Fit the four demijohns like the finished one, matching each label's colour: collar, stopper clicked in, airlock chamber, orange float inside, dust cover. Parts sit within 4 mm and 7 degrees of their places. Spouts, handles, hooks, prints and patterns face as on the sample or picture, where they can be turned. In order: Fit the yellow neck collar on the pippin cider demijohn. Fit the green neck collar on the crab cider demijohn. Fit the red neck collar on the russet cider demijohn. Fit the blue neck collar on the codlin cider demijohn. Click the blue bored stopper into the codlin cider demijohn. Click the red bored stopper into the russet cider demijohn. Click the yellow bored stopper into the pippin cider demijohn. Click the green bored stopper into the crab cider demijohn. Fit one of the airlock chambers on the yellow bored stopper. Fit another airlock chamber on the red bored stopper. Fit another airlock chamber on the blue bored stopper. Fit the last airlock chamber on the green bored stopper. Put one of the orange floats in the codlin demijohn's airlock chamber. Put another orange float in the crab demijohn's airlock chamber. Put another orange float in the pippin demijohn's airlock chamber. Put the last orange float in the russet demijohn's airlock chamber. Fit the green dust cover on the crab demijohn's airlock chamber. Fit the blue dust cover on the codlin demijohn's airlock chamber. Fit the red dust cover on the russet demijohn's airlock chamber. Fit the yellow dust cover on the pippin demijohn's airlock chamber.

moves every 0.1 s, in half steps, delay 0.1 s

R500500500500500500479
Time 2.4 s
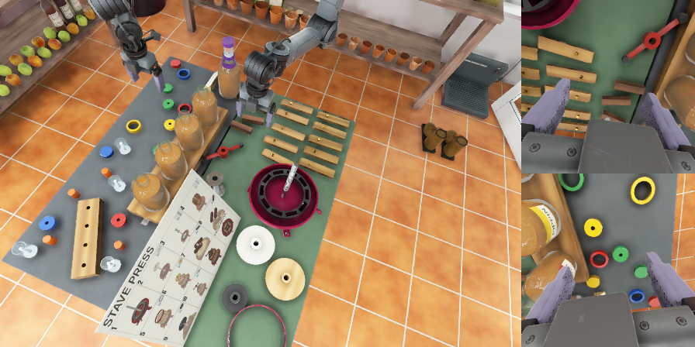C562 R414685430500600500407500536094e383587490 L508685400500600500407500536094e562649470

R496498499499498501500 L506494497499500501500
R487496496496494501500 L516486493494498503500
R476494493493488501500 L530476487489496503500
R466490492492482503500 L544464482484494504500
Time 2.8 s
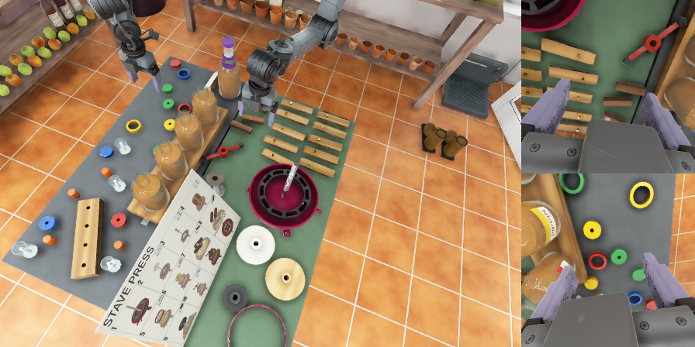C562 R411684429499600497405500531073e382586492 L511682398498600495406500534094e564649471

R459486487489476503500 L557450475482492507500
R450484484486472503500 L565442469479492507500
R448484484486470503500 L569438467476490507500
R446484483484470501500 L571438469475490506500
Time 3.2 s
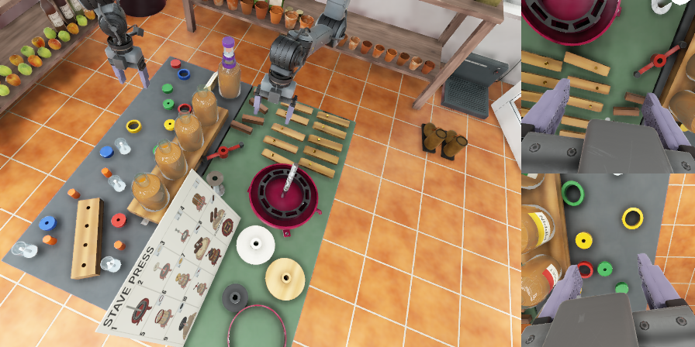C562 R402681427498599488401500514073e379584497 L523671392494598482404500529094e570650474

R446484483483470500500 L572438467475490506500
R448482484486470500500 L572436467475490506500
R453482484486472500500 L572436467476490504500
R460486486487476499500 L572436467476490504500
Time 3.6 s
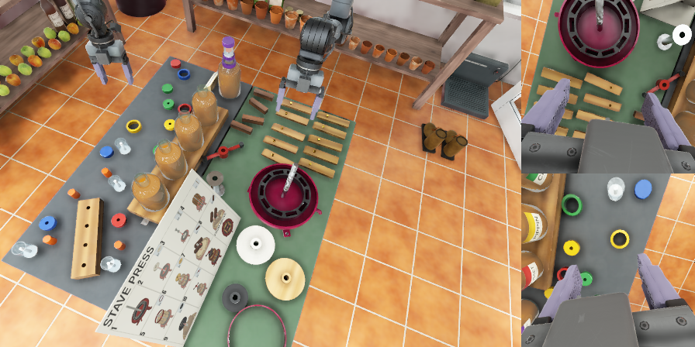C562 R389677423503597476401500488073e375580506 L541655384491591460402500521094e577650479

R469492492490482499500 L572436467475490503500
R480494494493488499500 L572436467475490503500
R490496496497492500500 L574434466473490504500
L572434467475490503500
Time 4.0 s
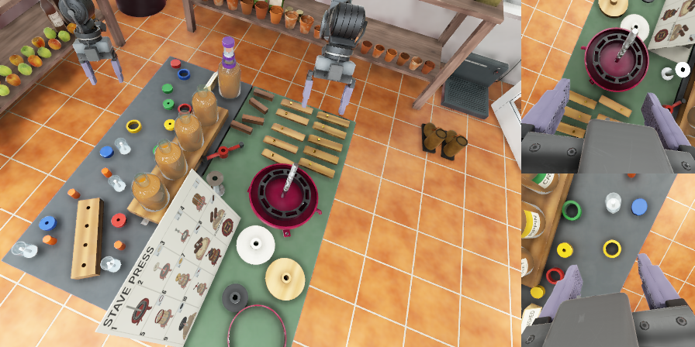C562 R385675421506596471402500478073e375580509 L555643378492583445401500515094e575650480

R499500501500500500500 L574434469475490503500
L574434469473490501500
R500500500 L566440473476492501500
L559448475480492500500
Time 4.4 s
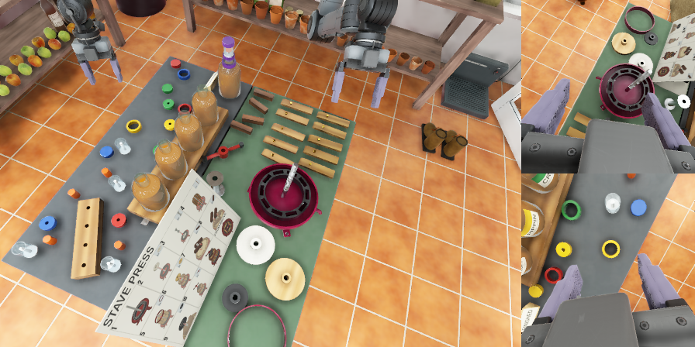C562 R384675421506596471403500478073e375579509 L573626370494569428400499507094e560649475

L544460479484494499500
L531472486489496500500
L516486493494496500500
hold
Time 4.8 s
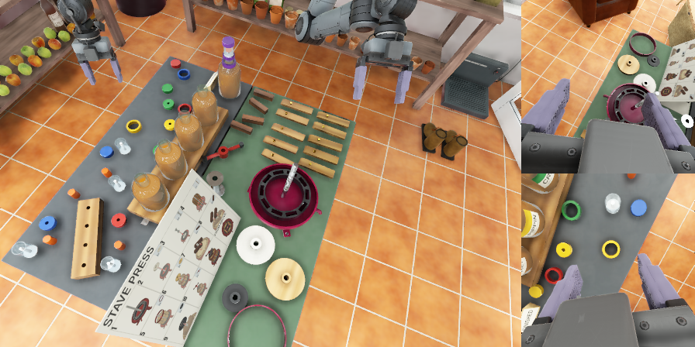C562 R384675421506596471403500478073e375579509 L580620367497563422400499504094e553647470

L503500500
hold
hold
R500504500 L500502500
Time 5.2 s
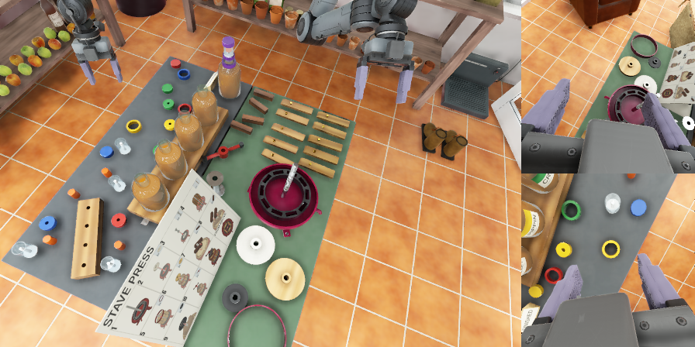C562 R384675421506596471403500478073e375579509 L580620367498562422400500503094e555648470

R500512500e500504497 L500510500e492508500
R500520500e499516499 L500522500e493522499
R500528500e499530501 L499532501e499534499
R500538500e500538500 L500538500e500540500
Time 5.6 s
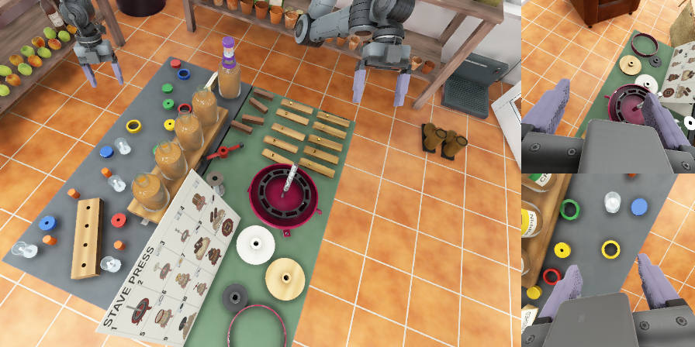C562 R384679421506596471403500478073e375581509 L580623367498562422400500503094e554650470

R500548500e501544499 L500546500e494540503
R499552499e501546499 L500552500e487540507
R500548500e501544499 L500550500e492540506
R500542500e500542500 L500544500e499540501
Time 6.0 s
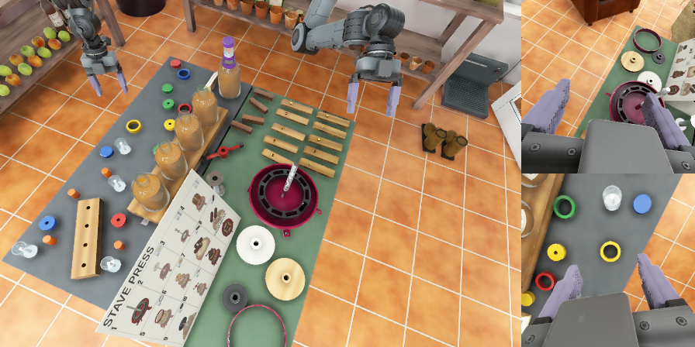C562 R384691421506596471403500478073e375593508 L580635367498562422400500503094e552661471

R501536499e499540501 L500536500e504540499
R500538500e500538500 L500536500e501540499
R500542500e500540500 L500540500e499540501
R500540500e500540500 L500540500e500540500
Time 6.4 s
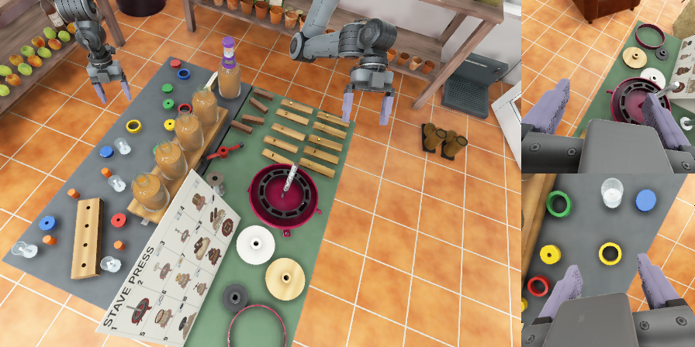C562 R384699421506596471403500478073e375600508 L580643367498562422400500503094e552667471

R500538500e500540500 L500540500e500540500
R500538500e499538501 L500538500e501540499
R500540500e499540501 L500540500e501540499
R500540500e500540500 L500540500e500540500
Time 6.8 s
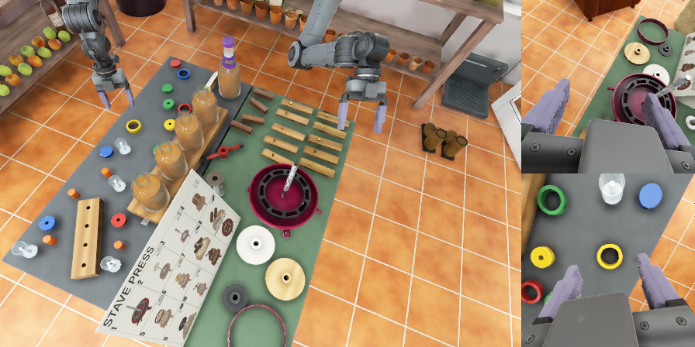C562 R384707421506596471403500478073e375609508 L580652367498562422400500503094e552676471

R500540500e500540500 L500540500e500540500
R500540500e500540500 L500538500e501540499
R500538500e499540501 L500538500e504540499
R500538500e499538501 L500538500e501540499
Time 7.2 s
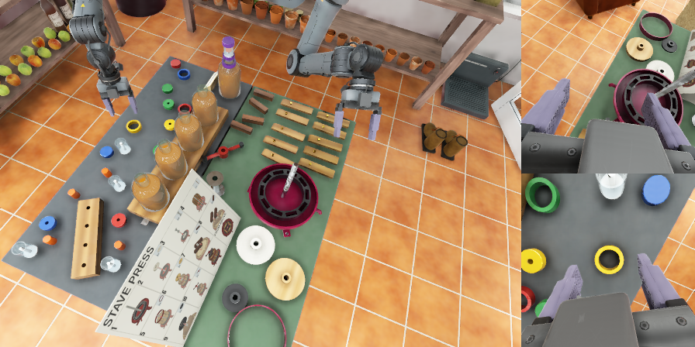C562 R384717421506596471403500478073e375620508 L580662367498562422400500503094e552687471

R500540500e500540500 L500540500e500540500
R500540500e500540500 L500540500e500540500
R500538500e499538501 L500540500e501540499
R500532500e499536501 L500534500e507542496
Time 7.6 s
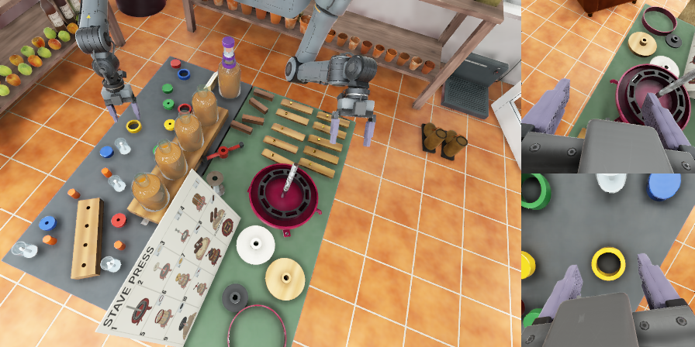C562 R384725421506596471403500478073e375627508 L580670367498562422400500503094e552694471

R500524500e499532504 L500522500e514538492
R500512500 L500512500e508522494
Le500504500
Le496498501
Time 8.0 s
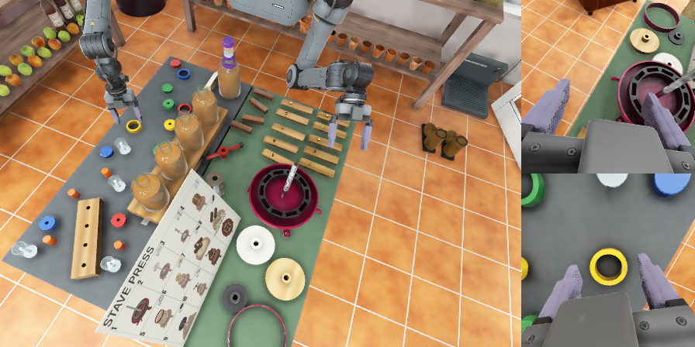C562 R384729421506596471403500478073e374633509 L580674367498562422400500503094e554702470

L500502500e499498501
hold
hold
R503514500
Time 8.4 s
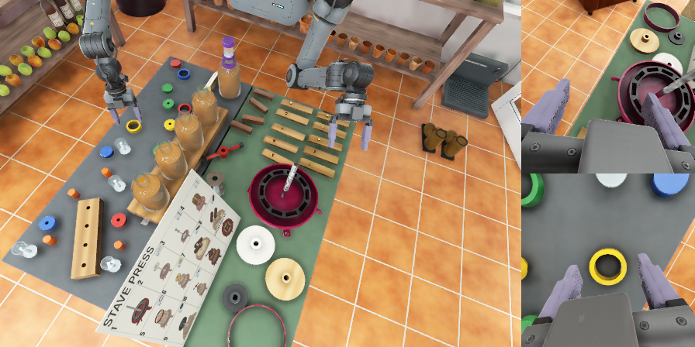C562 R384730421506596471403500478073e374633509 L581674367498562422400500503094e554701470

R504526501
R506534503
R506536503
R501532501
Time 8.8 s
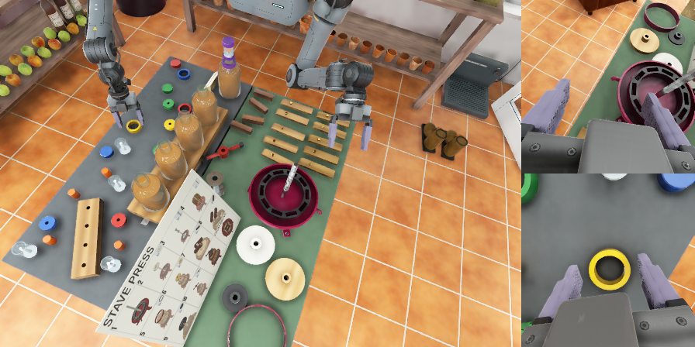C562 R385736422506596471403500478073e375636508 L580674367498562422400500503094e554702470

R499524501
R500514500
hold
hold
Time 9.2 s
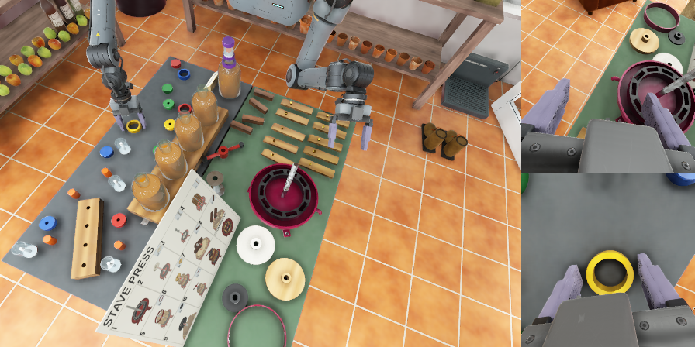C562 R385740422506596471403500478073e376637507 L580674367498562422400500503094e554701470

hold
R499500499500500500460
R499500499500500500460
R500500500500500500460
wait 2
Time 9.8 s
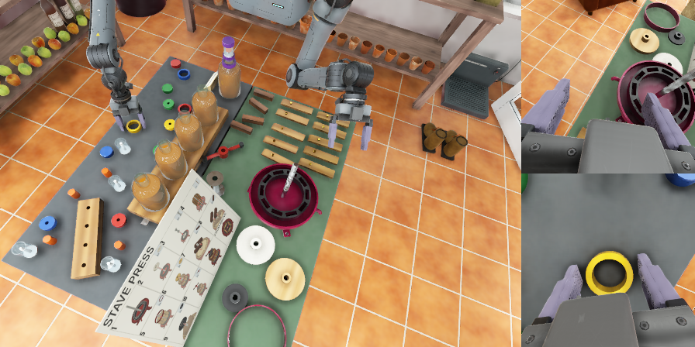C562 R385740422506596471403500478073e376638507 L580674367498562422400500503094e554701470

R500500500500500500460
R500500500500500500490
R500500500500500500490
R500492500500500500490
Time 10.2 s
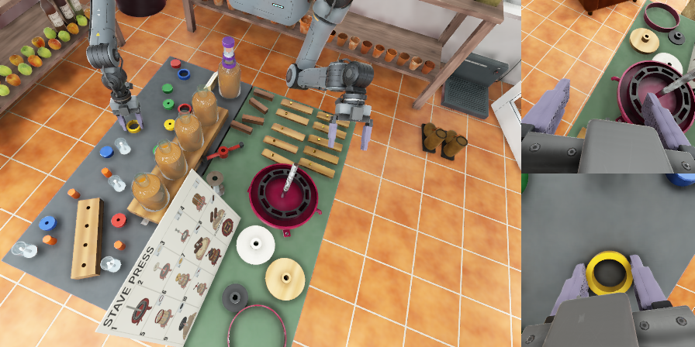C562 R385740422506596471403500478055e376638507 L580674367498562422400500503094e554701470

R500478500
R506458497
R517438494
R534428489e494470503
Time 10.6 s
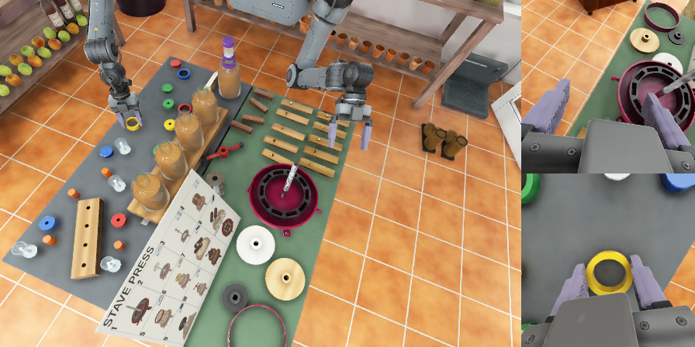C562 R387731421506596471403500478055e375634509 L580674367498562422400500503094e554701470

R555424482e499470487
R568422480501500499500e501472479
R571420477
R569422479
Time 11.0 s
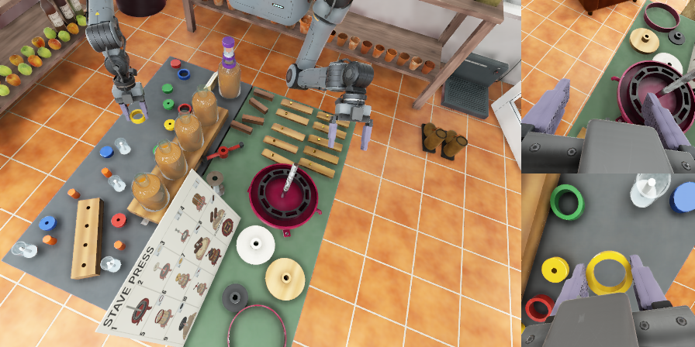C562 R399716418506596471402500478055e375629506 L580674367498562422400500503094e554702470

R569420479
R569422479
R571422477
R572424476500500500500e520454449 Le500498500
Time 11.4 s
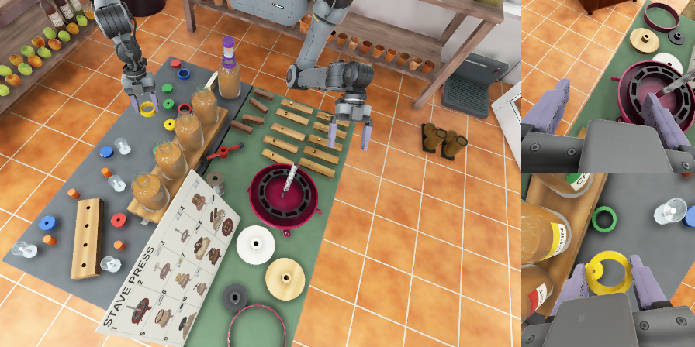C562 R414698413507596471402500478055e376624499 L580674367498562422400500503094e554702470

R575426476e527432445
R578430476e534418446 Le496498501
R581436476e542418446
R579448477e545434449
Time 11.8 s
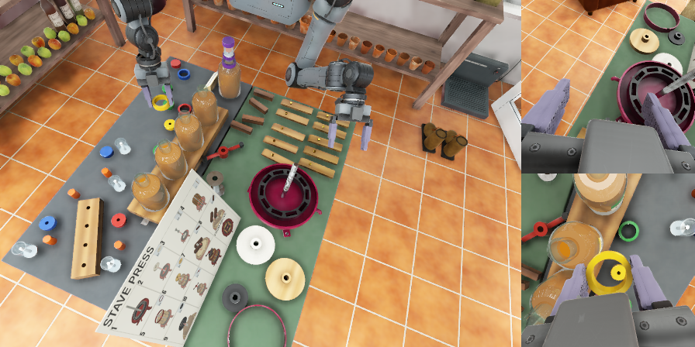C562 R431682407506596471402500478055e382610487 L580675367498563422400500503094e553701470

R576462477e545452452 Le499498499
R558484482
R537504489
R520510494
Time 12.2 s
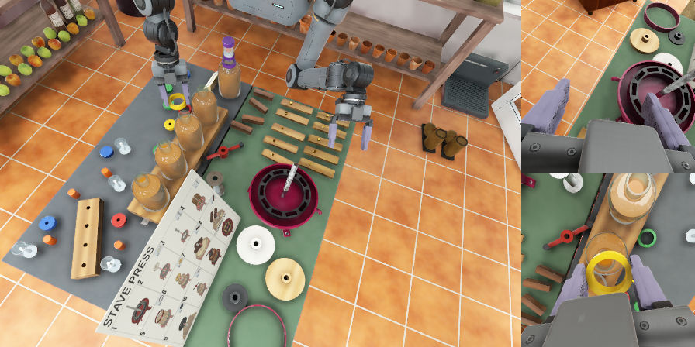C562 R446676403506596471402500478055e392600475 L580674367498562422400500503094e554702470

R507506499
R500502500
hold
hold
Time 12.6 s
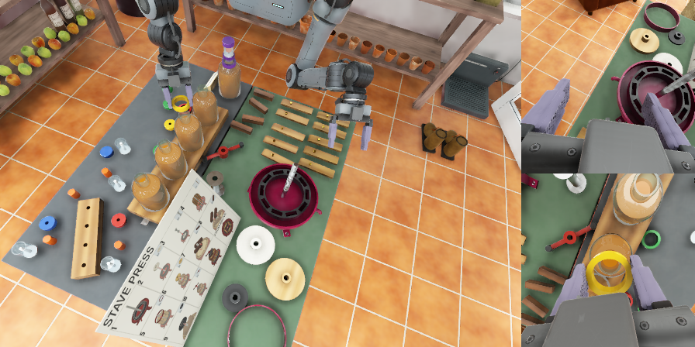C562 R447677402507596471402500478055e393600475 L580674367498562422400500503094e554702470

hold
R500512500
R500526500
R503536500
R503540500501500501500
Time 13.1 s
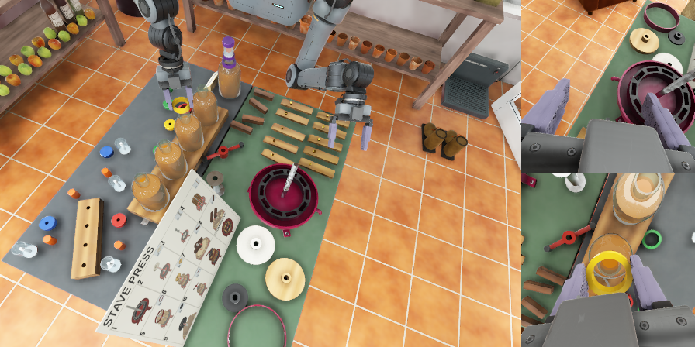C562 R447679402507596471402500478055e393602474 L580674367498562422400500503094e554702470

R500536500
R500528500
R500526500
R500528500e499510499
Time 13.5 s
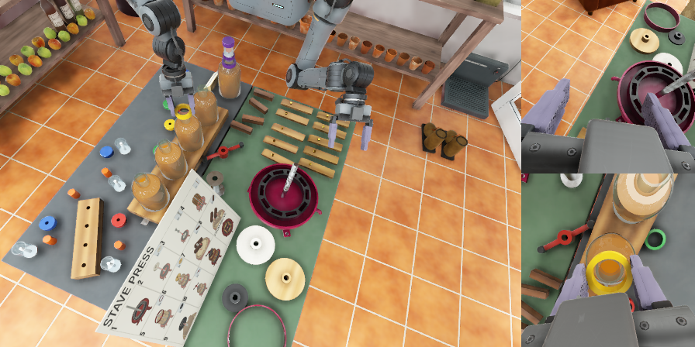C562 R447687402506596472402500478055e393606473 L580674367498562422400500503094e554702470

R501532501e500510497 Le500500500
R500534500
R500530500
R500520500
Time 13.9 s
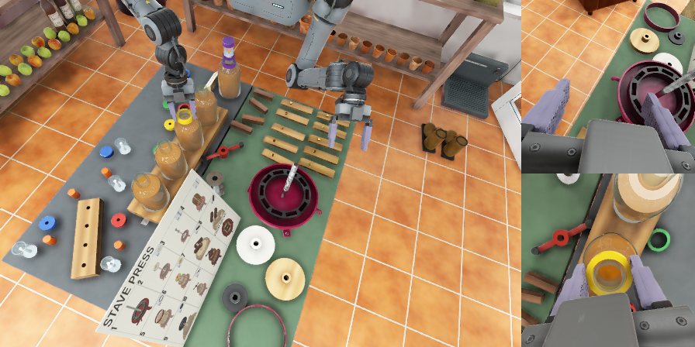C562 R447694402506596472402500478055e393609472 L580674367498562422400500503094e554702470

R500510500
hold
hold
hold
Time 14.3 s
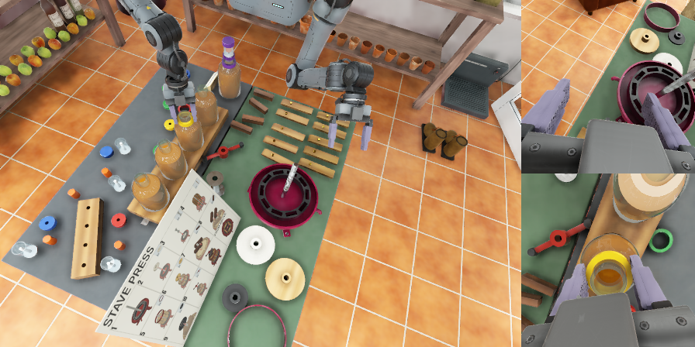C562 R447697402506596472402500478055e393611472 L580674367498562422400500503094e554702470

hold
hold
hold
R500500500500500500516
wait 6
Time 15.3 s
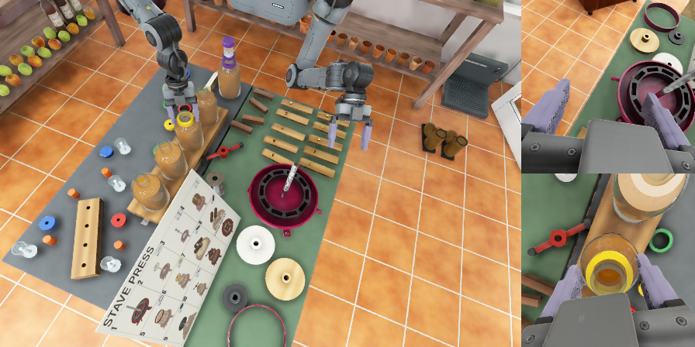C562 R447697402506596472402500478071e393611472 L580674367498562422400500503094e554702470

hold
R500486500
R500470500
R497454500500496500500
R493448501500488500503
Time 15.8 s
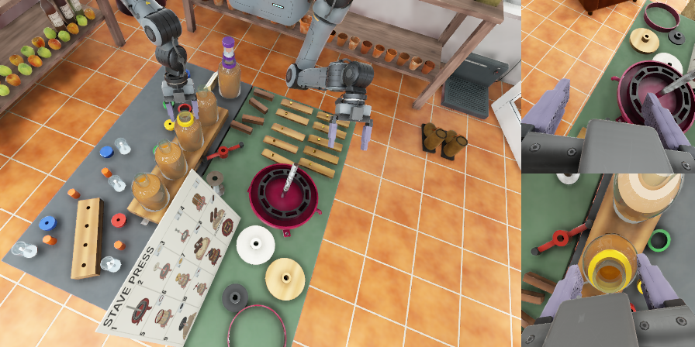C562 R447691402506596472403500477071e393608473 L580674367498562422400500503094e554702470

R477454503500480500500
R459468507500474500500
R435484511500470500500e465490550
R417498513500468500503e463498554
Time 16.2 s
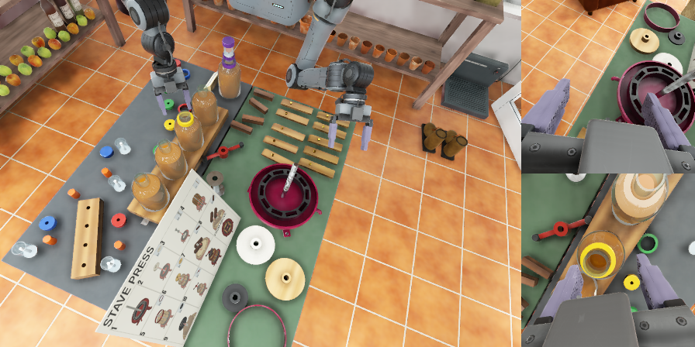C562 R441684403511596473408499461074e389605478 L580674367498562422400500503094e554701470

R421512508500468500500e472508542
R438522503500470500500e482514527
R458528497500476500500e490512513
R472530494500480500500e496508504
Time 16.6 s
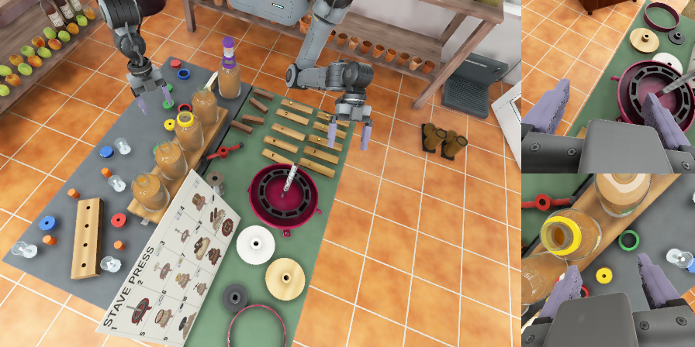C562 R425687405517596476419500441074e383606487 L580674367498562422400500503094e554701470

R482538493500478500500
R486548489500474500500
R489564483500470500500
R493576479500468500500
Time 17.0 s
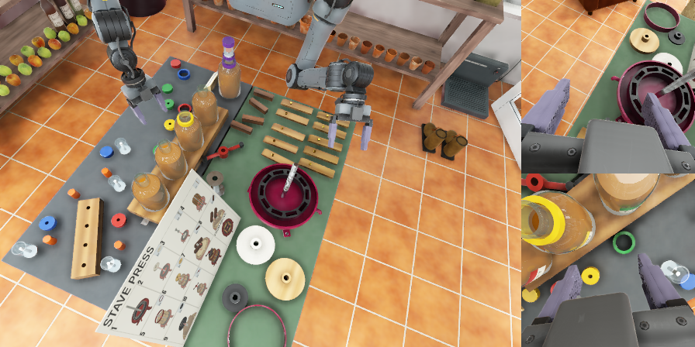C562 R420698402522596481434500425074e384611484 L580674367498562422400500503094e554702470

R496586476500466500500
R499588473500466500500
R500580477500468500500e537530452
R499566482499472499500
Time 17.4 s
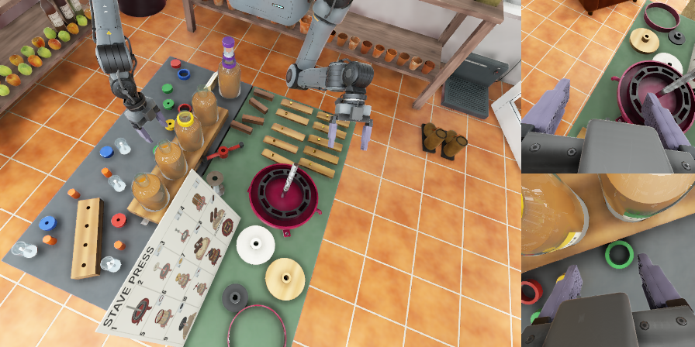C562 R420715398526596487453501412074e389618476 L580674367498562422400500503094e554702470

R496552487499482501500
R494542492499492501500
R494532492500496500500
R494526494
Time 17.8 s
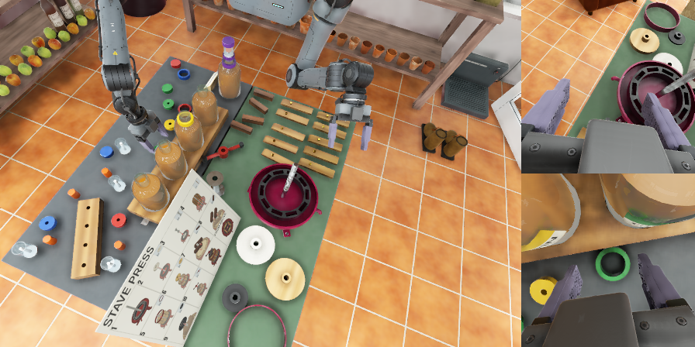C562 R419726395528596490464500407074e395623469 L580674367498562422400500503094e554701470

R496514496
R500506500
hold
R500500500
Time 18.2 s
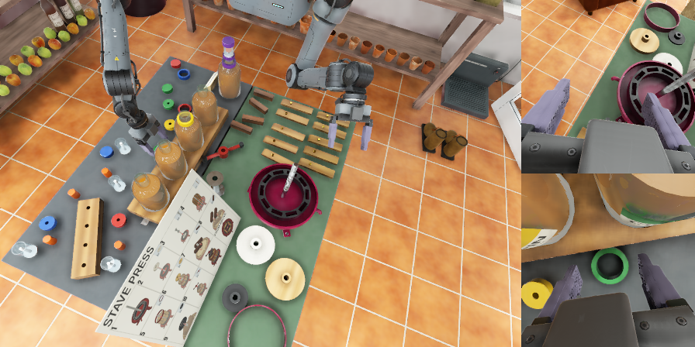C562 R419729394528596490464500407074e396626468 L580674367498562422400500503094e554701470

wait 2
R500512500
R499526501
R500536503
R500538500
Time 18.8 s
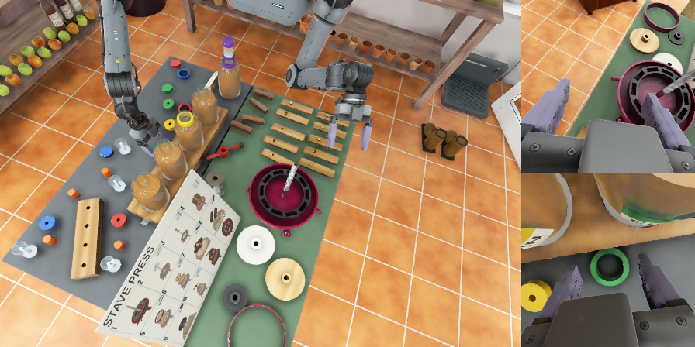C562 R418733394528596490464500407074e398629467 L580674367498562422400500503094e554701470

R500532500
R500524500
R500514500
hold
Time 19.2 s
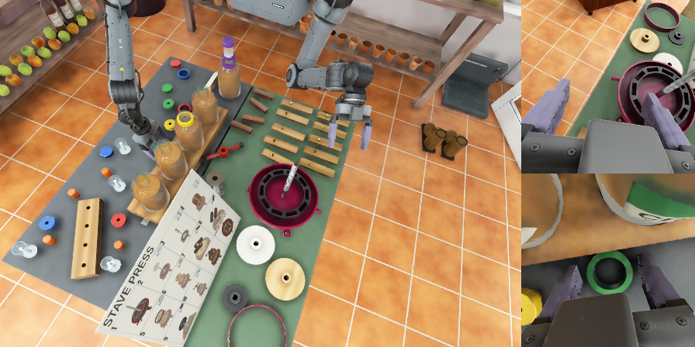C562 R418739394528596490464501407074e399632466 L580674367498562422400500503094e554701470

hold
hold
R499500499500500500460
R499500499500500500460
R500500500500500500460
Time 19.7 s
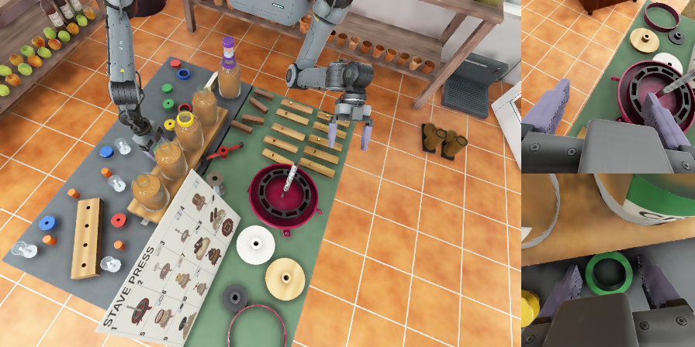C562 R418740394528596490464500407074e399633466 L580674367498562422400500503094e554701470

hold
R500500500500500500460
R500500500500500500460
R500500500500500500490
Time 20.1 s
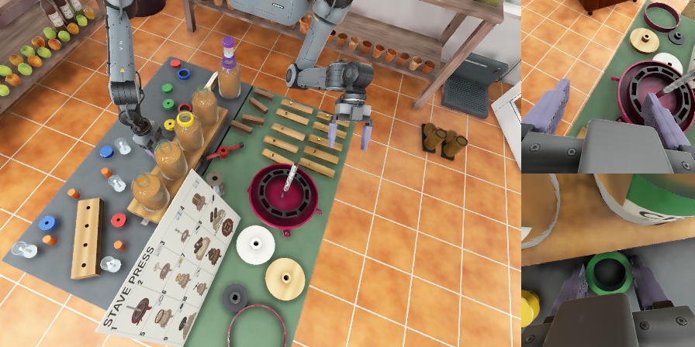C562 R418740394528596490464500407056e399633466 L580674367498562422400500503094e554701470

R500500500500500500490
R500492500500500500490
R500480500
R500460500500502500500
R500440497500506500500
R501424496500508500500e482450516
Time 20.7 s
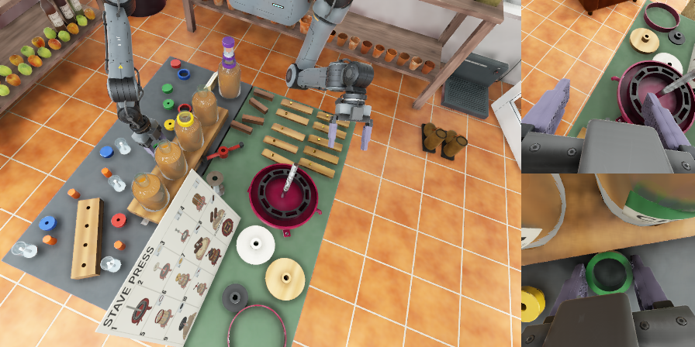C562 R419735394527596489464500407056e398630467 L581674367498562422400500503094e554701470

R504410496500510500500
R504402496500512500500
R503400494501514499500
R504400493501514499500
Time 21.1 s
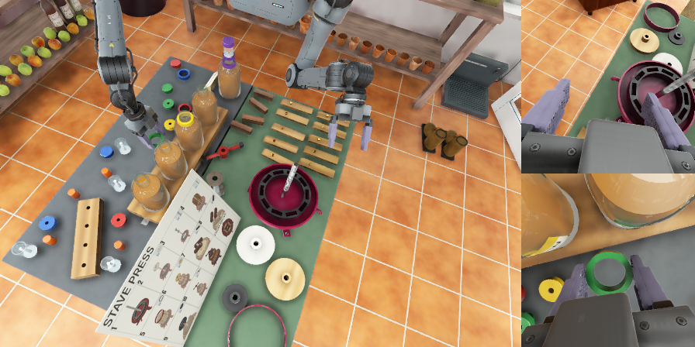C562 R419716393526596487456499410056e393619471 L580674367498562422400500503094e553701470

R504400493500512500500e497446511
R506400492500512500500
R508400489501514499500
R517406480501516499500
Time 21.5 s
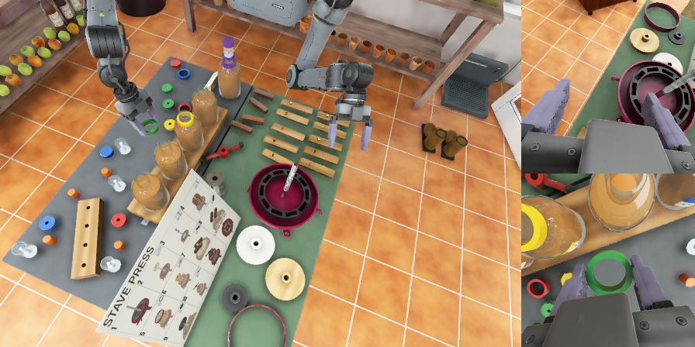C562 R420693392525595484447500415056e391607474 L580674367498562422400500503094e554702470

R525414469501516501500
R538434453501514501500
R549462439500514500500
R552488439500512500500
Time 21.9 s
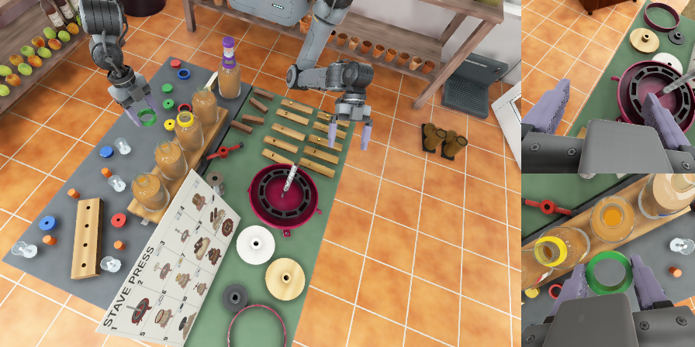C562 R427674383523596482436501423056e400599467 L580674367498562422400500503094e554702470

R545504446500510500500
R533514459499508499500
R518518476e521506482
R507516490
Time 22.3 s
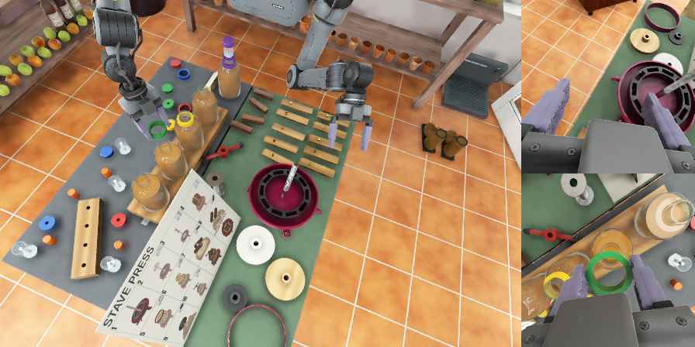C562 R436675372522595480431501428056e409601459 L581674367498562422400500503094e554702470

R503510497
R501504499
hold
hold
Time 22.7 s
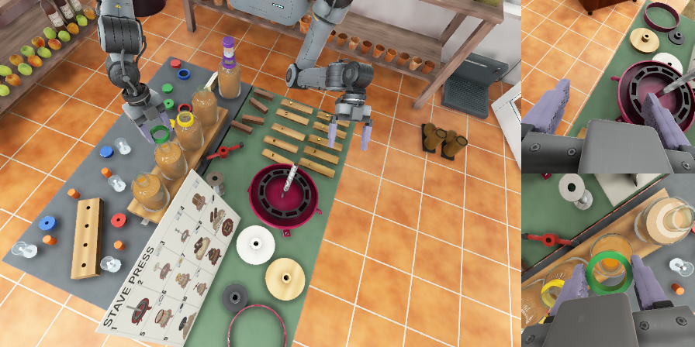C562 R436677372522595480431501428056e410601459 L580674367498562422400500503094e554701470

hold
R499512501
R499526501
R500538503
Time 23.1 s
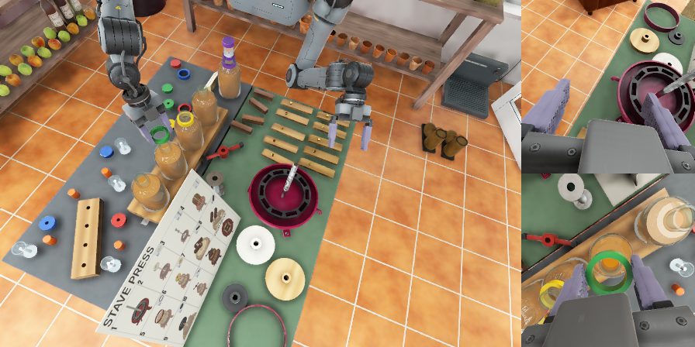C562 R436678372522595480431501427056e410602459 L580674367498562422400500503094e554701470

R499540501
R500534500501500501500
R500526500
R500526500
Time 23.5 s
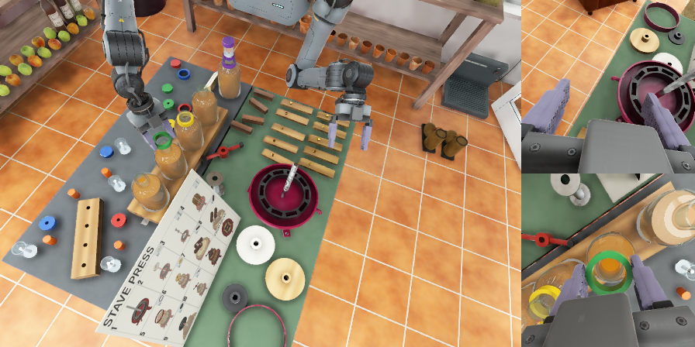C562 R436687372522596481431501427056e409607458 L580674367498562422400500503094e554701470

R500528500
R500532500
R500536500
R500530500
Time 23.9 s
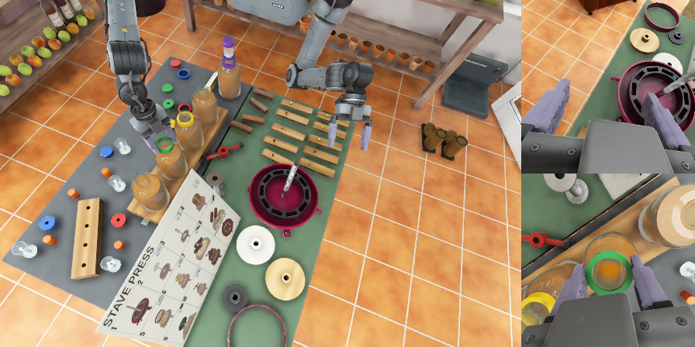C562 R436693372522596481431501427056e409610458 L580674367498562422400500503094e554701470

R500520500
R500510500
hold
hold
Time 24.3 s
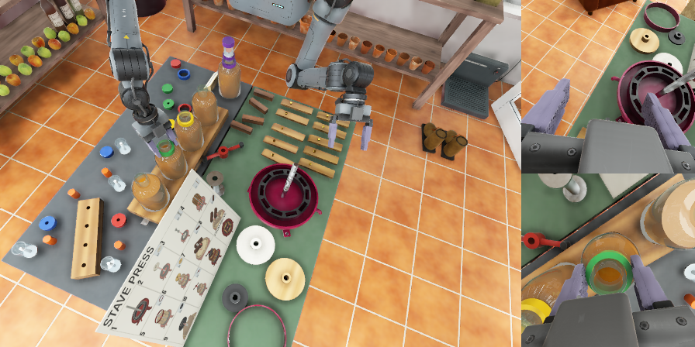C562 R436697372522596481431501427056e409613457 L580674367498562422400500503094e554701470

R499500499500500500514
hold
R500500500
hold
hold
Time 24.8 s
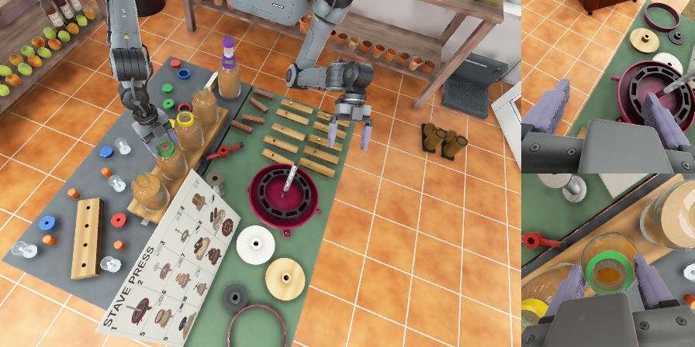C562 R436697372522596481431501427070e410613457 L580674367498562422400500503094e554701470

hold
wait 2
R500486500
R500470500
R499454501
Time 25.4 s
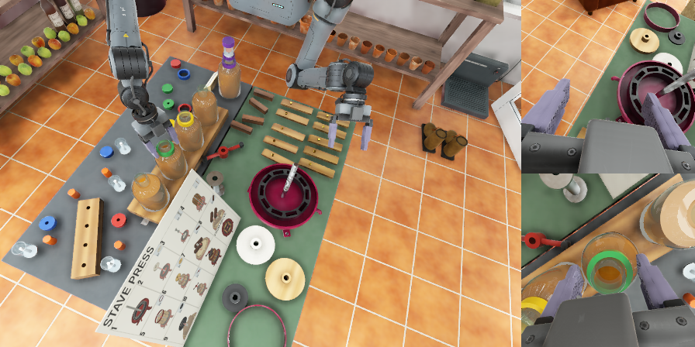C562 R436695372522596481431501427070e409612457 L580674367498562422400500503094e554701470

R496446510500498500503
R484452527500496500500e469466528
R470470550500494500500e451470544
R460488571500494500500
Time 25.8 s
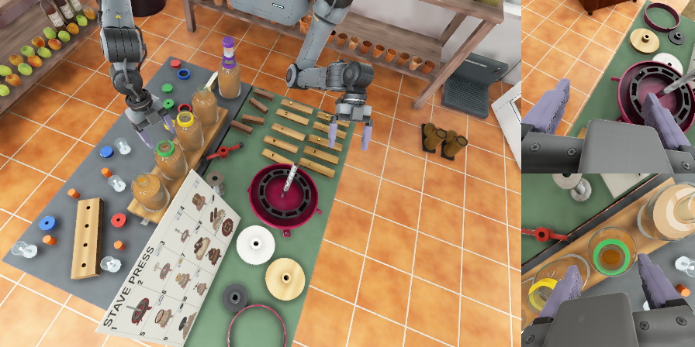C562 R433684378522596481433500426073e403604463 L580674367498562422400500503094e553701470

R459502586500494500500
R469522591501494499500
R483536591501494499500
R496548589500494500500
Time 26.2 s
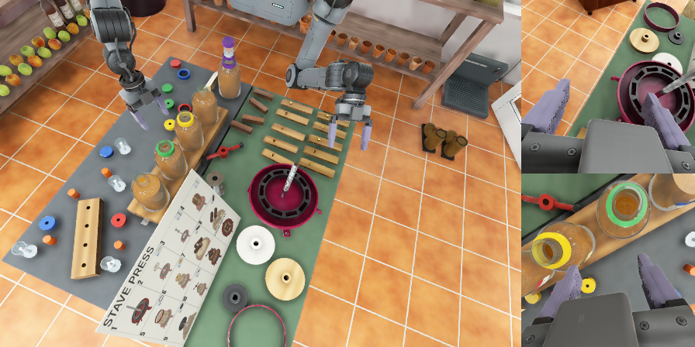C562 R426687395523596481436500423073e391605476 L580674367497562422400500503094e553701470

R504554586500494500500
R511558582500494500500e467524550
R514562579500494500500e473522544 Le494498500
R516562578500494500500
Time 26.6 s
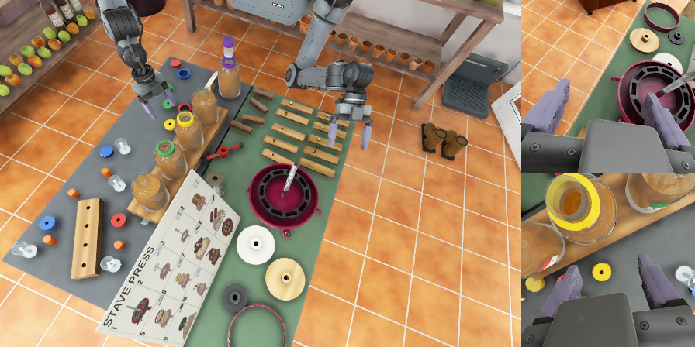C562 R428699414523596482440500420073e381611489 L580674367498562422400500503094e553701470

R517562579501494499500
R518560578501494499500
R516564578500494500500
R514560574500494500500
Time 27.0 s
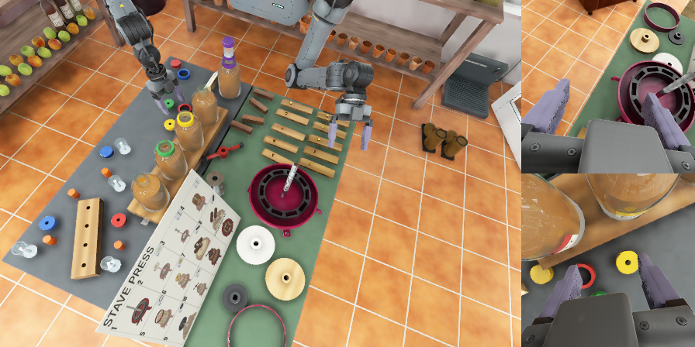C562 R432715433524596483444500417073e376619501 L580674367498562422400500503094e553701470

R513556569500494500500e490524533
R511550557e493518524 Le500500500
R508542542500498500500
R504532527
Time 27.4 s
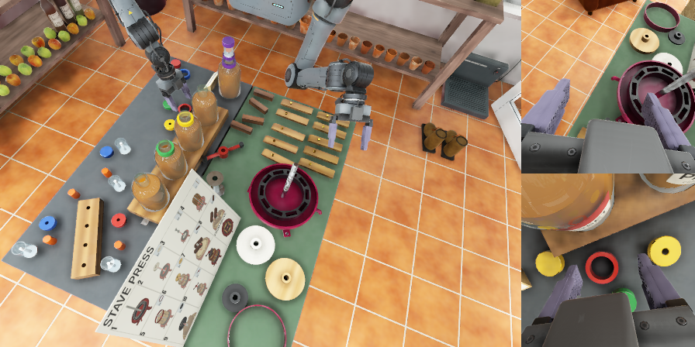C562 R435726446525596484446500416073e374624506 L580674367498563422400500503094e553701470

R501524516
R501514507
hold
R500500500
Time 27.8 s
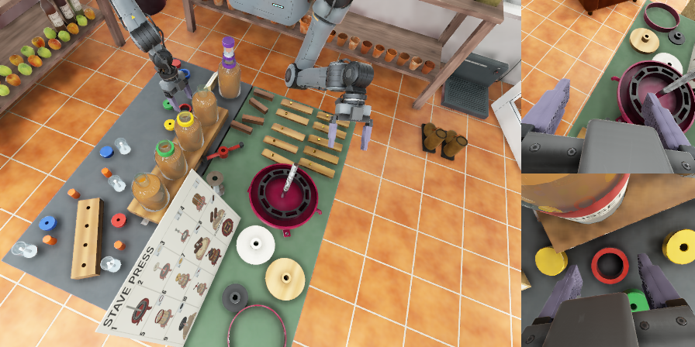C562 R435729448525596484446500416073e374626507 L580674367498562422400500503094e553701470

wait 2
R500512500
R500526500
R501534501
R500536500
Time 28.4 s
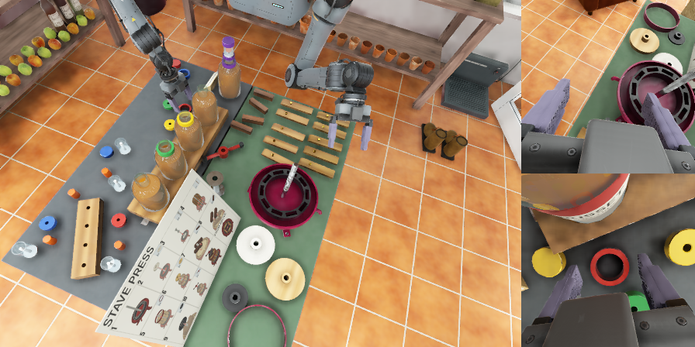C562 R435732448525596484446500416073e374627506 L580674367498562422400500503094e553701470

R500534500
R499526501
R500512500
R499504499
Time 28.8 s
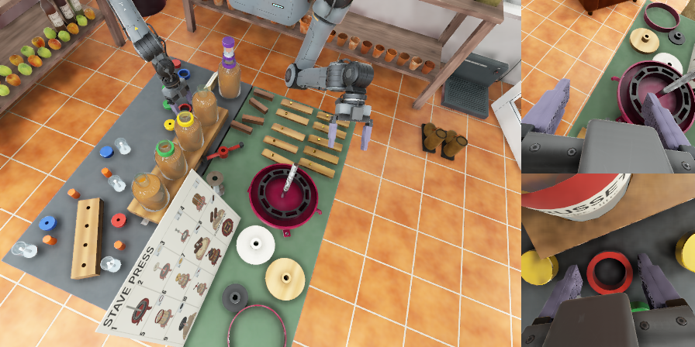C562 R435739448525596484446500416073e375631505 L580674367498562422400500503094e553701470

hold
R500500500
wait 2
R500500500500500500460
R500500500500498500460
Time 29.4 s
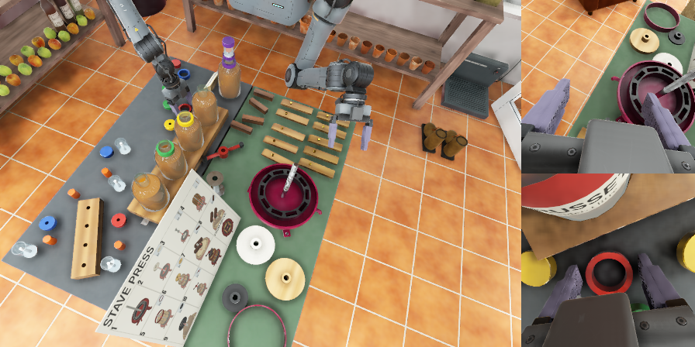C562 R435740448525596484446500416073e375631505 L580674367498562422400500503094e553701470

R500500500500498500460
hold
R500500500500502500460
R500500500500502500490
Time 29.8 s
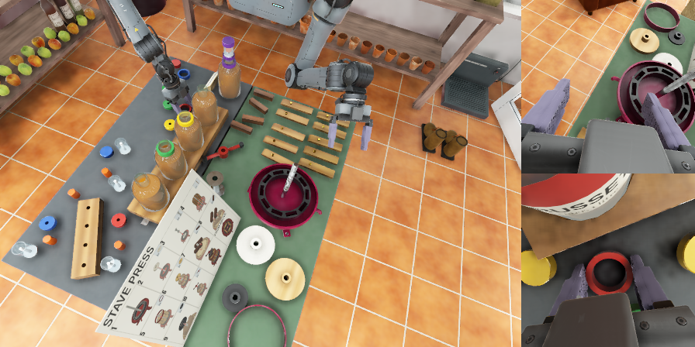C562 R435740448525596484447500415056e375631504 L580674367498562422400500503094e553701470

R500492500500500500490
R500480500500500500490e497486503
R500460500500498500500e494476508 Le500500500
R500440500500496500500e493468513
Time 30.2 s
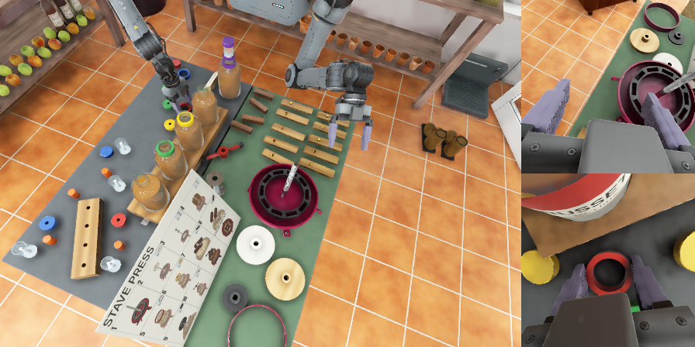C562 R435737448525596484447500415056e375630505 L580674367498562422400500503094e553701470

R501424499500496500500e493462516 Le500500500
R506410497500494500500e493460516 Le500502500
R508404497500494500500e496458513 Le501502499
R507400496501494499500e499458513
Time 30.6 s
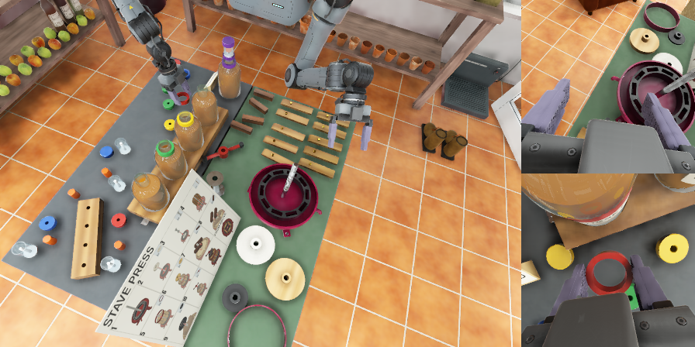C562 R436718448525596484450499413056e373622508 L580674367498562422400500503094e553701470

R506400497501492499500e499456510 Le501500501
R508398497500492500500
R508400494500494500500
R511404494503494500500
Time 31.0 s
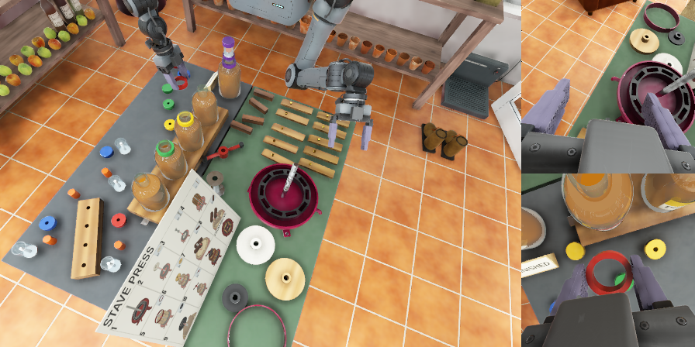C562 R437696447526595486454499411056e373612512 L580674367498562422400500503094e553701470

R524406487500492500500
R538412479500490500500e516450467
R552434473500492500500e524454448
R569462465500494500500e531464429 Le500500500
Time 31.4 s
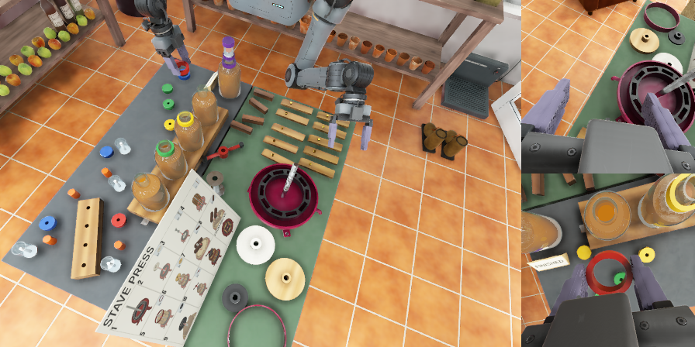C562 R444676444527596488460499408056e375603508 L580674367498562422400500503094e553701470

R574488463501494499500e535476422
R564504467500494500500
R547514476499496499500
R528518486
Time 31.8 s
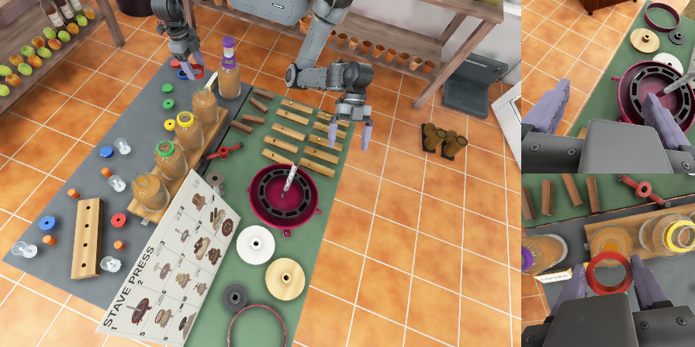C562 R458674436527596489464500407056e382597492 L581674367498562422400500503094e553701470

R511516494500500500500
R503508497
hold
R500500500
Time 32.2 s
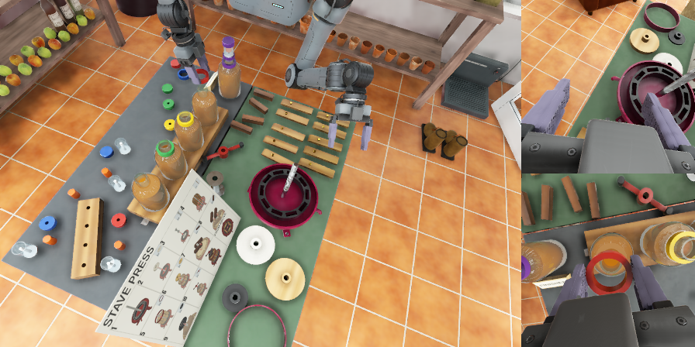C562 R461676435527596489464500407056e384598488 L580674367498562422400500503094e553701470

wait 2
R500512500
R500528500
R500538500
R500538500501500499500
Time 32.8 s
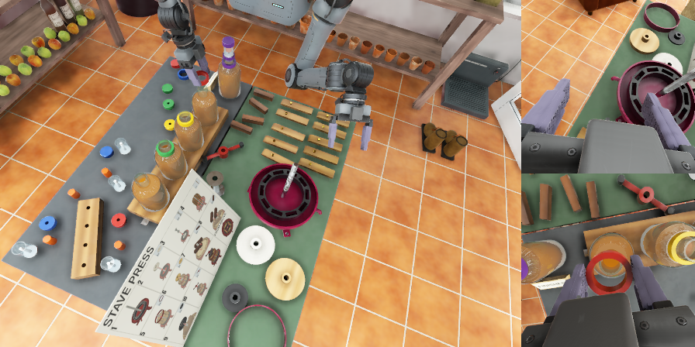C562 R461680435527596489464500407056e384601487 L580674367498562422400500503094e553701470

R499534499
R499528499
R500526500
R500528500e504508493
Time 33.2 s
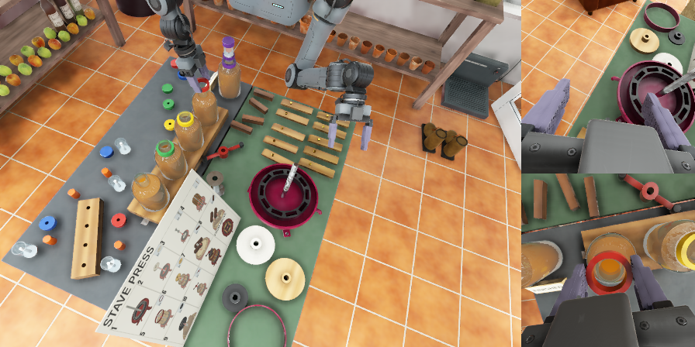C562 R461687435528596490464501407056e384604486 L580674367498562422400500503094e553701470

R500532500
R500534500
R500528500
R500520500
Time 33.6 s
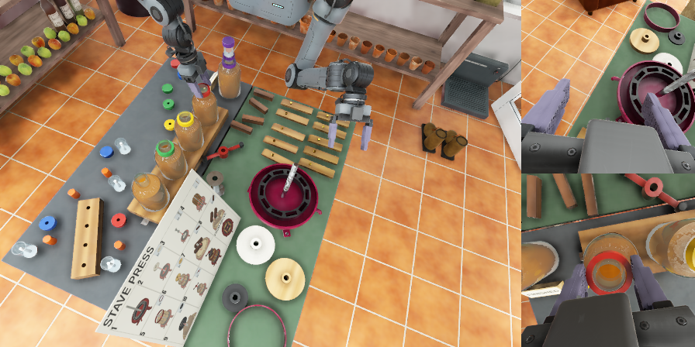C562 R461695435528596490464501407056e384608484 L580674367498562422400500503094e553701470

R500510500
R500504500
hold
hold
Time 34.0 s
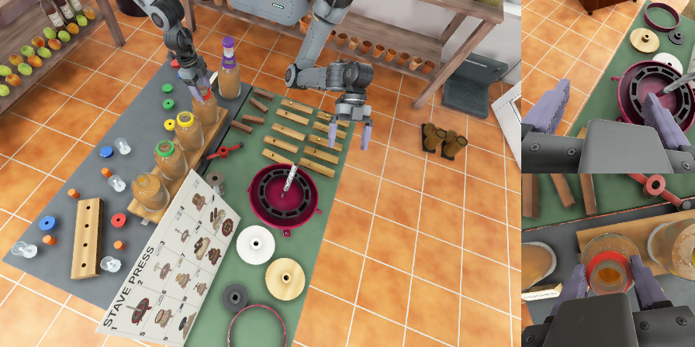C562 R461697435528596490464501407056e384609484 L580674367498562422400500503094e553701470

R500500500500500500515
hold
hold
hold
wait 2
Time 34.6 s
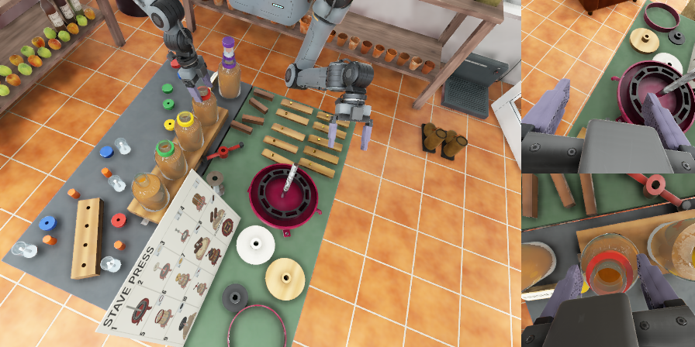C562 R461697435528596490464501407071e384609484 L580674367498562422400500503094e553701470

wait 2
R500484500
R499468501
R496454501
R492450503500498500503
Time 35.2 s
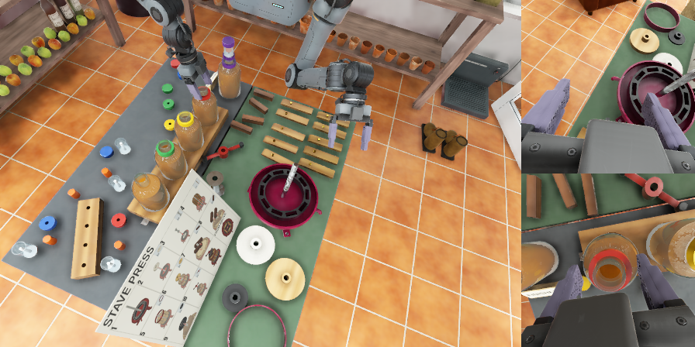C562 R460692435528596490464501407071e384607484 L580674367498562422400500503094e553701470

R477468514500496500500
R459492524500494500500e477494545
R441516534500494500500e472506559
R428534538500494500500
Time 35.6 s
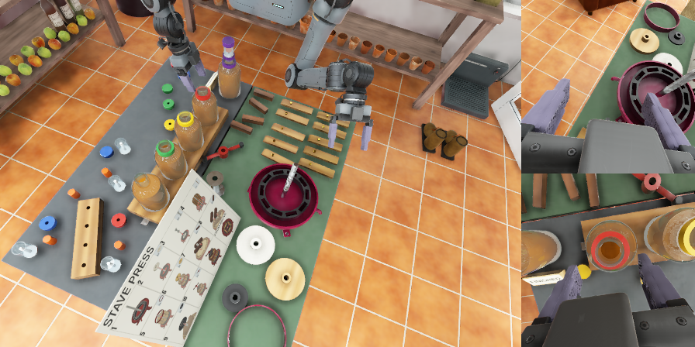C562 R452688440528596491468500405074e379605495 L580674367498562422400500503094e553701470

R421544542500496500500
R419546547500496500500
R424546554500494500500
R431548561501494501500
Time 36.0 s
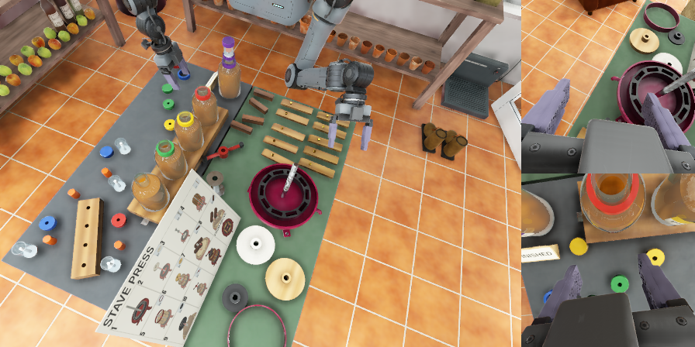C562 R436697449529595492471500404074e374610509 L580674367498562422400500503094e553701470

R445550569501494501500
R459552578499492501500
R473552586499492501500
R486550591500494500500
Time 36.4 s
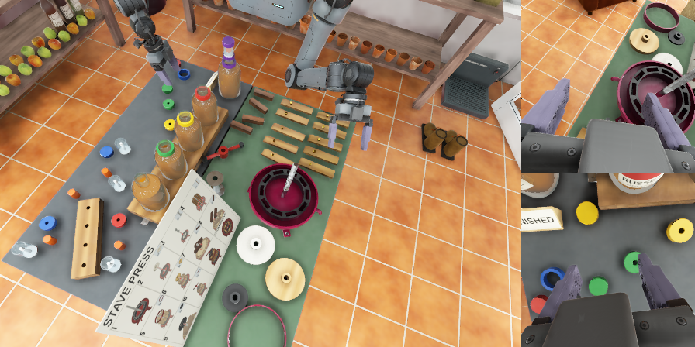C562 R425708465529596493476500403074e371617529 L580674367497562422400500503094e553701470

R501546592500496500500
R510544592500496500500
R511544591500494500500
R508544585500494500500
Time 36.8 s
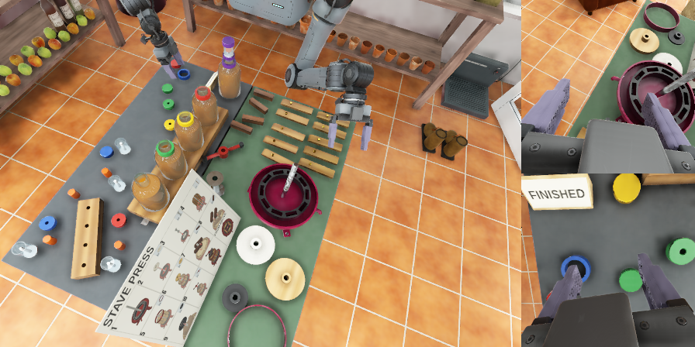C562 R426718486529595494480500402074e374623548 L580674367498562422400500503094e553701470

R506538571500496500500
R504534552
R501530533500498500500
R499524518
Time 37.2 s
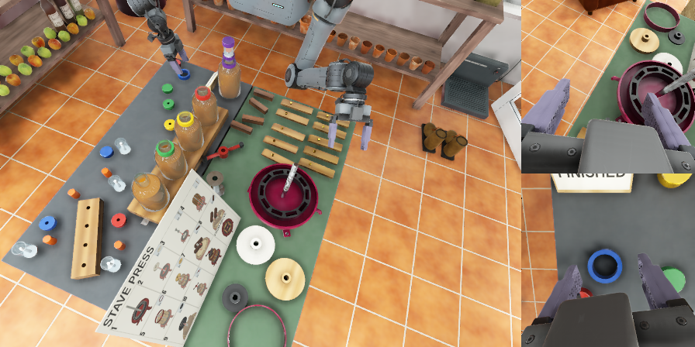C562 R427727500529595495483500401074e378624561 L580674367498562422400500503094e553701470

R497512508
R499504504
hold
hold
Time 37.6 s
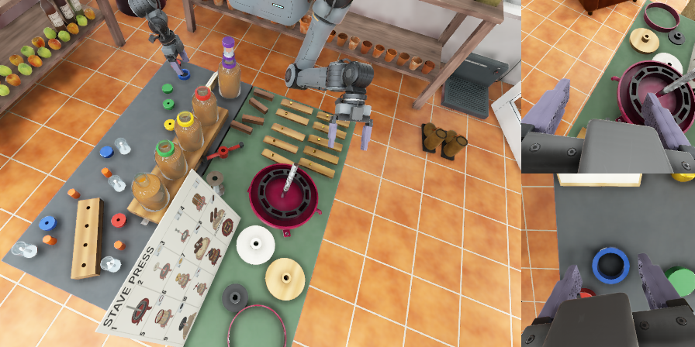C562 R427729502529595495483500401074e378624562 L580674367498562422400500503094e553701470

hold
R499512499
R499526499
R500534500
R500536500
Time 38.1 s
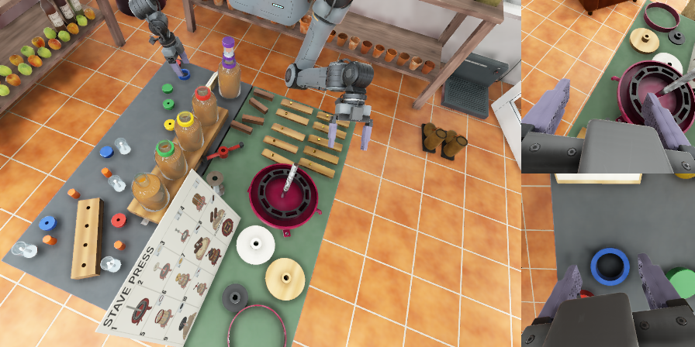C562 R427732501529595495483500401074e378624560 L580674367498562422400500503094e553701470

R500532500
R500524500
R499514499
hold
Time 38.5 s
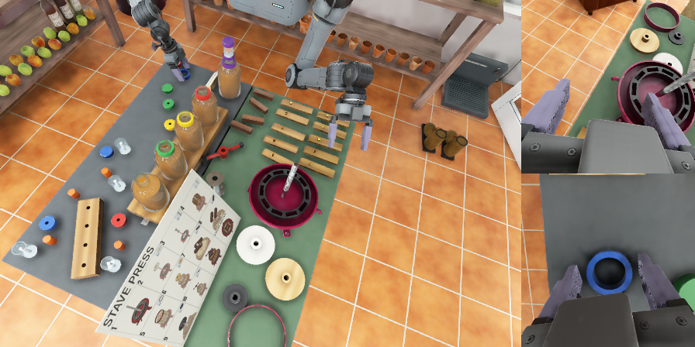C562 R427739501529595495483500401074e376625554 L580674367498562422400500503094e553701470

hold
hold
R500500500501500501460
R500500500500500500460
R501500499500500500460
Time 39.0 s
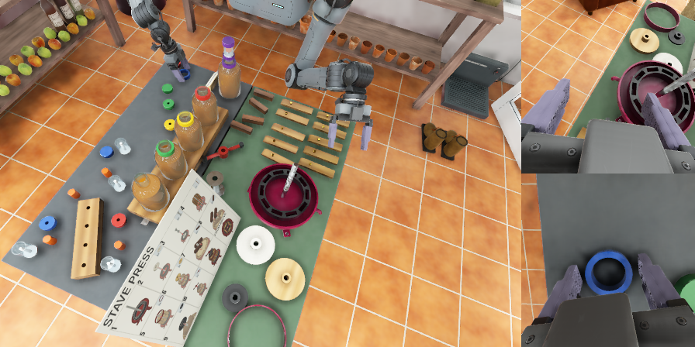C562 R427740501529596495483500401074e375626553 L580674367498562422400500503094e553701470

R501500501
R500500500500500500460
R500500500500500500490
R500492500500500500490
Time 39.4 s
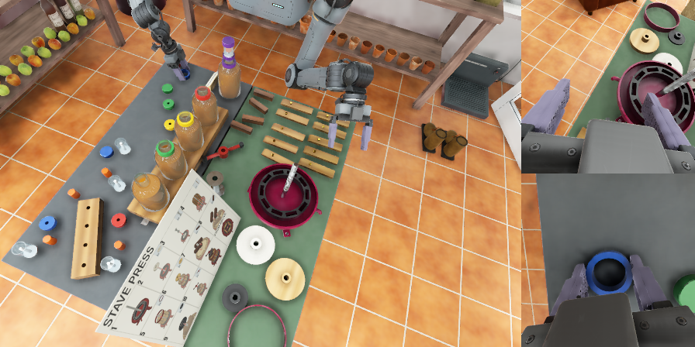C562 R427740501529596495483500401055e375626553 L580674367498562422400500503094e553701470

R500476500500500500490
R497460492
R490446479500502500500
R482440456500504500500
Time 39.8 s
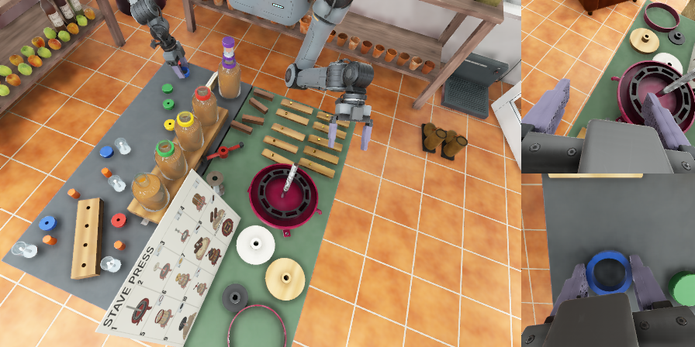C562 R426733500529596495483500401055e377624558 L580674367498562422400500503094e553701470

R472442432500506500500
R467444417500506500500
R466444412500506500500
R465446414500506500500
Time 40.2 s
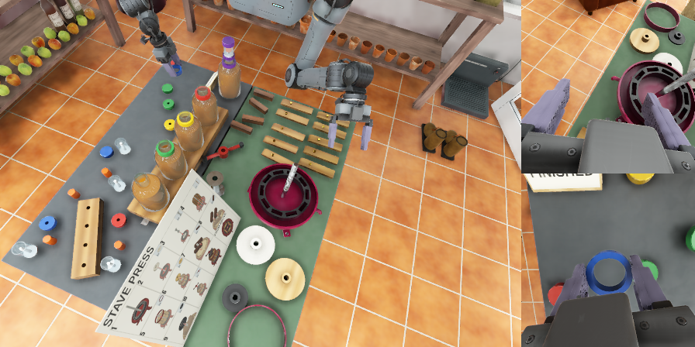C562 R421722487529596493479500402055e375623553 L580674367498562422400500503094e553701470

R466446415500504500500
R466446415500504500500
R466446415500506500500
R465446414500506500500
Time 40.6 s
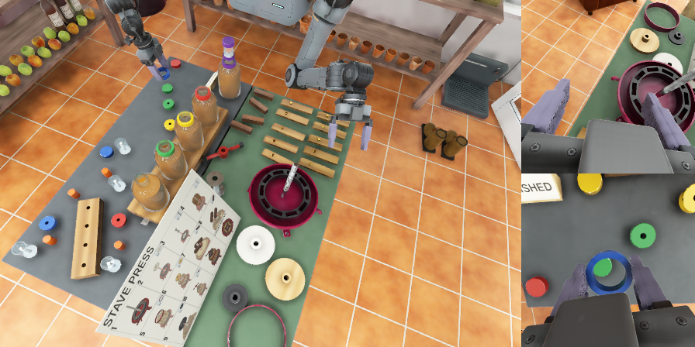C562 R413709468528596493475500403055e372621540 L580674367498562422400500503094e553701470

R465444414500506500500e497474435
R466444415500506500500
R463444415500504500500
R466446415500504500500
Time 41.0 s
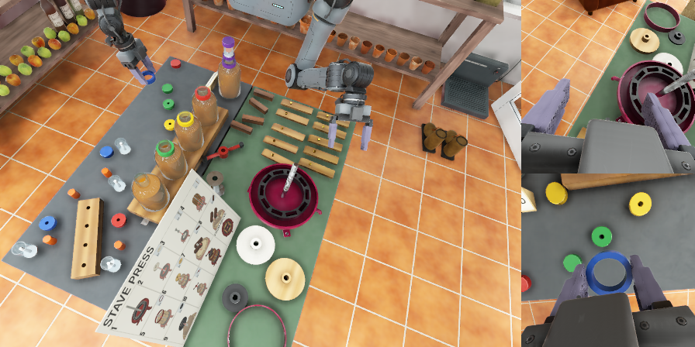C562 R404695447528595491470500404055e372615522 L580674367498562422400500503094e553702470

R466446415499506501500e511464432
R469450421499506501500e516452436
R470454428500504500500e520446441
R476464445500504500500e521458448
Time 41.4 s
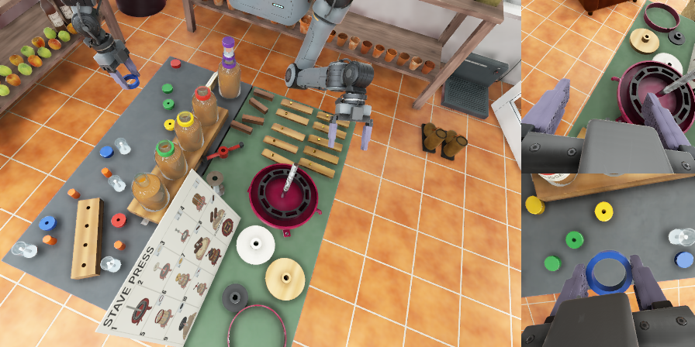C562 R397684429528595490467500406055e375605507 L580674367498562422400500503094e553701470

R483476460e514478466
R490488479499502501500e508490480
hold
R500498500
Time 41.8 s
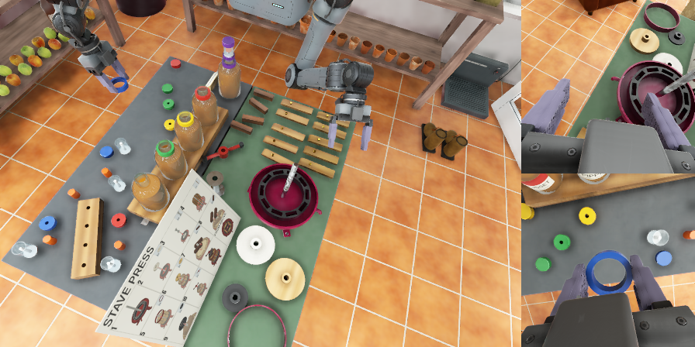C562 R393679422528595489465500406055e377602502 L580674367498562422400500503094e553701470

hold
hold
B504500505
B514500519
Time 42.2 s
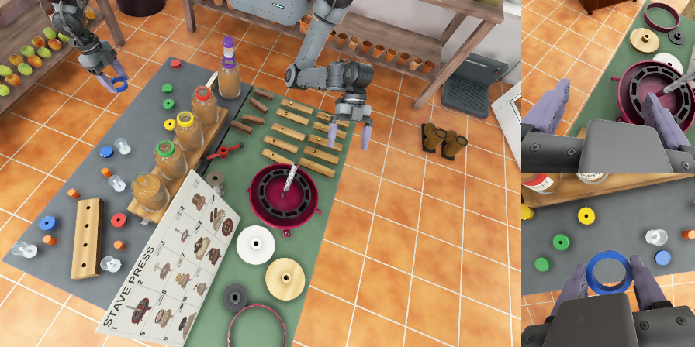C562 R393679422528596489465499406055e377602503 L580674367498562422400500503094e553701470

B526500537
B536499550
B539498554
B535498548
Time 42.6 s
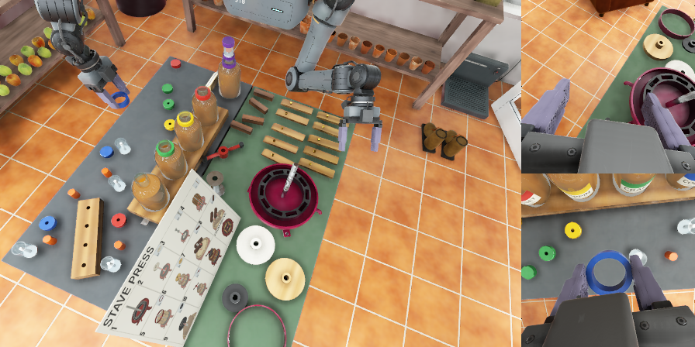C562 R400679401529595492475499403055e375602479 L591674365505562422400500493094e553701464

B525499534
L501502507500500500500 B512499516
L501502507 B508498512
B516495525
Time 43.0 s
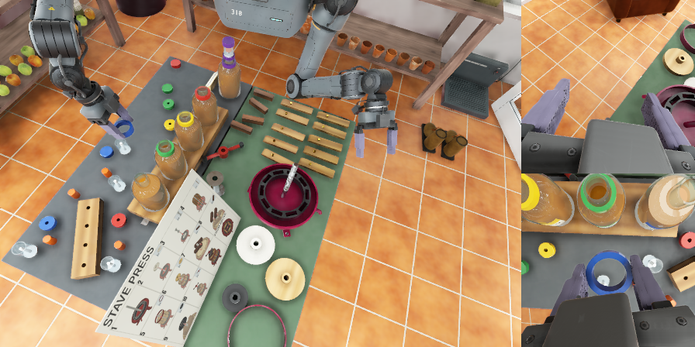C562 R408678376529596495485499401055e376602453 L603674362514562423402500483094e554701457

B529492542
B537491552
B537491552
B530492543
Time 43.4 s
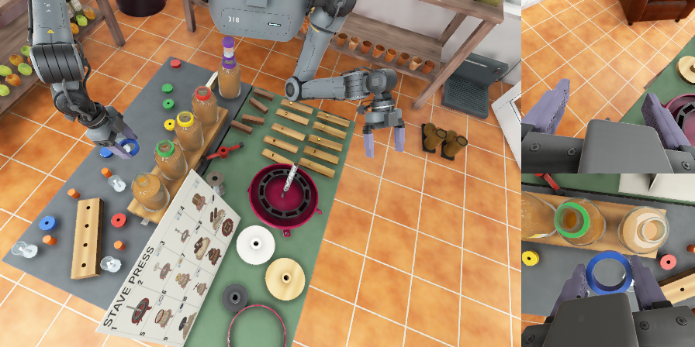C562 R417678356530595498496499400055e376602428 L612674363522562425404500472094e553701452

B518495526
hold
hold
hold
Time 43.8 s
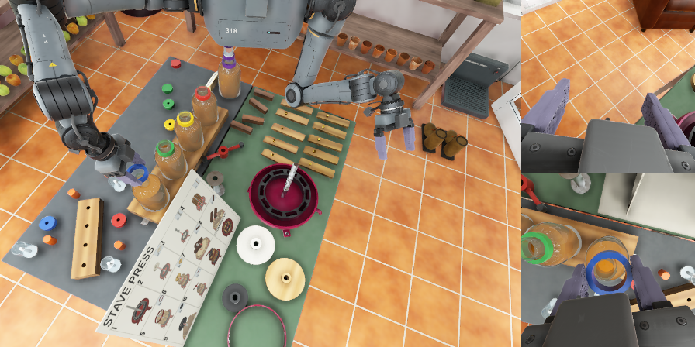C562 R426678339530596501505499400055e379602408 L620674364529562427407500463094e553701447

hold
hold
hold
hold
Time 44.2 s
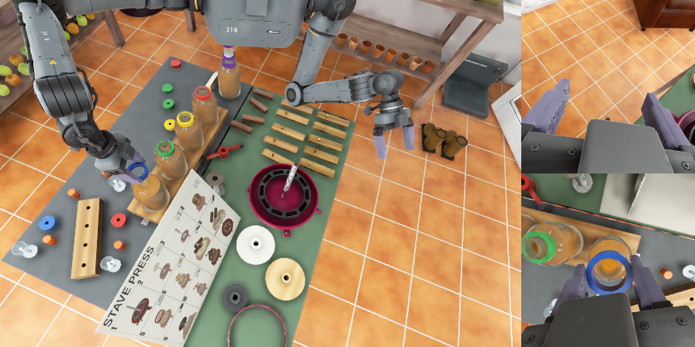C562 R426679341530595501505499400055e379602409 L620674365529562427407500464094e553701448

R497496503500502500500
R494490503
R492490503500502500500
R494492503500502500500e499492504
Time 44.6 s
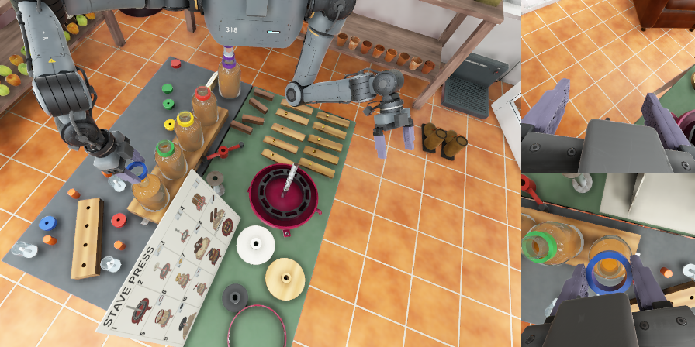C562 R426678341530595501504499400055e379602409 L620674365529562427407500464094e553701448

R497494503500502500500e500484506
Re501486504
hold
R500500500
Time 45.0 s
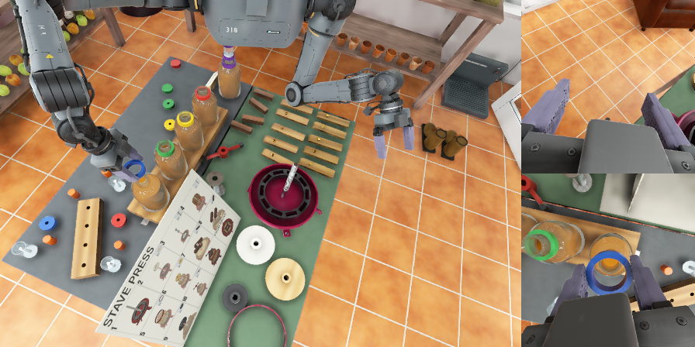C562 R425676342530595500503499400055e378599411 L620674365529562427407500463094e553701448

hold
hold
R500514500
R500528500
R500536500
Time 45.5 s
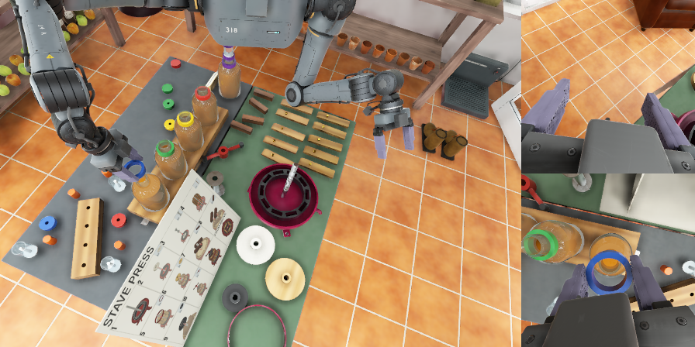C562 R425678341530595500503499400055e378600410 L620674365529562427407500464094e553701448

R500538500501500501500
R500536500
R500528500
R497526500
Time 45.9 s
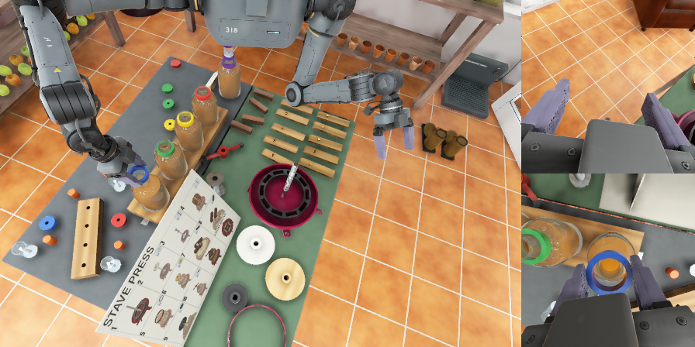C562 R425686341529596501503500400055e379603409 L620674365529562427407500463094e553701448

R499528499
R500532500
R501534501
R500530500
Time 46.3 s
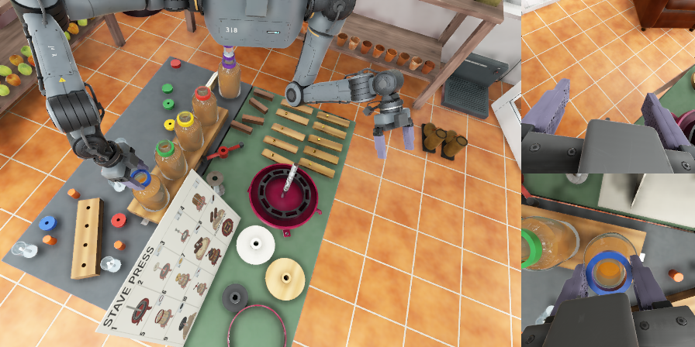C562 R425692341529596501503500400055e379606408 L620674365529562427407500463094e553701448

R500522500
hold
R500502500
hold
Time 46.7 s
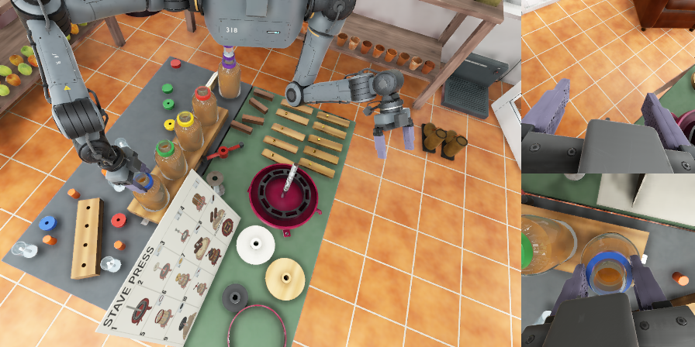C562 R425697342529596501503500400055e379608407 L620674365529562427407500463094e553701448

hold
R500500500500500500516
hold
hold
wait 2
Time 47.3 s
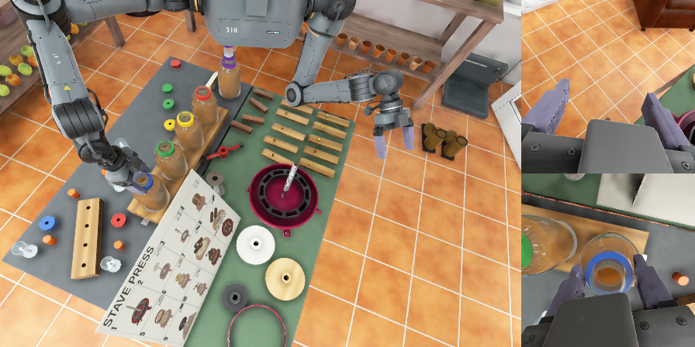C562 R425697341529596501503500400070e379608408 L620674365529562427407500463094e553701448

hold
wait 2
R500486500
R500470500
R499462499500504500500e499478507
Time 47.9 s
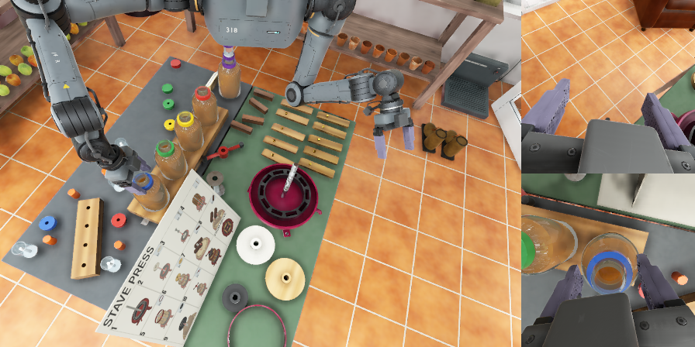C562 R425695342529596501503500400071e379608408 L620674365529562427407500464094e553701448

R497460497500510497492
R492462497500518497500
R483466494500524497500
R469474489500530494500
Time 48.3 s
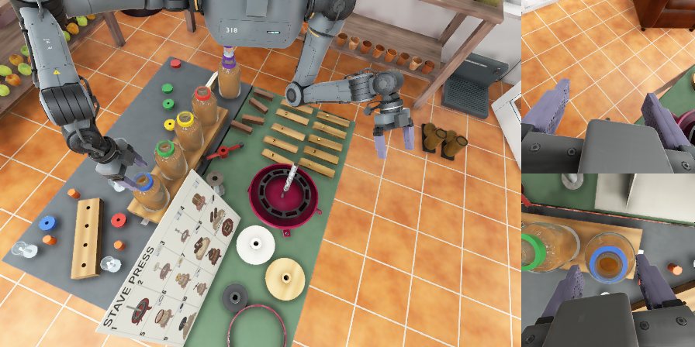C562 R423686341531595498493500400063e377604410 L620674365529562427407500464094e553701448

R456484484500534494500
R445494482499536496500
R441500480499536496500
R436506479497534494500
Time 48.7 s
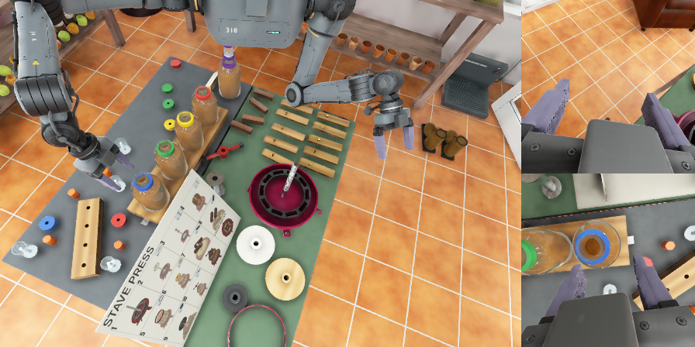C562 R411683337533594487464500407063e372607417 L620674365529562427407500464094e553701448

R436510479497532494500
R445514484499526496500
R456514487499522499500
R465514487499522499500
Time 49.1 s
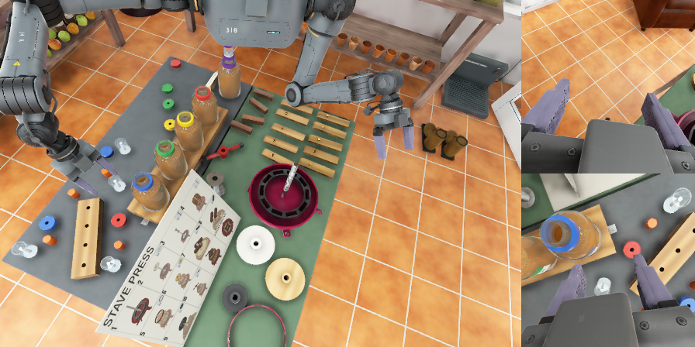C562 R400686334532592480447501415063e369609420 L620674365529562427407500464094e553701448

R467514487497522497500e492502514
R462518487497528497500 Le497498500
R455522486496532496500
R450528484494534497500
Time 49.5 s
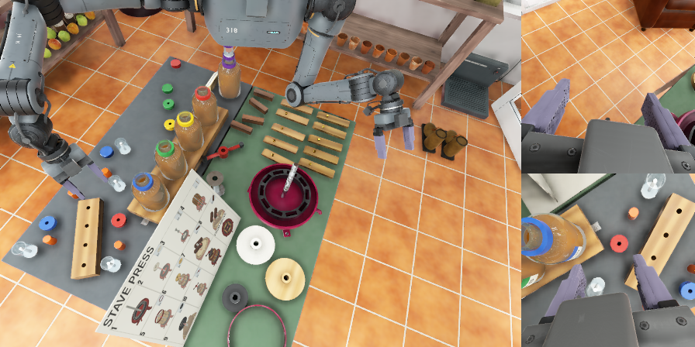C562 R392689331530591472431501428063e368611423 L620674365529562427407500463094e553701448

R449530483494536497500
R446532483494536497500
R445534482496536499500
R443534483496536499500
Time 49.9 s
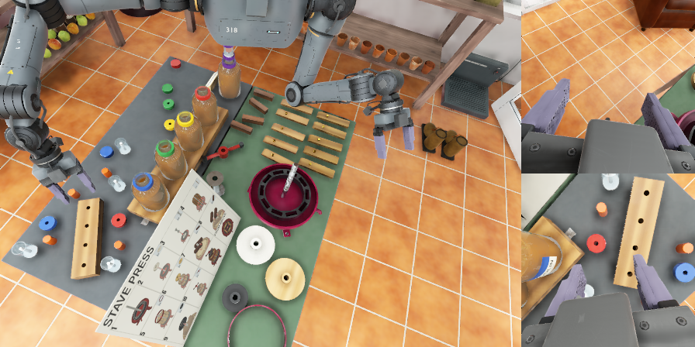C562 R378697326521589461412500452063e365616426 L620674365529562427407500464094e553701448

R443534483494536497500
R443536483494536497500
R443536483494534500500
R443534483494534500500
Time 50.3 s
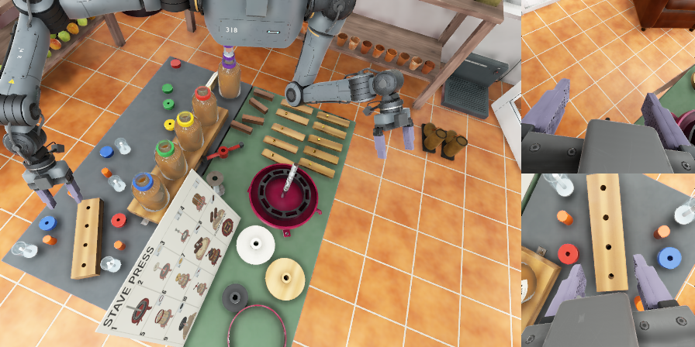C562 R367704323512588454403500475063e365619427 L620674365529562427407500463094e553701448

R443536483493536499500
R443536486494536500500
R443536486494536500500
R445534484493536501500
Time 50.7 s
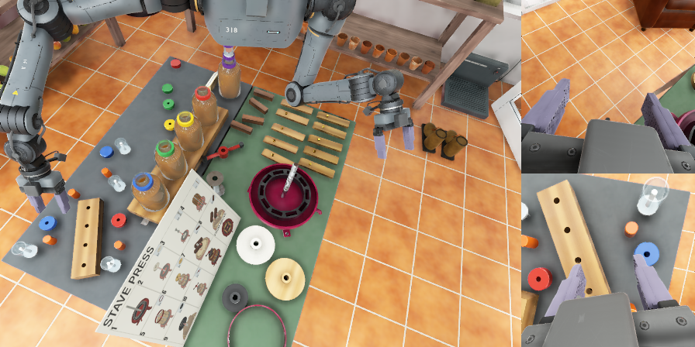C562 R354712320499586448400500502063e366623425 L620674365529562427407500463094e553701448

R446534486494534503500
R452530489496532501500
R462526490496530501500e516512479
R470524493496522501500
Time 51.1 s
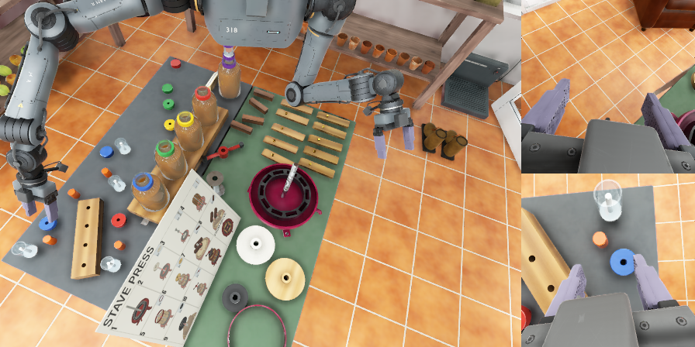C562 R343719317485584447404500527063e369628420 L620674365529562427407500463094e553701448

R477524494497514500500
R483526497
R489524497
R496514499
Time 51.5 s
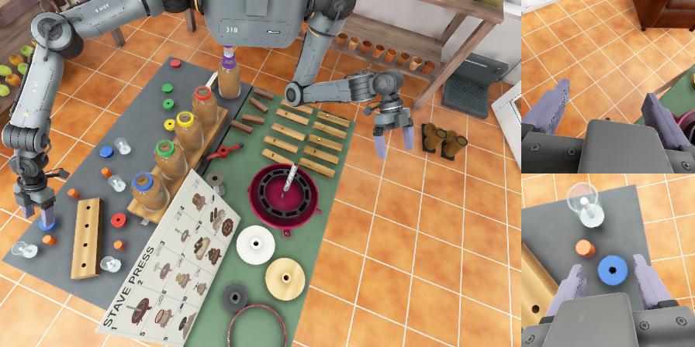C562 R338725316480583447407501536063e372631416 L620674365529562427407500463094e553701448

R499504499
hold
hold
hold
R500514500
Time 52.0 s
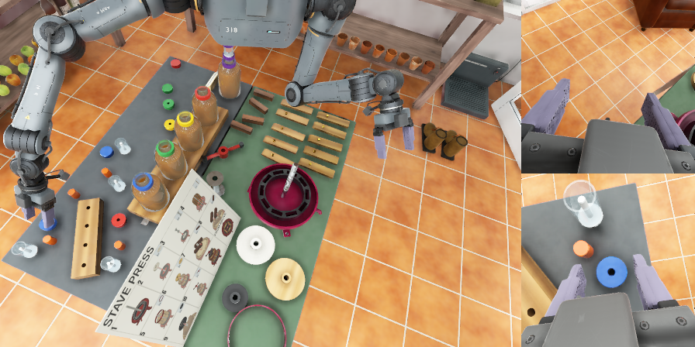C562 R338726316480583447407501536063e373632415 L620674365529562427407500463094e553701448

R499530501
R500538500
R500540500
R501536499499500501500
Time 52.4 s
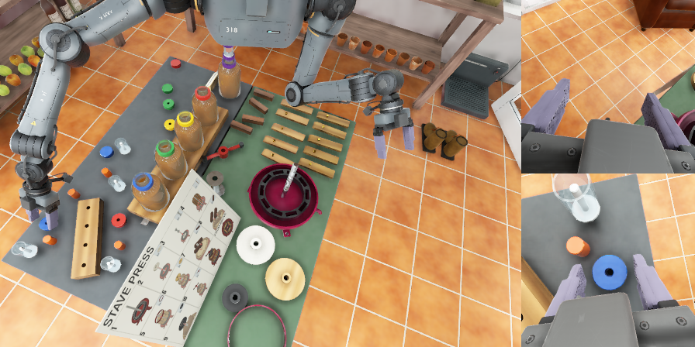C562 R338733316480583447407500536063e375636413 L620674365529562427407500463094e553701448

R500528500
R500516500
hold
hold
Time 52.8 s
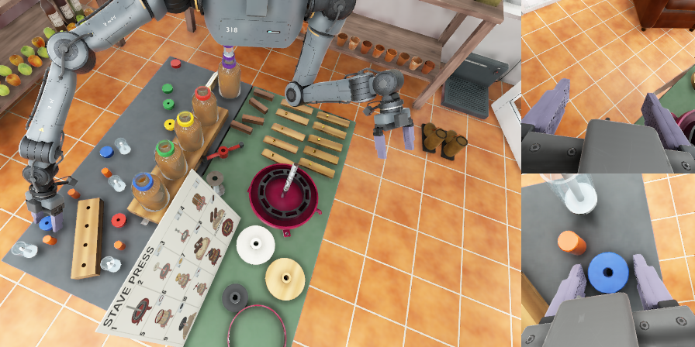C562 R338738316480582447407500536063e378640412 L620674365529562427407500463094e553701448

hold
R500500500500500500460
R500500500500500500460
R500500500500500500460
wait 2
R500500500500500500460
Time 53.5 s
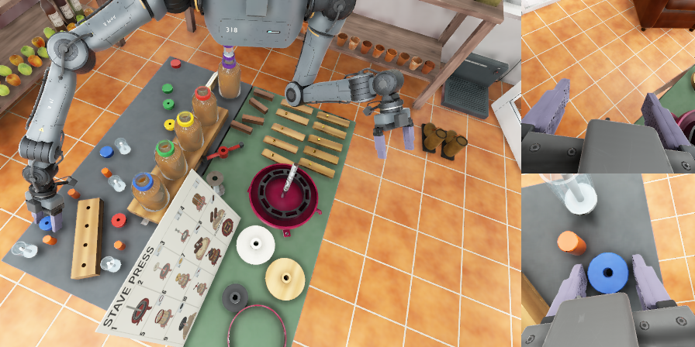C562 R338738316480582447407500536053e378640412 L620674365529562427407500463094e553701448

R500500500500500500490
R500500500500500500490
R500492500500500500490
R500478500
R506462503
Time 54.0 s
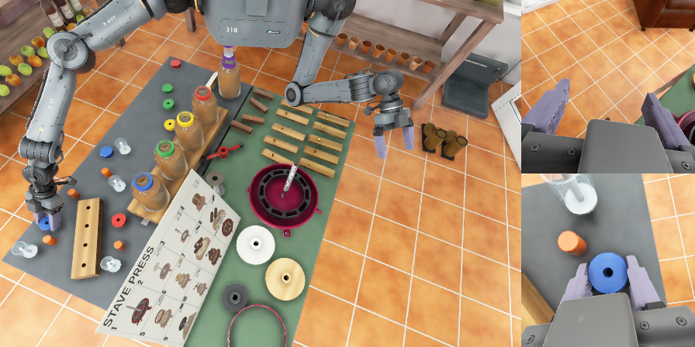C562 R338737316480582447407500536046e377640412 L620674365529562427407500463094e553701448

R517446506501496501500e472452523
R537440511501492501500
R561440518501490499500
R576444523501488499500
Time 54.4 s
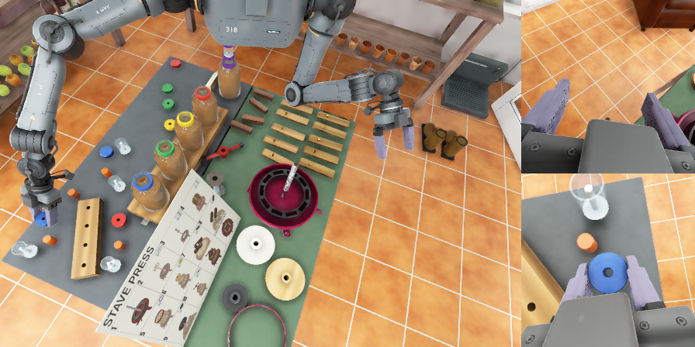C562 R342726317481582447406499533046e371631417 L620674365529562427407500464094e553701448

R582442523500488500500
R582442523500490500500
R582442523499490499500
R583444524501488499500
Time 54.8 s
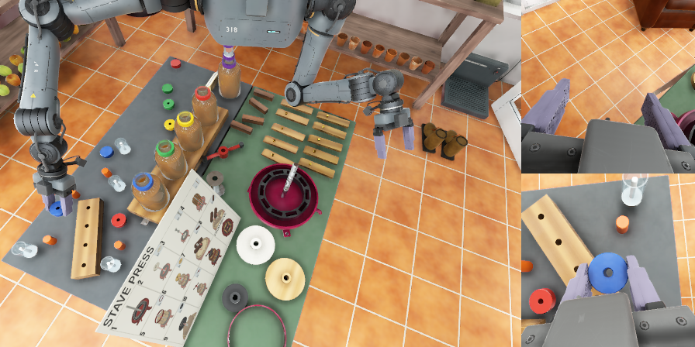C562 R362712323486582445403499524046e364623430 L620674365529562427407500464094e553701448

R583444524501488499500
R582442523500490500500
R582442523500490500500e496482510
R582444523501490499500e499480504 Le503502500
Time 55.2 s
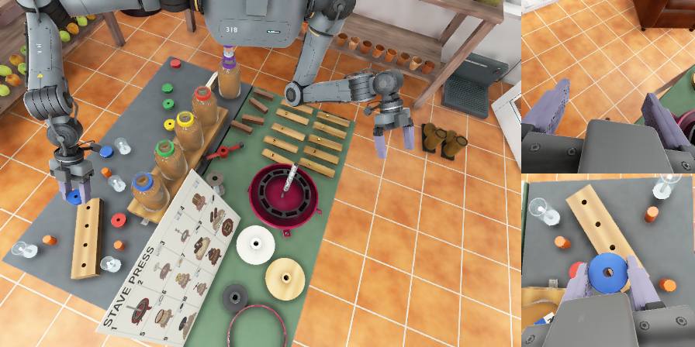C562 R378700327490582444401499517046e362621434 L620674365529562427407500464094e553701448

R581444521501490499500
R582444523500488500500
R585444525500486500500
R585450525501488499500
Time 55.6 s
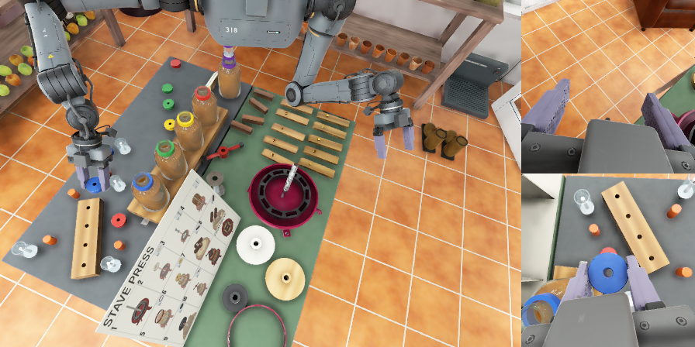C562 R396688332495582443400500509046e362617435 L620674365529562427407500463094e553701448

R586456524501490499500
R583472524500490500500
R575492521500492500500e516484467
R555510516500494500500
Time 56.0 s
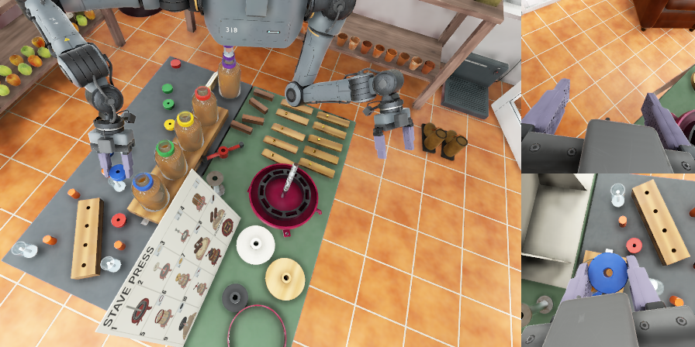C562 R417678339500582443400500499046e365614428 L620674365529562427407500463094e553701448

R530518507
R511518503
R503510503
hold
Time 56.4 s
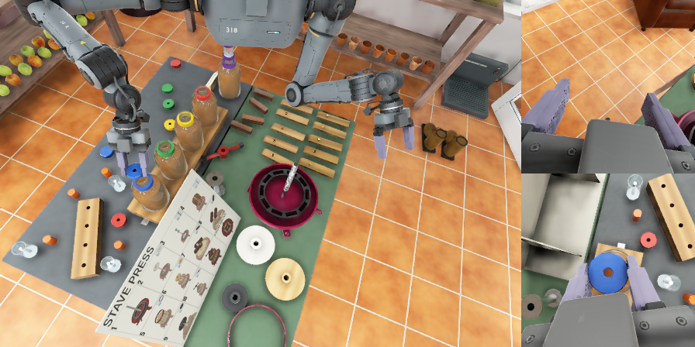C562 R423681340501582443400500497046e366614426 L620674365529562427407500463094e553701448

hold
hold
R500508497501500499500
R500518497
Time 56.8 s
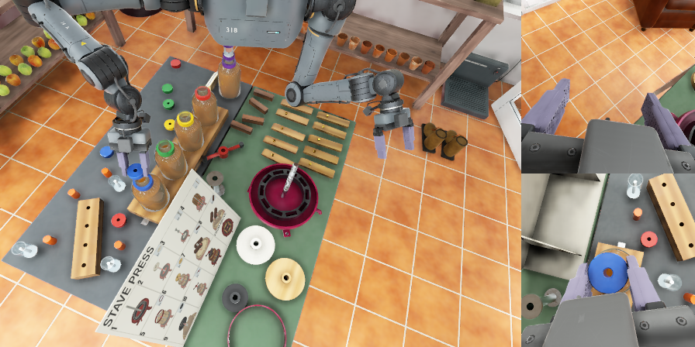C562 R423682340501582443400500497046e366614426 L620674365529562427407500463094e553701448

R500520500
R500518503
R500520500
R500522500
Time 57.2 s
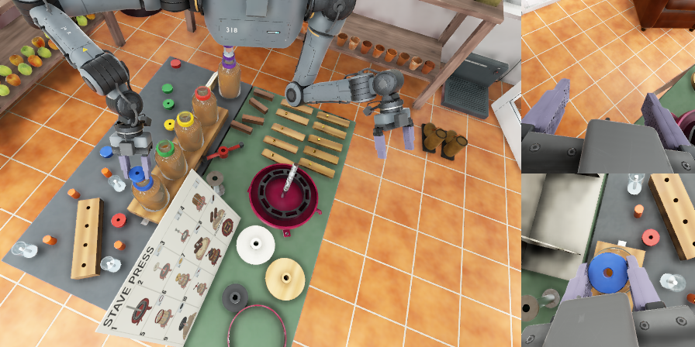C562 R423686340502583444400500497046e366615426 L620674365529562427407500463094e553701448

R500520500
R501518501
R500516503
R500518503
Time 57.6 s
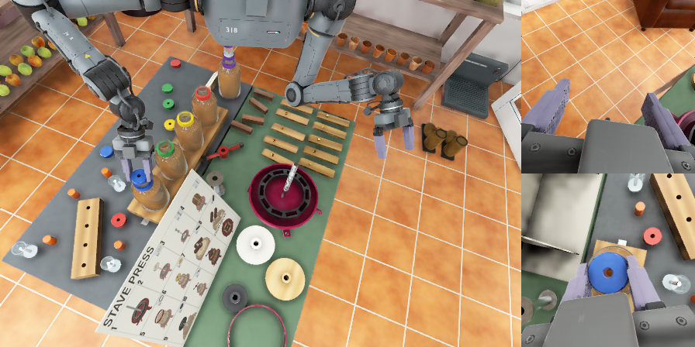C562 R423690340502582443400500497046e366617426 L620674365529562427407500464094e553701448

R500524506
R500528506
R500530506
hold
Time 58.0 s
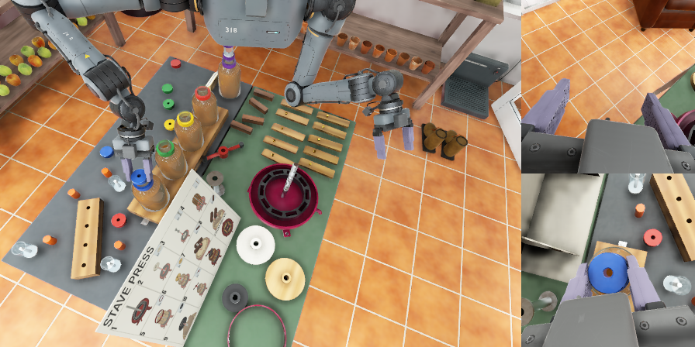C562 R423690340502581442400500497046e365617426 L619674364529562427407500464094e553701448

hold
R501534507
R501538507
R501540507
R500544508
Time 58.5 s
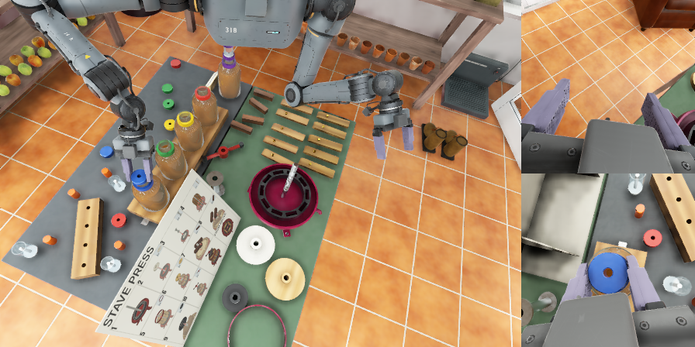C562 R423690340502581441400500497046e365618427 L619674364528562427407500464094e553701448

hold
hold
R500524506
R500506503508500500514
R500502500
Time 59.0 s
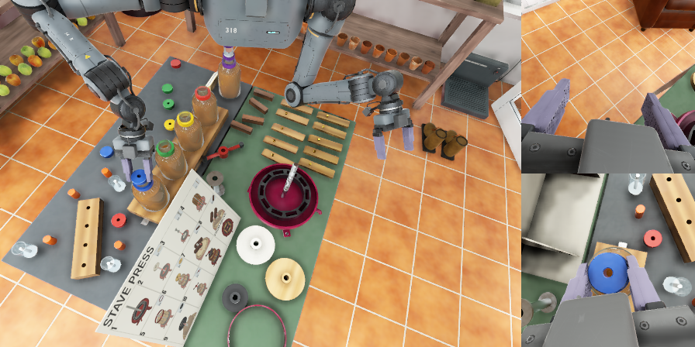C562 R423690340502581441400500497046e365618427 L620674364529562427407500463094e553701448

hold
hold
hold
hold
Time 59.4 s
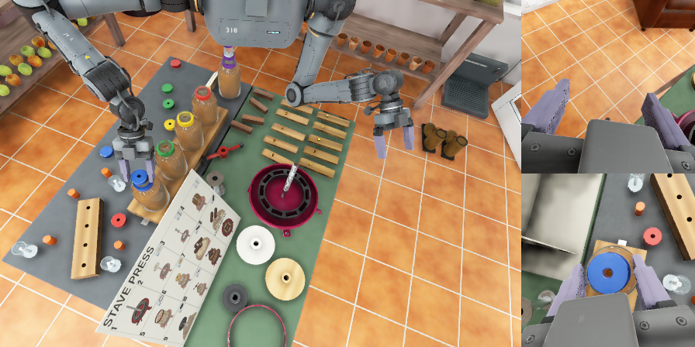C562 R423690340502583444400500497060e366617426 L620674365529562427407500463094e553701447

hold
hold
R500486500
R500472500
R497458494501500501500
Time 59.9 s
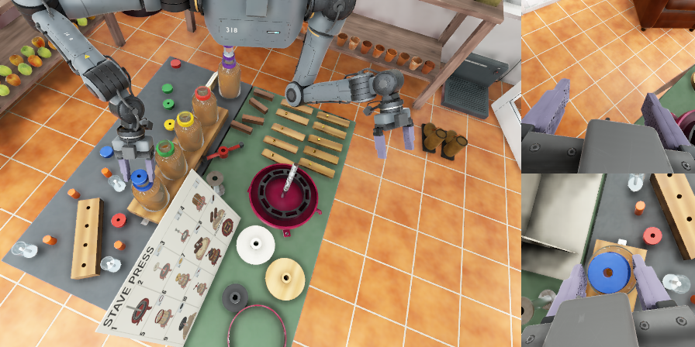C562 R423689340502583444400500497060e366617426 L620674365529562427407500463094e553701448

R493452487504500501503e506478492
R486464466508500500500e513478479
R476482445508500500500e517482472
R469498429508500500500
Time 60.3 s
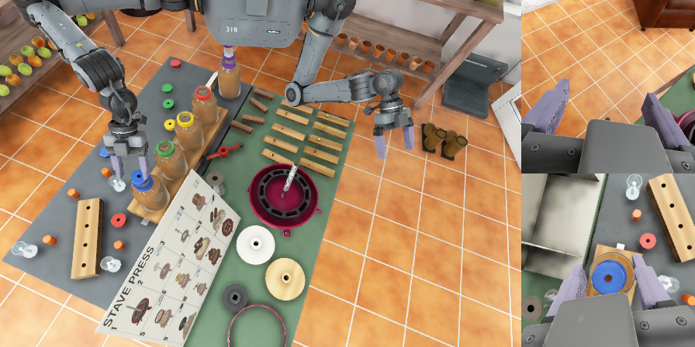C562 R421680335502585447400500497060e368612422 L620674365529562427407500463094e553701448

R462514425511500500500
R456540436513500501500
R453564453513500501500
R456582476513500501500
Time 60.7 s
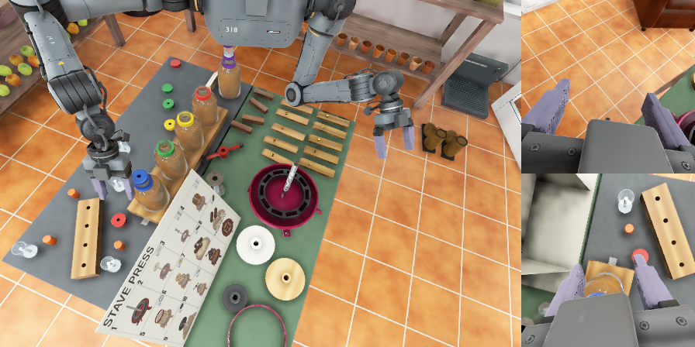C562 R413683321502589454400500497063e373612414 L620674365529562427407500463094e553701448

R460590494513500501500
R463594503511500500500e511526486
R466594508510500501500e510524484
R467588510510502501500
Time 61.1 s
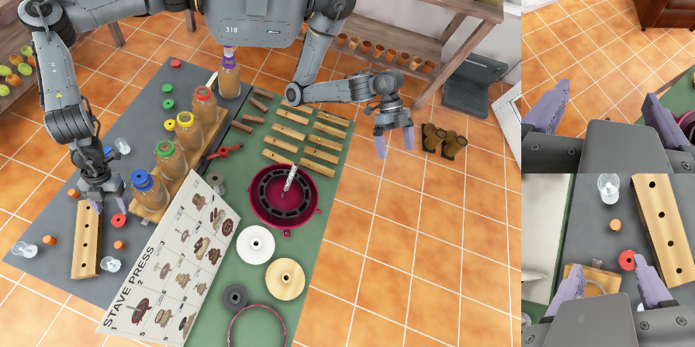C562 R403705318501593464400500497063e377619409 L620674365529562427407500463094e553701448

R470582510510500501500
R475568506507500501500
R482552501503500500500
R487538499
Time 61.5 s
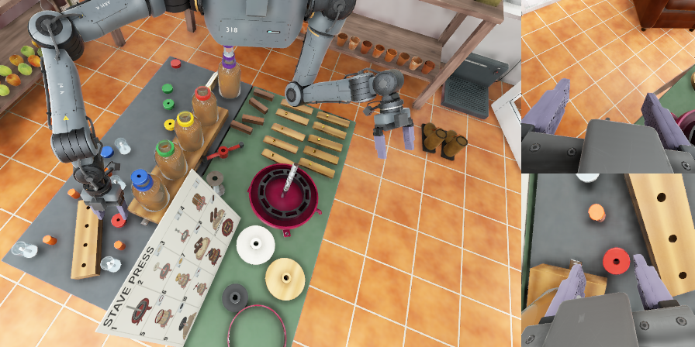C562 R397721320500595470400500497063e379624406 L620674365529562427407500463094e553701448

R492528497
R494514497
hold
R500500500
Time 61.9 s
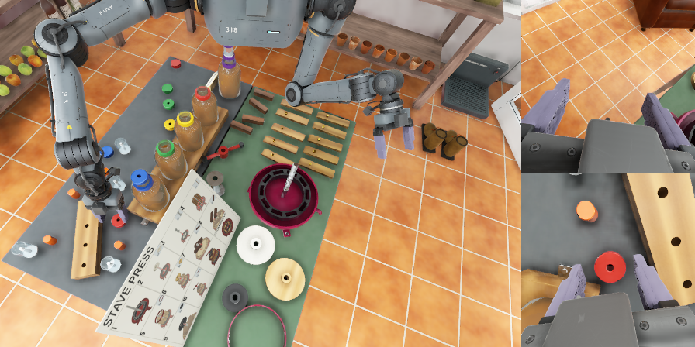C562 R395727320501595470400500497063e380628405 L620674365529562427407500463094e553701448

hold
hold
R500514500
R500528500501500499500
R501538501
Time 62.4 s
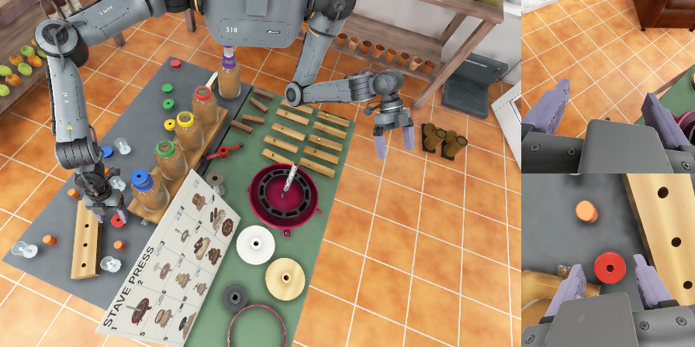C562 R395728320501595470400500497063e381628405 L620674365529562427407500463094e553701448

R501540501
R500536500
R500526500e510508490
R500514500
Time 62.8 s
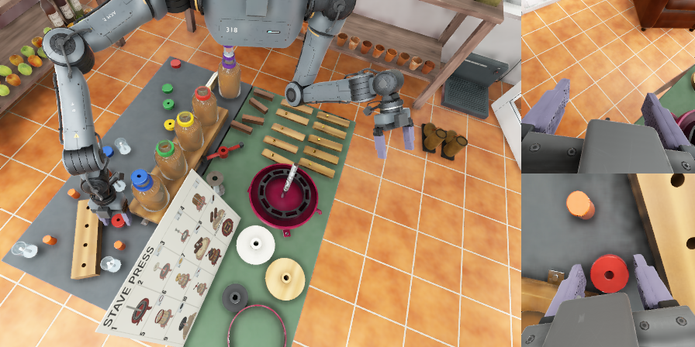C562 R395737320501596471400500497063e383633404 L620674365529562427407500463094e553701448

hold
R499502501
hold
hold
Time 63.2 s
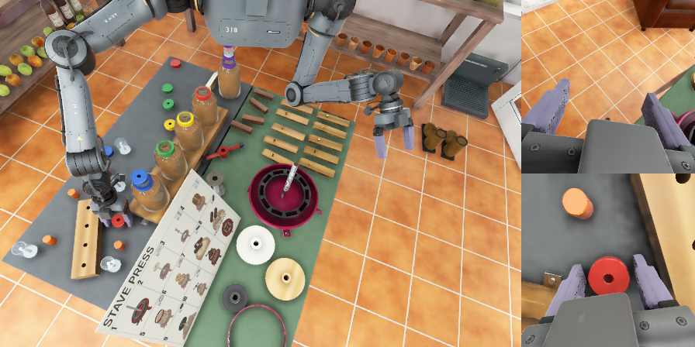C562 R395739320501596471400500497063e384633403 L620674365529562427407500463094e553701448

hold
R500500500500500500460
R500500500500500500460
R500500500500500500460
hold
R500500500500500500460
R500500500500500500490
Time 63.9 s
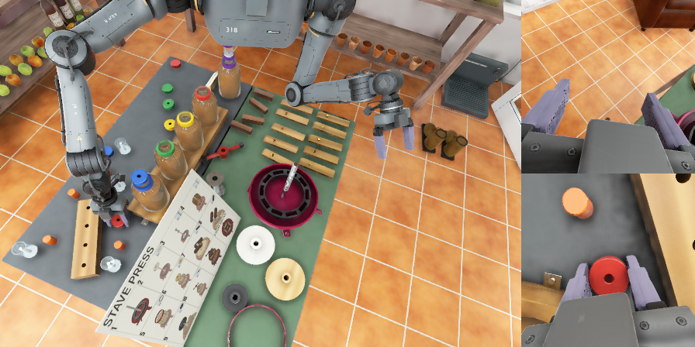C562 R395739320501596471400500497047e384633403 L620674365529562427407500463094e553701448

R500492500500500500490
R500478500500500500490
R500466500500496500500
R499458504500488500500
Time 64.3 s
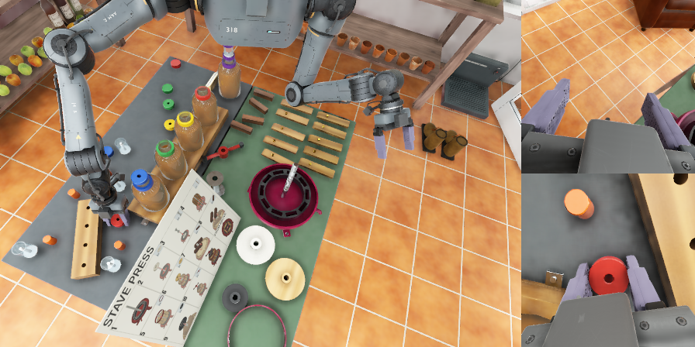C562 R395737320501596471400500497046e383632403 L620674365529562427407500464094e553701448

R496452516500480500500
R493446530500472500500
R487444544500466500500
R486442551500464500500
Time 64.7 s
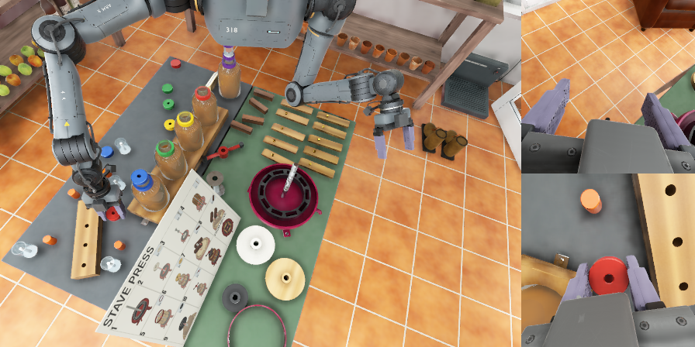C562 R394724325506596471402500479046e374624412 L620674365529562427407500464094e553701448

R486442554501462499500
R487442552501462499500
R490444552503464500500e472474548
R496446552501464501500e479474544
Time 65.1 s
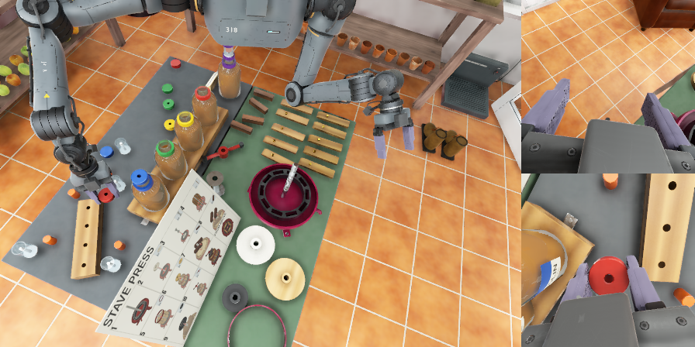C562 R391711336514596474412500452046e367618424 L620674365528562427407500464094e553701447

R504448549500464500500e479484544
R513452547501462499500
R521456547501462499500
R530456544500464500500
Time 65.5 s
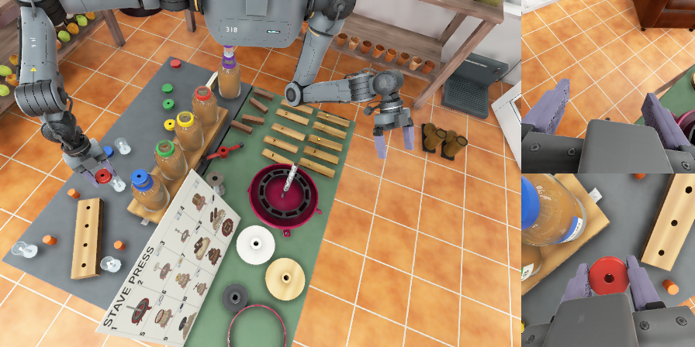C562 R393700348521596479429500429046e363616433 L620674365529562427407500464094e553701448

R538460541500464500500
R545466540503464500500
R555468538503462500500
R564470535500462500500
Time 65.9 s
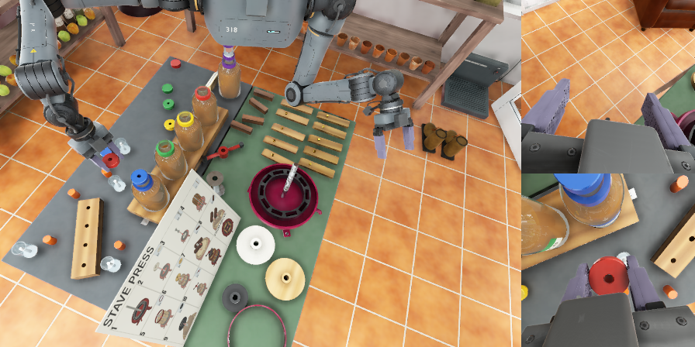C562 R401693356525596485448500414046e362615435 L620674365529562427407500464094e553701448

R568472534500464500500
R569472535501464499500
R569472535501462499500
R568474534501464499500e511482477
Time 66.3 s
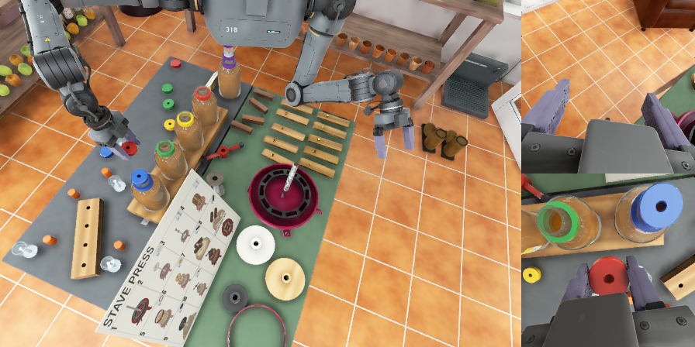C562 R415686364528596493475500403046e363613433 L620674365529562427407500463094e553701448

R565476531500466500500e513478476
R558476530500470500500e514478477
R545482523501476499500e513486479
R530488516501484499500
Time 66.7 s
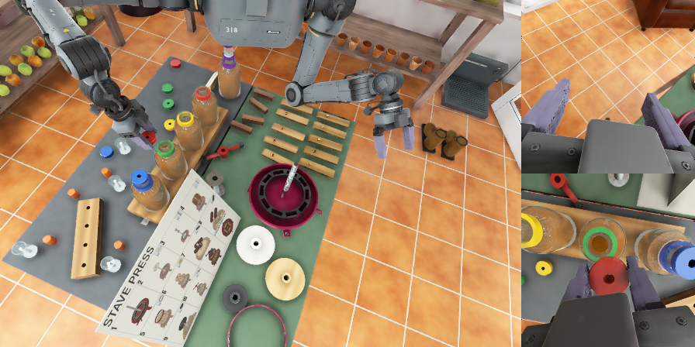C562 R430680371529596501501500400046e365609428 L620674365529562427407500463094e553701448

R516494510500490500500
R506498503500496500500
hold
hold
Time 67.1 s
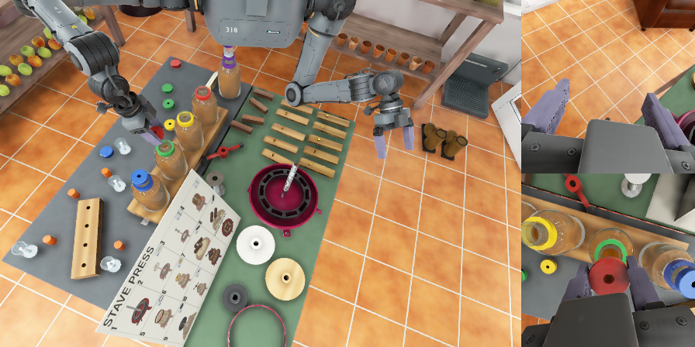C562 R434679373529596503509501400046e366608426 L620674365529562427407500463094e553701448

hold
Le508502506
Le516504510
hold
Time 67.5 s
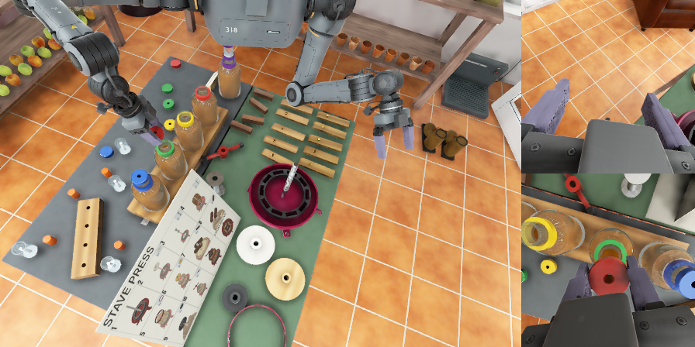C562 R434679373529596503509501400046e366608426 L620674365529562427407500463094e554701448

hold
hold
B497501500
B489505500
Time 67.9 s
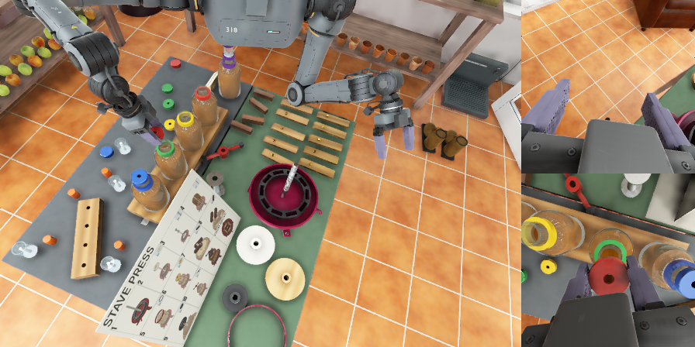C562 R434679373529596503509501400046e366608426 L620674365529562427407500463094e555702449

B476509499
B464514499
B454518499
B448521499
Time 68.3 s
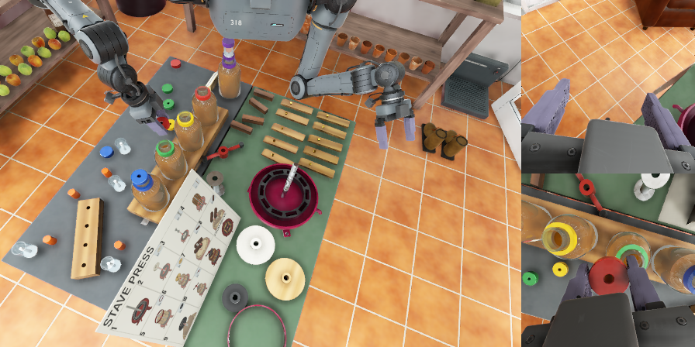C562 R438679385529596503509501400046e370608436 L623674376528562427407500464094e558702458

B445522499
B445522499
B449521499
B456519499
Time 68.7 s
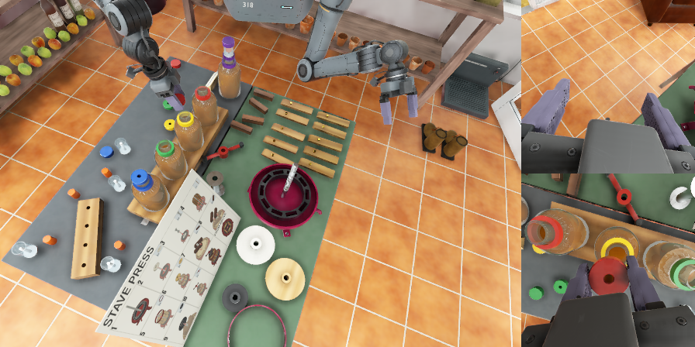C562 R447679410529596503509501400046e378608461 L632674401528562427407500464094e567702483

B466515500
B477510500
B490504500
hold
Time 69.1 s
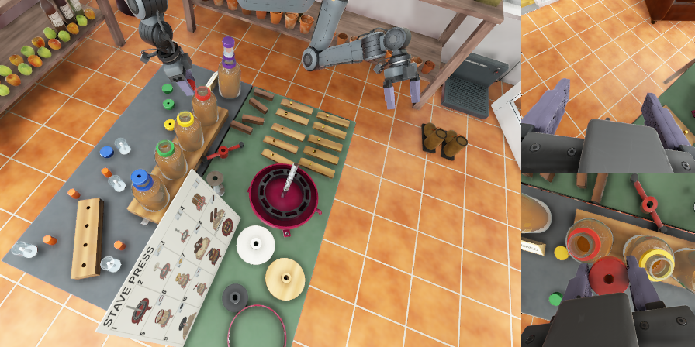C562 R452679425529596503509501400046e384608477 L638674415528562427407500464094e573702499

hold
R500498497
hold
hold
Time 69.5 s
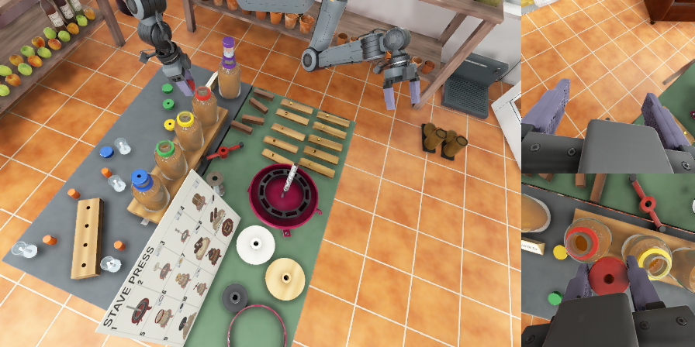C562 R452679424529596503509501400046e384608477 L637674414528562427407500464094e573702499

hold
hold
hold
R504500507500496500500
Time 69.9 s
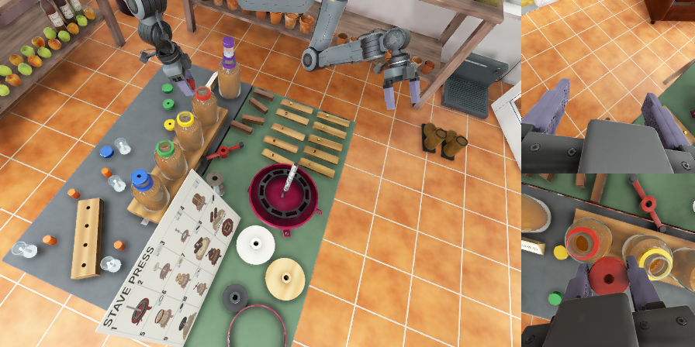C562 R452679424529596503509501400046e384608477 L637674414528562427407500464094e573702499

R510502513500490500500
R516502521500482500500
R518504527500478500500e504490496
R521504530500474500500e507484493
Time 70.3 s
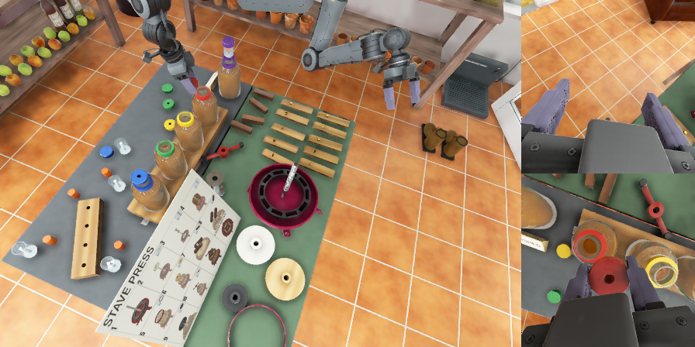C562 R454679427528596506519501402046e385608477 L637674414528562427407500464094e573702499

R520504531501470499500e506488492
R516502524501474499500
R513502518500480500500
R513502518
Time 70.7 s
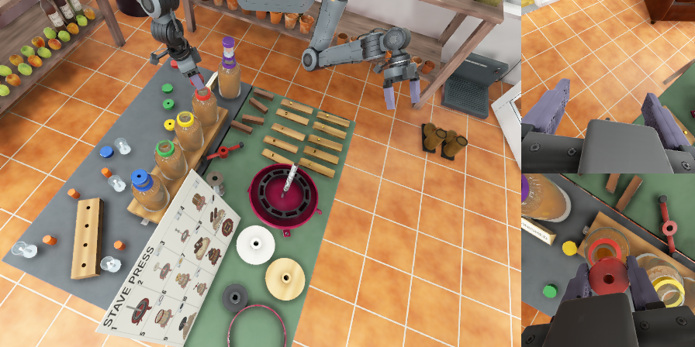C562 R458680433527596512538501407046e386605475 L637674414528562427407500464094e573702499

R513502518500496500500
R508502511
hold
hold
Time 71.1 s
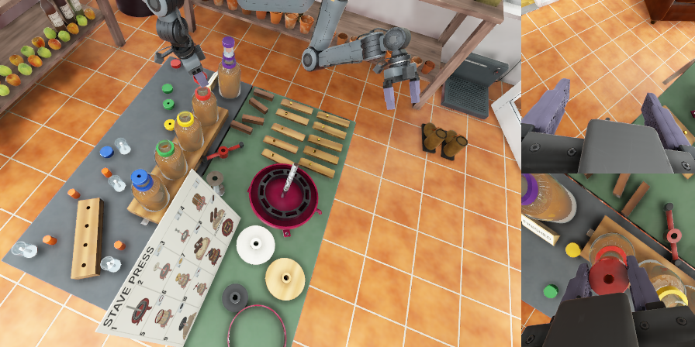C562 R461680436526596513541501409046e386605475 L637674415528562427407500464094e573702499

hold
hold
R500512500
R500524500500502497500
R501526501
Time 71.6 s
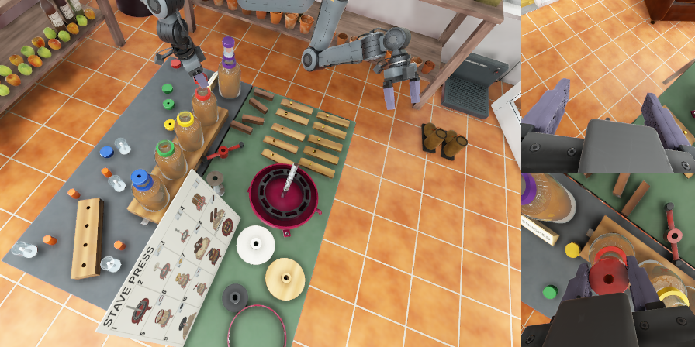C562 R461682436527596513541501409046e386605474 L637674414528562427407500464094e573702499

R501522501
R500520500
R499520499
R500522500
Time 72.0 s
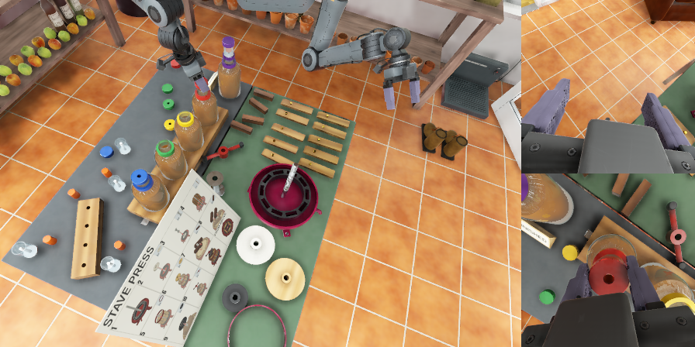C562 R461687436528595512540500408046e386608474 L637674414528562427407500464094e573702499

R500522500
R500518500
R499516501
R500520503
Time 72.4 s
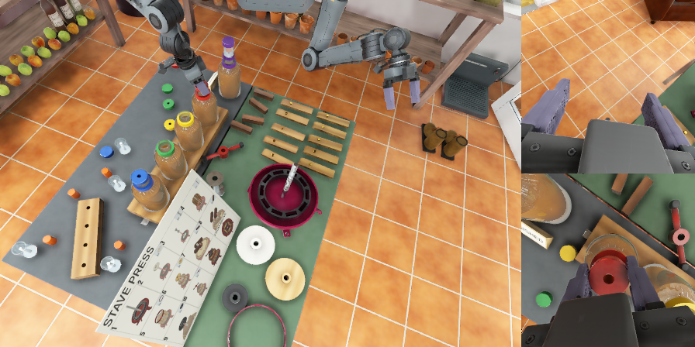C562 R461691436528595512540500408046e386609474 L637674414528562427407500464094e573702499

R501526504
hold
hold
hold
R500514503
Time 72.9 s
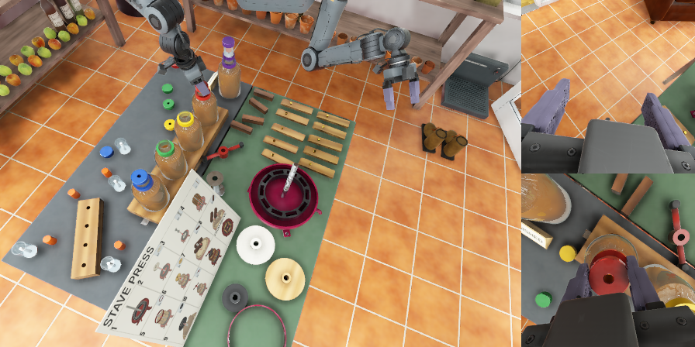C562 R461691436528595512540500408046e386609474 L637674414528562427407500464094e573701499

R501504501500500500514
R500502500
hold
hold
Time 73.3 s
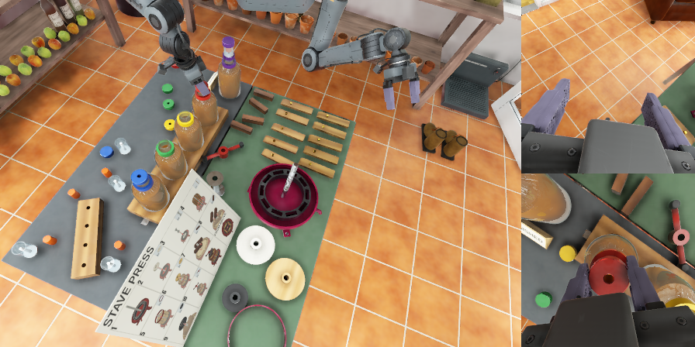C562 R461691436528595512540500408059e386610474 L637674414528562427407500464094e573702499

hold
R500498500
Re504490499
hold
hold
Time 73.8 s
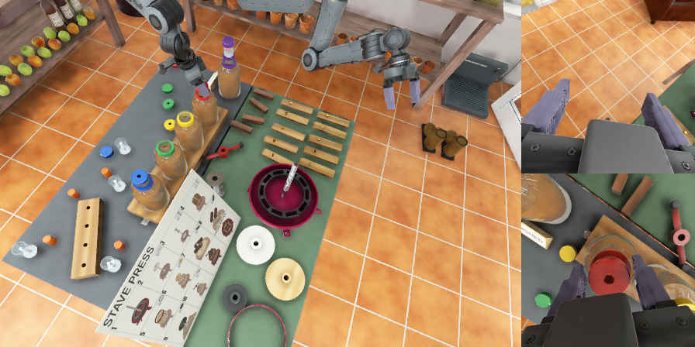C562 R461691436528595512540500408060e386609474 L637674414528562427407500464094e573702499

hold
R500486500
R499472499
R494458497500506500500
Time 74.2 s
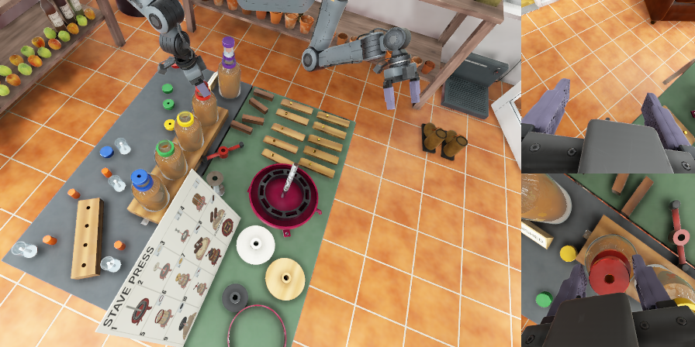C562 R461690436528595512540500408060e386608474 L637674415528562427407500464094e573702499

R487452496501514501503
R467464490501520501500
R448482484500522500500
R438504483500524500500
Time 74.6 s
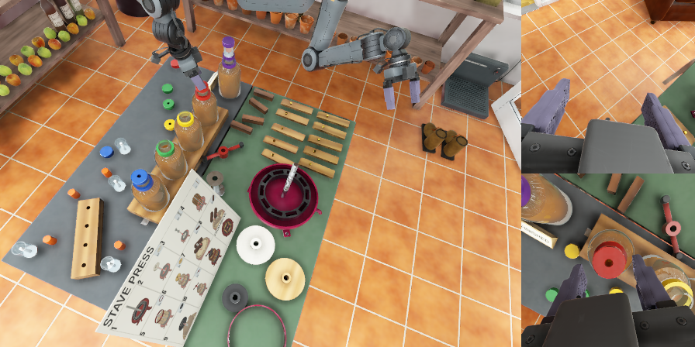C562 R457681435528595510531500405060e384607478 L637674414528562427407500464094e573702499

R436522482500522500500
R452530486500518500500
R467532490500516500500
R470540490499520501500
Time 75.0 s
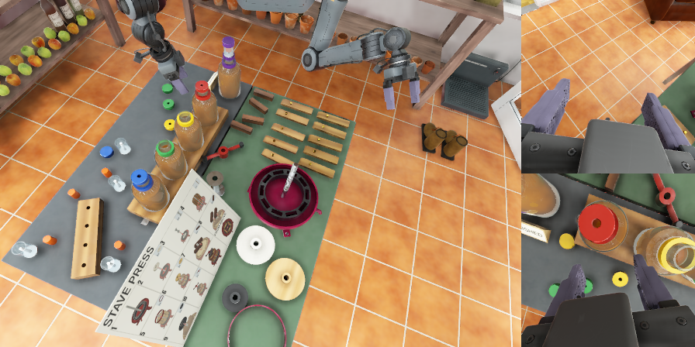C562 R444684431530595505515500401063e380611487 L637674415528562427407500464094e573702499

R467552490499526501500
R465568487500530500500
R462582487500532500500
R460590486499532501500
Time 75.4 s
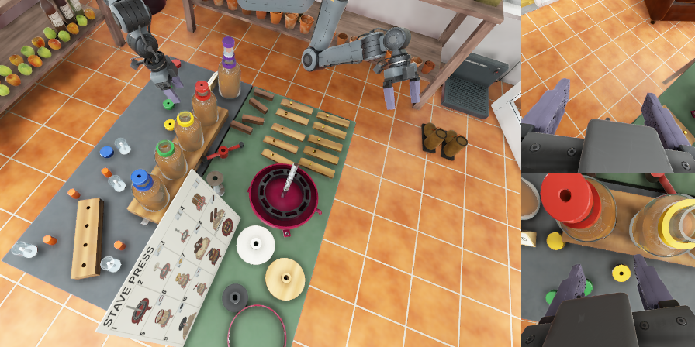C562 R437696429530595500497501400063e379616491 L637674415528562427407500464094e573702499

R462590487499532501500
R467580490499530501500
R472568492500526500500
R476554493500518500500
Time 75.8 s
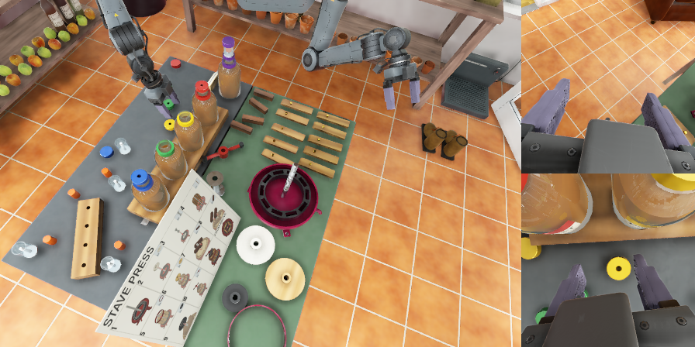C562 R428717426528596492471500404063e378621492 L637674415528562427407500464094e573702499

R482542496499510501500
R487532496499504501500
R492526497
R496514499
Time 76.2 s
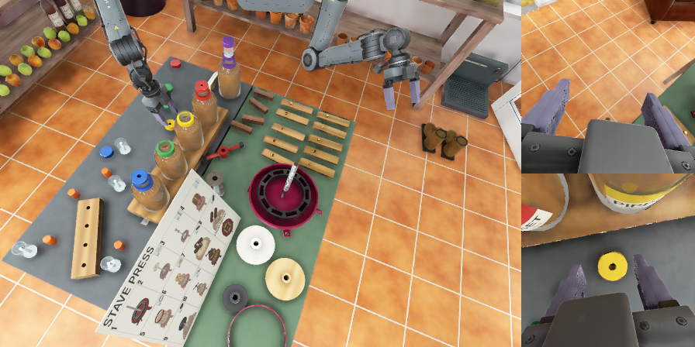C562 R425725425527596490464500407063e378622491 L637674415528562427407500464094e573702499

R499504499
hold
hold
R501514501
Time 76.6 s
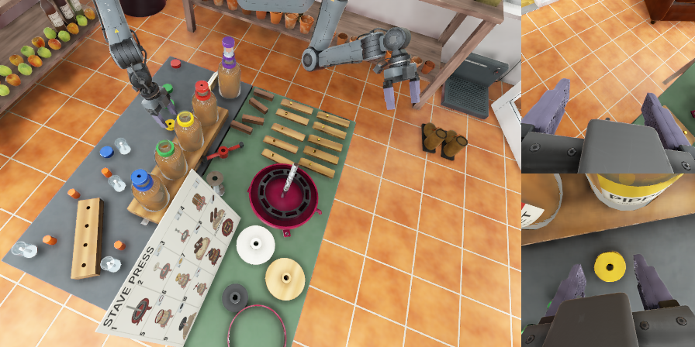C562 R424727425527596489464500407063e379623491 L637674414528562427407500464094e573702499

R501528501
R500538500
R500540500
R500534500
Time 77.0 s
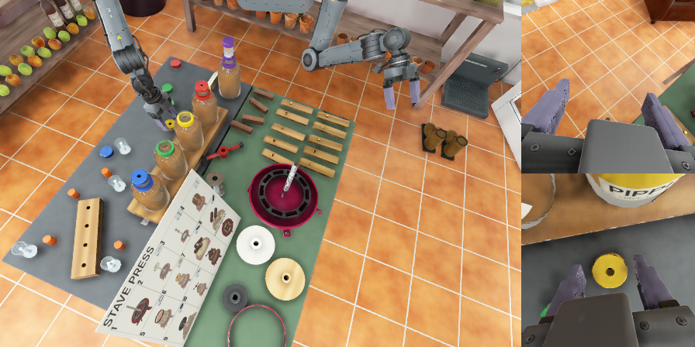C562 R424735425527596490464500407063e380624487 L637674414528562427407500464094e573702499

R500526500
R500516500
hold
hold
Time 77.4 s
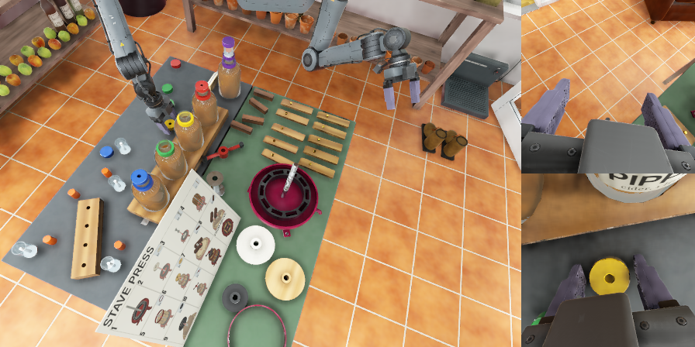C562 R424739425527596490464500407063e380626486 L637674414528562427407500464094e573702499

hold
R500500500500500500460
R500500500500500500460
R500500500500500500460
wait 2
R500500500500500500460
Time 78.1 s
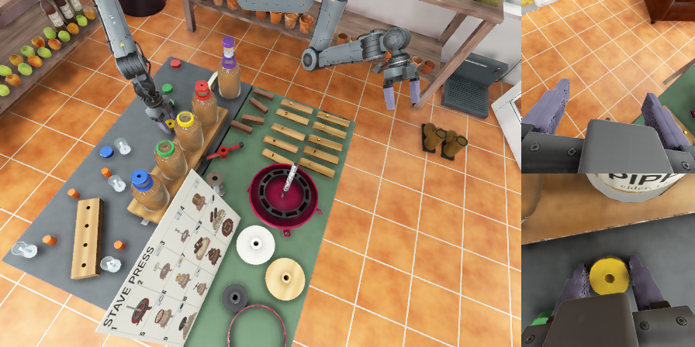C562 R424739425527596489464500407046e380626486 L637674414528562427407500464094e573702499

R500500500500500500490
R500500500500500500490
R500492500500500500490
R500478500
R501458499
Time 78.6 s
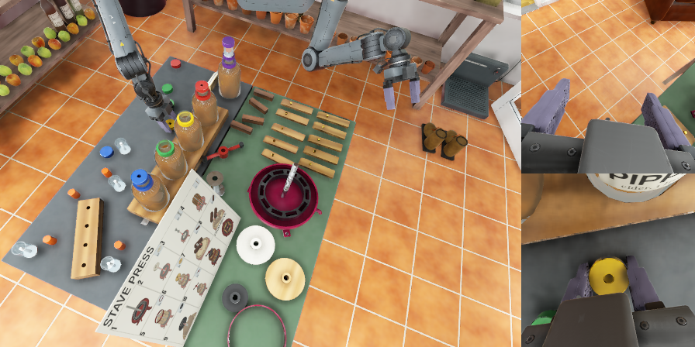C562 R424738425527596489464500407046e380625486 L637674414528562427407500464094e573702499

R504440496
R510422490
R518410484
R523402480
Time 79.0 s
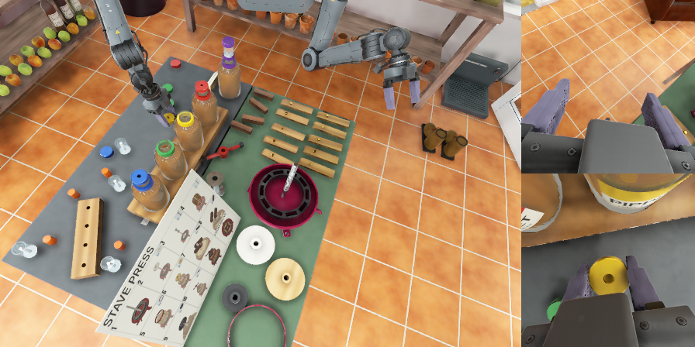C562 R425725424527596489464500407046e379623491 L637674415528562427407500464094e573702499

R524400479
R524402479
R525402480
R527402479
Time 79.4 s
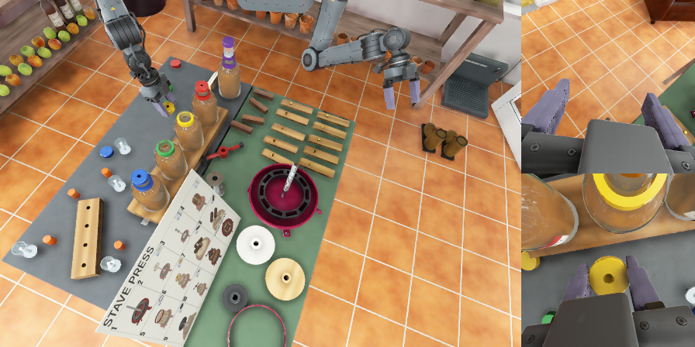C562 R430703419527596489464500407046e379619491 L637674414528562427407500464094e573702499

R530404473e510470470
R535416467e518462459
R545430460e524466448
R551458458e530474442
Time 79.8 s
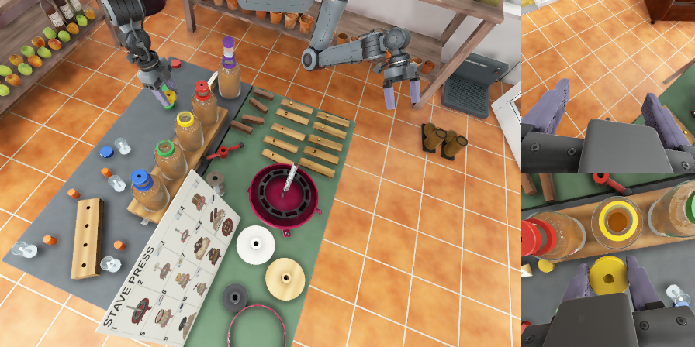C562 R437682414527596489464500407046e381612484 L637674415528562427407500464094e573702499

R552490456
R541510465
R525520480
R511518492
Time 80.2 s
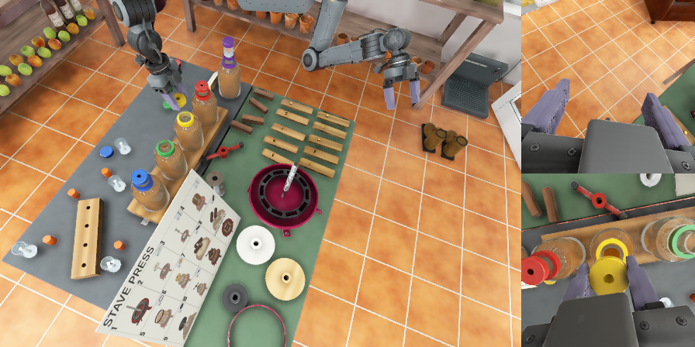C562 R447678405527596490464500407046e387608472 L637674414528562427407500464094e573702499

R503510497
hold
hold
R500512500
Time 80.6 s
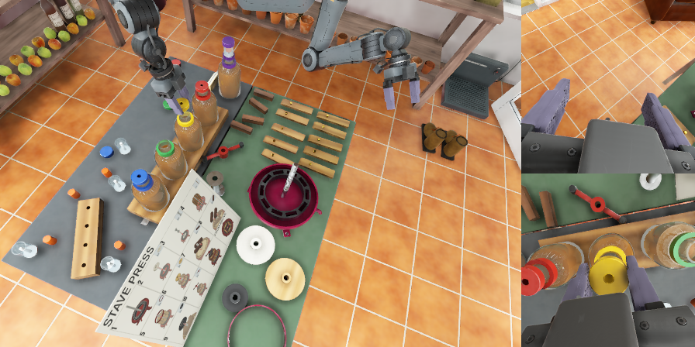C562 R449680403527596489464500407046e388609471 L637674415528562427407500464094e573702499

R500524500
R500526500
R500524500
R499522501
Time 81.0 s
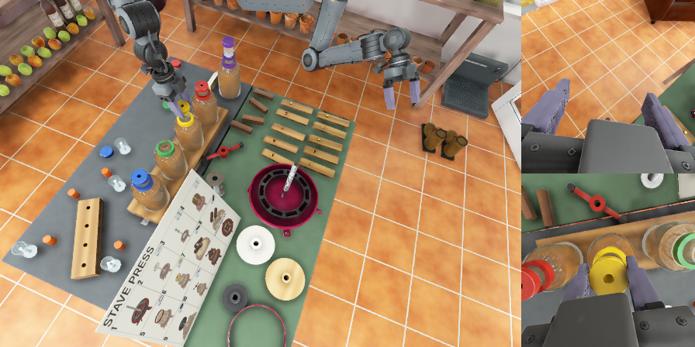C562 R449684403527596490464500407046e388610470 L637674415528562427407500464094e573702499

R499522501
R500522500
R500520500
R501518501
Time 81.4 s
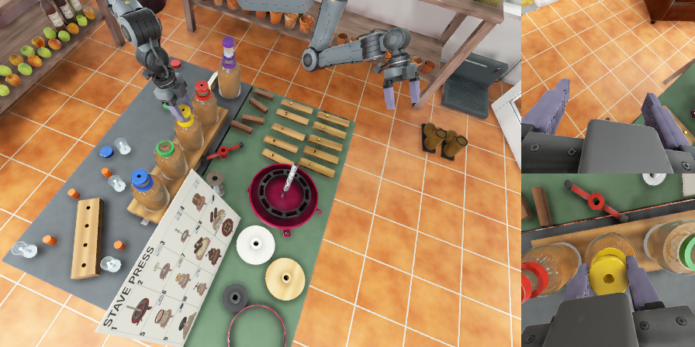C562 R449689403527596490464500407046e388612470 L637674415528562427407500464094e573702499

R501516501
R501522504
R501528504
R500528506
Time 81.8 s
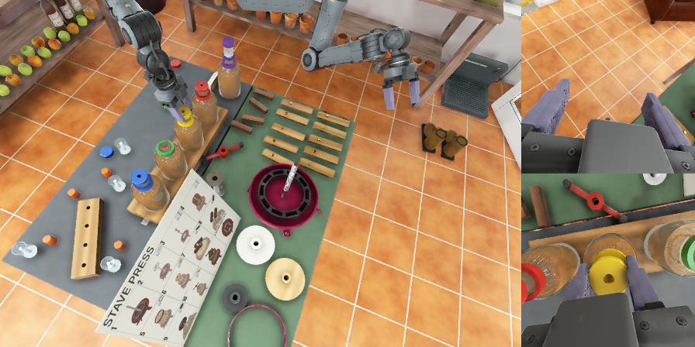C562 R449691403528595489464500407046e388613470 L637674414528562427407500464094e573702499

hold
hold
R500514503
R500504500500500500515
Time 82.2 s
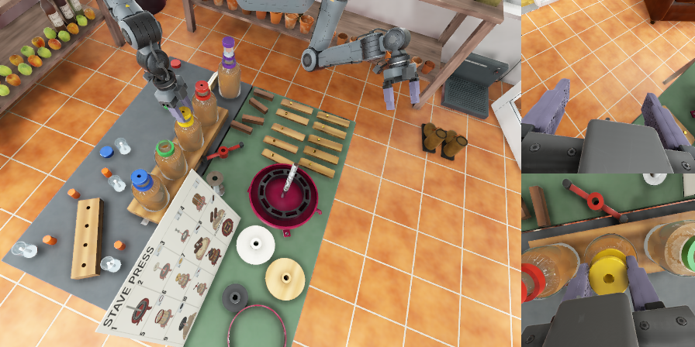C562 R449691403528595489464500407046e388613470 L637674414528562427407500464094e573702499

R500500500
hold
hold
hold
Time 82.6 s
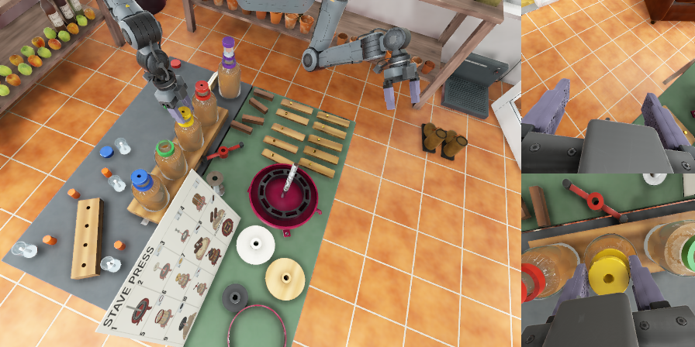C562 R449691403528595489464500407060e388613470 L637674414528562427407500464094e573702499

hold
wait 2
R500484500
R499468501500500500503
R494454508
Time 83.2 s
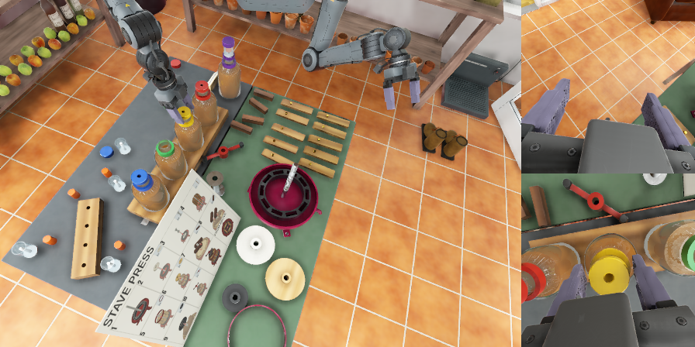C562 R449690403528595489464500407061e388613471 L637674415528562427407500464094e573702499

R489450517
R473466541e480488542
R458486565 Le499498501
R449504579
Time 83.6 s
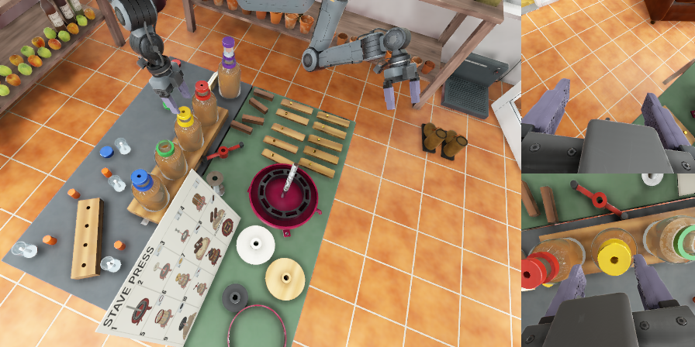C562 R446680408528595489464499407064e385610476 L637674414528562427407500464094e573702499

R446520585
R449542582
R455558574
R459574564
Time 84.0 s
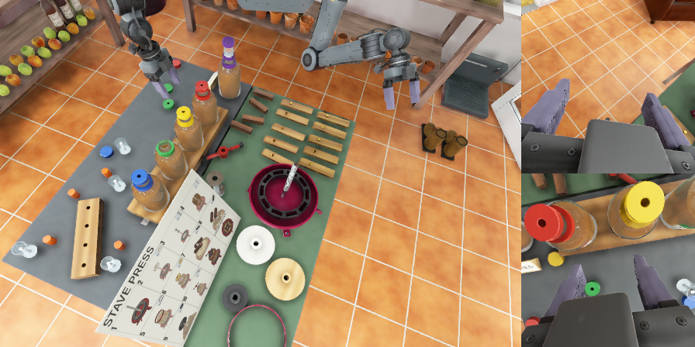C562 R434685426528595489464499407064e377616496 L637674414528562427407500464094e573701499

R463582557
R465586552
R467588550
R470586547
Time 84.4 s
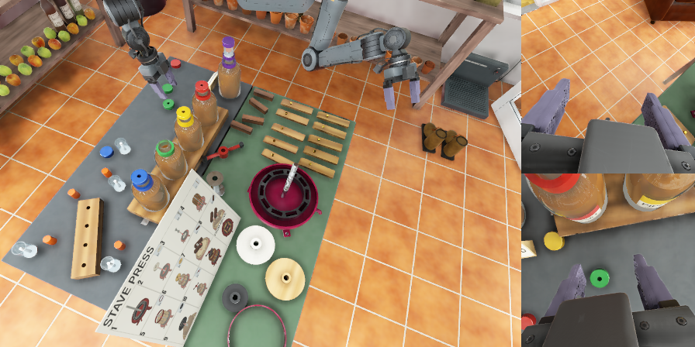C562 R425705441528595489464500407064e375623514 L637674415528562427407500464094e573701499

R472582545501502501500
R477570537e501506524
R482556527500500500500e501508516
R487540518
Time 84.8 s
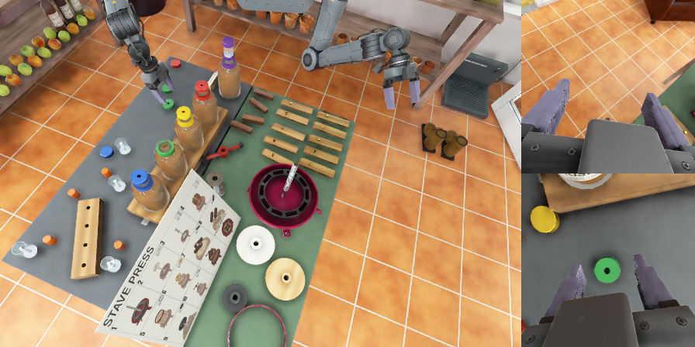C562 R420720449527596490464500407064e376624519 L637674415528562427407500464094e573702499

R492528511
R496516504
hold
R500500500
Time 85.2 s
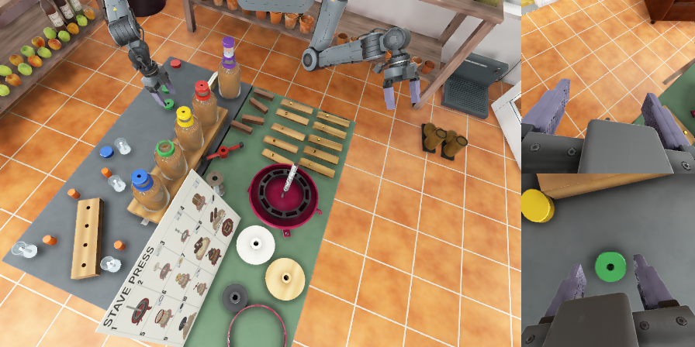C562 R418727452528596490464500407064e376624519 L637674415528562427407500464094e573702499

hold
hold
R500514500
R500528500
R500536500
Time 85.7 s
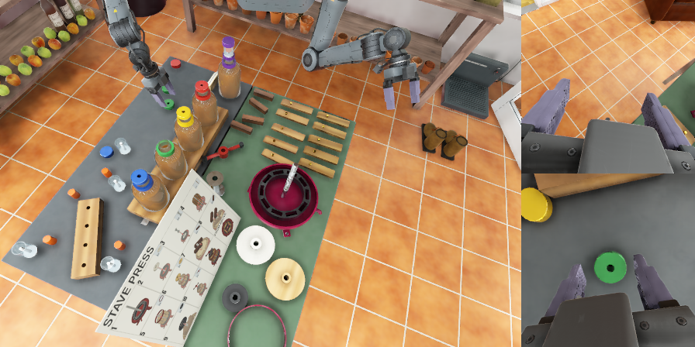C562 R418729452528596490464500407064e376624519 L637674415528562427407500464094e573702499

R499540501
R499536501
R500528500
R501514499
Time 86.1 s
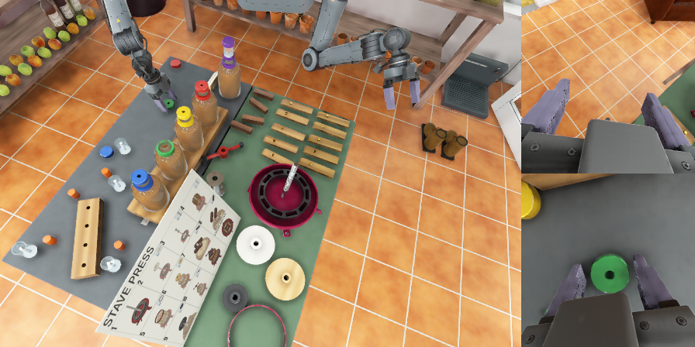C562 R418738452528596490464500407064e375624512 L637674415528562427407500464094e573702499

R500504500
hold
hold
hold
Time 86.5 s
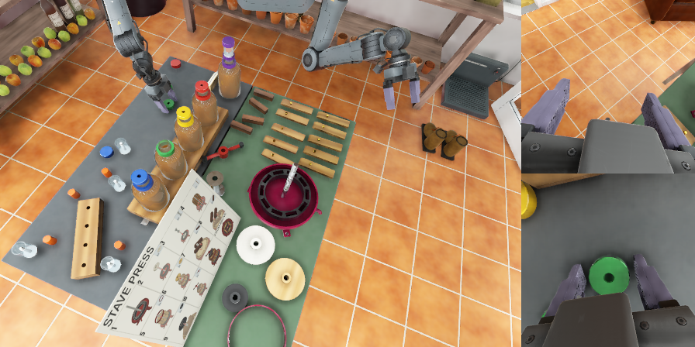C562 R418738452528596490464500407064e375624512 L637674415528562427407500464094e573702499

R501500499500500500460
R500500500500500500460
R500500500500500500460
hold
hold
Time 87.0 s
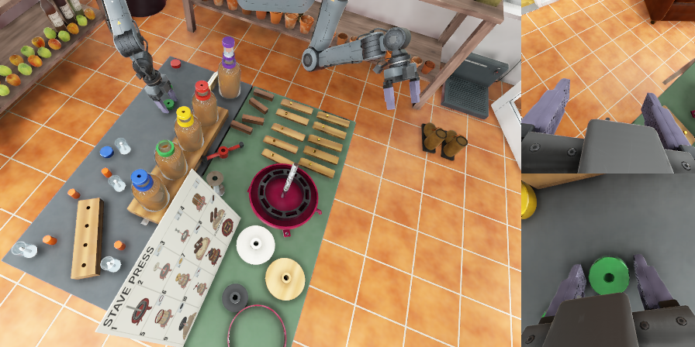C562 R418738452528596490464500407058e375624512 L637674415528562427407500464094e573702499

R500500500500500500460
R500500500500500500490
R500500500500500500490
R500498500500500500490
R500486500e496492507
R500468497
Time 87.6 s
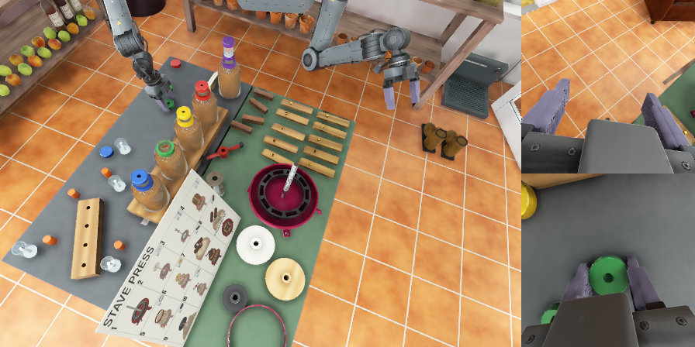C562 R418738452528596490464500407046e375624512 L637674414528562427407500464094e573702499

R500452486
R501440465
R501438439
R503440418
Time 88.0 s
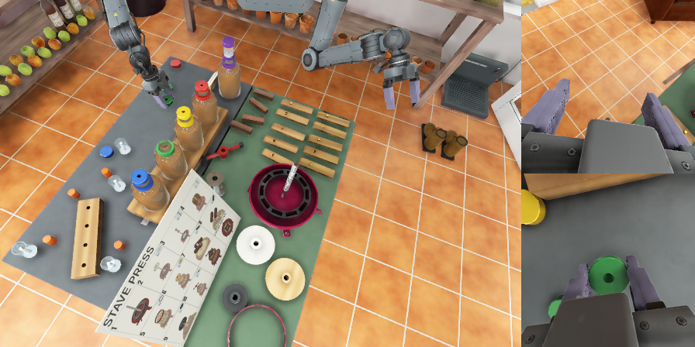C562 R418728449528596489464500407046e375623514 L637674415528562427407500464094e573702499

R501442408
R503442407
R503442409
R503442409
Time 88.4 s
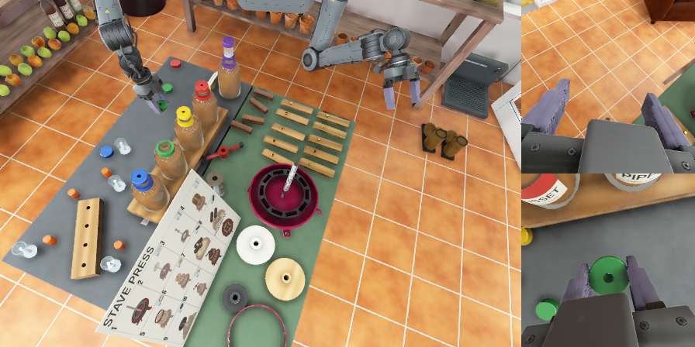C562 R418715429528596490464500407046e376622502 L637674414528562427407500464094e573702499

R503442409
R504442408e525478426
R508442409
R513442411
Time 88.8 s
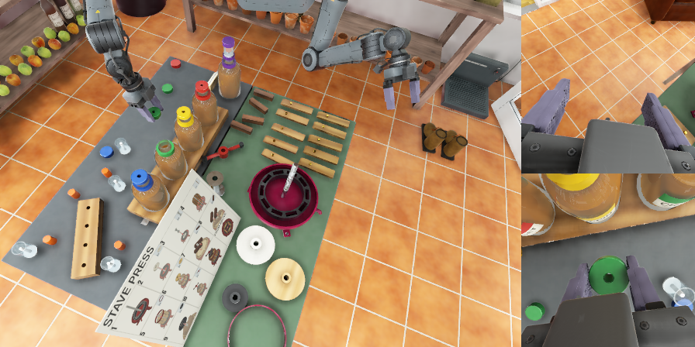C562 R419702409528595490464501407046e380619485 L637674414528562427407500464094e573702499

R523444415
R533442417
R544442419e551464426
R551446426e558454431 Le500500497
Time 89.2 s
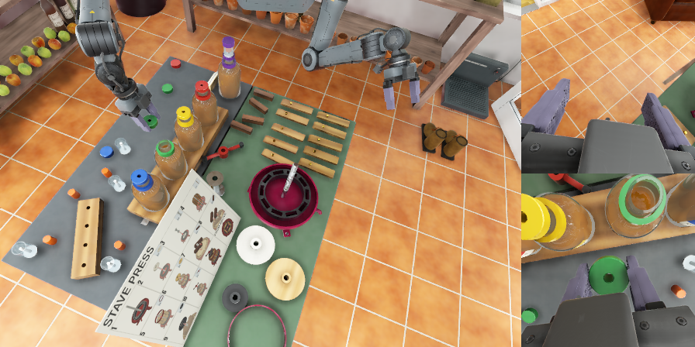C562 R425687388528595490464501407046e392611464 L637674415528562427407500464094e573701499

R549456436e557452443
R544468448e551464455
R531486463
R518504479
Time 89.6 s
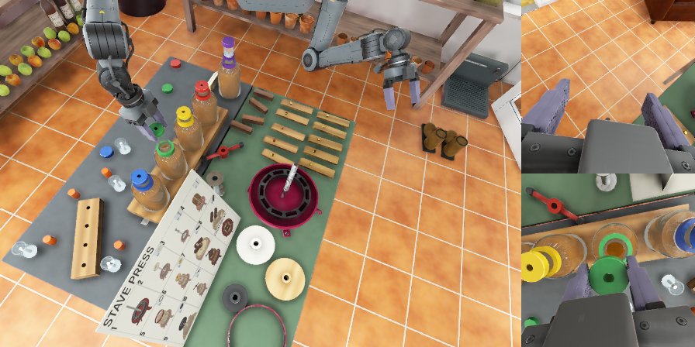C562 R434679375528596490464500407046e401604455 L637674414528562427407500464094e574702499

R508510492
R503504497
hold
hold
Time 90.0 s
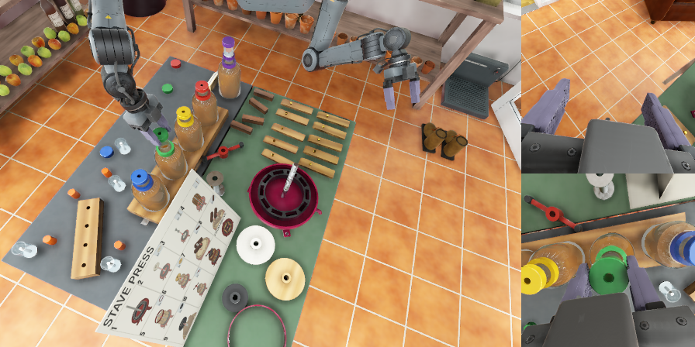C562 R437680372528596490464500407046e404604452 L637674415528562427407500464094e573702499

hold
R500512500
R500524500
R500526500
R499522499
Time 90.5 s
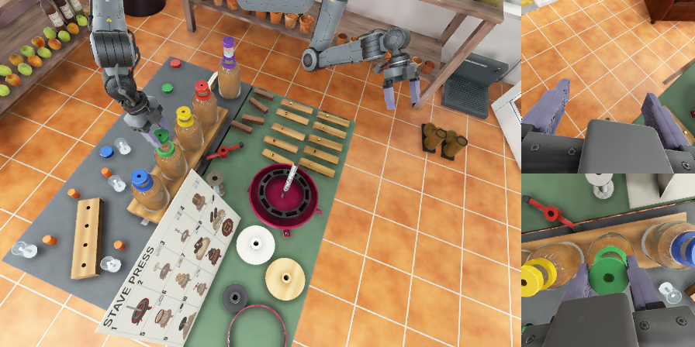C562 R437683372528596490464500407046e404606452 L637674414528562427407500464094e573702499

R499520499
R500520500
R500522500
R500522500
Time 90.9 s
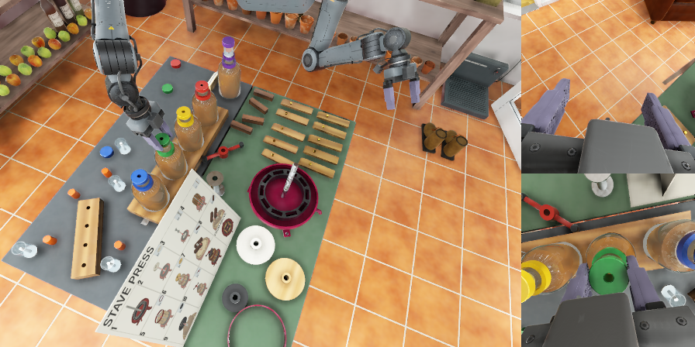C562 R436687372528596490464500407046e404608452 L637674414528562427407500464094e573702499

R500520500
R500516503
R500518503
R500526506500500500500
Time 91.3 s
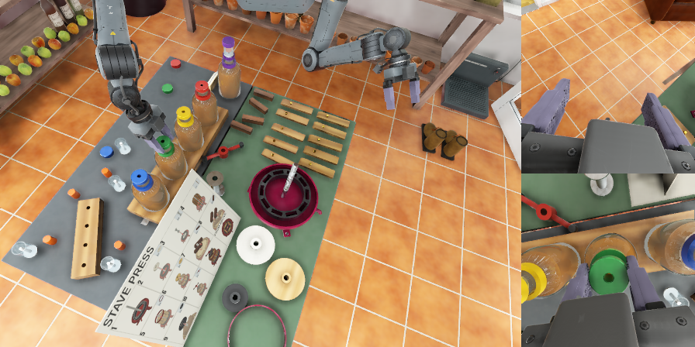C562 R437690372528595489464500407046e404610452 L637674414528562427407500464094e573702499

R500532506
R500536506
hold
R500536508
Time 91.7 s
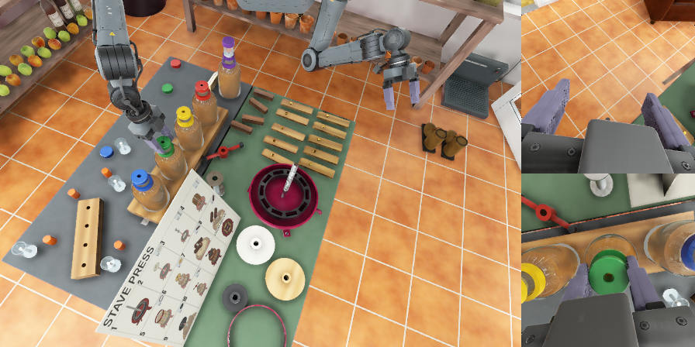C562 R437691372529595489464500407046e403610452 L637674414528562427407500464094e573702499

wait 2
R500518506
R500504503501500501515
R500500500
hold
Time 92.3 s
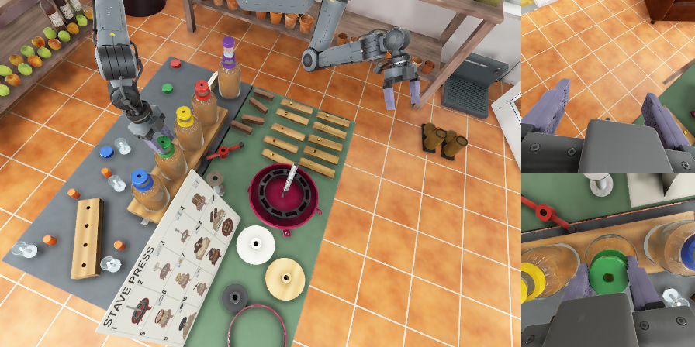C562 R437691372528595489464500407046e403610452 L637674414528562427407500464094e573702499

hold
hold
hold
hold
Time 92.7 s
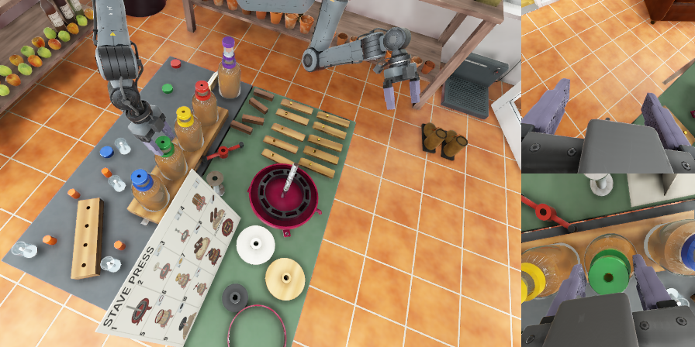C562 R437691372528595490464500407061e404610451 L637674414528562427407500464094e574702499

hold
R500486500
R500472500
R499466499499504499500
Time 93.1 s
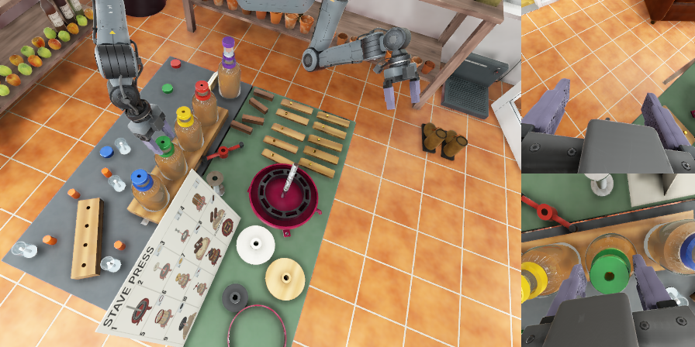C562 R437688372528595490464500407061e404609451 L637674415528562427407500464094e573702499

R496468499499512499495
R489470494499520499500
R479472487499526499500
R465482482499532499500
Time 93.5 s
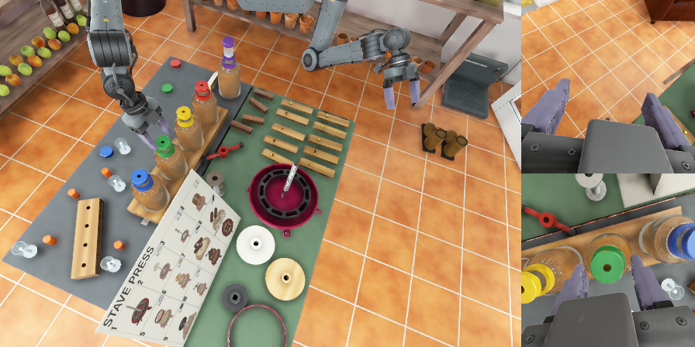C562 R435681371528595485454500411056e402607453 L637674415528562427407500464094e573702499

R453492479499534496500e490498510
R446500477499534496500
R443500475497536497500
R445502473497536497500
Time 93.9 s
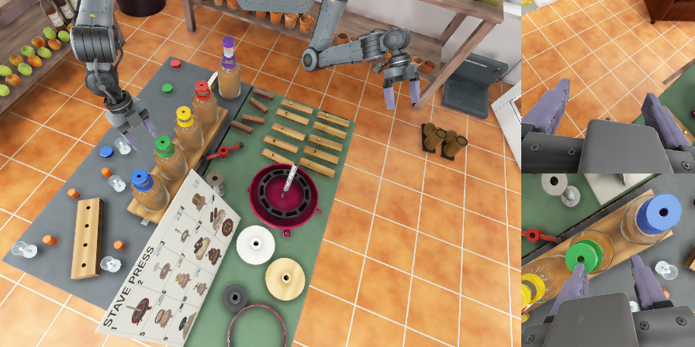C562 R423680365524594476430500429056e400608456 L637674414528562427407500464094e573702499

R446504475496534499500
R448508476496534499500
R449512477496536499500
R453520479497536500500
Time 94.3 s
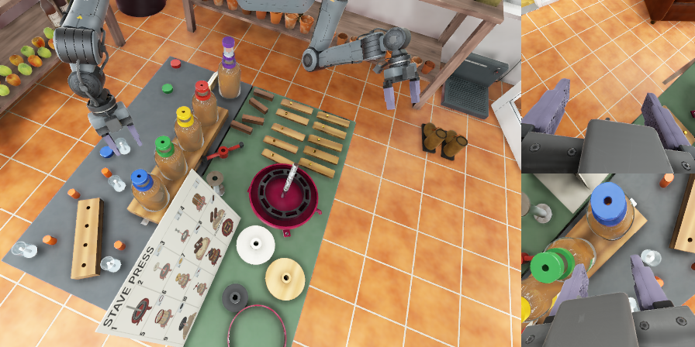C562 R412681361519593469415500447056e399609456 L637674414528562427407500464094e573702499

R456524479497534500500
R460530480496534499500
R462536482496534499500
R463544486496536499500
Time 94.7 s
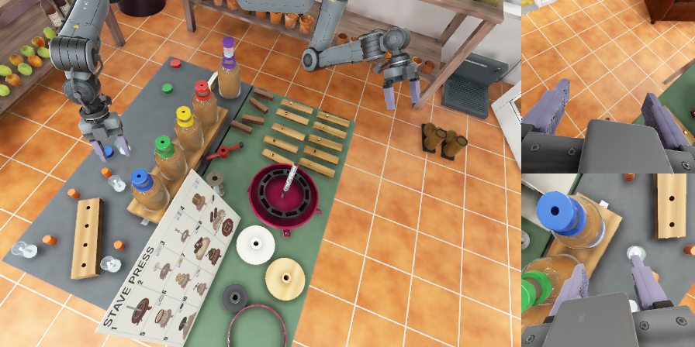C562 R403687356511592463404500472056e399613456 L637674414528562427407500464094e573702499

R469548486496534499500
R470548487497534500500e503520494
R473546490496534501500e504518496 Le497498500
R477540492496532501500
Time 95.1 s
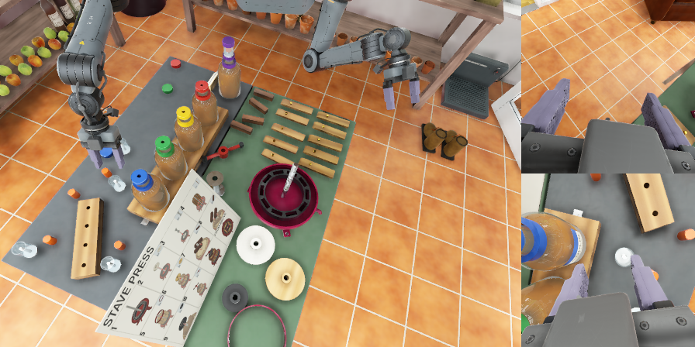C562 R395699353499591458400500501056e399620455 L638674414528562427407500464094e574703499

R479534493496528501500
R483534494497518500500
R487530493499510499500
R489530494
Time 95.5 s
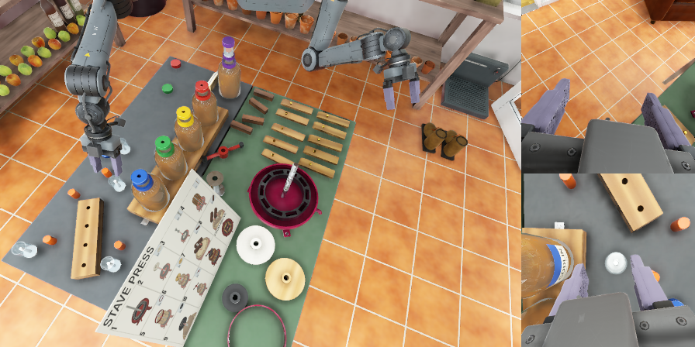C562 R391705352493590457401500516056e401623454 L637674415528562427407500464094e573702499

R490524496
R493514499
hold
R499500499
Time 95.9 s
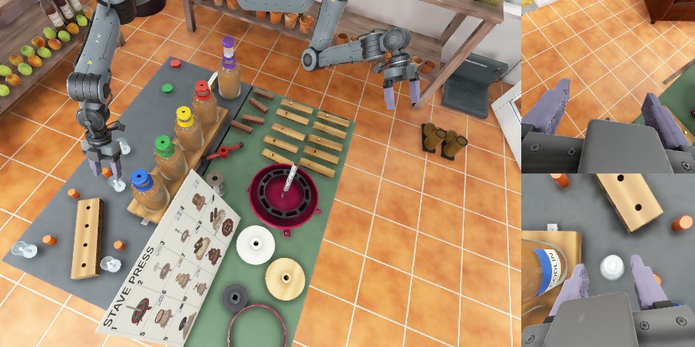C562 R389709351493590457401500517056e403626452 L637674414528562427407500464094e573702499

hold
hold
R500516500
R499530501
R500542503
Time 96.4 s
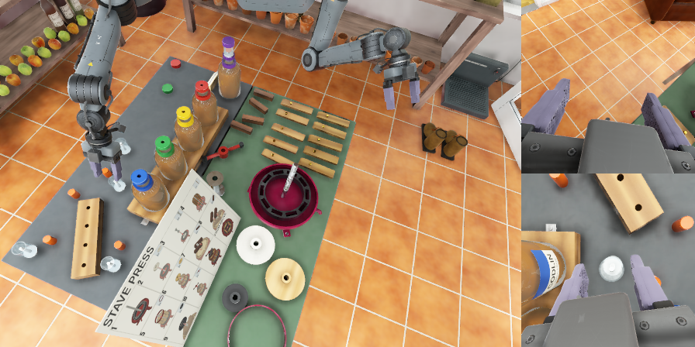C562 R389712351493590457401500517056e403627452 L637674414528562427407500464094e573702499

R499546501
R500546500
R500542500
R500536500
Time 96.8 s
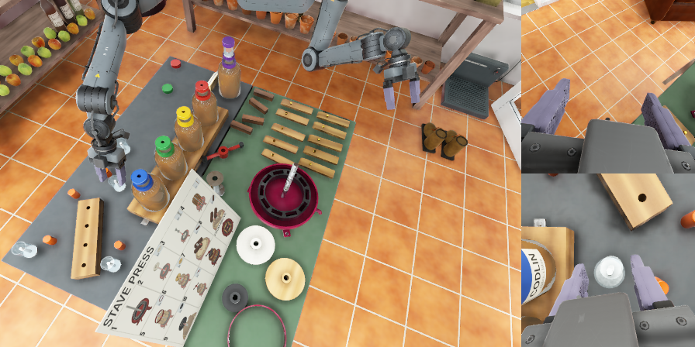C562 R389722351493590457401500517056e406632450 L637674414528562427407500464094e573702499

R500528500
R500514500
R500506500
hold
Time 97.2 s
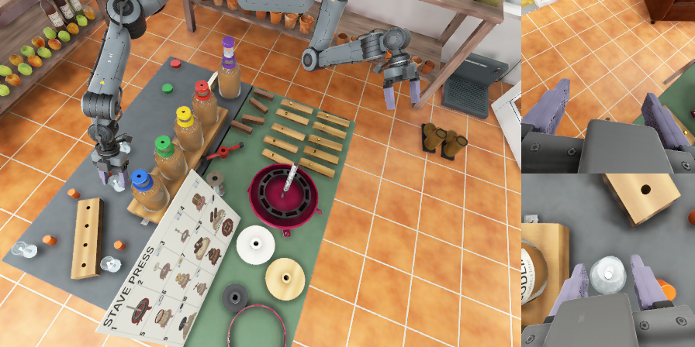C562 R389727351493590457401500517056e408636449 L637674415528562427407500464094e573702499

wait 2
R500498500500500500460
R500498500500500500460
R500500500500500500460
hold
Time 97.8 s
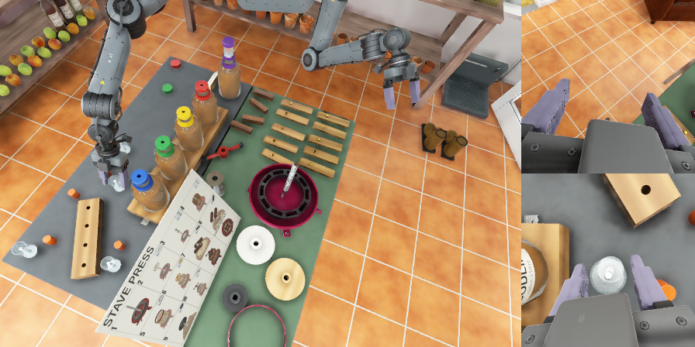C562 R389727351493590457401500517056e408636449 L637674414528562427407500464094e573702499

R500500500500500500460
R500500500500500500461
hold
hold
R500492500
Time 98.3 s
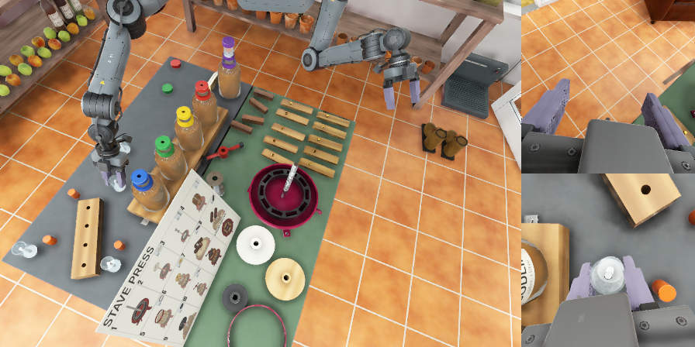C562 R389727351493590457401500517038e408636449 L637674414528562427407500464094e573702499

R500476500
R503458506500496500500e476464513
R511442517500488500500e458454528
R524432535500482500500
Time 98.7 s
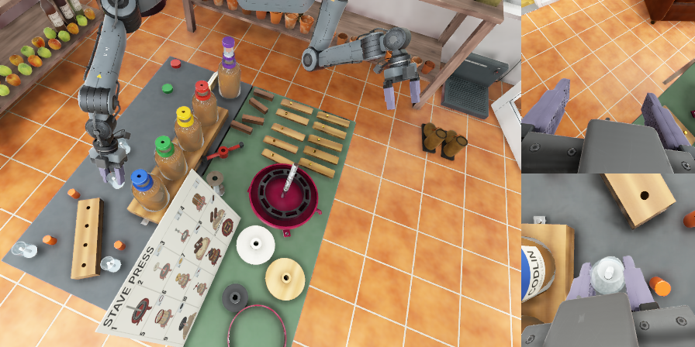C562 R390718353494590457401500513038e402629453 L637674414528562427407500464094e573702499

R538432555500478500500
R548432568500476500500
R551432571501476499500
R551432568501476499500
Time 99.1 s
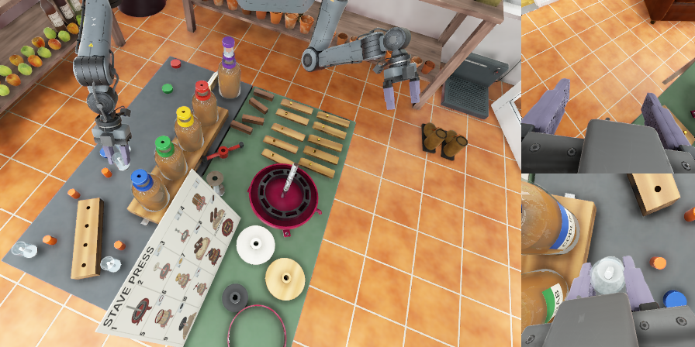C562 R399704365500590456400499498038e391623464 L637674415528562427407500464094e573702499

R550432566501476499500
R551432568501476499500
R550432569503476500500
R551434568503474500500
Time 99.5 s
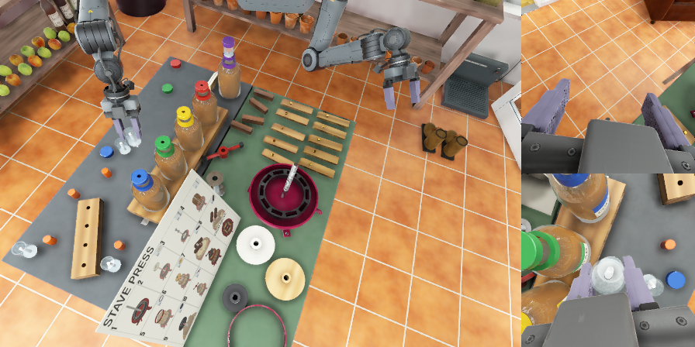C562 R410689380508590457402500480038e383618478 L637674414528562427407500464094e573702499

R558434566501472499500
R565438562501474499500
R574442557501474499500
R582450548501476499500e500482503
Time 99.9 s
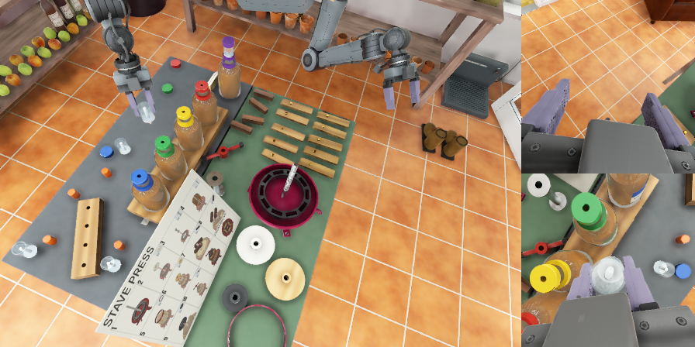C562 R423675394517590460408500461038e380616487 L637674415528562427407500464094e573702499

R589460538503478500500
R585470525501478501500
R569484518500480500500
R551498514501486499500
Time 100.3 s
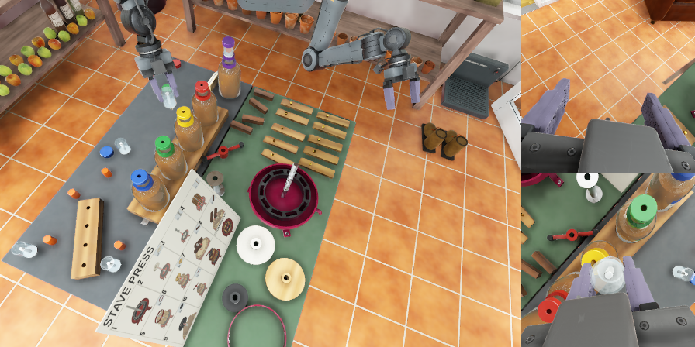C562 R441667401523590463416499446038e381612485 L637674414528562427407500464094e573702499

R533510510
R518512504
R508506500
hold
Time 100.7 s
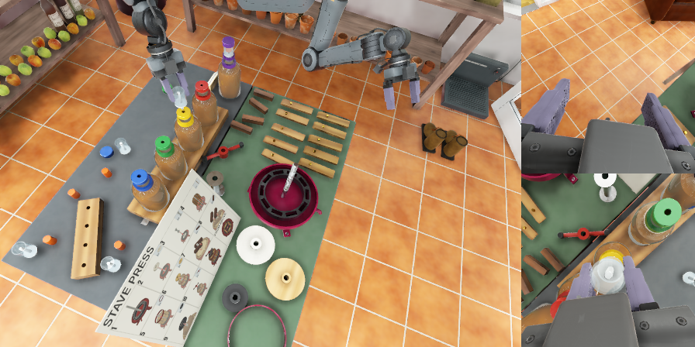C562 R448668403525590465418500442038e382612481 L637674415528562427407500464094e573702499

hold
hold
R500504500
R500508500
R499510499
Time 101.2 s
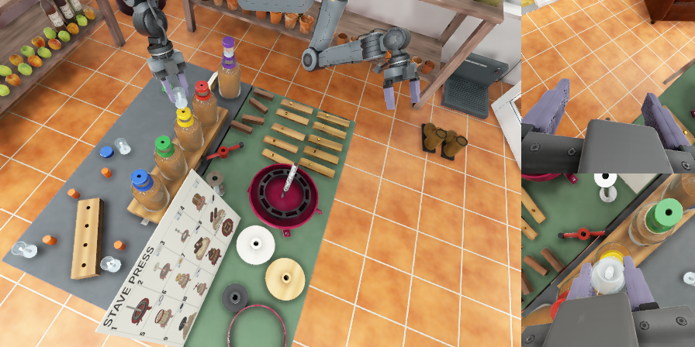C562 R448669403525590465418500443038e382612481 L637674414528562427407500464094e573702499

R499510499
R500512497
R501512499499498499500
R500510500
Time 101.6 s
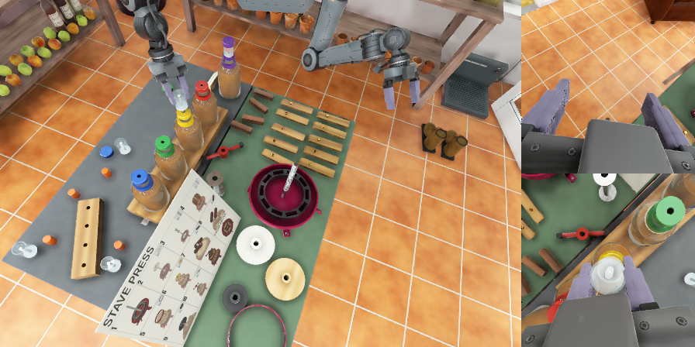C562 R448672403525590465418500442038e382613481 L637674414528562427407500464094e573702499

R499510501
R499510501
R500498500
hold
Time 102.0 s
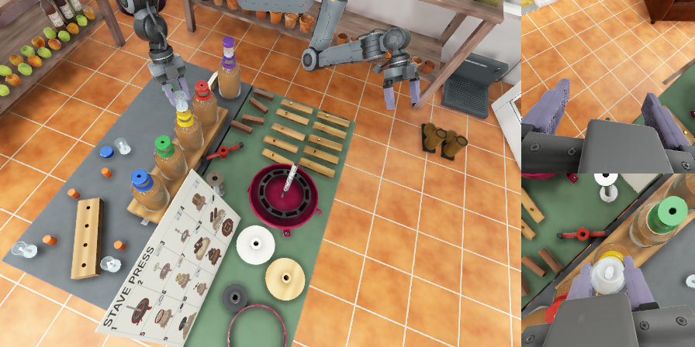C562 R448673403526590465419500442038e382613482 L637674414528562427407500464094e573702499

hold
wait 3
R500506500
R500514500
R500522500
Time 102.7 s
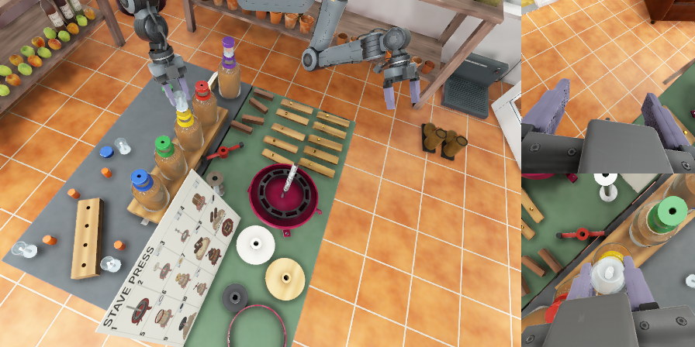C562 R448673403525590465419500442038e382613482 L637674415528562427407500464094e573702499

R500528500
R499532501
R500532503
R500530503
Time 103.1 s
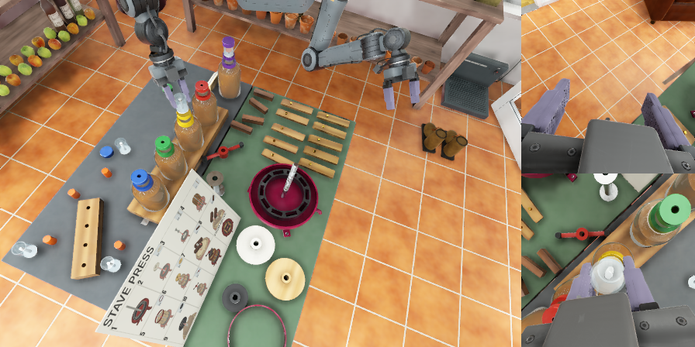C562 R448675403526590465419501442038e382614482 L637674414528562427407500464094e573702499

R500528503
hold
R500518503
hold
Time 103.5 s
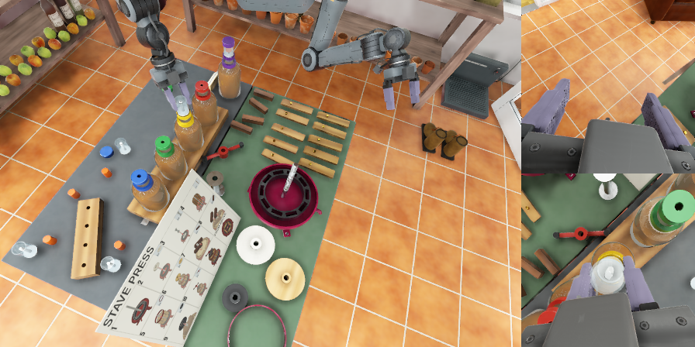C562 R448678403526590464419500442038e382615482 L637674414528562427407500464094e573702499

hold
R501506501
R500500500501500501515
R500498500
hold
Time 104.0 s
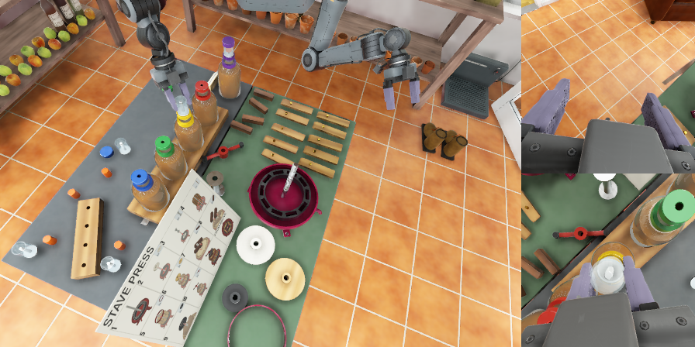C562 R448678403526590465419500442038e382615482 L637674415528562427407500464094e573702499

hold
hold
hold
hold
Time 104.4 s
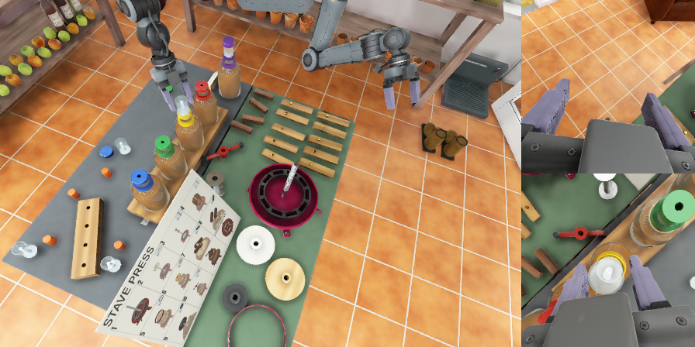C562 R448678403525590465419500442053e382615482 L637674414528562427407500464094e573702499

hold
R500486500
R500470500
R496456501501500501500
R489448506501500501503
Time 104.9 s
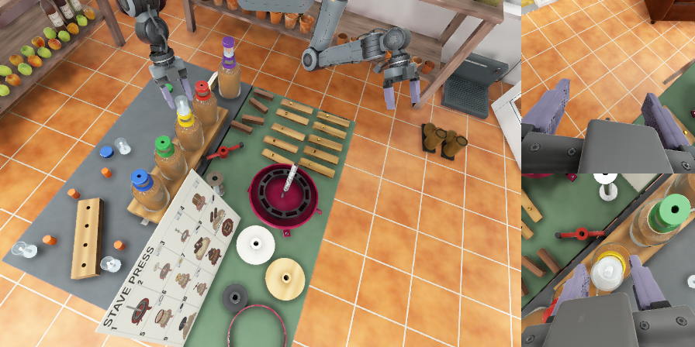C562 R448673403525590465419500442053e382614482 L637674415528562427407500464094e573702499

R470456513504500501500
R445474521
R424496523503502503500
R411514521504502504500
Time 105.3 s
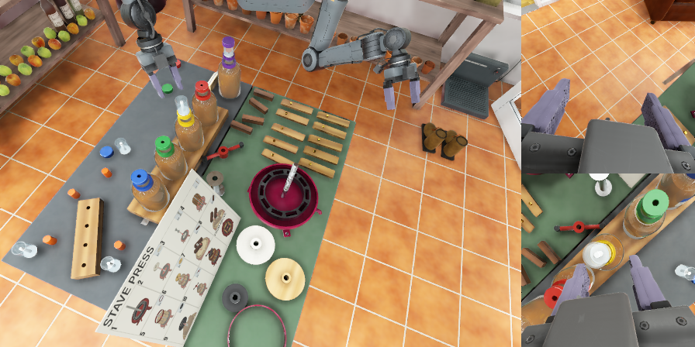C562 R439665406524591467419500442056e380613486 L637674414528562427407500464094e573702499

R412534506504500504500
R415548489504500504500
R421558477506500503500
R428564470504500504500
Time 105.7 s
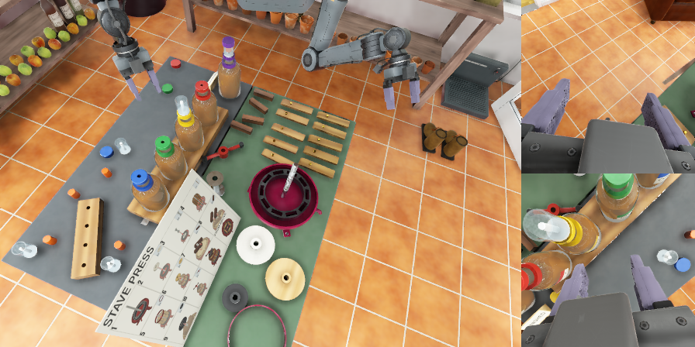C562 R420674406522593470418500442056e378616494 L637674415528562427407500464094e573702499

R432568466503500503500
R434568465503500503500
R435568463504500504500e508500469
R436566465
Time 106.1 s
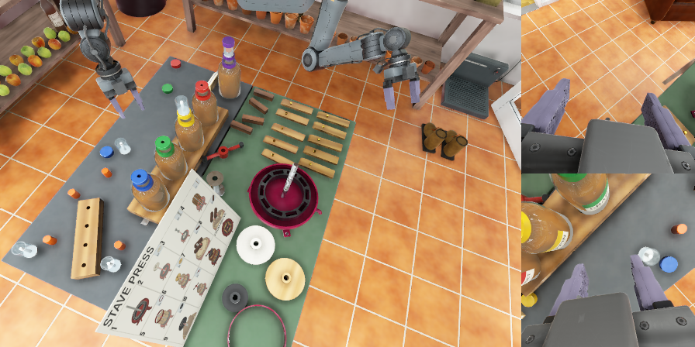C562 R402691398520594474419501442056e379618489 L637674415528562427407500464094e573702499

R439562465501500504500
R443562469503500506500
R455554475
R466544483
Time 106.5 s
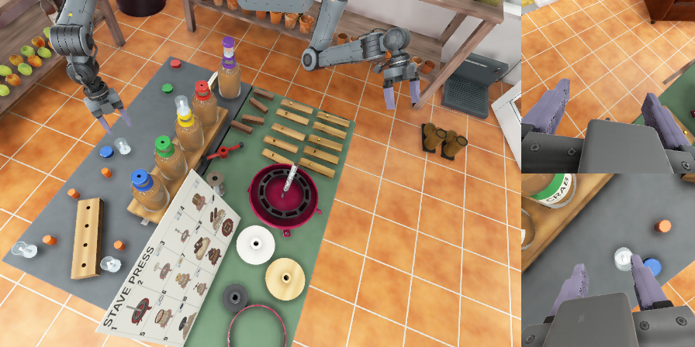C562 R390704392518595476419500442056e382620480 L637674414528562427407500464094e573702499

R477534489
R484524493
R494514497
R499504499
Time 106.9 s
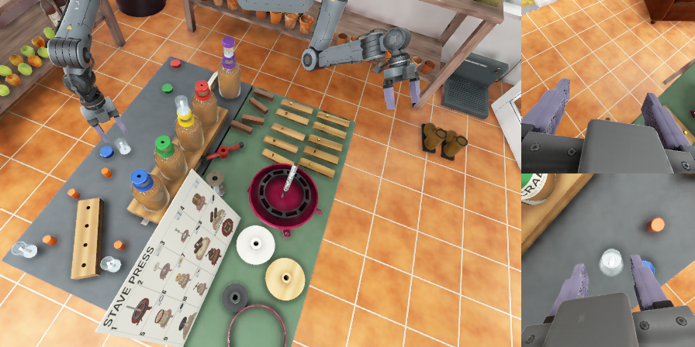C562 R386709390517595475419500442056e383622478 L637674414528562427407500464094e573702499

hold
hold
R500514500
R499530501503500500500
R497542503
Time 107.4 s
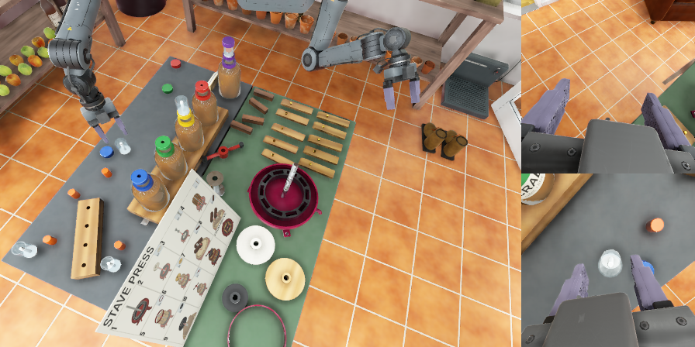C562 R386711390517595475419499442056e384622478 L637674414528562427407500464094e573702499

R496546501
R499546501
R501542501
R500536500
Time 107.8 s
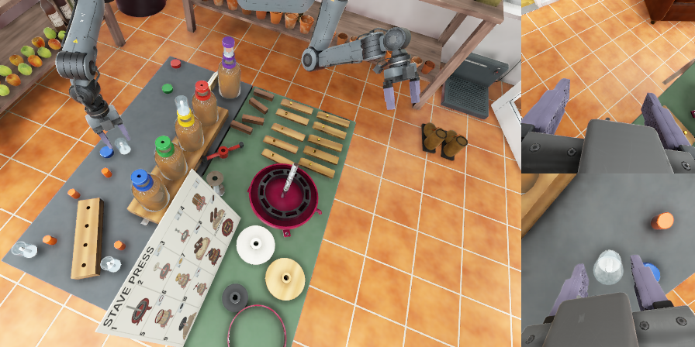C562 R385721390517596477419500442056e385626475 L637674415528562427407500464094e573702499

R499528501
R500516500
hold
hold
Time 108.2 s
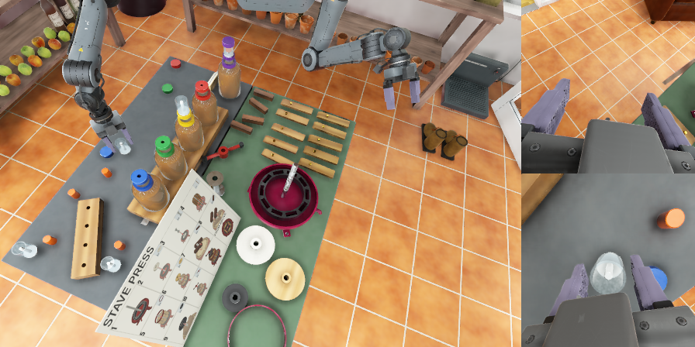C562 R386727391517596477419500442056e386628474 L637674415528562427407500464094e573702499

hold
R500500500499502501460
R500502500500502500460
R500502500500500500460
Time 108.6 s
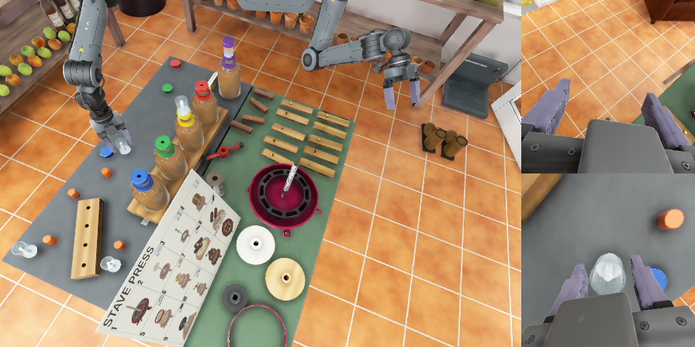C562 R386727390516596476418500443056e386628474 L637674414528562427407500464094e573702499

R500500500
hold
R500500500500500500460
R500500500500500500490
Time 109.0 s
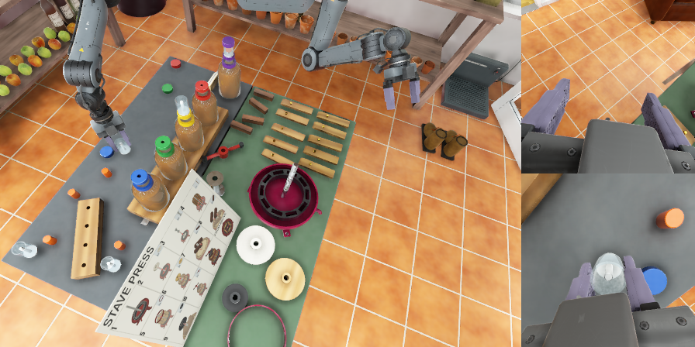C562 R385727391516596476418500443039e386628474 L637674415528562427407500464094e573702499

R500500500500500500490
R500492500500500500490e499490499
R500478500
R506462503500496500500
R516446510501490499500
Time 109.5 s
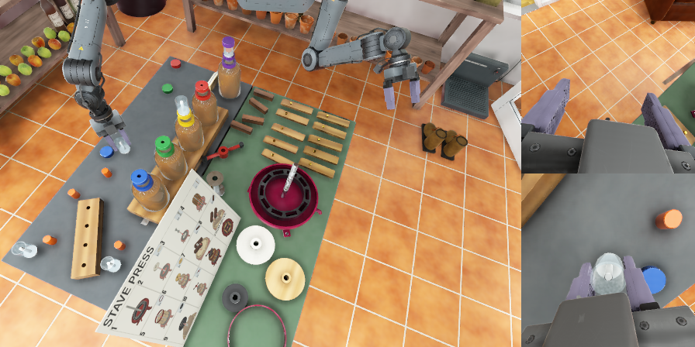C562 R386724391516596476418499442039e385626475 L637674414528562427407500464094e573701499

R534438520501484499500
R555440533500480500500
R568444542500478500500
R574444545501478499500
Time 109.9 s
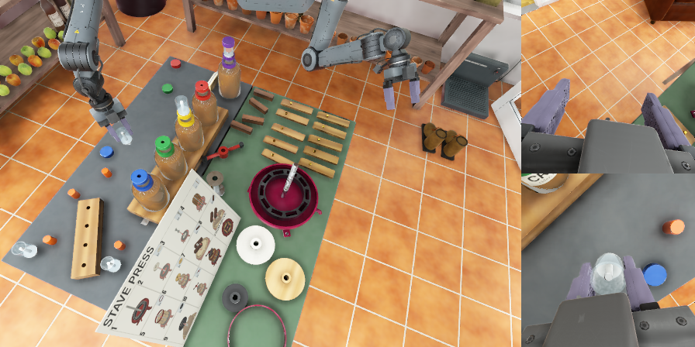C562 R393712395519596478425500434039e382622481 L637674414528562427407500464094e573701499

R575442544501478499500
R574442542500478500500
R572442544501478499500
R574444545501478499500
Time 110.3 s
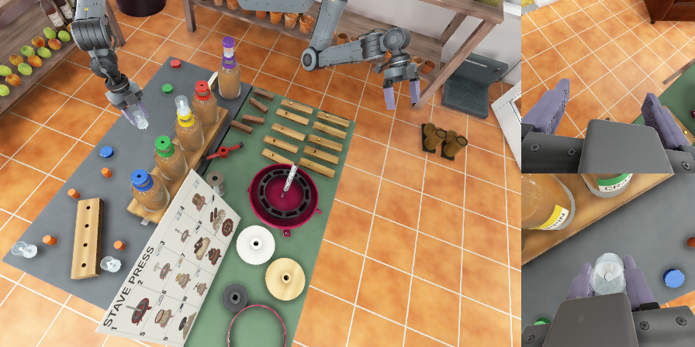C562 R409699404522596481437499422039e379619488 L637674414528562427407500464094e573701499

R575444544501478499500
R575442544501478499500
R574442542501478499500
R574442542501478499500
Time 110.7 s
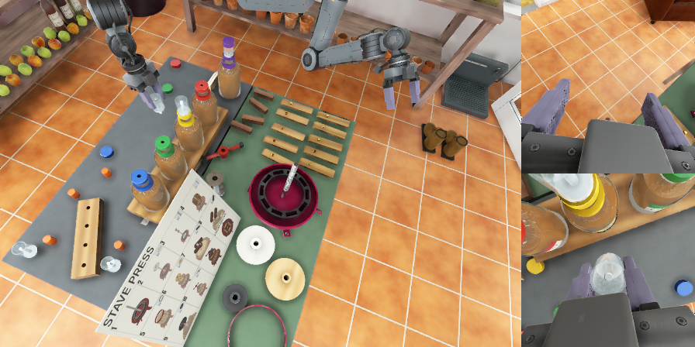C562 R428685416526596486453500412039e379617491 L637674414528562427407500464094e573701499

R575444544503476500500e504480484
R576444545501474501500e506474480
R576446545501476499500e511474477
R574452545501480499500e508470480
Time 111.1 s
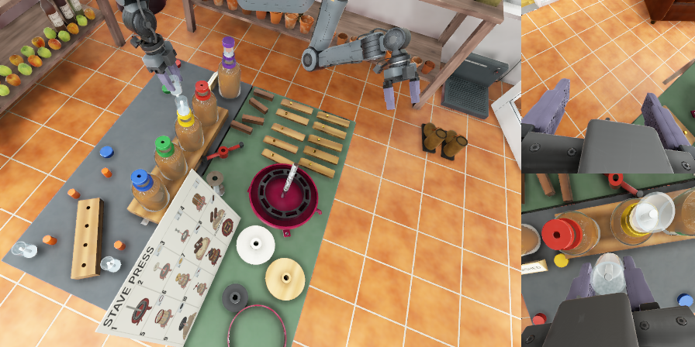C562 R442674424527596490468499405039e379613488 L637674414528562427407500464094e573702499

R568464540501484499500e511464480
R559478534501486499500
R542496525501488499500
R524510516
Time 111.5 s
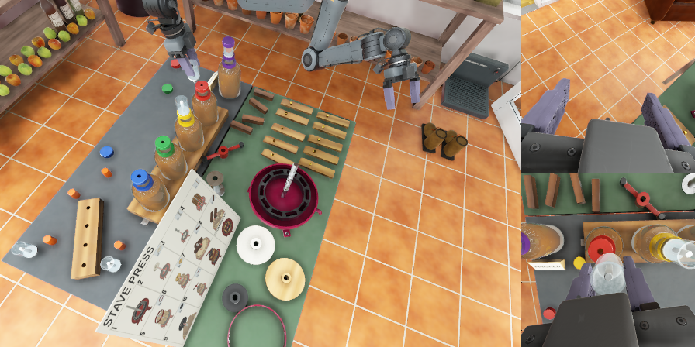C562 R458666434528596495481500402039e382607483 L637674414528562427407500464094e573702499

R511514506
R504508501
hold
hold
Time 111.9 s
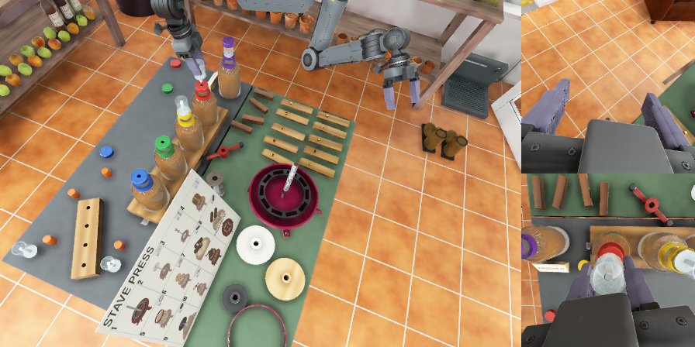C562 R460668435529596496483501401039e382607482 L637674415528562427407500464094e573702499

R500500500
R500504500
R500510500497500500500
R500512500
R500512500
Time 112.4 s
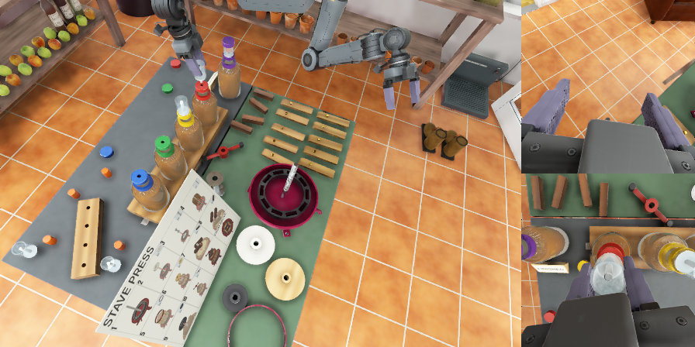C562 R460669435529596495483500401039e382608483 L637674414528562427407500464094e573702499

R500510500
R500510500
R499512501
R499512501
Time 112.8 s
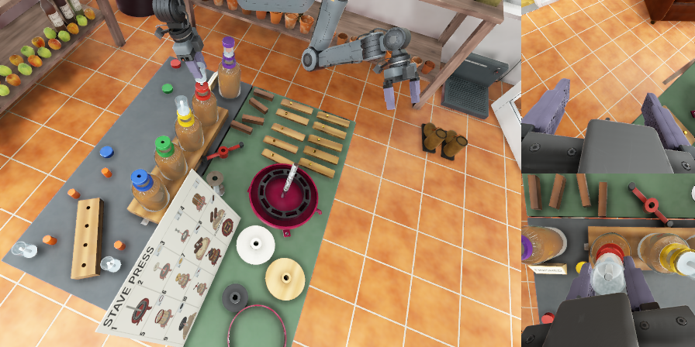C562 R460672435529596494483499401039e382609483 L637674414528562427407500464094e573702499

R500510500
R500500500
hold
hold
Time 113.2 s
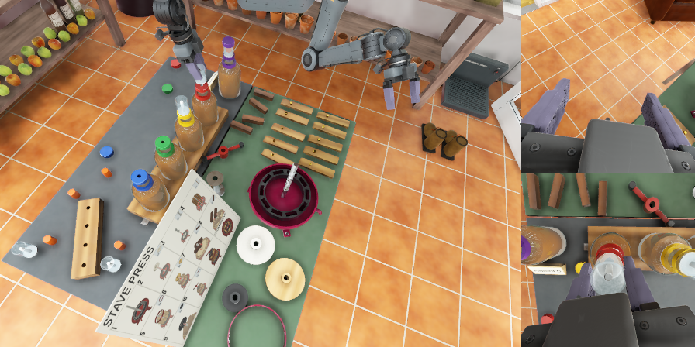C562 R460673435529596494483499401039e382609483 L637674414528562427407500464094e573702499

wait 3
R500504500
R500512500
R500522500
R500528500499500501500
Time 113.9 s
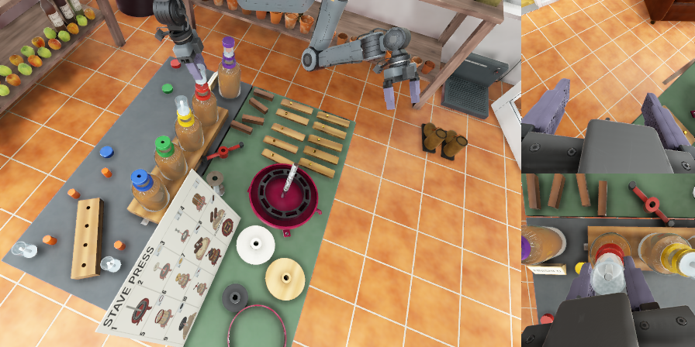C562 R460673435529596494483499401039e382609483 L637674414528562427407500464094e573701499

R501530501
R501530501
R500528503
R500526503
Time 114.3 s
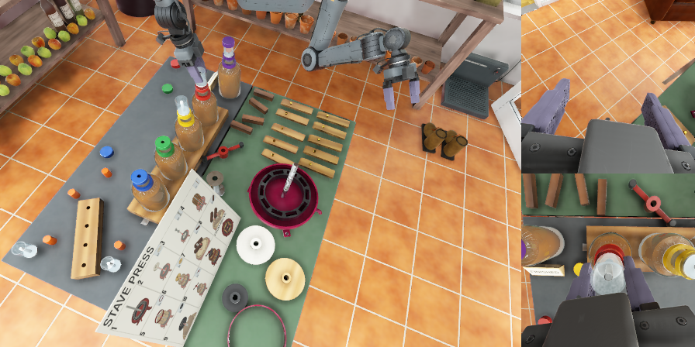C562 R460677435529596494483499401039e382610483 L637674414528562427407500464094e573701499

hold
hold
hold
R500506500
R500498500500500500514
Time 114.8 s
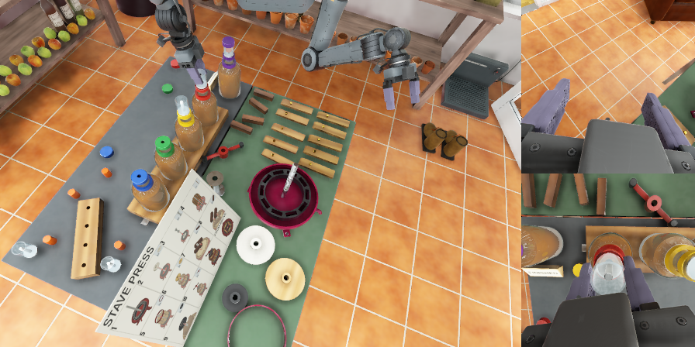C562 R460678435529596494483499401039e382611483 L637674414528562427407500464094e573702499

hold
hold
hold
hold
hold
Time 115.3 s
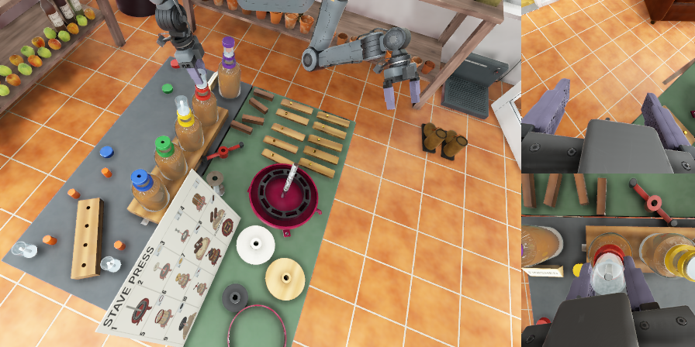C562 R460678435529596494483499401039e382611483 L637674414528562427407500464094e573702499

hold
hold
R500498500
hold
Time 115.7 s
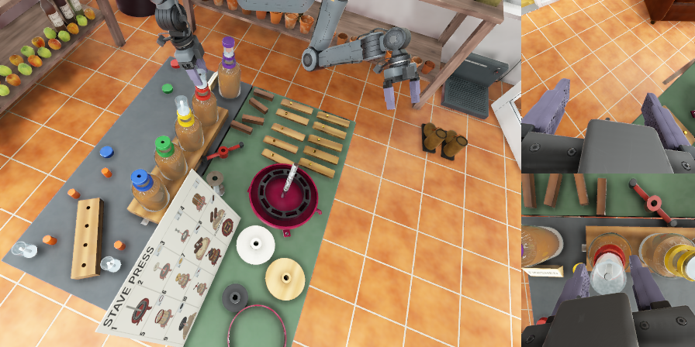C562 R460678435529596494483498401053e382611483 L637674414528562427407500464094e573702499

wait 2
R500488500
R500476500
R500466500503500500500
R500462500
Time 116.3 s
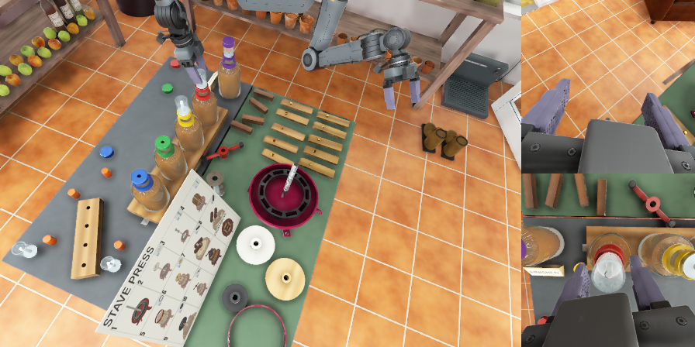C562 R460675435529596493483498401053e382610483 L637674415528562427407500464094e573702499

R508470497
R514486500
R511496500
hold
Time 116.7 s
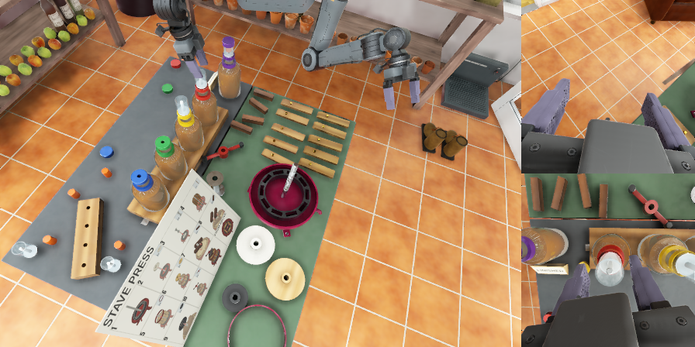C562 R462669435529596495483500401053e383608481 L637674414528562427407500464094e573702499

hold
R500500500500500500474
hold
hold
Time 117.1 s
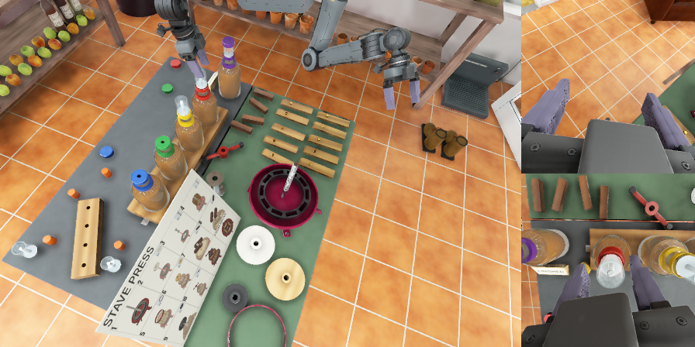C562 R462669435529596495483500401053e383608481 L637674414528562427407500464094e573702499

hold
hold
hold
hold
R500506500
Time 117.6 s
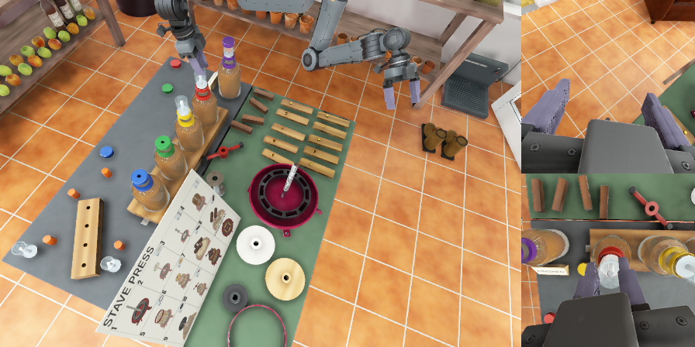C562 R462669435529596495483500401027e383608481 L637674414528562427407500464094e573702499

R500514500
R499516501
R499516501
R500518503
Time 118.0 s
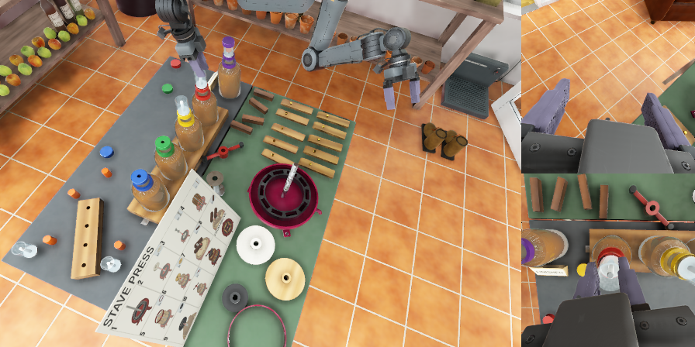C562 R462671435529596495483500401027e383608481 L637674414528562427407500464094e573702499

R500524506
hold
hold
hold
R501504504
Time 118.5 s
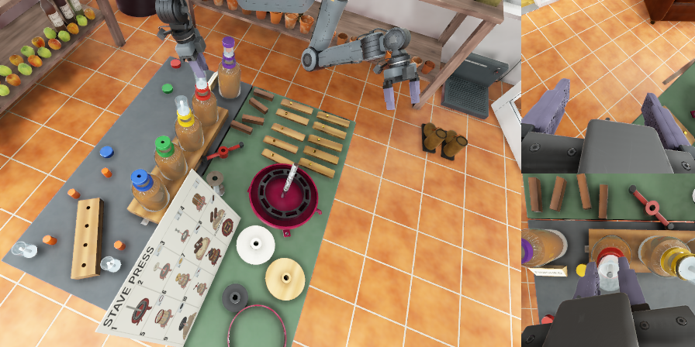C562 R462672435529596494483499401027e383609481 L637674414528562427407500464094e573701499

R500488503503502500529
R496468499501508499500
R484454490499514499500e496484516
R466470477499518499500
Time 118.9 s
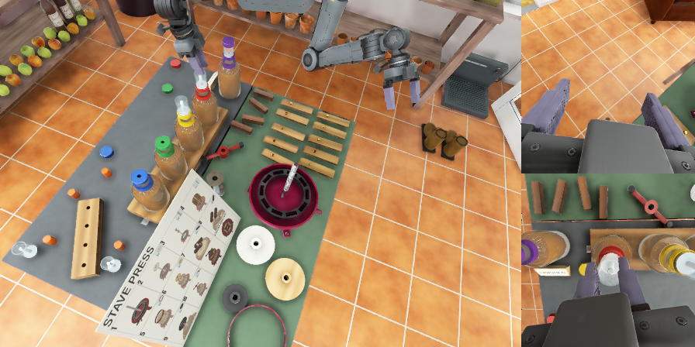C562 R461667435529595494479500402027e383608482 L637674415528562427407500464094e573702499

R448494462500524497500
R431510451499528496500
R419518445497530497500
R414522442497532497500
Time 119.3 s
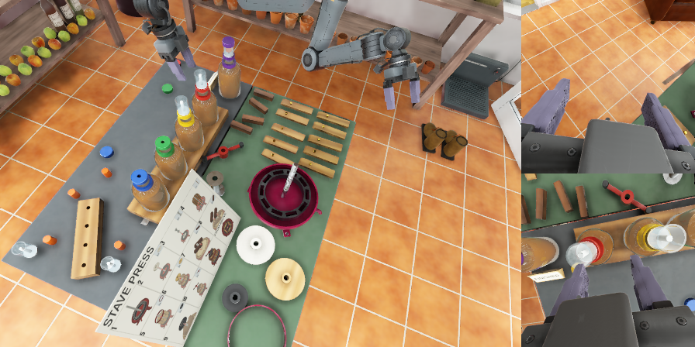C562 R446667424530595486458500409056e379611489 L637674415528562427407500464094e573701499

R411522442497532497500
R408522451497534497500
R407522463497534497500
R408522484497536497500
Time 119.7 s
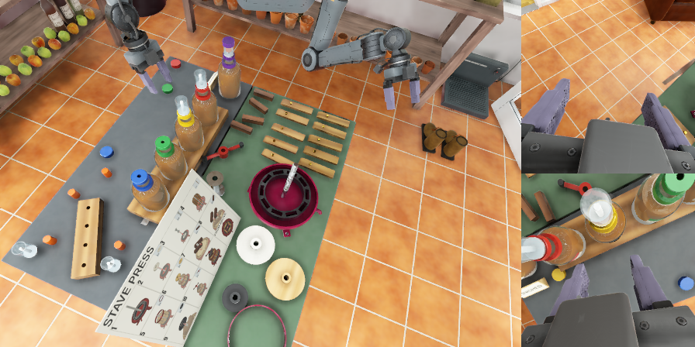C562 R428671414528594479439500421056e378614494 L637674414528562427407500464094e573701499

R411520504496536499500
R414518527496536499500
R418518545497534497500
R429516554497530497500e499534583
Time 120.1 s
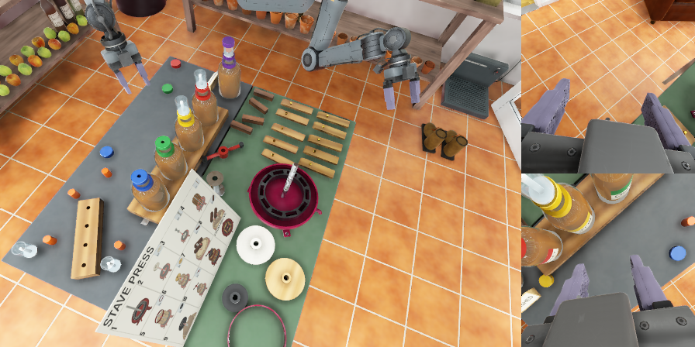C562 R406676419522592468418500443056e375620511 L637674414528562427407500464094e573701499

R443512554496526499500e501528581
R462508538497518500500e504510561
R475506525500510500500e504498538
R487502510500504500500
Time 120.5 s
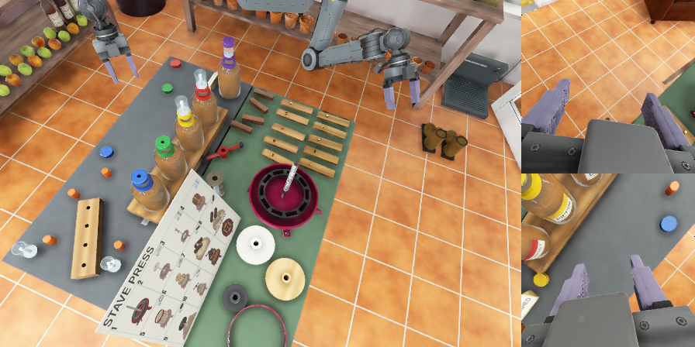C562 R397678428518591464411500455056e376623525 L637674415528562427407500464094e573702499

hold
R500500500
hold
B501500501
B509496510
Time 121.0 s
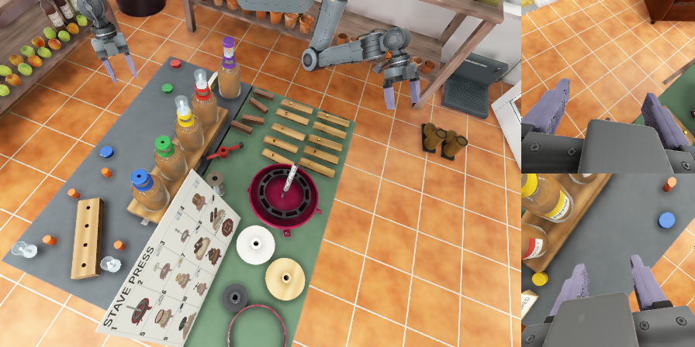C562 R397678428518591464411500455056e376623525 L637674415528562427407500464094e573702499

B522490526
B535485542
B543481551
B543480551
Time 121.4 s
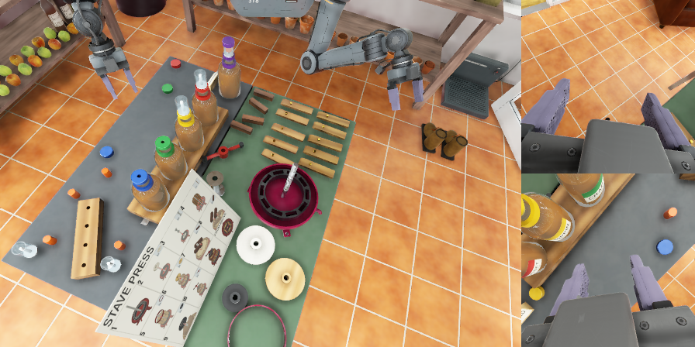C562 R403678401522591466416500445056e372623495 L644674414536562431411500454094e570702491

B535482543
B522489528
B510495512
B509493512
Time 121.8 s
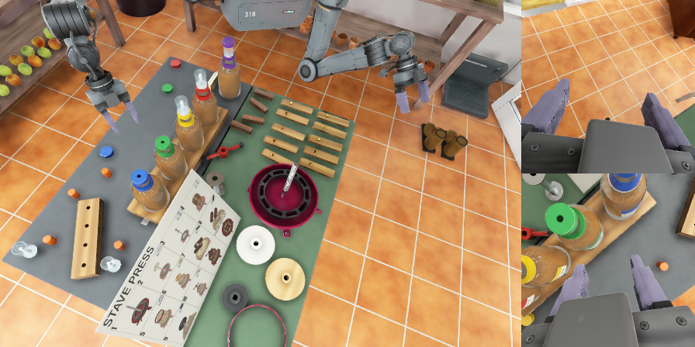C562 R410677378525591468422500438056e370623470 L649674414542562434416500446094e569702485

B519484527
B531476542
B538471550
B538471549
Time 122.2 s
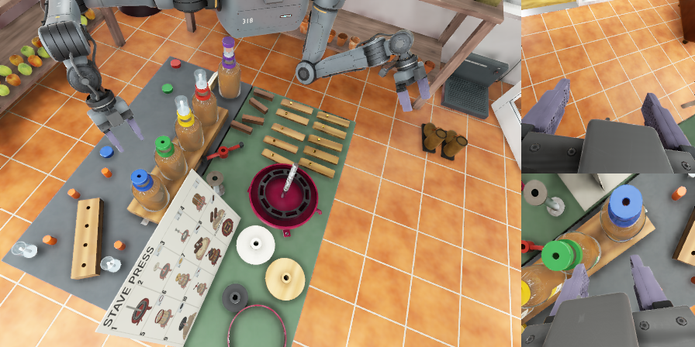C562 R417678359528591471428500431056e369624451 L651674417548562438421500438094e566702480

B531477540
B519486525
hold
hold
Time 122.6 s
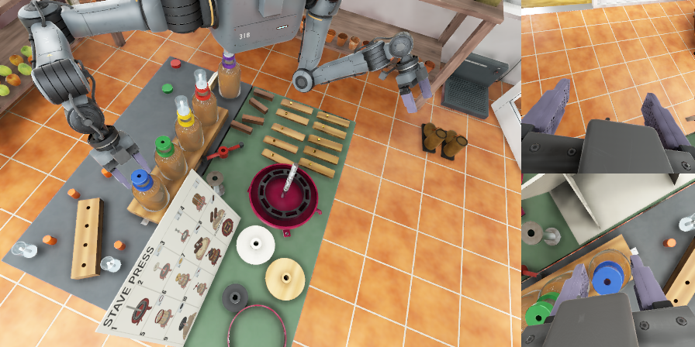C562 R427677335531591474435500424056e370623417 L654674417555562444428500430094e561702470

hold
hold
hold
hold
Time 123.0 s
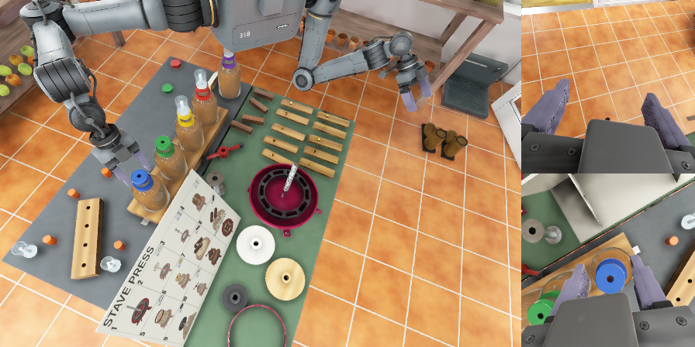C562 R427678337531591474435500424056e370623418 L654674418554562444428500430094e562702471

hold
R489500494500504500500
R475500486499512499500e496490510
R456500476499520499500e496478518
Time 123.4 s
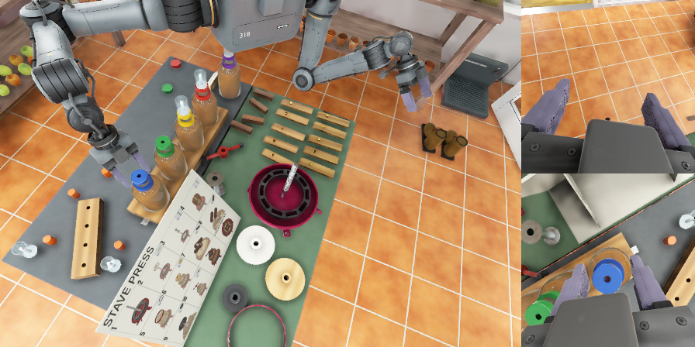C562 R425678336530591473433500426056e370623418 L654674418555562444428500430094e562702471

R442502470499524499500
R429502463497530497500
R421504458494534497500
R418510458496536499500
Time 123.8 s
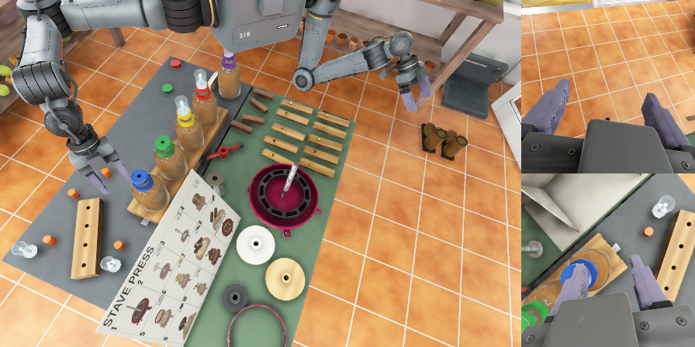C562 R411678329526590465419500441056e369620421 L654674418554562444428500430094e562702471

R418514458496536499500
R419516456496536499500e501504499
R419520459496536499500e501508496 Le500500500
R421524460494536500500
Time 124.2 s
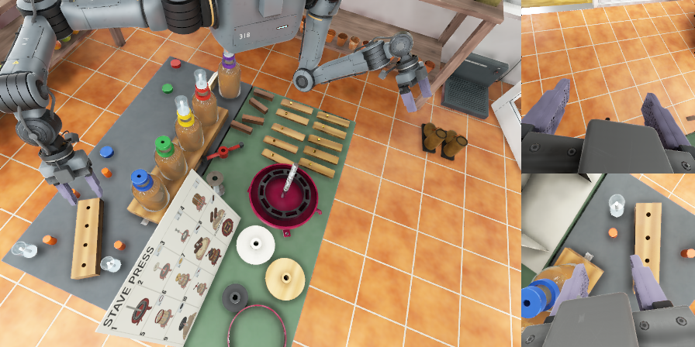C562 R391682318515589456405500468056e369621421 L654674418555562444428500430094e562702471

R422526459494536500500
R421532460494536500500
R421532460494536500500
R422534462494536500500
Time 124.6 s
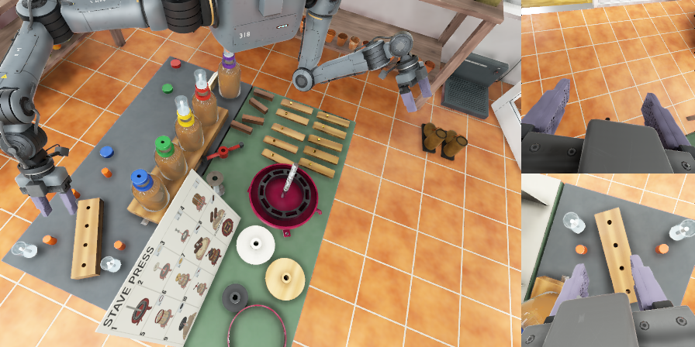C562 R373689309502587450400500495056e370621417 L654674418555562444428500430094e562702471

R422534462494536500500
R419534462496536501500
R421532460496536501500
R422532462494536503500
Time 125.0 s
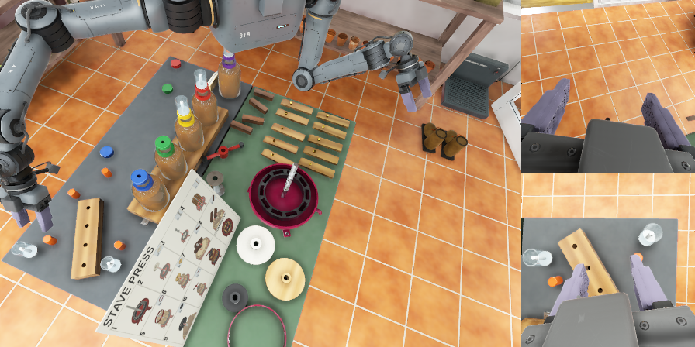C562 R357695302490585449402500519056e372621411 L654674418555562444428500430094e562702471

R424532463494536503500
R432532469496534501500
R443528472497530503500
R458526480497524503500
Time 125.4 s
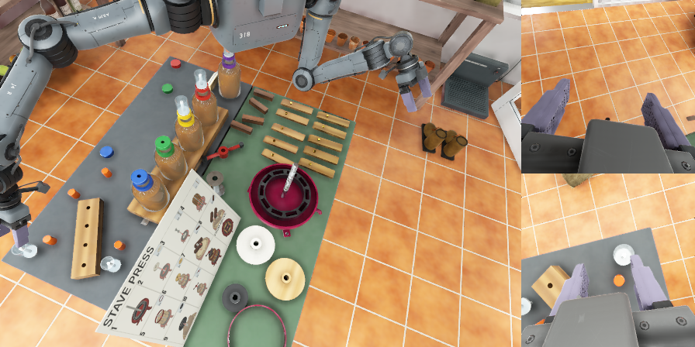C562 R341702295476583451410500544056e378622399 L654674418555562444428500430094e562702471

R472524486499516501500
R482524490
R489522492
R494516497
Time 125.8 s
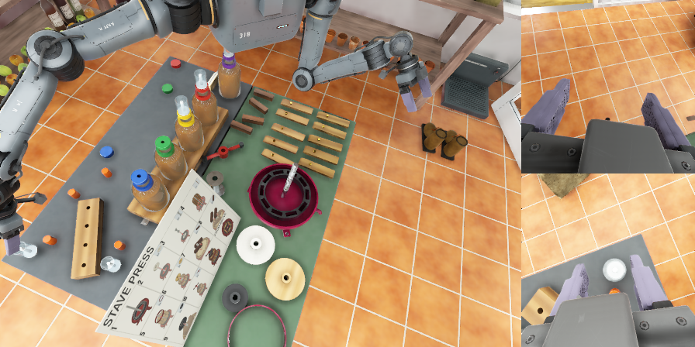C562 R335708292470583453415500553056e383624390 L654674418555562444428500430094e562702471

hold
hold
hold
R497514500
R496530499
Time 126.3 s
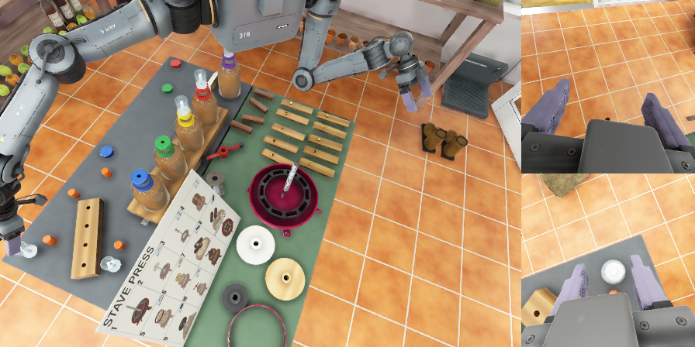C562 R334709292470583452415500553056e385626389 L654674418555562444428500430094e562702471

R497542500
R499546501
R497546503
R499542501
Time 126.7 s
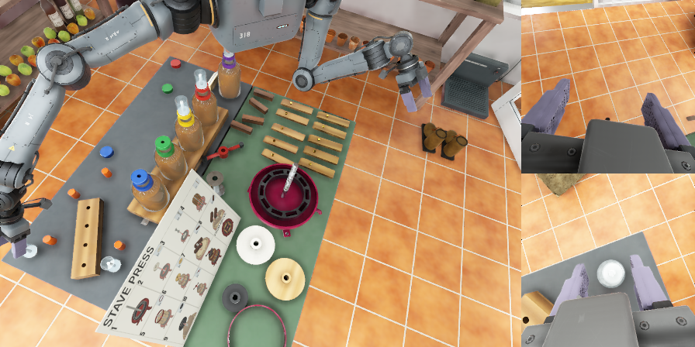C562 R333719292470583453415500553056e389631385 L654674418555562444428500430094e562702471

R500536500e518518487
R500528500
R500514497
R500506500
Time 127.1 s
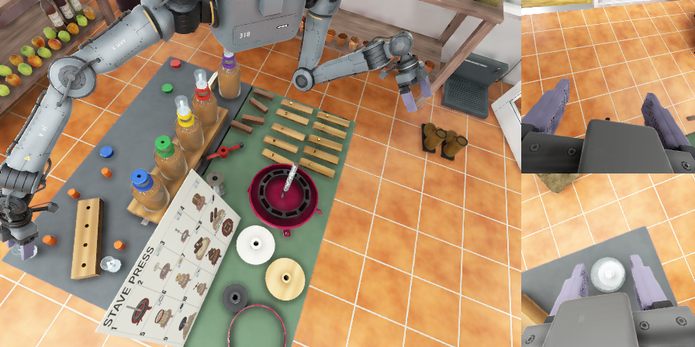C562 R333725292470583452415500553056e391635383 L654674418555562444428500430094e562702471

hold
hold
hold
R500500500499502501460
R500500500499502501460
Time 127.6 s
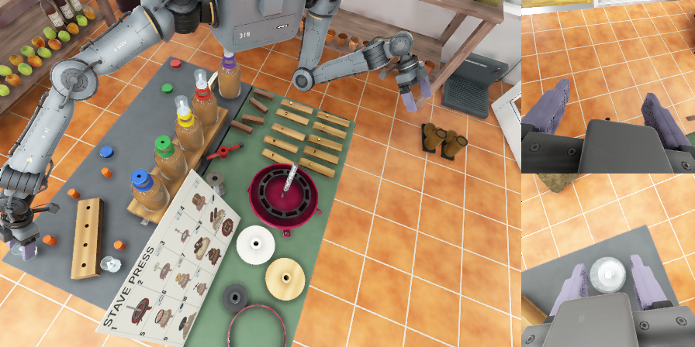C562 R333726292470583452415500553056e391635383 L654674418555562444428500430094e562702471

R500500500500500500460
hold
R500500500500500500460
hold
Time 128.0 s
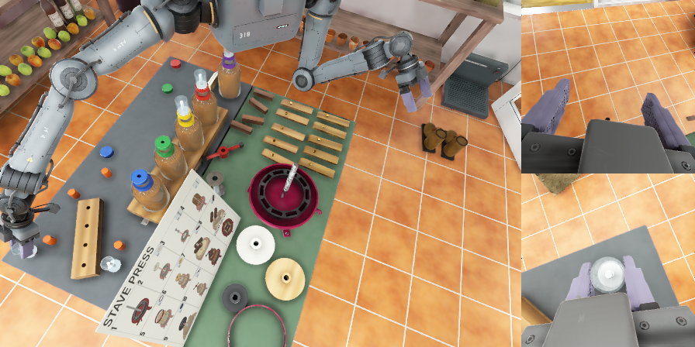C562 R333726292469582452415500553038e391635383 L654674418555562444428500430094e562702471

R500498500
R500486500
R501470499500498500500
R508456503500490500500
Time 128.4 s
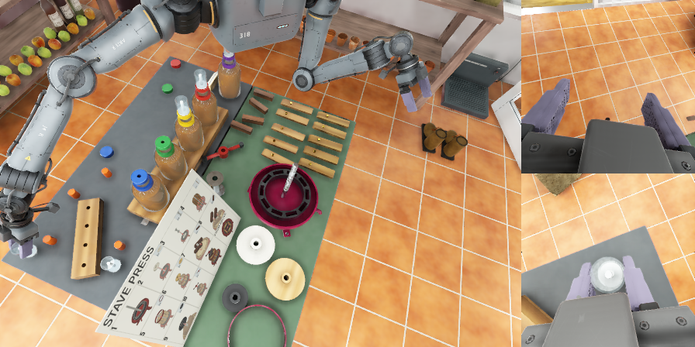C562 R334724292469582452415500553038e391634383 L654674418555562444428500430094e562702471

R521448510501482499500
R544448524501474499500
R566450535500468500500
R579450542499466499500
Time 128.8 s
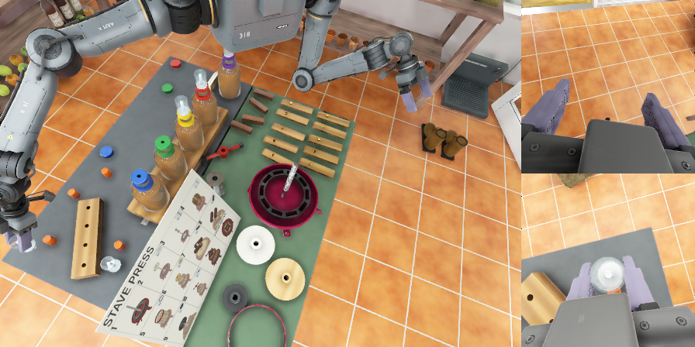C562 R341713295477582448408499539038e381625393 L654674418554562444428500430094e562702471

R583448544501464499500
R585446542501462499500
R586446541500462500500e476494569
R586446544501464499500e482498564
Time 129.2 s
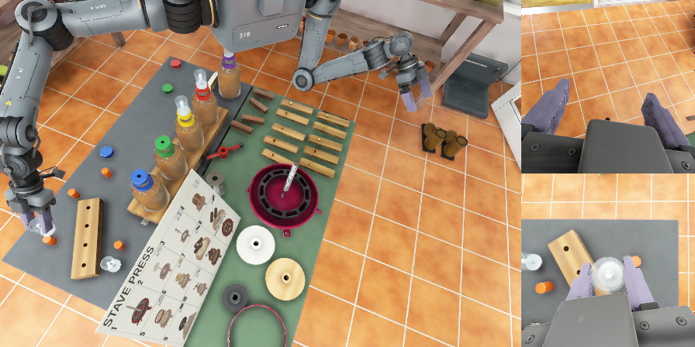C562 R359701305492582444401499513038e372620413 L654674418554562444428500430094e562702471

R585448545501464499500e487498555
R585448545501464499500
R585448545501464499500
R586448547501464499500
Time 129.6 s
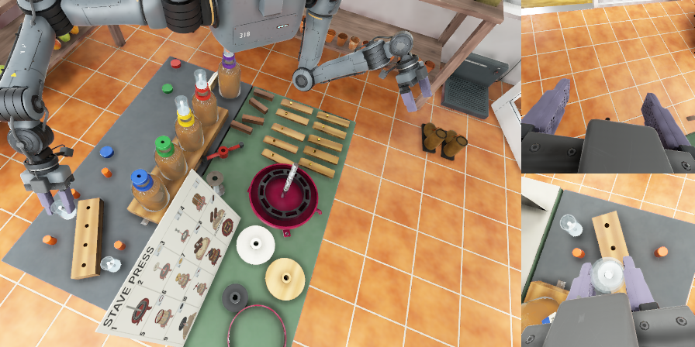C562 R378689314507583444401499486038e368620426 L654674418555562444428500430094e561701471

R586448547501462499500
R583450547501462499500e496498524
R581452544501464499500e499502516
R572458538501466499500
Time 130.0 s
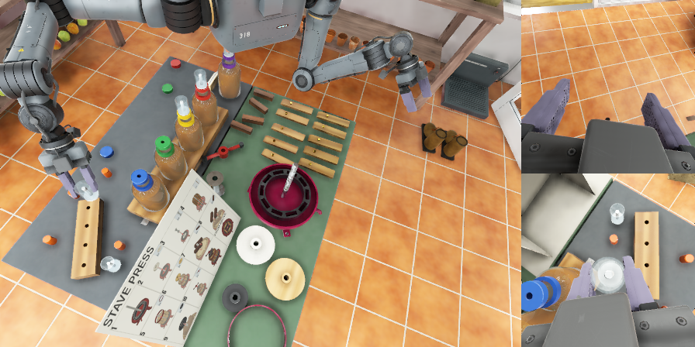C562 R396677325522583448409499459038e367618433 L654674418554562444428500430094e562702471

R561466533501470499500
R547476527501476499500
R541480524501482499500
R551476528501484499500
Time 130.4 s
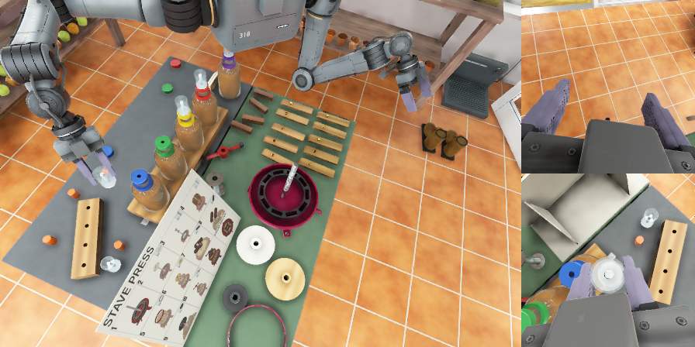C562 R409670332533583454419499441038e367618435 L654674418555562444428500430094e561701471

R561474535500482500500
R557482531500478500500e499506496
R545494525501480499500
R530506516501488499500
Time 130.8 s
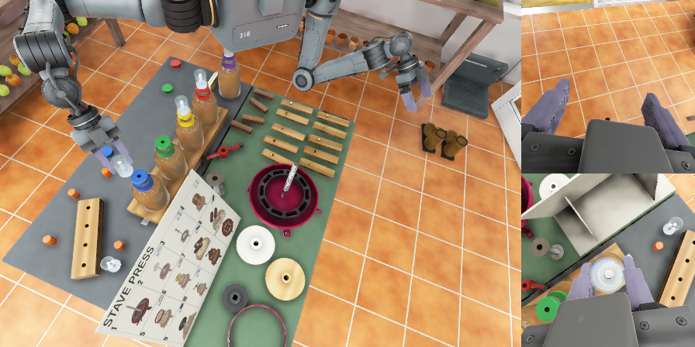C562 R421666338539583460429500430038e367618435 L654674418555562444428500430094e561701471

R516516510500496500500
R508512506
hold
R499502499
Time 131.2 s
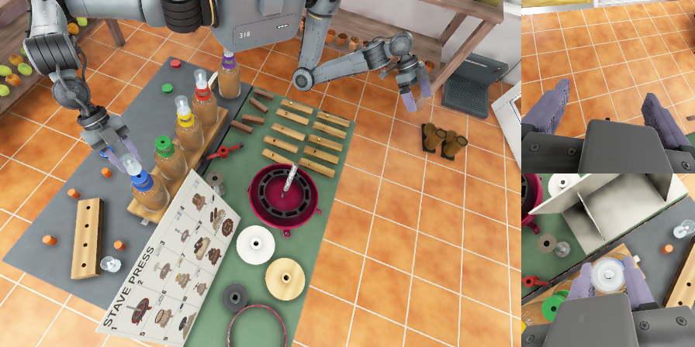C562 R425668340541583461431500427038e367618435 L654674418555562444428500430094e561701471

hold
R500500500
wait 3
R500502500
R500508500
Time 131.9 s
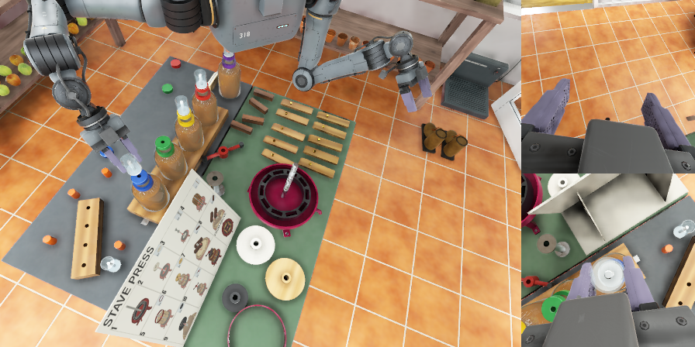C562 R424668340541583461431500427038e367618435 L654674418555562444428500430094e561701471

R500510500497500500500
R500510500
R500512500
R500512500
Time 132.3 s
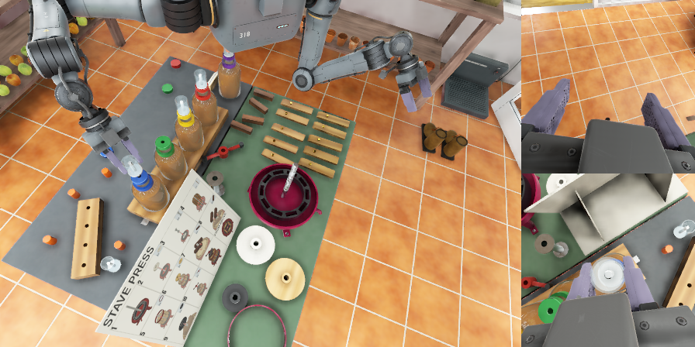C562 R424670340541582460431499427038e367618436 L654674418555562444428500430094e561701471

R499510499
R500510500
R500510500
R500500500
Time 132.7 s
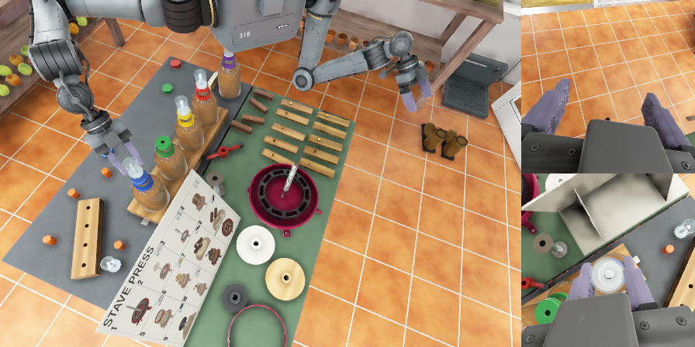C562 R424672340541582460431499427038e367618436 L654674418554562444428500430094e561701471

hold
hold
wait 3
R500506503
R500514503
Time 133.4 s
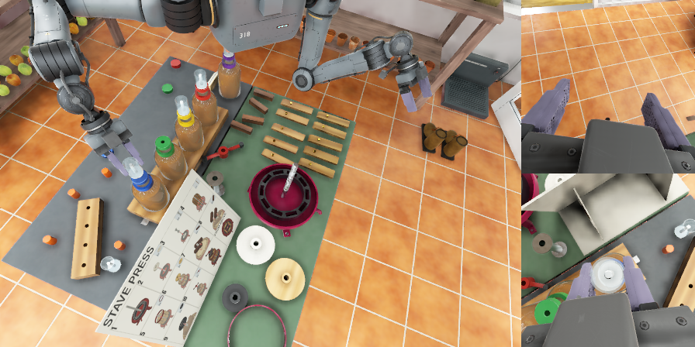C562 R424672340541582460431499427038e367618436 L654674418555562444428500430094e561701471

R500522503
R501528501
R501530501
R500532503
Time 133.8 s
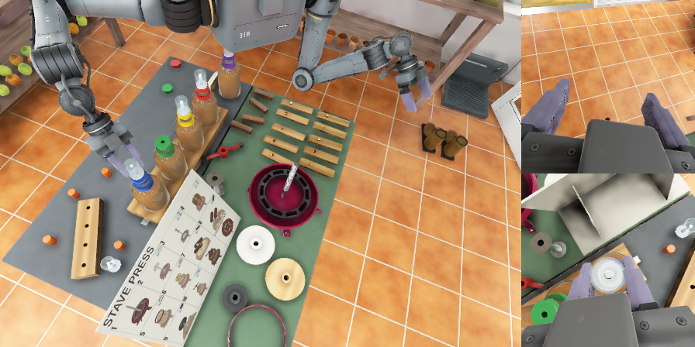C562 R424674340541582460431499427038e367618436 L654674418554562444428500430094e561701471

R500530503
R500526503
R501520504
hold
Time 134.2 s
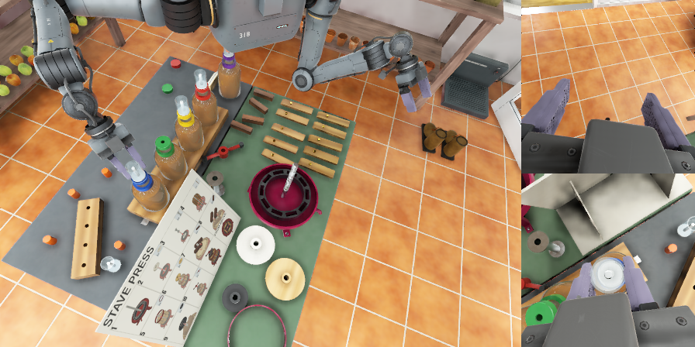C562 R424677340541582460431499427038e367618437 L654674418554562444428500430094e561701471

hold
R500506503
R501500501501500501515
R500498500
hold
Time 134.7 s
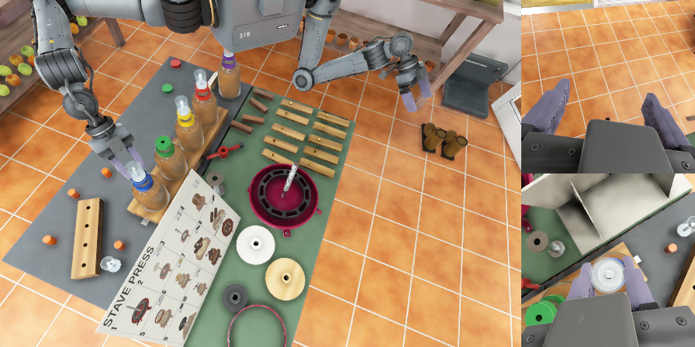C562 R424677340541582460431498427038e367618437 L654674418555562444428500430094e562702471

hold
hold
hold
hold
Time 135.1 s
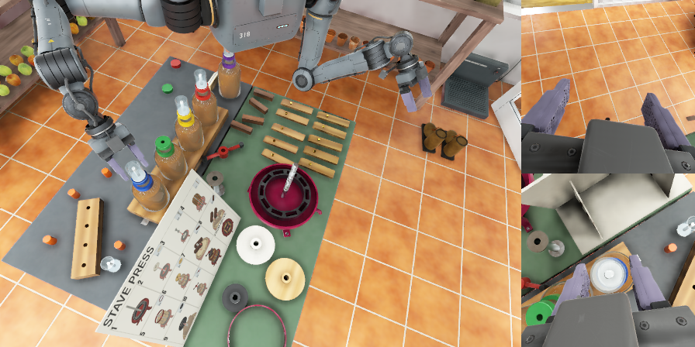C562 R424677340541582460431499427053e367618436 L654674418555562444428500430094e562701471

hold
R500486500
R500472500
R500456497501502501500
R503448489503506503503
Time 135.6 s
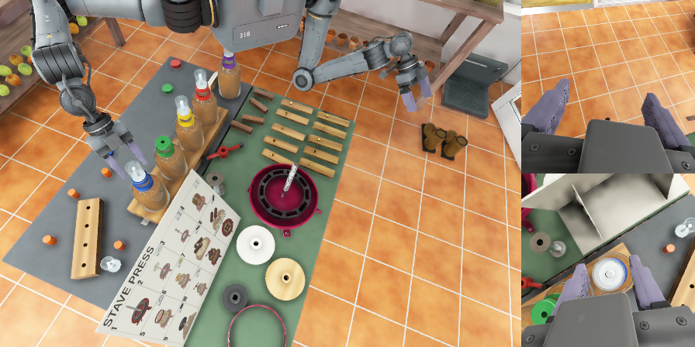C562 R424671340540583460431499428053e367617436 L654674418554562444428500430094e561701471

R508458466504508504500
R513476445507510504500
R514496424508512506500
R508514412507512507500
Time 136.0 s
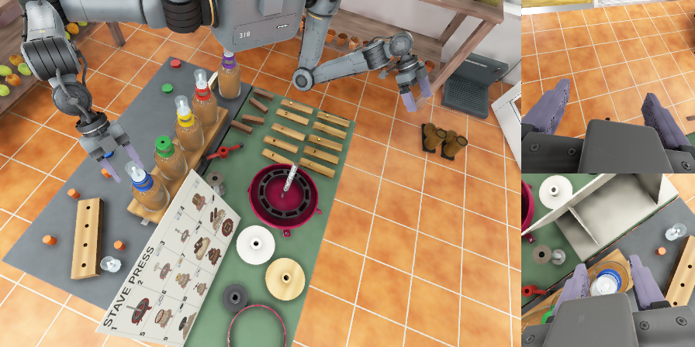C562 R426665331535585461426499432055e368616426 L654674418555562444428500430094e561701471

R493536414507514507500
R477550421507516507500
R466560429508514508500
R459566434510514507500
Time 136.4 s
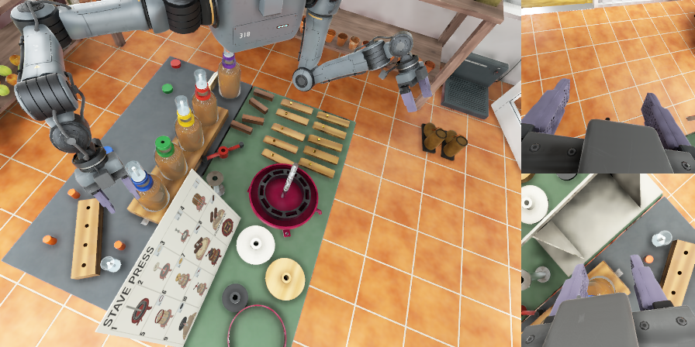C562 R423675311526590464419500441056e376617403 L654674418555562444428500430094e562702471

R455568438508514506500
R455568441507514507500
R453570442507514507500
R453570442508514506500
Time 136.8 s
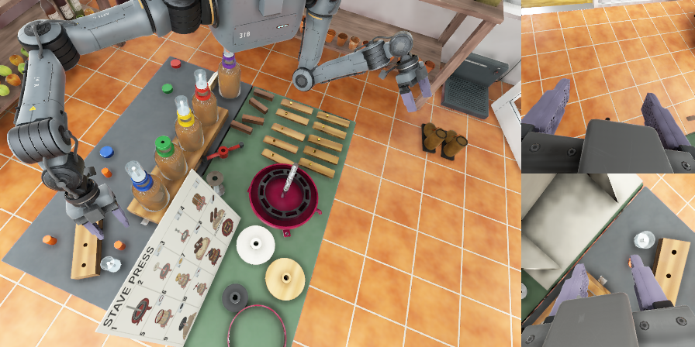C562 R414688299519593468414500449056e381620394 L654674418555562444428500430094e562702471

R453568445508514506500e548514443
R458562449507512504500
R466550458504508504500
R475544469503506503500
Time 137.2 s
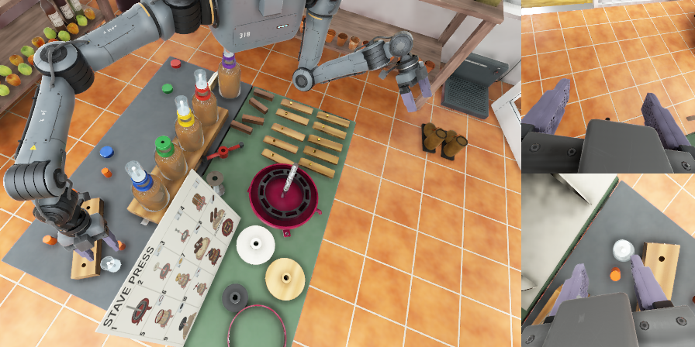C562 R405704287514595473409501458056e395625378 L654674418555562444428500430094e562702471

R482534479500504503500
R490524487
R494514494
R497506497
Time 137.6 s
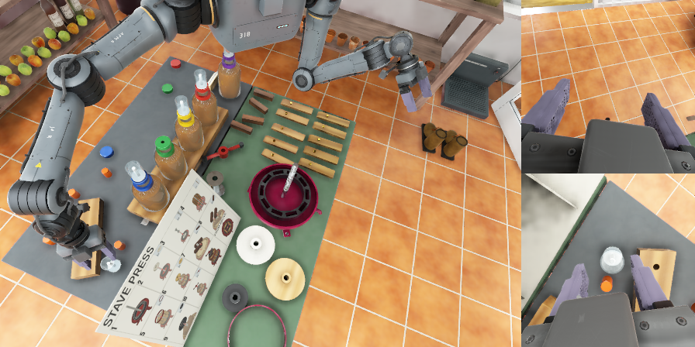C562 R402710283512595473409500459056e399627374 L654674418555562444428500430094e562702471

hold
hold
R499514499
R499530499
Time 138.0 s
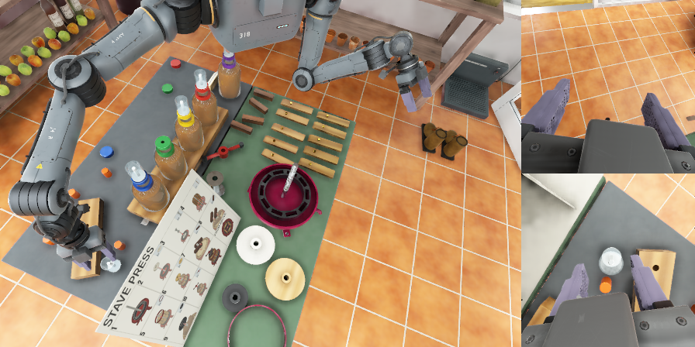C562 R402710283512595472409500459056e399627374 L654674418555562444428500430094e562702471

R499542499
R499546499
R500546500
R499542501
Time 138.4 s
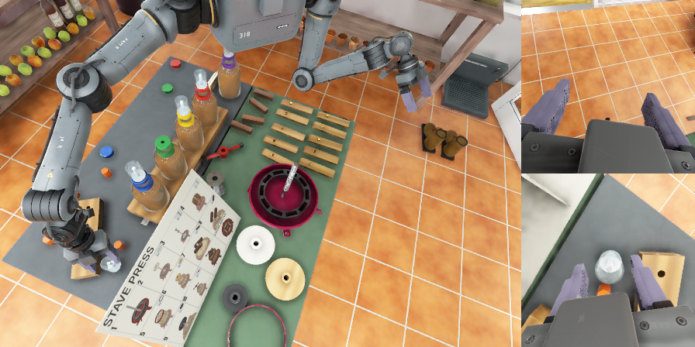C562 R402721283512595473409500459056e403632372 L654674418555562444428500430094e562702471

R500536500
R500528500
R500516500
hold
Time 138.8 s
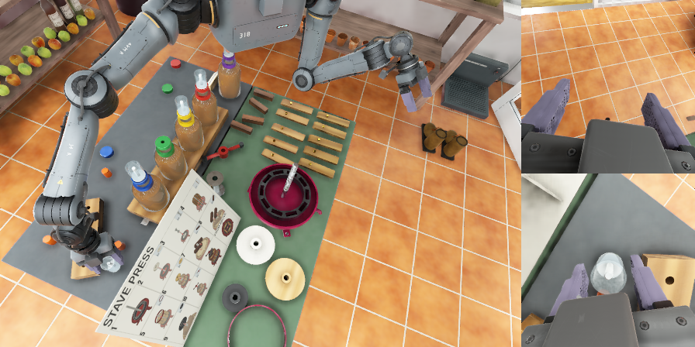C562 R402727283512595473409500459056e405636371 L654674418555562444428500430094e562702471

R499500499
hold
hold
hold
R500500500500500500460
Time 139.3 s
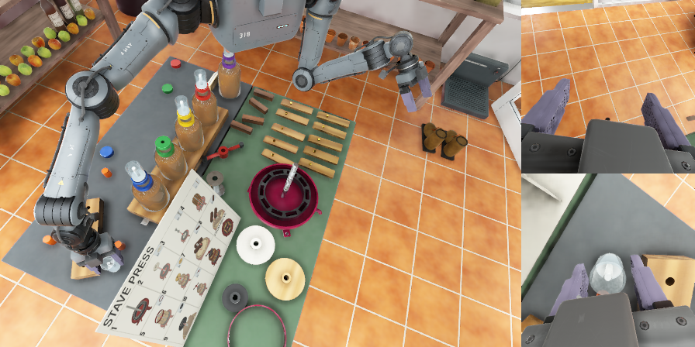C562 R402727283512595473409500459056e405636371 L654674418555562444428500430094e562702471

R500500500500500500460
R500500500500500500460
hold
R500500500500500500460
R500500500501500499490
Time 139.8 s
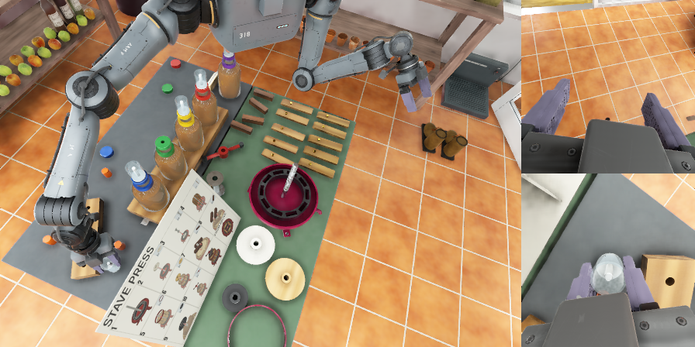C562 R402727283512595473409500459038e405636371 L654674418555562444428500430094e562702471

R500492500501500499490
R500478500500500500490
R500460508499496501500
R500446523500486500500
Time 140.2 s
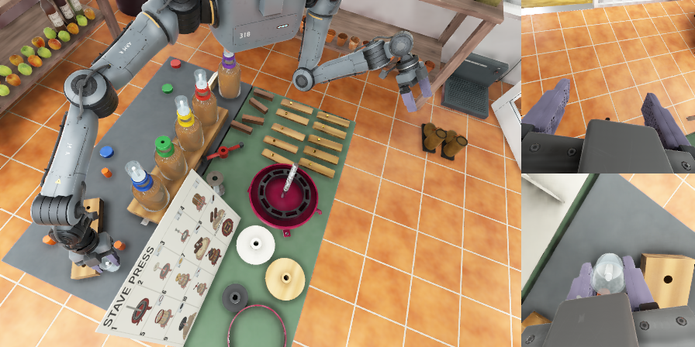C562 R402722283512595473409500458038e402633373 L654674418555562444428500430094e562702471

R499442547500478500500
R501446572500474500500
R500452591501472499500
R500452596501472499500
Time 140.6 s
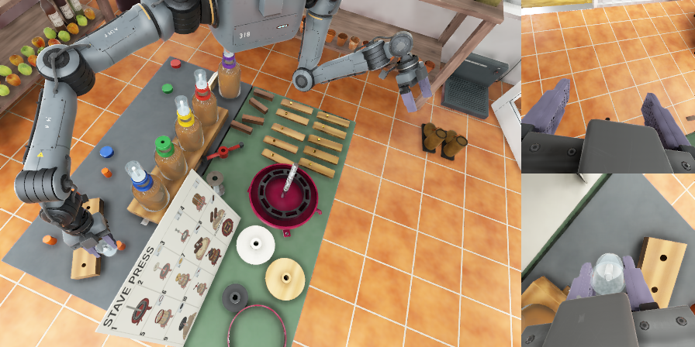C562 R402711295516595475417499444038e391627382 L654674418554562444428500430094e561701471

R501450595501472499500
R501450595501470499500
R501450598501470499500
R501450598501470499500
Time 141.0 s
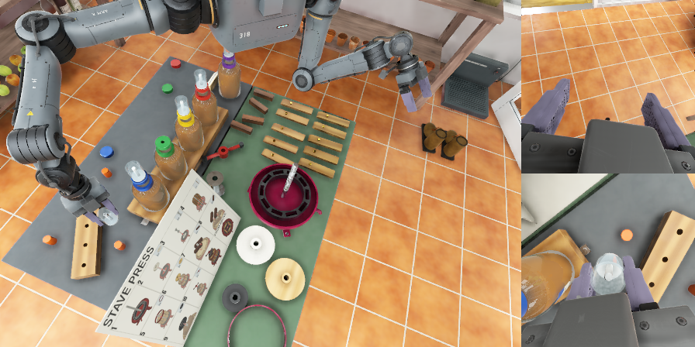C562 R402700316521595479431499427038e377620400 L654674418554562444428500430094e561701471

R501450595501470499500e472482574
R503450593501470499500e473488575
R509450593501470499500e480470574
R517448593501468499500e489450568
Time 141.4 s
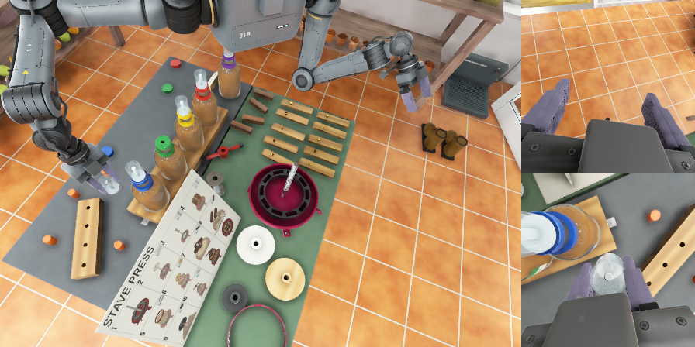C562 R403687340526595485452499413038e369612422 L654674418555562444428500430094e561701471

R530450589503468500500e494440562
R545448582501468499500e503432554
R559450574501468499500e508438540
R572452564501468499500e507458524
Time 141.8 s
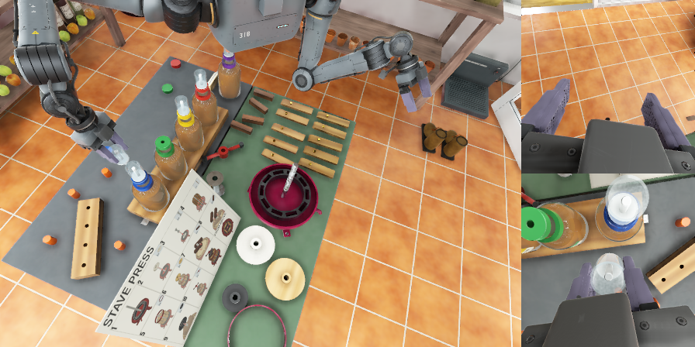C562 R412676358528596492474499403038e370599434 L654674418555562444428500430094e561701471

R581456555501470499500e510464510
R582458548501470499500e507474499
R574468540501472499500
R558480530501478499500
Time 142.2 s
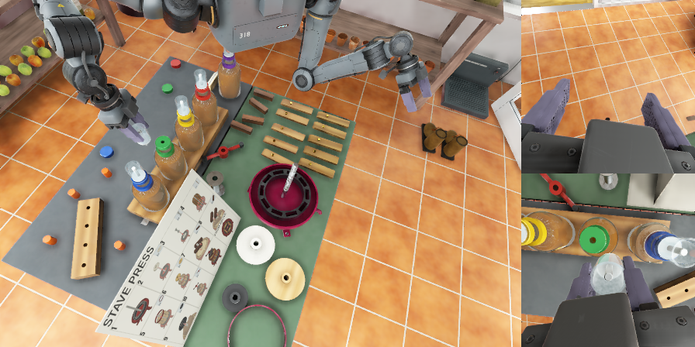C562 R429667369529596498496499400038e371594434 L654674418555562444428500430094e562702471

R541494521501486499500e503492489
R525506514e506482497
R514510508500498497500e504488501
Re503494503
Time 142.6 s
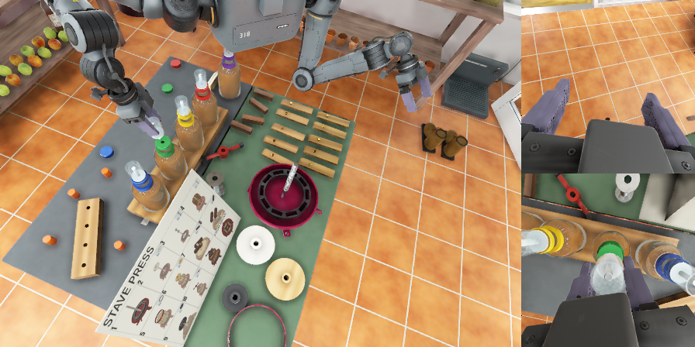C562 R436668373529596501502500400038e372592433 L654674418555562444428500430094e561701471

R503502500500500500500
hold
hold
hold
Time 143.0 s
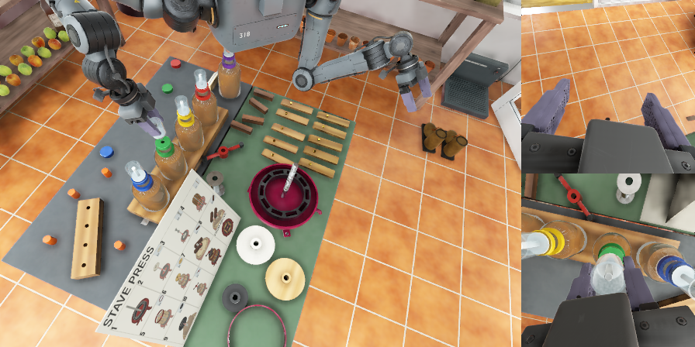C562 R436668373530596501503500400038e372592433 L654674418555562444428500430094e561701471

hold
R499504499
R500508497
R501510499499500499500
R500512500
R500512500
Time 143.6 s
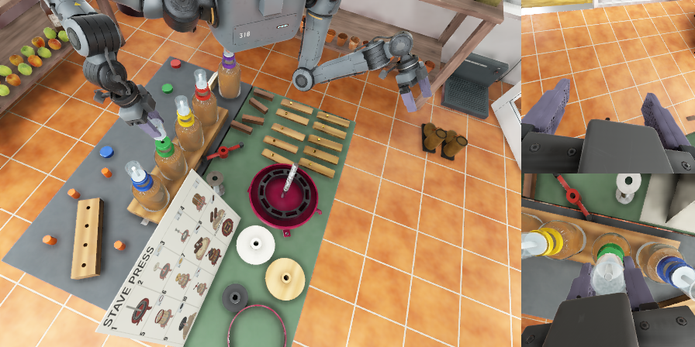C562 R436670372530595500503499400038e372592432 L654674418555562444428500430094e561701471

R500510500
R500510500
R500512500
R500510500
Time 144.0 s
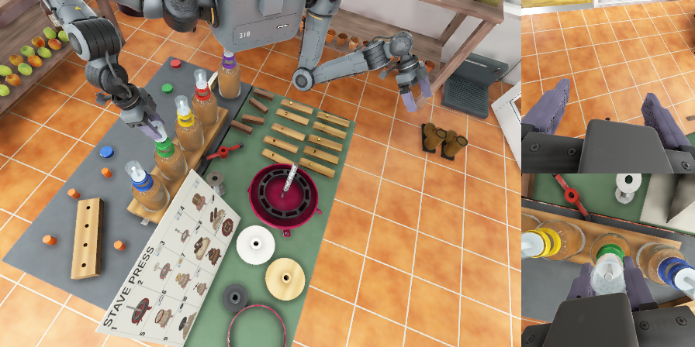C562 R436672372530595500503499400038e372592432 L654674418555562444428500430094e561701471

hold
R500500500
hold
hold
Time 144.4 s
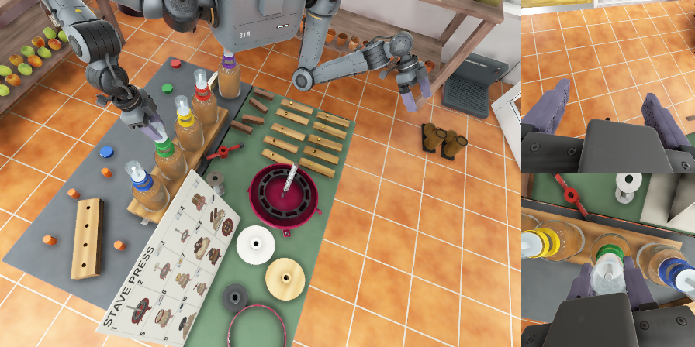C562 R436673372530595500503499400038e372592432 L654674418555562444428500430094e561701471

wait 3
R500506500
R500514500
R500522500
R501526501
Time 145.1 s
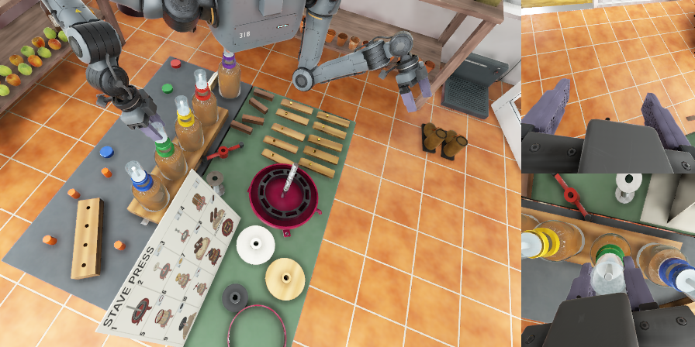C562 R436673372531595500503499400038e372592432 L654674418555562444428500430094e561701471

R501530501
R501530501
R500526503
R500524503
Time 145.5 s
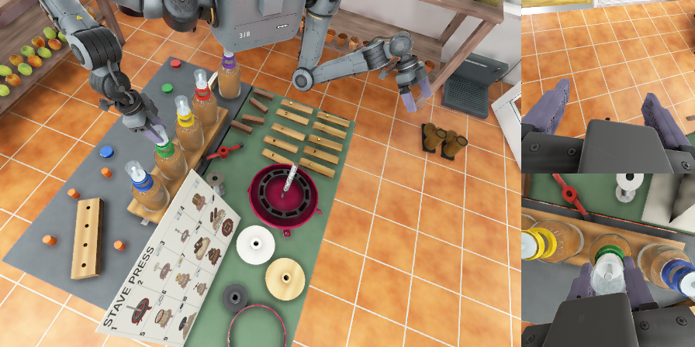C562 R436678372531595500503499400038e372593431 L654674418554562444428500430094e561701471

hold
hold
hold
R500506500
R500500500500500503515
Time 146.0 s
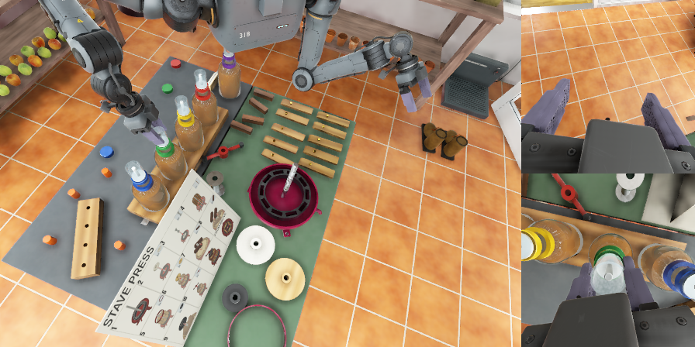C562 R436679372531595500503499400038e372593431 L654674418554562444428500430094e561701471

hold
R500500500500500500500
hold
hold
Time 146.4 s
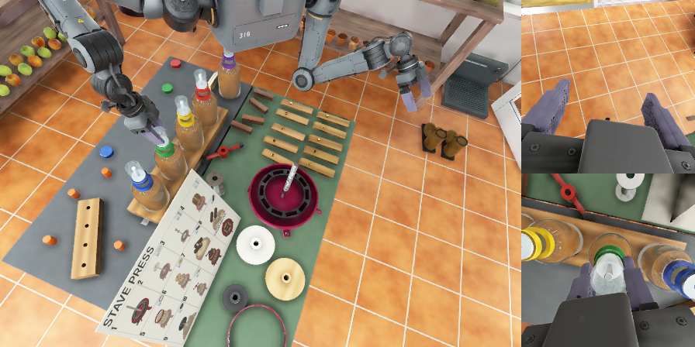C562 R436679372530595500503499400041e372593430 L654674418554562444428500430094e562701471

hold
hold
hold
R499486499
R499470499
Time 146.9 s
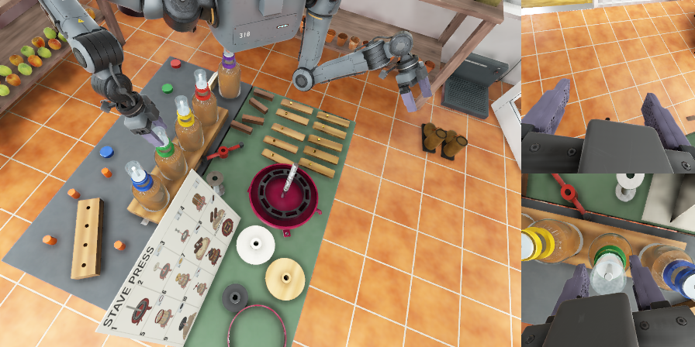C562 R436678372530595500503499400053e372593430 L654674418555562444428500430094e561701471

R499460499500504500500
R497458497500510500487
R487464496501518499500
R473472490500524497500
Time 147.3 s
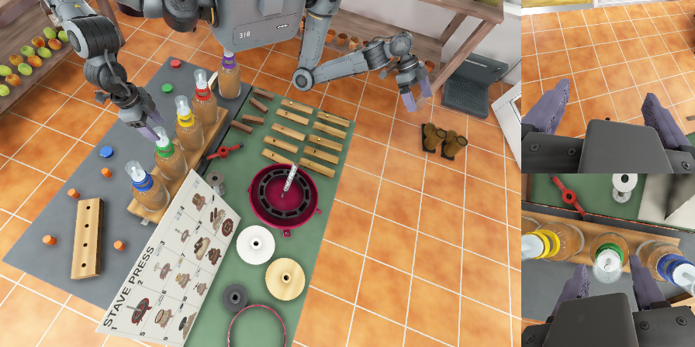C562 R435670372530595498497499400053e372592433 L654674418555562444428500430094e561701471

R450490482500530497500
R434508476500534497500
R425516473499534499500
R424518472499534499500
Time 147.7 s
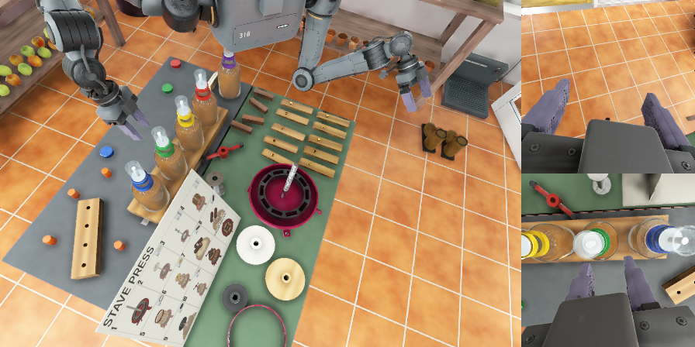C562 R423669368531595491474500404040e372589441 L654674418554562444428500430094e561701471

R424522469499534499500
R428524467499534499500
R438524469499530499500
R448522470499526499500
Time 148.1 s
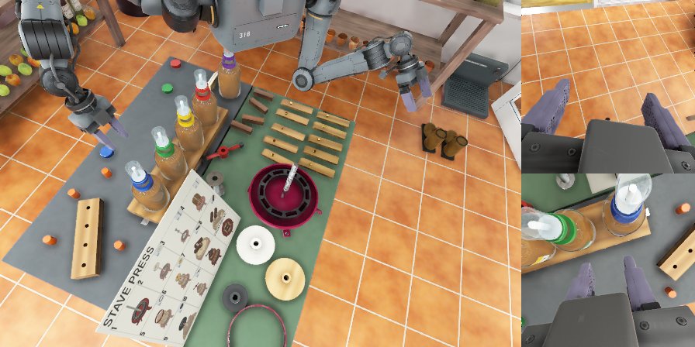C562 R407674361529594483450500413040e372590445 L654674418554562444428500430094e561701471

R456522470499524499500
R458524469499526499500e494520486
R453528462499530499500
R449532455497532500500
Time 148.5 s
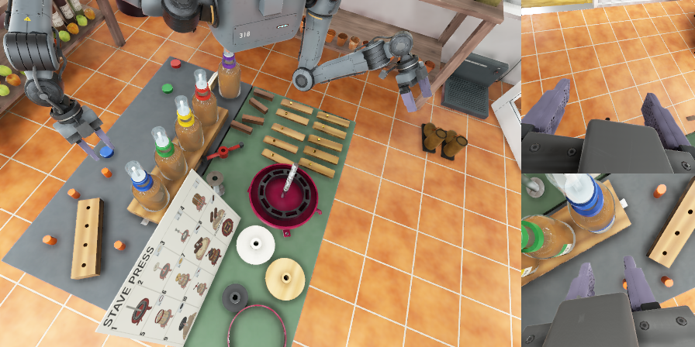C562 R397679354527593476434500425040e371593443 L654674418554562444428500430094e561701471

R448536451497534500500
R448540448499534499500
R448542445499534499500
R448542445497536500500
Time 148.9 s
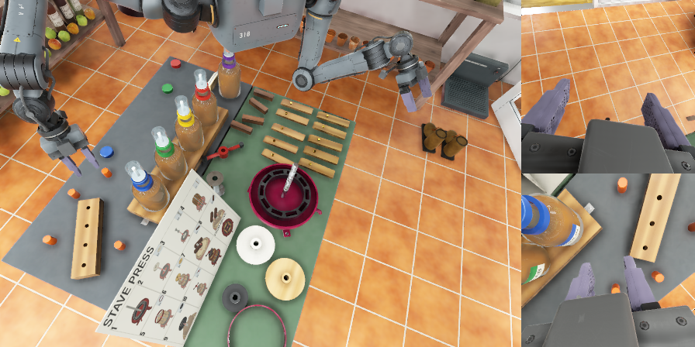C562 R385687343521593469417500445040e370597437 L654674418555562444428500430094e561701471

R448540445497536500500
R449542446497536500500
R448542445497536500500
R448540445497534500500
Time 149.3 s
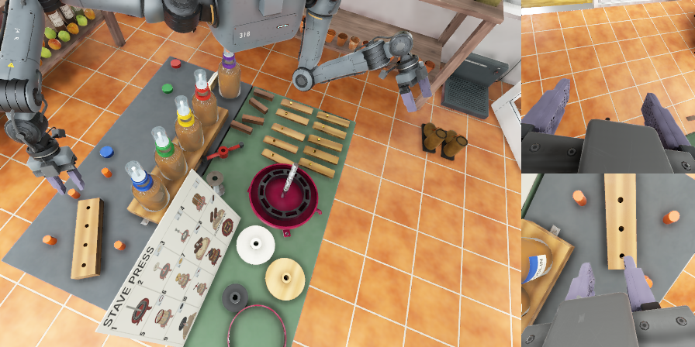C562 R373697331512592463405500470040e369604427 L654674418555562444428500430094e561701471

R448540445497534500500
R448542445496536501500
R448542448496536501500
R448542448497534500500
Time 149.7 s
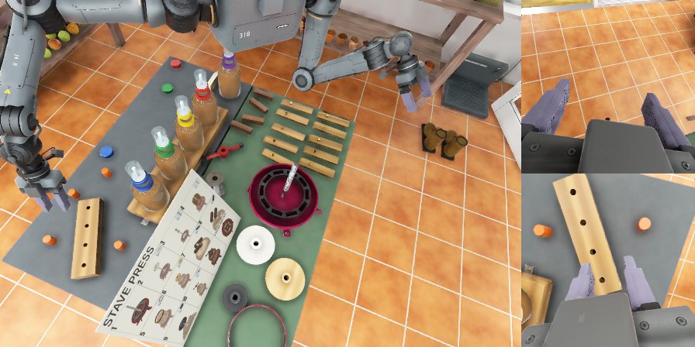C562 R361706319502591459400500496040e371611416 L654674418555562444428500430094e561701471

R448542448497534500500
R450540448496534501500
R456536456497532503500
R465532465499530501500
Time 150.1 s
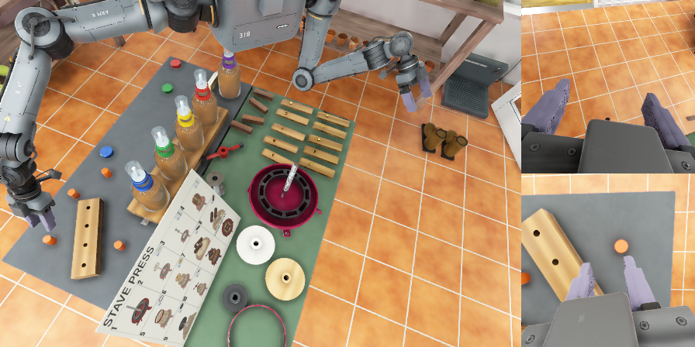C562 R349715307491590458402500522040e375619403 L654674418555562444428500430094e561701471

R473528473499522501500
R480526480499512501500
R487526487
R492524492500502500500
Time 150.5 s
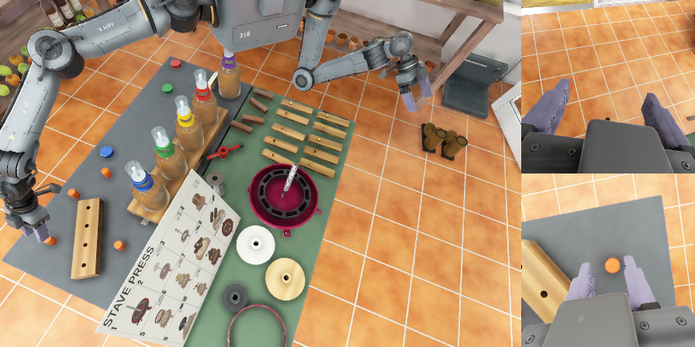C562 R344721302485590459406500535040e381627394 L654674418555562444428500430094e561701471

R496514496
R499504499
hold
hold
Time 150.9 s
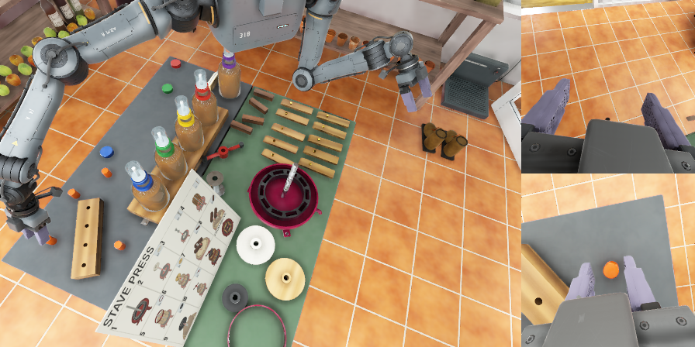C562 R343724301484590460407500536040e383630391 L654674418555562444428500430094e561701471

hold
R501510499
R500522500
R501530501
R500532500
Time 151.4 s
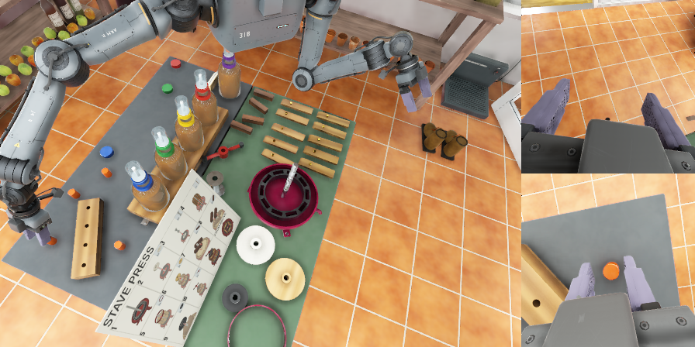C562 R343727301485590460407500536040e385632390 L654674418555562444428500430094e561701471

R500528500
R500520500
R500512500
hold
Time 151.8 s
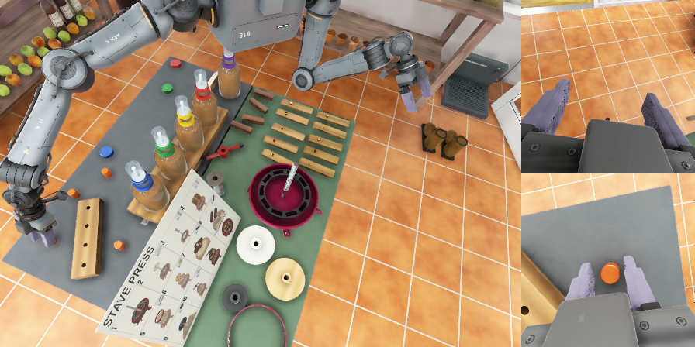C562 R343732301485590460407500536040e386635389 L654674418555562444428500430094e561701471

hold
hold
R500500500500500500460
R500500500
hold
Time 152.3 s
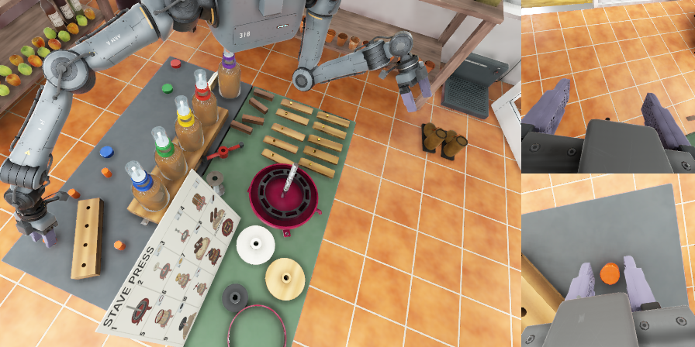C562 R343733301485590460407500536040e387635388 L654674418555562444428500430094e561701471

hold
hold
hold
R500492500
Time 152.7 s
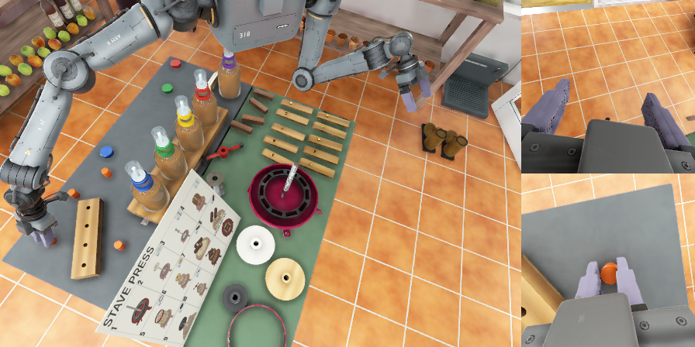C562 R343733301484590460407500536023e387635388 L654674418555562444428500430094e561701471

R500478500
R503460503500496500500
R514446506500490500500
R528434514500486500500
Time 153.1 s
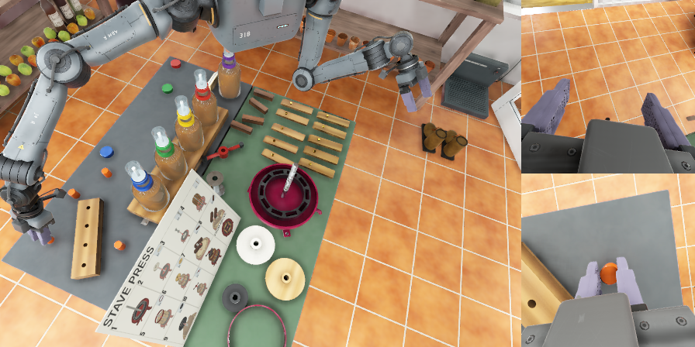C562 R344726302485590459406500534023e384632391 L654674418555562444428500430094e561701471

R550432524500484500500
R564432530501482499500
R569432533501480499500
R569430533501480499500e473464558
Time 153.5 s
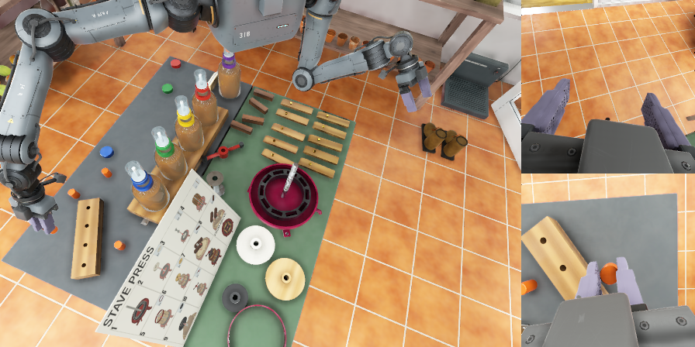C562 R357709308491590457402499520023e374617405 L654674418555562444428500430094e561701471

R569430533501480499500e479474555
R569430533501480499500e483476551
R568430531501480499500e487478544
R568430531500480500500e490482538
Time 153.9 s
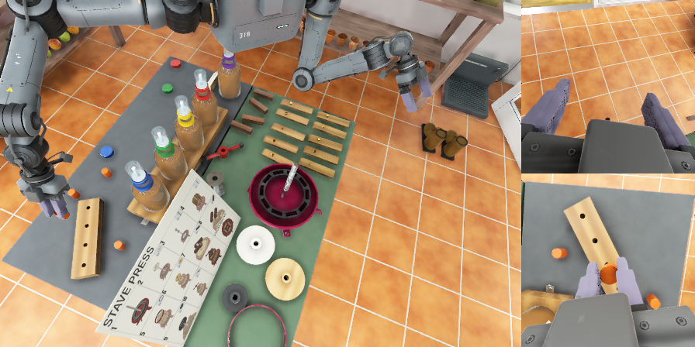C562 R370695314497590457400499507023e371613414 L654674418554562444428500430094e562702471

R568432531500480500500
R569432533501480499500
R569432533501480499500
R571432534501478499500
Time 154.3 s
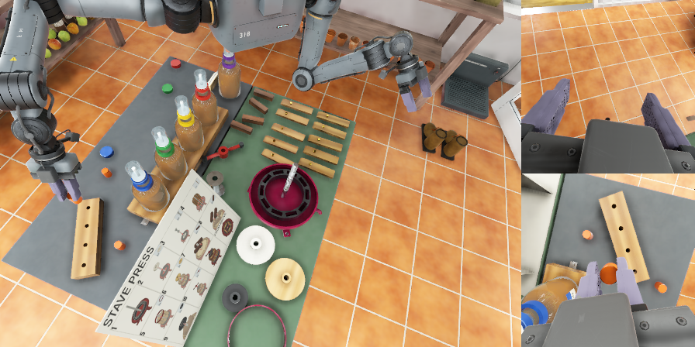C562 R387678322504590456401499490023e369608424 L654674418555562444428500430094e561701471

R574434534501476499500
R575440535501478499500
R579444537501482499500
R581450538501482499500e503476506
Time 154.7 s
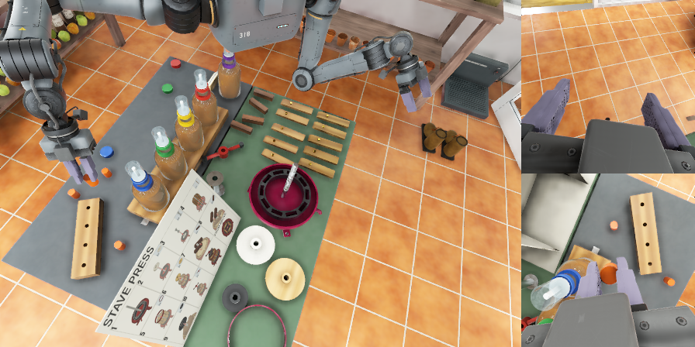C562 R401666329510590458403499475023e369607427 L654674418555562444428500430094e561701471

R581458538501482499500e507452510
R575470535501482499500e507458507
R564482530501484499500
R547494521500488497500
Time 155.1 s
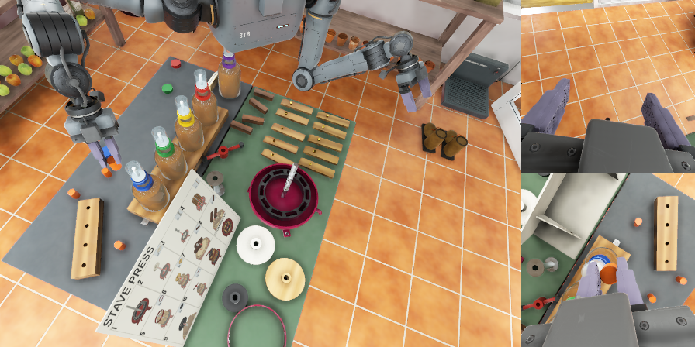C562 R420657338516590460408499462023e370599428 L654674418555562444428500430094e562701471

R530506513
R516510507501498499500
hold
R503502500
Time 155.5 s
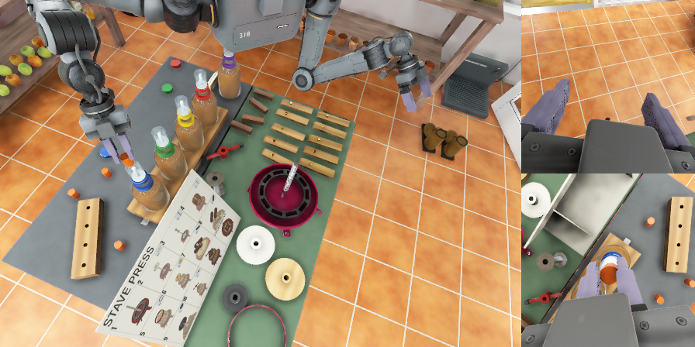C562 R424658340518590461409500459023e370600428 L654674418555562444428500430094e561701471

R500502500
hold
hold
hold
R500512500
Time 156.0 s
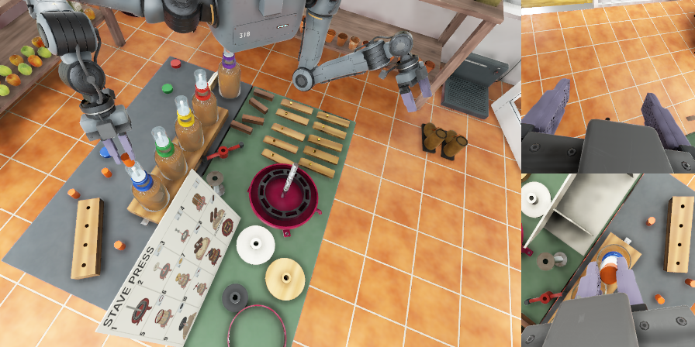C562 R424659340518590461409500459023e370600428 L654674418555562444428500430094e561701471

R501524499
R501530499
R500532500
R500530500
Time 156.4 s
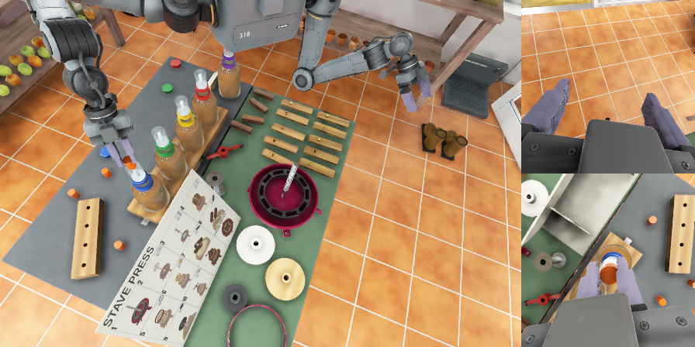C562 R424663339518590461409500459023e370600427 L654674418555562444428500430094e561701471

R500530500
R500524500
R500516500
R500508500
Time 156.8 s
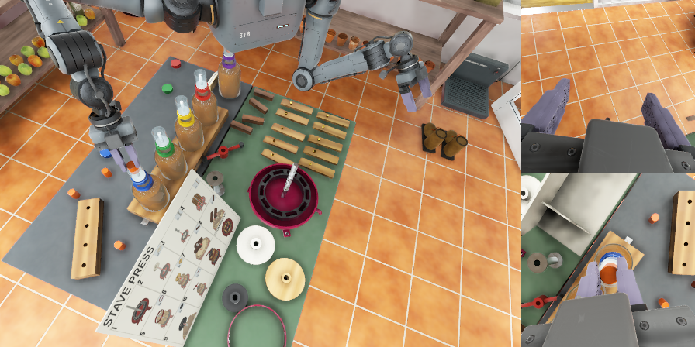C562 R424669339518590461409500459023e370600427 L654674418555562444428500430094e561701471

hold
hold
hold
R500500500501500499511
hold
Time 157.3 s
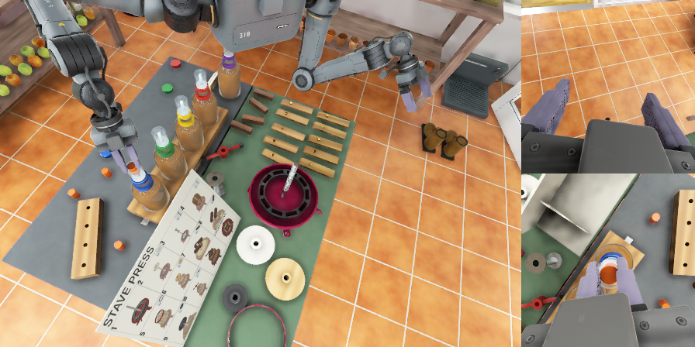C562 R424670340518590461409500459023e370600427 L654674418555562444428500430094e561701471

hold
hold
hold
hold
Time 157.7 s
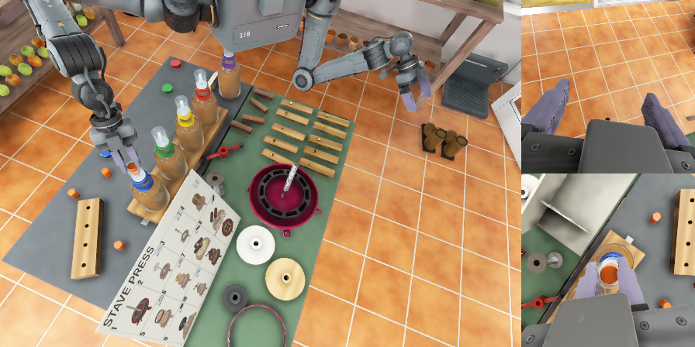C562 R424670340518590461409501459033e370600427 L654674418555562444428500430094e561701471

hold
hold
hold
R500484500
R500472497500500500506
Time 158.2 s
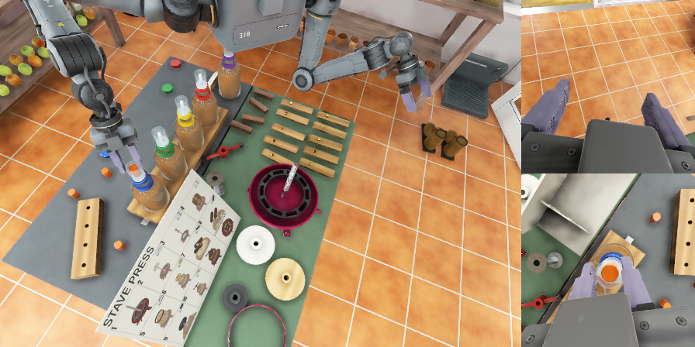C562 R424670339518590461409501459034e370600427 L654674418555562444428500430094e561701471

R500474486501500501500
R500486472
R500508452503500503500
R499530434504500501500
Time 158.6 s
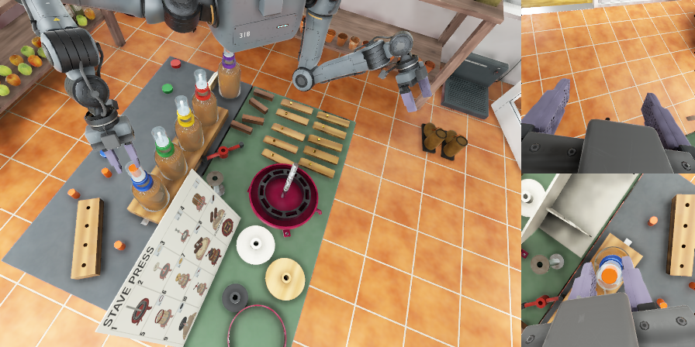C562 R424665336518591462409501459040e371601424 L654674418555562444428500430094e561701471

R497548421504500501500
R493560419504500504500
R482572428504502504500
R472580438503502503500
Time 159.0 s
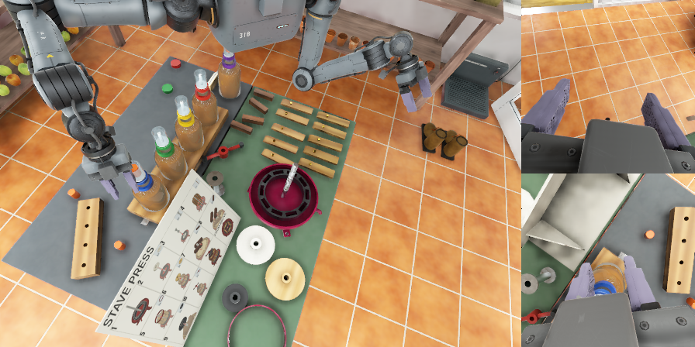C562 R423675320516592465409501459040e374610407 L654674418555562444428500430094e562701471

R463586449503500503500
R458590458504500504500
R455592463504500504500
R453590467503500503500
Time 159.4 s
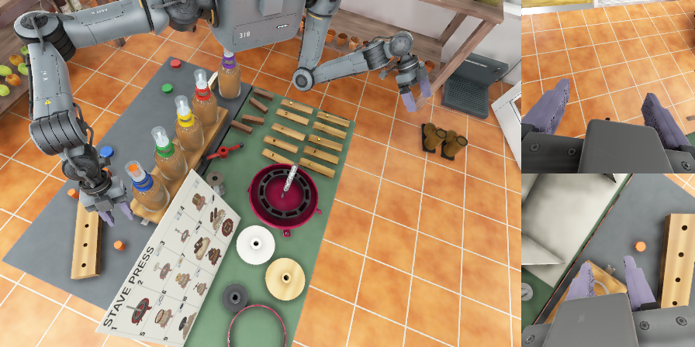C562 R415694308514594469409501459040e378620398 L654674418555562444428500430094e562701471

R452588472503500503500
R455584472504500504500
R465572476
R475556480501500501500
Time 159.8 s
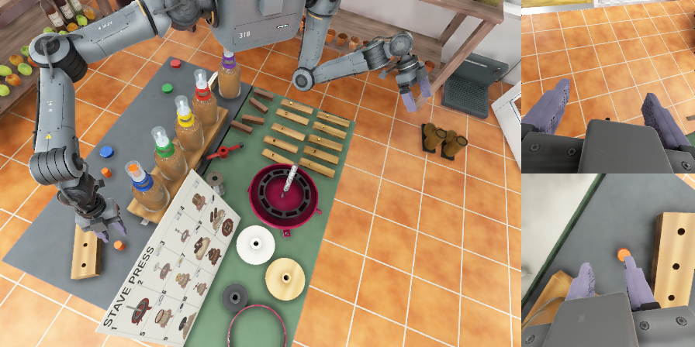C562 R405716301513595473409500459040e385631390 L654674418555562444428500430094e562701471

R482540487
R490528490
R494516494
hold
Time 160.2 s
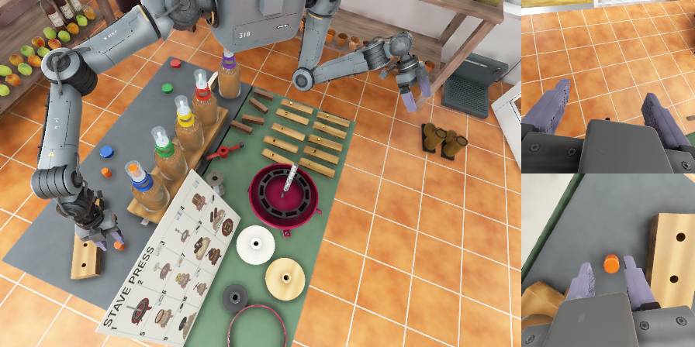C562 R401723299512596473409500459040e387635387 L654674418555562444428500430094e562701471

R499500499
hold
hold
R500510500
R500520500
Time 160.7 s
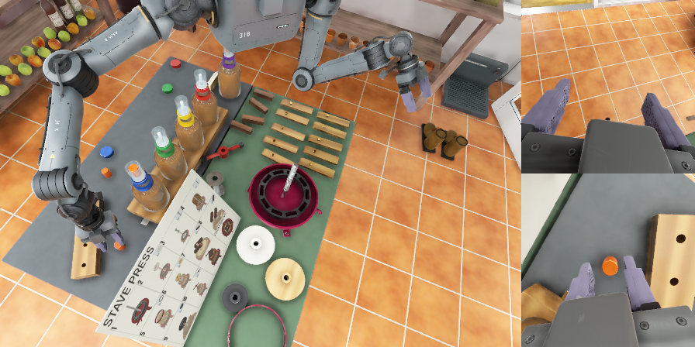C562 R401724298512596473409500459040e388635387 L654674418555562444428500430094e561701471

R500530500
R501534501
R501530501
R500520500
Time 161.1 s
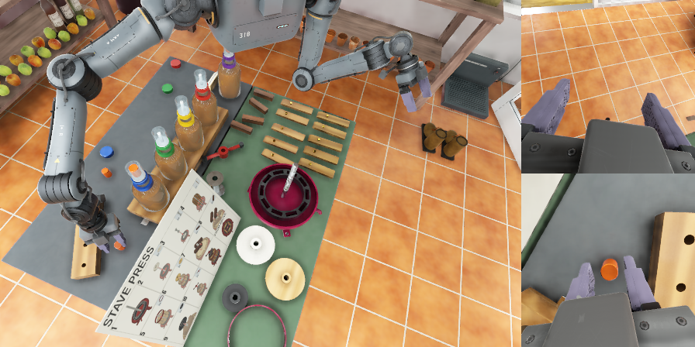C562 R401730298512596473409500459040e389638386 L654674418555562444428500430094e561701471

R499510499
hold
R500500500
hold
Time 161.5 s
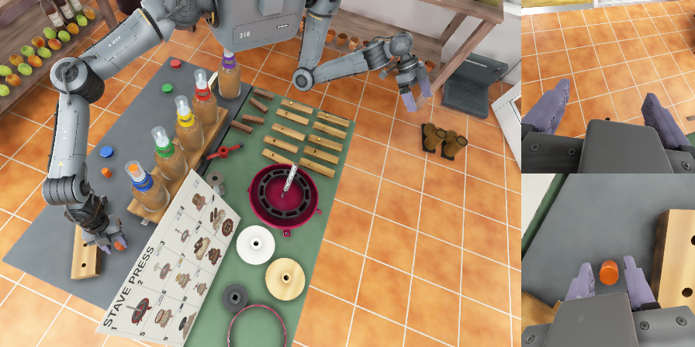C562 R401733298512596473409500459040e390640386 L654674418555562444428500430094e562701471

hold
R500500500500502500460
hold
R500500500500500500500
hold
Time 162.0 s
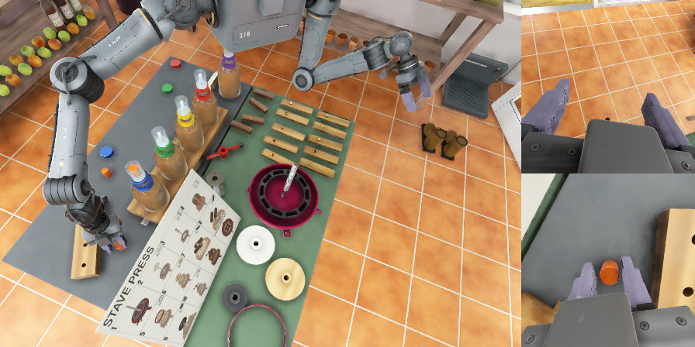C562 R401733298512595473408500460028e390640386 L654674418555562444428500430094e561701471

hold
hold
R500498500
R500486500
R499468501500498500500
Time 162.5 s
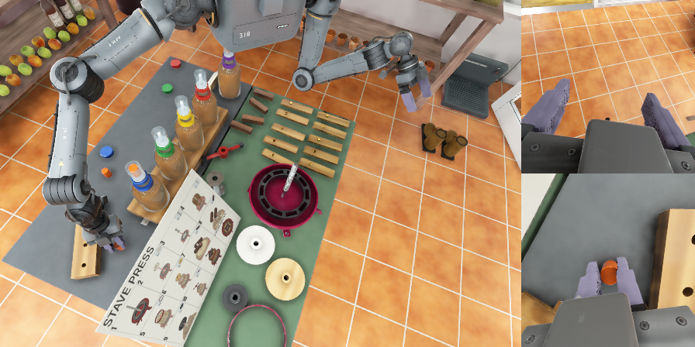C562 R401733298512596473409500459024e390639386 L654674418555562444428500430094e561701471

R499448510500490500500
R499434524500482500500
R496426547500476500500
R494422565501474499500
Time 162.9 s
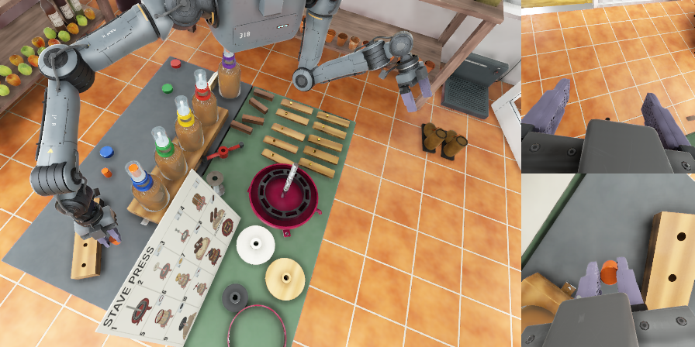C562 R401720302514595474413499451024e385633389 L654674418554562444428500430094e561701471

R493420572501472499500
R493422572501470499500
R493422572501470499500e473432558
R496420572501470499500e477436562
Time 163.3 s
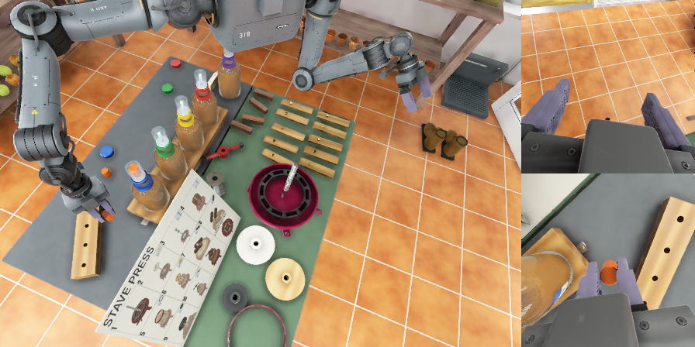C562 R399703318519596478425499433024e376616402 L654674418554562444428500430094e561701471

R494422574501472499500e484436561
R494424574501470499500e489440562
R501422572500470500500
R511424574500470500500
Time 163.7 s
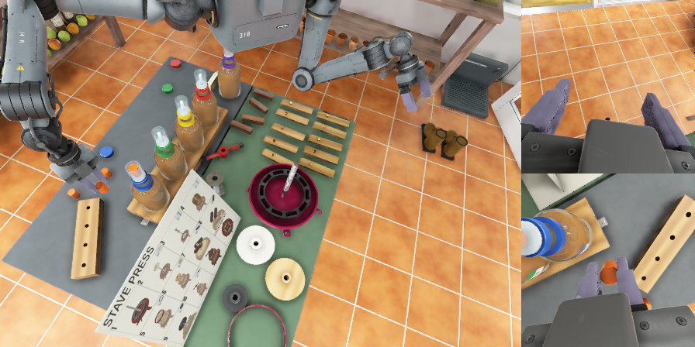C562 R399683336524596483444499417024e372598420 L654674418554562444428500430094e561701471

R528428574501468499500
R541432572501466499500
R555440569501466499500
R568448565501468499500
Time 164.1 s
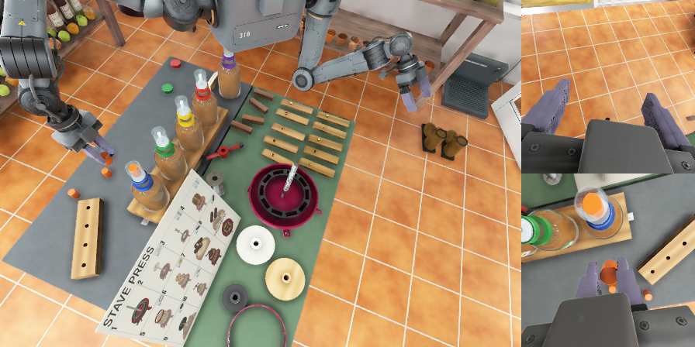C562 R406670350527596488463499407024e372591429 L654674418554562444428500430094e561701471

R578456561501470499500
R582460557501470499500
R582462554501470499500e507478510
R579468551501472499500e508476506
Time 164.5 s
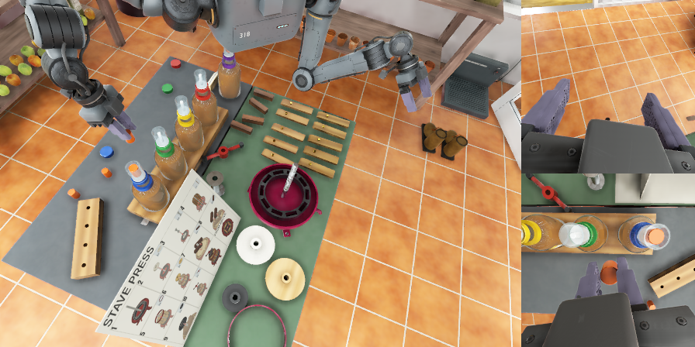C562 R423660363529596495486499401024e373587435 L654674418555562444428500430094e562701471

R564478541501476499500e504490499
R547488530500482497500e501500496
R531502520500488497500
R520510511
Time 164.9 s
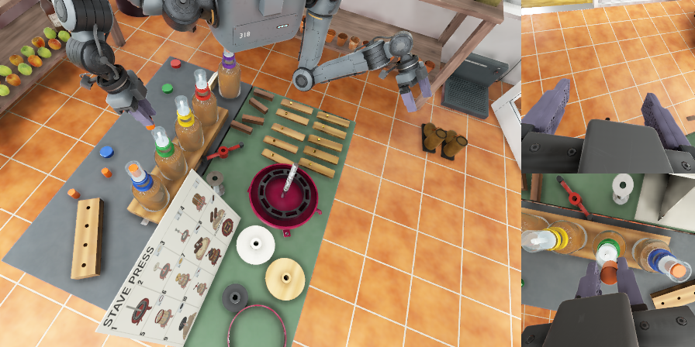C562 R435656371529596500502500400024e375584436 L654674418555562444428500430094e562702471

R511508506
R504504501
hold
hold
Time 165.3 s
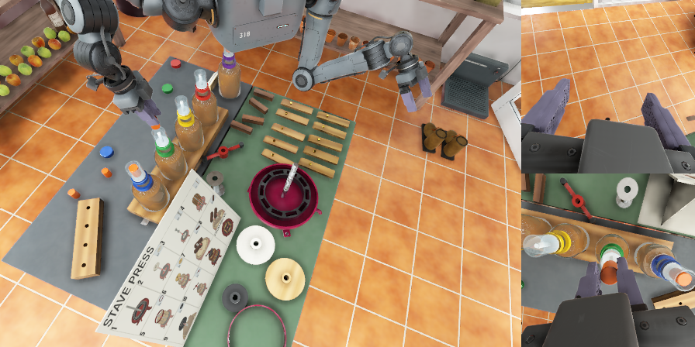C562 R437658373530595501503500400024e374585435 L654674418555562444428500430094e561701471

hold
R501514501
R501528501
R501534499
R500534500
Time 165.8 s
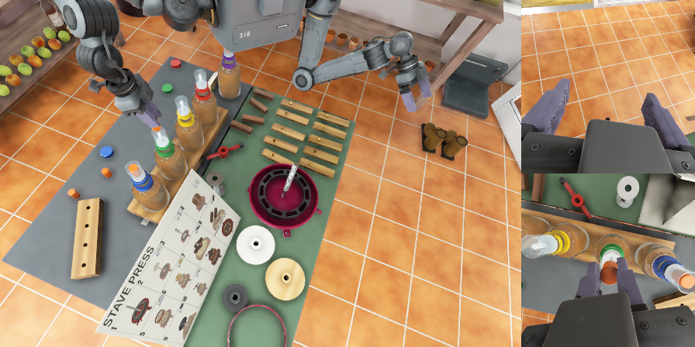C562 R437661373530595501503500400024e374586434 L654674418555562444428500430094e561701471

R500534500
R500532500
R500526500
R500520500
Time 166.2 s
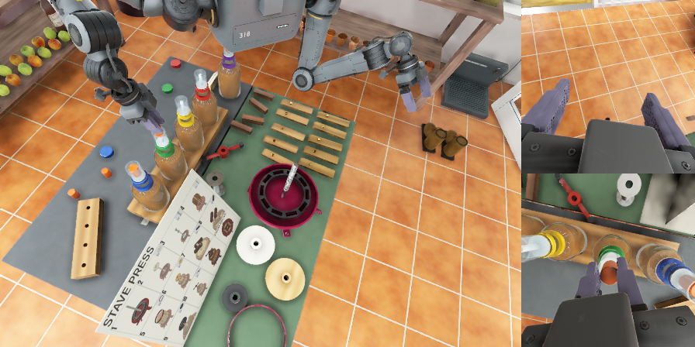C562 R437669373530595501503500400024e373588432 L654674418555562444428500430094e561701471

hold
hold
hold
R500500500500500500510
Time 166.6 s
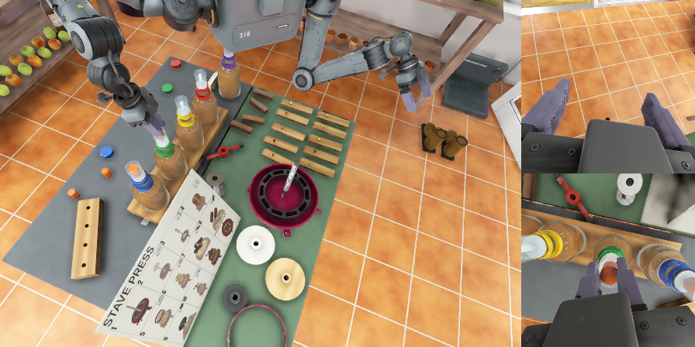C562 R437671373530595501503500400024e373588432 L654674418555562444428500430094e561701471

hold
hold
hold
hold
hold
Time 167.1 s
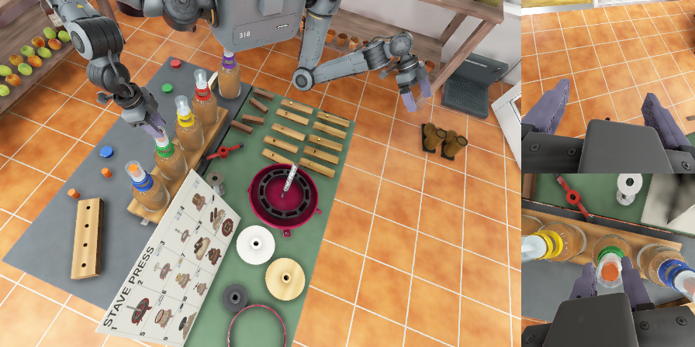C562 R437671373530595501503500400034e373588432 L654674418555562444428500430094e561701471

hold
hold
R500486500
R497472500500502500506
R487470496500506500500
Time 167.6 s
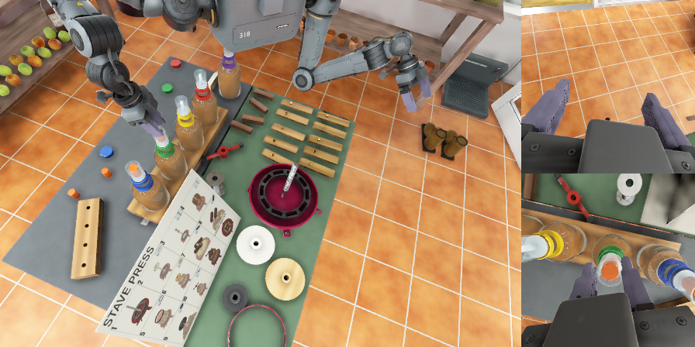C562 R437669373530595500503500400034e373588432 L654674418555562444428500430094e561701471

R476476490501510499500
R458496483500514500500
R439516479500516500500
R424528475500516500500
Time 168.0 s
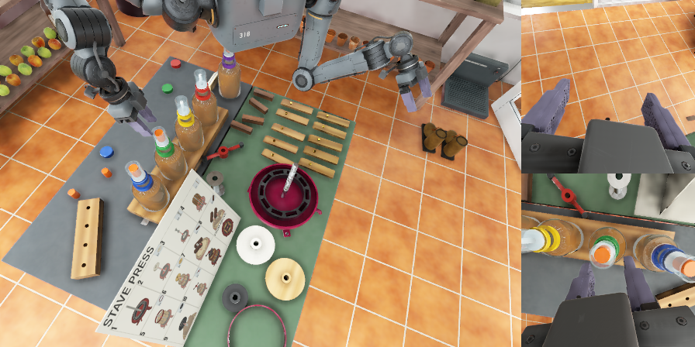C562 R430666370530595498494500400040e374586436 L654674418554562444428500430094e561701471

R415534469500518500500
R414542470501520501500
R415548472500520503500
R418552472499522501500
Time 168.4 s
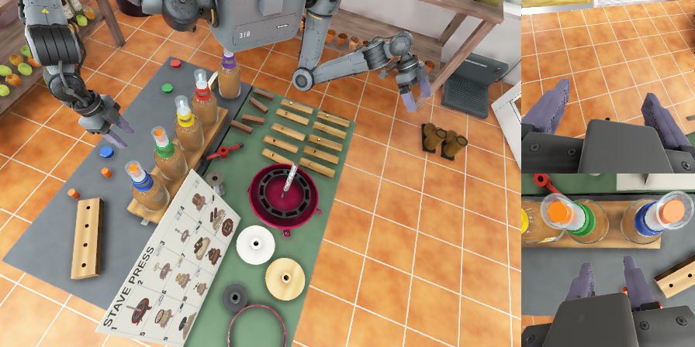C562 R411674364530595495480501402040e374585438 L654674418554562444428500430094e561701471

R421556472499524501500
R424560472499522501500
R424562472500522500500
R424562475500522500500
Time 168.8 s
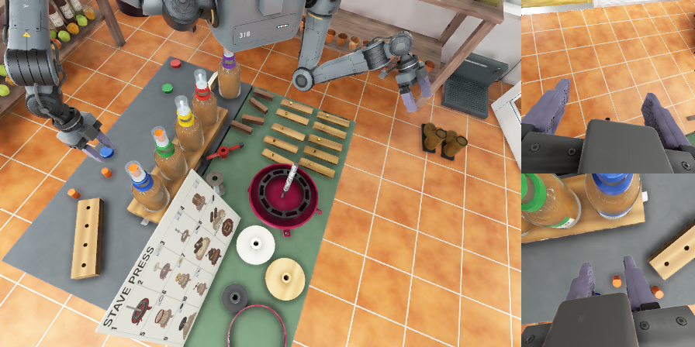C562 R394687358528595489464500407040e373589435 L654674418554562444428500430094e561701471

R425562473499520501500
R425562473500520503500
R425562473500522503500
R426562472499522501500
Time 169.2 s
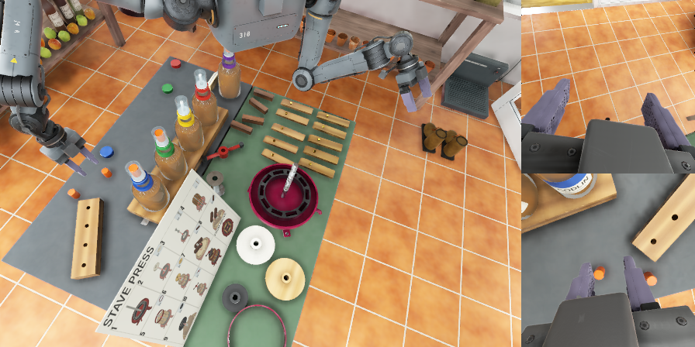C562 R374703351525596485447500415040e371597426 L654674418554562444428500430094e561701471

R426562472500520500500
R429560475500520500500
R435556475499520501500
R448548479499516501500
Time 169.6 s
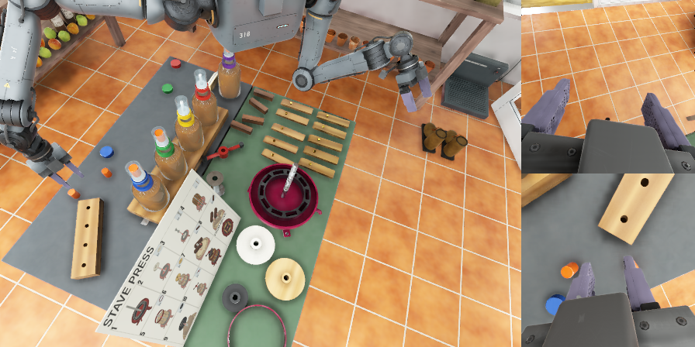C562 R358716346523596481435501424040e371607417 L654674418554562444428500430094e561701471

R462540484499510501500
R476532490499506501500
R484524496
R492514497
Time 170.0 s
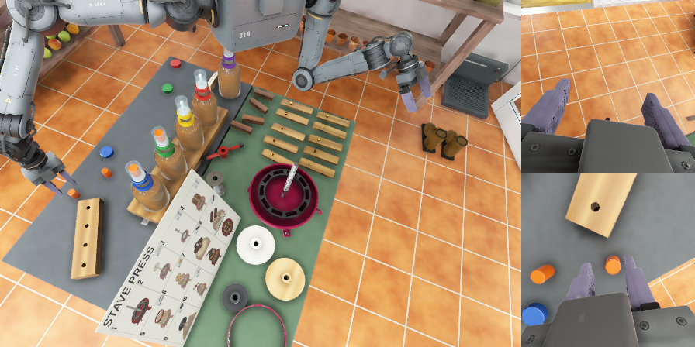C562 R352723344521596480431500427040e372611413 L654674418555562444428500430094e561701471

hold
hold
hold
R501510499
R501520499
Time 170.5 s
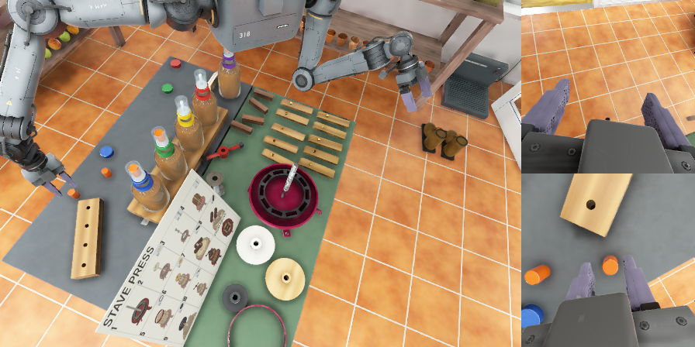C562 R352724343521596479431500428040e372613412 L654674418555562444428500430094e561701471

R500528500
R500532500
R500528500
R500520500500500500500
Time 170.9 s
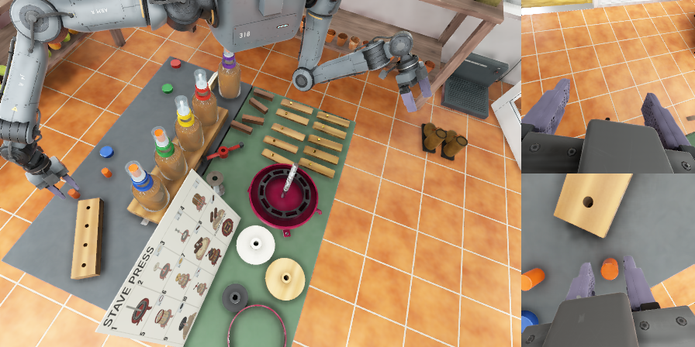C562 R352730343521596480431500427040e373616409 L654674418554562444428500430094e561701471

R500512500
hold
R500500500
R500500500
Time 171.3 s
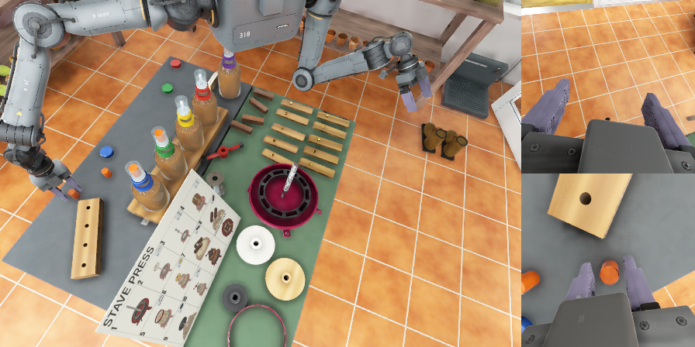C562 R352733343521596480431500427040e373617408 L654674418555562444428500430094e561701471

hold
hold
R500500500500500500460
hold
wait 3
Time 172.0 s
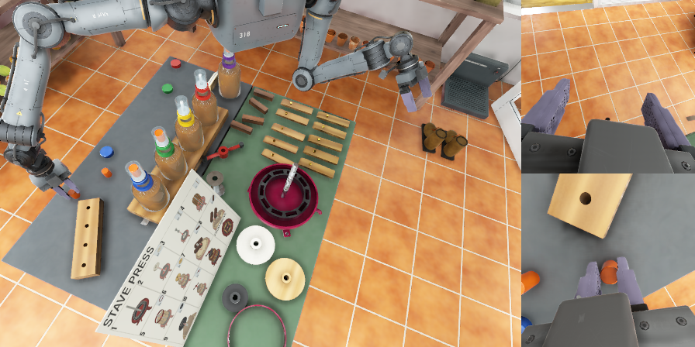C562 R352733343521596480431500427024e373617408 L654674418555562444428500430094e561701471

hold
R500498500
R500484500
R501470501
R510458507500498500500
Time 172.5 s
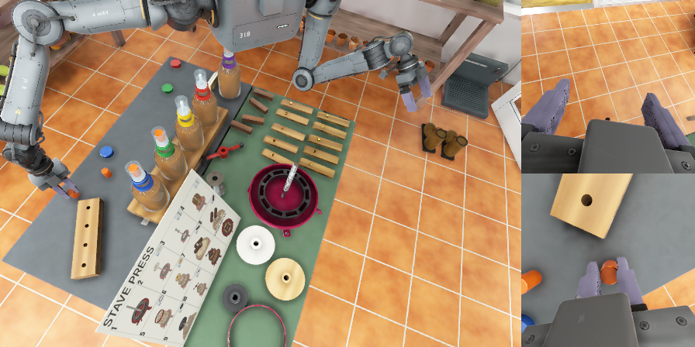C562 R352730343521596479431499428024e373615410 L654674418555562444428500430094e561701471

R527454516501494499500
R551462531501492499500e489462545
R572474544500492500500e487462558
R583480552500492500500
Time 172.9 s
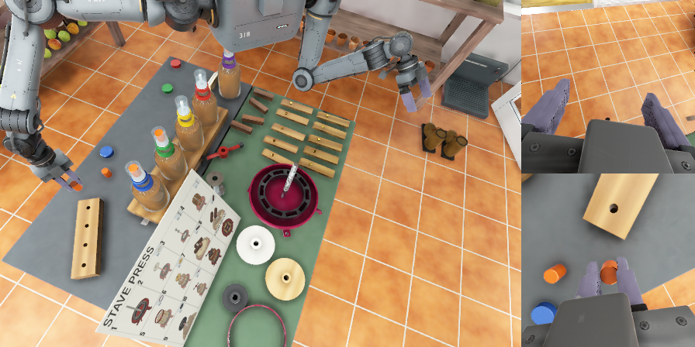C562 R362721350522596481435499424024e370607420 L654674418554562444428500430094e561701471

R586480555501490499500
R588480557500490497500
R589482555500492497500
R589486555501492499500
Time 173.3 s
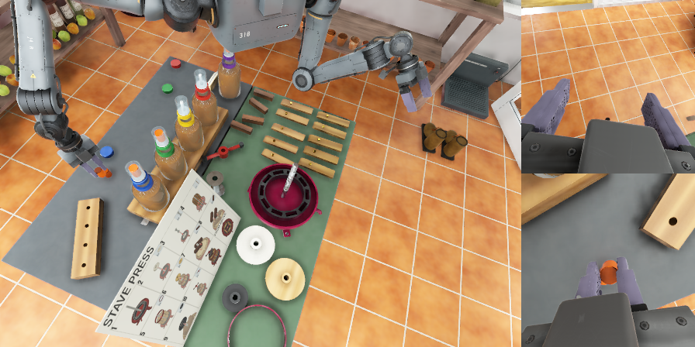C562 R379718360523596482439500421024e370601428 L654674418555562444428500430094e561701471

R589488555500490500500
R589490555500490500500
R586490555501490499500
R578492549501492499500e501494518
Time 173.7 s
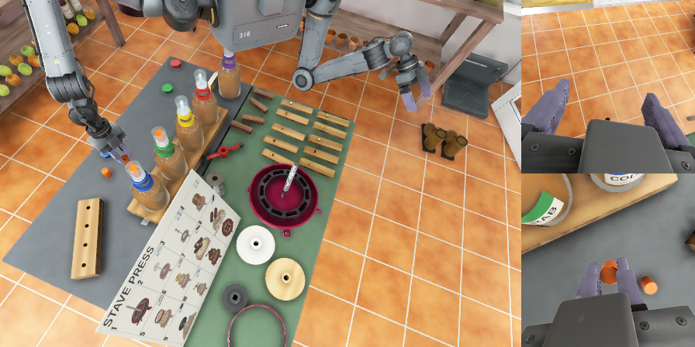C562 R399715372524596484445499416024e371595435 L654674418555562444428500430094e561701471

R566494541500494500500e499498518
R548496528500494500500
R530498518
R514498508
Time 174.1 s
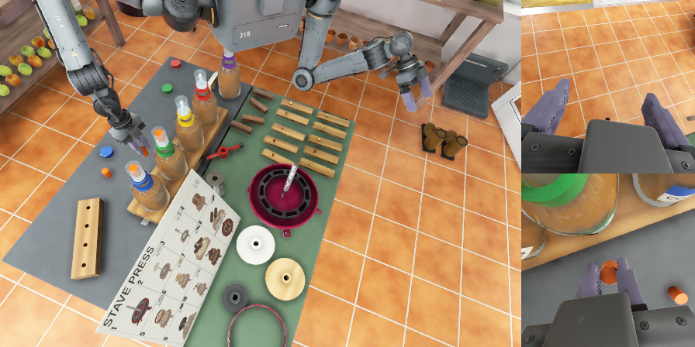C562 R413714381525596485449500414024e371594438 L654674418555562444428500430094e561701471

hold
hold
hold
B498501496
B494504483
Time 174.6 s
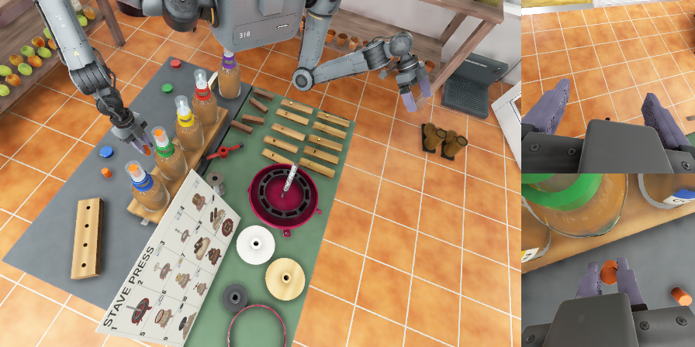C562 R413713381525596485449500414024e371594438 L654674418555562444428500430094e561701471

B489509465
B484513450
B480516441
B480517438
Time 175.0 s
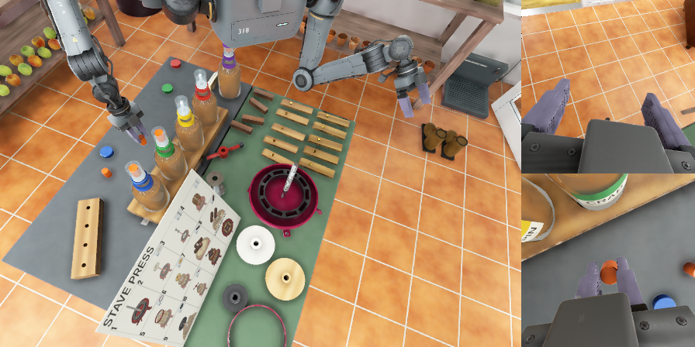C562 R406713395523596483441500419024e369594457 L649674409549562439422500438094e562701471

B481515442
B485512453
B490508468
B496504485
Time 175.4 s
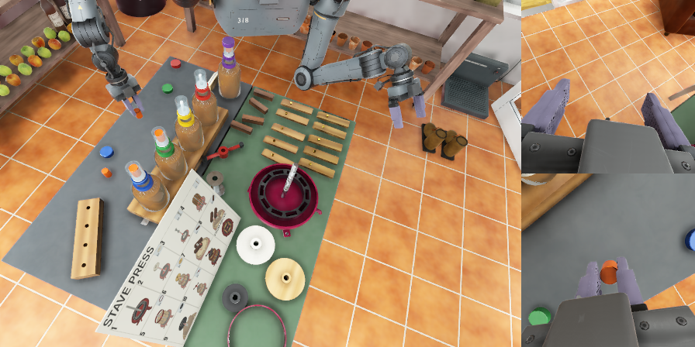C562 R396714425520596479428500431024e371594491 L638674396538562431412500452094e563701471

B496501490
B491502478
B485506460
B480509446
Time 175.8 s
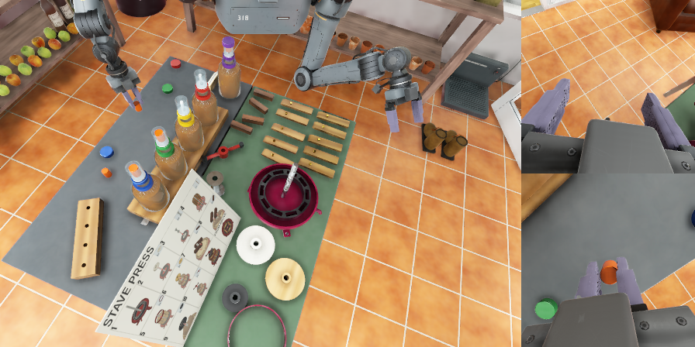C562 R393713435518596478423500436024e373594508 L632674389532562429409500459094e563701471

B477510439
B477510439
B479508445
B484506457
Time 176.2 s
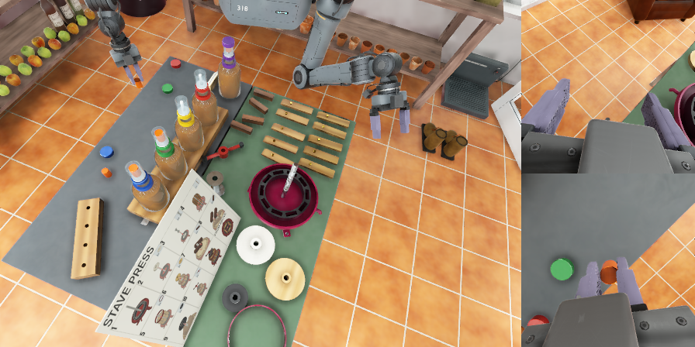C562 R388714465515596475414500449024e379594535 L617674381521562425404500474094e562701472

B490504474
hold
hold
hold
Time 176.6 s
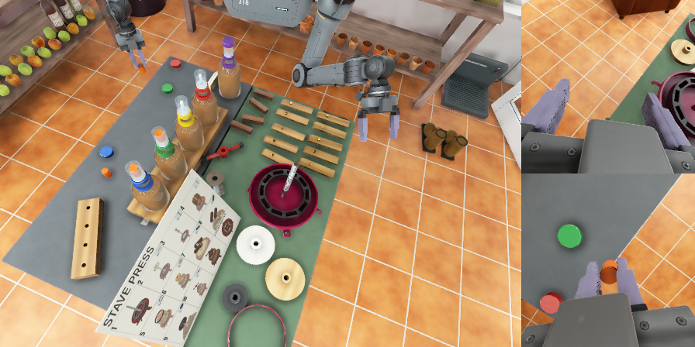C562 R388714481512596474410500457024e385594552 L608674377514562423402500482094e561701472

hold
hold
hold
hold
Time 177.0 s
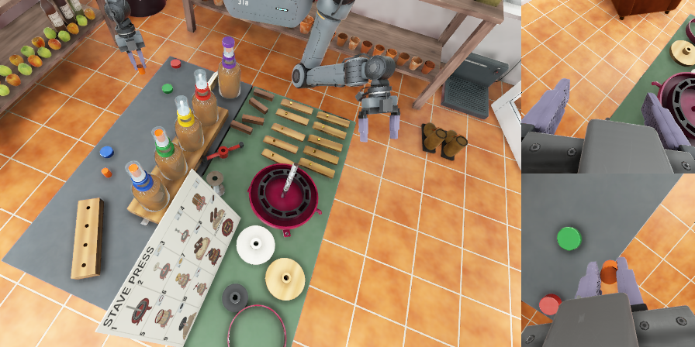C562 R388714480513596474410500457024e384594551 L608674377514562423402500482094e561701472

R500494486500498500500
R501486470
R504476451500496500500
R510464434500492500500
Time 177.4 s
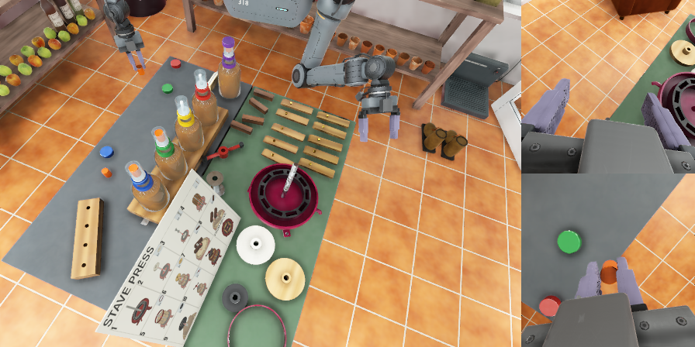C562 R388712477513596474410500456024e383594550 L608674377514562423402500482094e561701472

R518456422500490500500
R528450418500492500500
R541448419500492500500
R551446424500490500500
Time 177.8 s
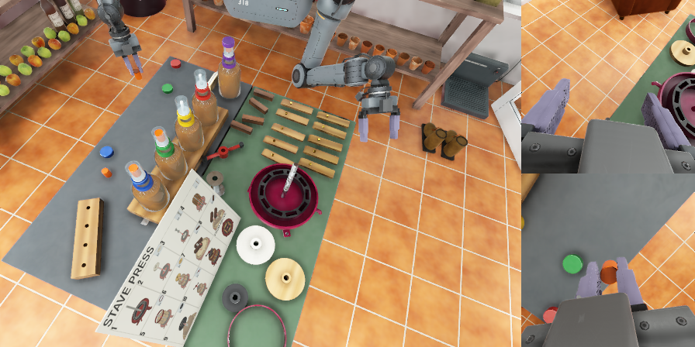C562 R391703461514596475413500451024e378598543 L608674377514562423402500482094e561701472

R558446431500490500500
R562448435500490500500
R565448438500490500500
R564448439500492500500
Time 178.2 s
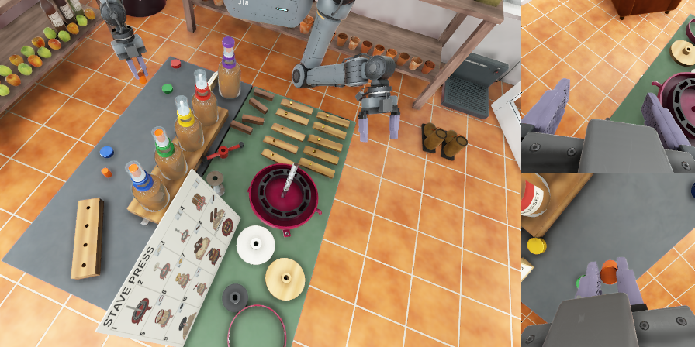C562 R406689443516596476418500443024e370610526 L608674377514562423402500482094e561701472

R551458452500494500500
R538470465500494500500
R531476472501494499500
R530478470e497520446
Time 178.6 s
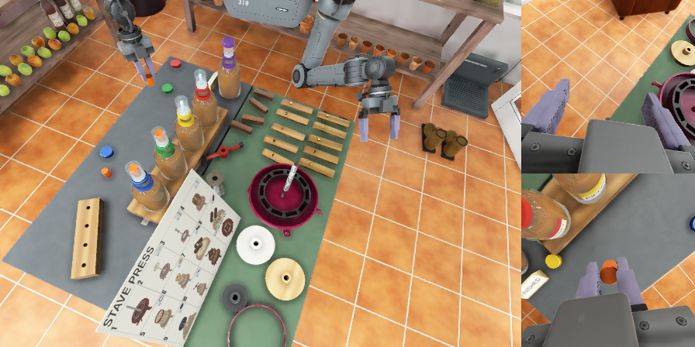C562 R415681434517596477420499440024e368618514 L608674377514562423402500482094e561701472

R528480472500496500500e501502453 Le499500499
R524480476e500488463
R523480480500496500500e503486466
R521480479e506484466
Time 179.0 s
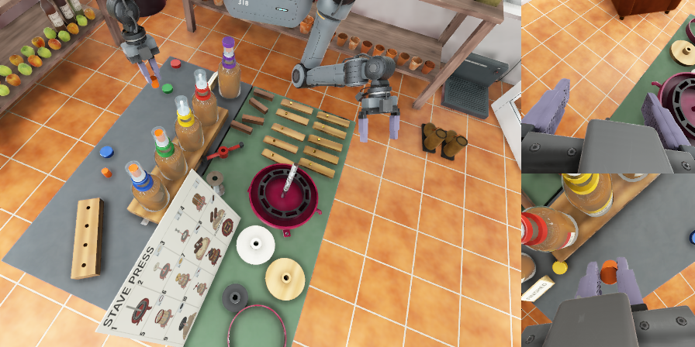C562 R422676428518596477422500437024e368618501 L608674377514562423402500482094e561701472

R520482480500498500500e503486469
R520482480499496501500e506484469
R533474470500494500500e508478452
R551458452500494500500e517462426
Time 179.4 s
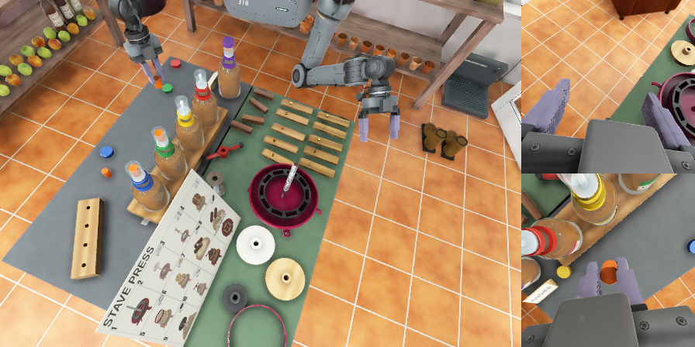C562 R426673424518596478424500436024e369616495 L608674377514562423402500482094e561701472

R564448439500492500500e527448414
R568446438499490499500e537438418
R562452443499490499500e540436432
R555462450500492500500e541436445
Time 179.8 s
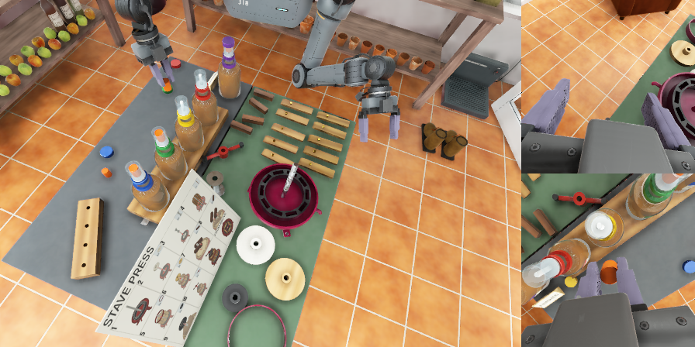C562 R441661410520596479428500430024e377601474 L608674377514562423402500482094e561701472

R542478460500494500500e534450460
R525496475e520474477
R513508487e510488490
Re504492499
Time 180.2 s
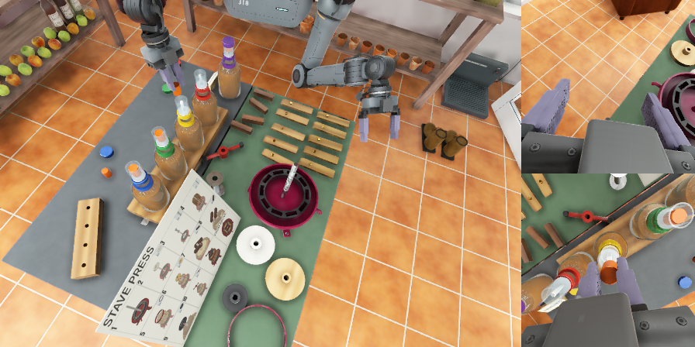C562 R448657403521596480431500428024e382594468 L608674377514562423402500482094e561701472

R501500499
hold
hold
hold
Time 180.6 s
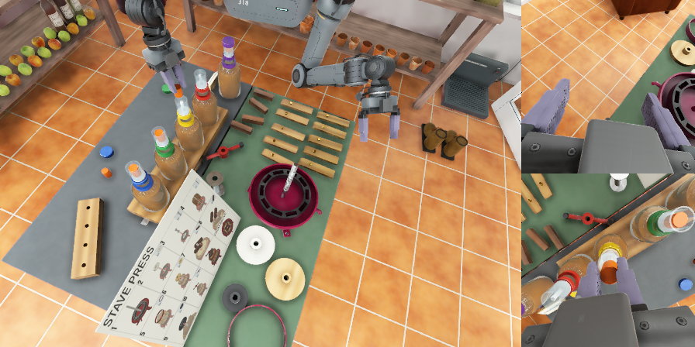C562 R449658402521596480431500428024e382593468 L608674377514562423402500482094e560701472

R501514501e500496503
R503528503500498500500e500492506
R503534503e499500501
R501534501e496510499
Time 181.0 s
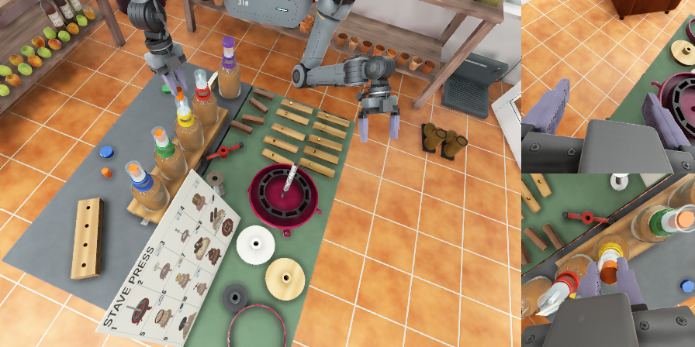C562 R449662403521596480431500427024e382592469 L608674377514562423402500482094e561702472

R499536501e497514497
R500532500
R501526501
R500520500
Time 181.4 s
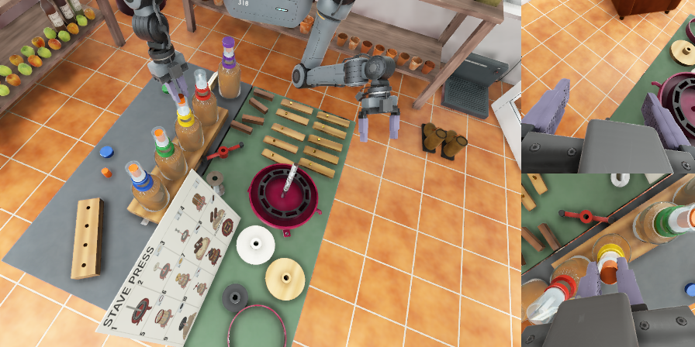C562 R449669403521596480431500427024e382595468 L608674377514562423402500482094e561702472

hold
hold
R500500500
hold
R500500500500500500510
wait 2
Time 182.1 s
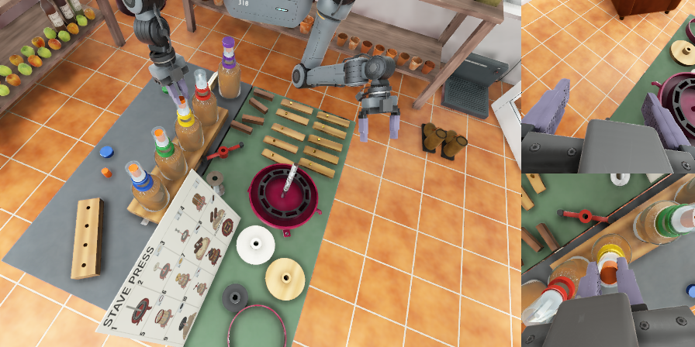C562 R449671403521596480431500427024e382596468 L608674377514562423402500482094e561702472

hold
hold
hold
hold
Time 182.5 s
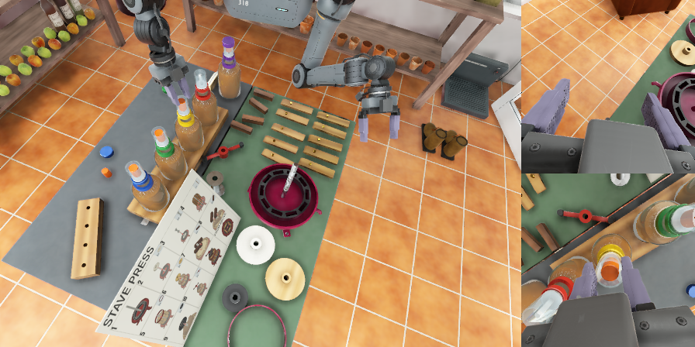C562 R449671403521596480431500427034e382596468 L608674377514562423402500482094e561702472

hold
hold
hold
hold
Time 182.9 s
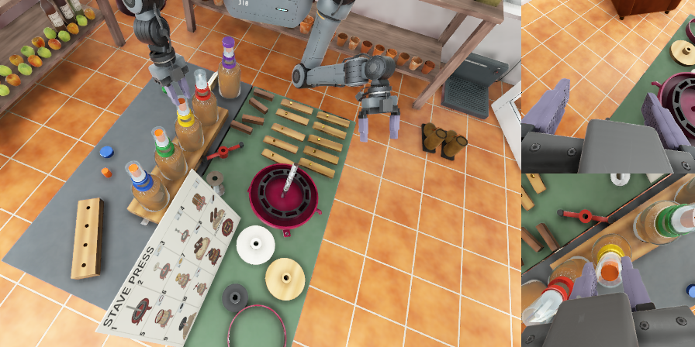C562 R449671403521596480431500427034e382596468 L608674377514562423402500482094e561702472

hold
hold
hold
hold
R500486500
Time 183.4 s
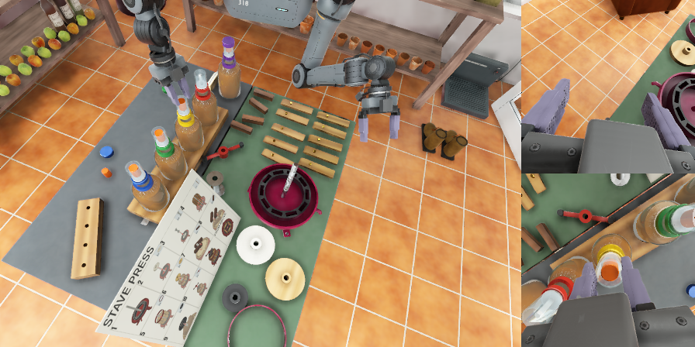C562 R449671403521596480431500427034e382596468 L608674377514562423402500482094e561702472

R499470499500502500506
R486464492500506500500
R466470483500510500500
R442484470500512500500
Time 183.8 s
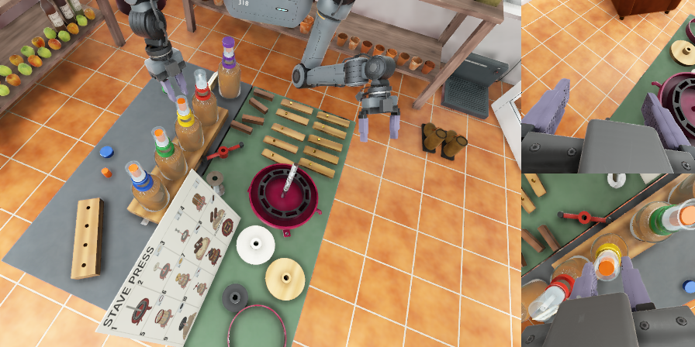C562 R447665401520596479429500429034e382595469 L608674377514562423402500482094e561702472

R424498460500514500500e490504516
R412516455500514500500e490510513
R411532453500514500500e490518507
R415550458500518500500e492522503
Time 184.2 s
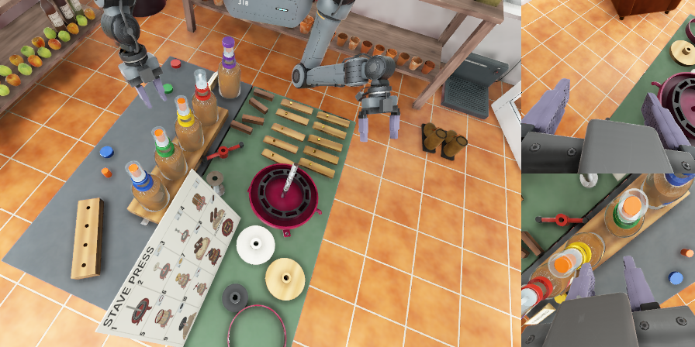C562 R429666393519596477422500437040e380596472 L608674377514562423402500482094e561701472

R421560460500520500500
R425568462499520501500
R429572463499518501500
R432574466499516501500
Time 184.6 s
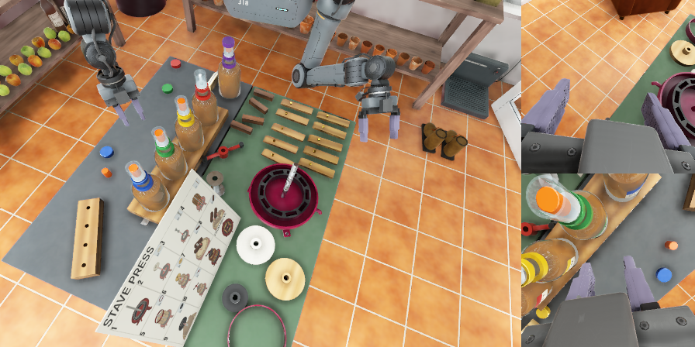C562 R412680384515596475414500449040e378601471 L608674377514562423402500482094e561701472

R431576465499516501500
R431576465500518500500
R432576466500518500500e513530470
R432576466499516501500e514528472
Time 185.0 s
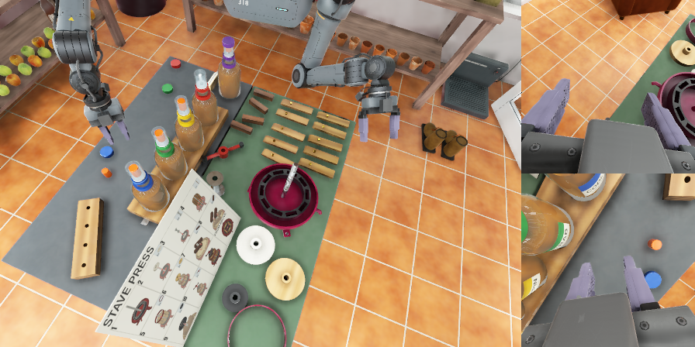C562 R396697377512596474408501461040e379609467 L608674377514562423402500482094e561701472

R434574465499516501500 Le501502499
R436574467500518500500
R439570467497516500500
R450562473499512501500
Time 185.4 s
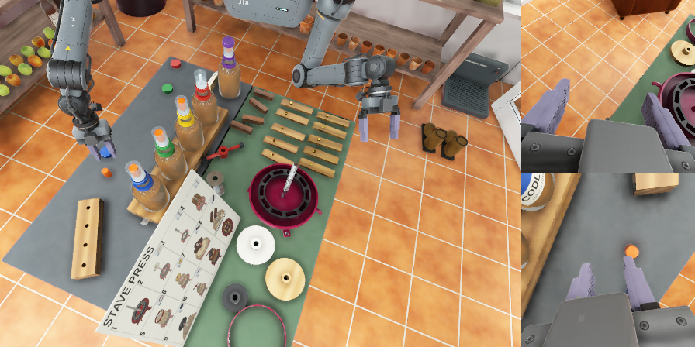C562 R381713369508596472404500472040e384616458 L608674377514562423402500482094e561701472

R463550480500510500500
R477538486
R486528492
R493514496
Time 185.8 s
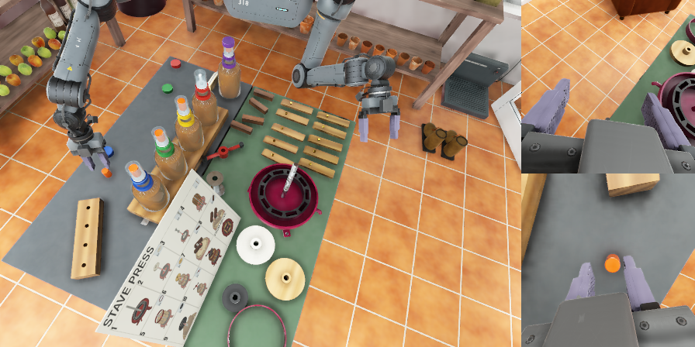C562 R373724365507596472403500478040e390626451 L608674377514562423402500482094e561701472

R499506499
hold
R501500499
hold
hold
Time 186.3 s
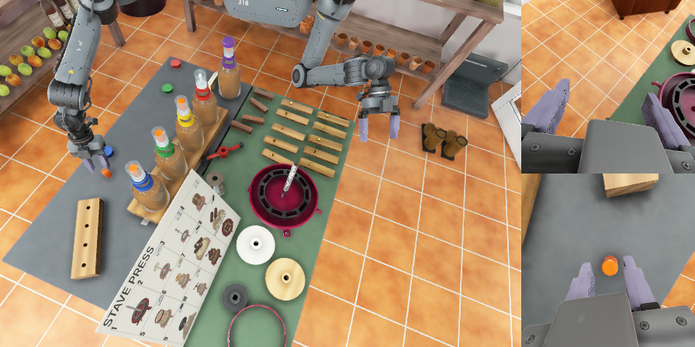C562 R373725365507596472402500478040e390627451 L608674377514562423402500482094e561701472

R500510500
R500520500
R501528501
R501532501
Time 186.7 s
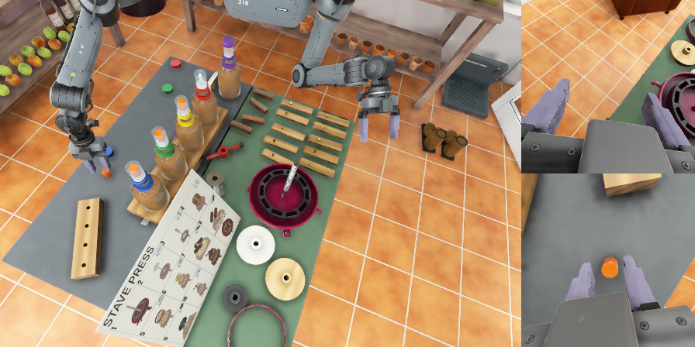C562 R373728365507596472402500478040e392629450 L608674377514562423402500482094e561701472

R500528500
R500520500
R500510500
hold
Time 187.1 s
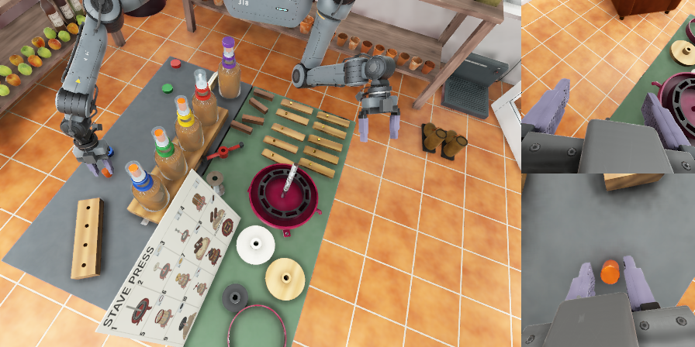C562 R373733365507596472403500478040e393632449 L608674377514562423402500482094e561701472

R499500499
hold
hold
hold
R500500500500500500461
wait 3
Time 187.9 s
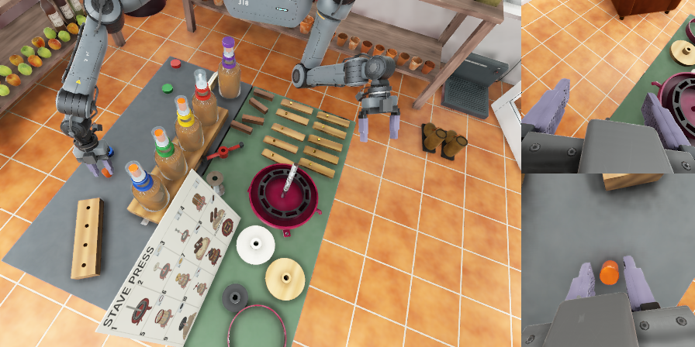C562 R373733365507596472402500478040e393632449 L608674377514562423402500482094e561701472

hold
hold
hold
hold
R500492500
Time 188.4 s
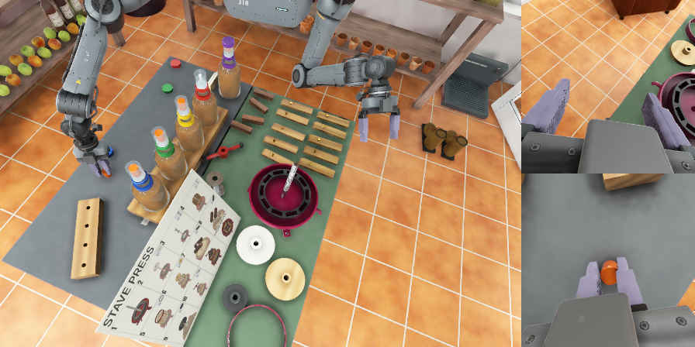C562 R373733365507596472402500478023e393632449 L608674377514562423402500482094e561701472

R500478500
R503462503500496500500
R511452508500488500500
R525446520500478500500
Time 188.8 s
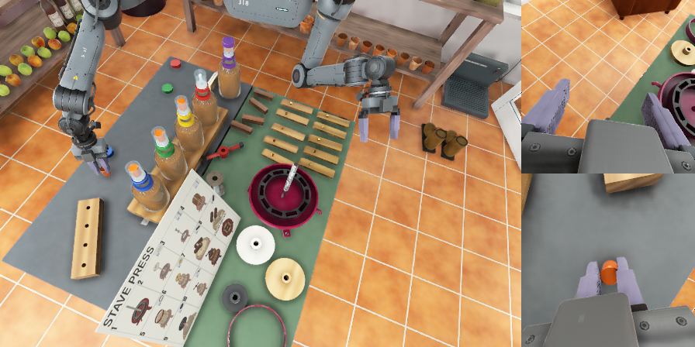C562 R373729365507596472403500477023e391629450 L608674377514562423402500482094e561701472

R544446535500472500500e462444541
R558446547501470499500
R565444554501466499500
R568442554501466499500
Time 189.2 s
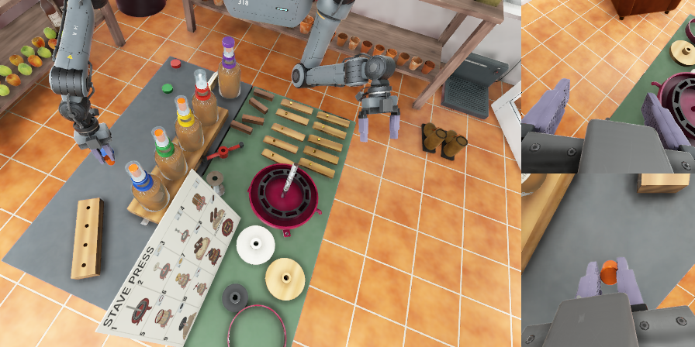C562 R382716372512596473409500458023e383618459 L608674377514562423402500482094e560701472

R568442554501466499500
R569442555501464499500
R569442555500464500500
R568442554500466500500
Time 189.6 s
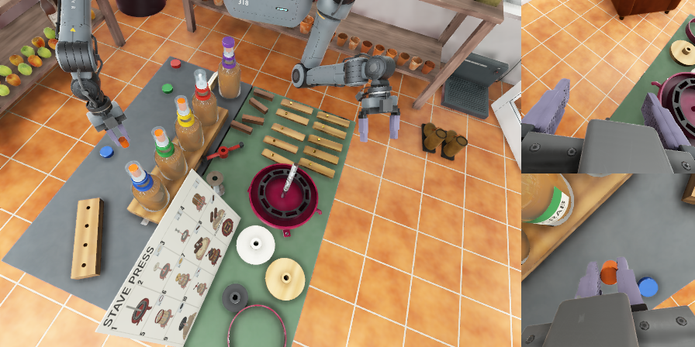C562 R400702386519596478426500433023e376609472 L608674377514562423402500482094e560701472

R568440554501466499500
R568440554503466500500e494472523
R569442555503466500500e497468520
R568442557501464499500
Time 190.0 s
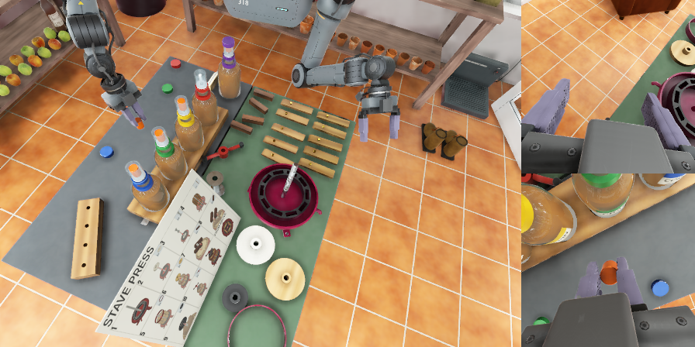C562 R415689398524596483445499416023e375603478 L608674377514562423402500482094e560701472

R566442555501464499500
R568440554501466499500
R568440554503466500500
R565442554503464500500
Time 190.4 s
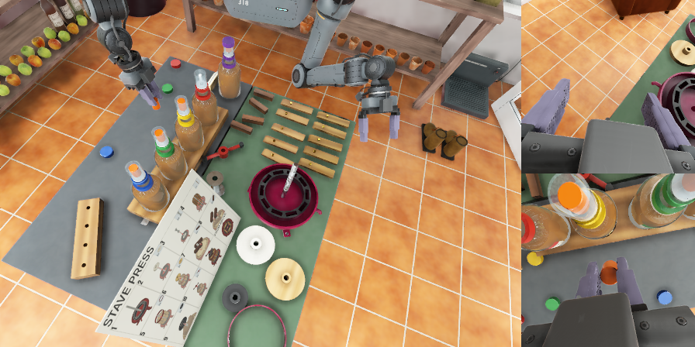C562 R430675410528596490469499405023e375599481 L608674377514562423402500482094e561701472

R564446552501464499500
R558452547501468499500
R547462538501472499500e513472493
R540470531501478499500
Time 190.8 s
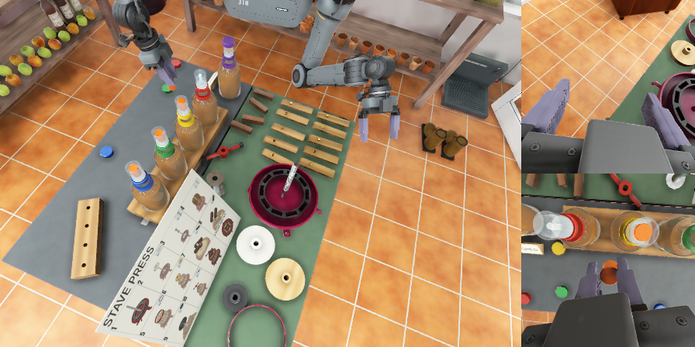C562 R442665420529596497492500400023e376595480 L608674377514562423402500482094e561701472

R535474527501484499500
R541474533500484500500
R552470544500480500500
R552476544501478499500
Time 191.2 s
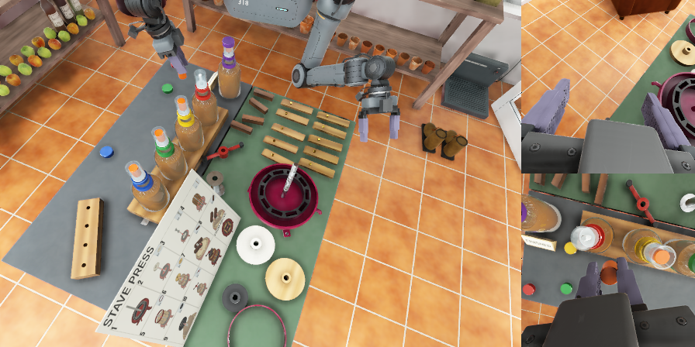C562 R452658428529596502509500400023e379589479 L608674377514562423402500482094e561701472

R542488534501478499500
R528500523500484500500
R518510516
R510514510
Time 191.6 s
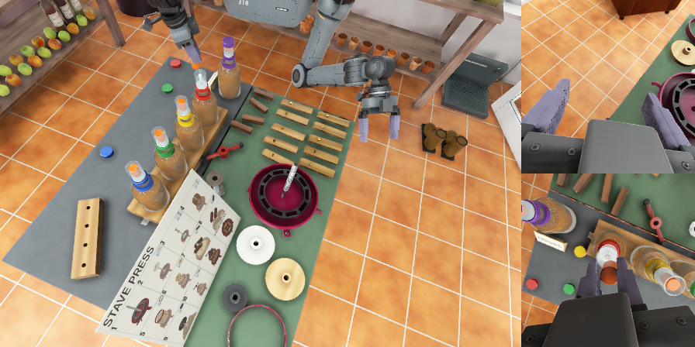C562 R460656435528596506522500402023e381587476 L608674377514562423402500482094e561701472

R503508503501500499500
hold
hold
R500500500
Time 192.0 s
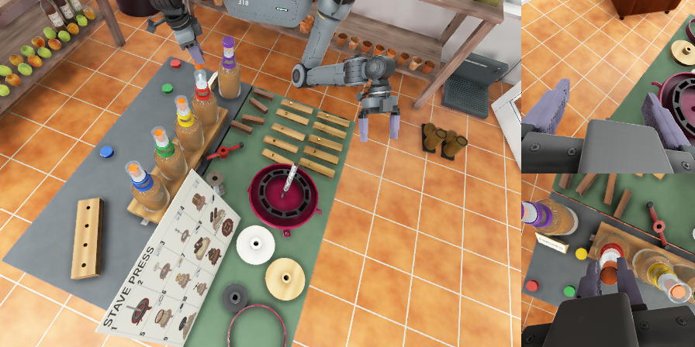C562 R461658436529596507522500403023e381588476 L608674377514562423402500482094e561701472

hold
hold
R500514500
R501528501e501504496
R501534501
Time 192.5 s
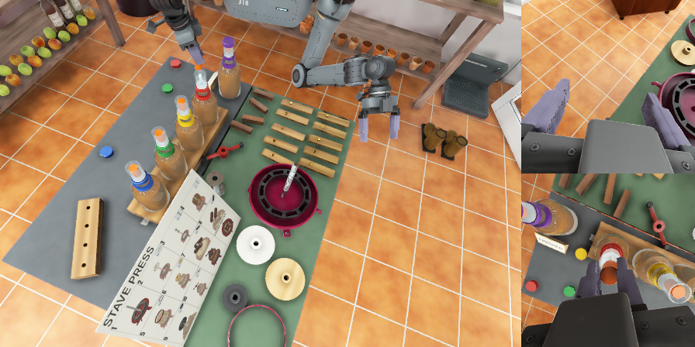C562 R461659436529596507522500402023e381588475 L608674377514562423402500482094e561701472

R500534500
R500534500
R500532500
R500526500
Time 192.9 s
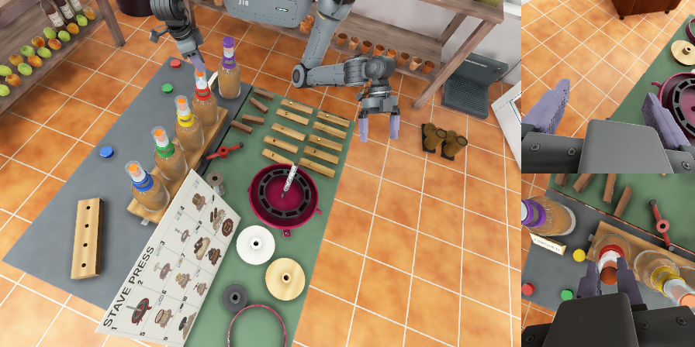C562 R461668436529596507522500402023e380591473 L608674377514562423402500482094e561701472

R500520500
hold
R500502500
hold
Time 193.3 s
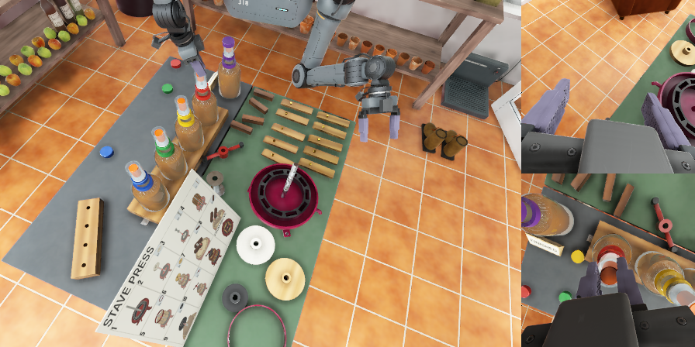C562 R461671436529596507522500402023e380593473 L608674377514562423402500482094e561701472

hold
R500500500500500500511
hold
hold
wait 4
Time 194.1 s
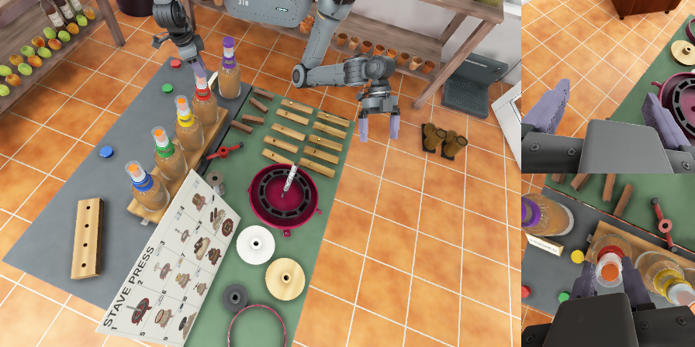C562 R461671436529596507522500402034e380593473 L608674377514562423402500482094e561701472

hold
R500484500
R497470500500502500527
R486470497500506500500
R470480493500512500500
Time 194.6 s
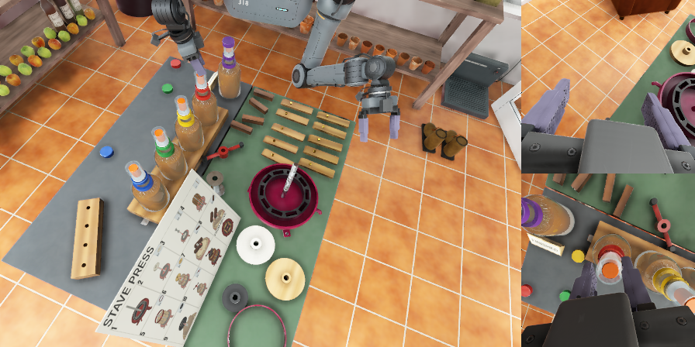C562 R461667436529596506521500402034e379591475 L608674377514562423402500482094e561701472

R448498487500514500500
R428516484500516500500e475522548
R414530484501520501500
R408538490500522500500
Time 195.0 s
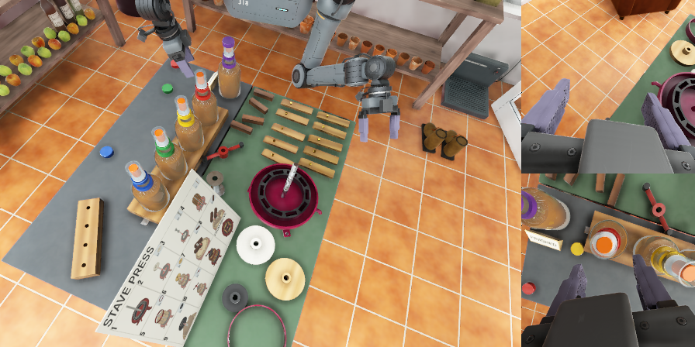C562 R448668433529596503509500400061e374597485 L608674377514562423402500482094e561701472

R412552509500524500500
R424564528500526500500
R442572547499526501500
R458574557500526503500
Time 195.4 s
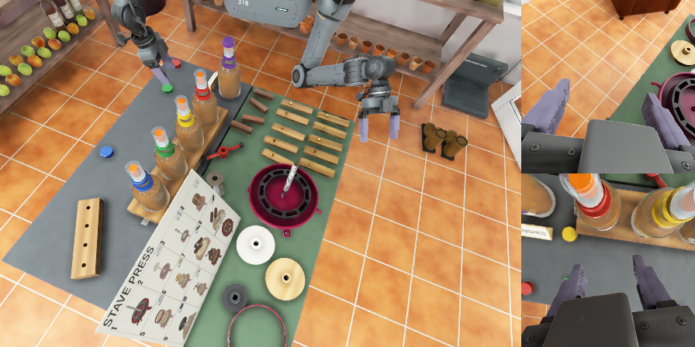C562 R431678435530595499493501400061e369607497 L608674377514562423402500482094e560701472

R466576562501524501500
R472574565499522501500
R475574568499522501500e511550599
R475576568500522500500e518528598
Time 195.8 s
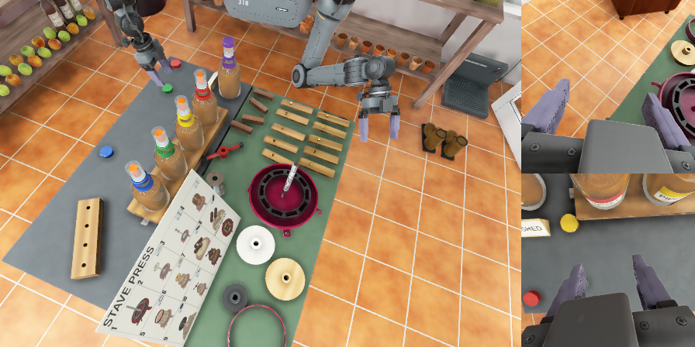C562 R423695449529596493474500403061e368622518 L608674377514562423402500482094e561701472

R472576568500522500500
R472574568499522501500
R475572565499520501500
R476570561500520500500
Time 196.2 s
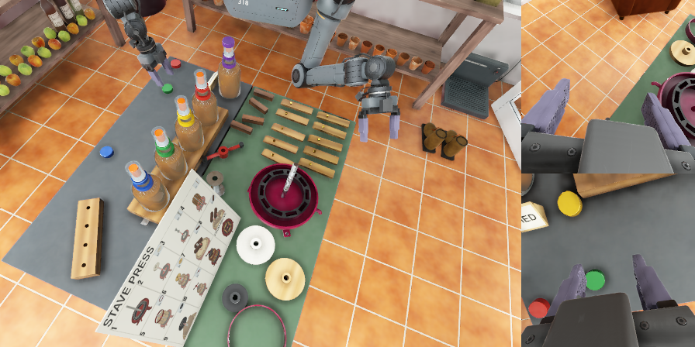C562 R417712464527595487458500409061e374627539 L608674377514562423402500482094e560701472

R479560550500516500500e530508552
R483548537500512500500e523508537
R487536521e513506521
R492526514
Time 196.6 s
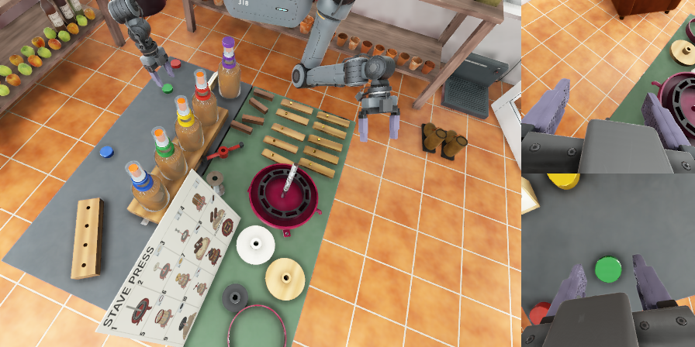C562 R413725475525595484447500415061e381629552 L608674377514562423402500482094e561702472

R494514506
R499506501
hold
hold
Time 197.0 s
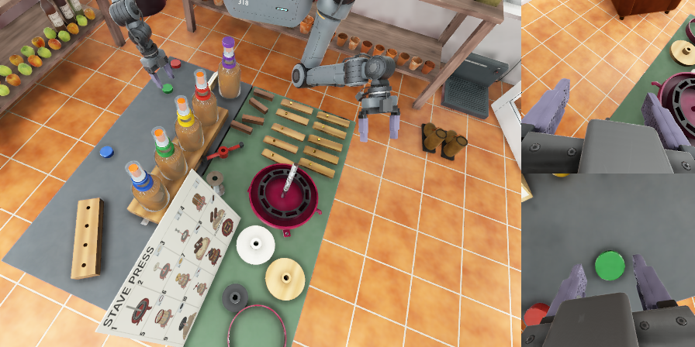C562 R411729477525595484447500415061e381629553 L608674377514562423402500482094e560701472

hold
R499512501e493492487
R499524501e484482476
R500534500e479480467
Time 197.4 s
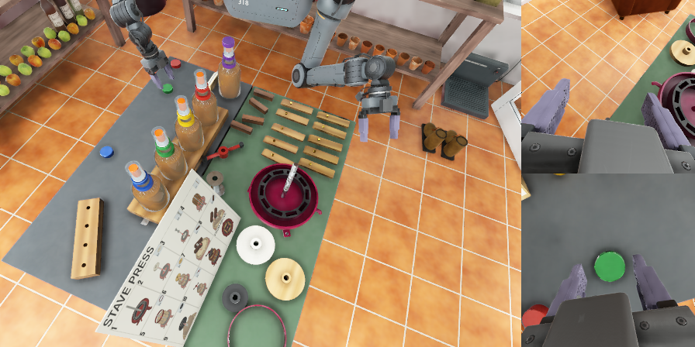C562 R411732477525595484447500415061e379627550 L608674377514562423402500482094e561701472

R500536500e479484459
R499532501e483488469
R501524501e487492473
R501514501e492494480
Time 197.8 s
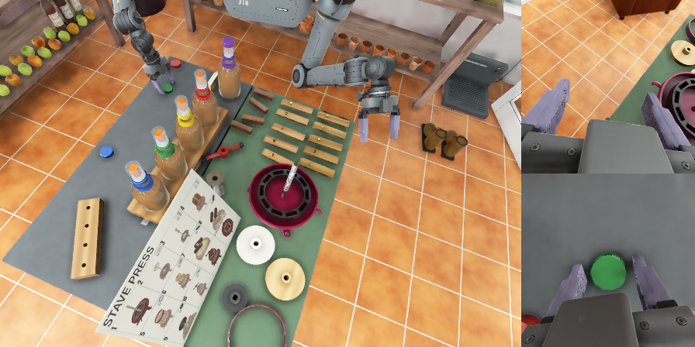C562 R411738477525595484447500415061e376625544 L608674377514562423402500482094e561701472

Re496494490
hold
R500500500
hold
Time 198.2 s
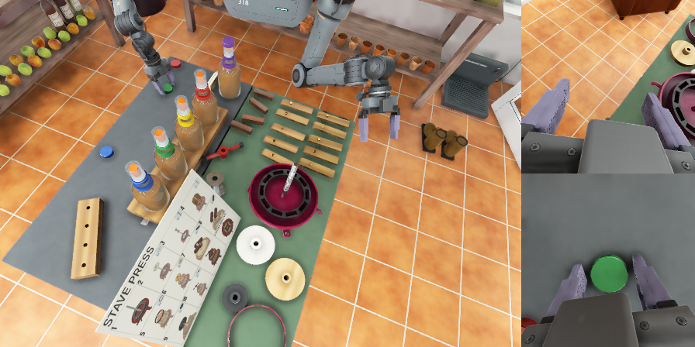C562 R411740477525595484447500415061e375624541 L608674377514562423402500482094e560701472

hold
R500500500500500500460
R500500500501500501460
R500500500501500501460
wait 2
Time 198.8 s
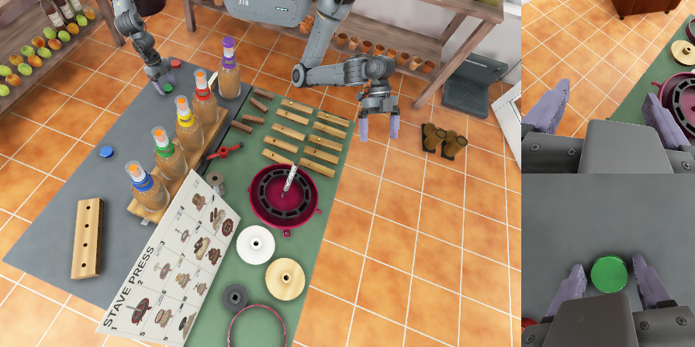C562 R411740477525596485447500415061e374624541 L608674377514562423402500482094e560701472

R500500500500500500460
R500498500500500500490
R500486500500500500490e501492507
R500470500499500499490e506484514
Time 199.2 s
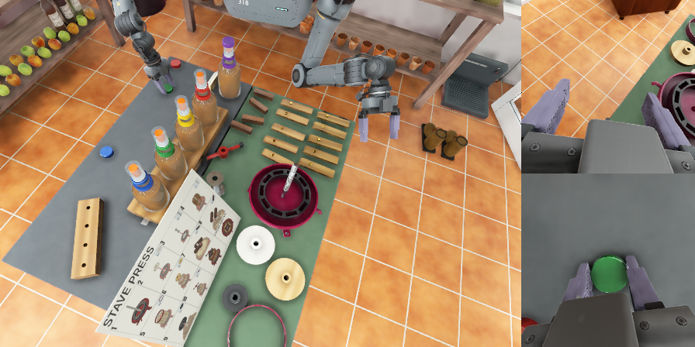C562 R411739477525596485447500415045e374624541 L608674377514562423402500482094e560701472

R503452489
R507438473499500499500
R513434448499500496500
R517434429499500496500
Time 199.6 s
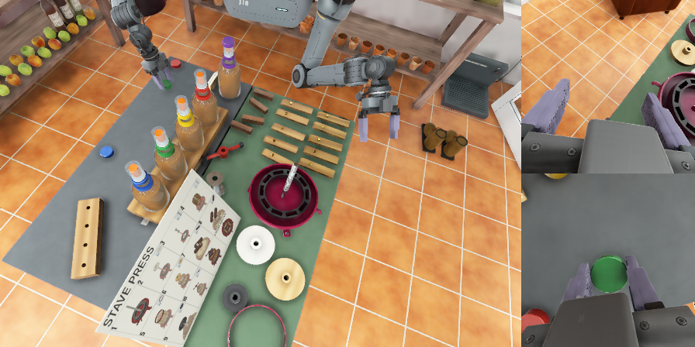C562 R412729474525595484447500415045e376621544 L608674377514562423402500482094e561702472

R518434419499500496500
R520434418497500497500
R520434421497500497500
R520434421499500496500
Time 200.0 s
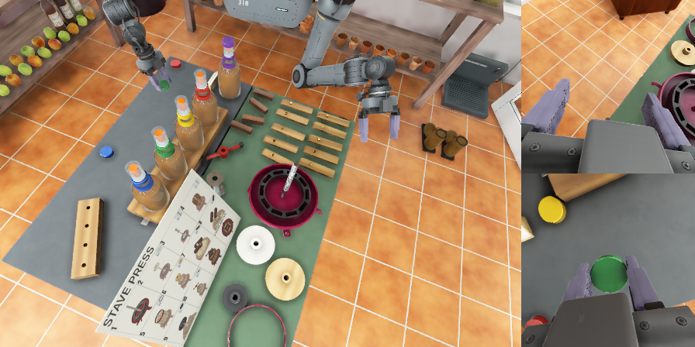C562 R416713455528594482447499415045e371621531 L608674377514562423402500482094e561702472

R520434421497500494500
R520434421
R520436421497500497500
R518436419497500494500
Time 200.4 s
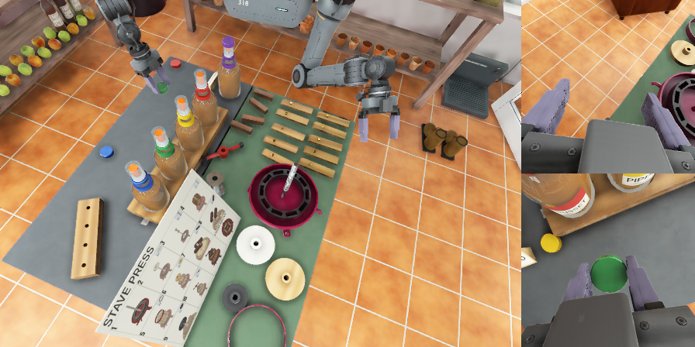C562 R420700440531593481447500415045e368621519 L608674377514562423402500482094e561702472

R518434419
R520434421497500497500e501476428
R520436421496500496500e507470431
R520436418e510466428
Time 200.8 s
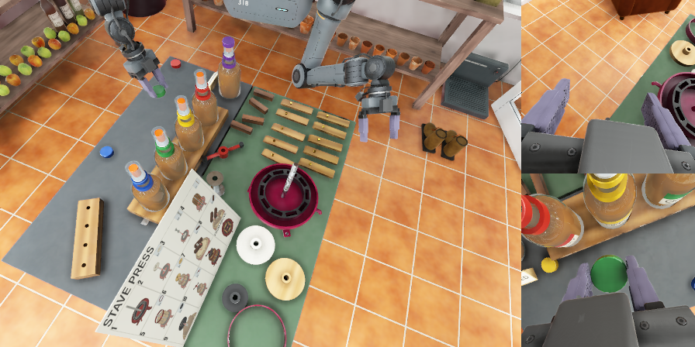C562 R424685422533592479447500415045e368617503 L608674377514562423402500482094e561702472

R520440415499500496500 Le500502500
R521444414497500494500
R521448411496500496500
R521454411497500497500
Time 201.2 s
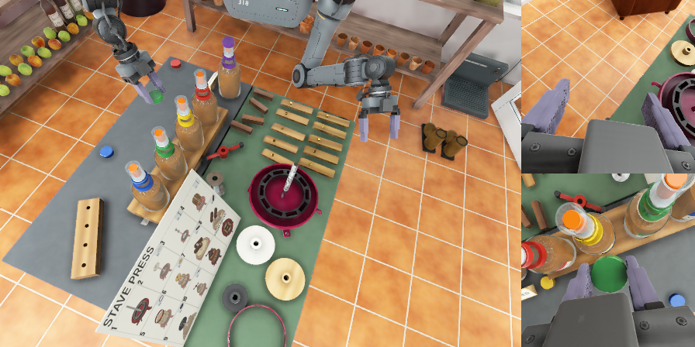C562 R429671403537590477447500415045e371610486 L608674377514562423402500482094e561701472

R523460409497500497500
R523466407496500496500
R520476415
R517486432497502497500
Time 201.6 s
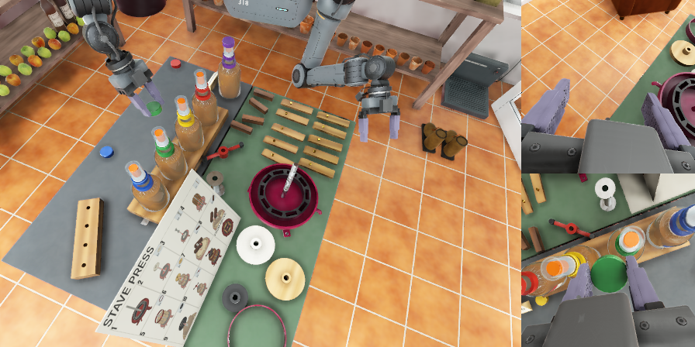C562 R433662383539589476447500415045e379605469 L608674377514562423402500482094e561701472

R511500455
R504512476
R501512490
hold
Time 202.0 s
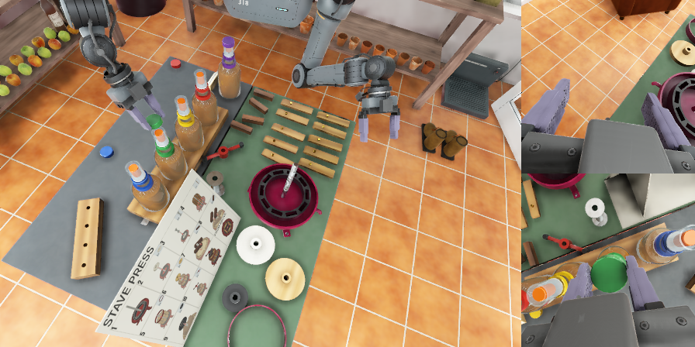C562 R436661372540588474446500416045e384604460 L608674377514562423402500482094e561701472

hold
hold
R499508501
R496518501
R494524503501498499500
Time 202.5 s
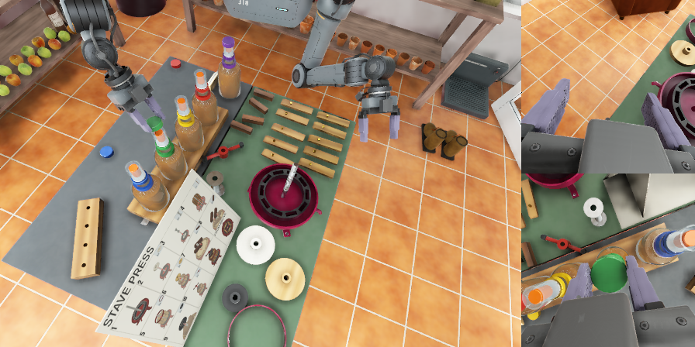C562 R436663372540588474446500416045e384604460 L608674377514562423402500482094e561701472

R496524504
R497522503
R500518500
R501512499
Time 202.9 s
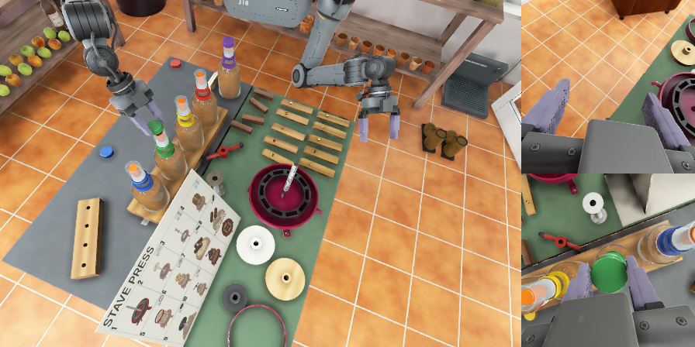C562 R435669372541588475447501415045e383607460 L608674377514562423402500482094e561701472

R504508499
R506504497
R507502496501500501500
R504502496506500508500
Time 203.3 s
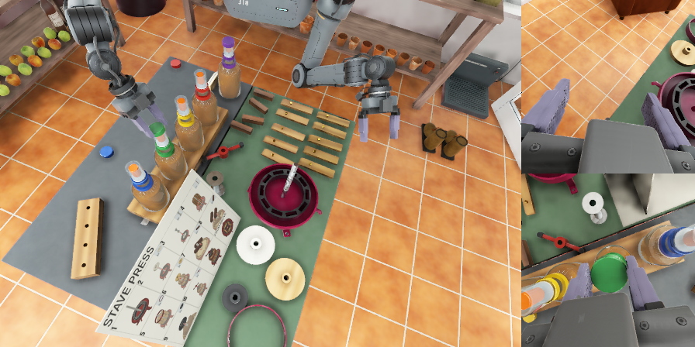C562 R436670372541588475447501415045e384608459 L608674377514562423402500482094e561701472

R503506497510500518500
R503510497513500521500e538470462
R501512499513500521500e538462467
R499512501508500514500e524474482
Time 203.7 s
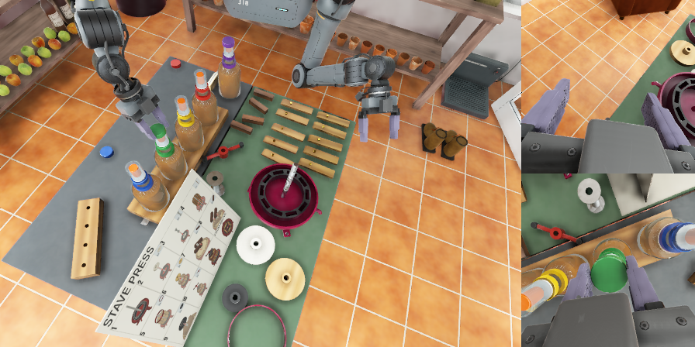C562 R436671371530594483447501415045e389604454 L608674377514562423402500482094e561701472

R499512504e507490496
hold
R499506501
hold
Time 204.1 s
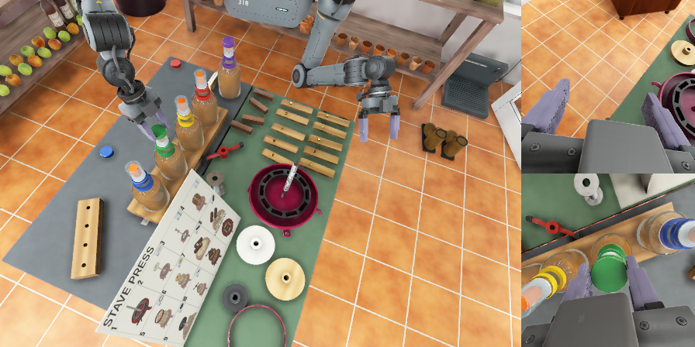C562 R436673372526595485447501415045e392600451 L608674377514562423402500482094e561701472

hold
R500508503
R500512503
hold
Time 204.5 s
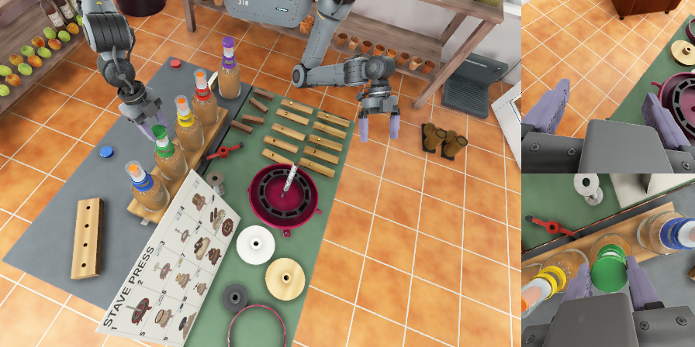C562 R436673372525595485447501415045e392600451 L608674377514562423402500482094e561701472

R500508503
hold
hold
R500504500
R500500500500500500515
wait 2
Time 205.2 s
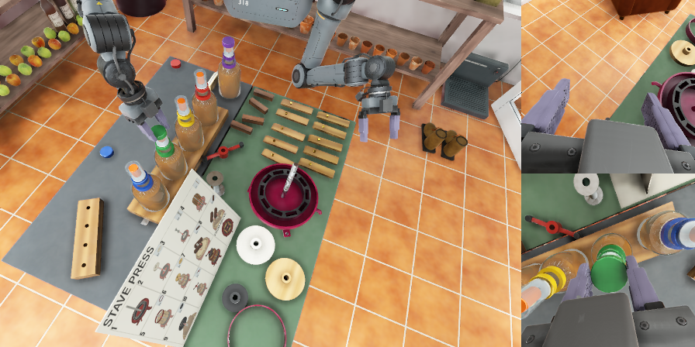C562 R436673372526595485447501415045e393600451 L608674377514562423402500482094e561701472

hold
hold
hold
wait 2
R500486500
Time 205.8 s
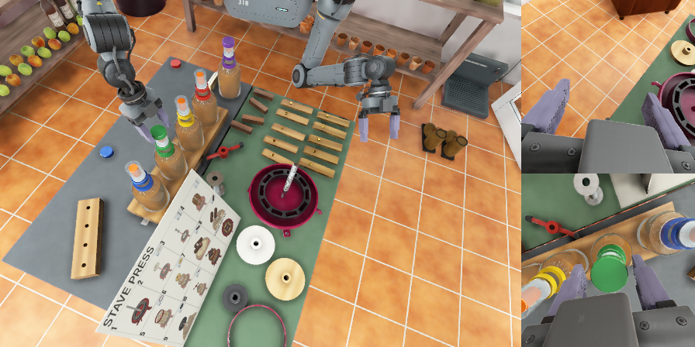C562 R436673372526595485447501415060e392600451 L608674377514562423402500482094e561701472

R497470500500502500503
R489460503500506500500
R475462506500512500500e492474520
R449476511500516500500e482472533
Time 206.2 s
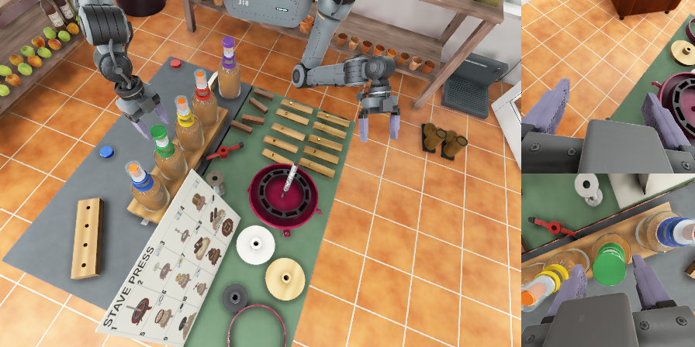C562 R435667372525595484444501417063e392596454 L608674377514562423402500482094e561701472

R425494518500518500500
R414518521500520500500
R411538521500520500500
R417556521500524500500
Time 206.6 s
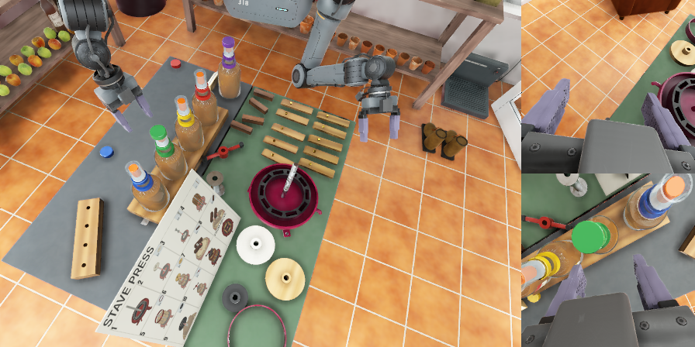C562 R418668376523595480433501426063e384598463 L608674377514562423402500482094e561701472

R424568520500526500500
R432574517499526501500
R434578516500524503500
R435580514501522501500
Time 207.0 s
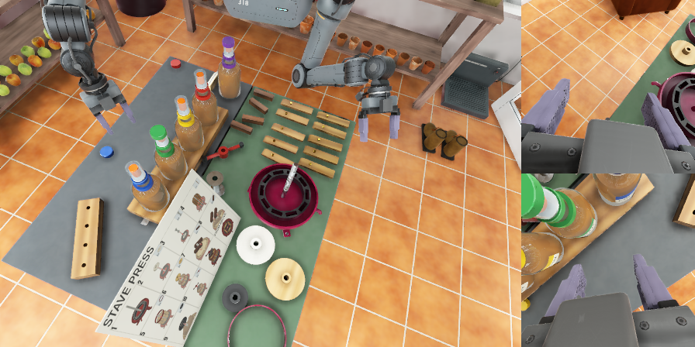C562 R403681380519595477421500438063e379605468 L608674377514562423402500482094e561701472

R436578516500522500500
R436578516499524501500
R436580516499524501500
R436580516500522500500
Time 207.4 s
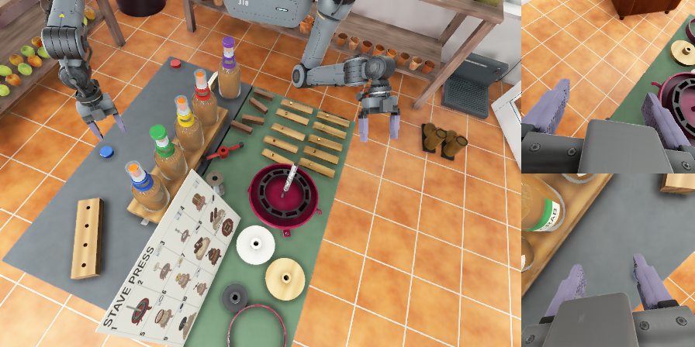C562 R387701384513596474411500455063e375615474 L608674377514562423402500482094e561701472

R436578516500522500500
R438574514499522501500e496526504
R443570514499520501500e499520499
R455560511500516500500
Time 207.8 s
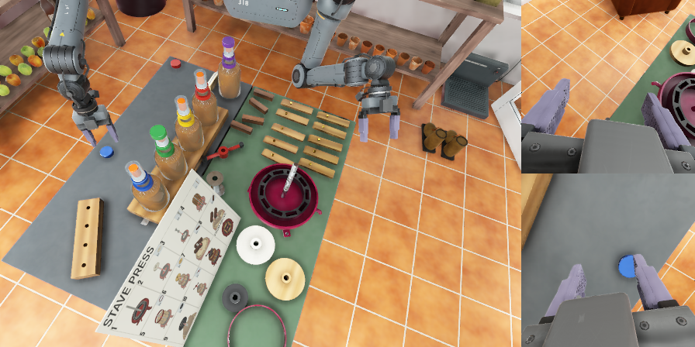C562 R373718387508596472404500471063e375621474 L608674377514562423402500482094e561701472

R467548507500512500500
R477536506
R486526506
R493516501
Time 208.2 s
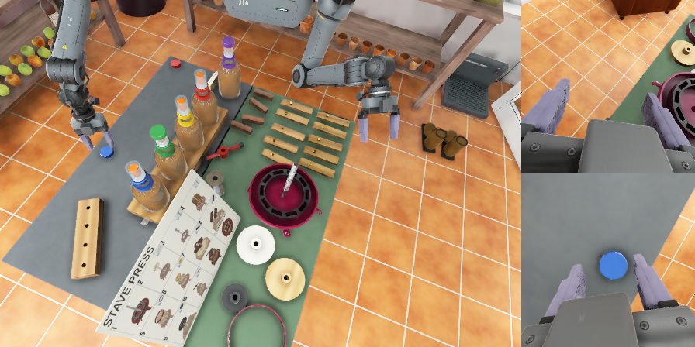C562 R367727389506596472402500478063e375624473 L608674377514562423402500482094e561702472

hold
R500500500
hold
hold
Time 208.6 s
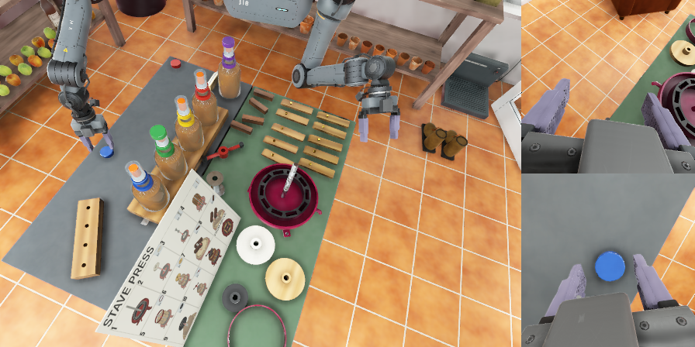C562 R366729389506596471402500478063e376625473 L608674377514562423402500482094e561702472

hold
R501512499
R501526499
R501536501
R500538500
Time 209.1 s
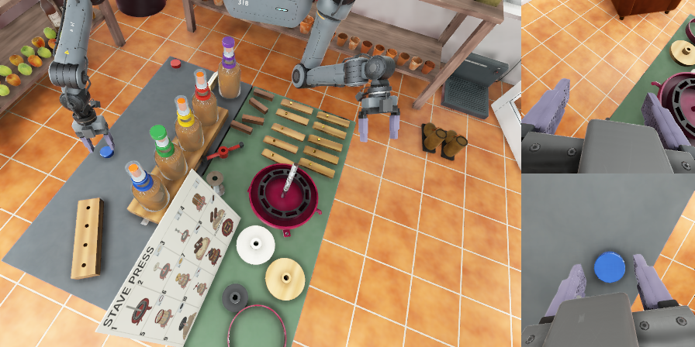C562 R366733389506596472403500478063e376628472 L608674377514562423402500482094e561702472

R499532501
R500524500
R499514499
hold
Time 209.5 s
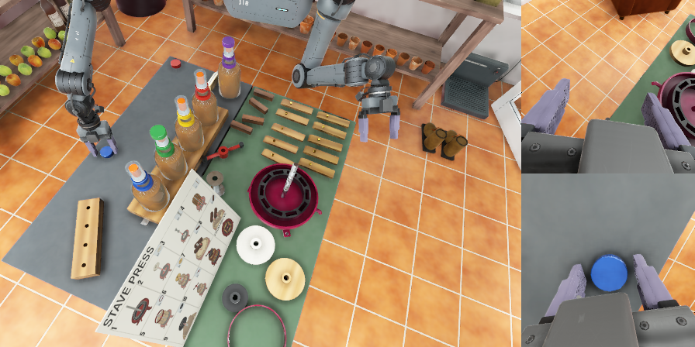C562 R366739389506596472402500478063e378631470 L608674377514562423402500482094e561702472

hold
hold
R500500500500500500460
R500500500500500500460
R500500500500500500460
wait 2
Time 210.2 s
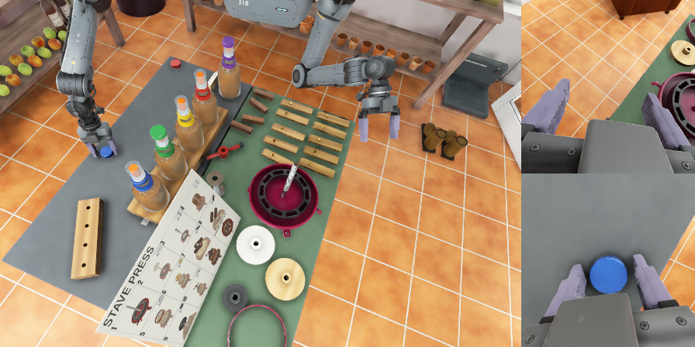C562 R366740389506596472403500478063e378631470 L608674377514562423402500482094e561702472

R500500500500500500460
R500500500500500500490
R500500500500500500490
R500492500500500500490
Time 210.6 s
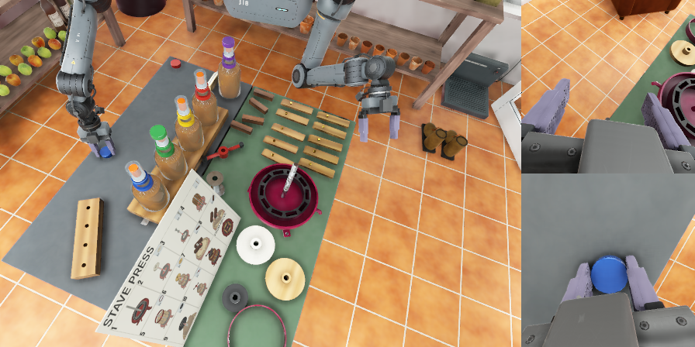C562 R366740389506596472403500478045e378631470 L608674377514562423402500482094e561702472

R501478501
R504460496499500499500
R510444490497500500500
R523432480496500499500
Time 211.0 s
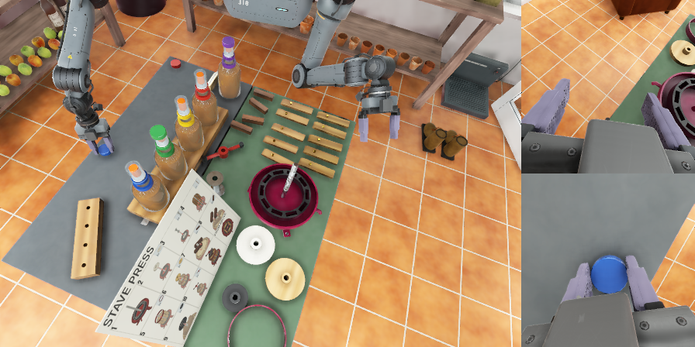C562 R367731388506595470402499478045e376627473 L608674377514562423402500482094e561702472

R538426467496500499500e497464500
R549422459496500499500
R554422455496500499500
R552424456496500499500
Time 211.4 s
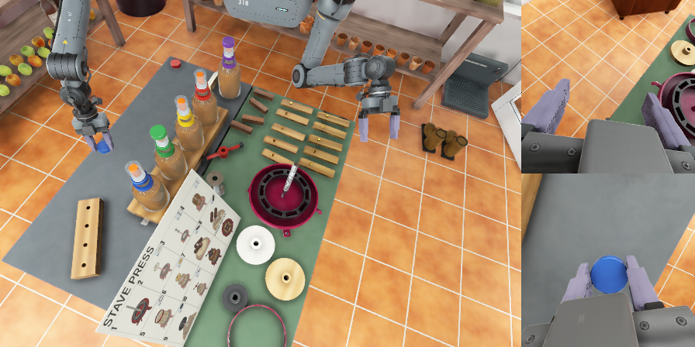C562 R377714380507594467402500478045e376620472 L608674377514562423402500482094e561701472

R552422456496500499500
R551422458496500499500
R549422456496500499500
R551422455493500499500e516468476
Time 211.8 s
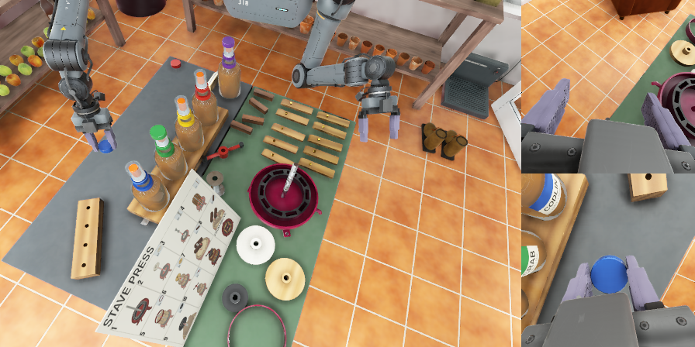C562 R387699371508593464402500478045e377616469 L608674377514562423402500482094e561701472

R552422456e520464472
R552422456496500499500e523468469
R554424455494500497500e524468470
R555428453493498499500e528470466
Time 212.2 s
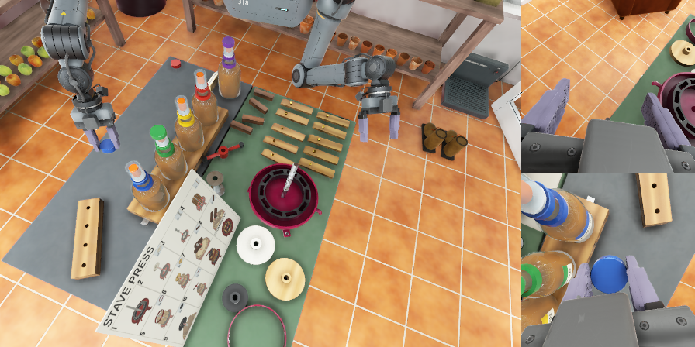C562 R400679360509591459402500478045e383607461 L608674377514562423402500482094e561701472

R557430452494500500500
R562436449496500499500
R566442445496500499500
R562454446494500500500
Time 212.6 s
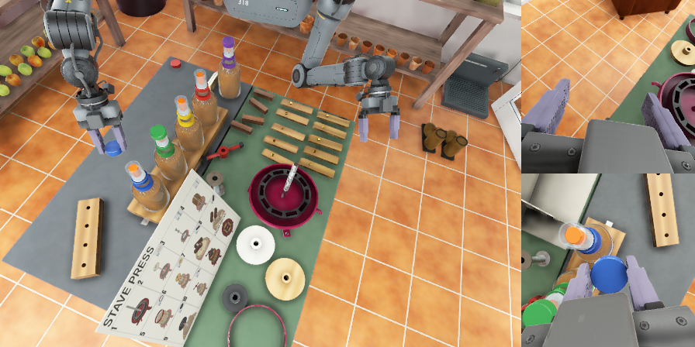C562 R411667350510589456403500478045e389603454 L608674377514562423402500482094e561701472

R555468453494500500500
R544486465496500499500
R528502477
R513510490
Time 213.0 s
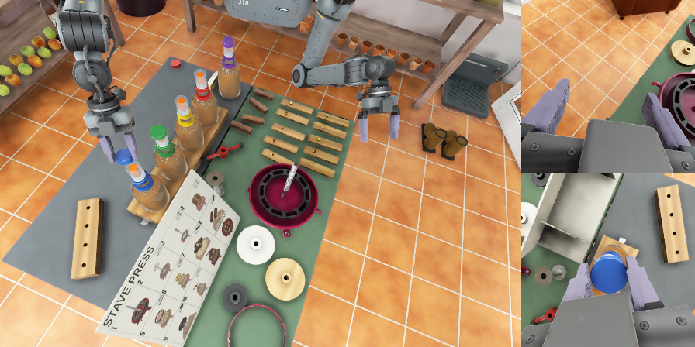C562 R423661341510588454402500478045e398600446 L608674377514562423402500482094e561701472

R504506496
hold
hold
hold
R499510501
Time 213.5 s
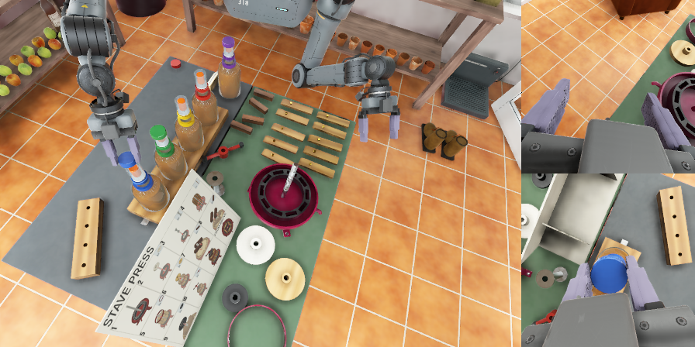C562 R424662340510588453402500478045e400601444 L608674377514562423402500482094e561701472

R499518504
R497524506
R497524506
R499524504e497504500
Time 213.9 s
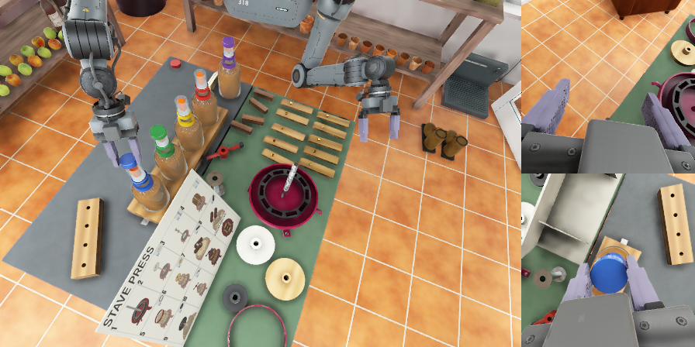C562 R423666341510588453402500478045e398603445 L608674377514562423402500482094e561701472

R500518500
R500512497
R501508496
R501504493
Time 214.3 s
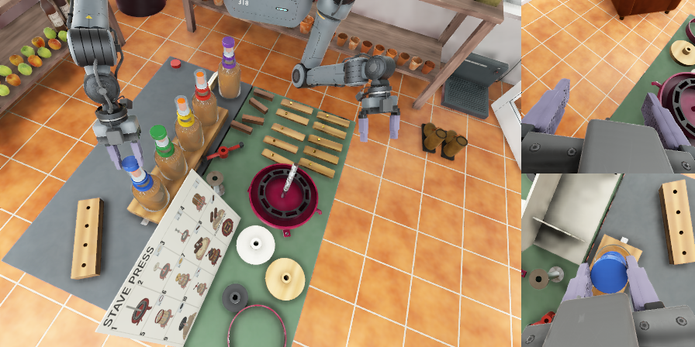C562 R423670341510588453402500478045e398604445 L608674377514562423402500482094e561701472

R501502490501500501500
R503506492511500503500
R501510496521500504500
R501514499525500506500
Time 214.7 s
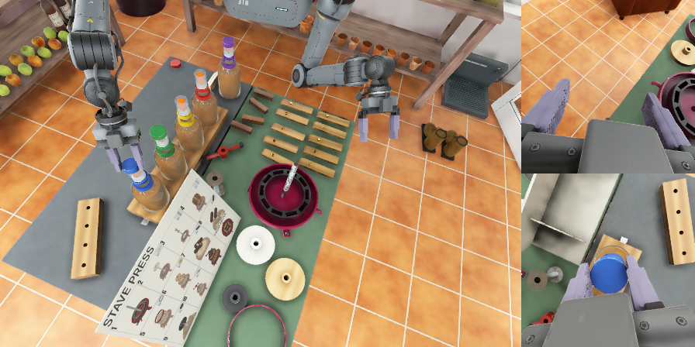C562 R423670339510590457402500478045e402603442 L608674377514562423402500482094e561701472

R499514501524500507500
R499516504514500506500
R499520507
R497520508504500501500
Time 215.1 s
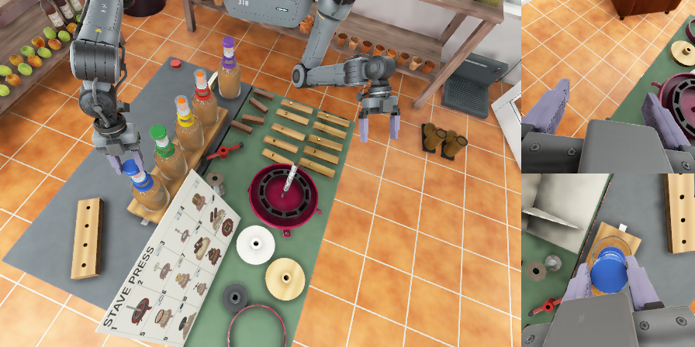C562 R424671339507595470403500478045e415602434 L608674377514562423402500482094e561701472

hold
R499520507
hold
R499518507
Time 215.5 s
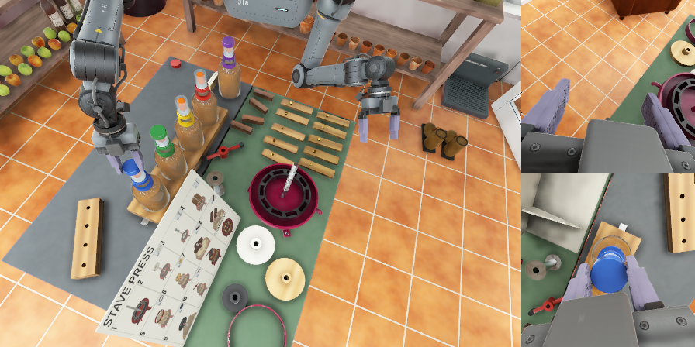C562 R424671339507595470403500477045e415602434 L608674377514562423402500482094e560701472

R499510507
R499498507
R499488507501500501500
R499478504497500500500
R497472500490500499500
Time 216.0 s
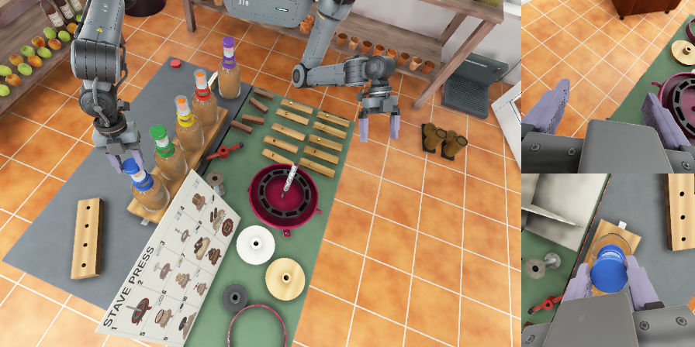C562 R424670340506595471403500477045e414601434 L608674377514562423402500482094e561701472

R499476499484500496500
R500478500480500494500
R501478501480500494500
R501484501484500496500
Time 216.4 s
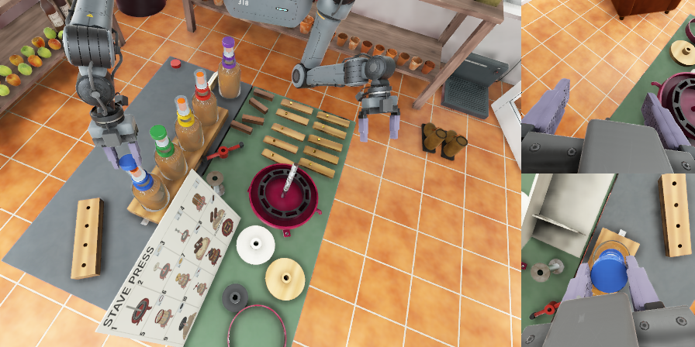C562 R423665340508592461403499478045e406600440 L608674377514562423402500482094e561701472

R500490500492500497500
R501494499496500499500
R500498500
hold
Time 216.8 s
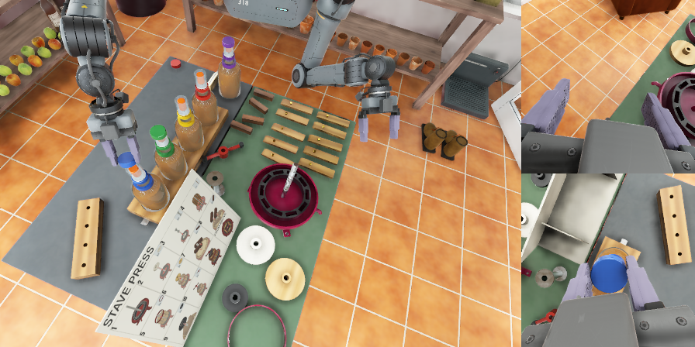C562 R424662340510588454402500478045e400601444 L608674377514562423402500482094e561701472

hold
hold
R499508501504500501500
R500516503507500501500
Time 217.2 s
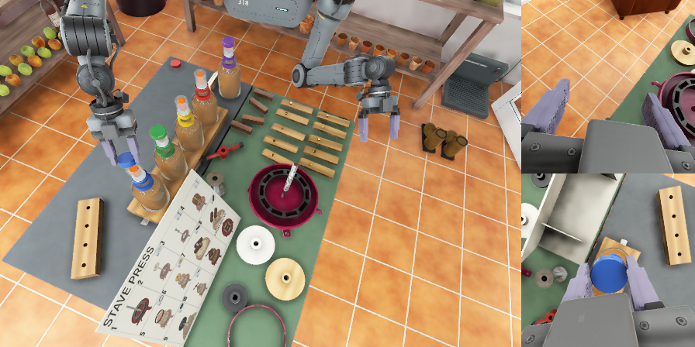C562 R423662340510588454402500478045e400601444 L608674377514562423402500482094e561701472

R500522506510500501500
R500524506510500501500
R500524503507500501500
R500522500e506500497
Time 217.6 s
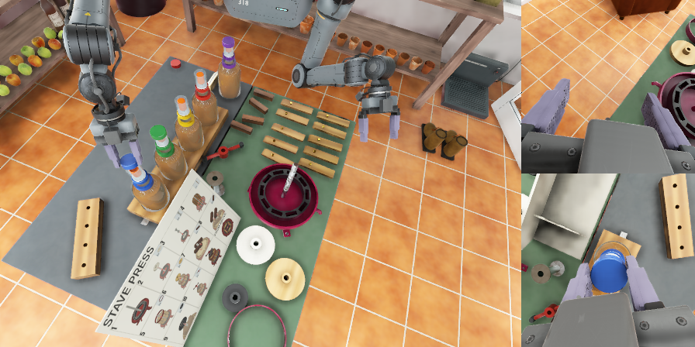C562 R423668341509591460403500478045e403602441 L608674377514562423402500482094e561701472

R500514497e503498500
R501506496
R501504493
R503504492501500501500
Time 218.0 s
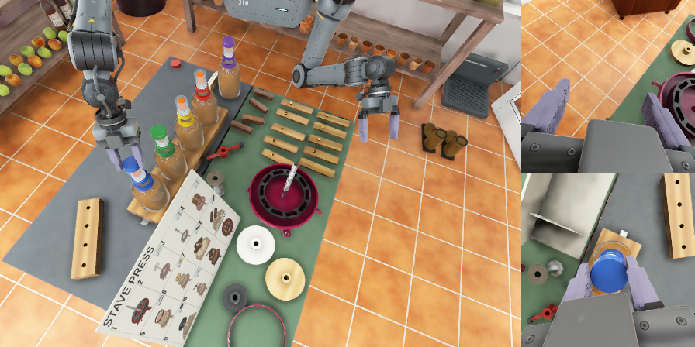C562 R423670340509592461403500478045e404602441 L608674377514562423402500482094e561702472

R501506493510500504500
R501508496520500506500
R500512497525500506500
R500514500523500506500
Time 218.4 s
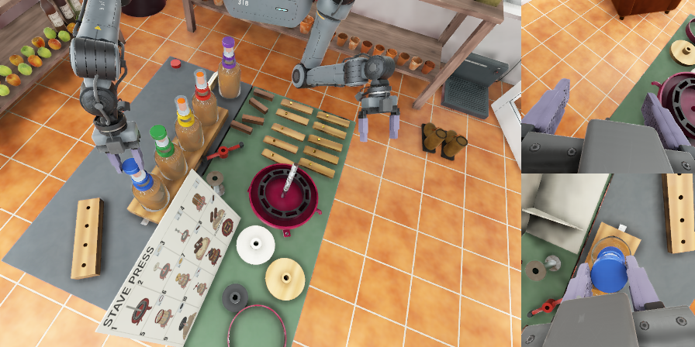C562 R423671339507595471403500477045e413602435 L608674377514562423402500482094e561702472

R500512503513500504500e566508473
R500512503e517500494
R499512504
hold
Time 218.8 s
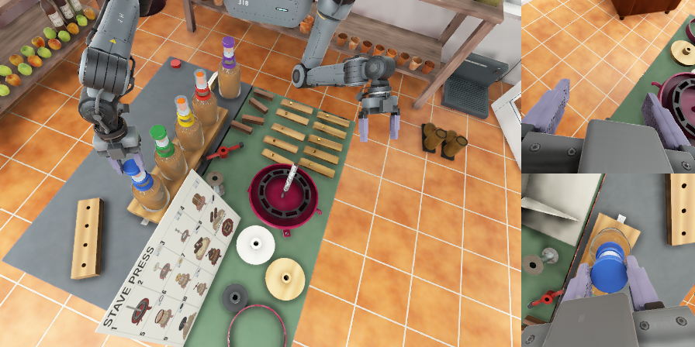C562 R423672339505598479403500477045e427602429 L608674377514562423402500482094e561701472

hold
hold
R501512501
R501518501
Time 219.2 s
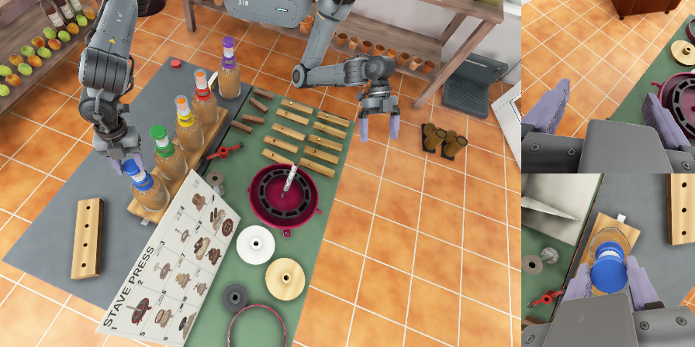C562 R423673340505598478403500478045e426602429 L608674377514562423402500482094e561702472

R501516501
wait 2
R501506501
R500500500501500501515
hold
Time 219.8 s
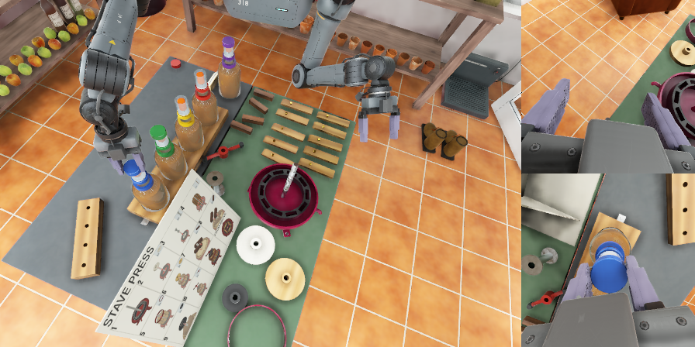C562 R423673340505598479403500478045e425603429 L608674377514562423402500482094e561702472

R500498500500500500500
hold
hold
R500500500
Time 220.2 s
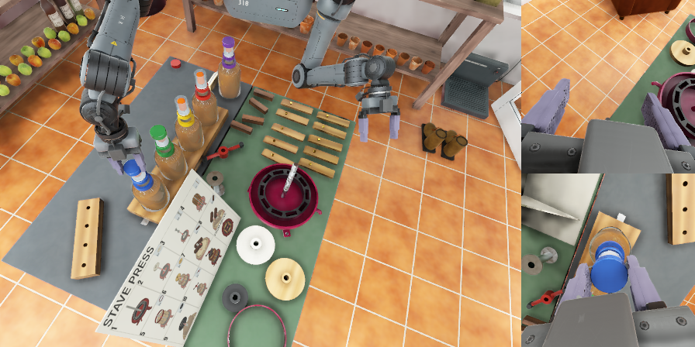C562 R423673340504598479403500478060e427603429 L608674377514562423402500482094e561702472

hold
hold
hold
R500486500
R499472501
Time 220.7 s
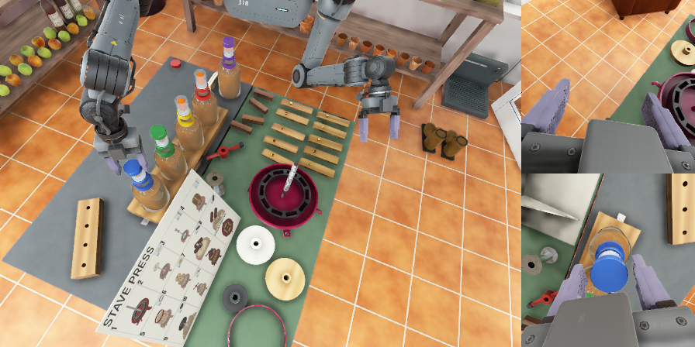C562 R423673340504598479403500478060e427603429 L608674377514562423402500482094e561702472

R496464510
R489470523500498500500
R477486542500496500500
R469506562500494500500
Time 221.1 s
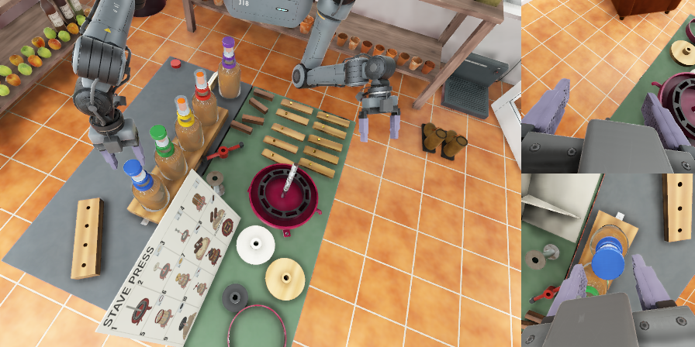C562 R422666343505598479403499476060e418597434 L608674377514562423402500482094e561702472

R463516576499494499500
R460522585499494499500e391500578
R462526589499492499500e404502582
R469530591499492499500
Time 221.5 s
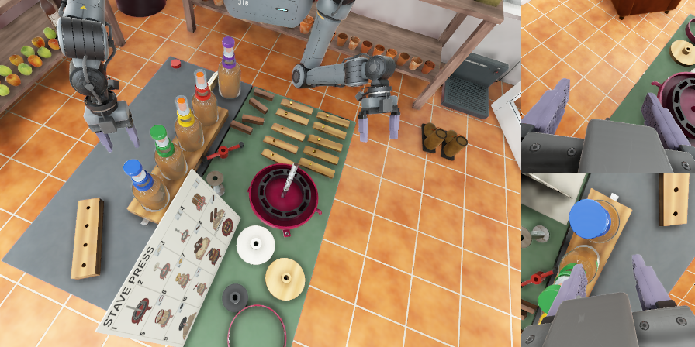C562 R414669358505597478404499473060e399597446 L608674377514562423402500482094e560701472

R479538592501492499500
R490542589501492499500
R503550588499494499500
R513554581499494499500
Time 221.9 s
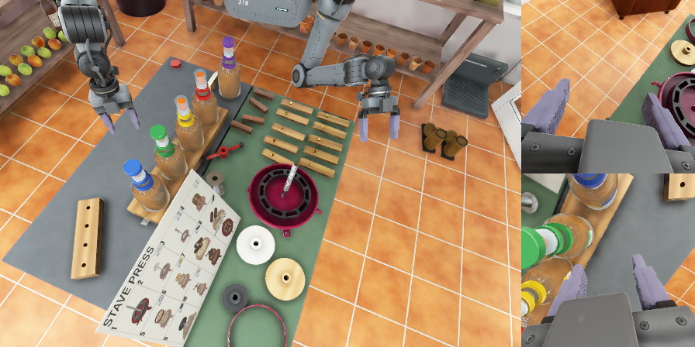C562 R409677378507597478406499467060e383602463 L608674377514562423402500482094e561701472

R518552569500494500500
R521544555500494500500
R518534538e487508524
R513522524501498499500
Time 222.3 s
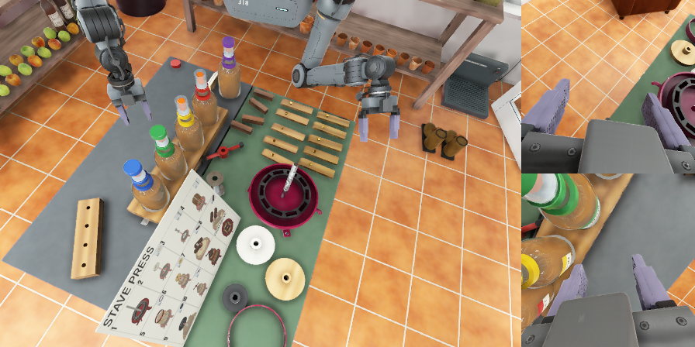C562 R414689395508597477407499463060e375608475 L608674377514562423402500482094e561702472

R506508511
hold
hold
B499500500
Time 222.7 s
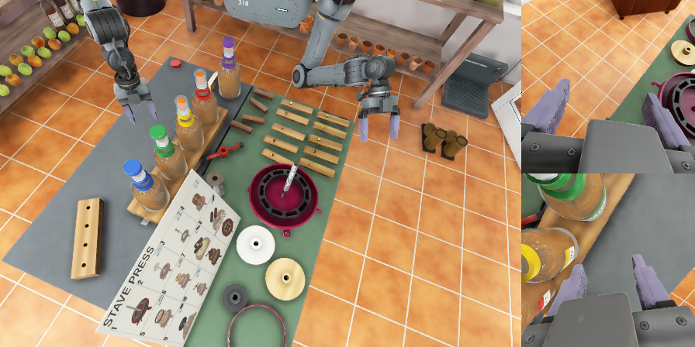C562 R415691397509597477407500462060e375608476 L608674377514562423402500482094e561702472

R500502500 B492502500
B478505499
B463508498
R503504511500500500500 B452510497
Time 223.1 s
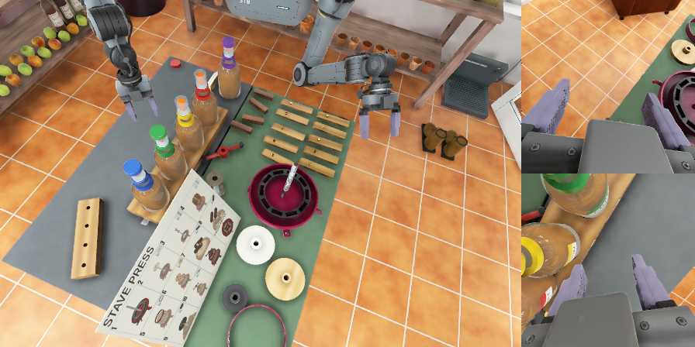C562 R418691405509597477407500463060e378608485 L611674384514562423402500482094e564702480

B448511497
R500500500 B450510497
B458508497
B471506498
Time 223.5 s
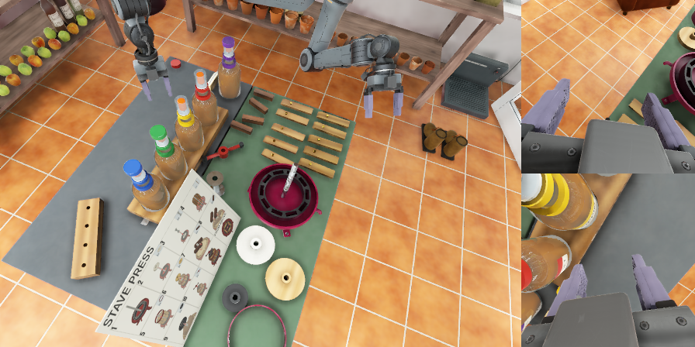C562 R425692428509597477407500464060e385608507 L618674406513562423401500484094e572702501

B487503499
hold
hold
hold
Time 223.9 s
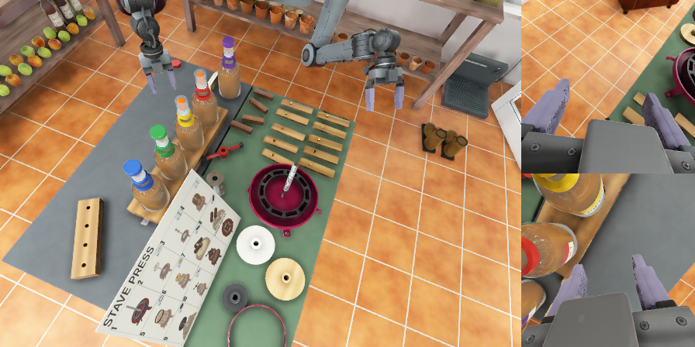C562 R425691430509597477407499464060e387608510 L618674407513562423401500484094e573702504

hold
hold
hold
hold
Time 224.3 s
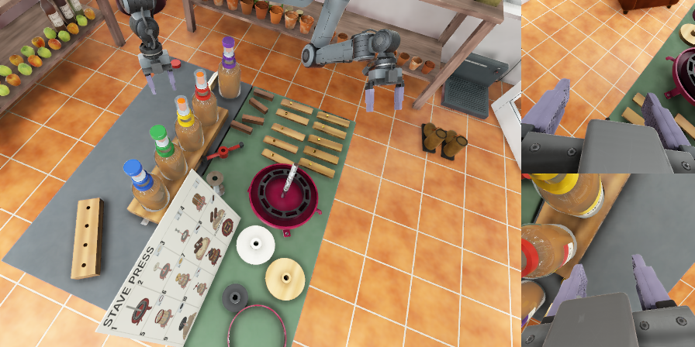C562 R425691431509597477407500464060e387608510 L618674408513562423401500484094e573702503

hold
R499506513
R496510527500498500500
R493518547500496500500
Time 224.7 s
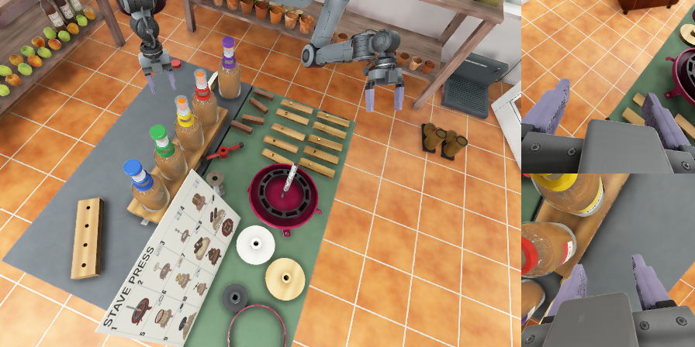C562 R425692432509597477407500463060e386609511 L618674408513562423401500484094e573702504

R492524562499494499500
R490530578499494499500
R487534586499494499500
R487536589499492499500
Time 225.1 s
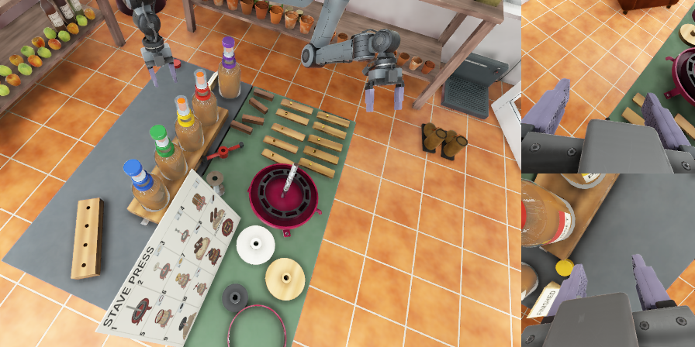C562 R423698447510597476409500459060e382613524 L618674408513562423401500484094e573702503

R489536591500492500500
R489536591500492500500
R487536589499492499500
R487536589499494499500
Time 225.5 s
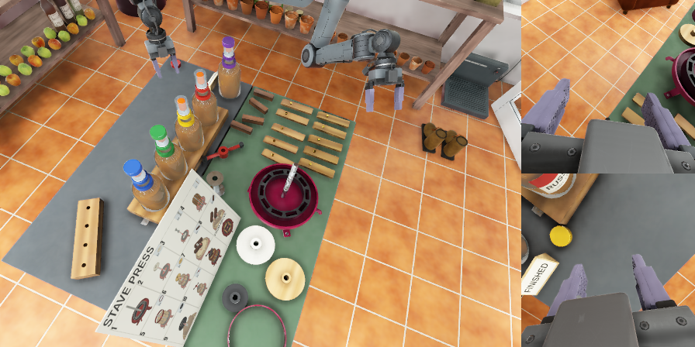C562 R421706467512596476411500454060e380620545 L618674408513562423401500484094e573702503

R487536592499494499500e523530610
R489536591499492499500e531530607
R489534588499492499500e538522606
R486536591500492500500e545514605
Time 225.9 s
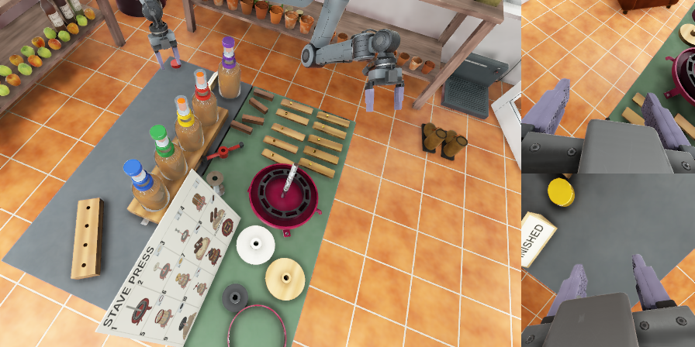C562 R418714487514596476414500449060e385627569 L618674408513562423401500484094e573702503

R486536591500492500500e552510600
R489534588499494499500e558504592
R490534581499494499500e555498578
R492534565500494500500e542496557
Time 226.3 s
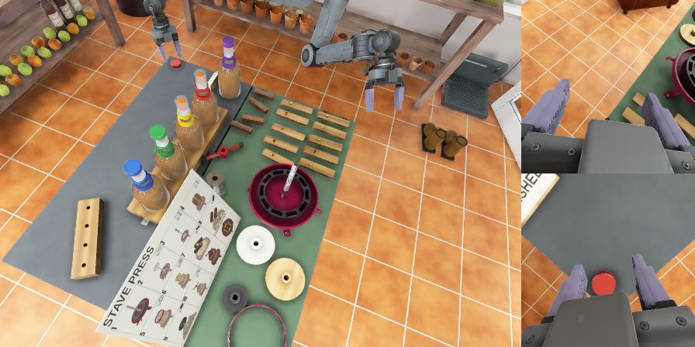C562 R416722507516596476417500445060e397629591 L618674408513562423401500484094e573702503

R492532548500496500500e531498537
R494528531500498500500
R499522516
R499512504
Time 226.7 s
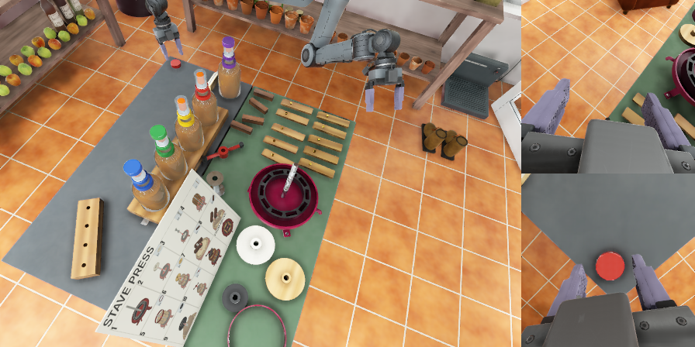C562 R414729517517596476418500442060e404629600 L618674408513562423401500484094e572701504

R499504501
hold
R500500500
hold
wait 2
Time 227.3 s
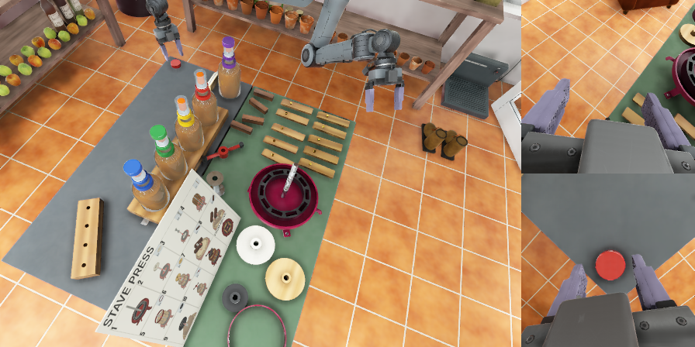C562 R414729517517596476418500442060e404629600 L618674408513562423401500484094e572701504

R501512499
R501526499
R501534499
R499536499e494518492
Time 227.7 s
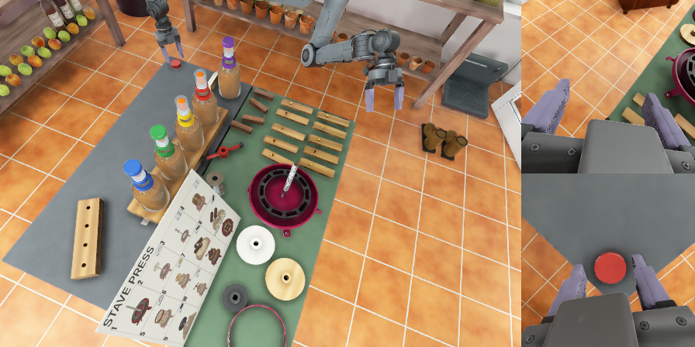C562 R414733517517596476418500442060e403629599 L618674408513562423401500484094e573701504

R499532499
R500524500
R501512501
R499504501
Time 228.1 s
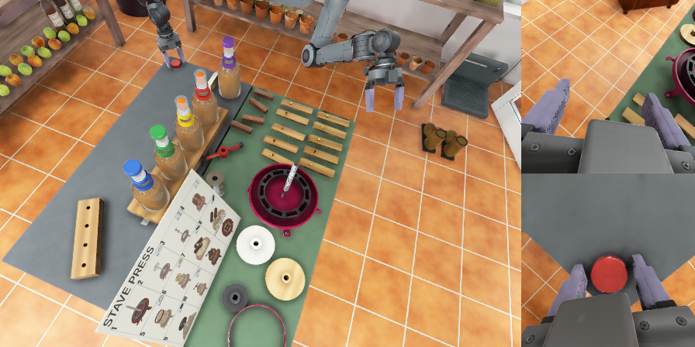C562 R414739517517596476418500442060e402632597 L618674408513562423401500484094e573702504

hold
hold
R501500499
hold
hold
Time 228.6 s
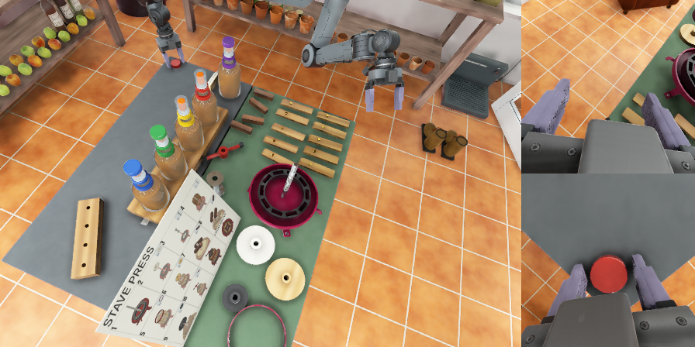C562 R414740517517596476418500442060e402633596 L618674408513562423401500484094e573702504

hold
R500500500500500500460
R500500500500500500460
R500500500500500500460
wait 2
R500500500500500500460
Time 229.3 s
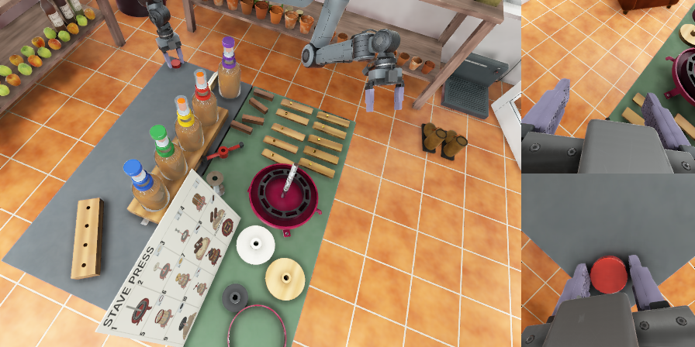C562 R414740517517596476418500442046e402633596 L618674408513562423401500484094e573702504

R500500500500500500490
R500500500500500500490
R500492500500500500490
R500478500
R503460494500498500500
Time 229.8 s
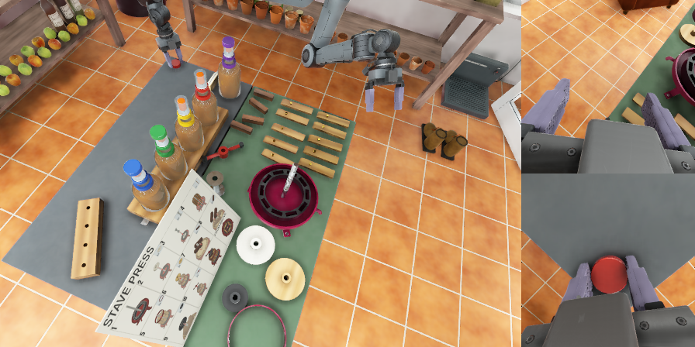C562 R414738517517596476418500442045e402632597 L618674408513562423401500484094e573702504

R506442483499498499500e503484508
R511432463497496497500e494492497
R520428441497496497500e475496472
R524428428496496499500e463496452
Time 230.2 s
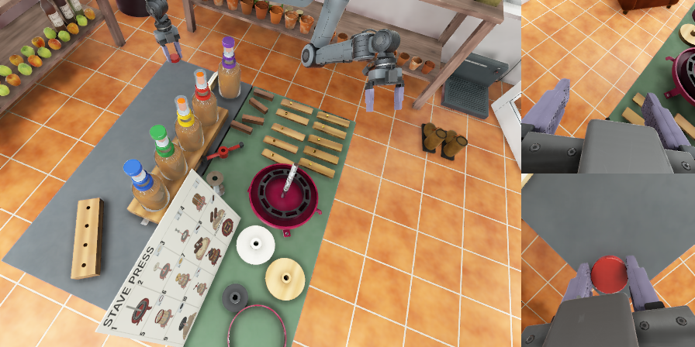C562 R416727513518595475419500441045e402629597 L618674408513562423401500484094e573702504

R525428424494494497500e460496446
R527428425496494496500e459500436
R527428425496496496500e460500432
R525428424496496496500
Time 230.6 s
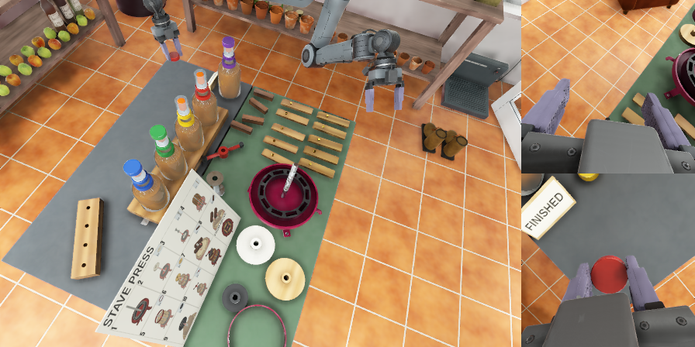C562 R422709494521594472422499438045e391629582 L618674408513562423401500484094e573702504

R524430425497494497500
R525430426497494497500
R525428426496496496500
R527428425496496496500
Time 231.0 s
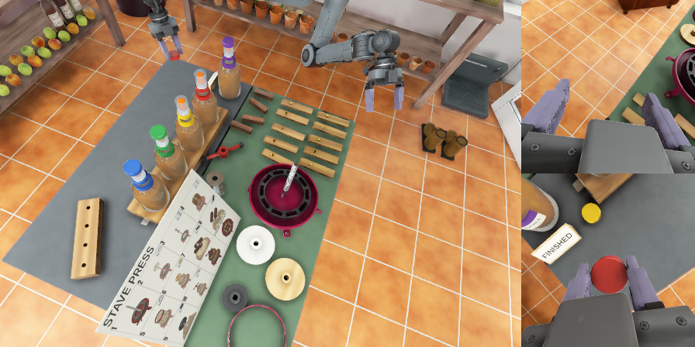C562 R428693478525592471424500435045e383624564 L618674408513562423401500484094e573702504

R527428425496494496500
R530430425496494496500
R537434426496496496500
R545438426496496496500
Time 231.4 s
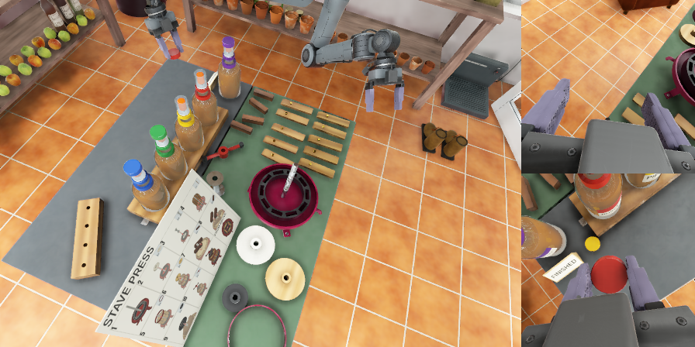C562 R433679463528591469426500432045e381619550 L618674408513562423401500484094e573702504

R552442428497494497500
R562448432497494497500e511454412
R572456436494496497500
R572466442494496497500
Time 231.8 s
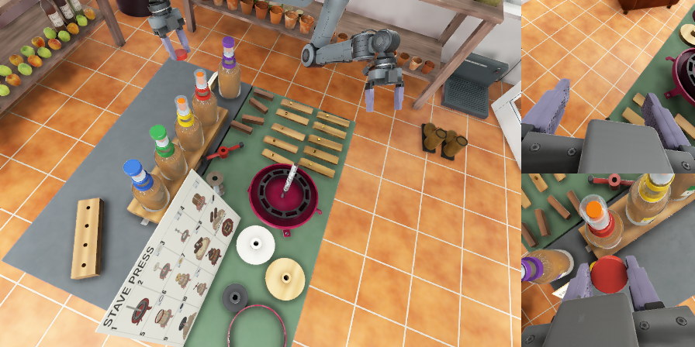C562 R444666447531590469429500429045e381610530 L618674408513562423401500484094e573702504

R565478452496496496500
R549492465
R530506479499498499500
R514510489
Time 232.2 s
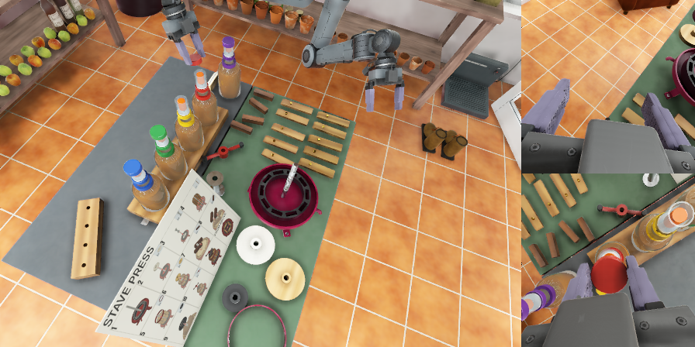C562 R458661436534588467431500428045e386604515 L618674408513562423401500484094e573702504

R504506496
R501502499
hold
hold
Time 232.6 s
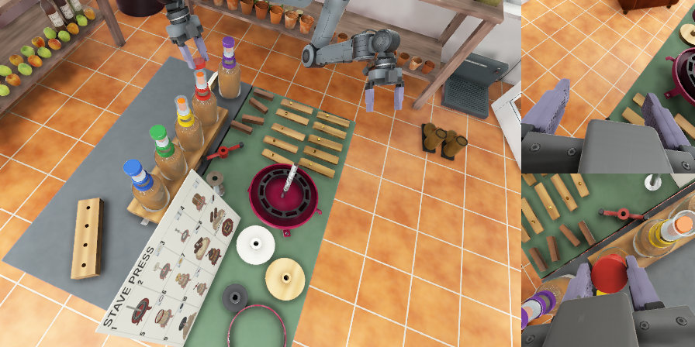C562 R460662435534588467431499427045e387604512 L618674408513562423401500484094e573702503

hold
R497508503
R494518503
R494524503500500497500
R494524503
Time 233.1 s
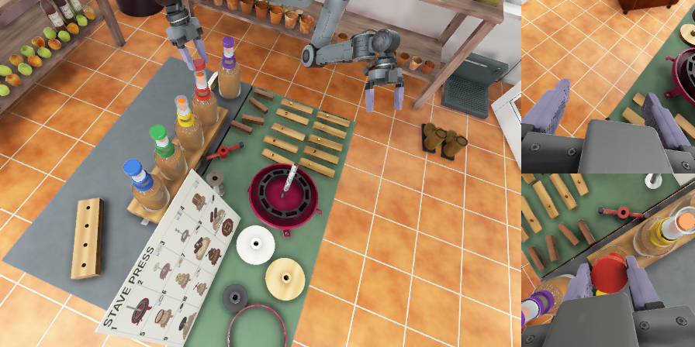C562 R460665435535588467431500427045e386605513 L618674408513562423401500484094e573702503

R497522503
R499520501
R501512499
R504506496
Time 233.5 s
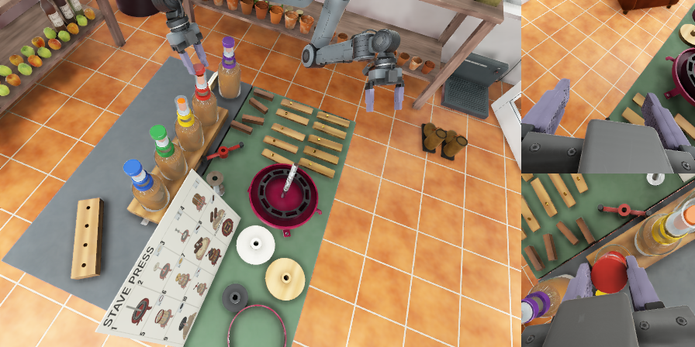C562 R459669435536587467431500427045e386608514 L618674408513562423401500484094e573702503

R506504494
R506504494501500501500
R504504496508500508500
R503506497513500516500e527468453
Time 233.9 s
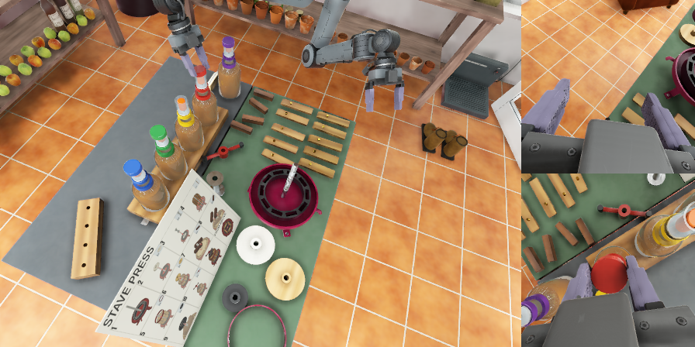C562 R460670434534588468431500427045e386607512 L618674408513562423401500484094e573702503

R501510499516500518500
R500510500516500518500
R499512501511502511500
R499512501
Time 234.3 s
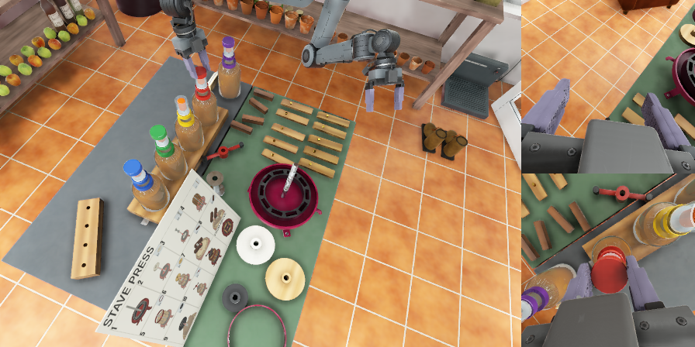C562 R460672434522595479431500428045e393601500 L618674408513562423401500484094e573702504

R499510501500500500500
R499504501
hold
hold
R500504500
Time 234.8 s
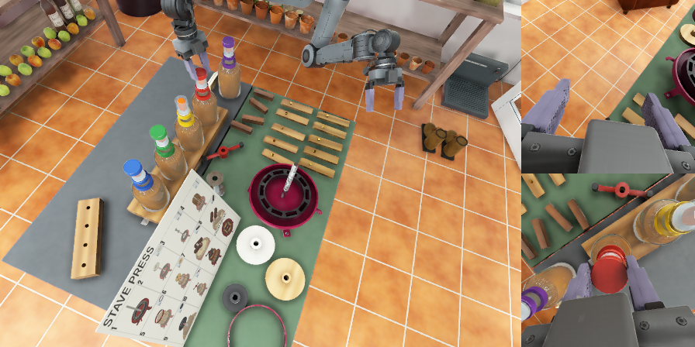C562 R460673434522595479431500428045e393601500 L618674408513562423401500484094e573702504

R500506500
R499506501
hold
hold
R501504501
R501500501500500500515
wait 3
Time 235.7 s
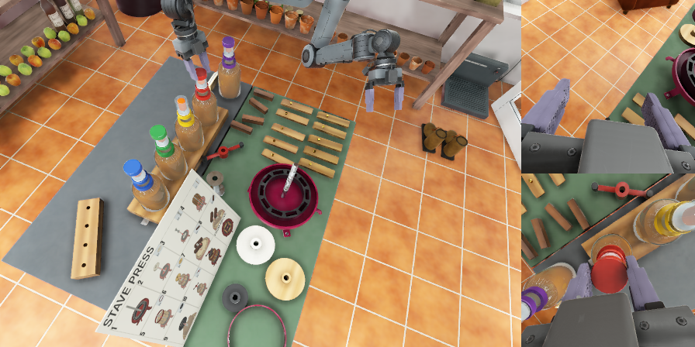C562 R460674434522595479431500428045e393602500 L618674408513562423401500484094e573702503

hold
hold
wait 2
R500486500
R499472501
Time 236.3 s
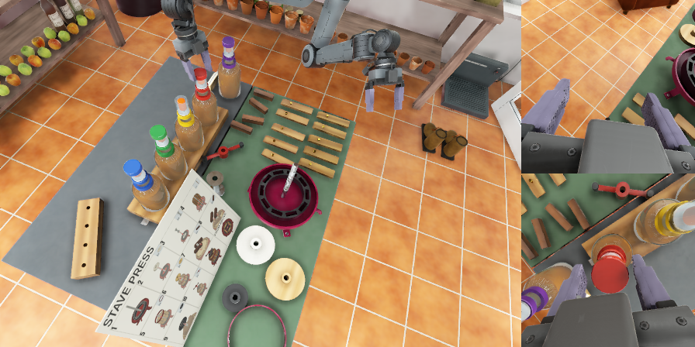C562 R461674434522595479431500428060e393602500 L618674408513562423401500484094e573702503

R497462508500504500500
R494462523501510501500
R486474545500514500500e484488538
R479492566500514500500e475490559
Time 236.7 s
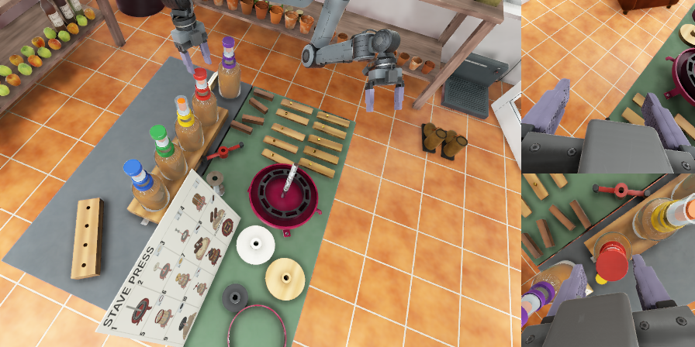C562 R460666437521595478428500430060e392599502 L618674408513562423401500484094e573702503

R476512578500516500500e472504565
R479530578501518501500
R483556562503522500500
R487578544501524499500
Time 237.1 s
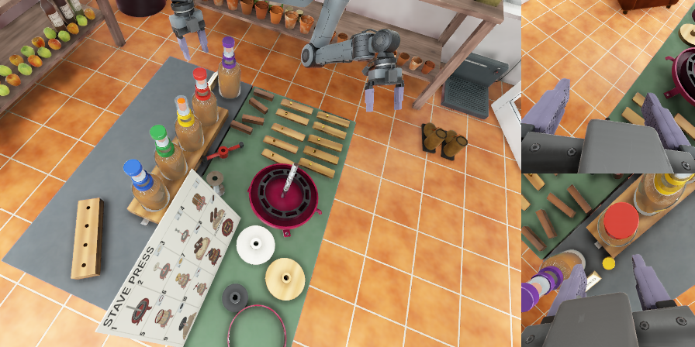C562 R455668453518595476420499440060e386600516 L618674408513562423401500484094e573702503

R490590527500522500500
R493596516500520500500
R496598510500520500500
R496598507500518500500
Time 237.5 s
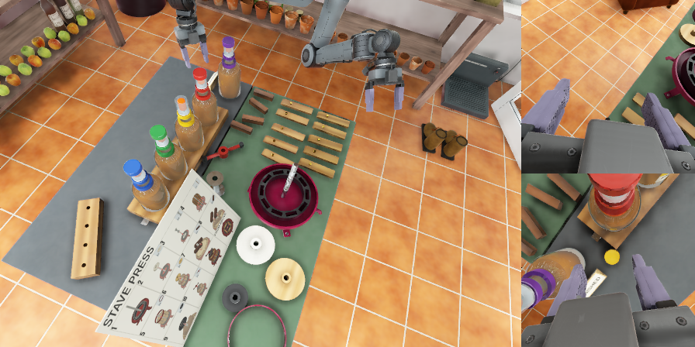C562 R453687460514595474411500454060e384609518 L618674408513562423401500484094e573702504

R497598508500518500500
R497596508500518500500
R496592507500518500500e507534482
R496586507500518500500e511530480
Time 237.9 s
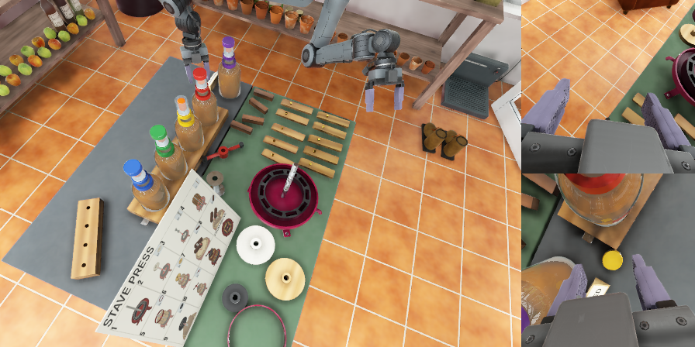C562 R452709461510596472405500468060e384619515 L618674408513562423401500484094e573702504

R497570506499512501500
R497554508499508501500
R497540508
R497526506
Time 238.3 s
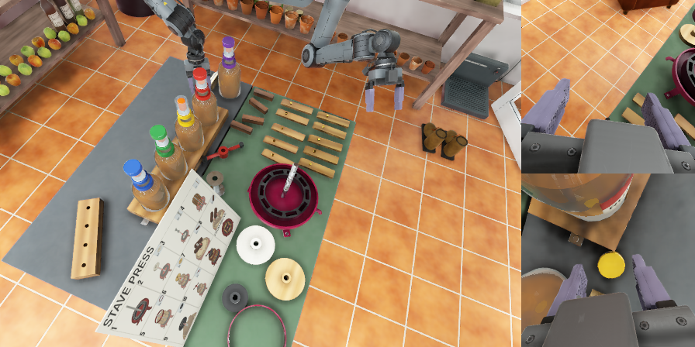C562 R451725463506596471403499478060e386625511 L618674408513562423401500484094e573702504

R499514504
hold
hold
hold
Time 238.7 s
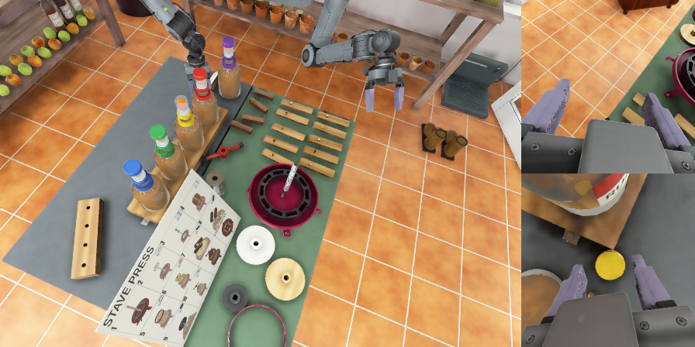C562 R451729464506595471402499478060e386627512 L618674408513562423401500484094e573702504

R501512499
R500526497501500499500
R500534500
R500536500
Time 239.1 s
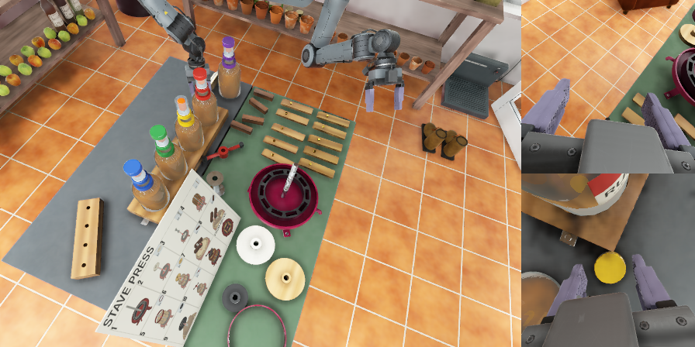C562 R451733464507596472402500478060e386628511 L618674408513562423401500484094e573702504

R500532500
R500524500
R500514500
hold
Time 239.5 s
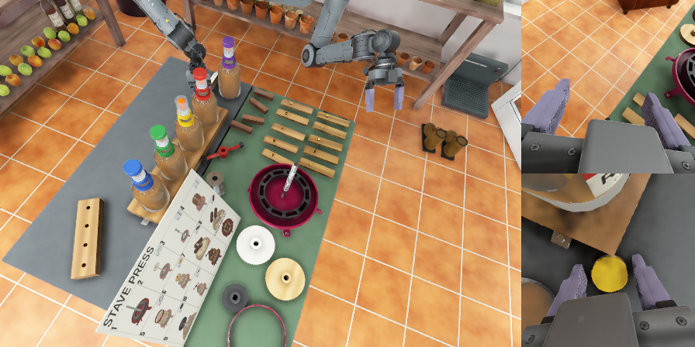C562 R451739464507596472402500478060e387632510 L618674408513562423401500484094e573702504

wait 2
R501500499500500500460
R501500499500500500460
R500500500500500500460
hold
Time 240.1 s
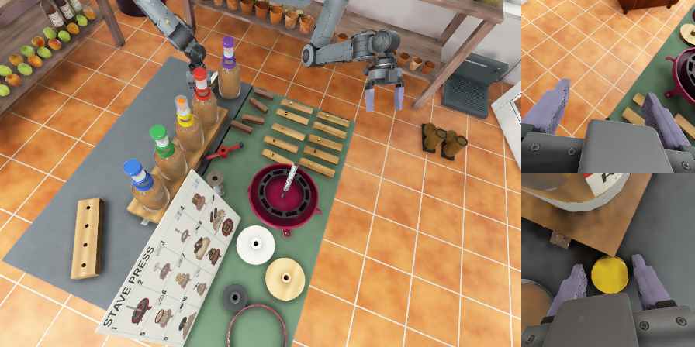C562 R451740464507596472402500478060e387632510 L618674408513562423401500484094e573702504

R500500500500500500460
R500500500500500500490
R500492500500500500490
R500478500500500500490e497484500
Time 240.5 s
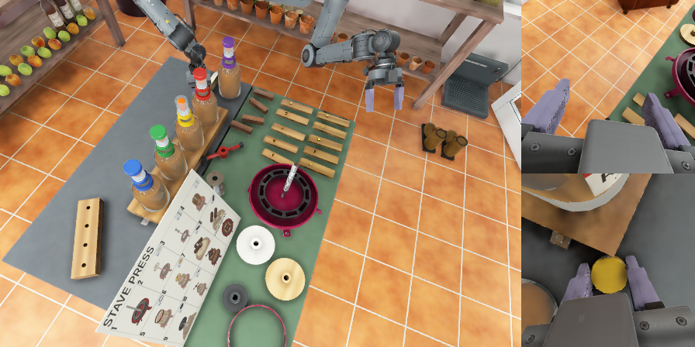C562 R451740464507596472402500478045e387632510 L618674408513562423401500484094e573702504

R496460496
R490442493497500500500
R477428486496500499500
R463420477496500499500
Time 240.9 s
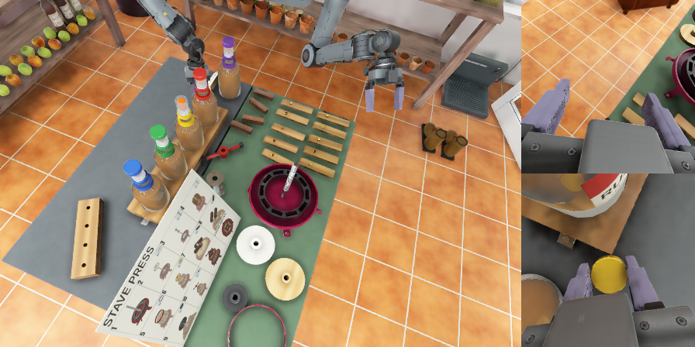C562 R450731463507595470402500478045e386628512 L618674408513562423401500484094e573702504

R455416472496500499500
R453414467496500499500
R453414467496500499500
R453414467494500500500
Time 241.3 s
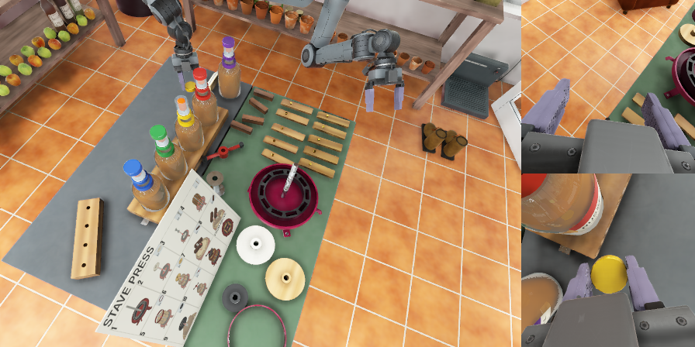C562 R441712457508594467403501478045e382621524 L618674408513562423401500484094e573702503

R458414463494500500500e499474524
R466416455496500499500
R477416443494500500500
R492420438494500500500
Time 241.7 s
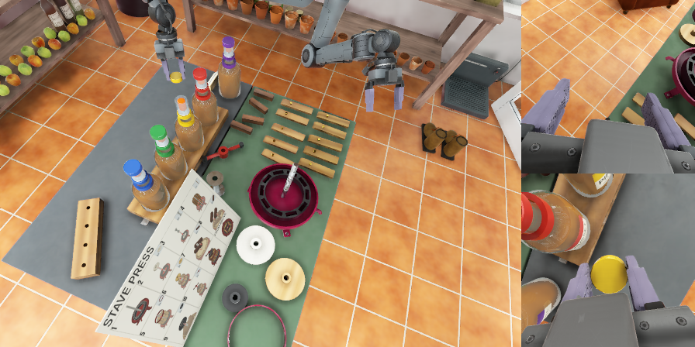C562 R431691447509592463403501478045e381614530 L618674408513562423401500484094e573702503

R507428431496500499500
R521436422496500499500
R531442418494500500500
R540448418493500499500e530462428
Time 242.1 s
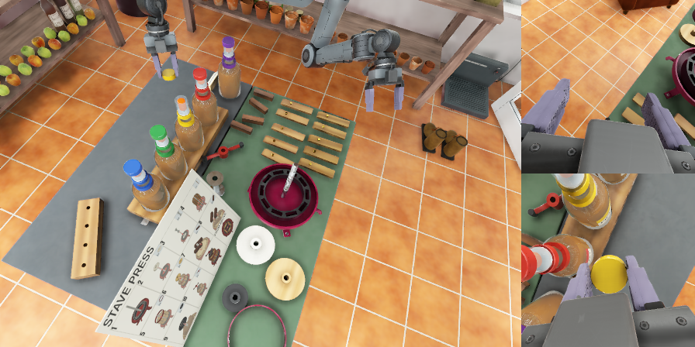C562 R432677434510591460403501478045e383610520 L618674408513562423401500484094e573702504

R544452419493500499500
R544452419493500499500
R541458425
R535468434496500499500
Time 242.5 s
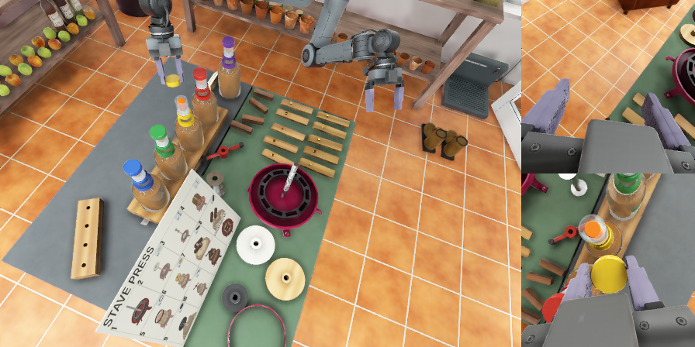C562 R442665415511589456403500477045e390602504 L618674408513562423401500484094e573702504

R525484449494500500500
R516502470
R508508486
R503504494
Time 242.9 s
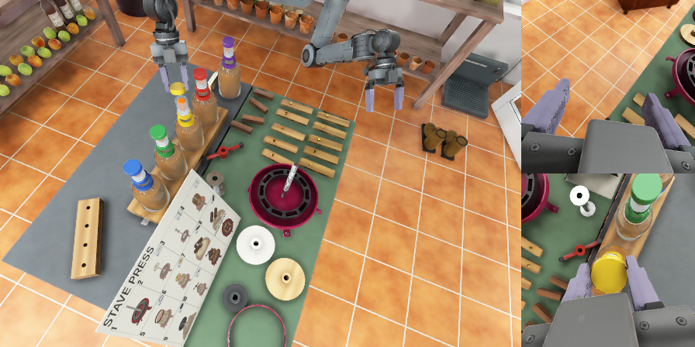C562 R448662404511588454403500477045e397600494 L618674408513562423401500484094e573702504

R500502497
hold
hold
hold
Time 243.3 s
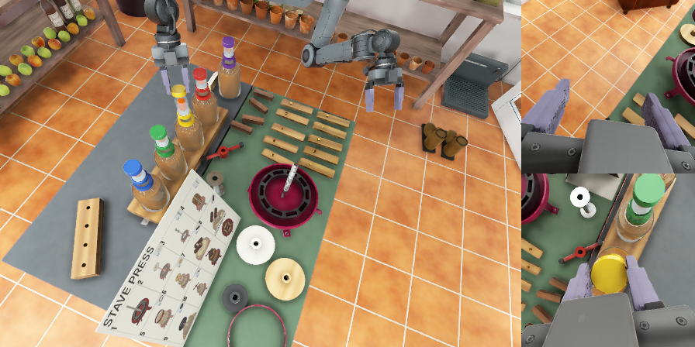C562 R448662403511588453403500478045e397600494 L618674408513562423401500484094e573702504

R499508501
R499516504501500499500
R497522506e496504504
R499524504e496504504
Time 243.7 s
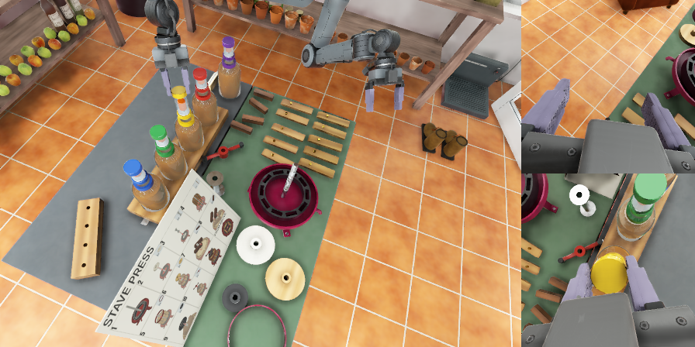C562 R448665404511588454403501478045e396601495 L618674408513562423401500484094e573702504

R499522501
R499518501
R501512499
R501508496
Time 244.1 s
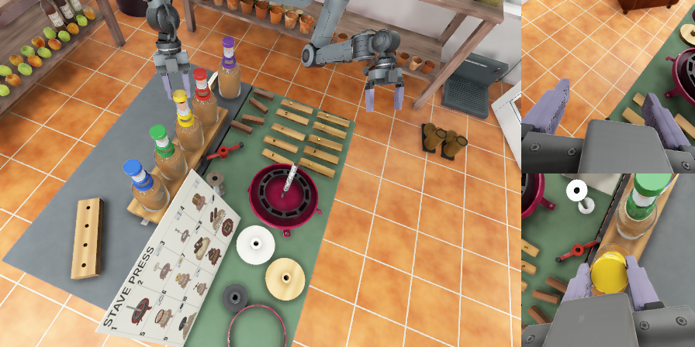C562 R447669404511588454403501478045e396602495 L618674408513562423401500484094e573702504

R501504493
R503502492
R503504492510500501500
R500508494520500506500
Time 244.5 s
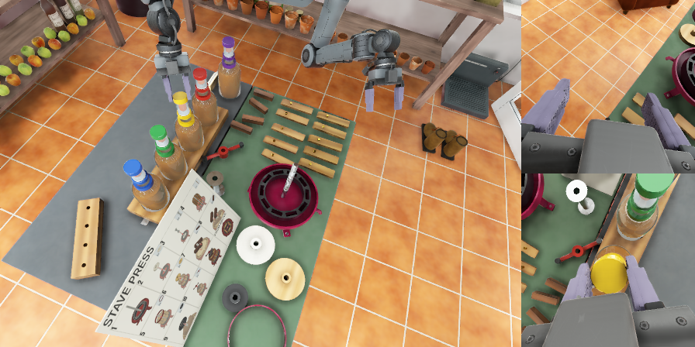C562 R448670403511589455403501477045e397602494 L618674408513562423401500484094e573702504

R500510497524500507500
R500514500524502507500
R499516504516502504500
R497520508
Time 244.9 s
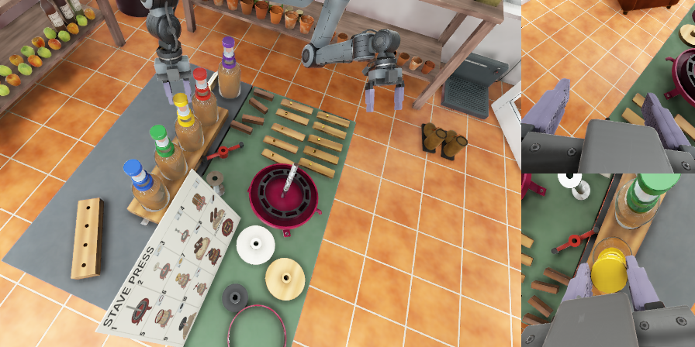C562 R448671401507595470402501478045e405599485 L618674407513562423401500484094e573702504

R497520508504500501500
hold
hold
R497510508
R497498508
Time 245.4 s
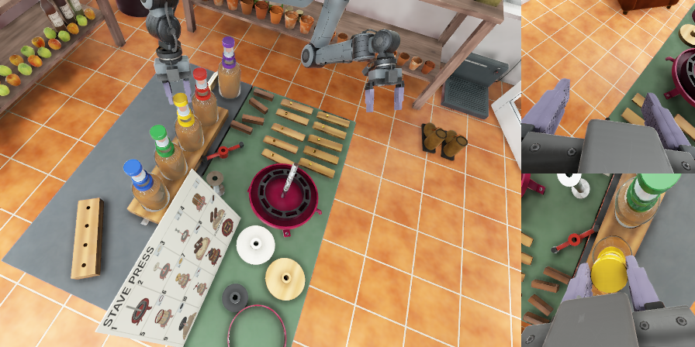C562 R448671402508595470402501478045e404599485 L618674407513562423401500484094e573702504

R497488508
R499478504499500499500
R500472500489500497500
R500476500483500497500e476494530
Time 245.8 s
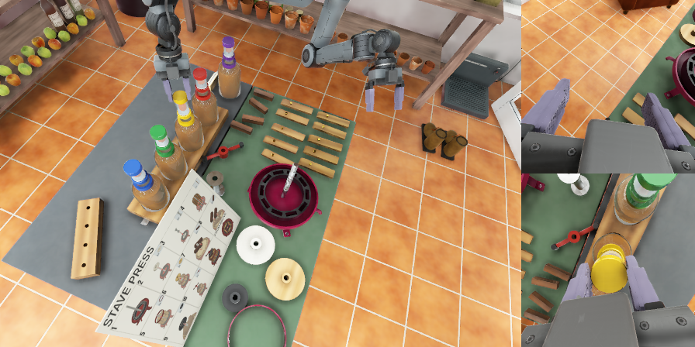C562 R448669403507595470402501478045e404598485 L618674408513562423401500484094e573702504

R501478501482500496500
R500480500482500496500
R500484500484500496500
R500490500490500496500
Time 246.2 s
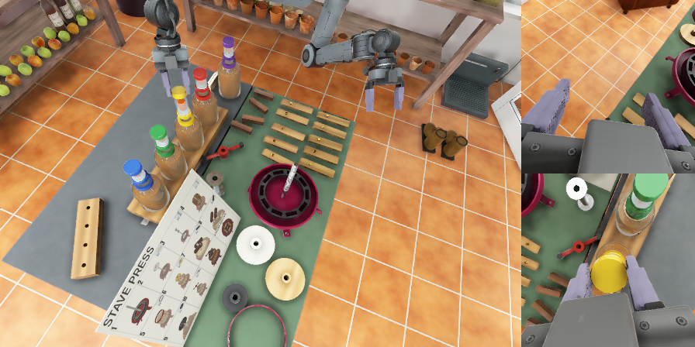C562 R448664403510590458402500478045e399598492 L618674408513562423401500484094e573702503

hold
R500498500
hold
hold
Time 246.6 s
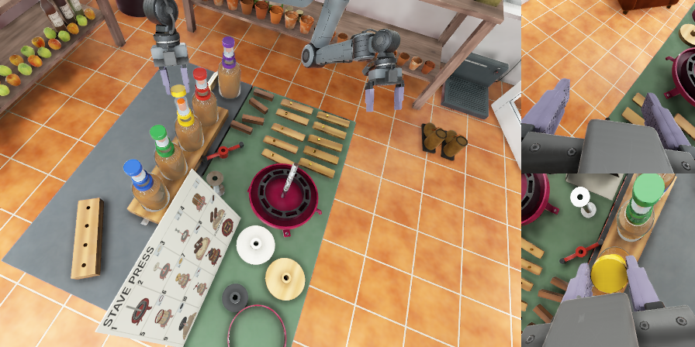C562 R448662403511588454402501478045e397599494 L618674408513562423401500484094e573702504

hold
R500510503501500501500
R499518504504500501500
R499524504506498503500
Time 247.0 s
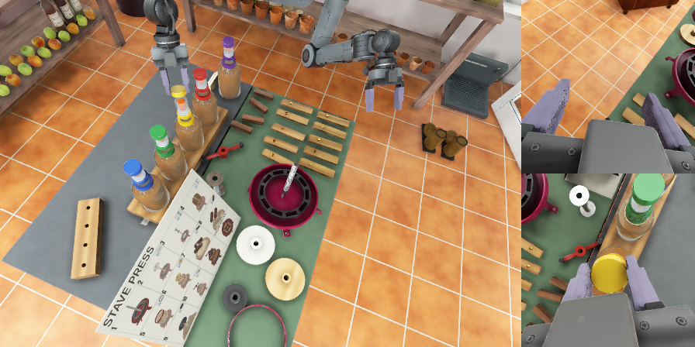C562 R448663403511589455402501478045e397599494 L618674408513562423401500484094e573702504

R500526503506498503500
R500524503504500501500
R500518500
R500512497
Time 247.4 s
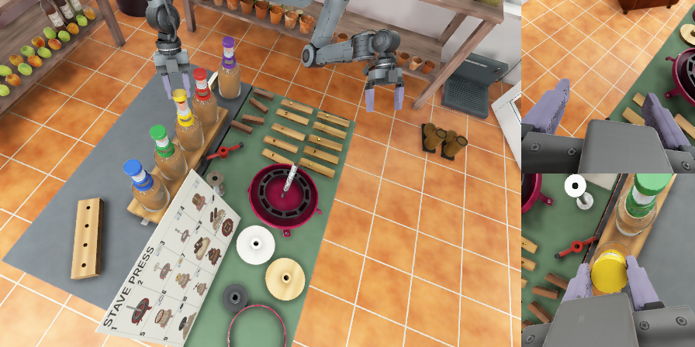C562 R447669404510590458403500477045e398601492 L618674408513562423401500484094e573702504

R501506496
R501504493
R503502492
R501504493511500503500
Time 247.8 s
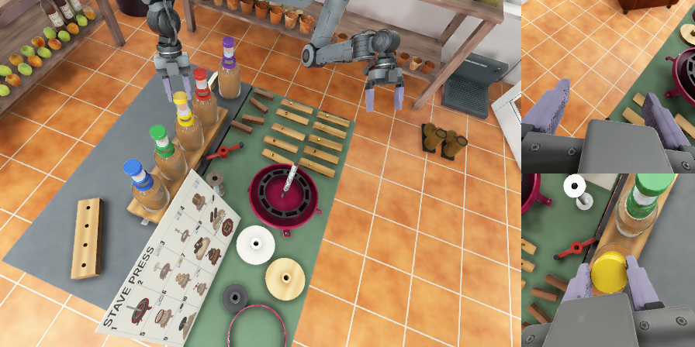C562 R448670403510590458403500478045e398602492 L618674408513562423401500484094e573702504

R501508496521500504500
R500510497524500507500e542478460
R500512500523500506500e544472465
R500512503514500503500e527482479
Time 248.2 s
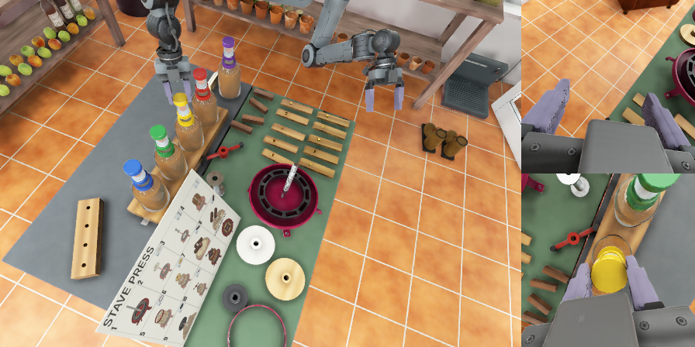C562 R448671402507596472403500477045e405599485 L618674408513562423401500484094e573702504

R499514504e508492494
hold
hold
hold
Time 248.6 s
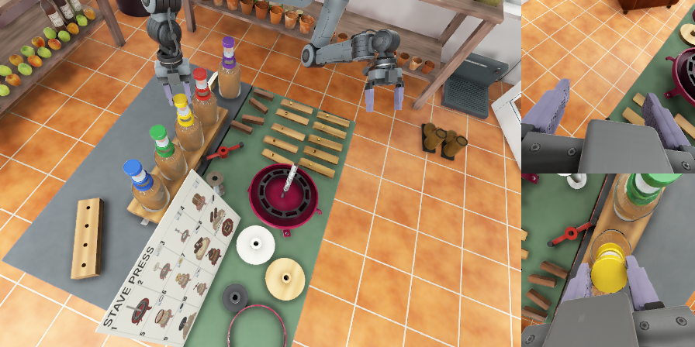C562 R448673402506597476403500477045e408596483 L618674408513562423401500484094e573702504

R499508501
R500512503
R500512503
hold
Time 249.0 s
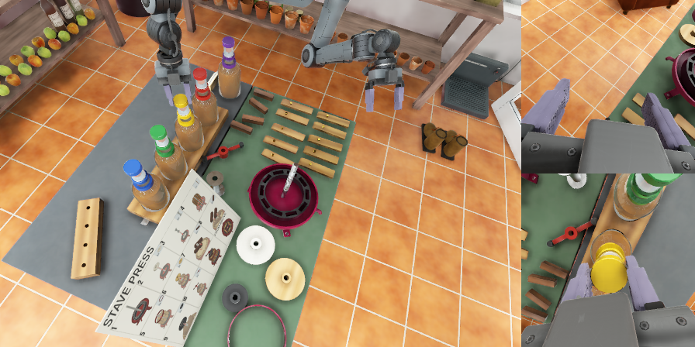C562 R448673402506597476403501477045e408596483 L618674408513562423401500484094e573702504

hold
R500504500
R500500500500500500515
hold
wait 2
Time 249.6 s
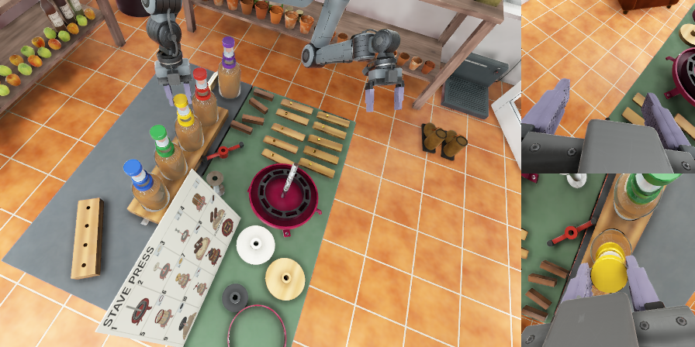C562 R448673403506597477403501477045e408596482 L618674408513562423401500484094e573702504

hold
hold
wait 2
R500488500
R500474503
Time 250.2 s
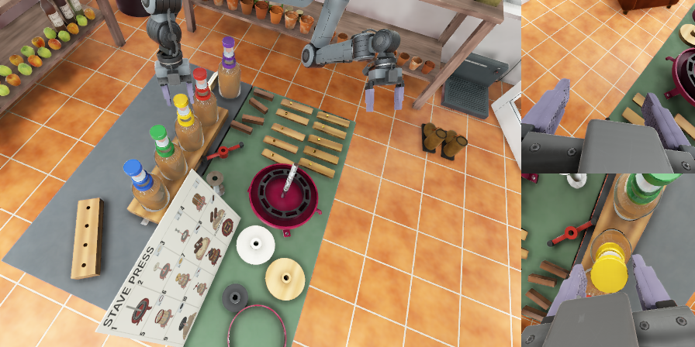C562 R448673403506597476403501477060e408596483 L618674408513562423401500484094e573702504

R499460504e504474507
R496450510e506458514
R494448525e493460527
R490454544e483462540
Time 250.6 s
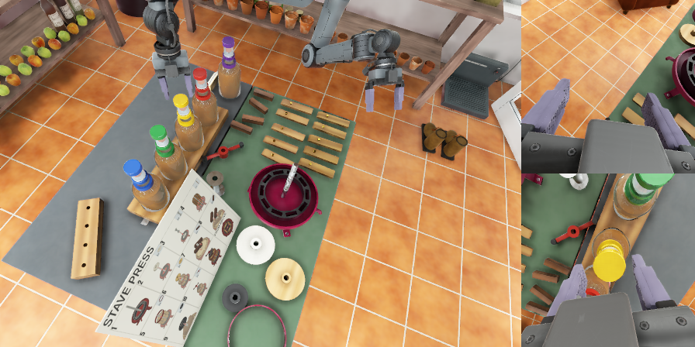C562 R447663404506597476403501477060e408588486 L618674408513562423401500484094e573702504

R487464552e477468545
R487472549e477480542
R492480537
R494488525
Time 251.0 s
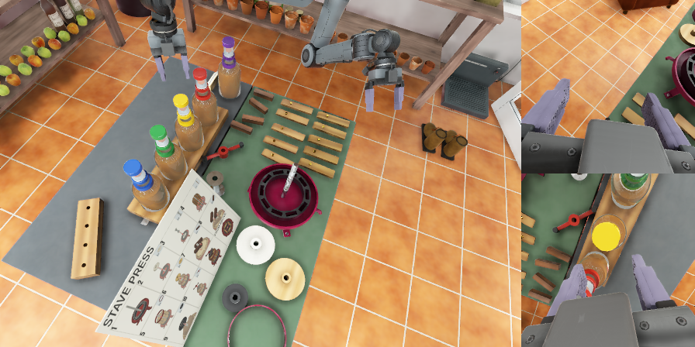C562 R445657414506597476403501477060e404584494 L618674408513562423401500484094e573702503

R497494511
hold
R500500500
hold
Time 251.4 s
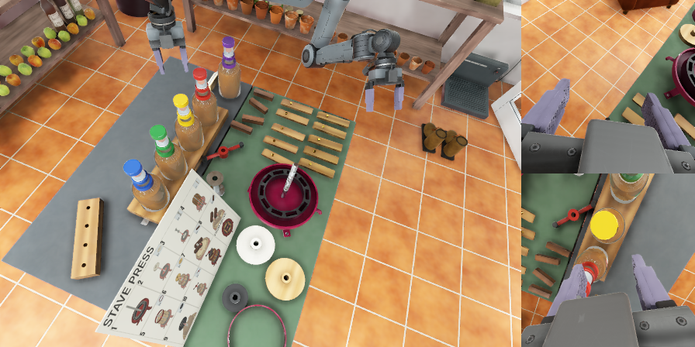C562 R444655417506597476403501477060e402584497 L618674408513562423401500484094e573702503

hold
hold
hold
hold
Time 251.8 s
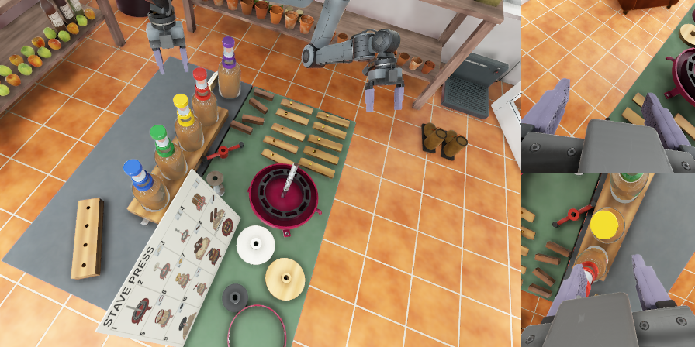C562 R444655417506597476403501477060e402584497 L618674408513562423401500484094e573702503

hold
hold
hold
hold
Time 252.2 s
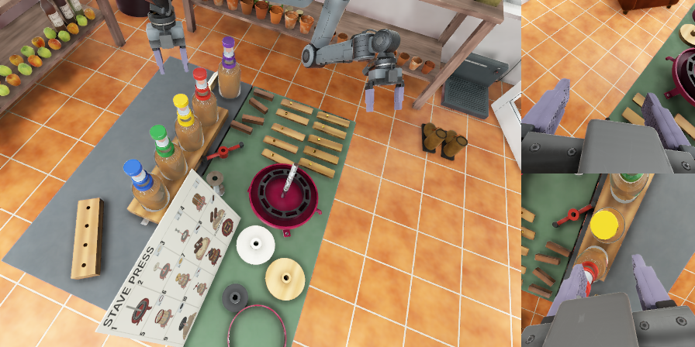C562 R444655417506597476403501477060e402584497 L618674408513562423401500484094e573702503

done
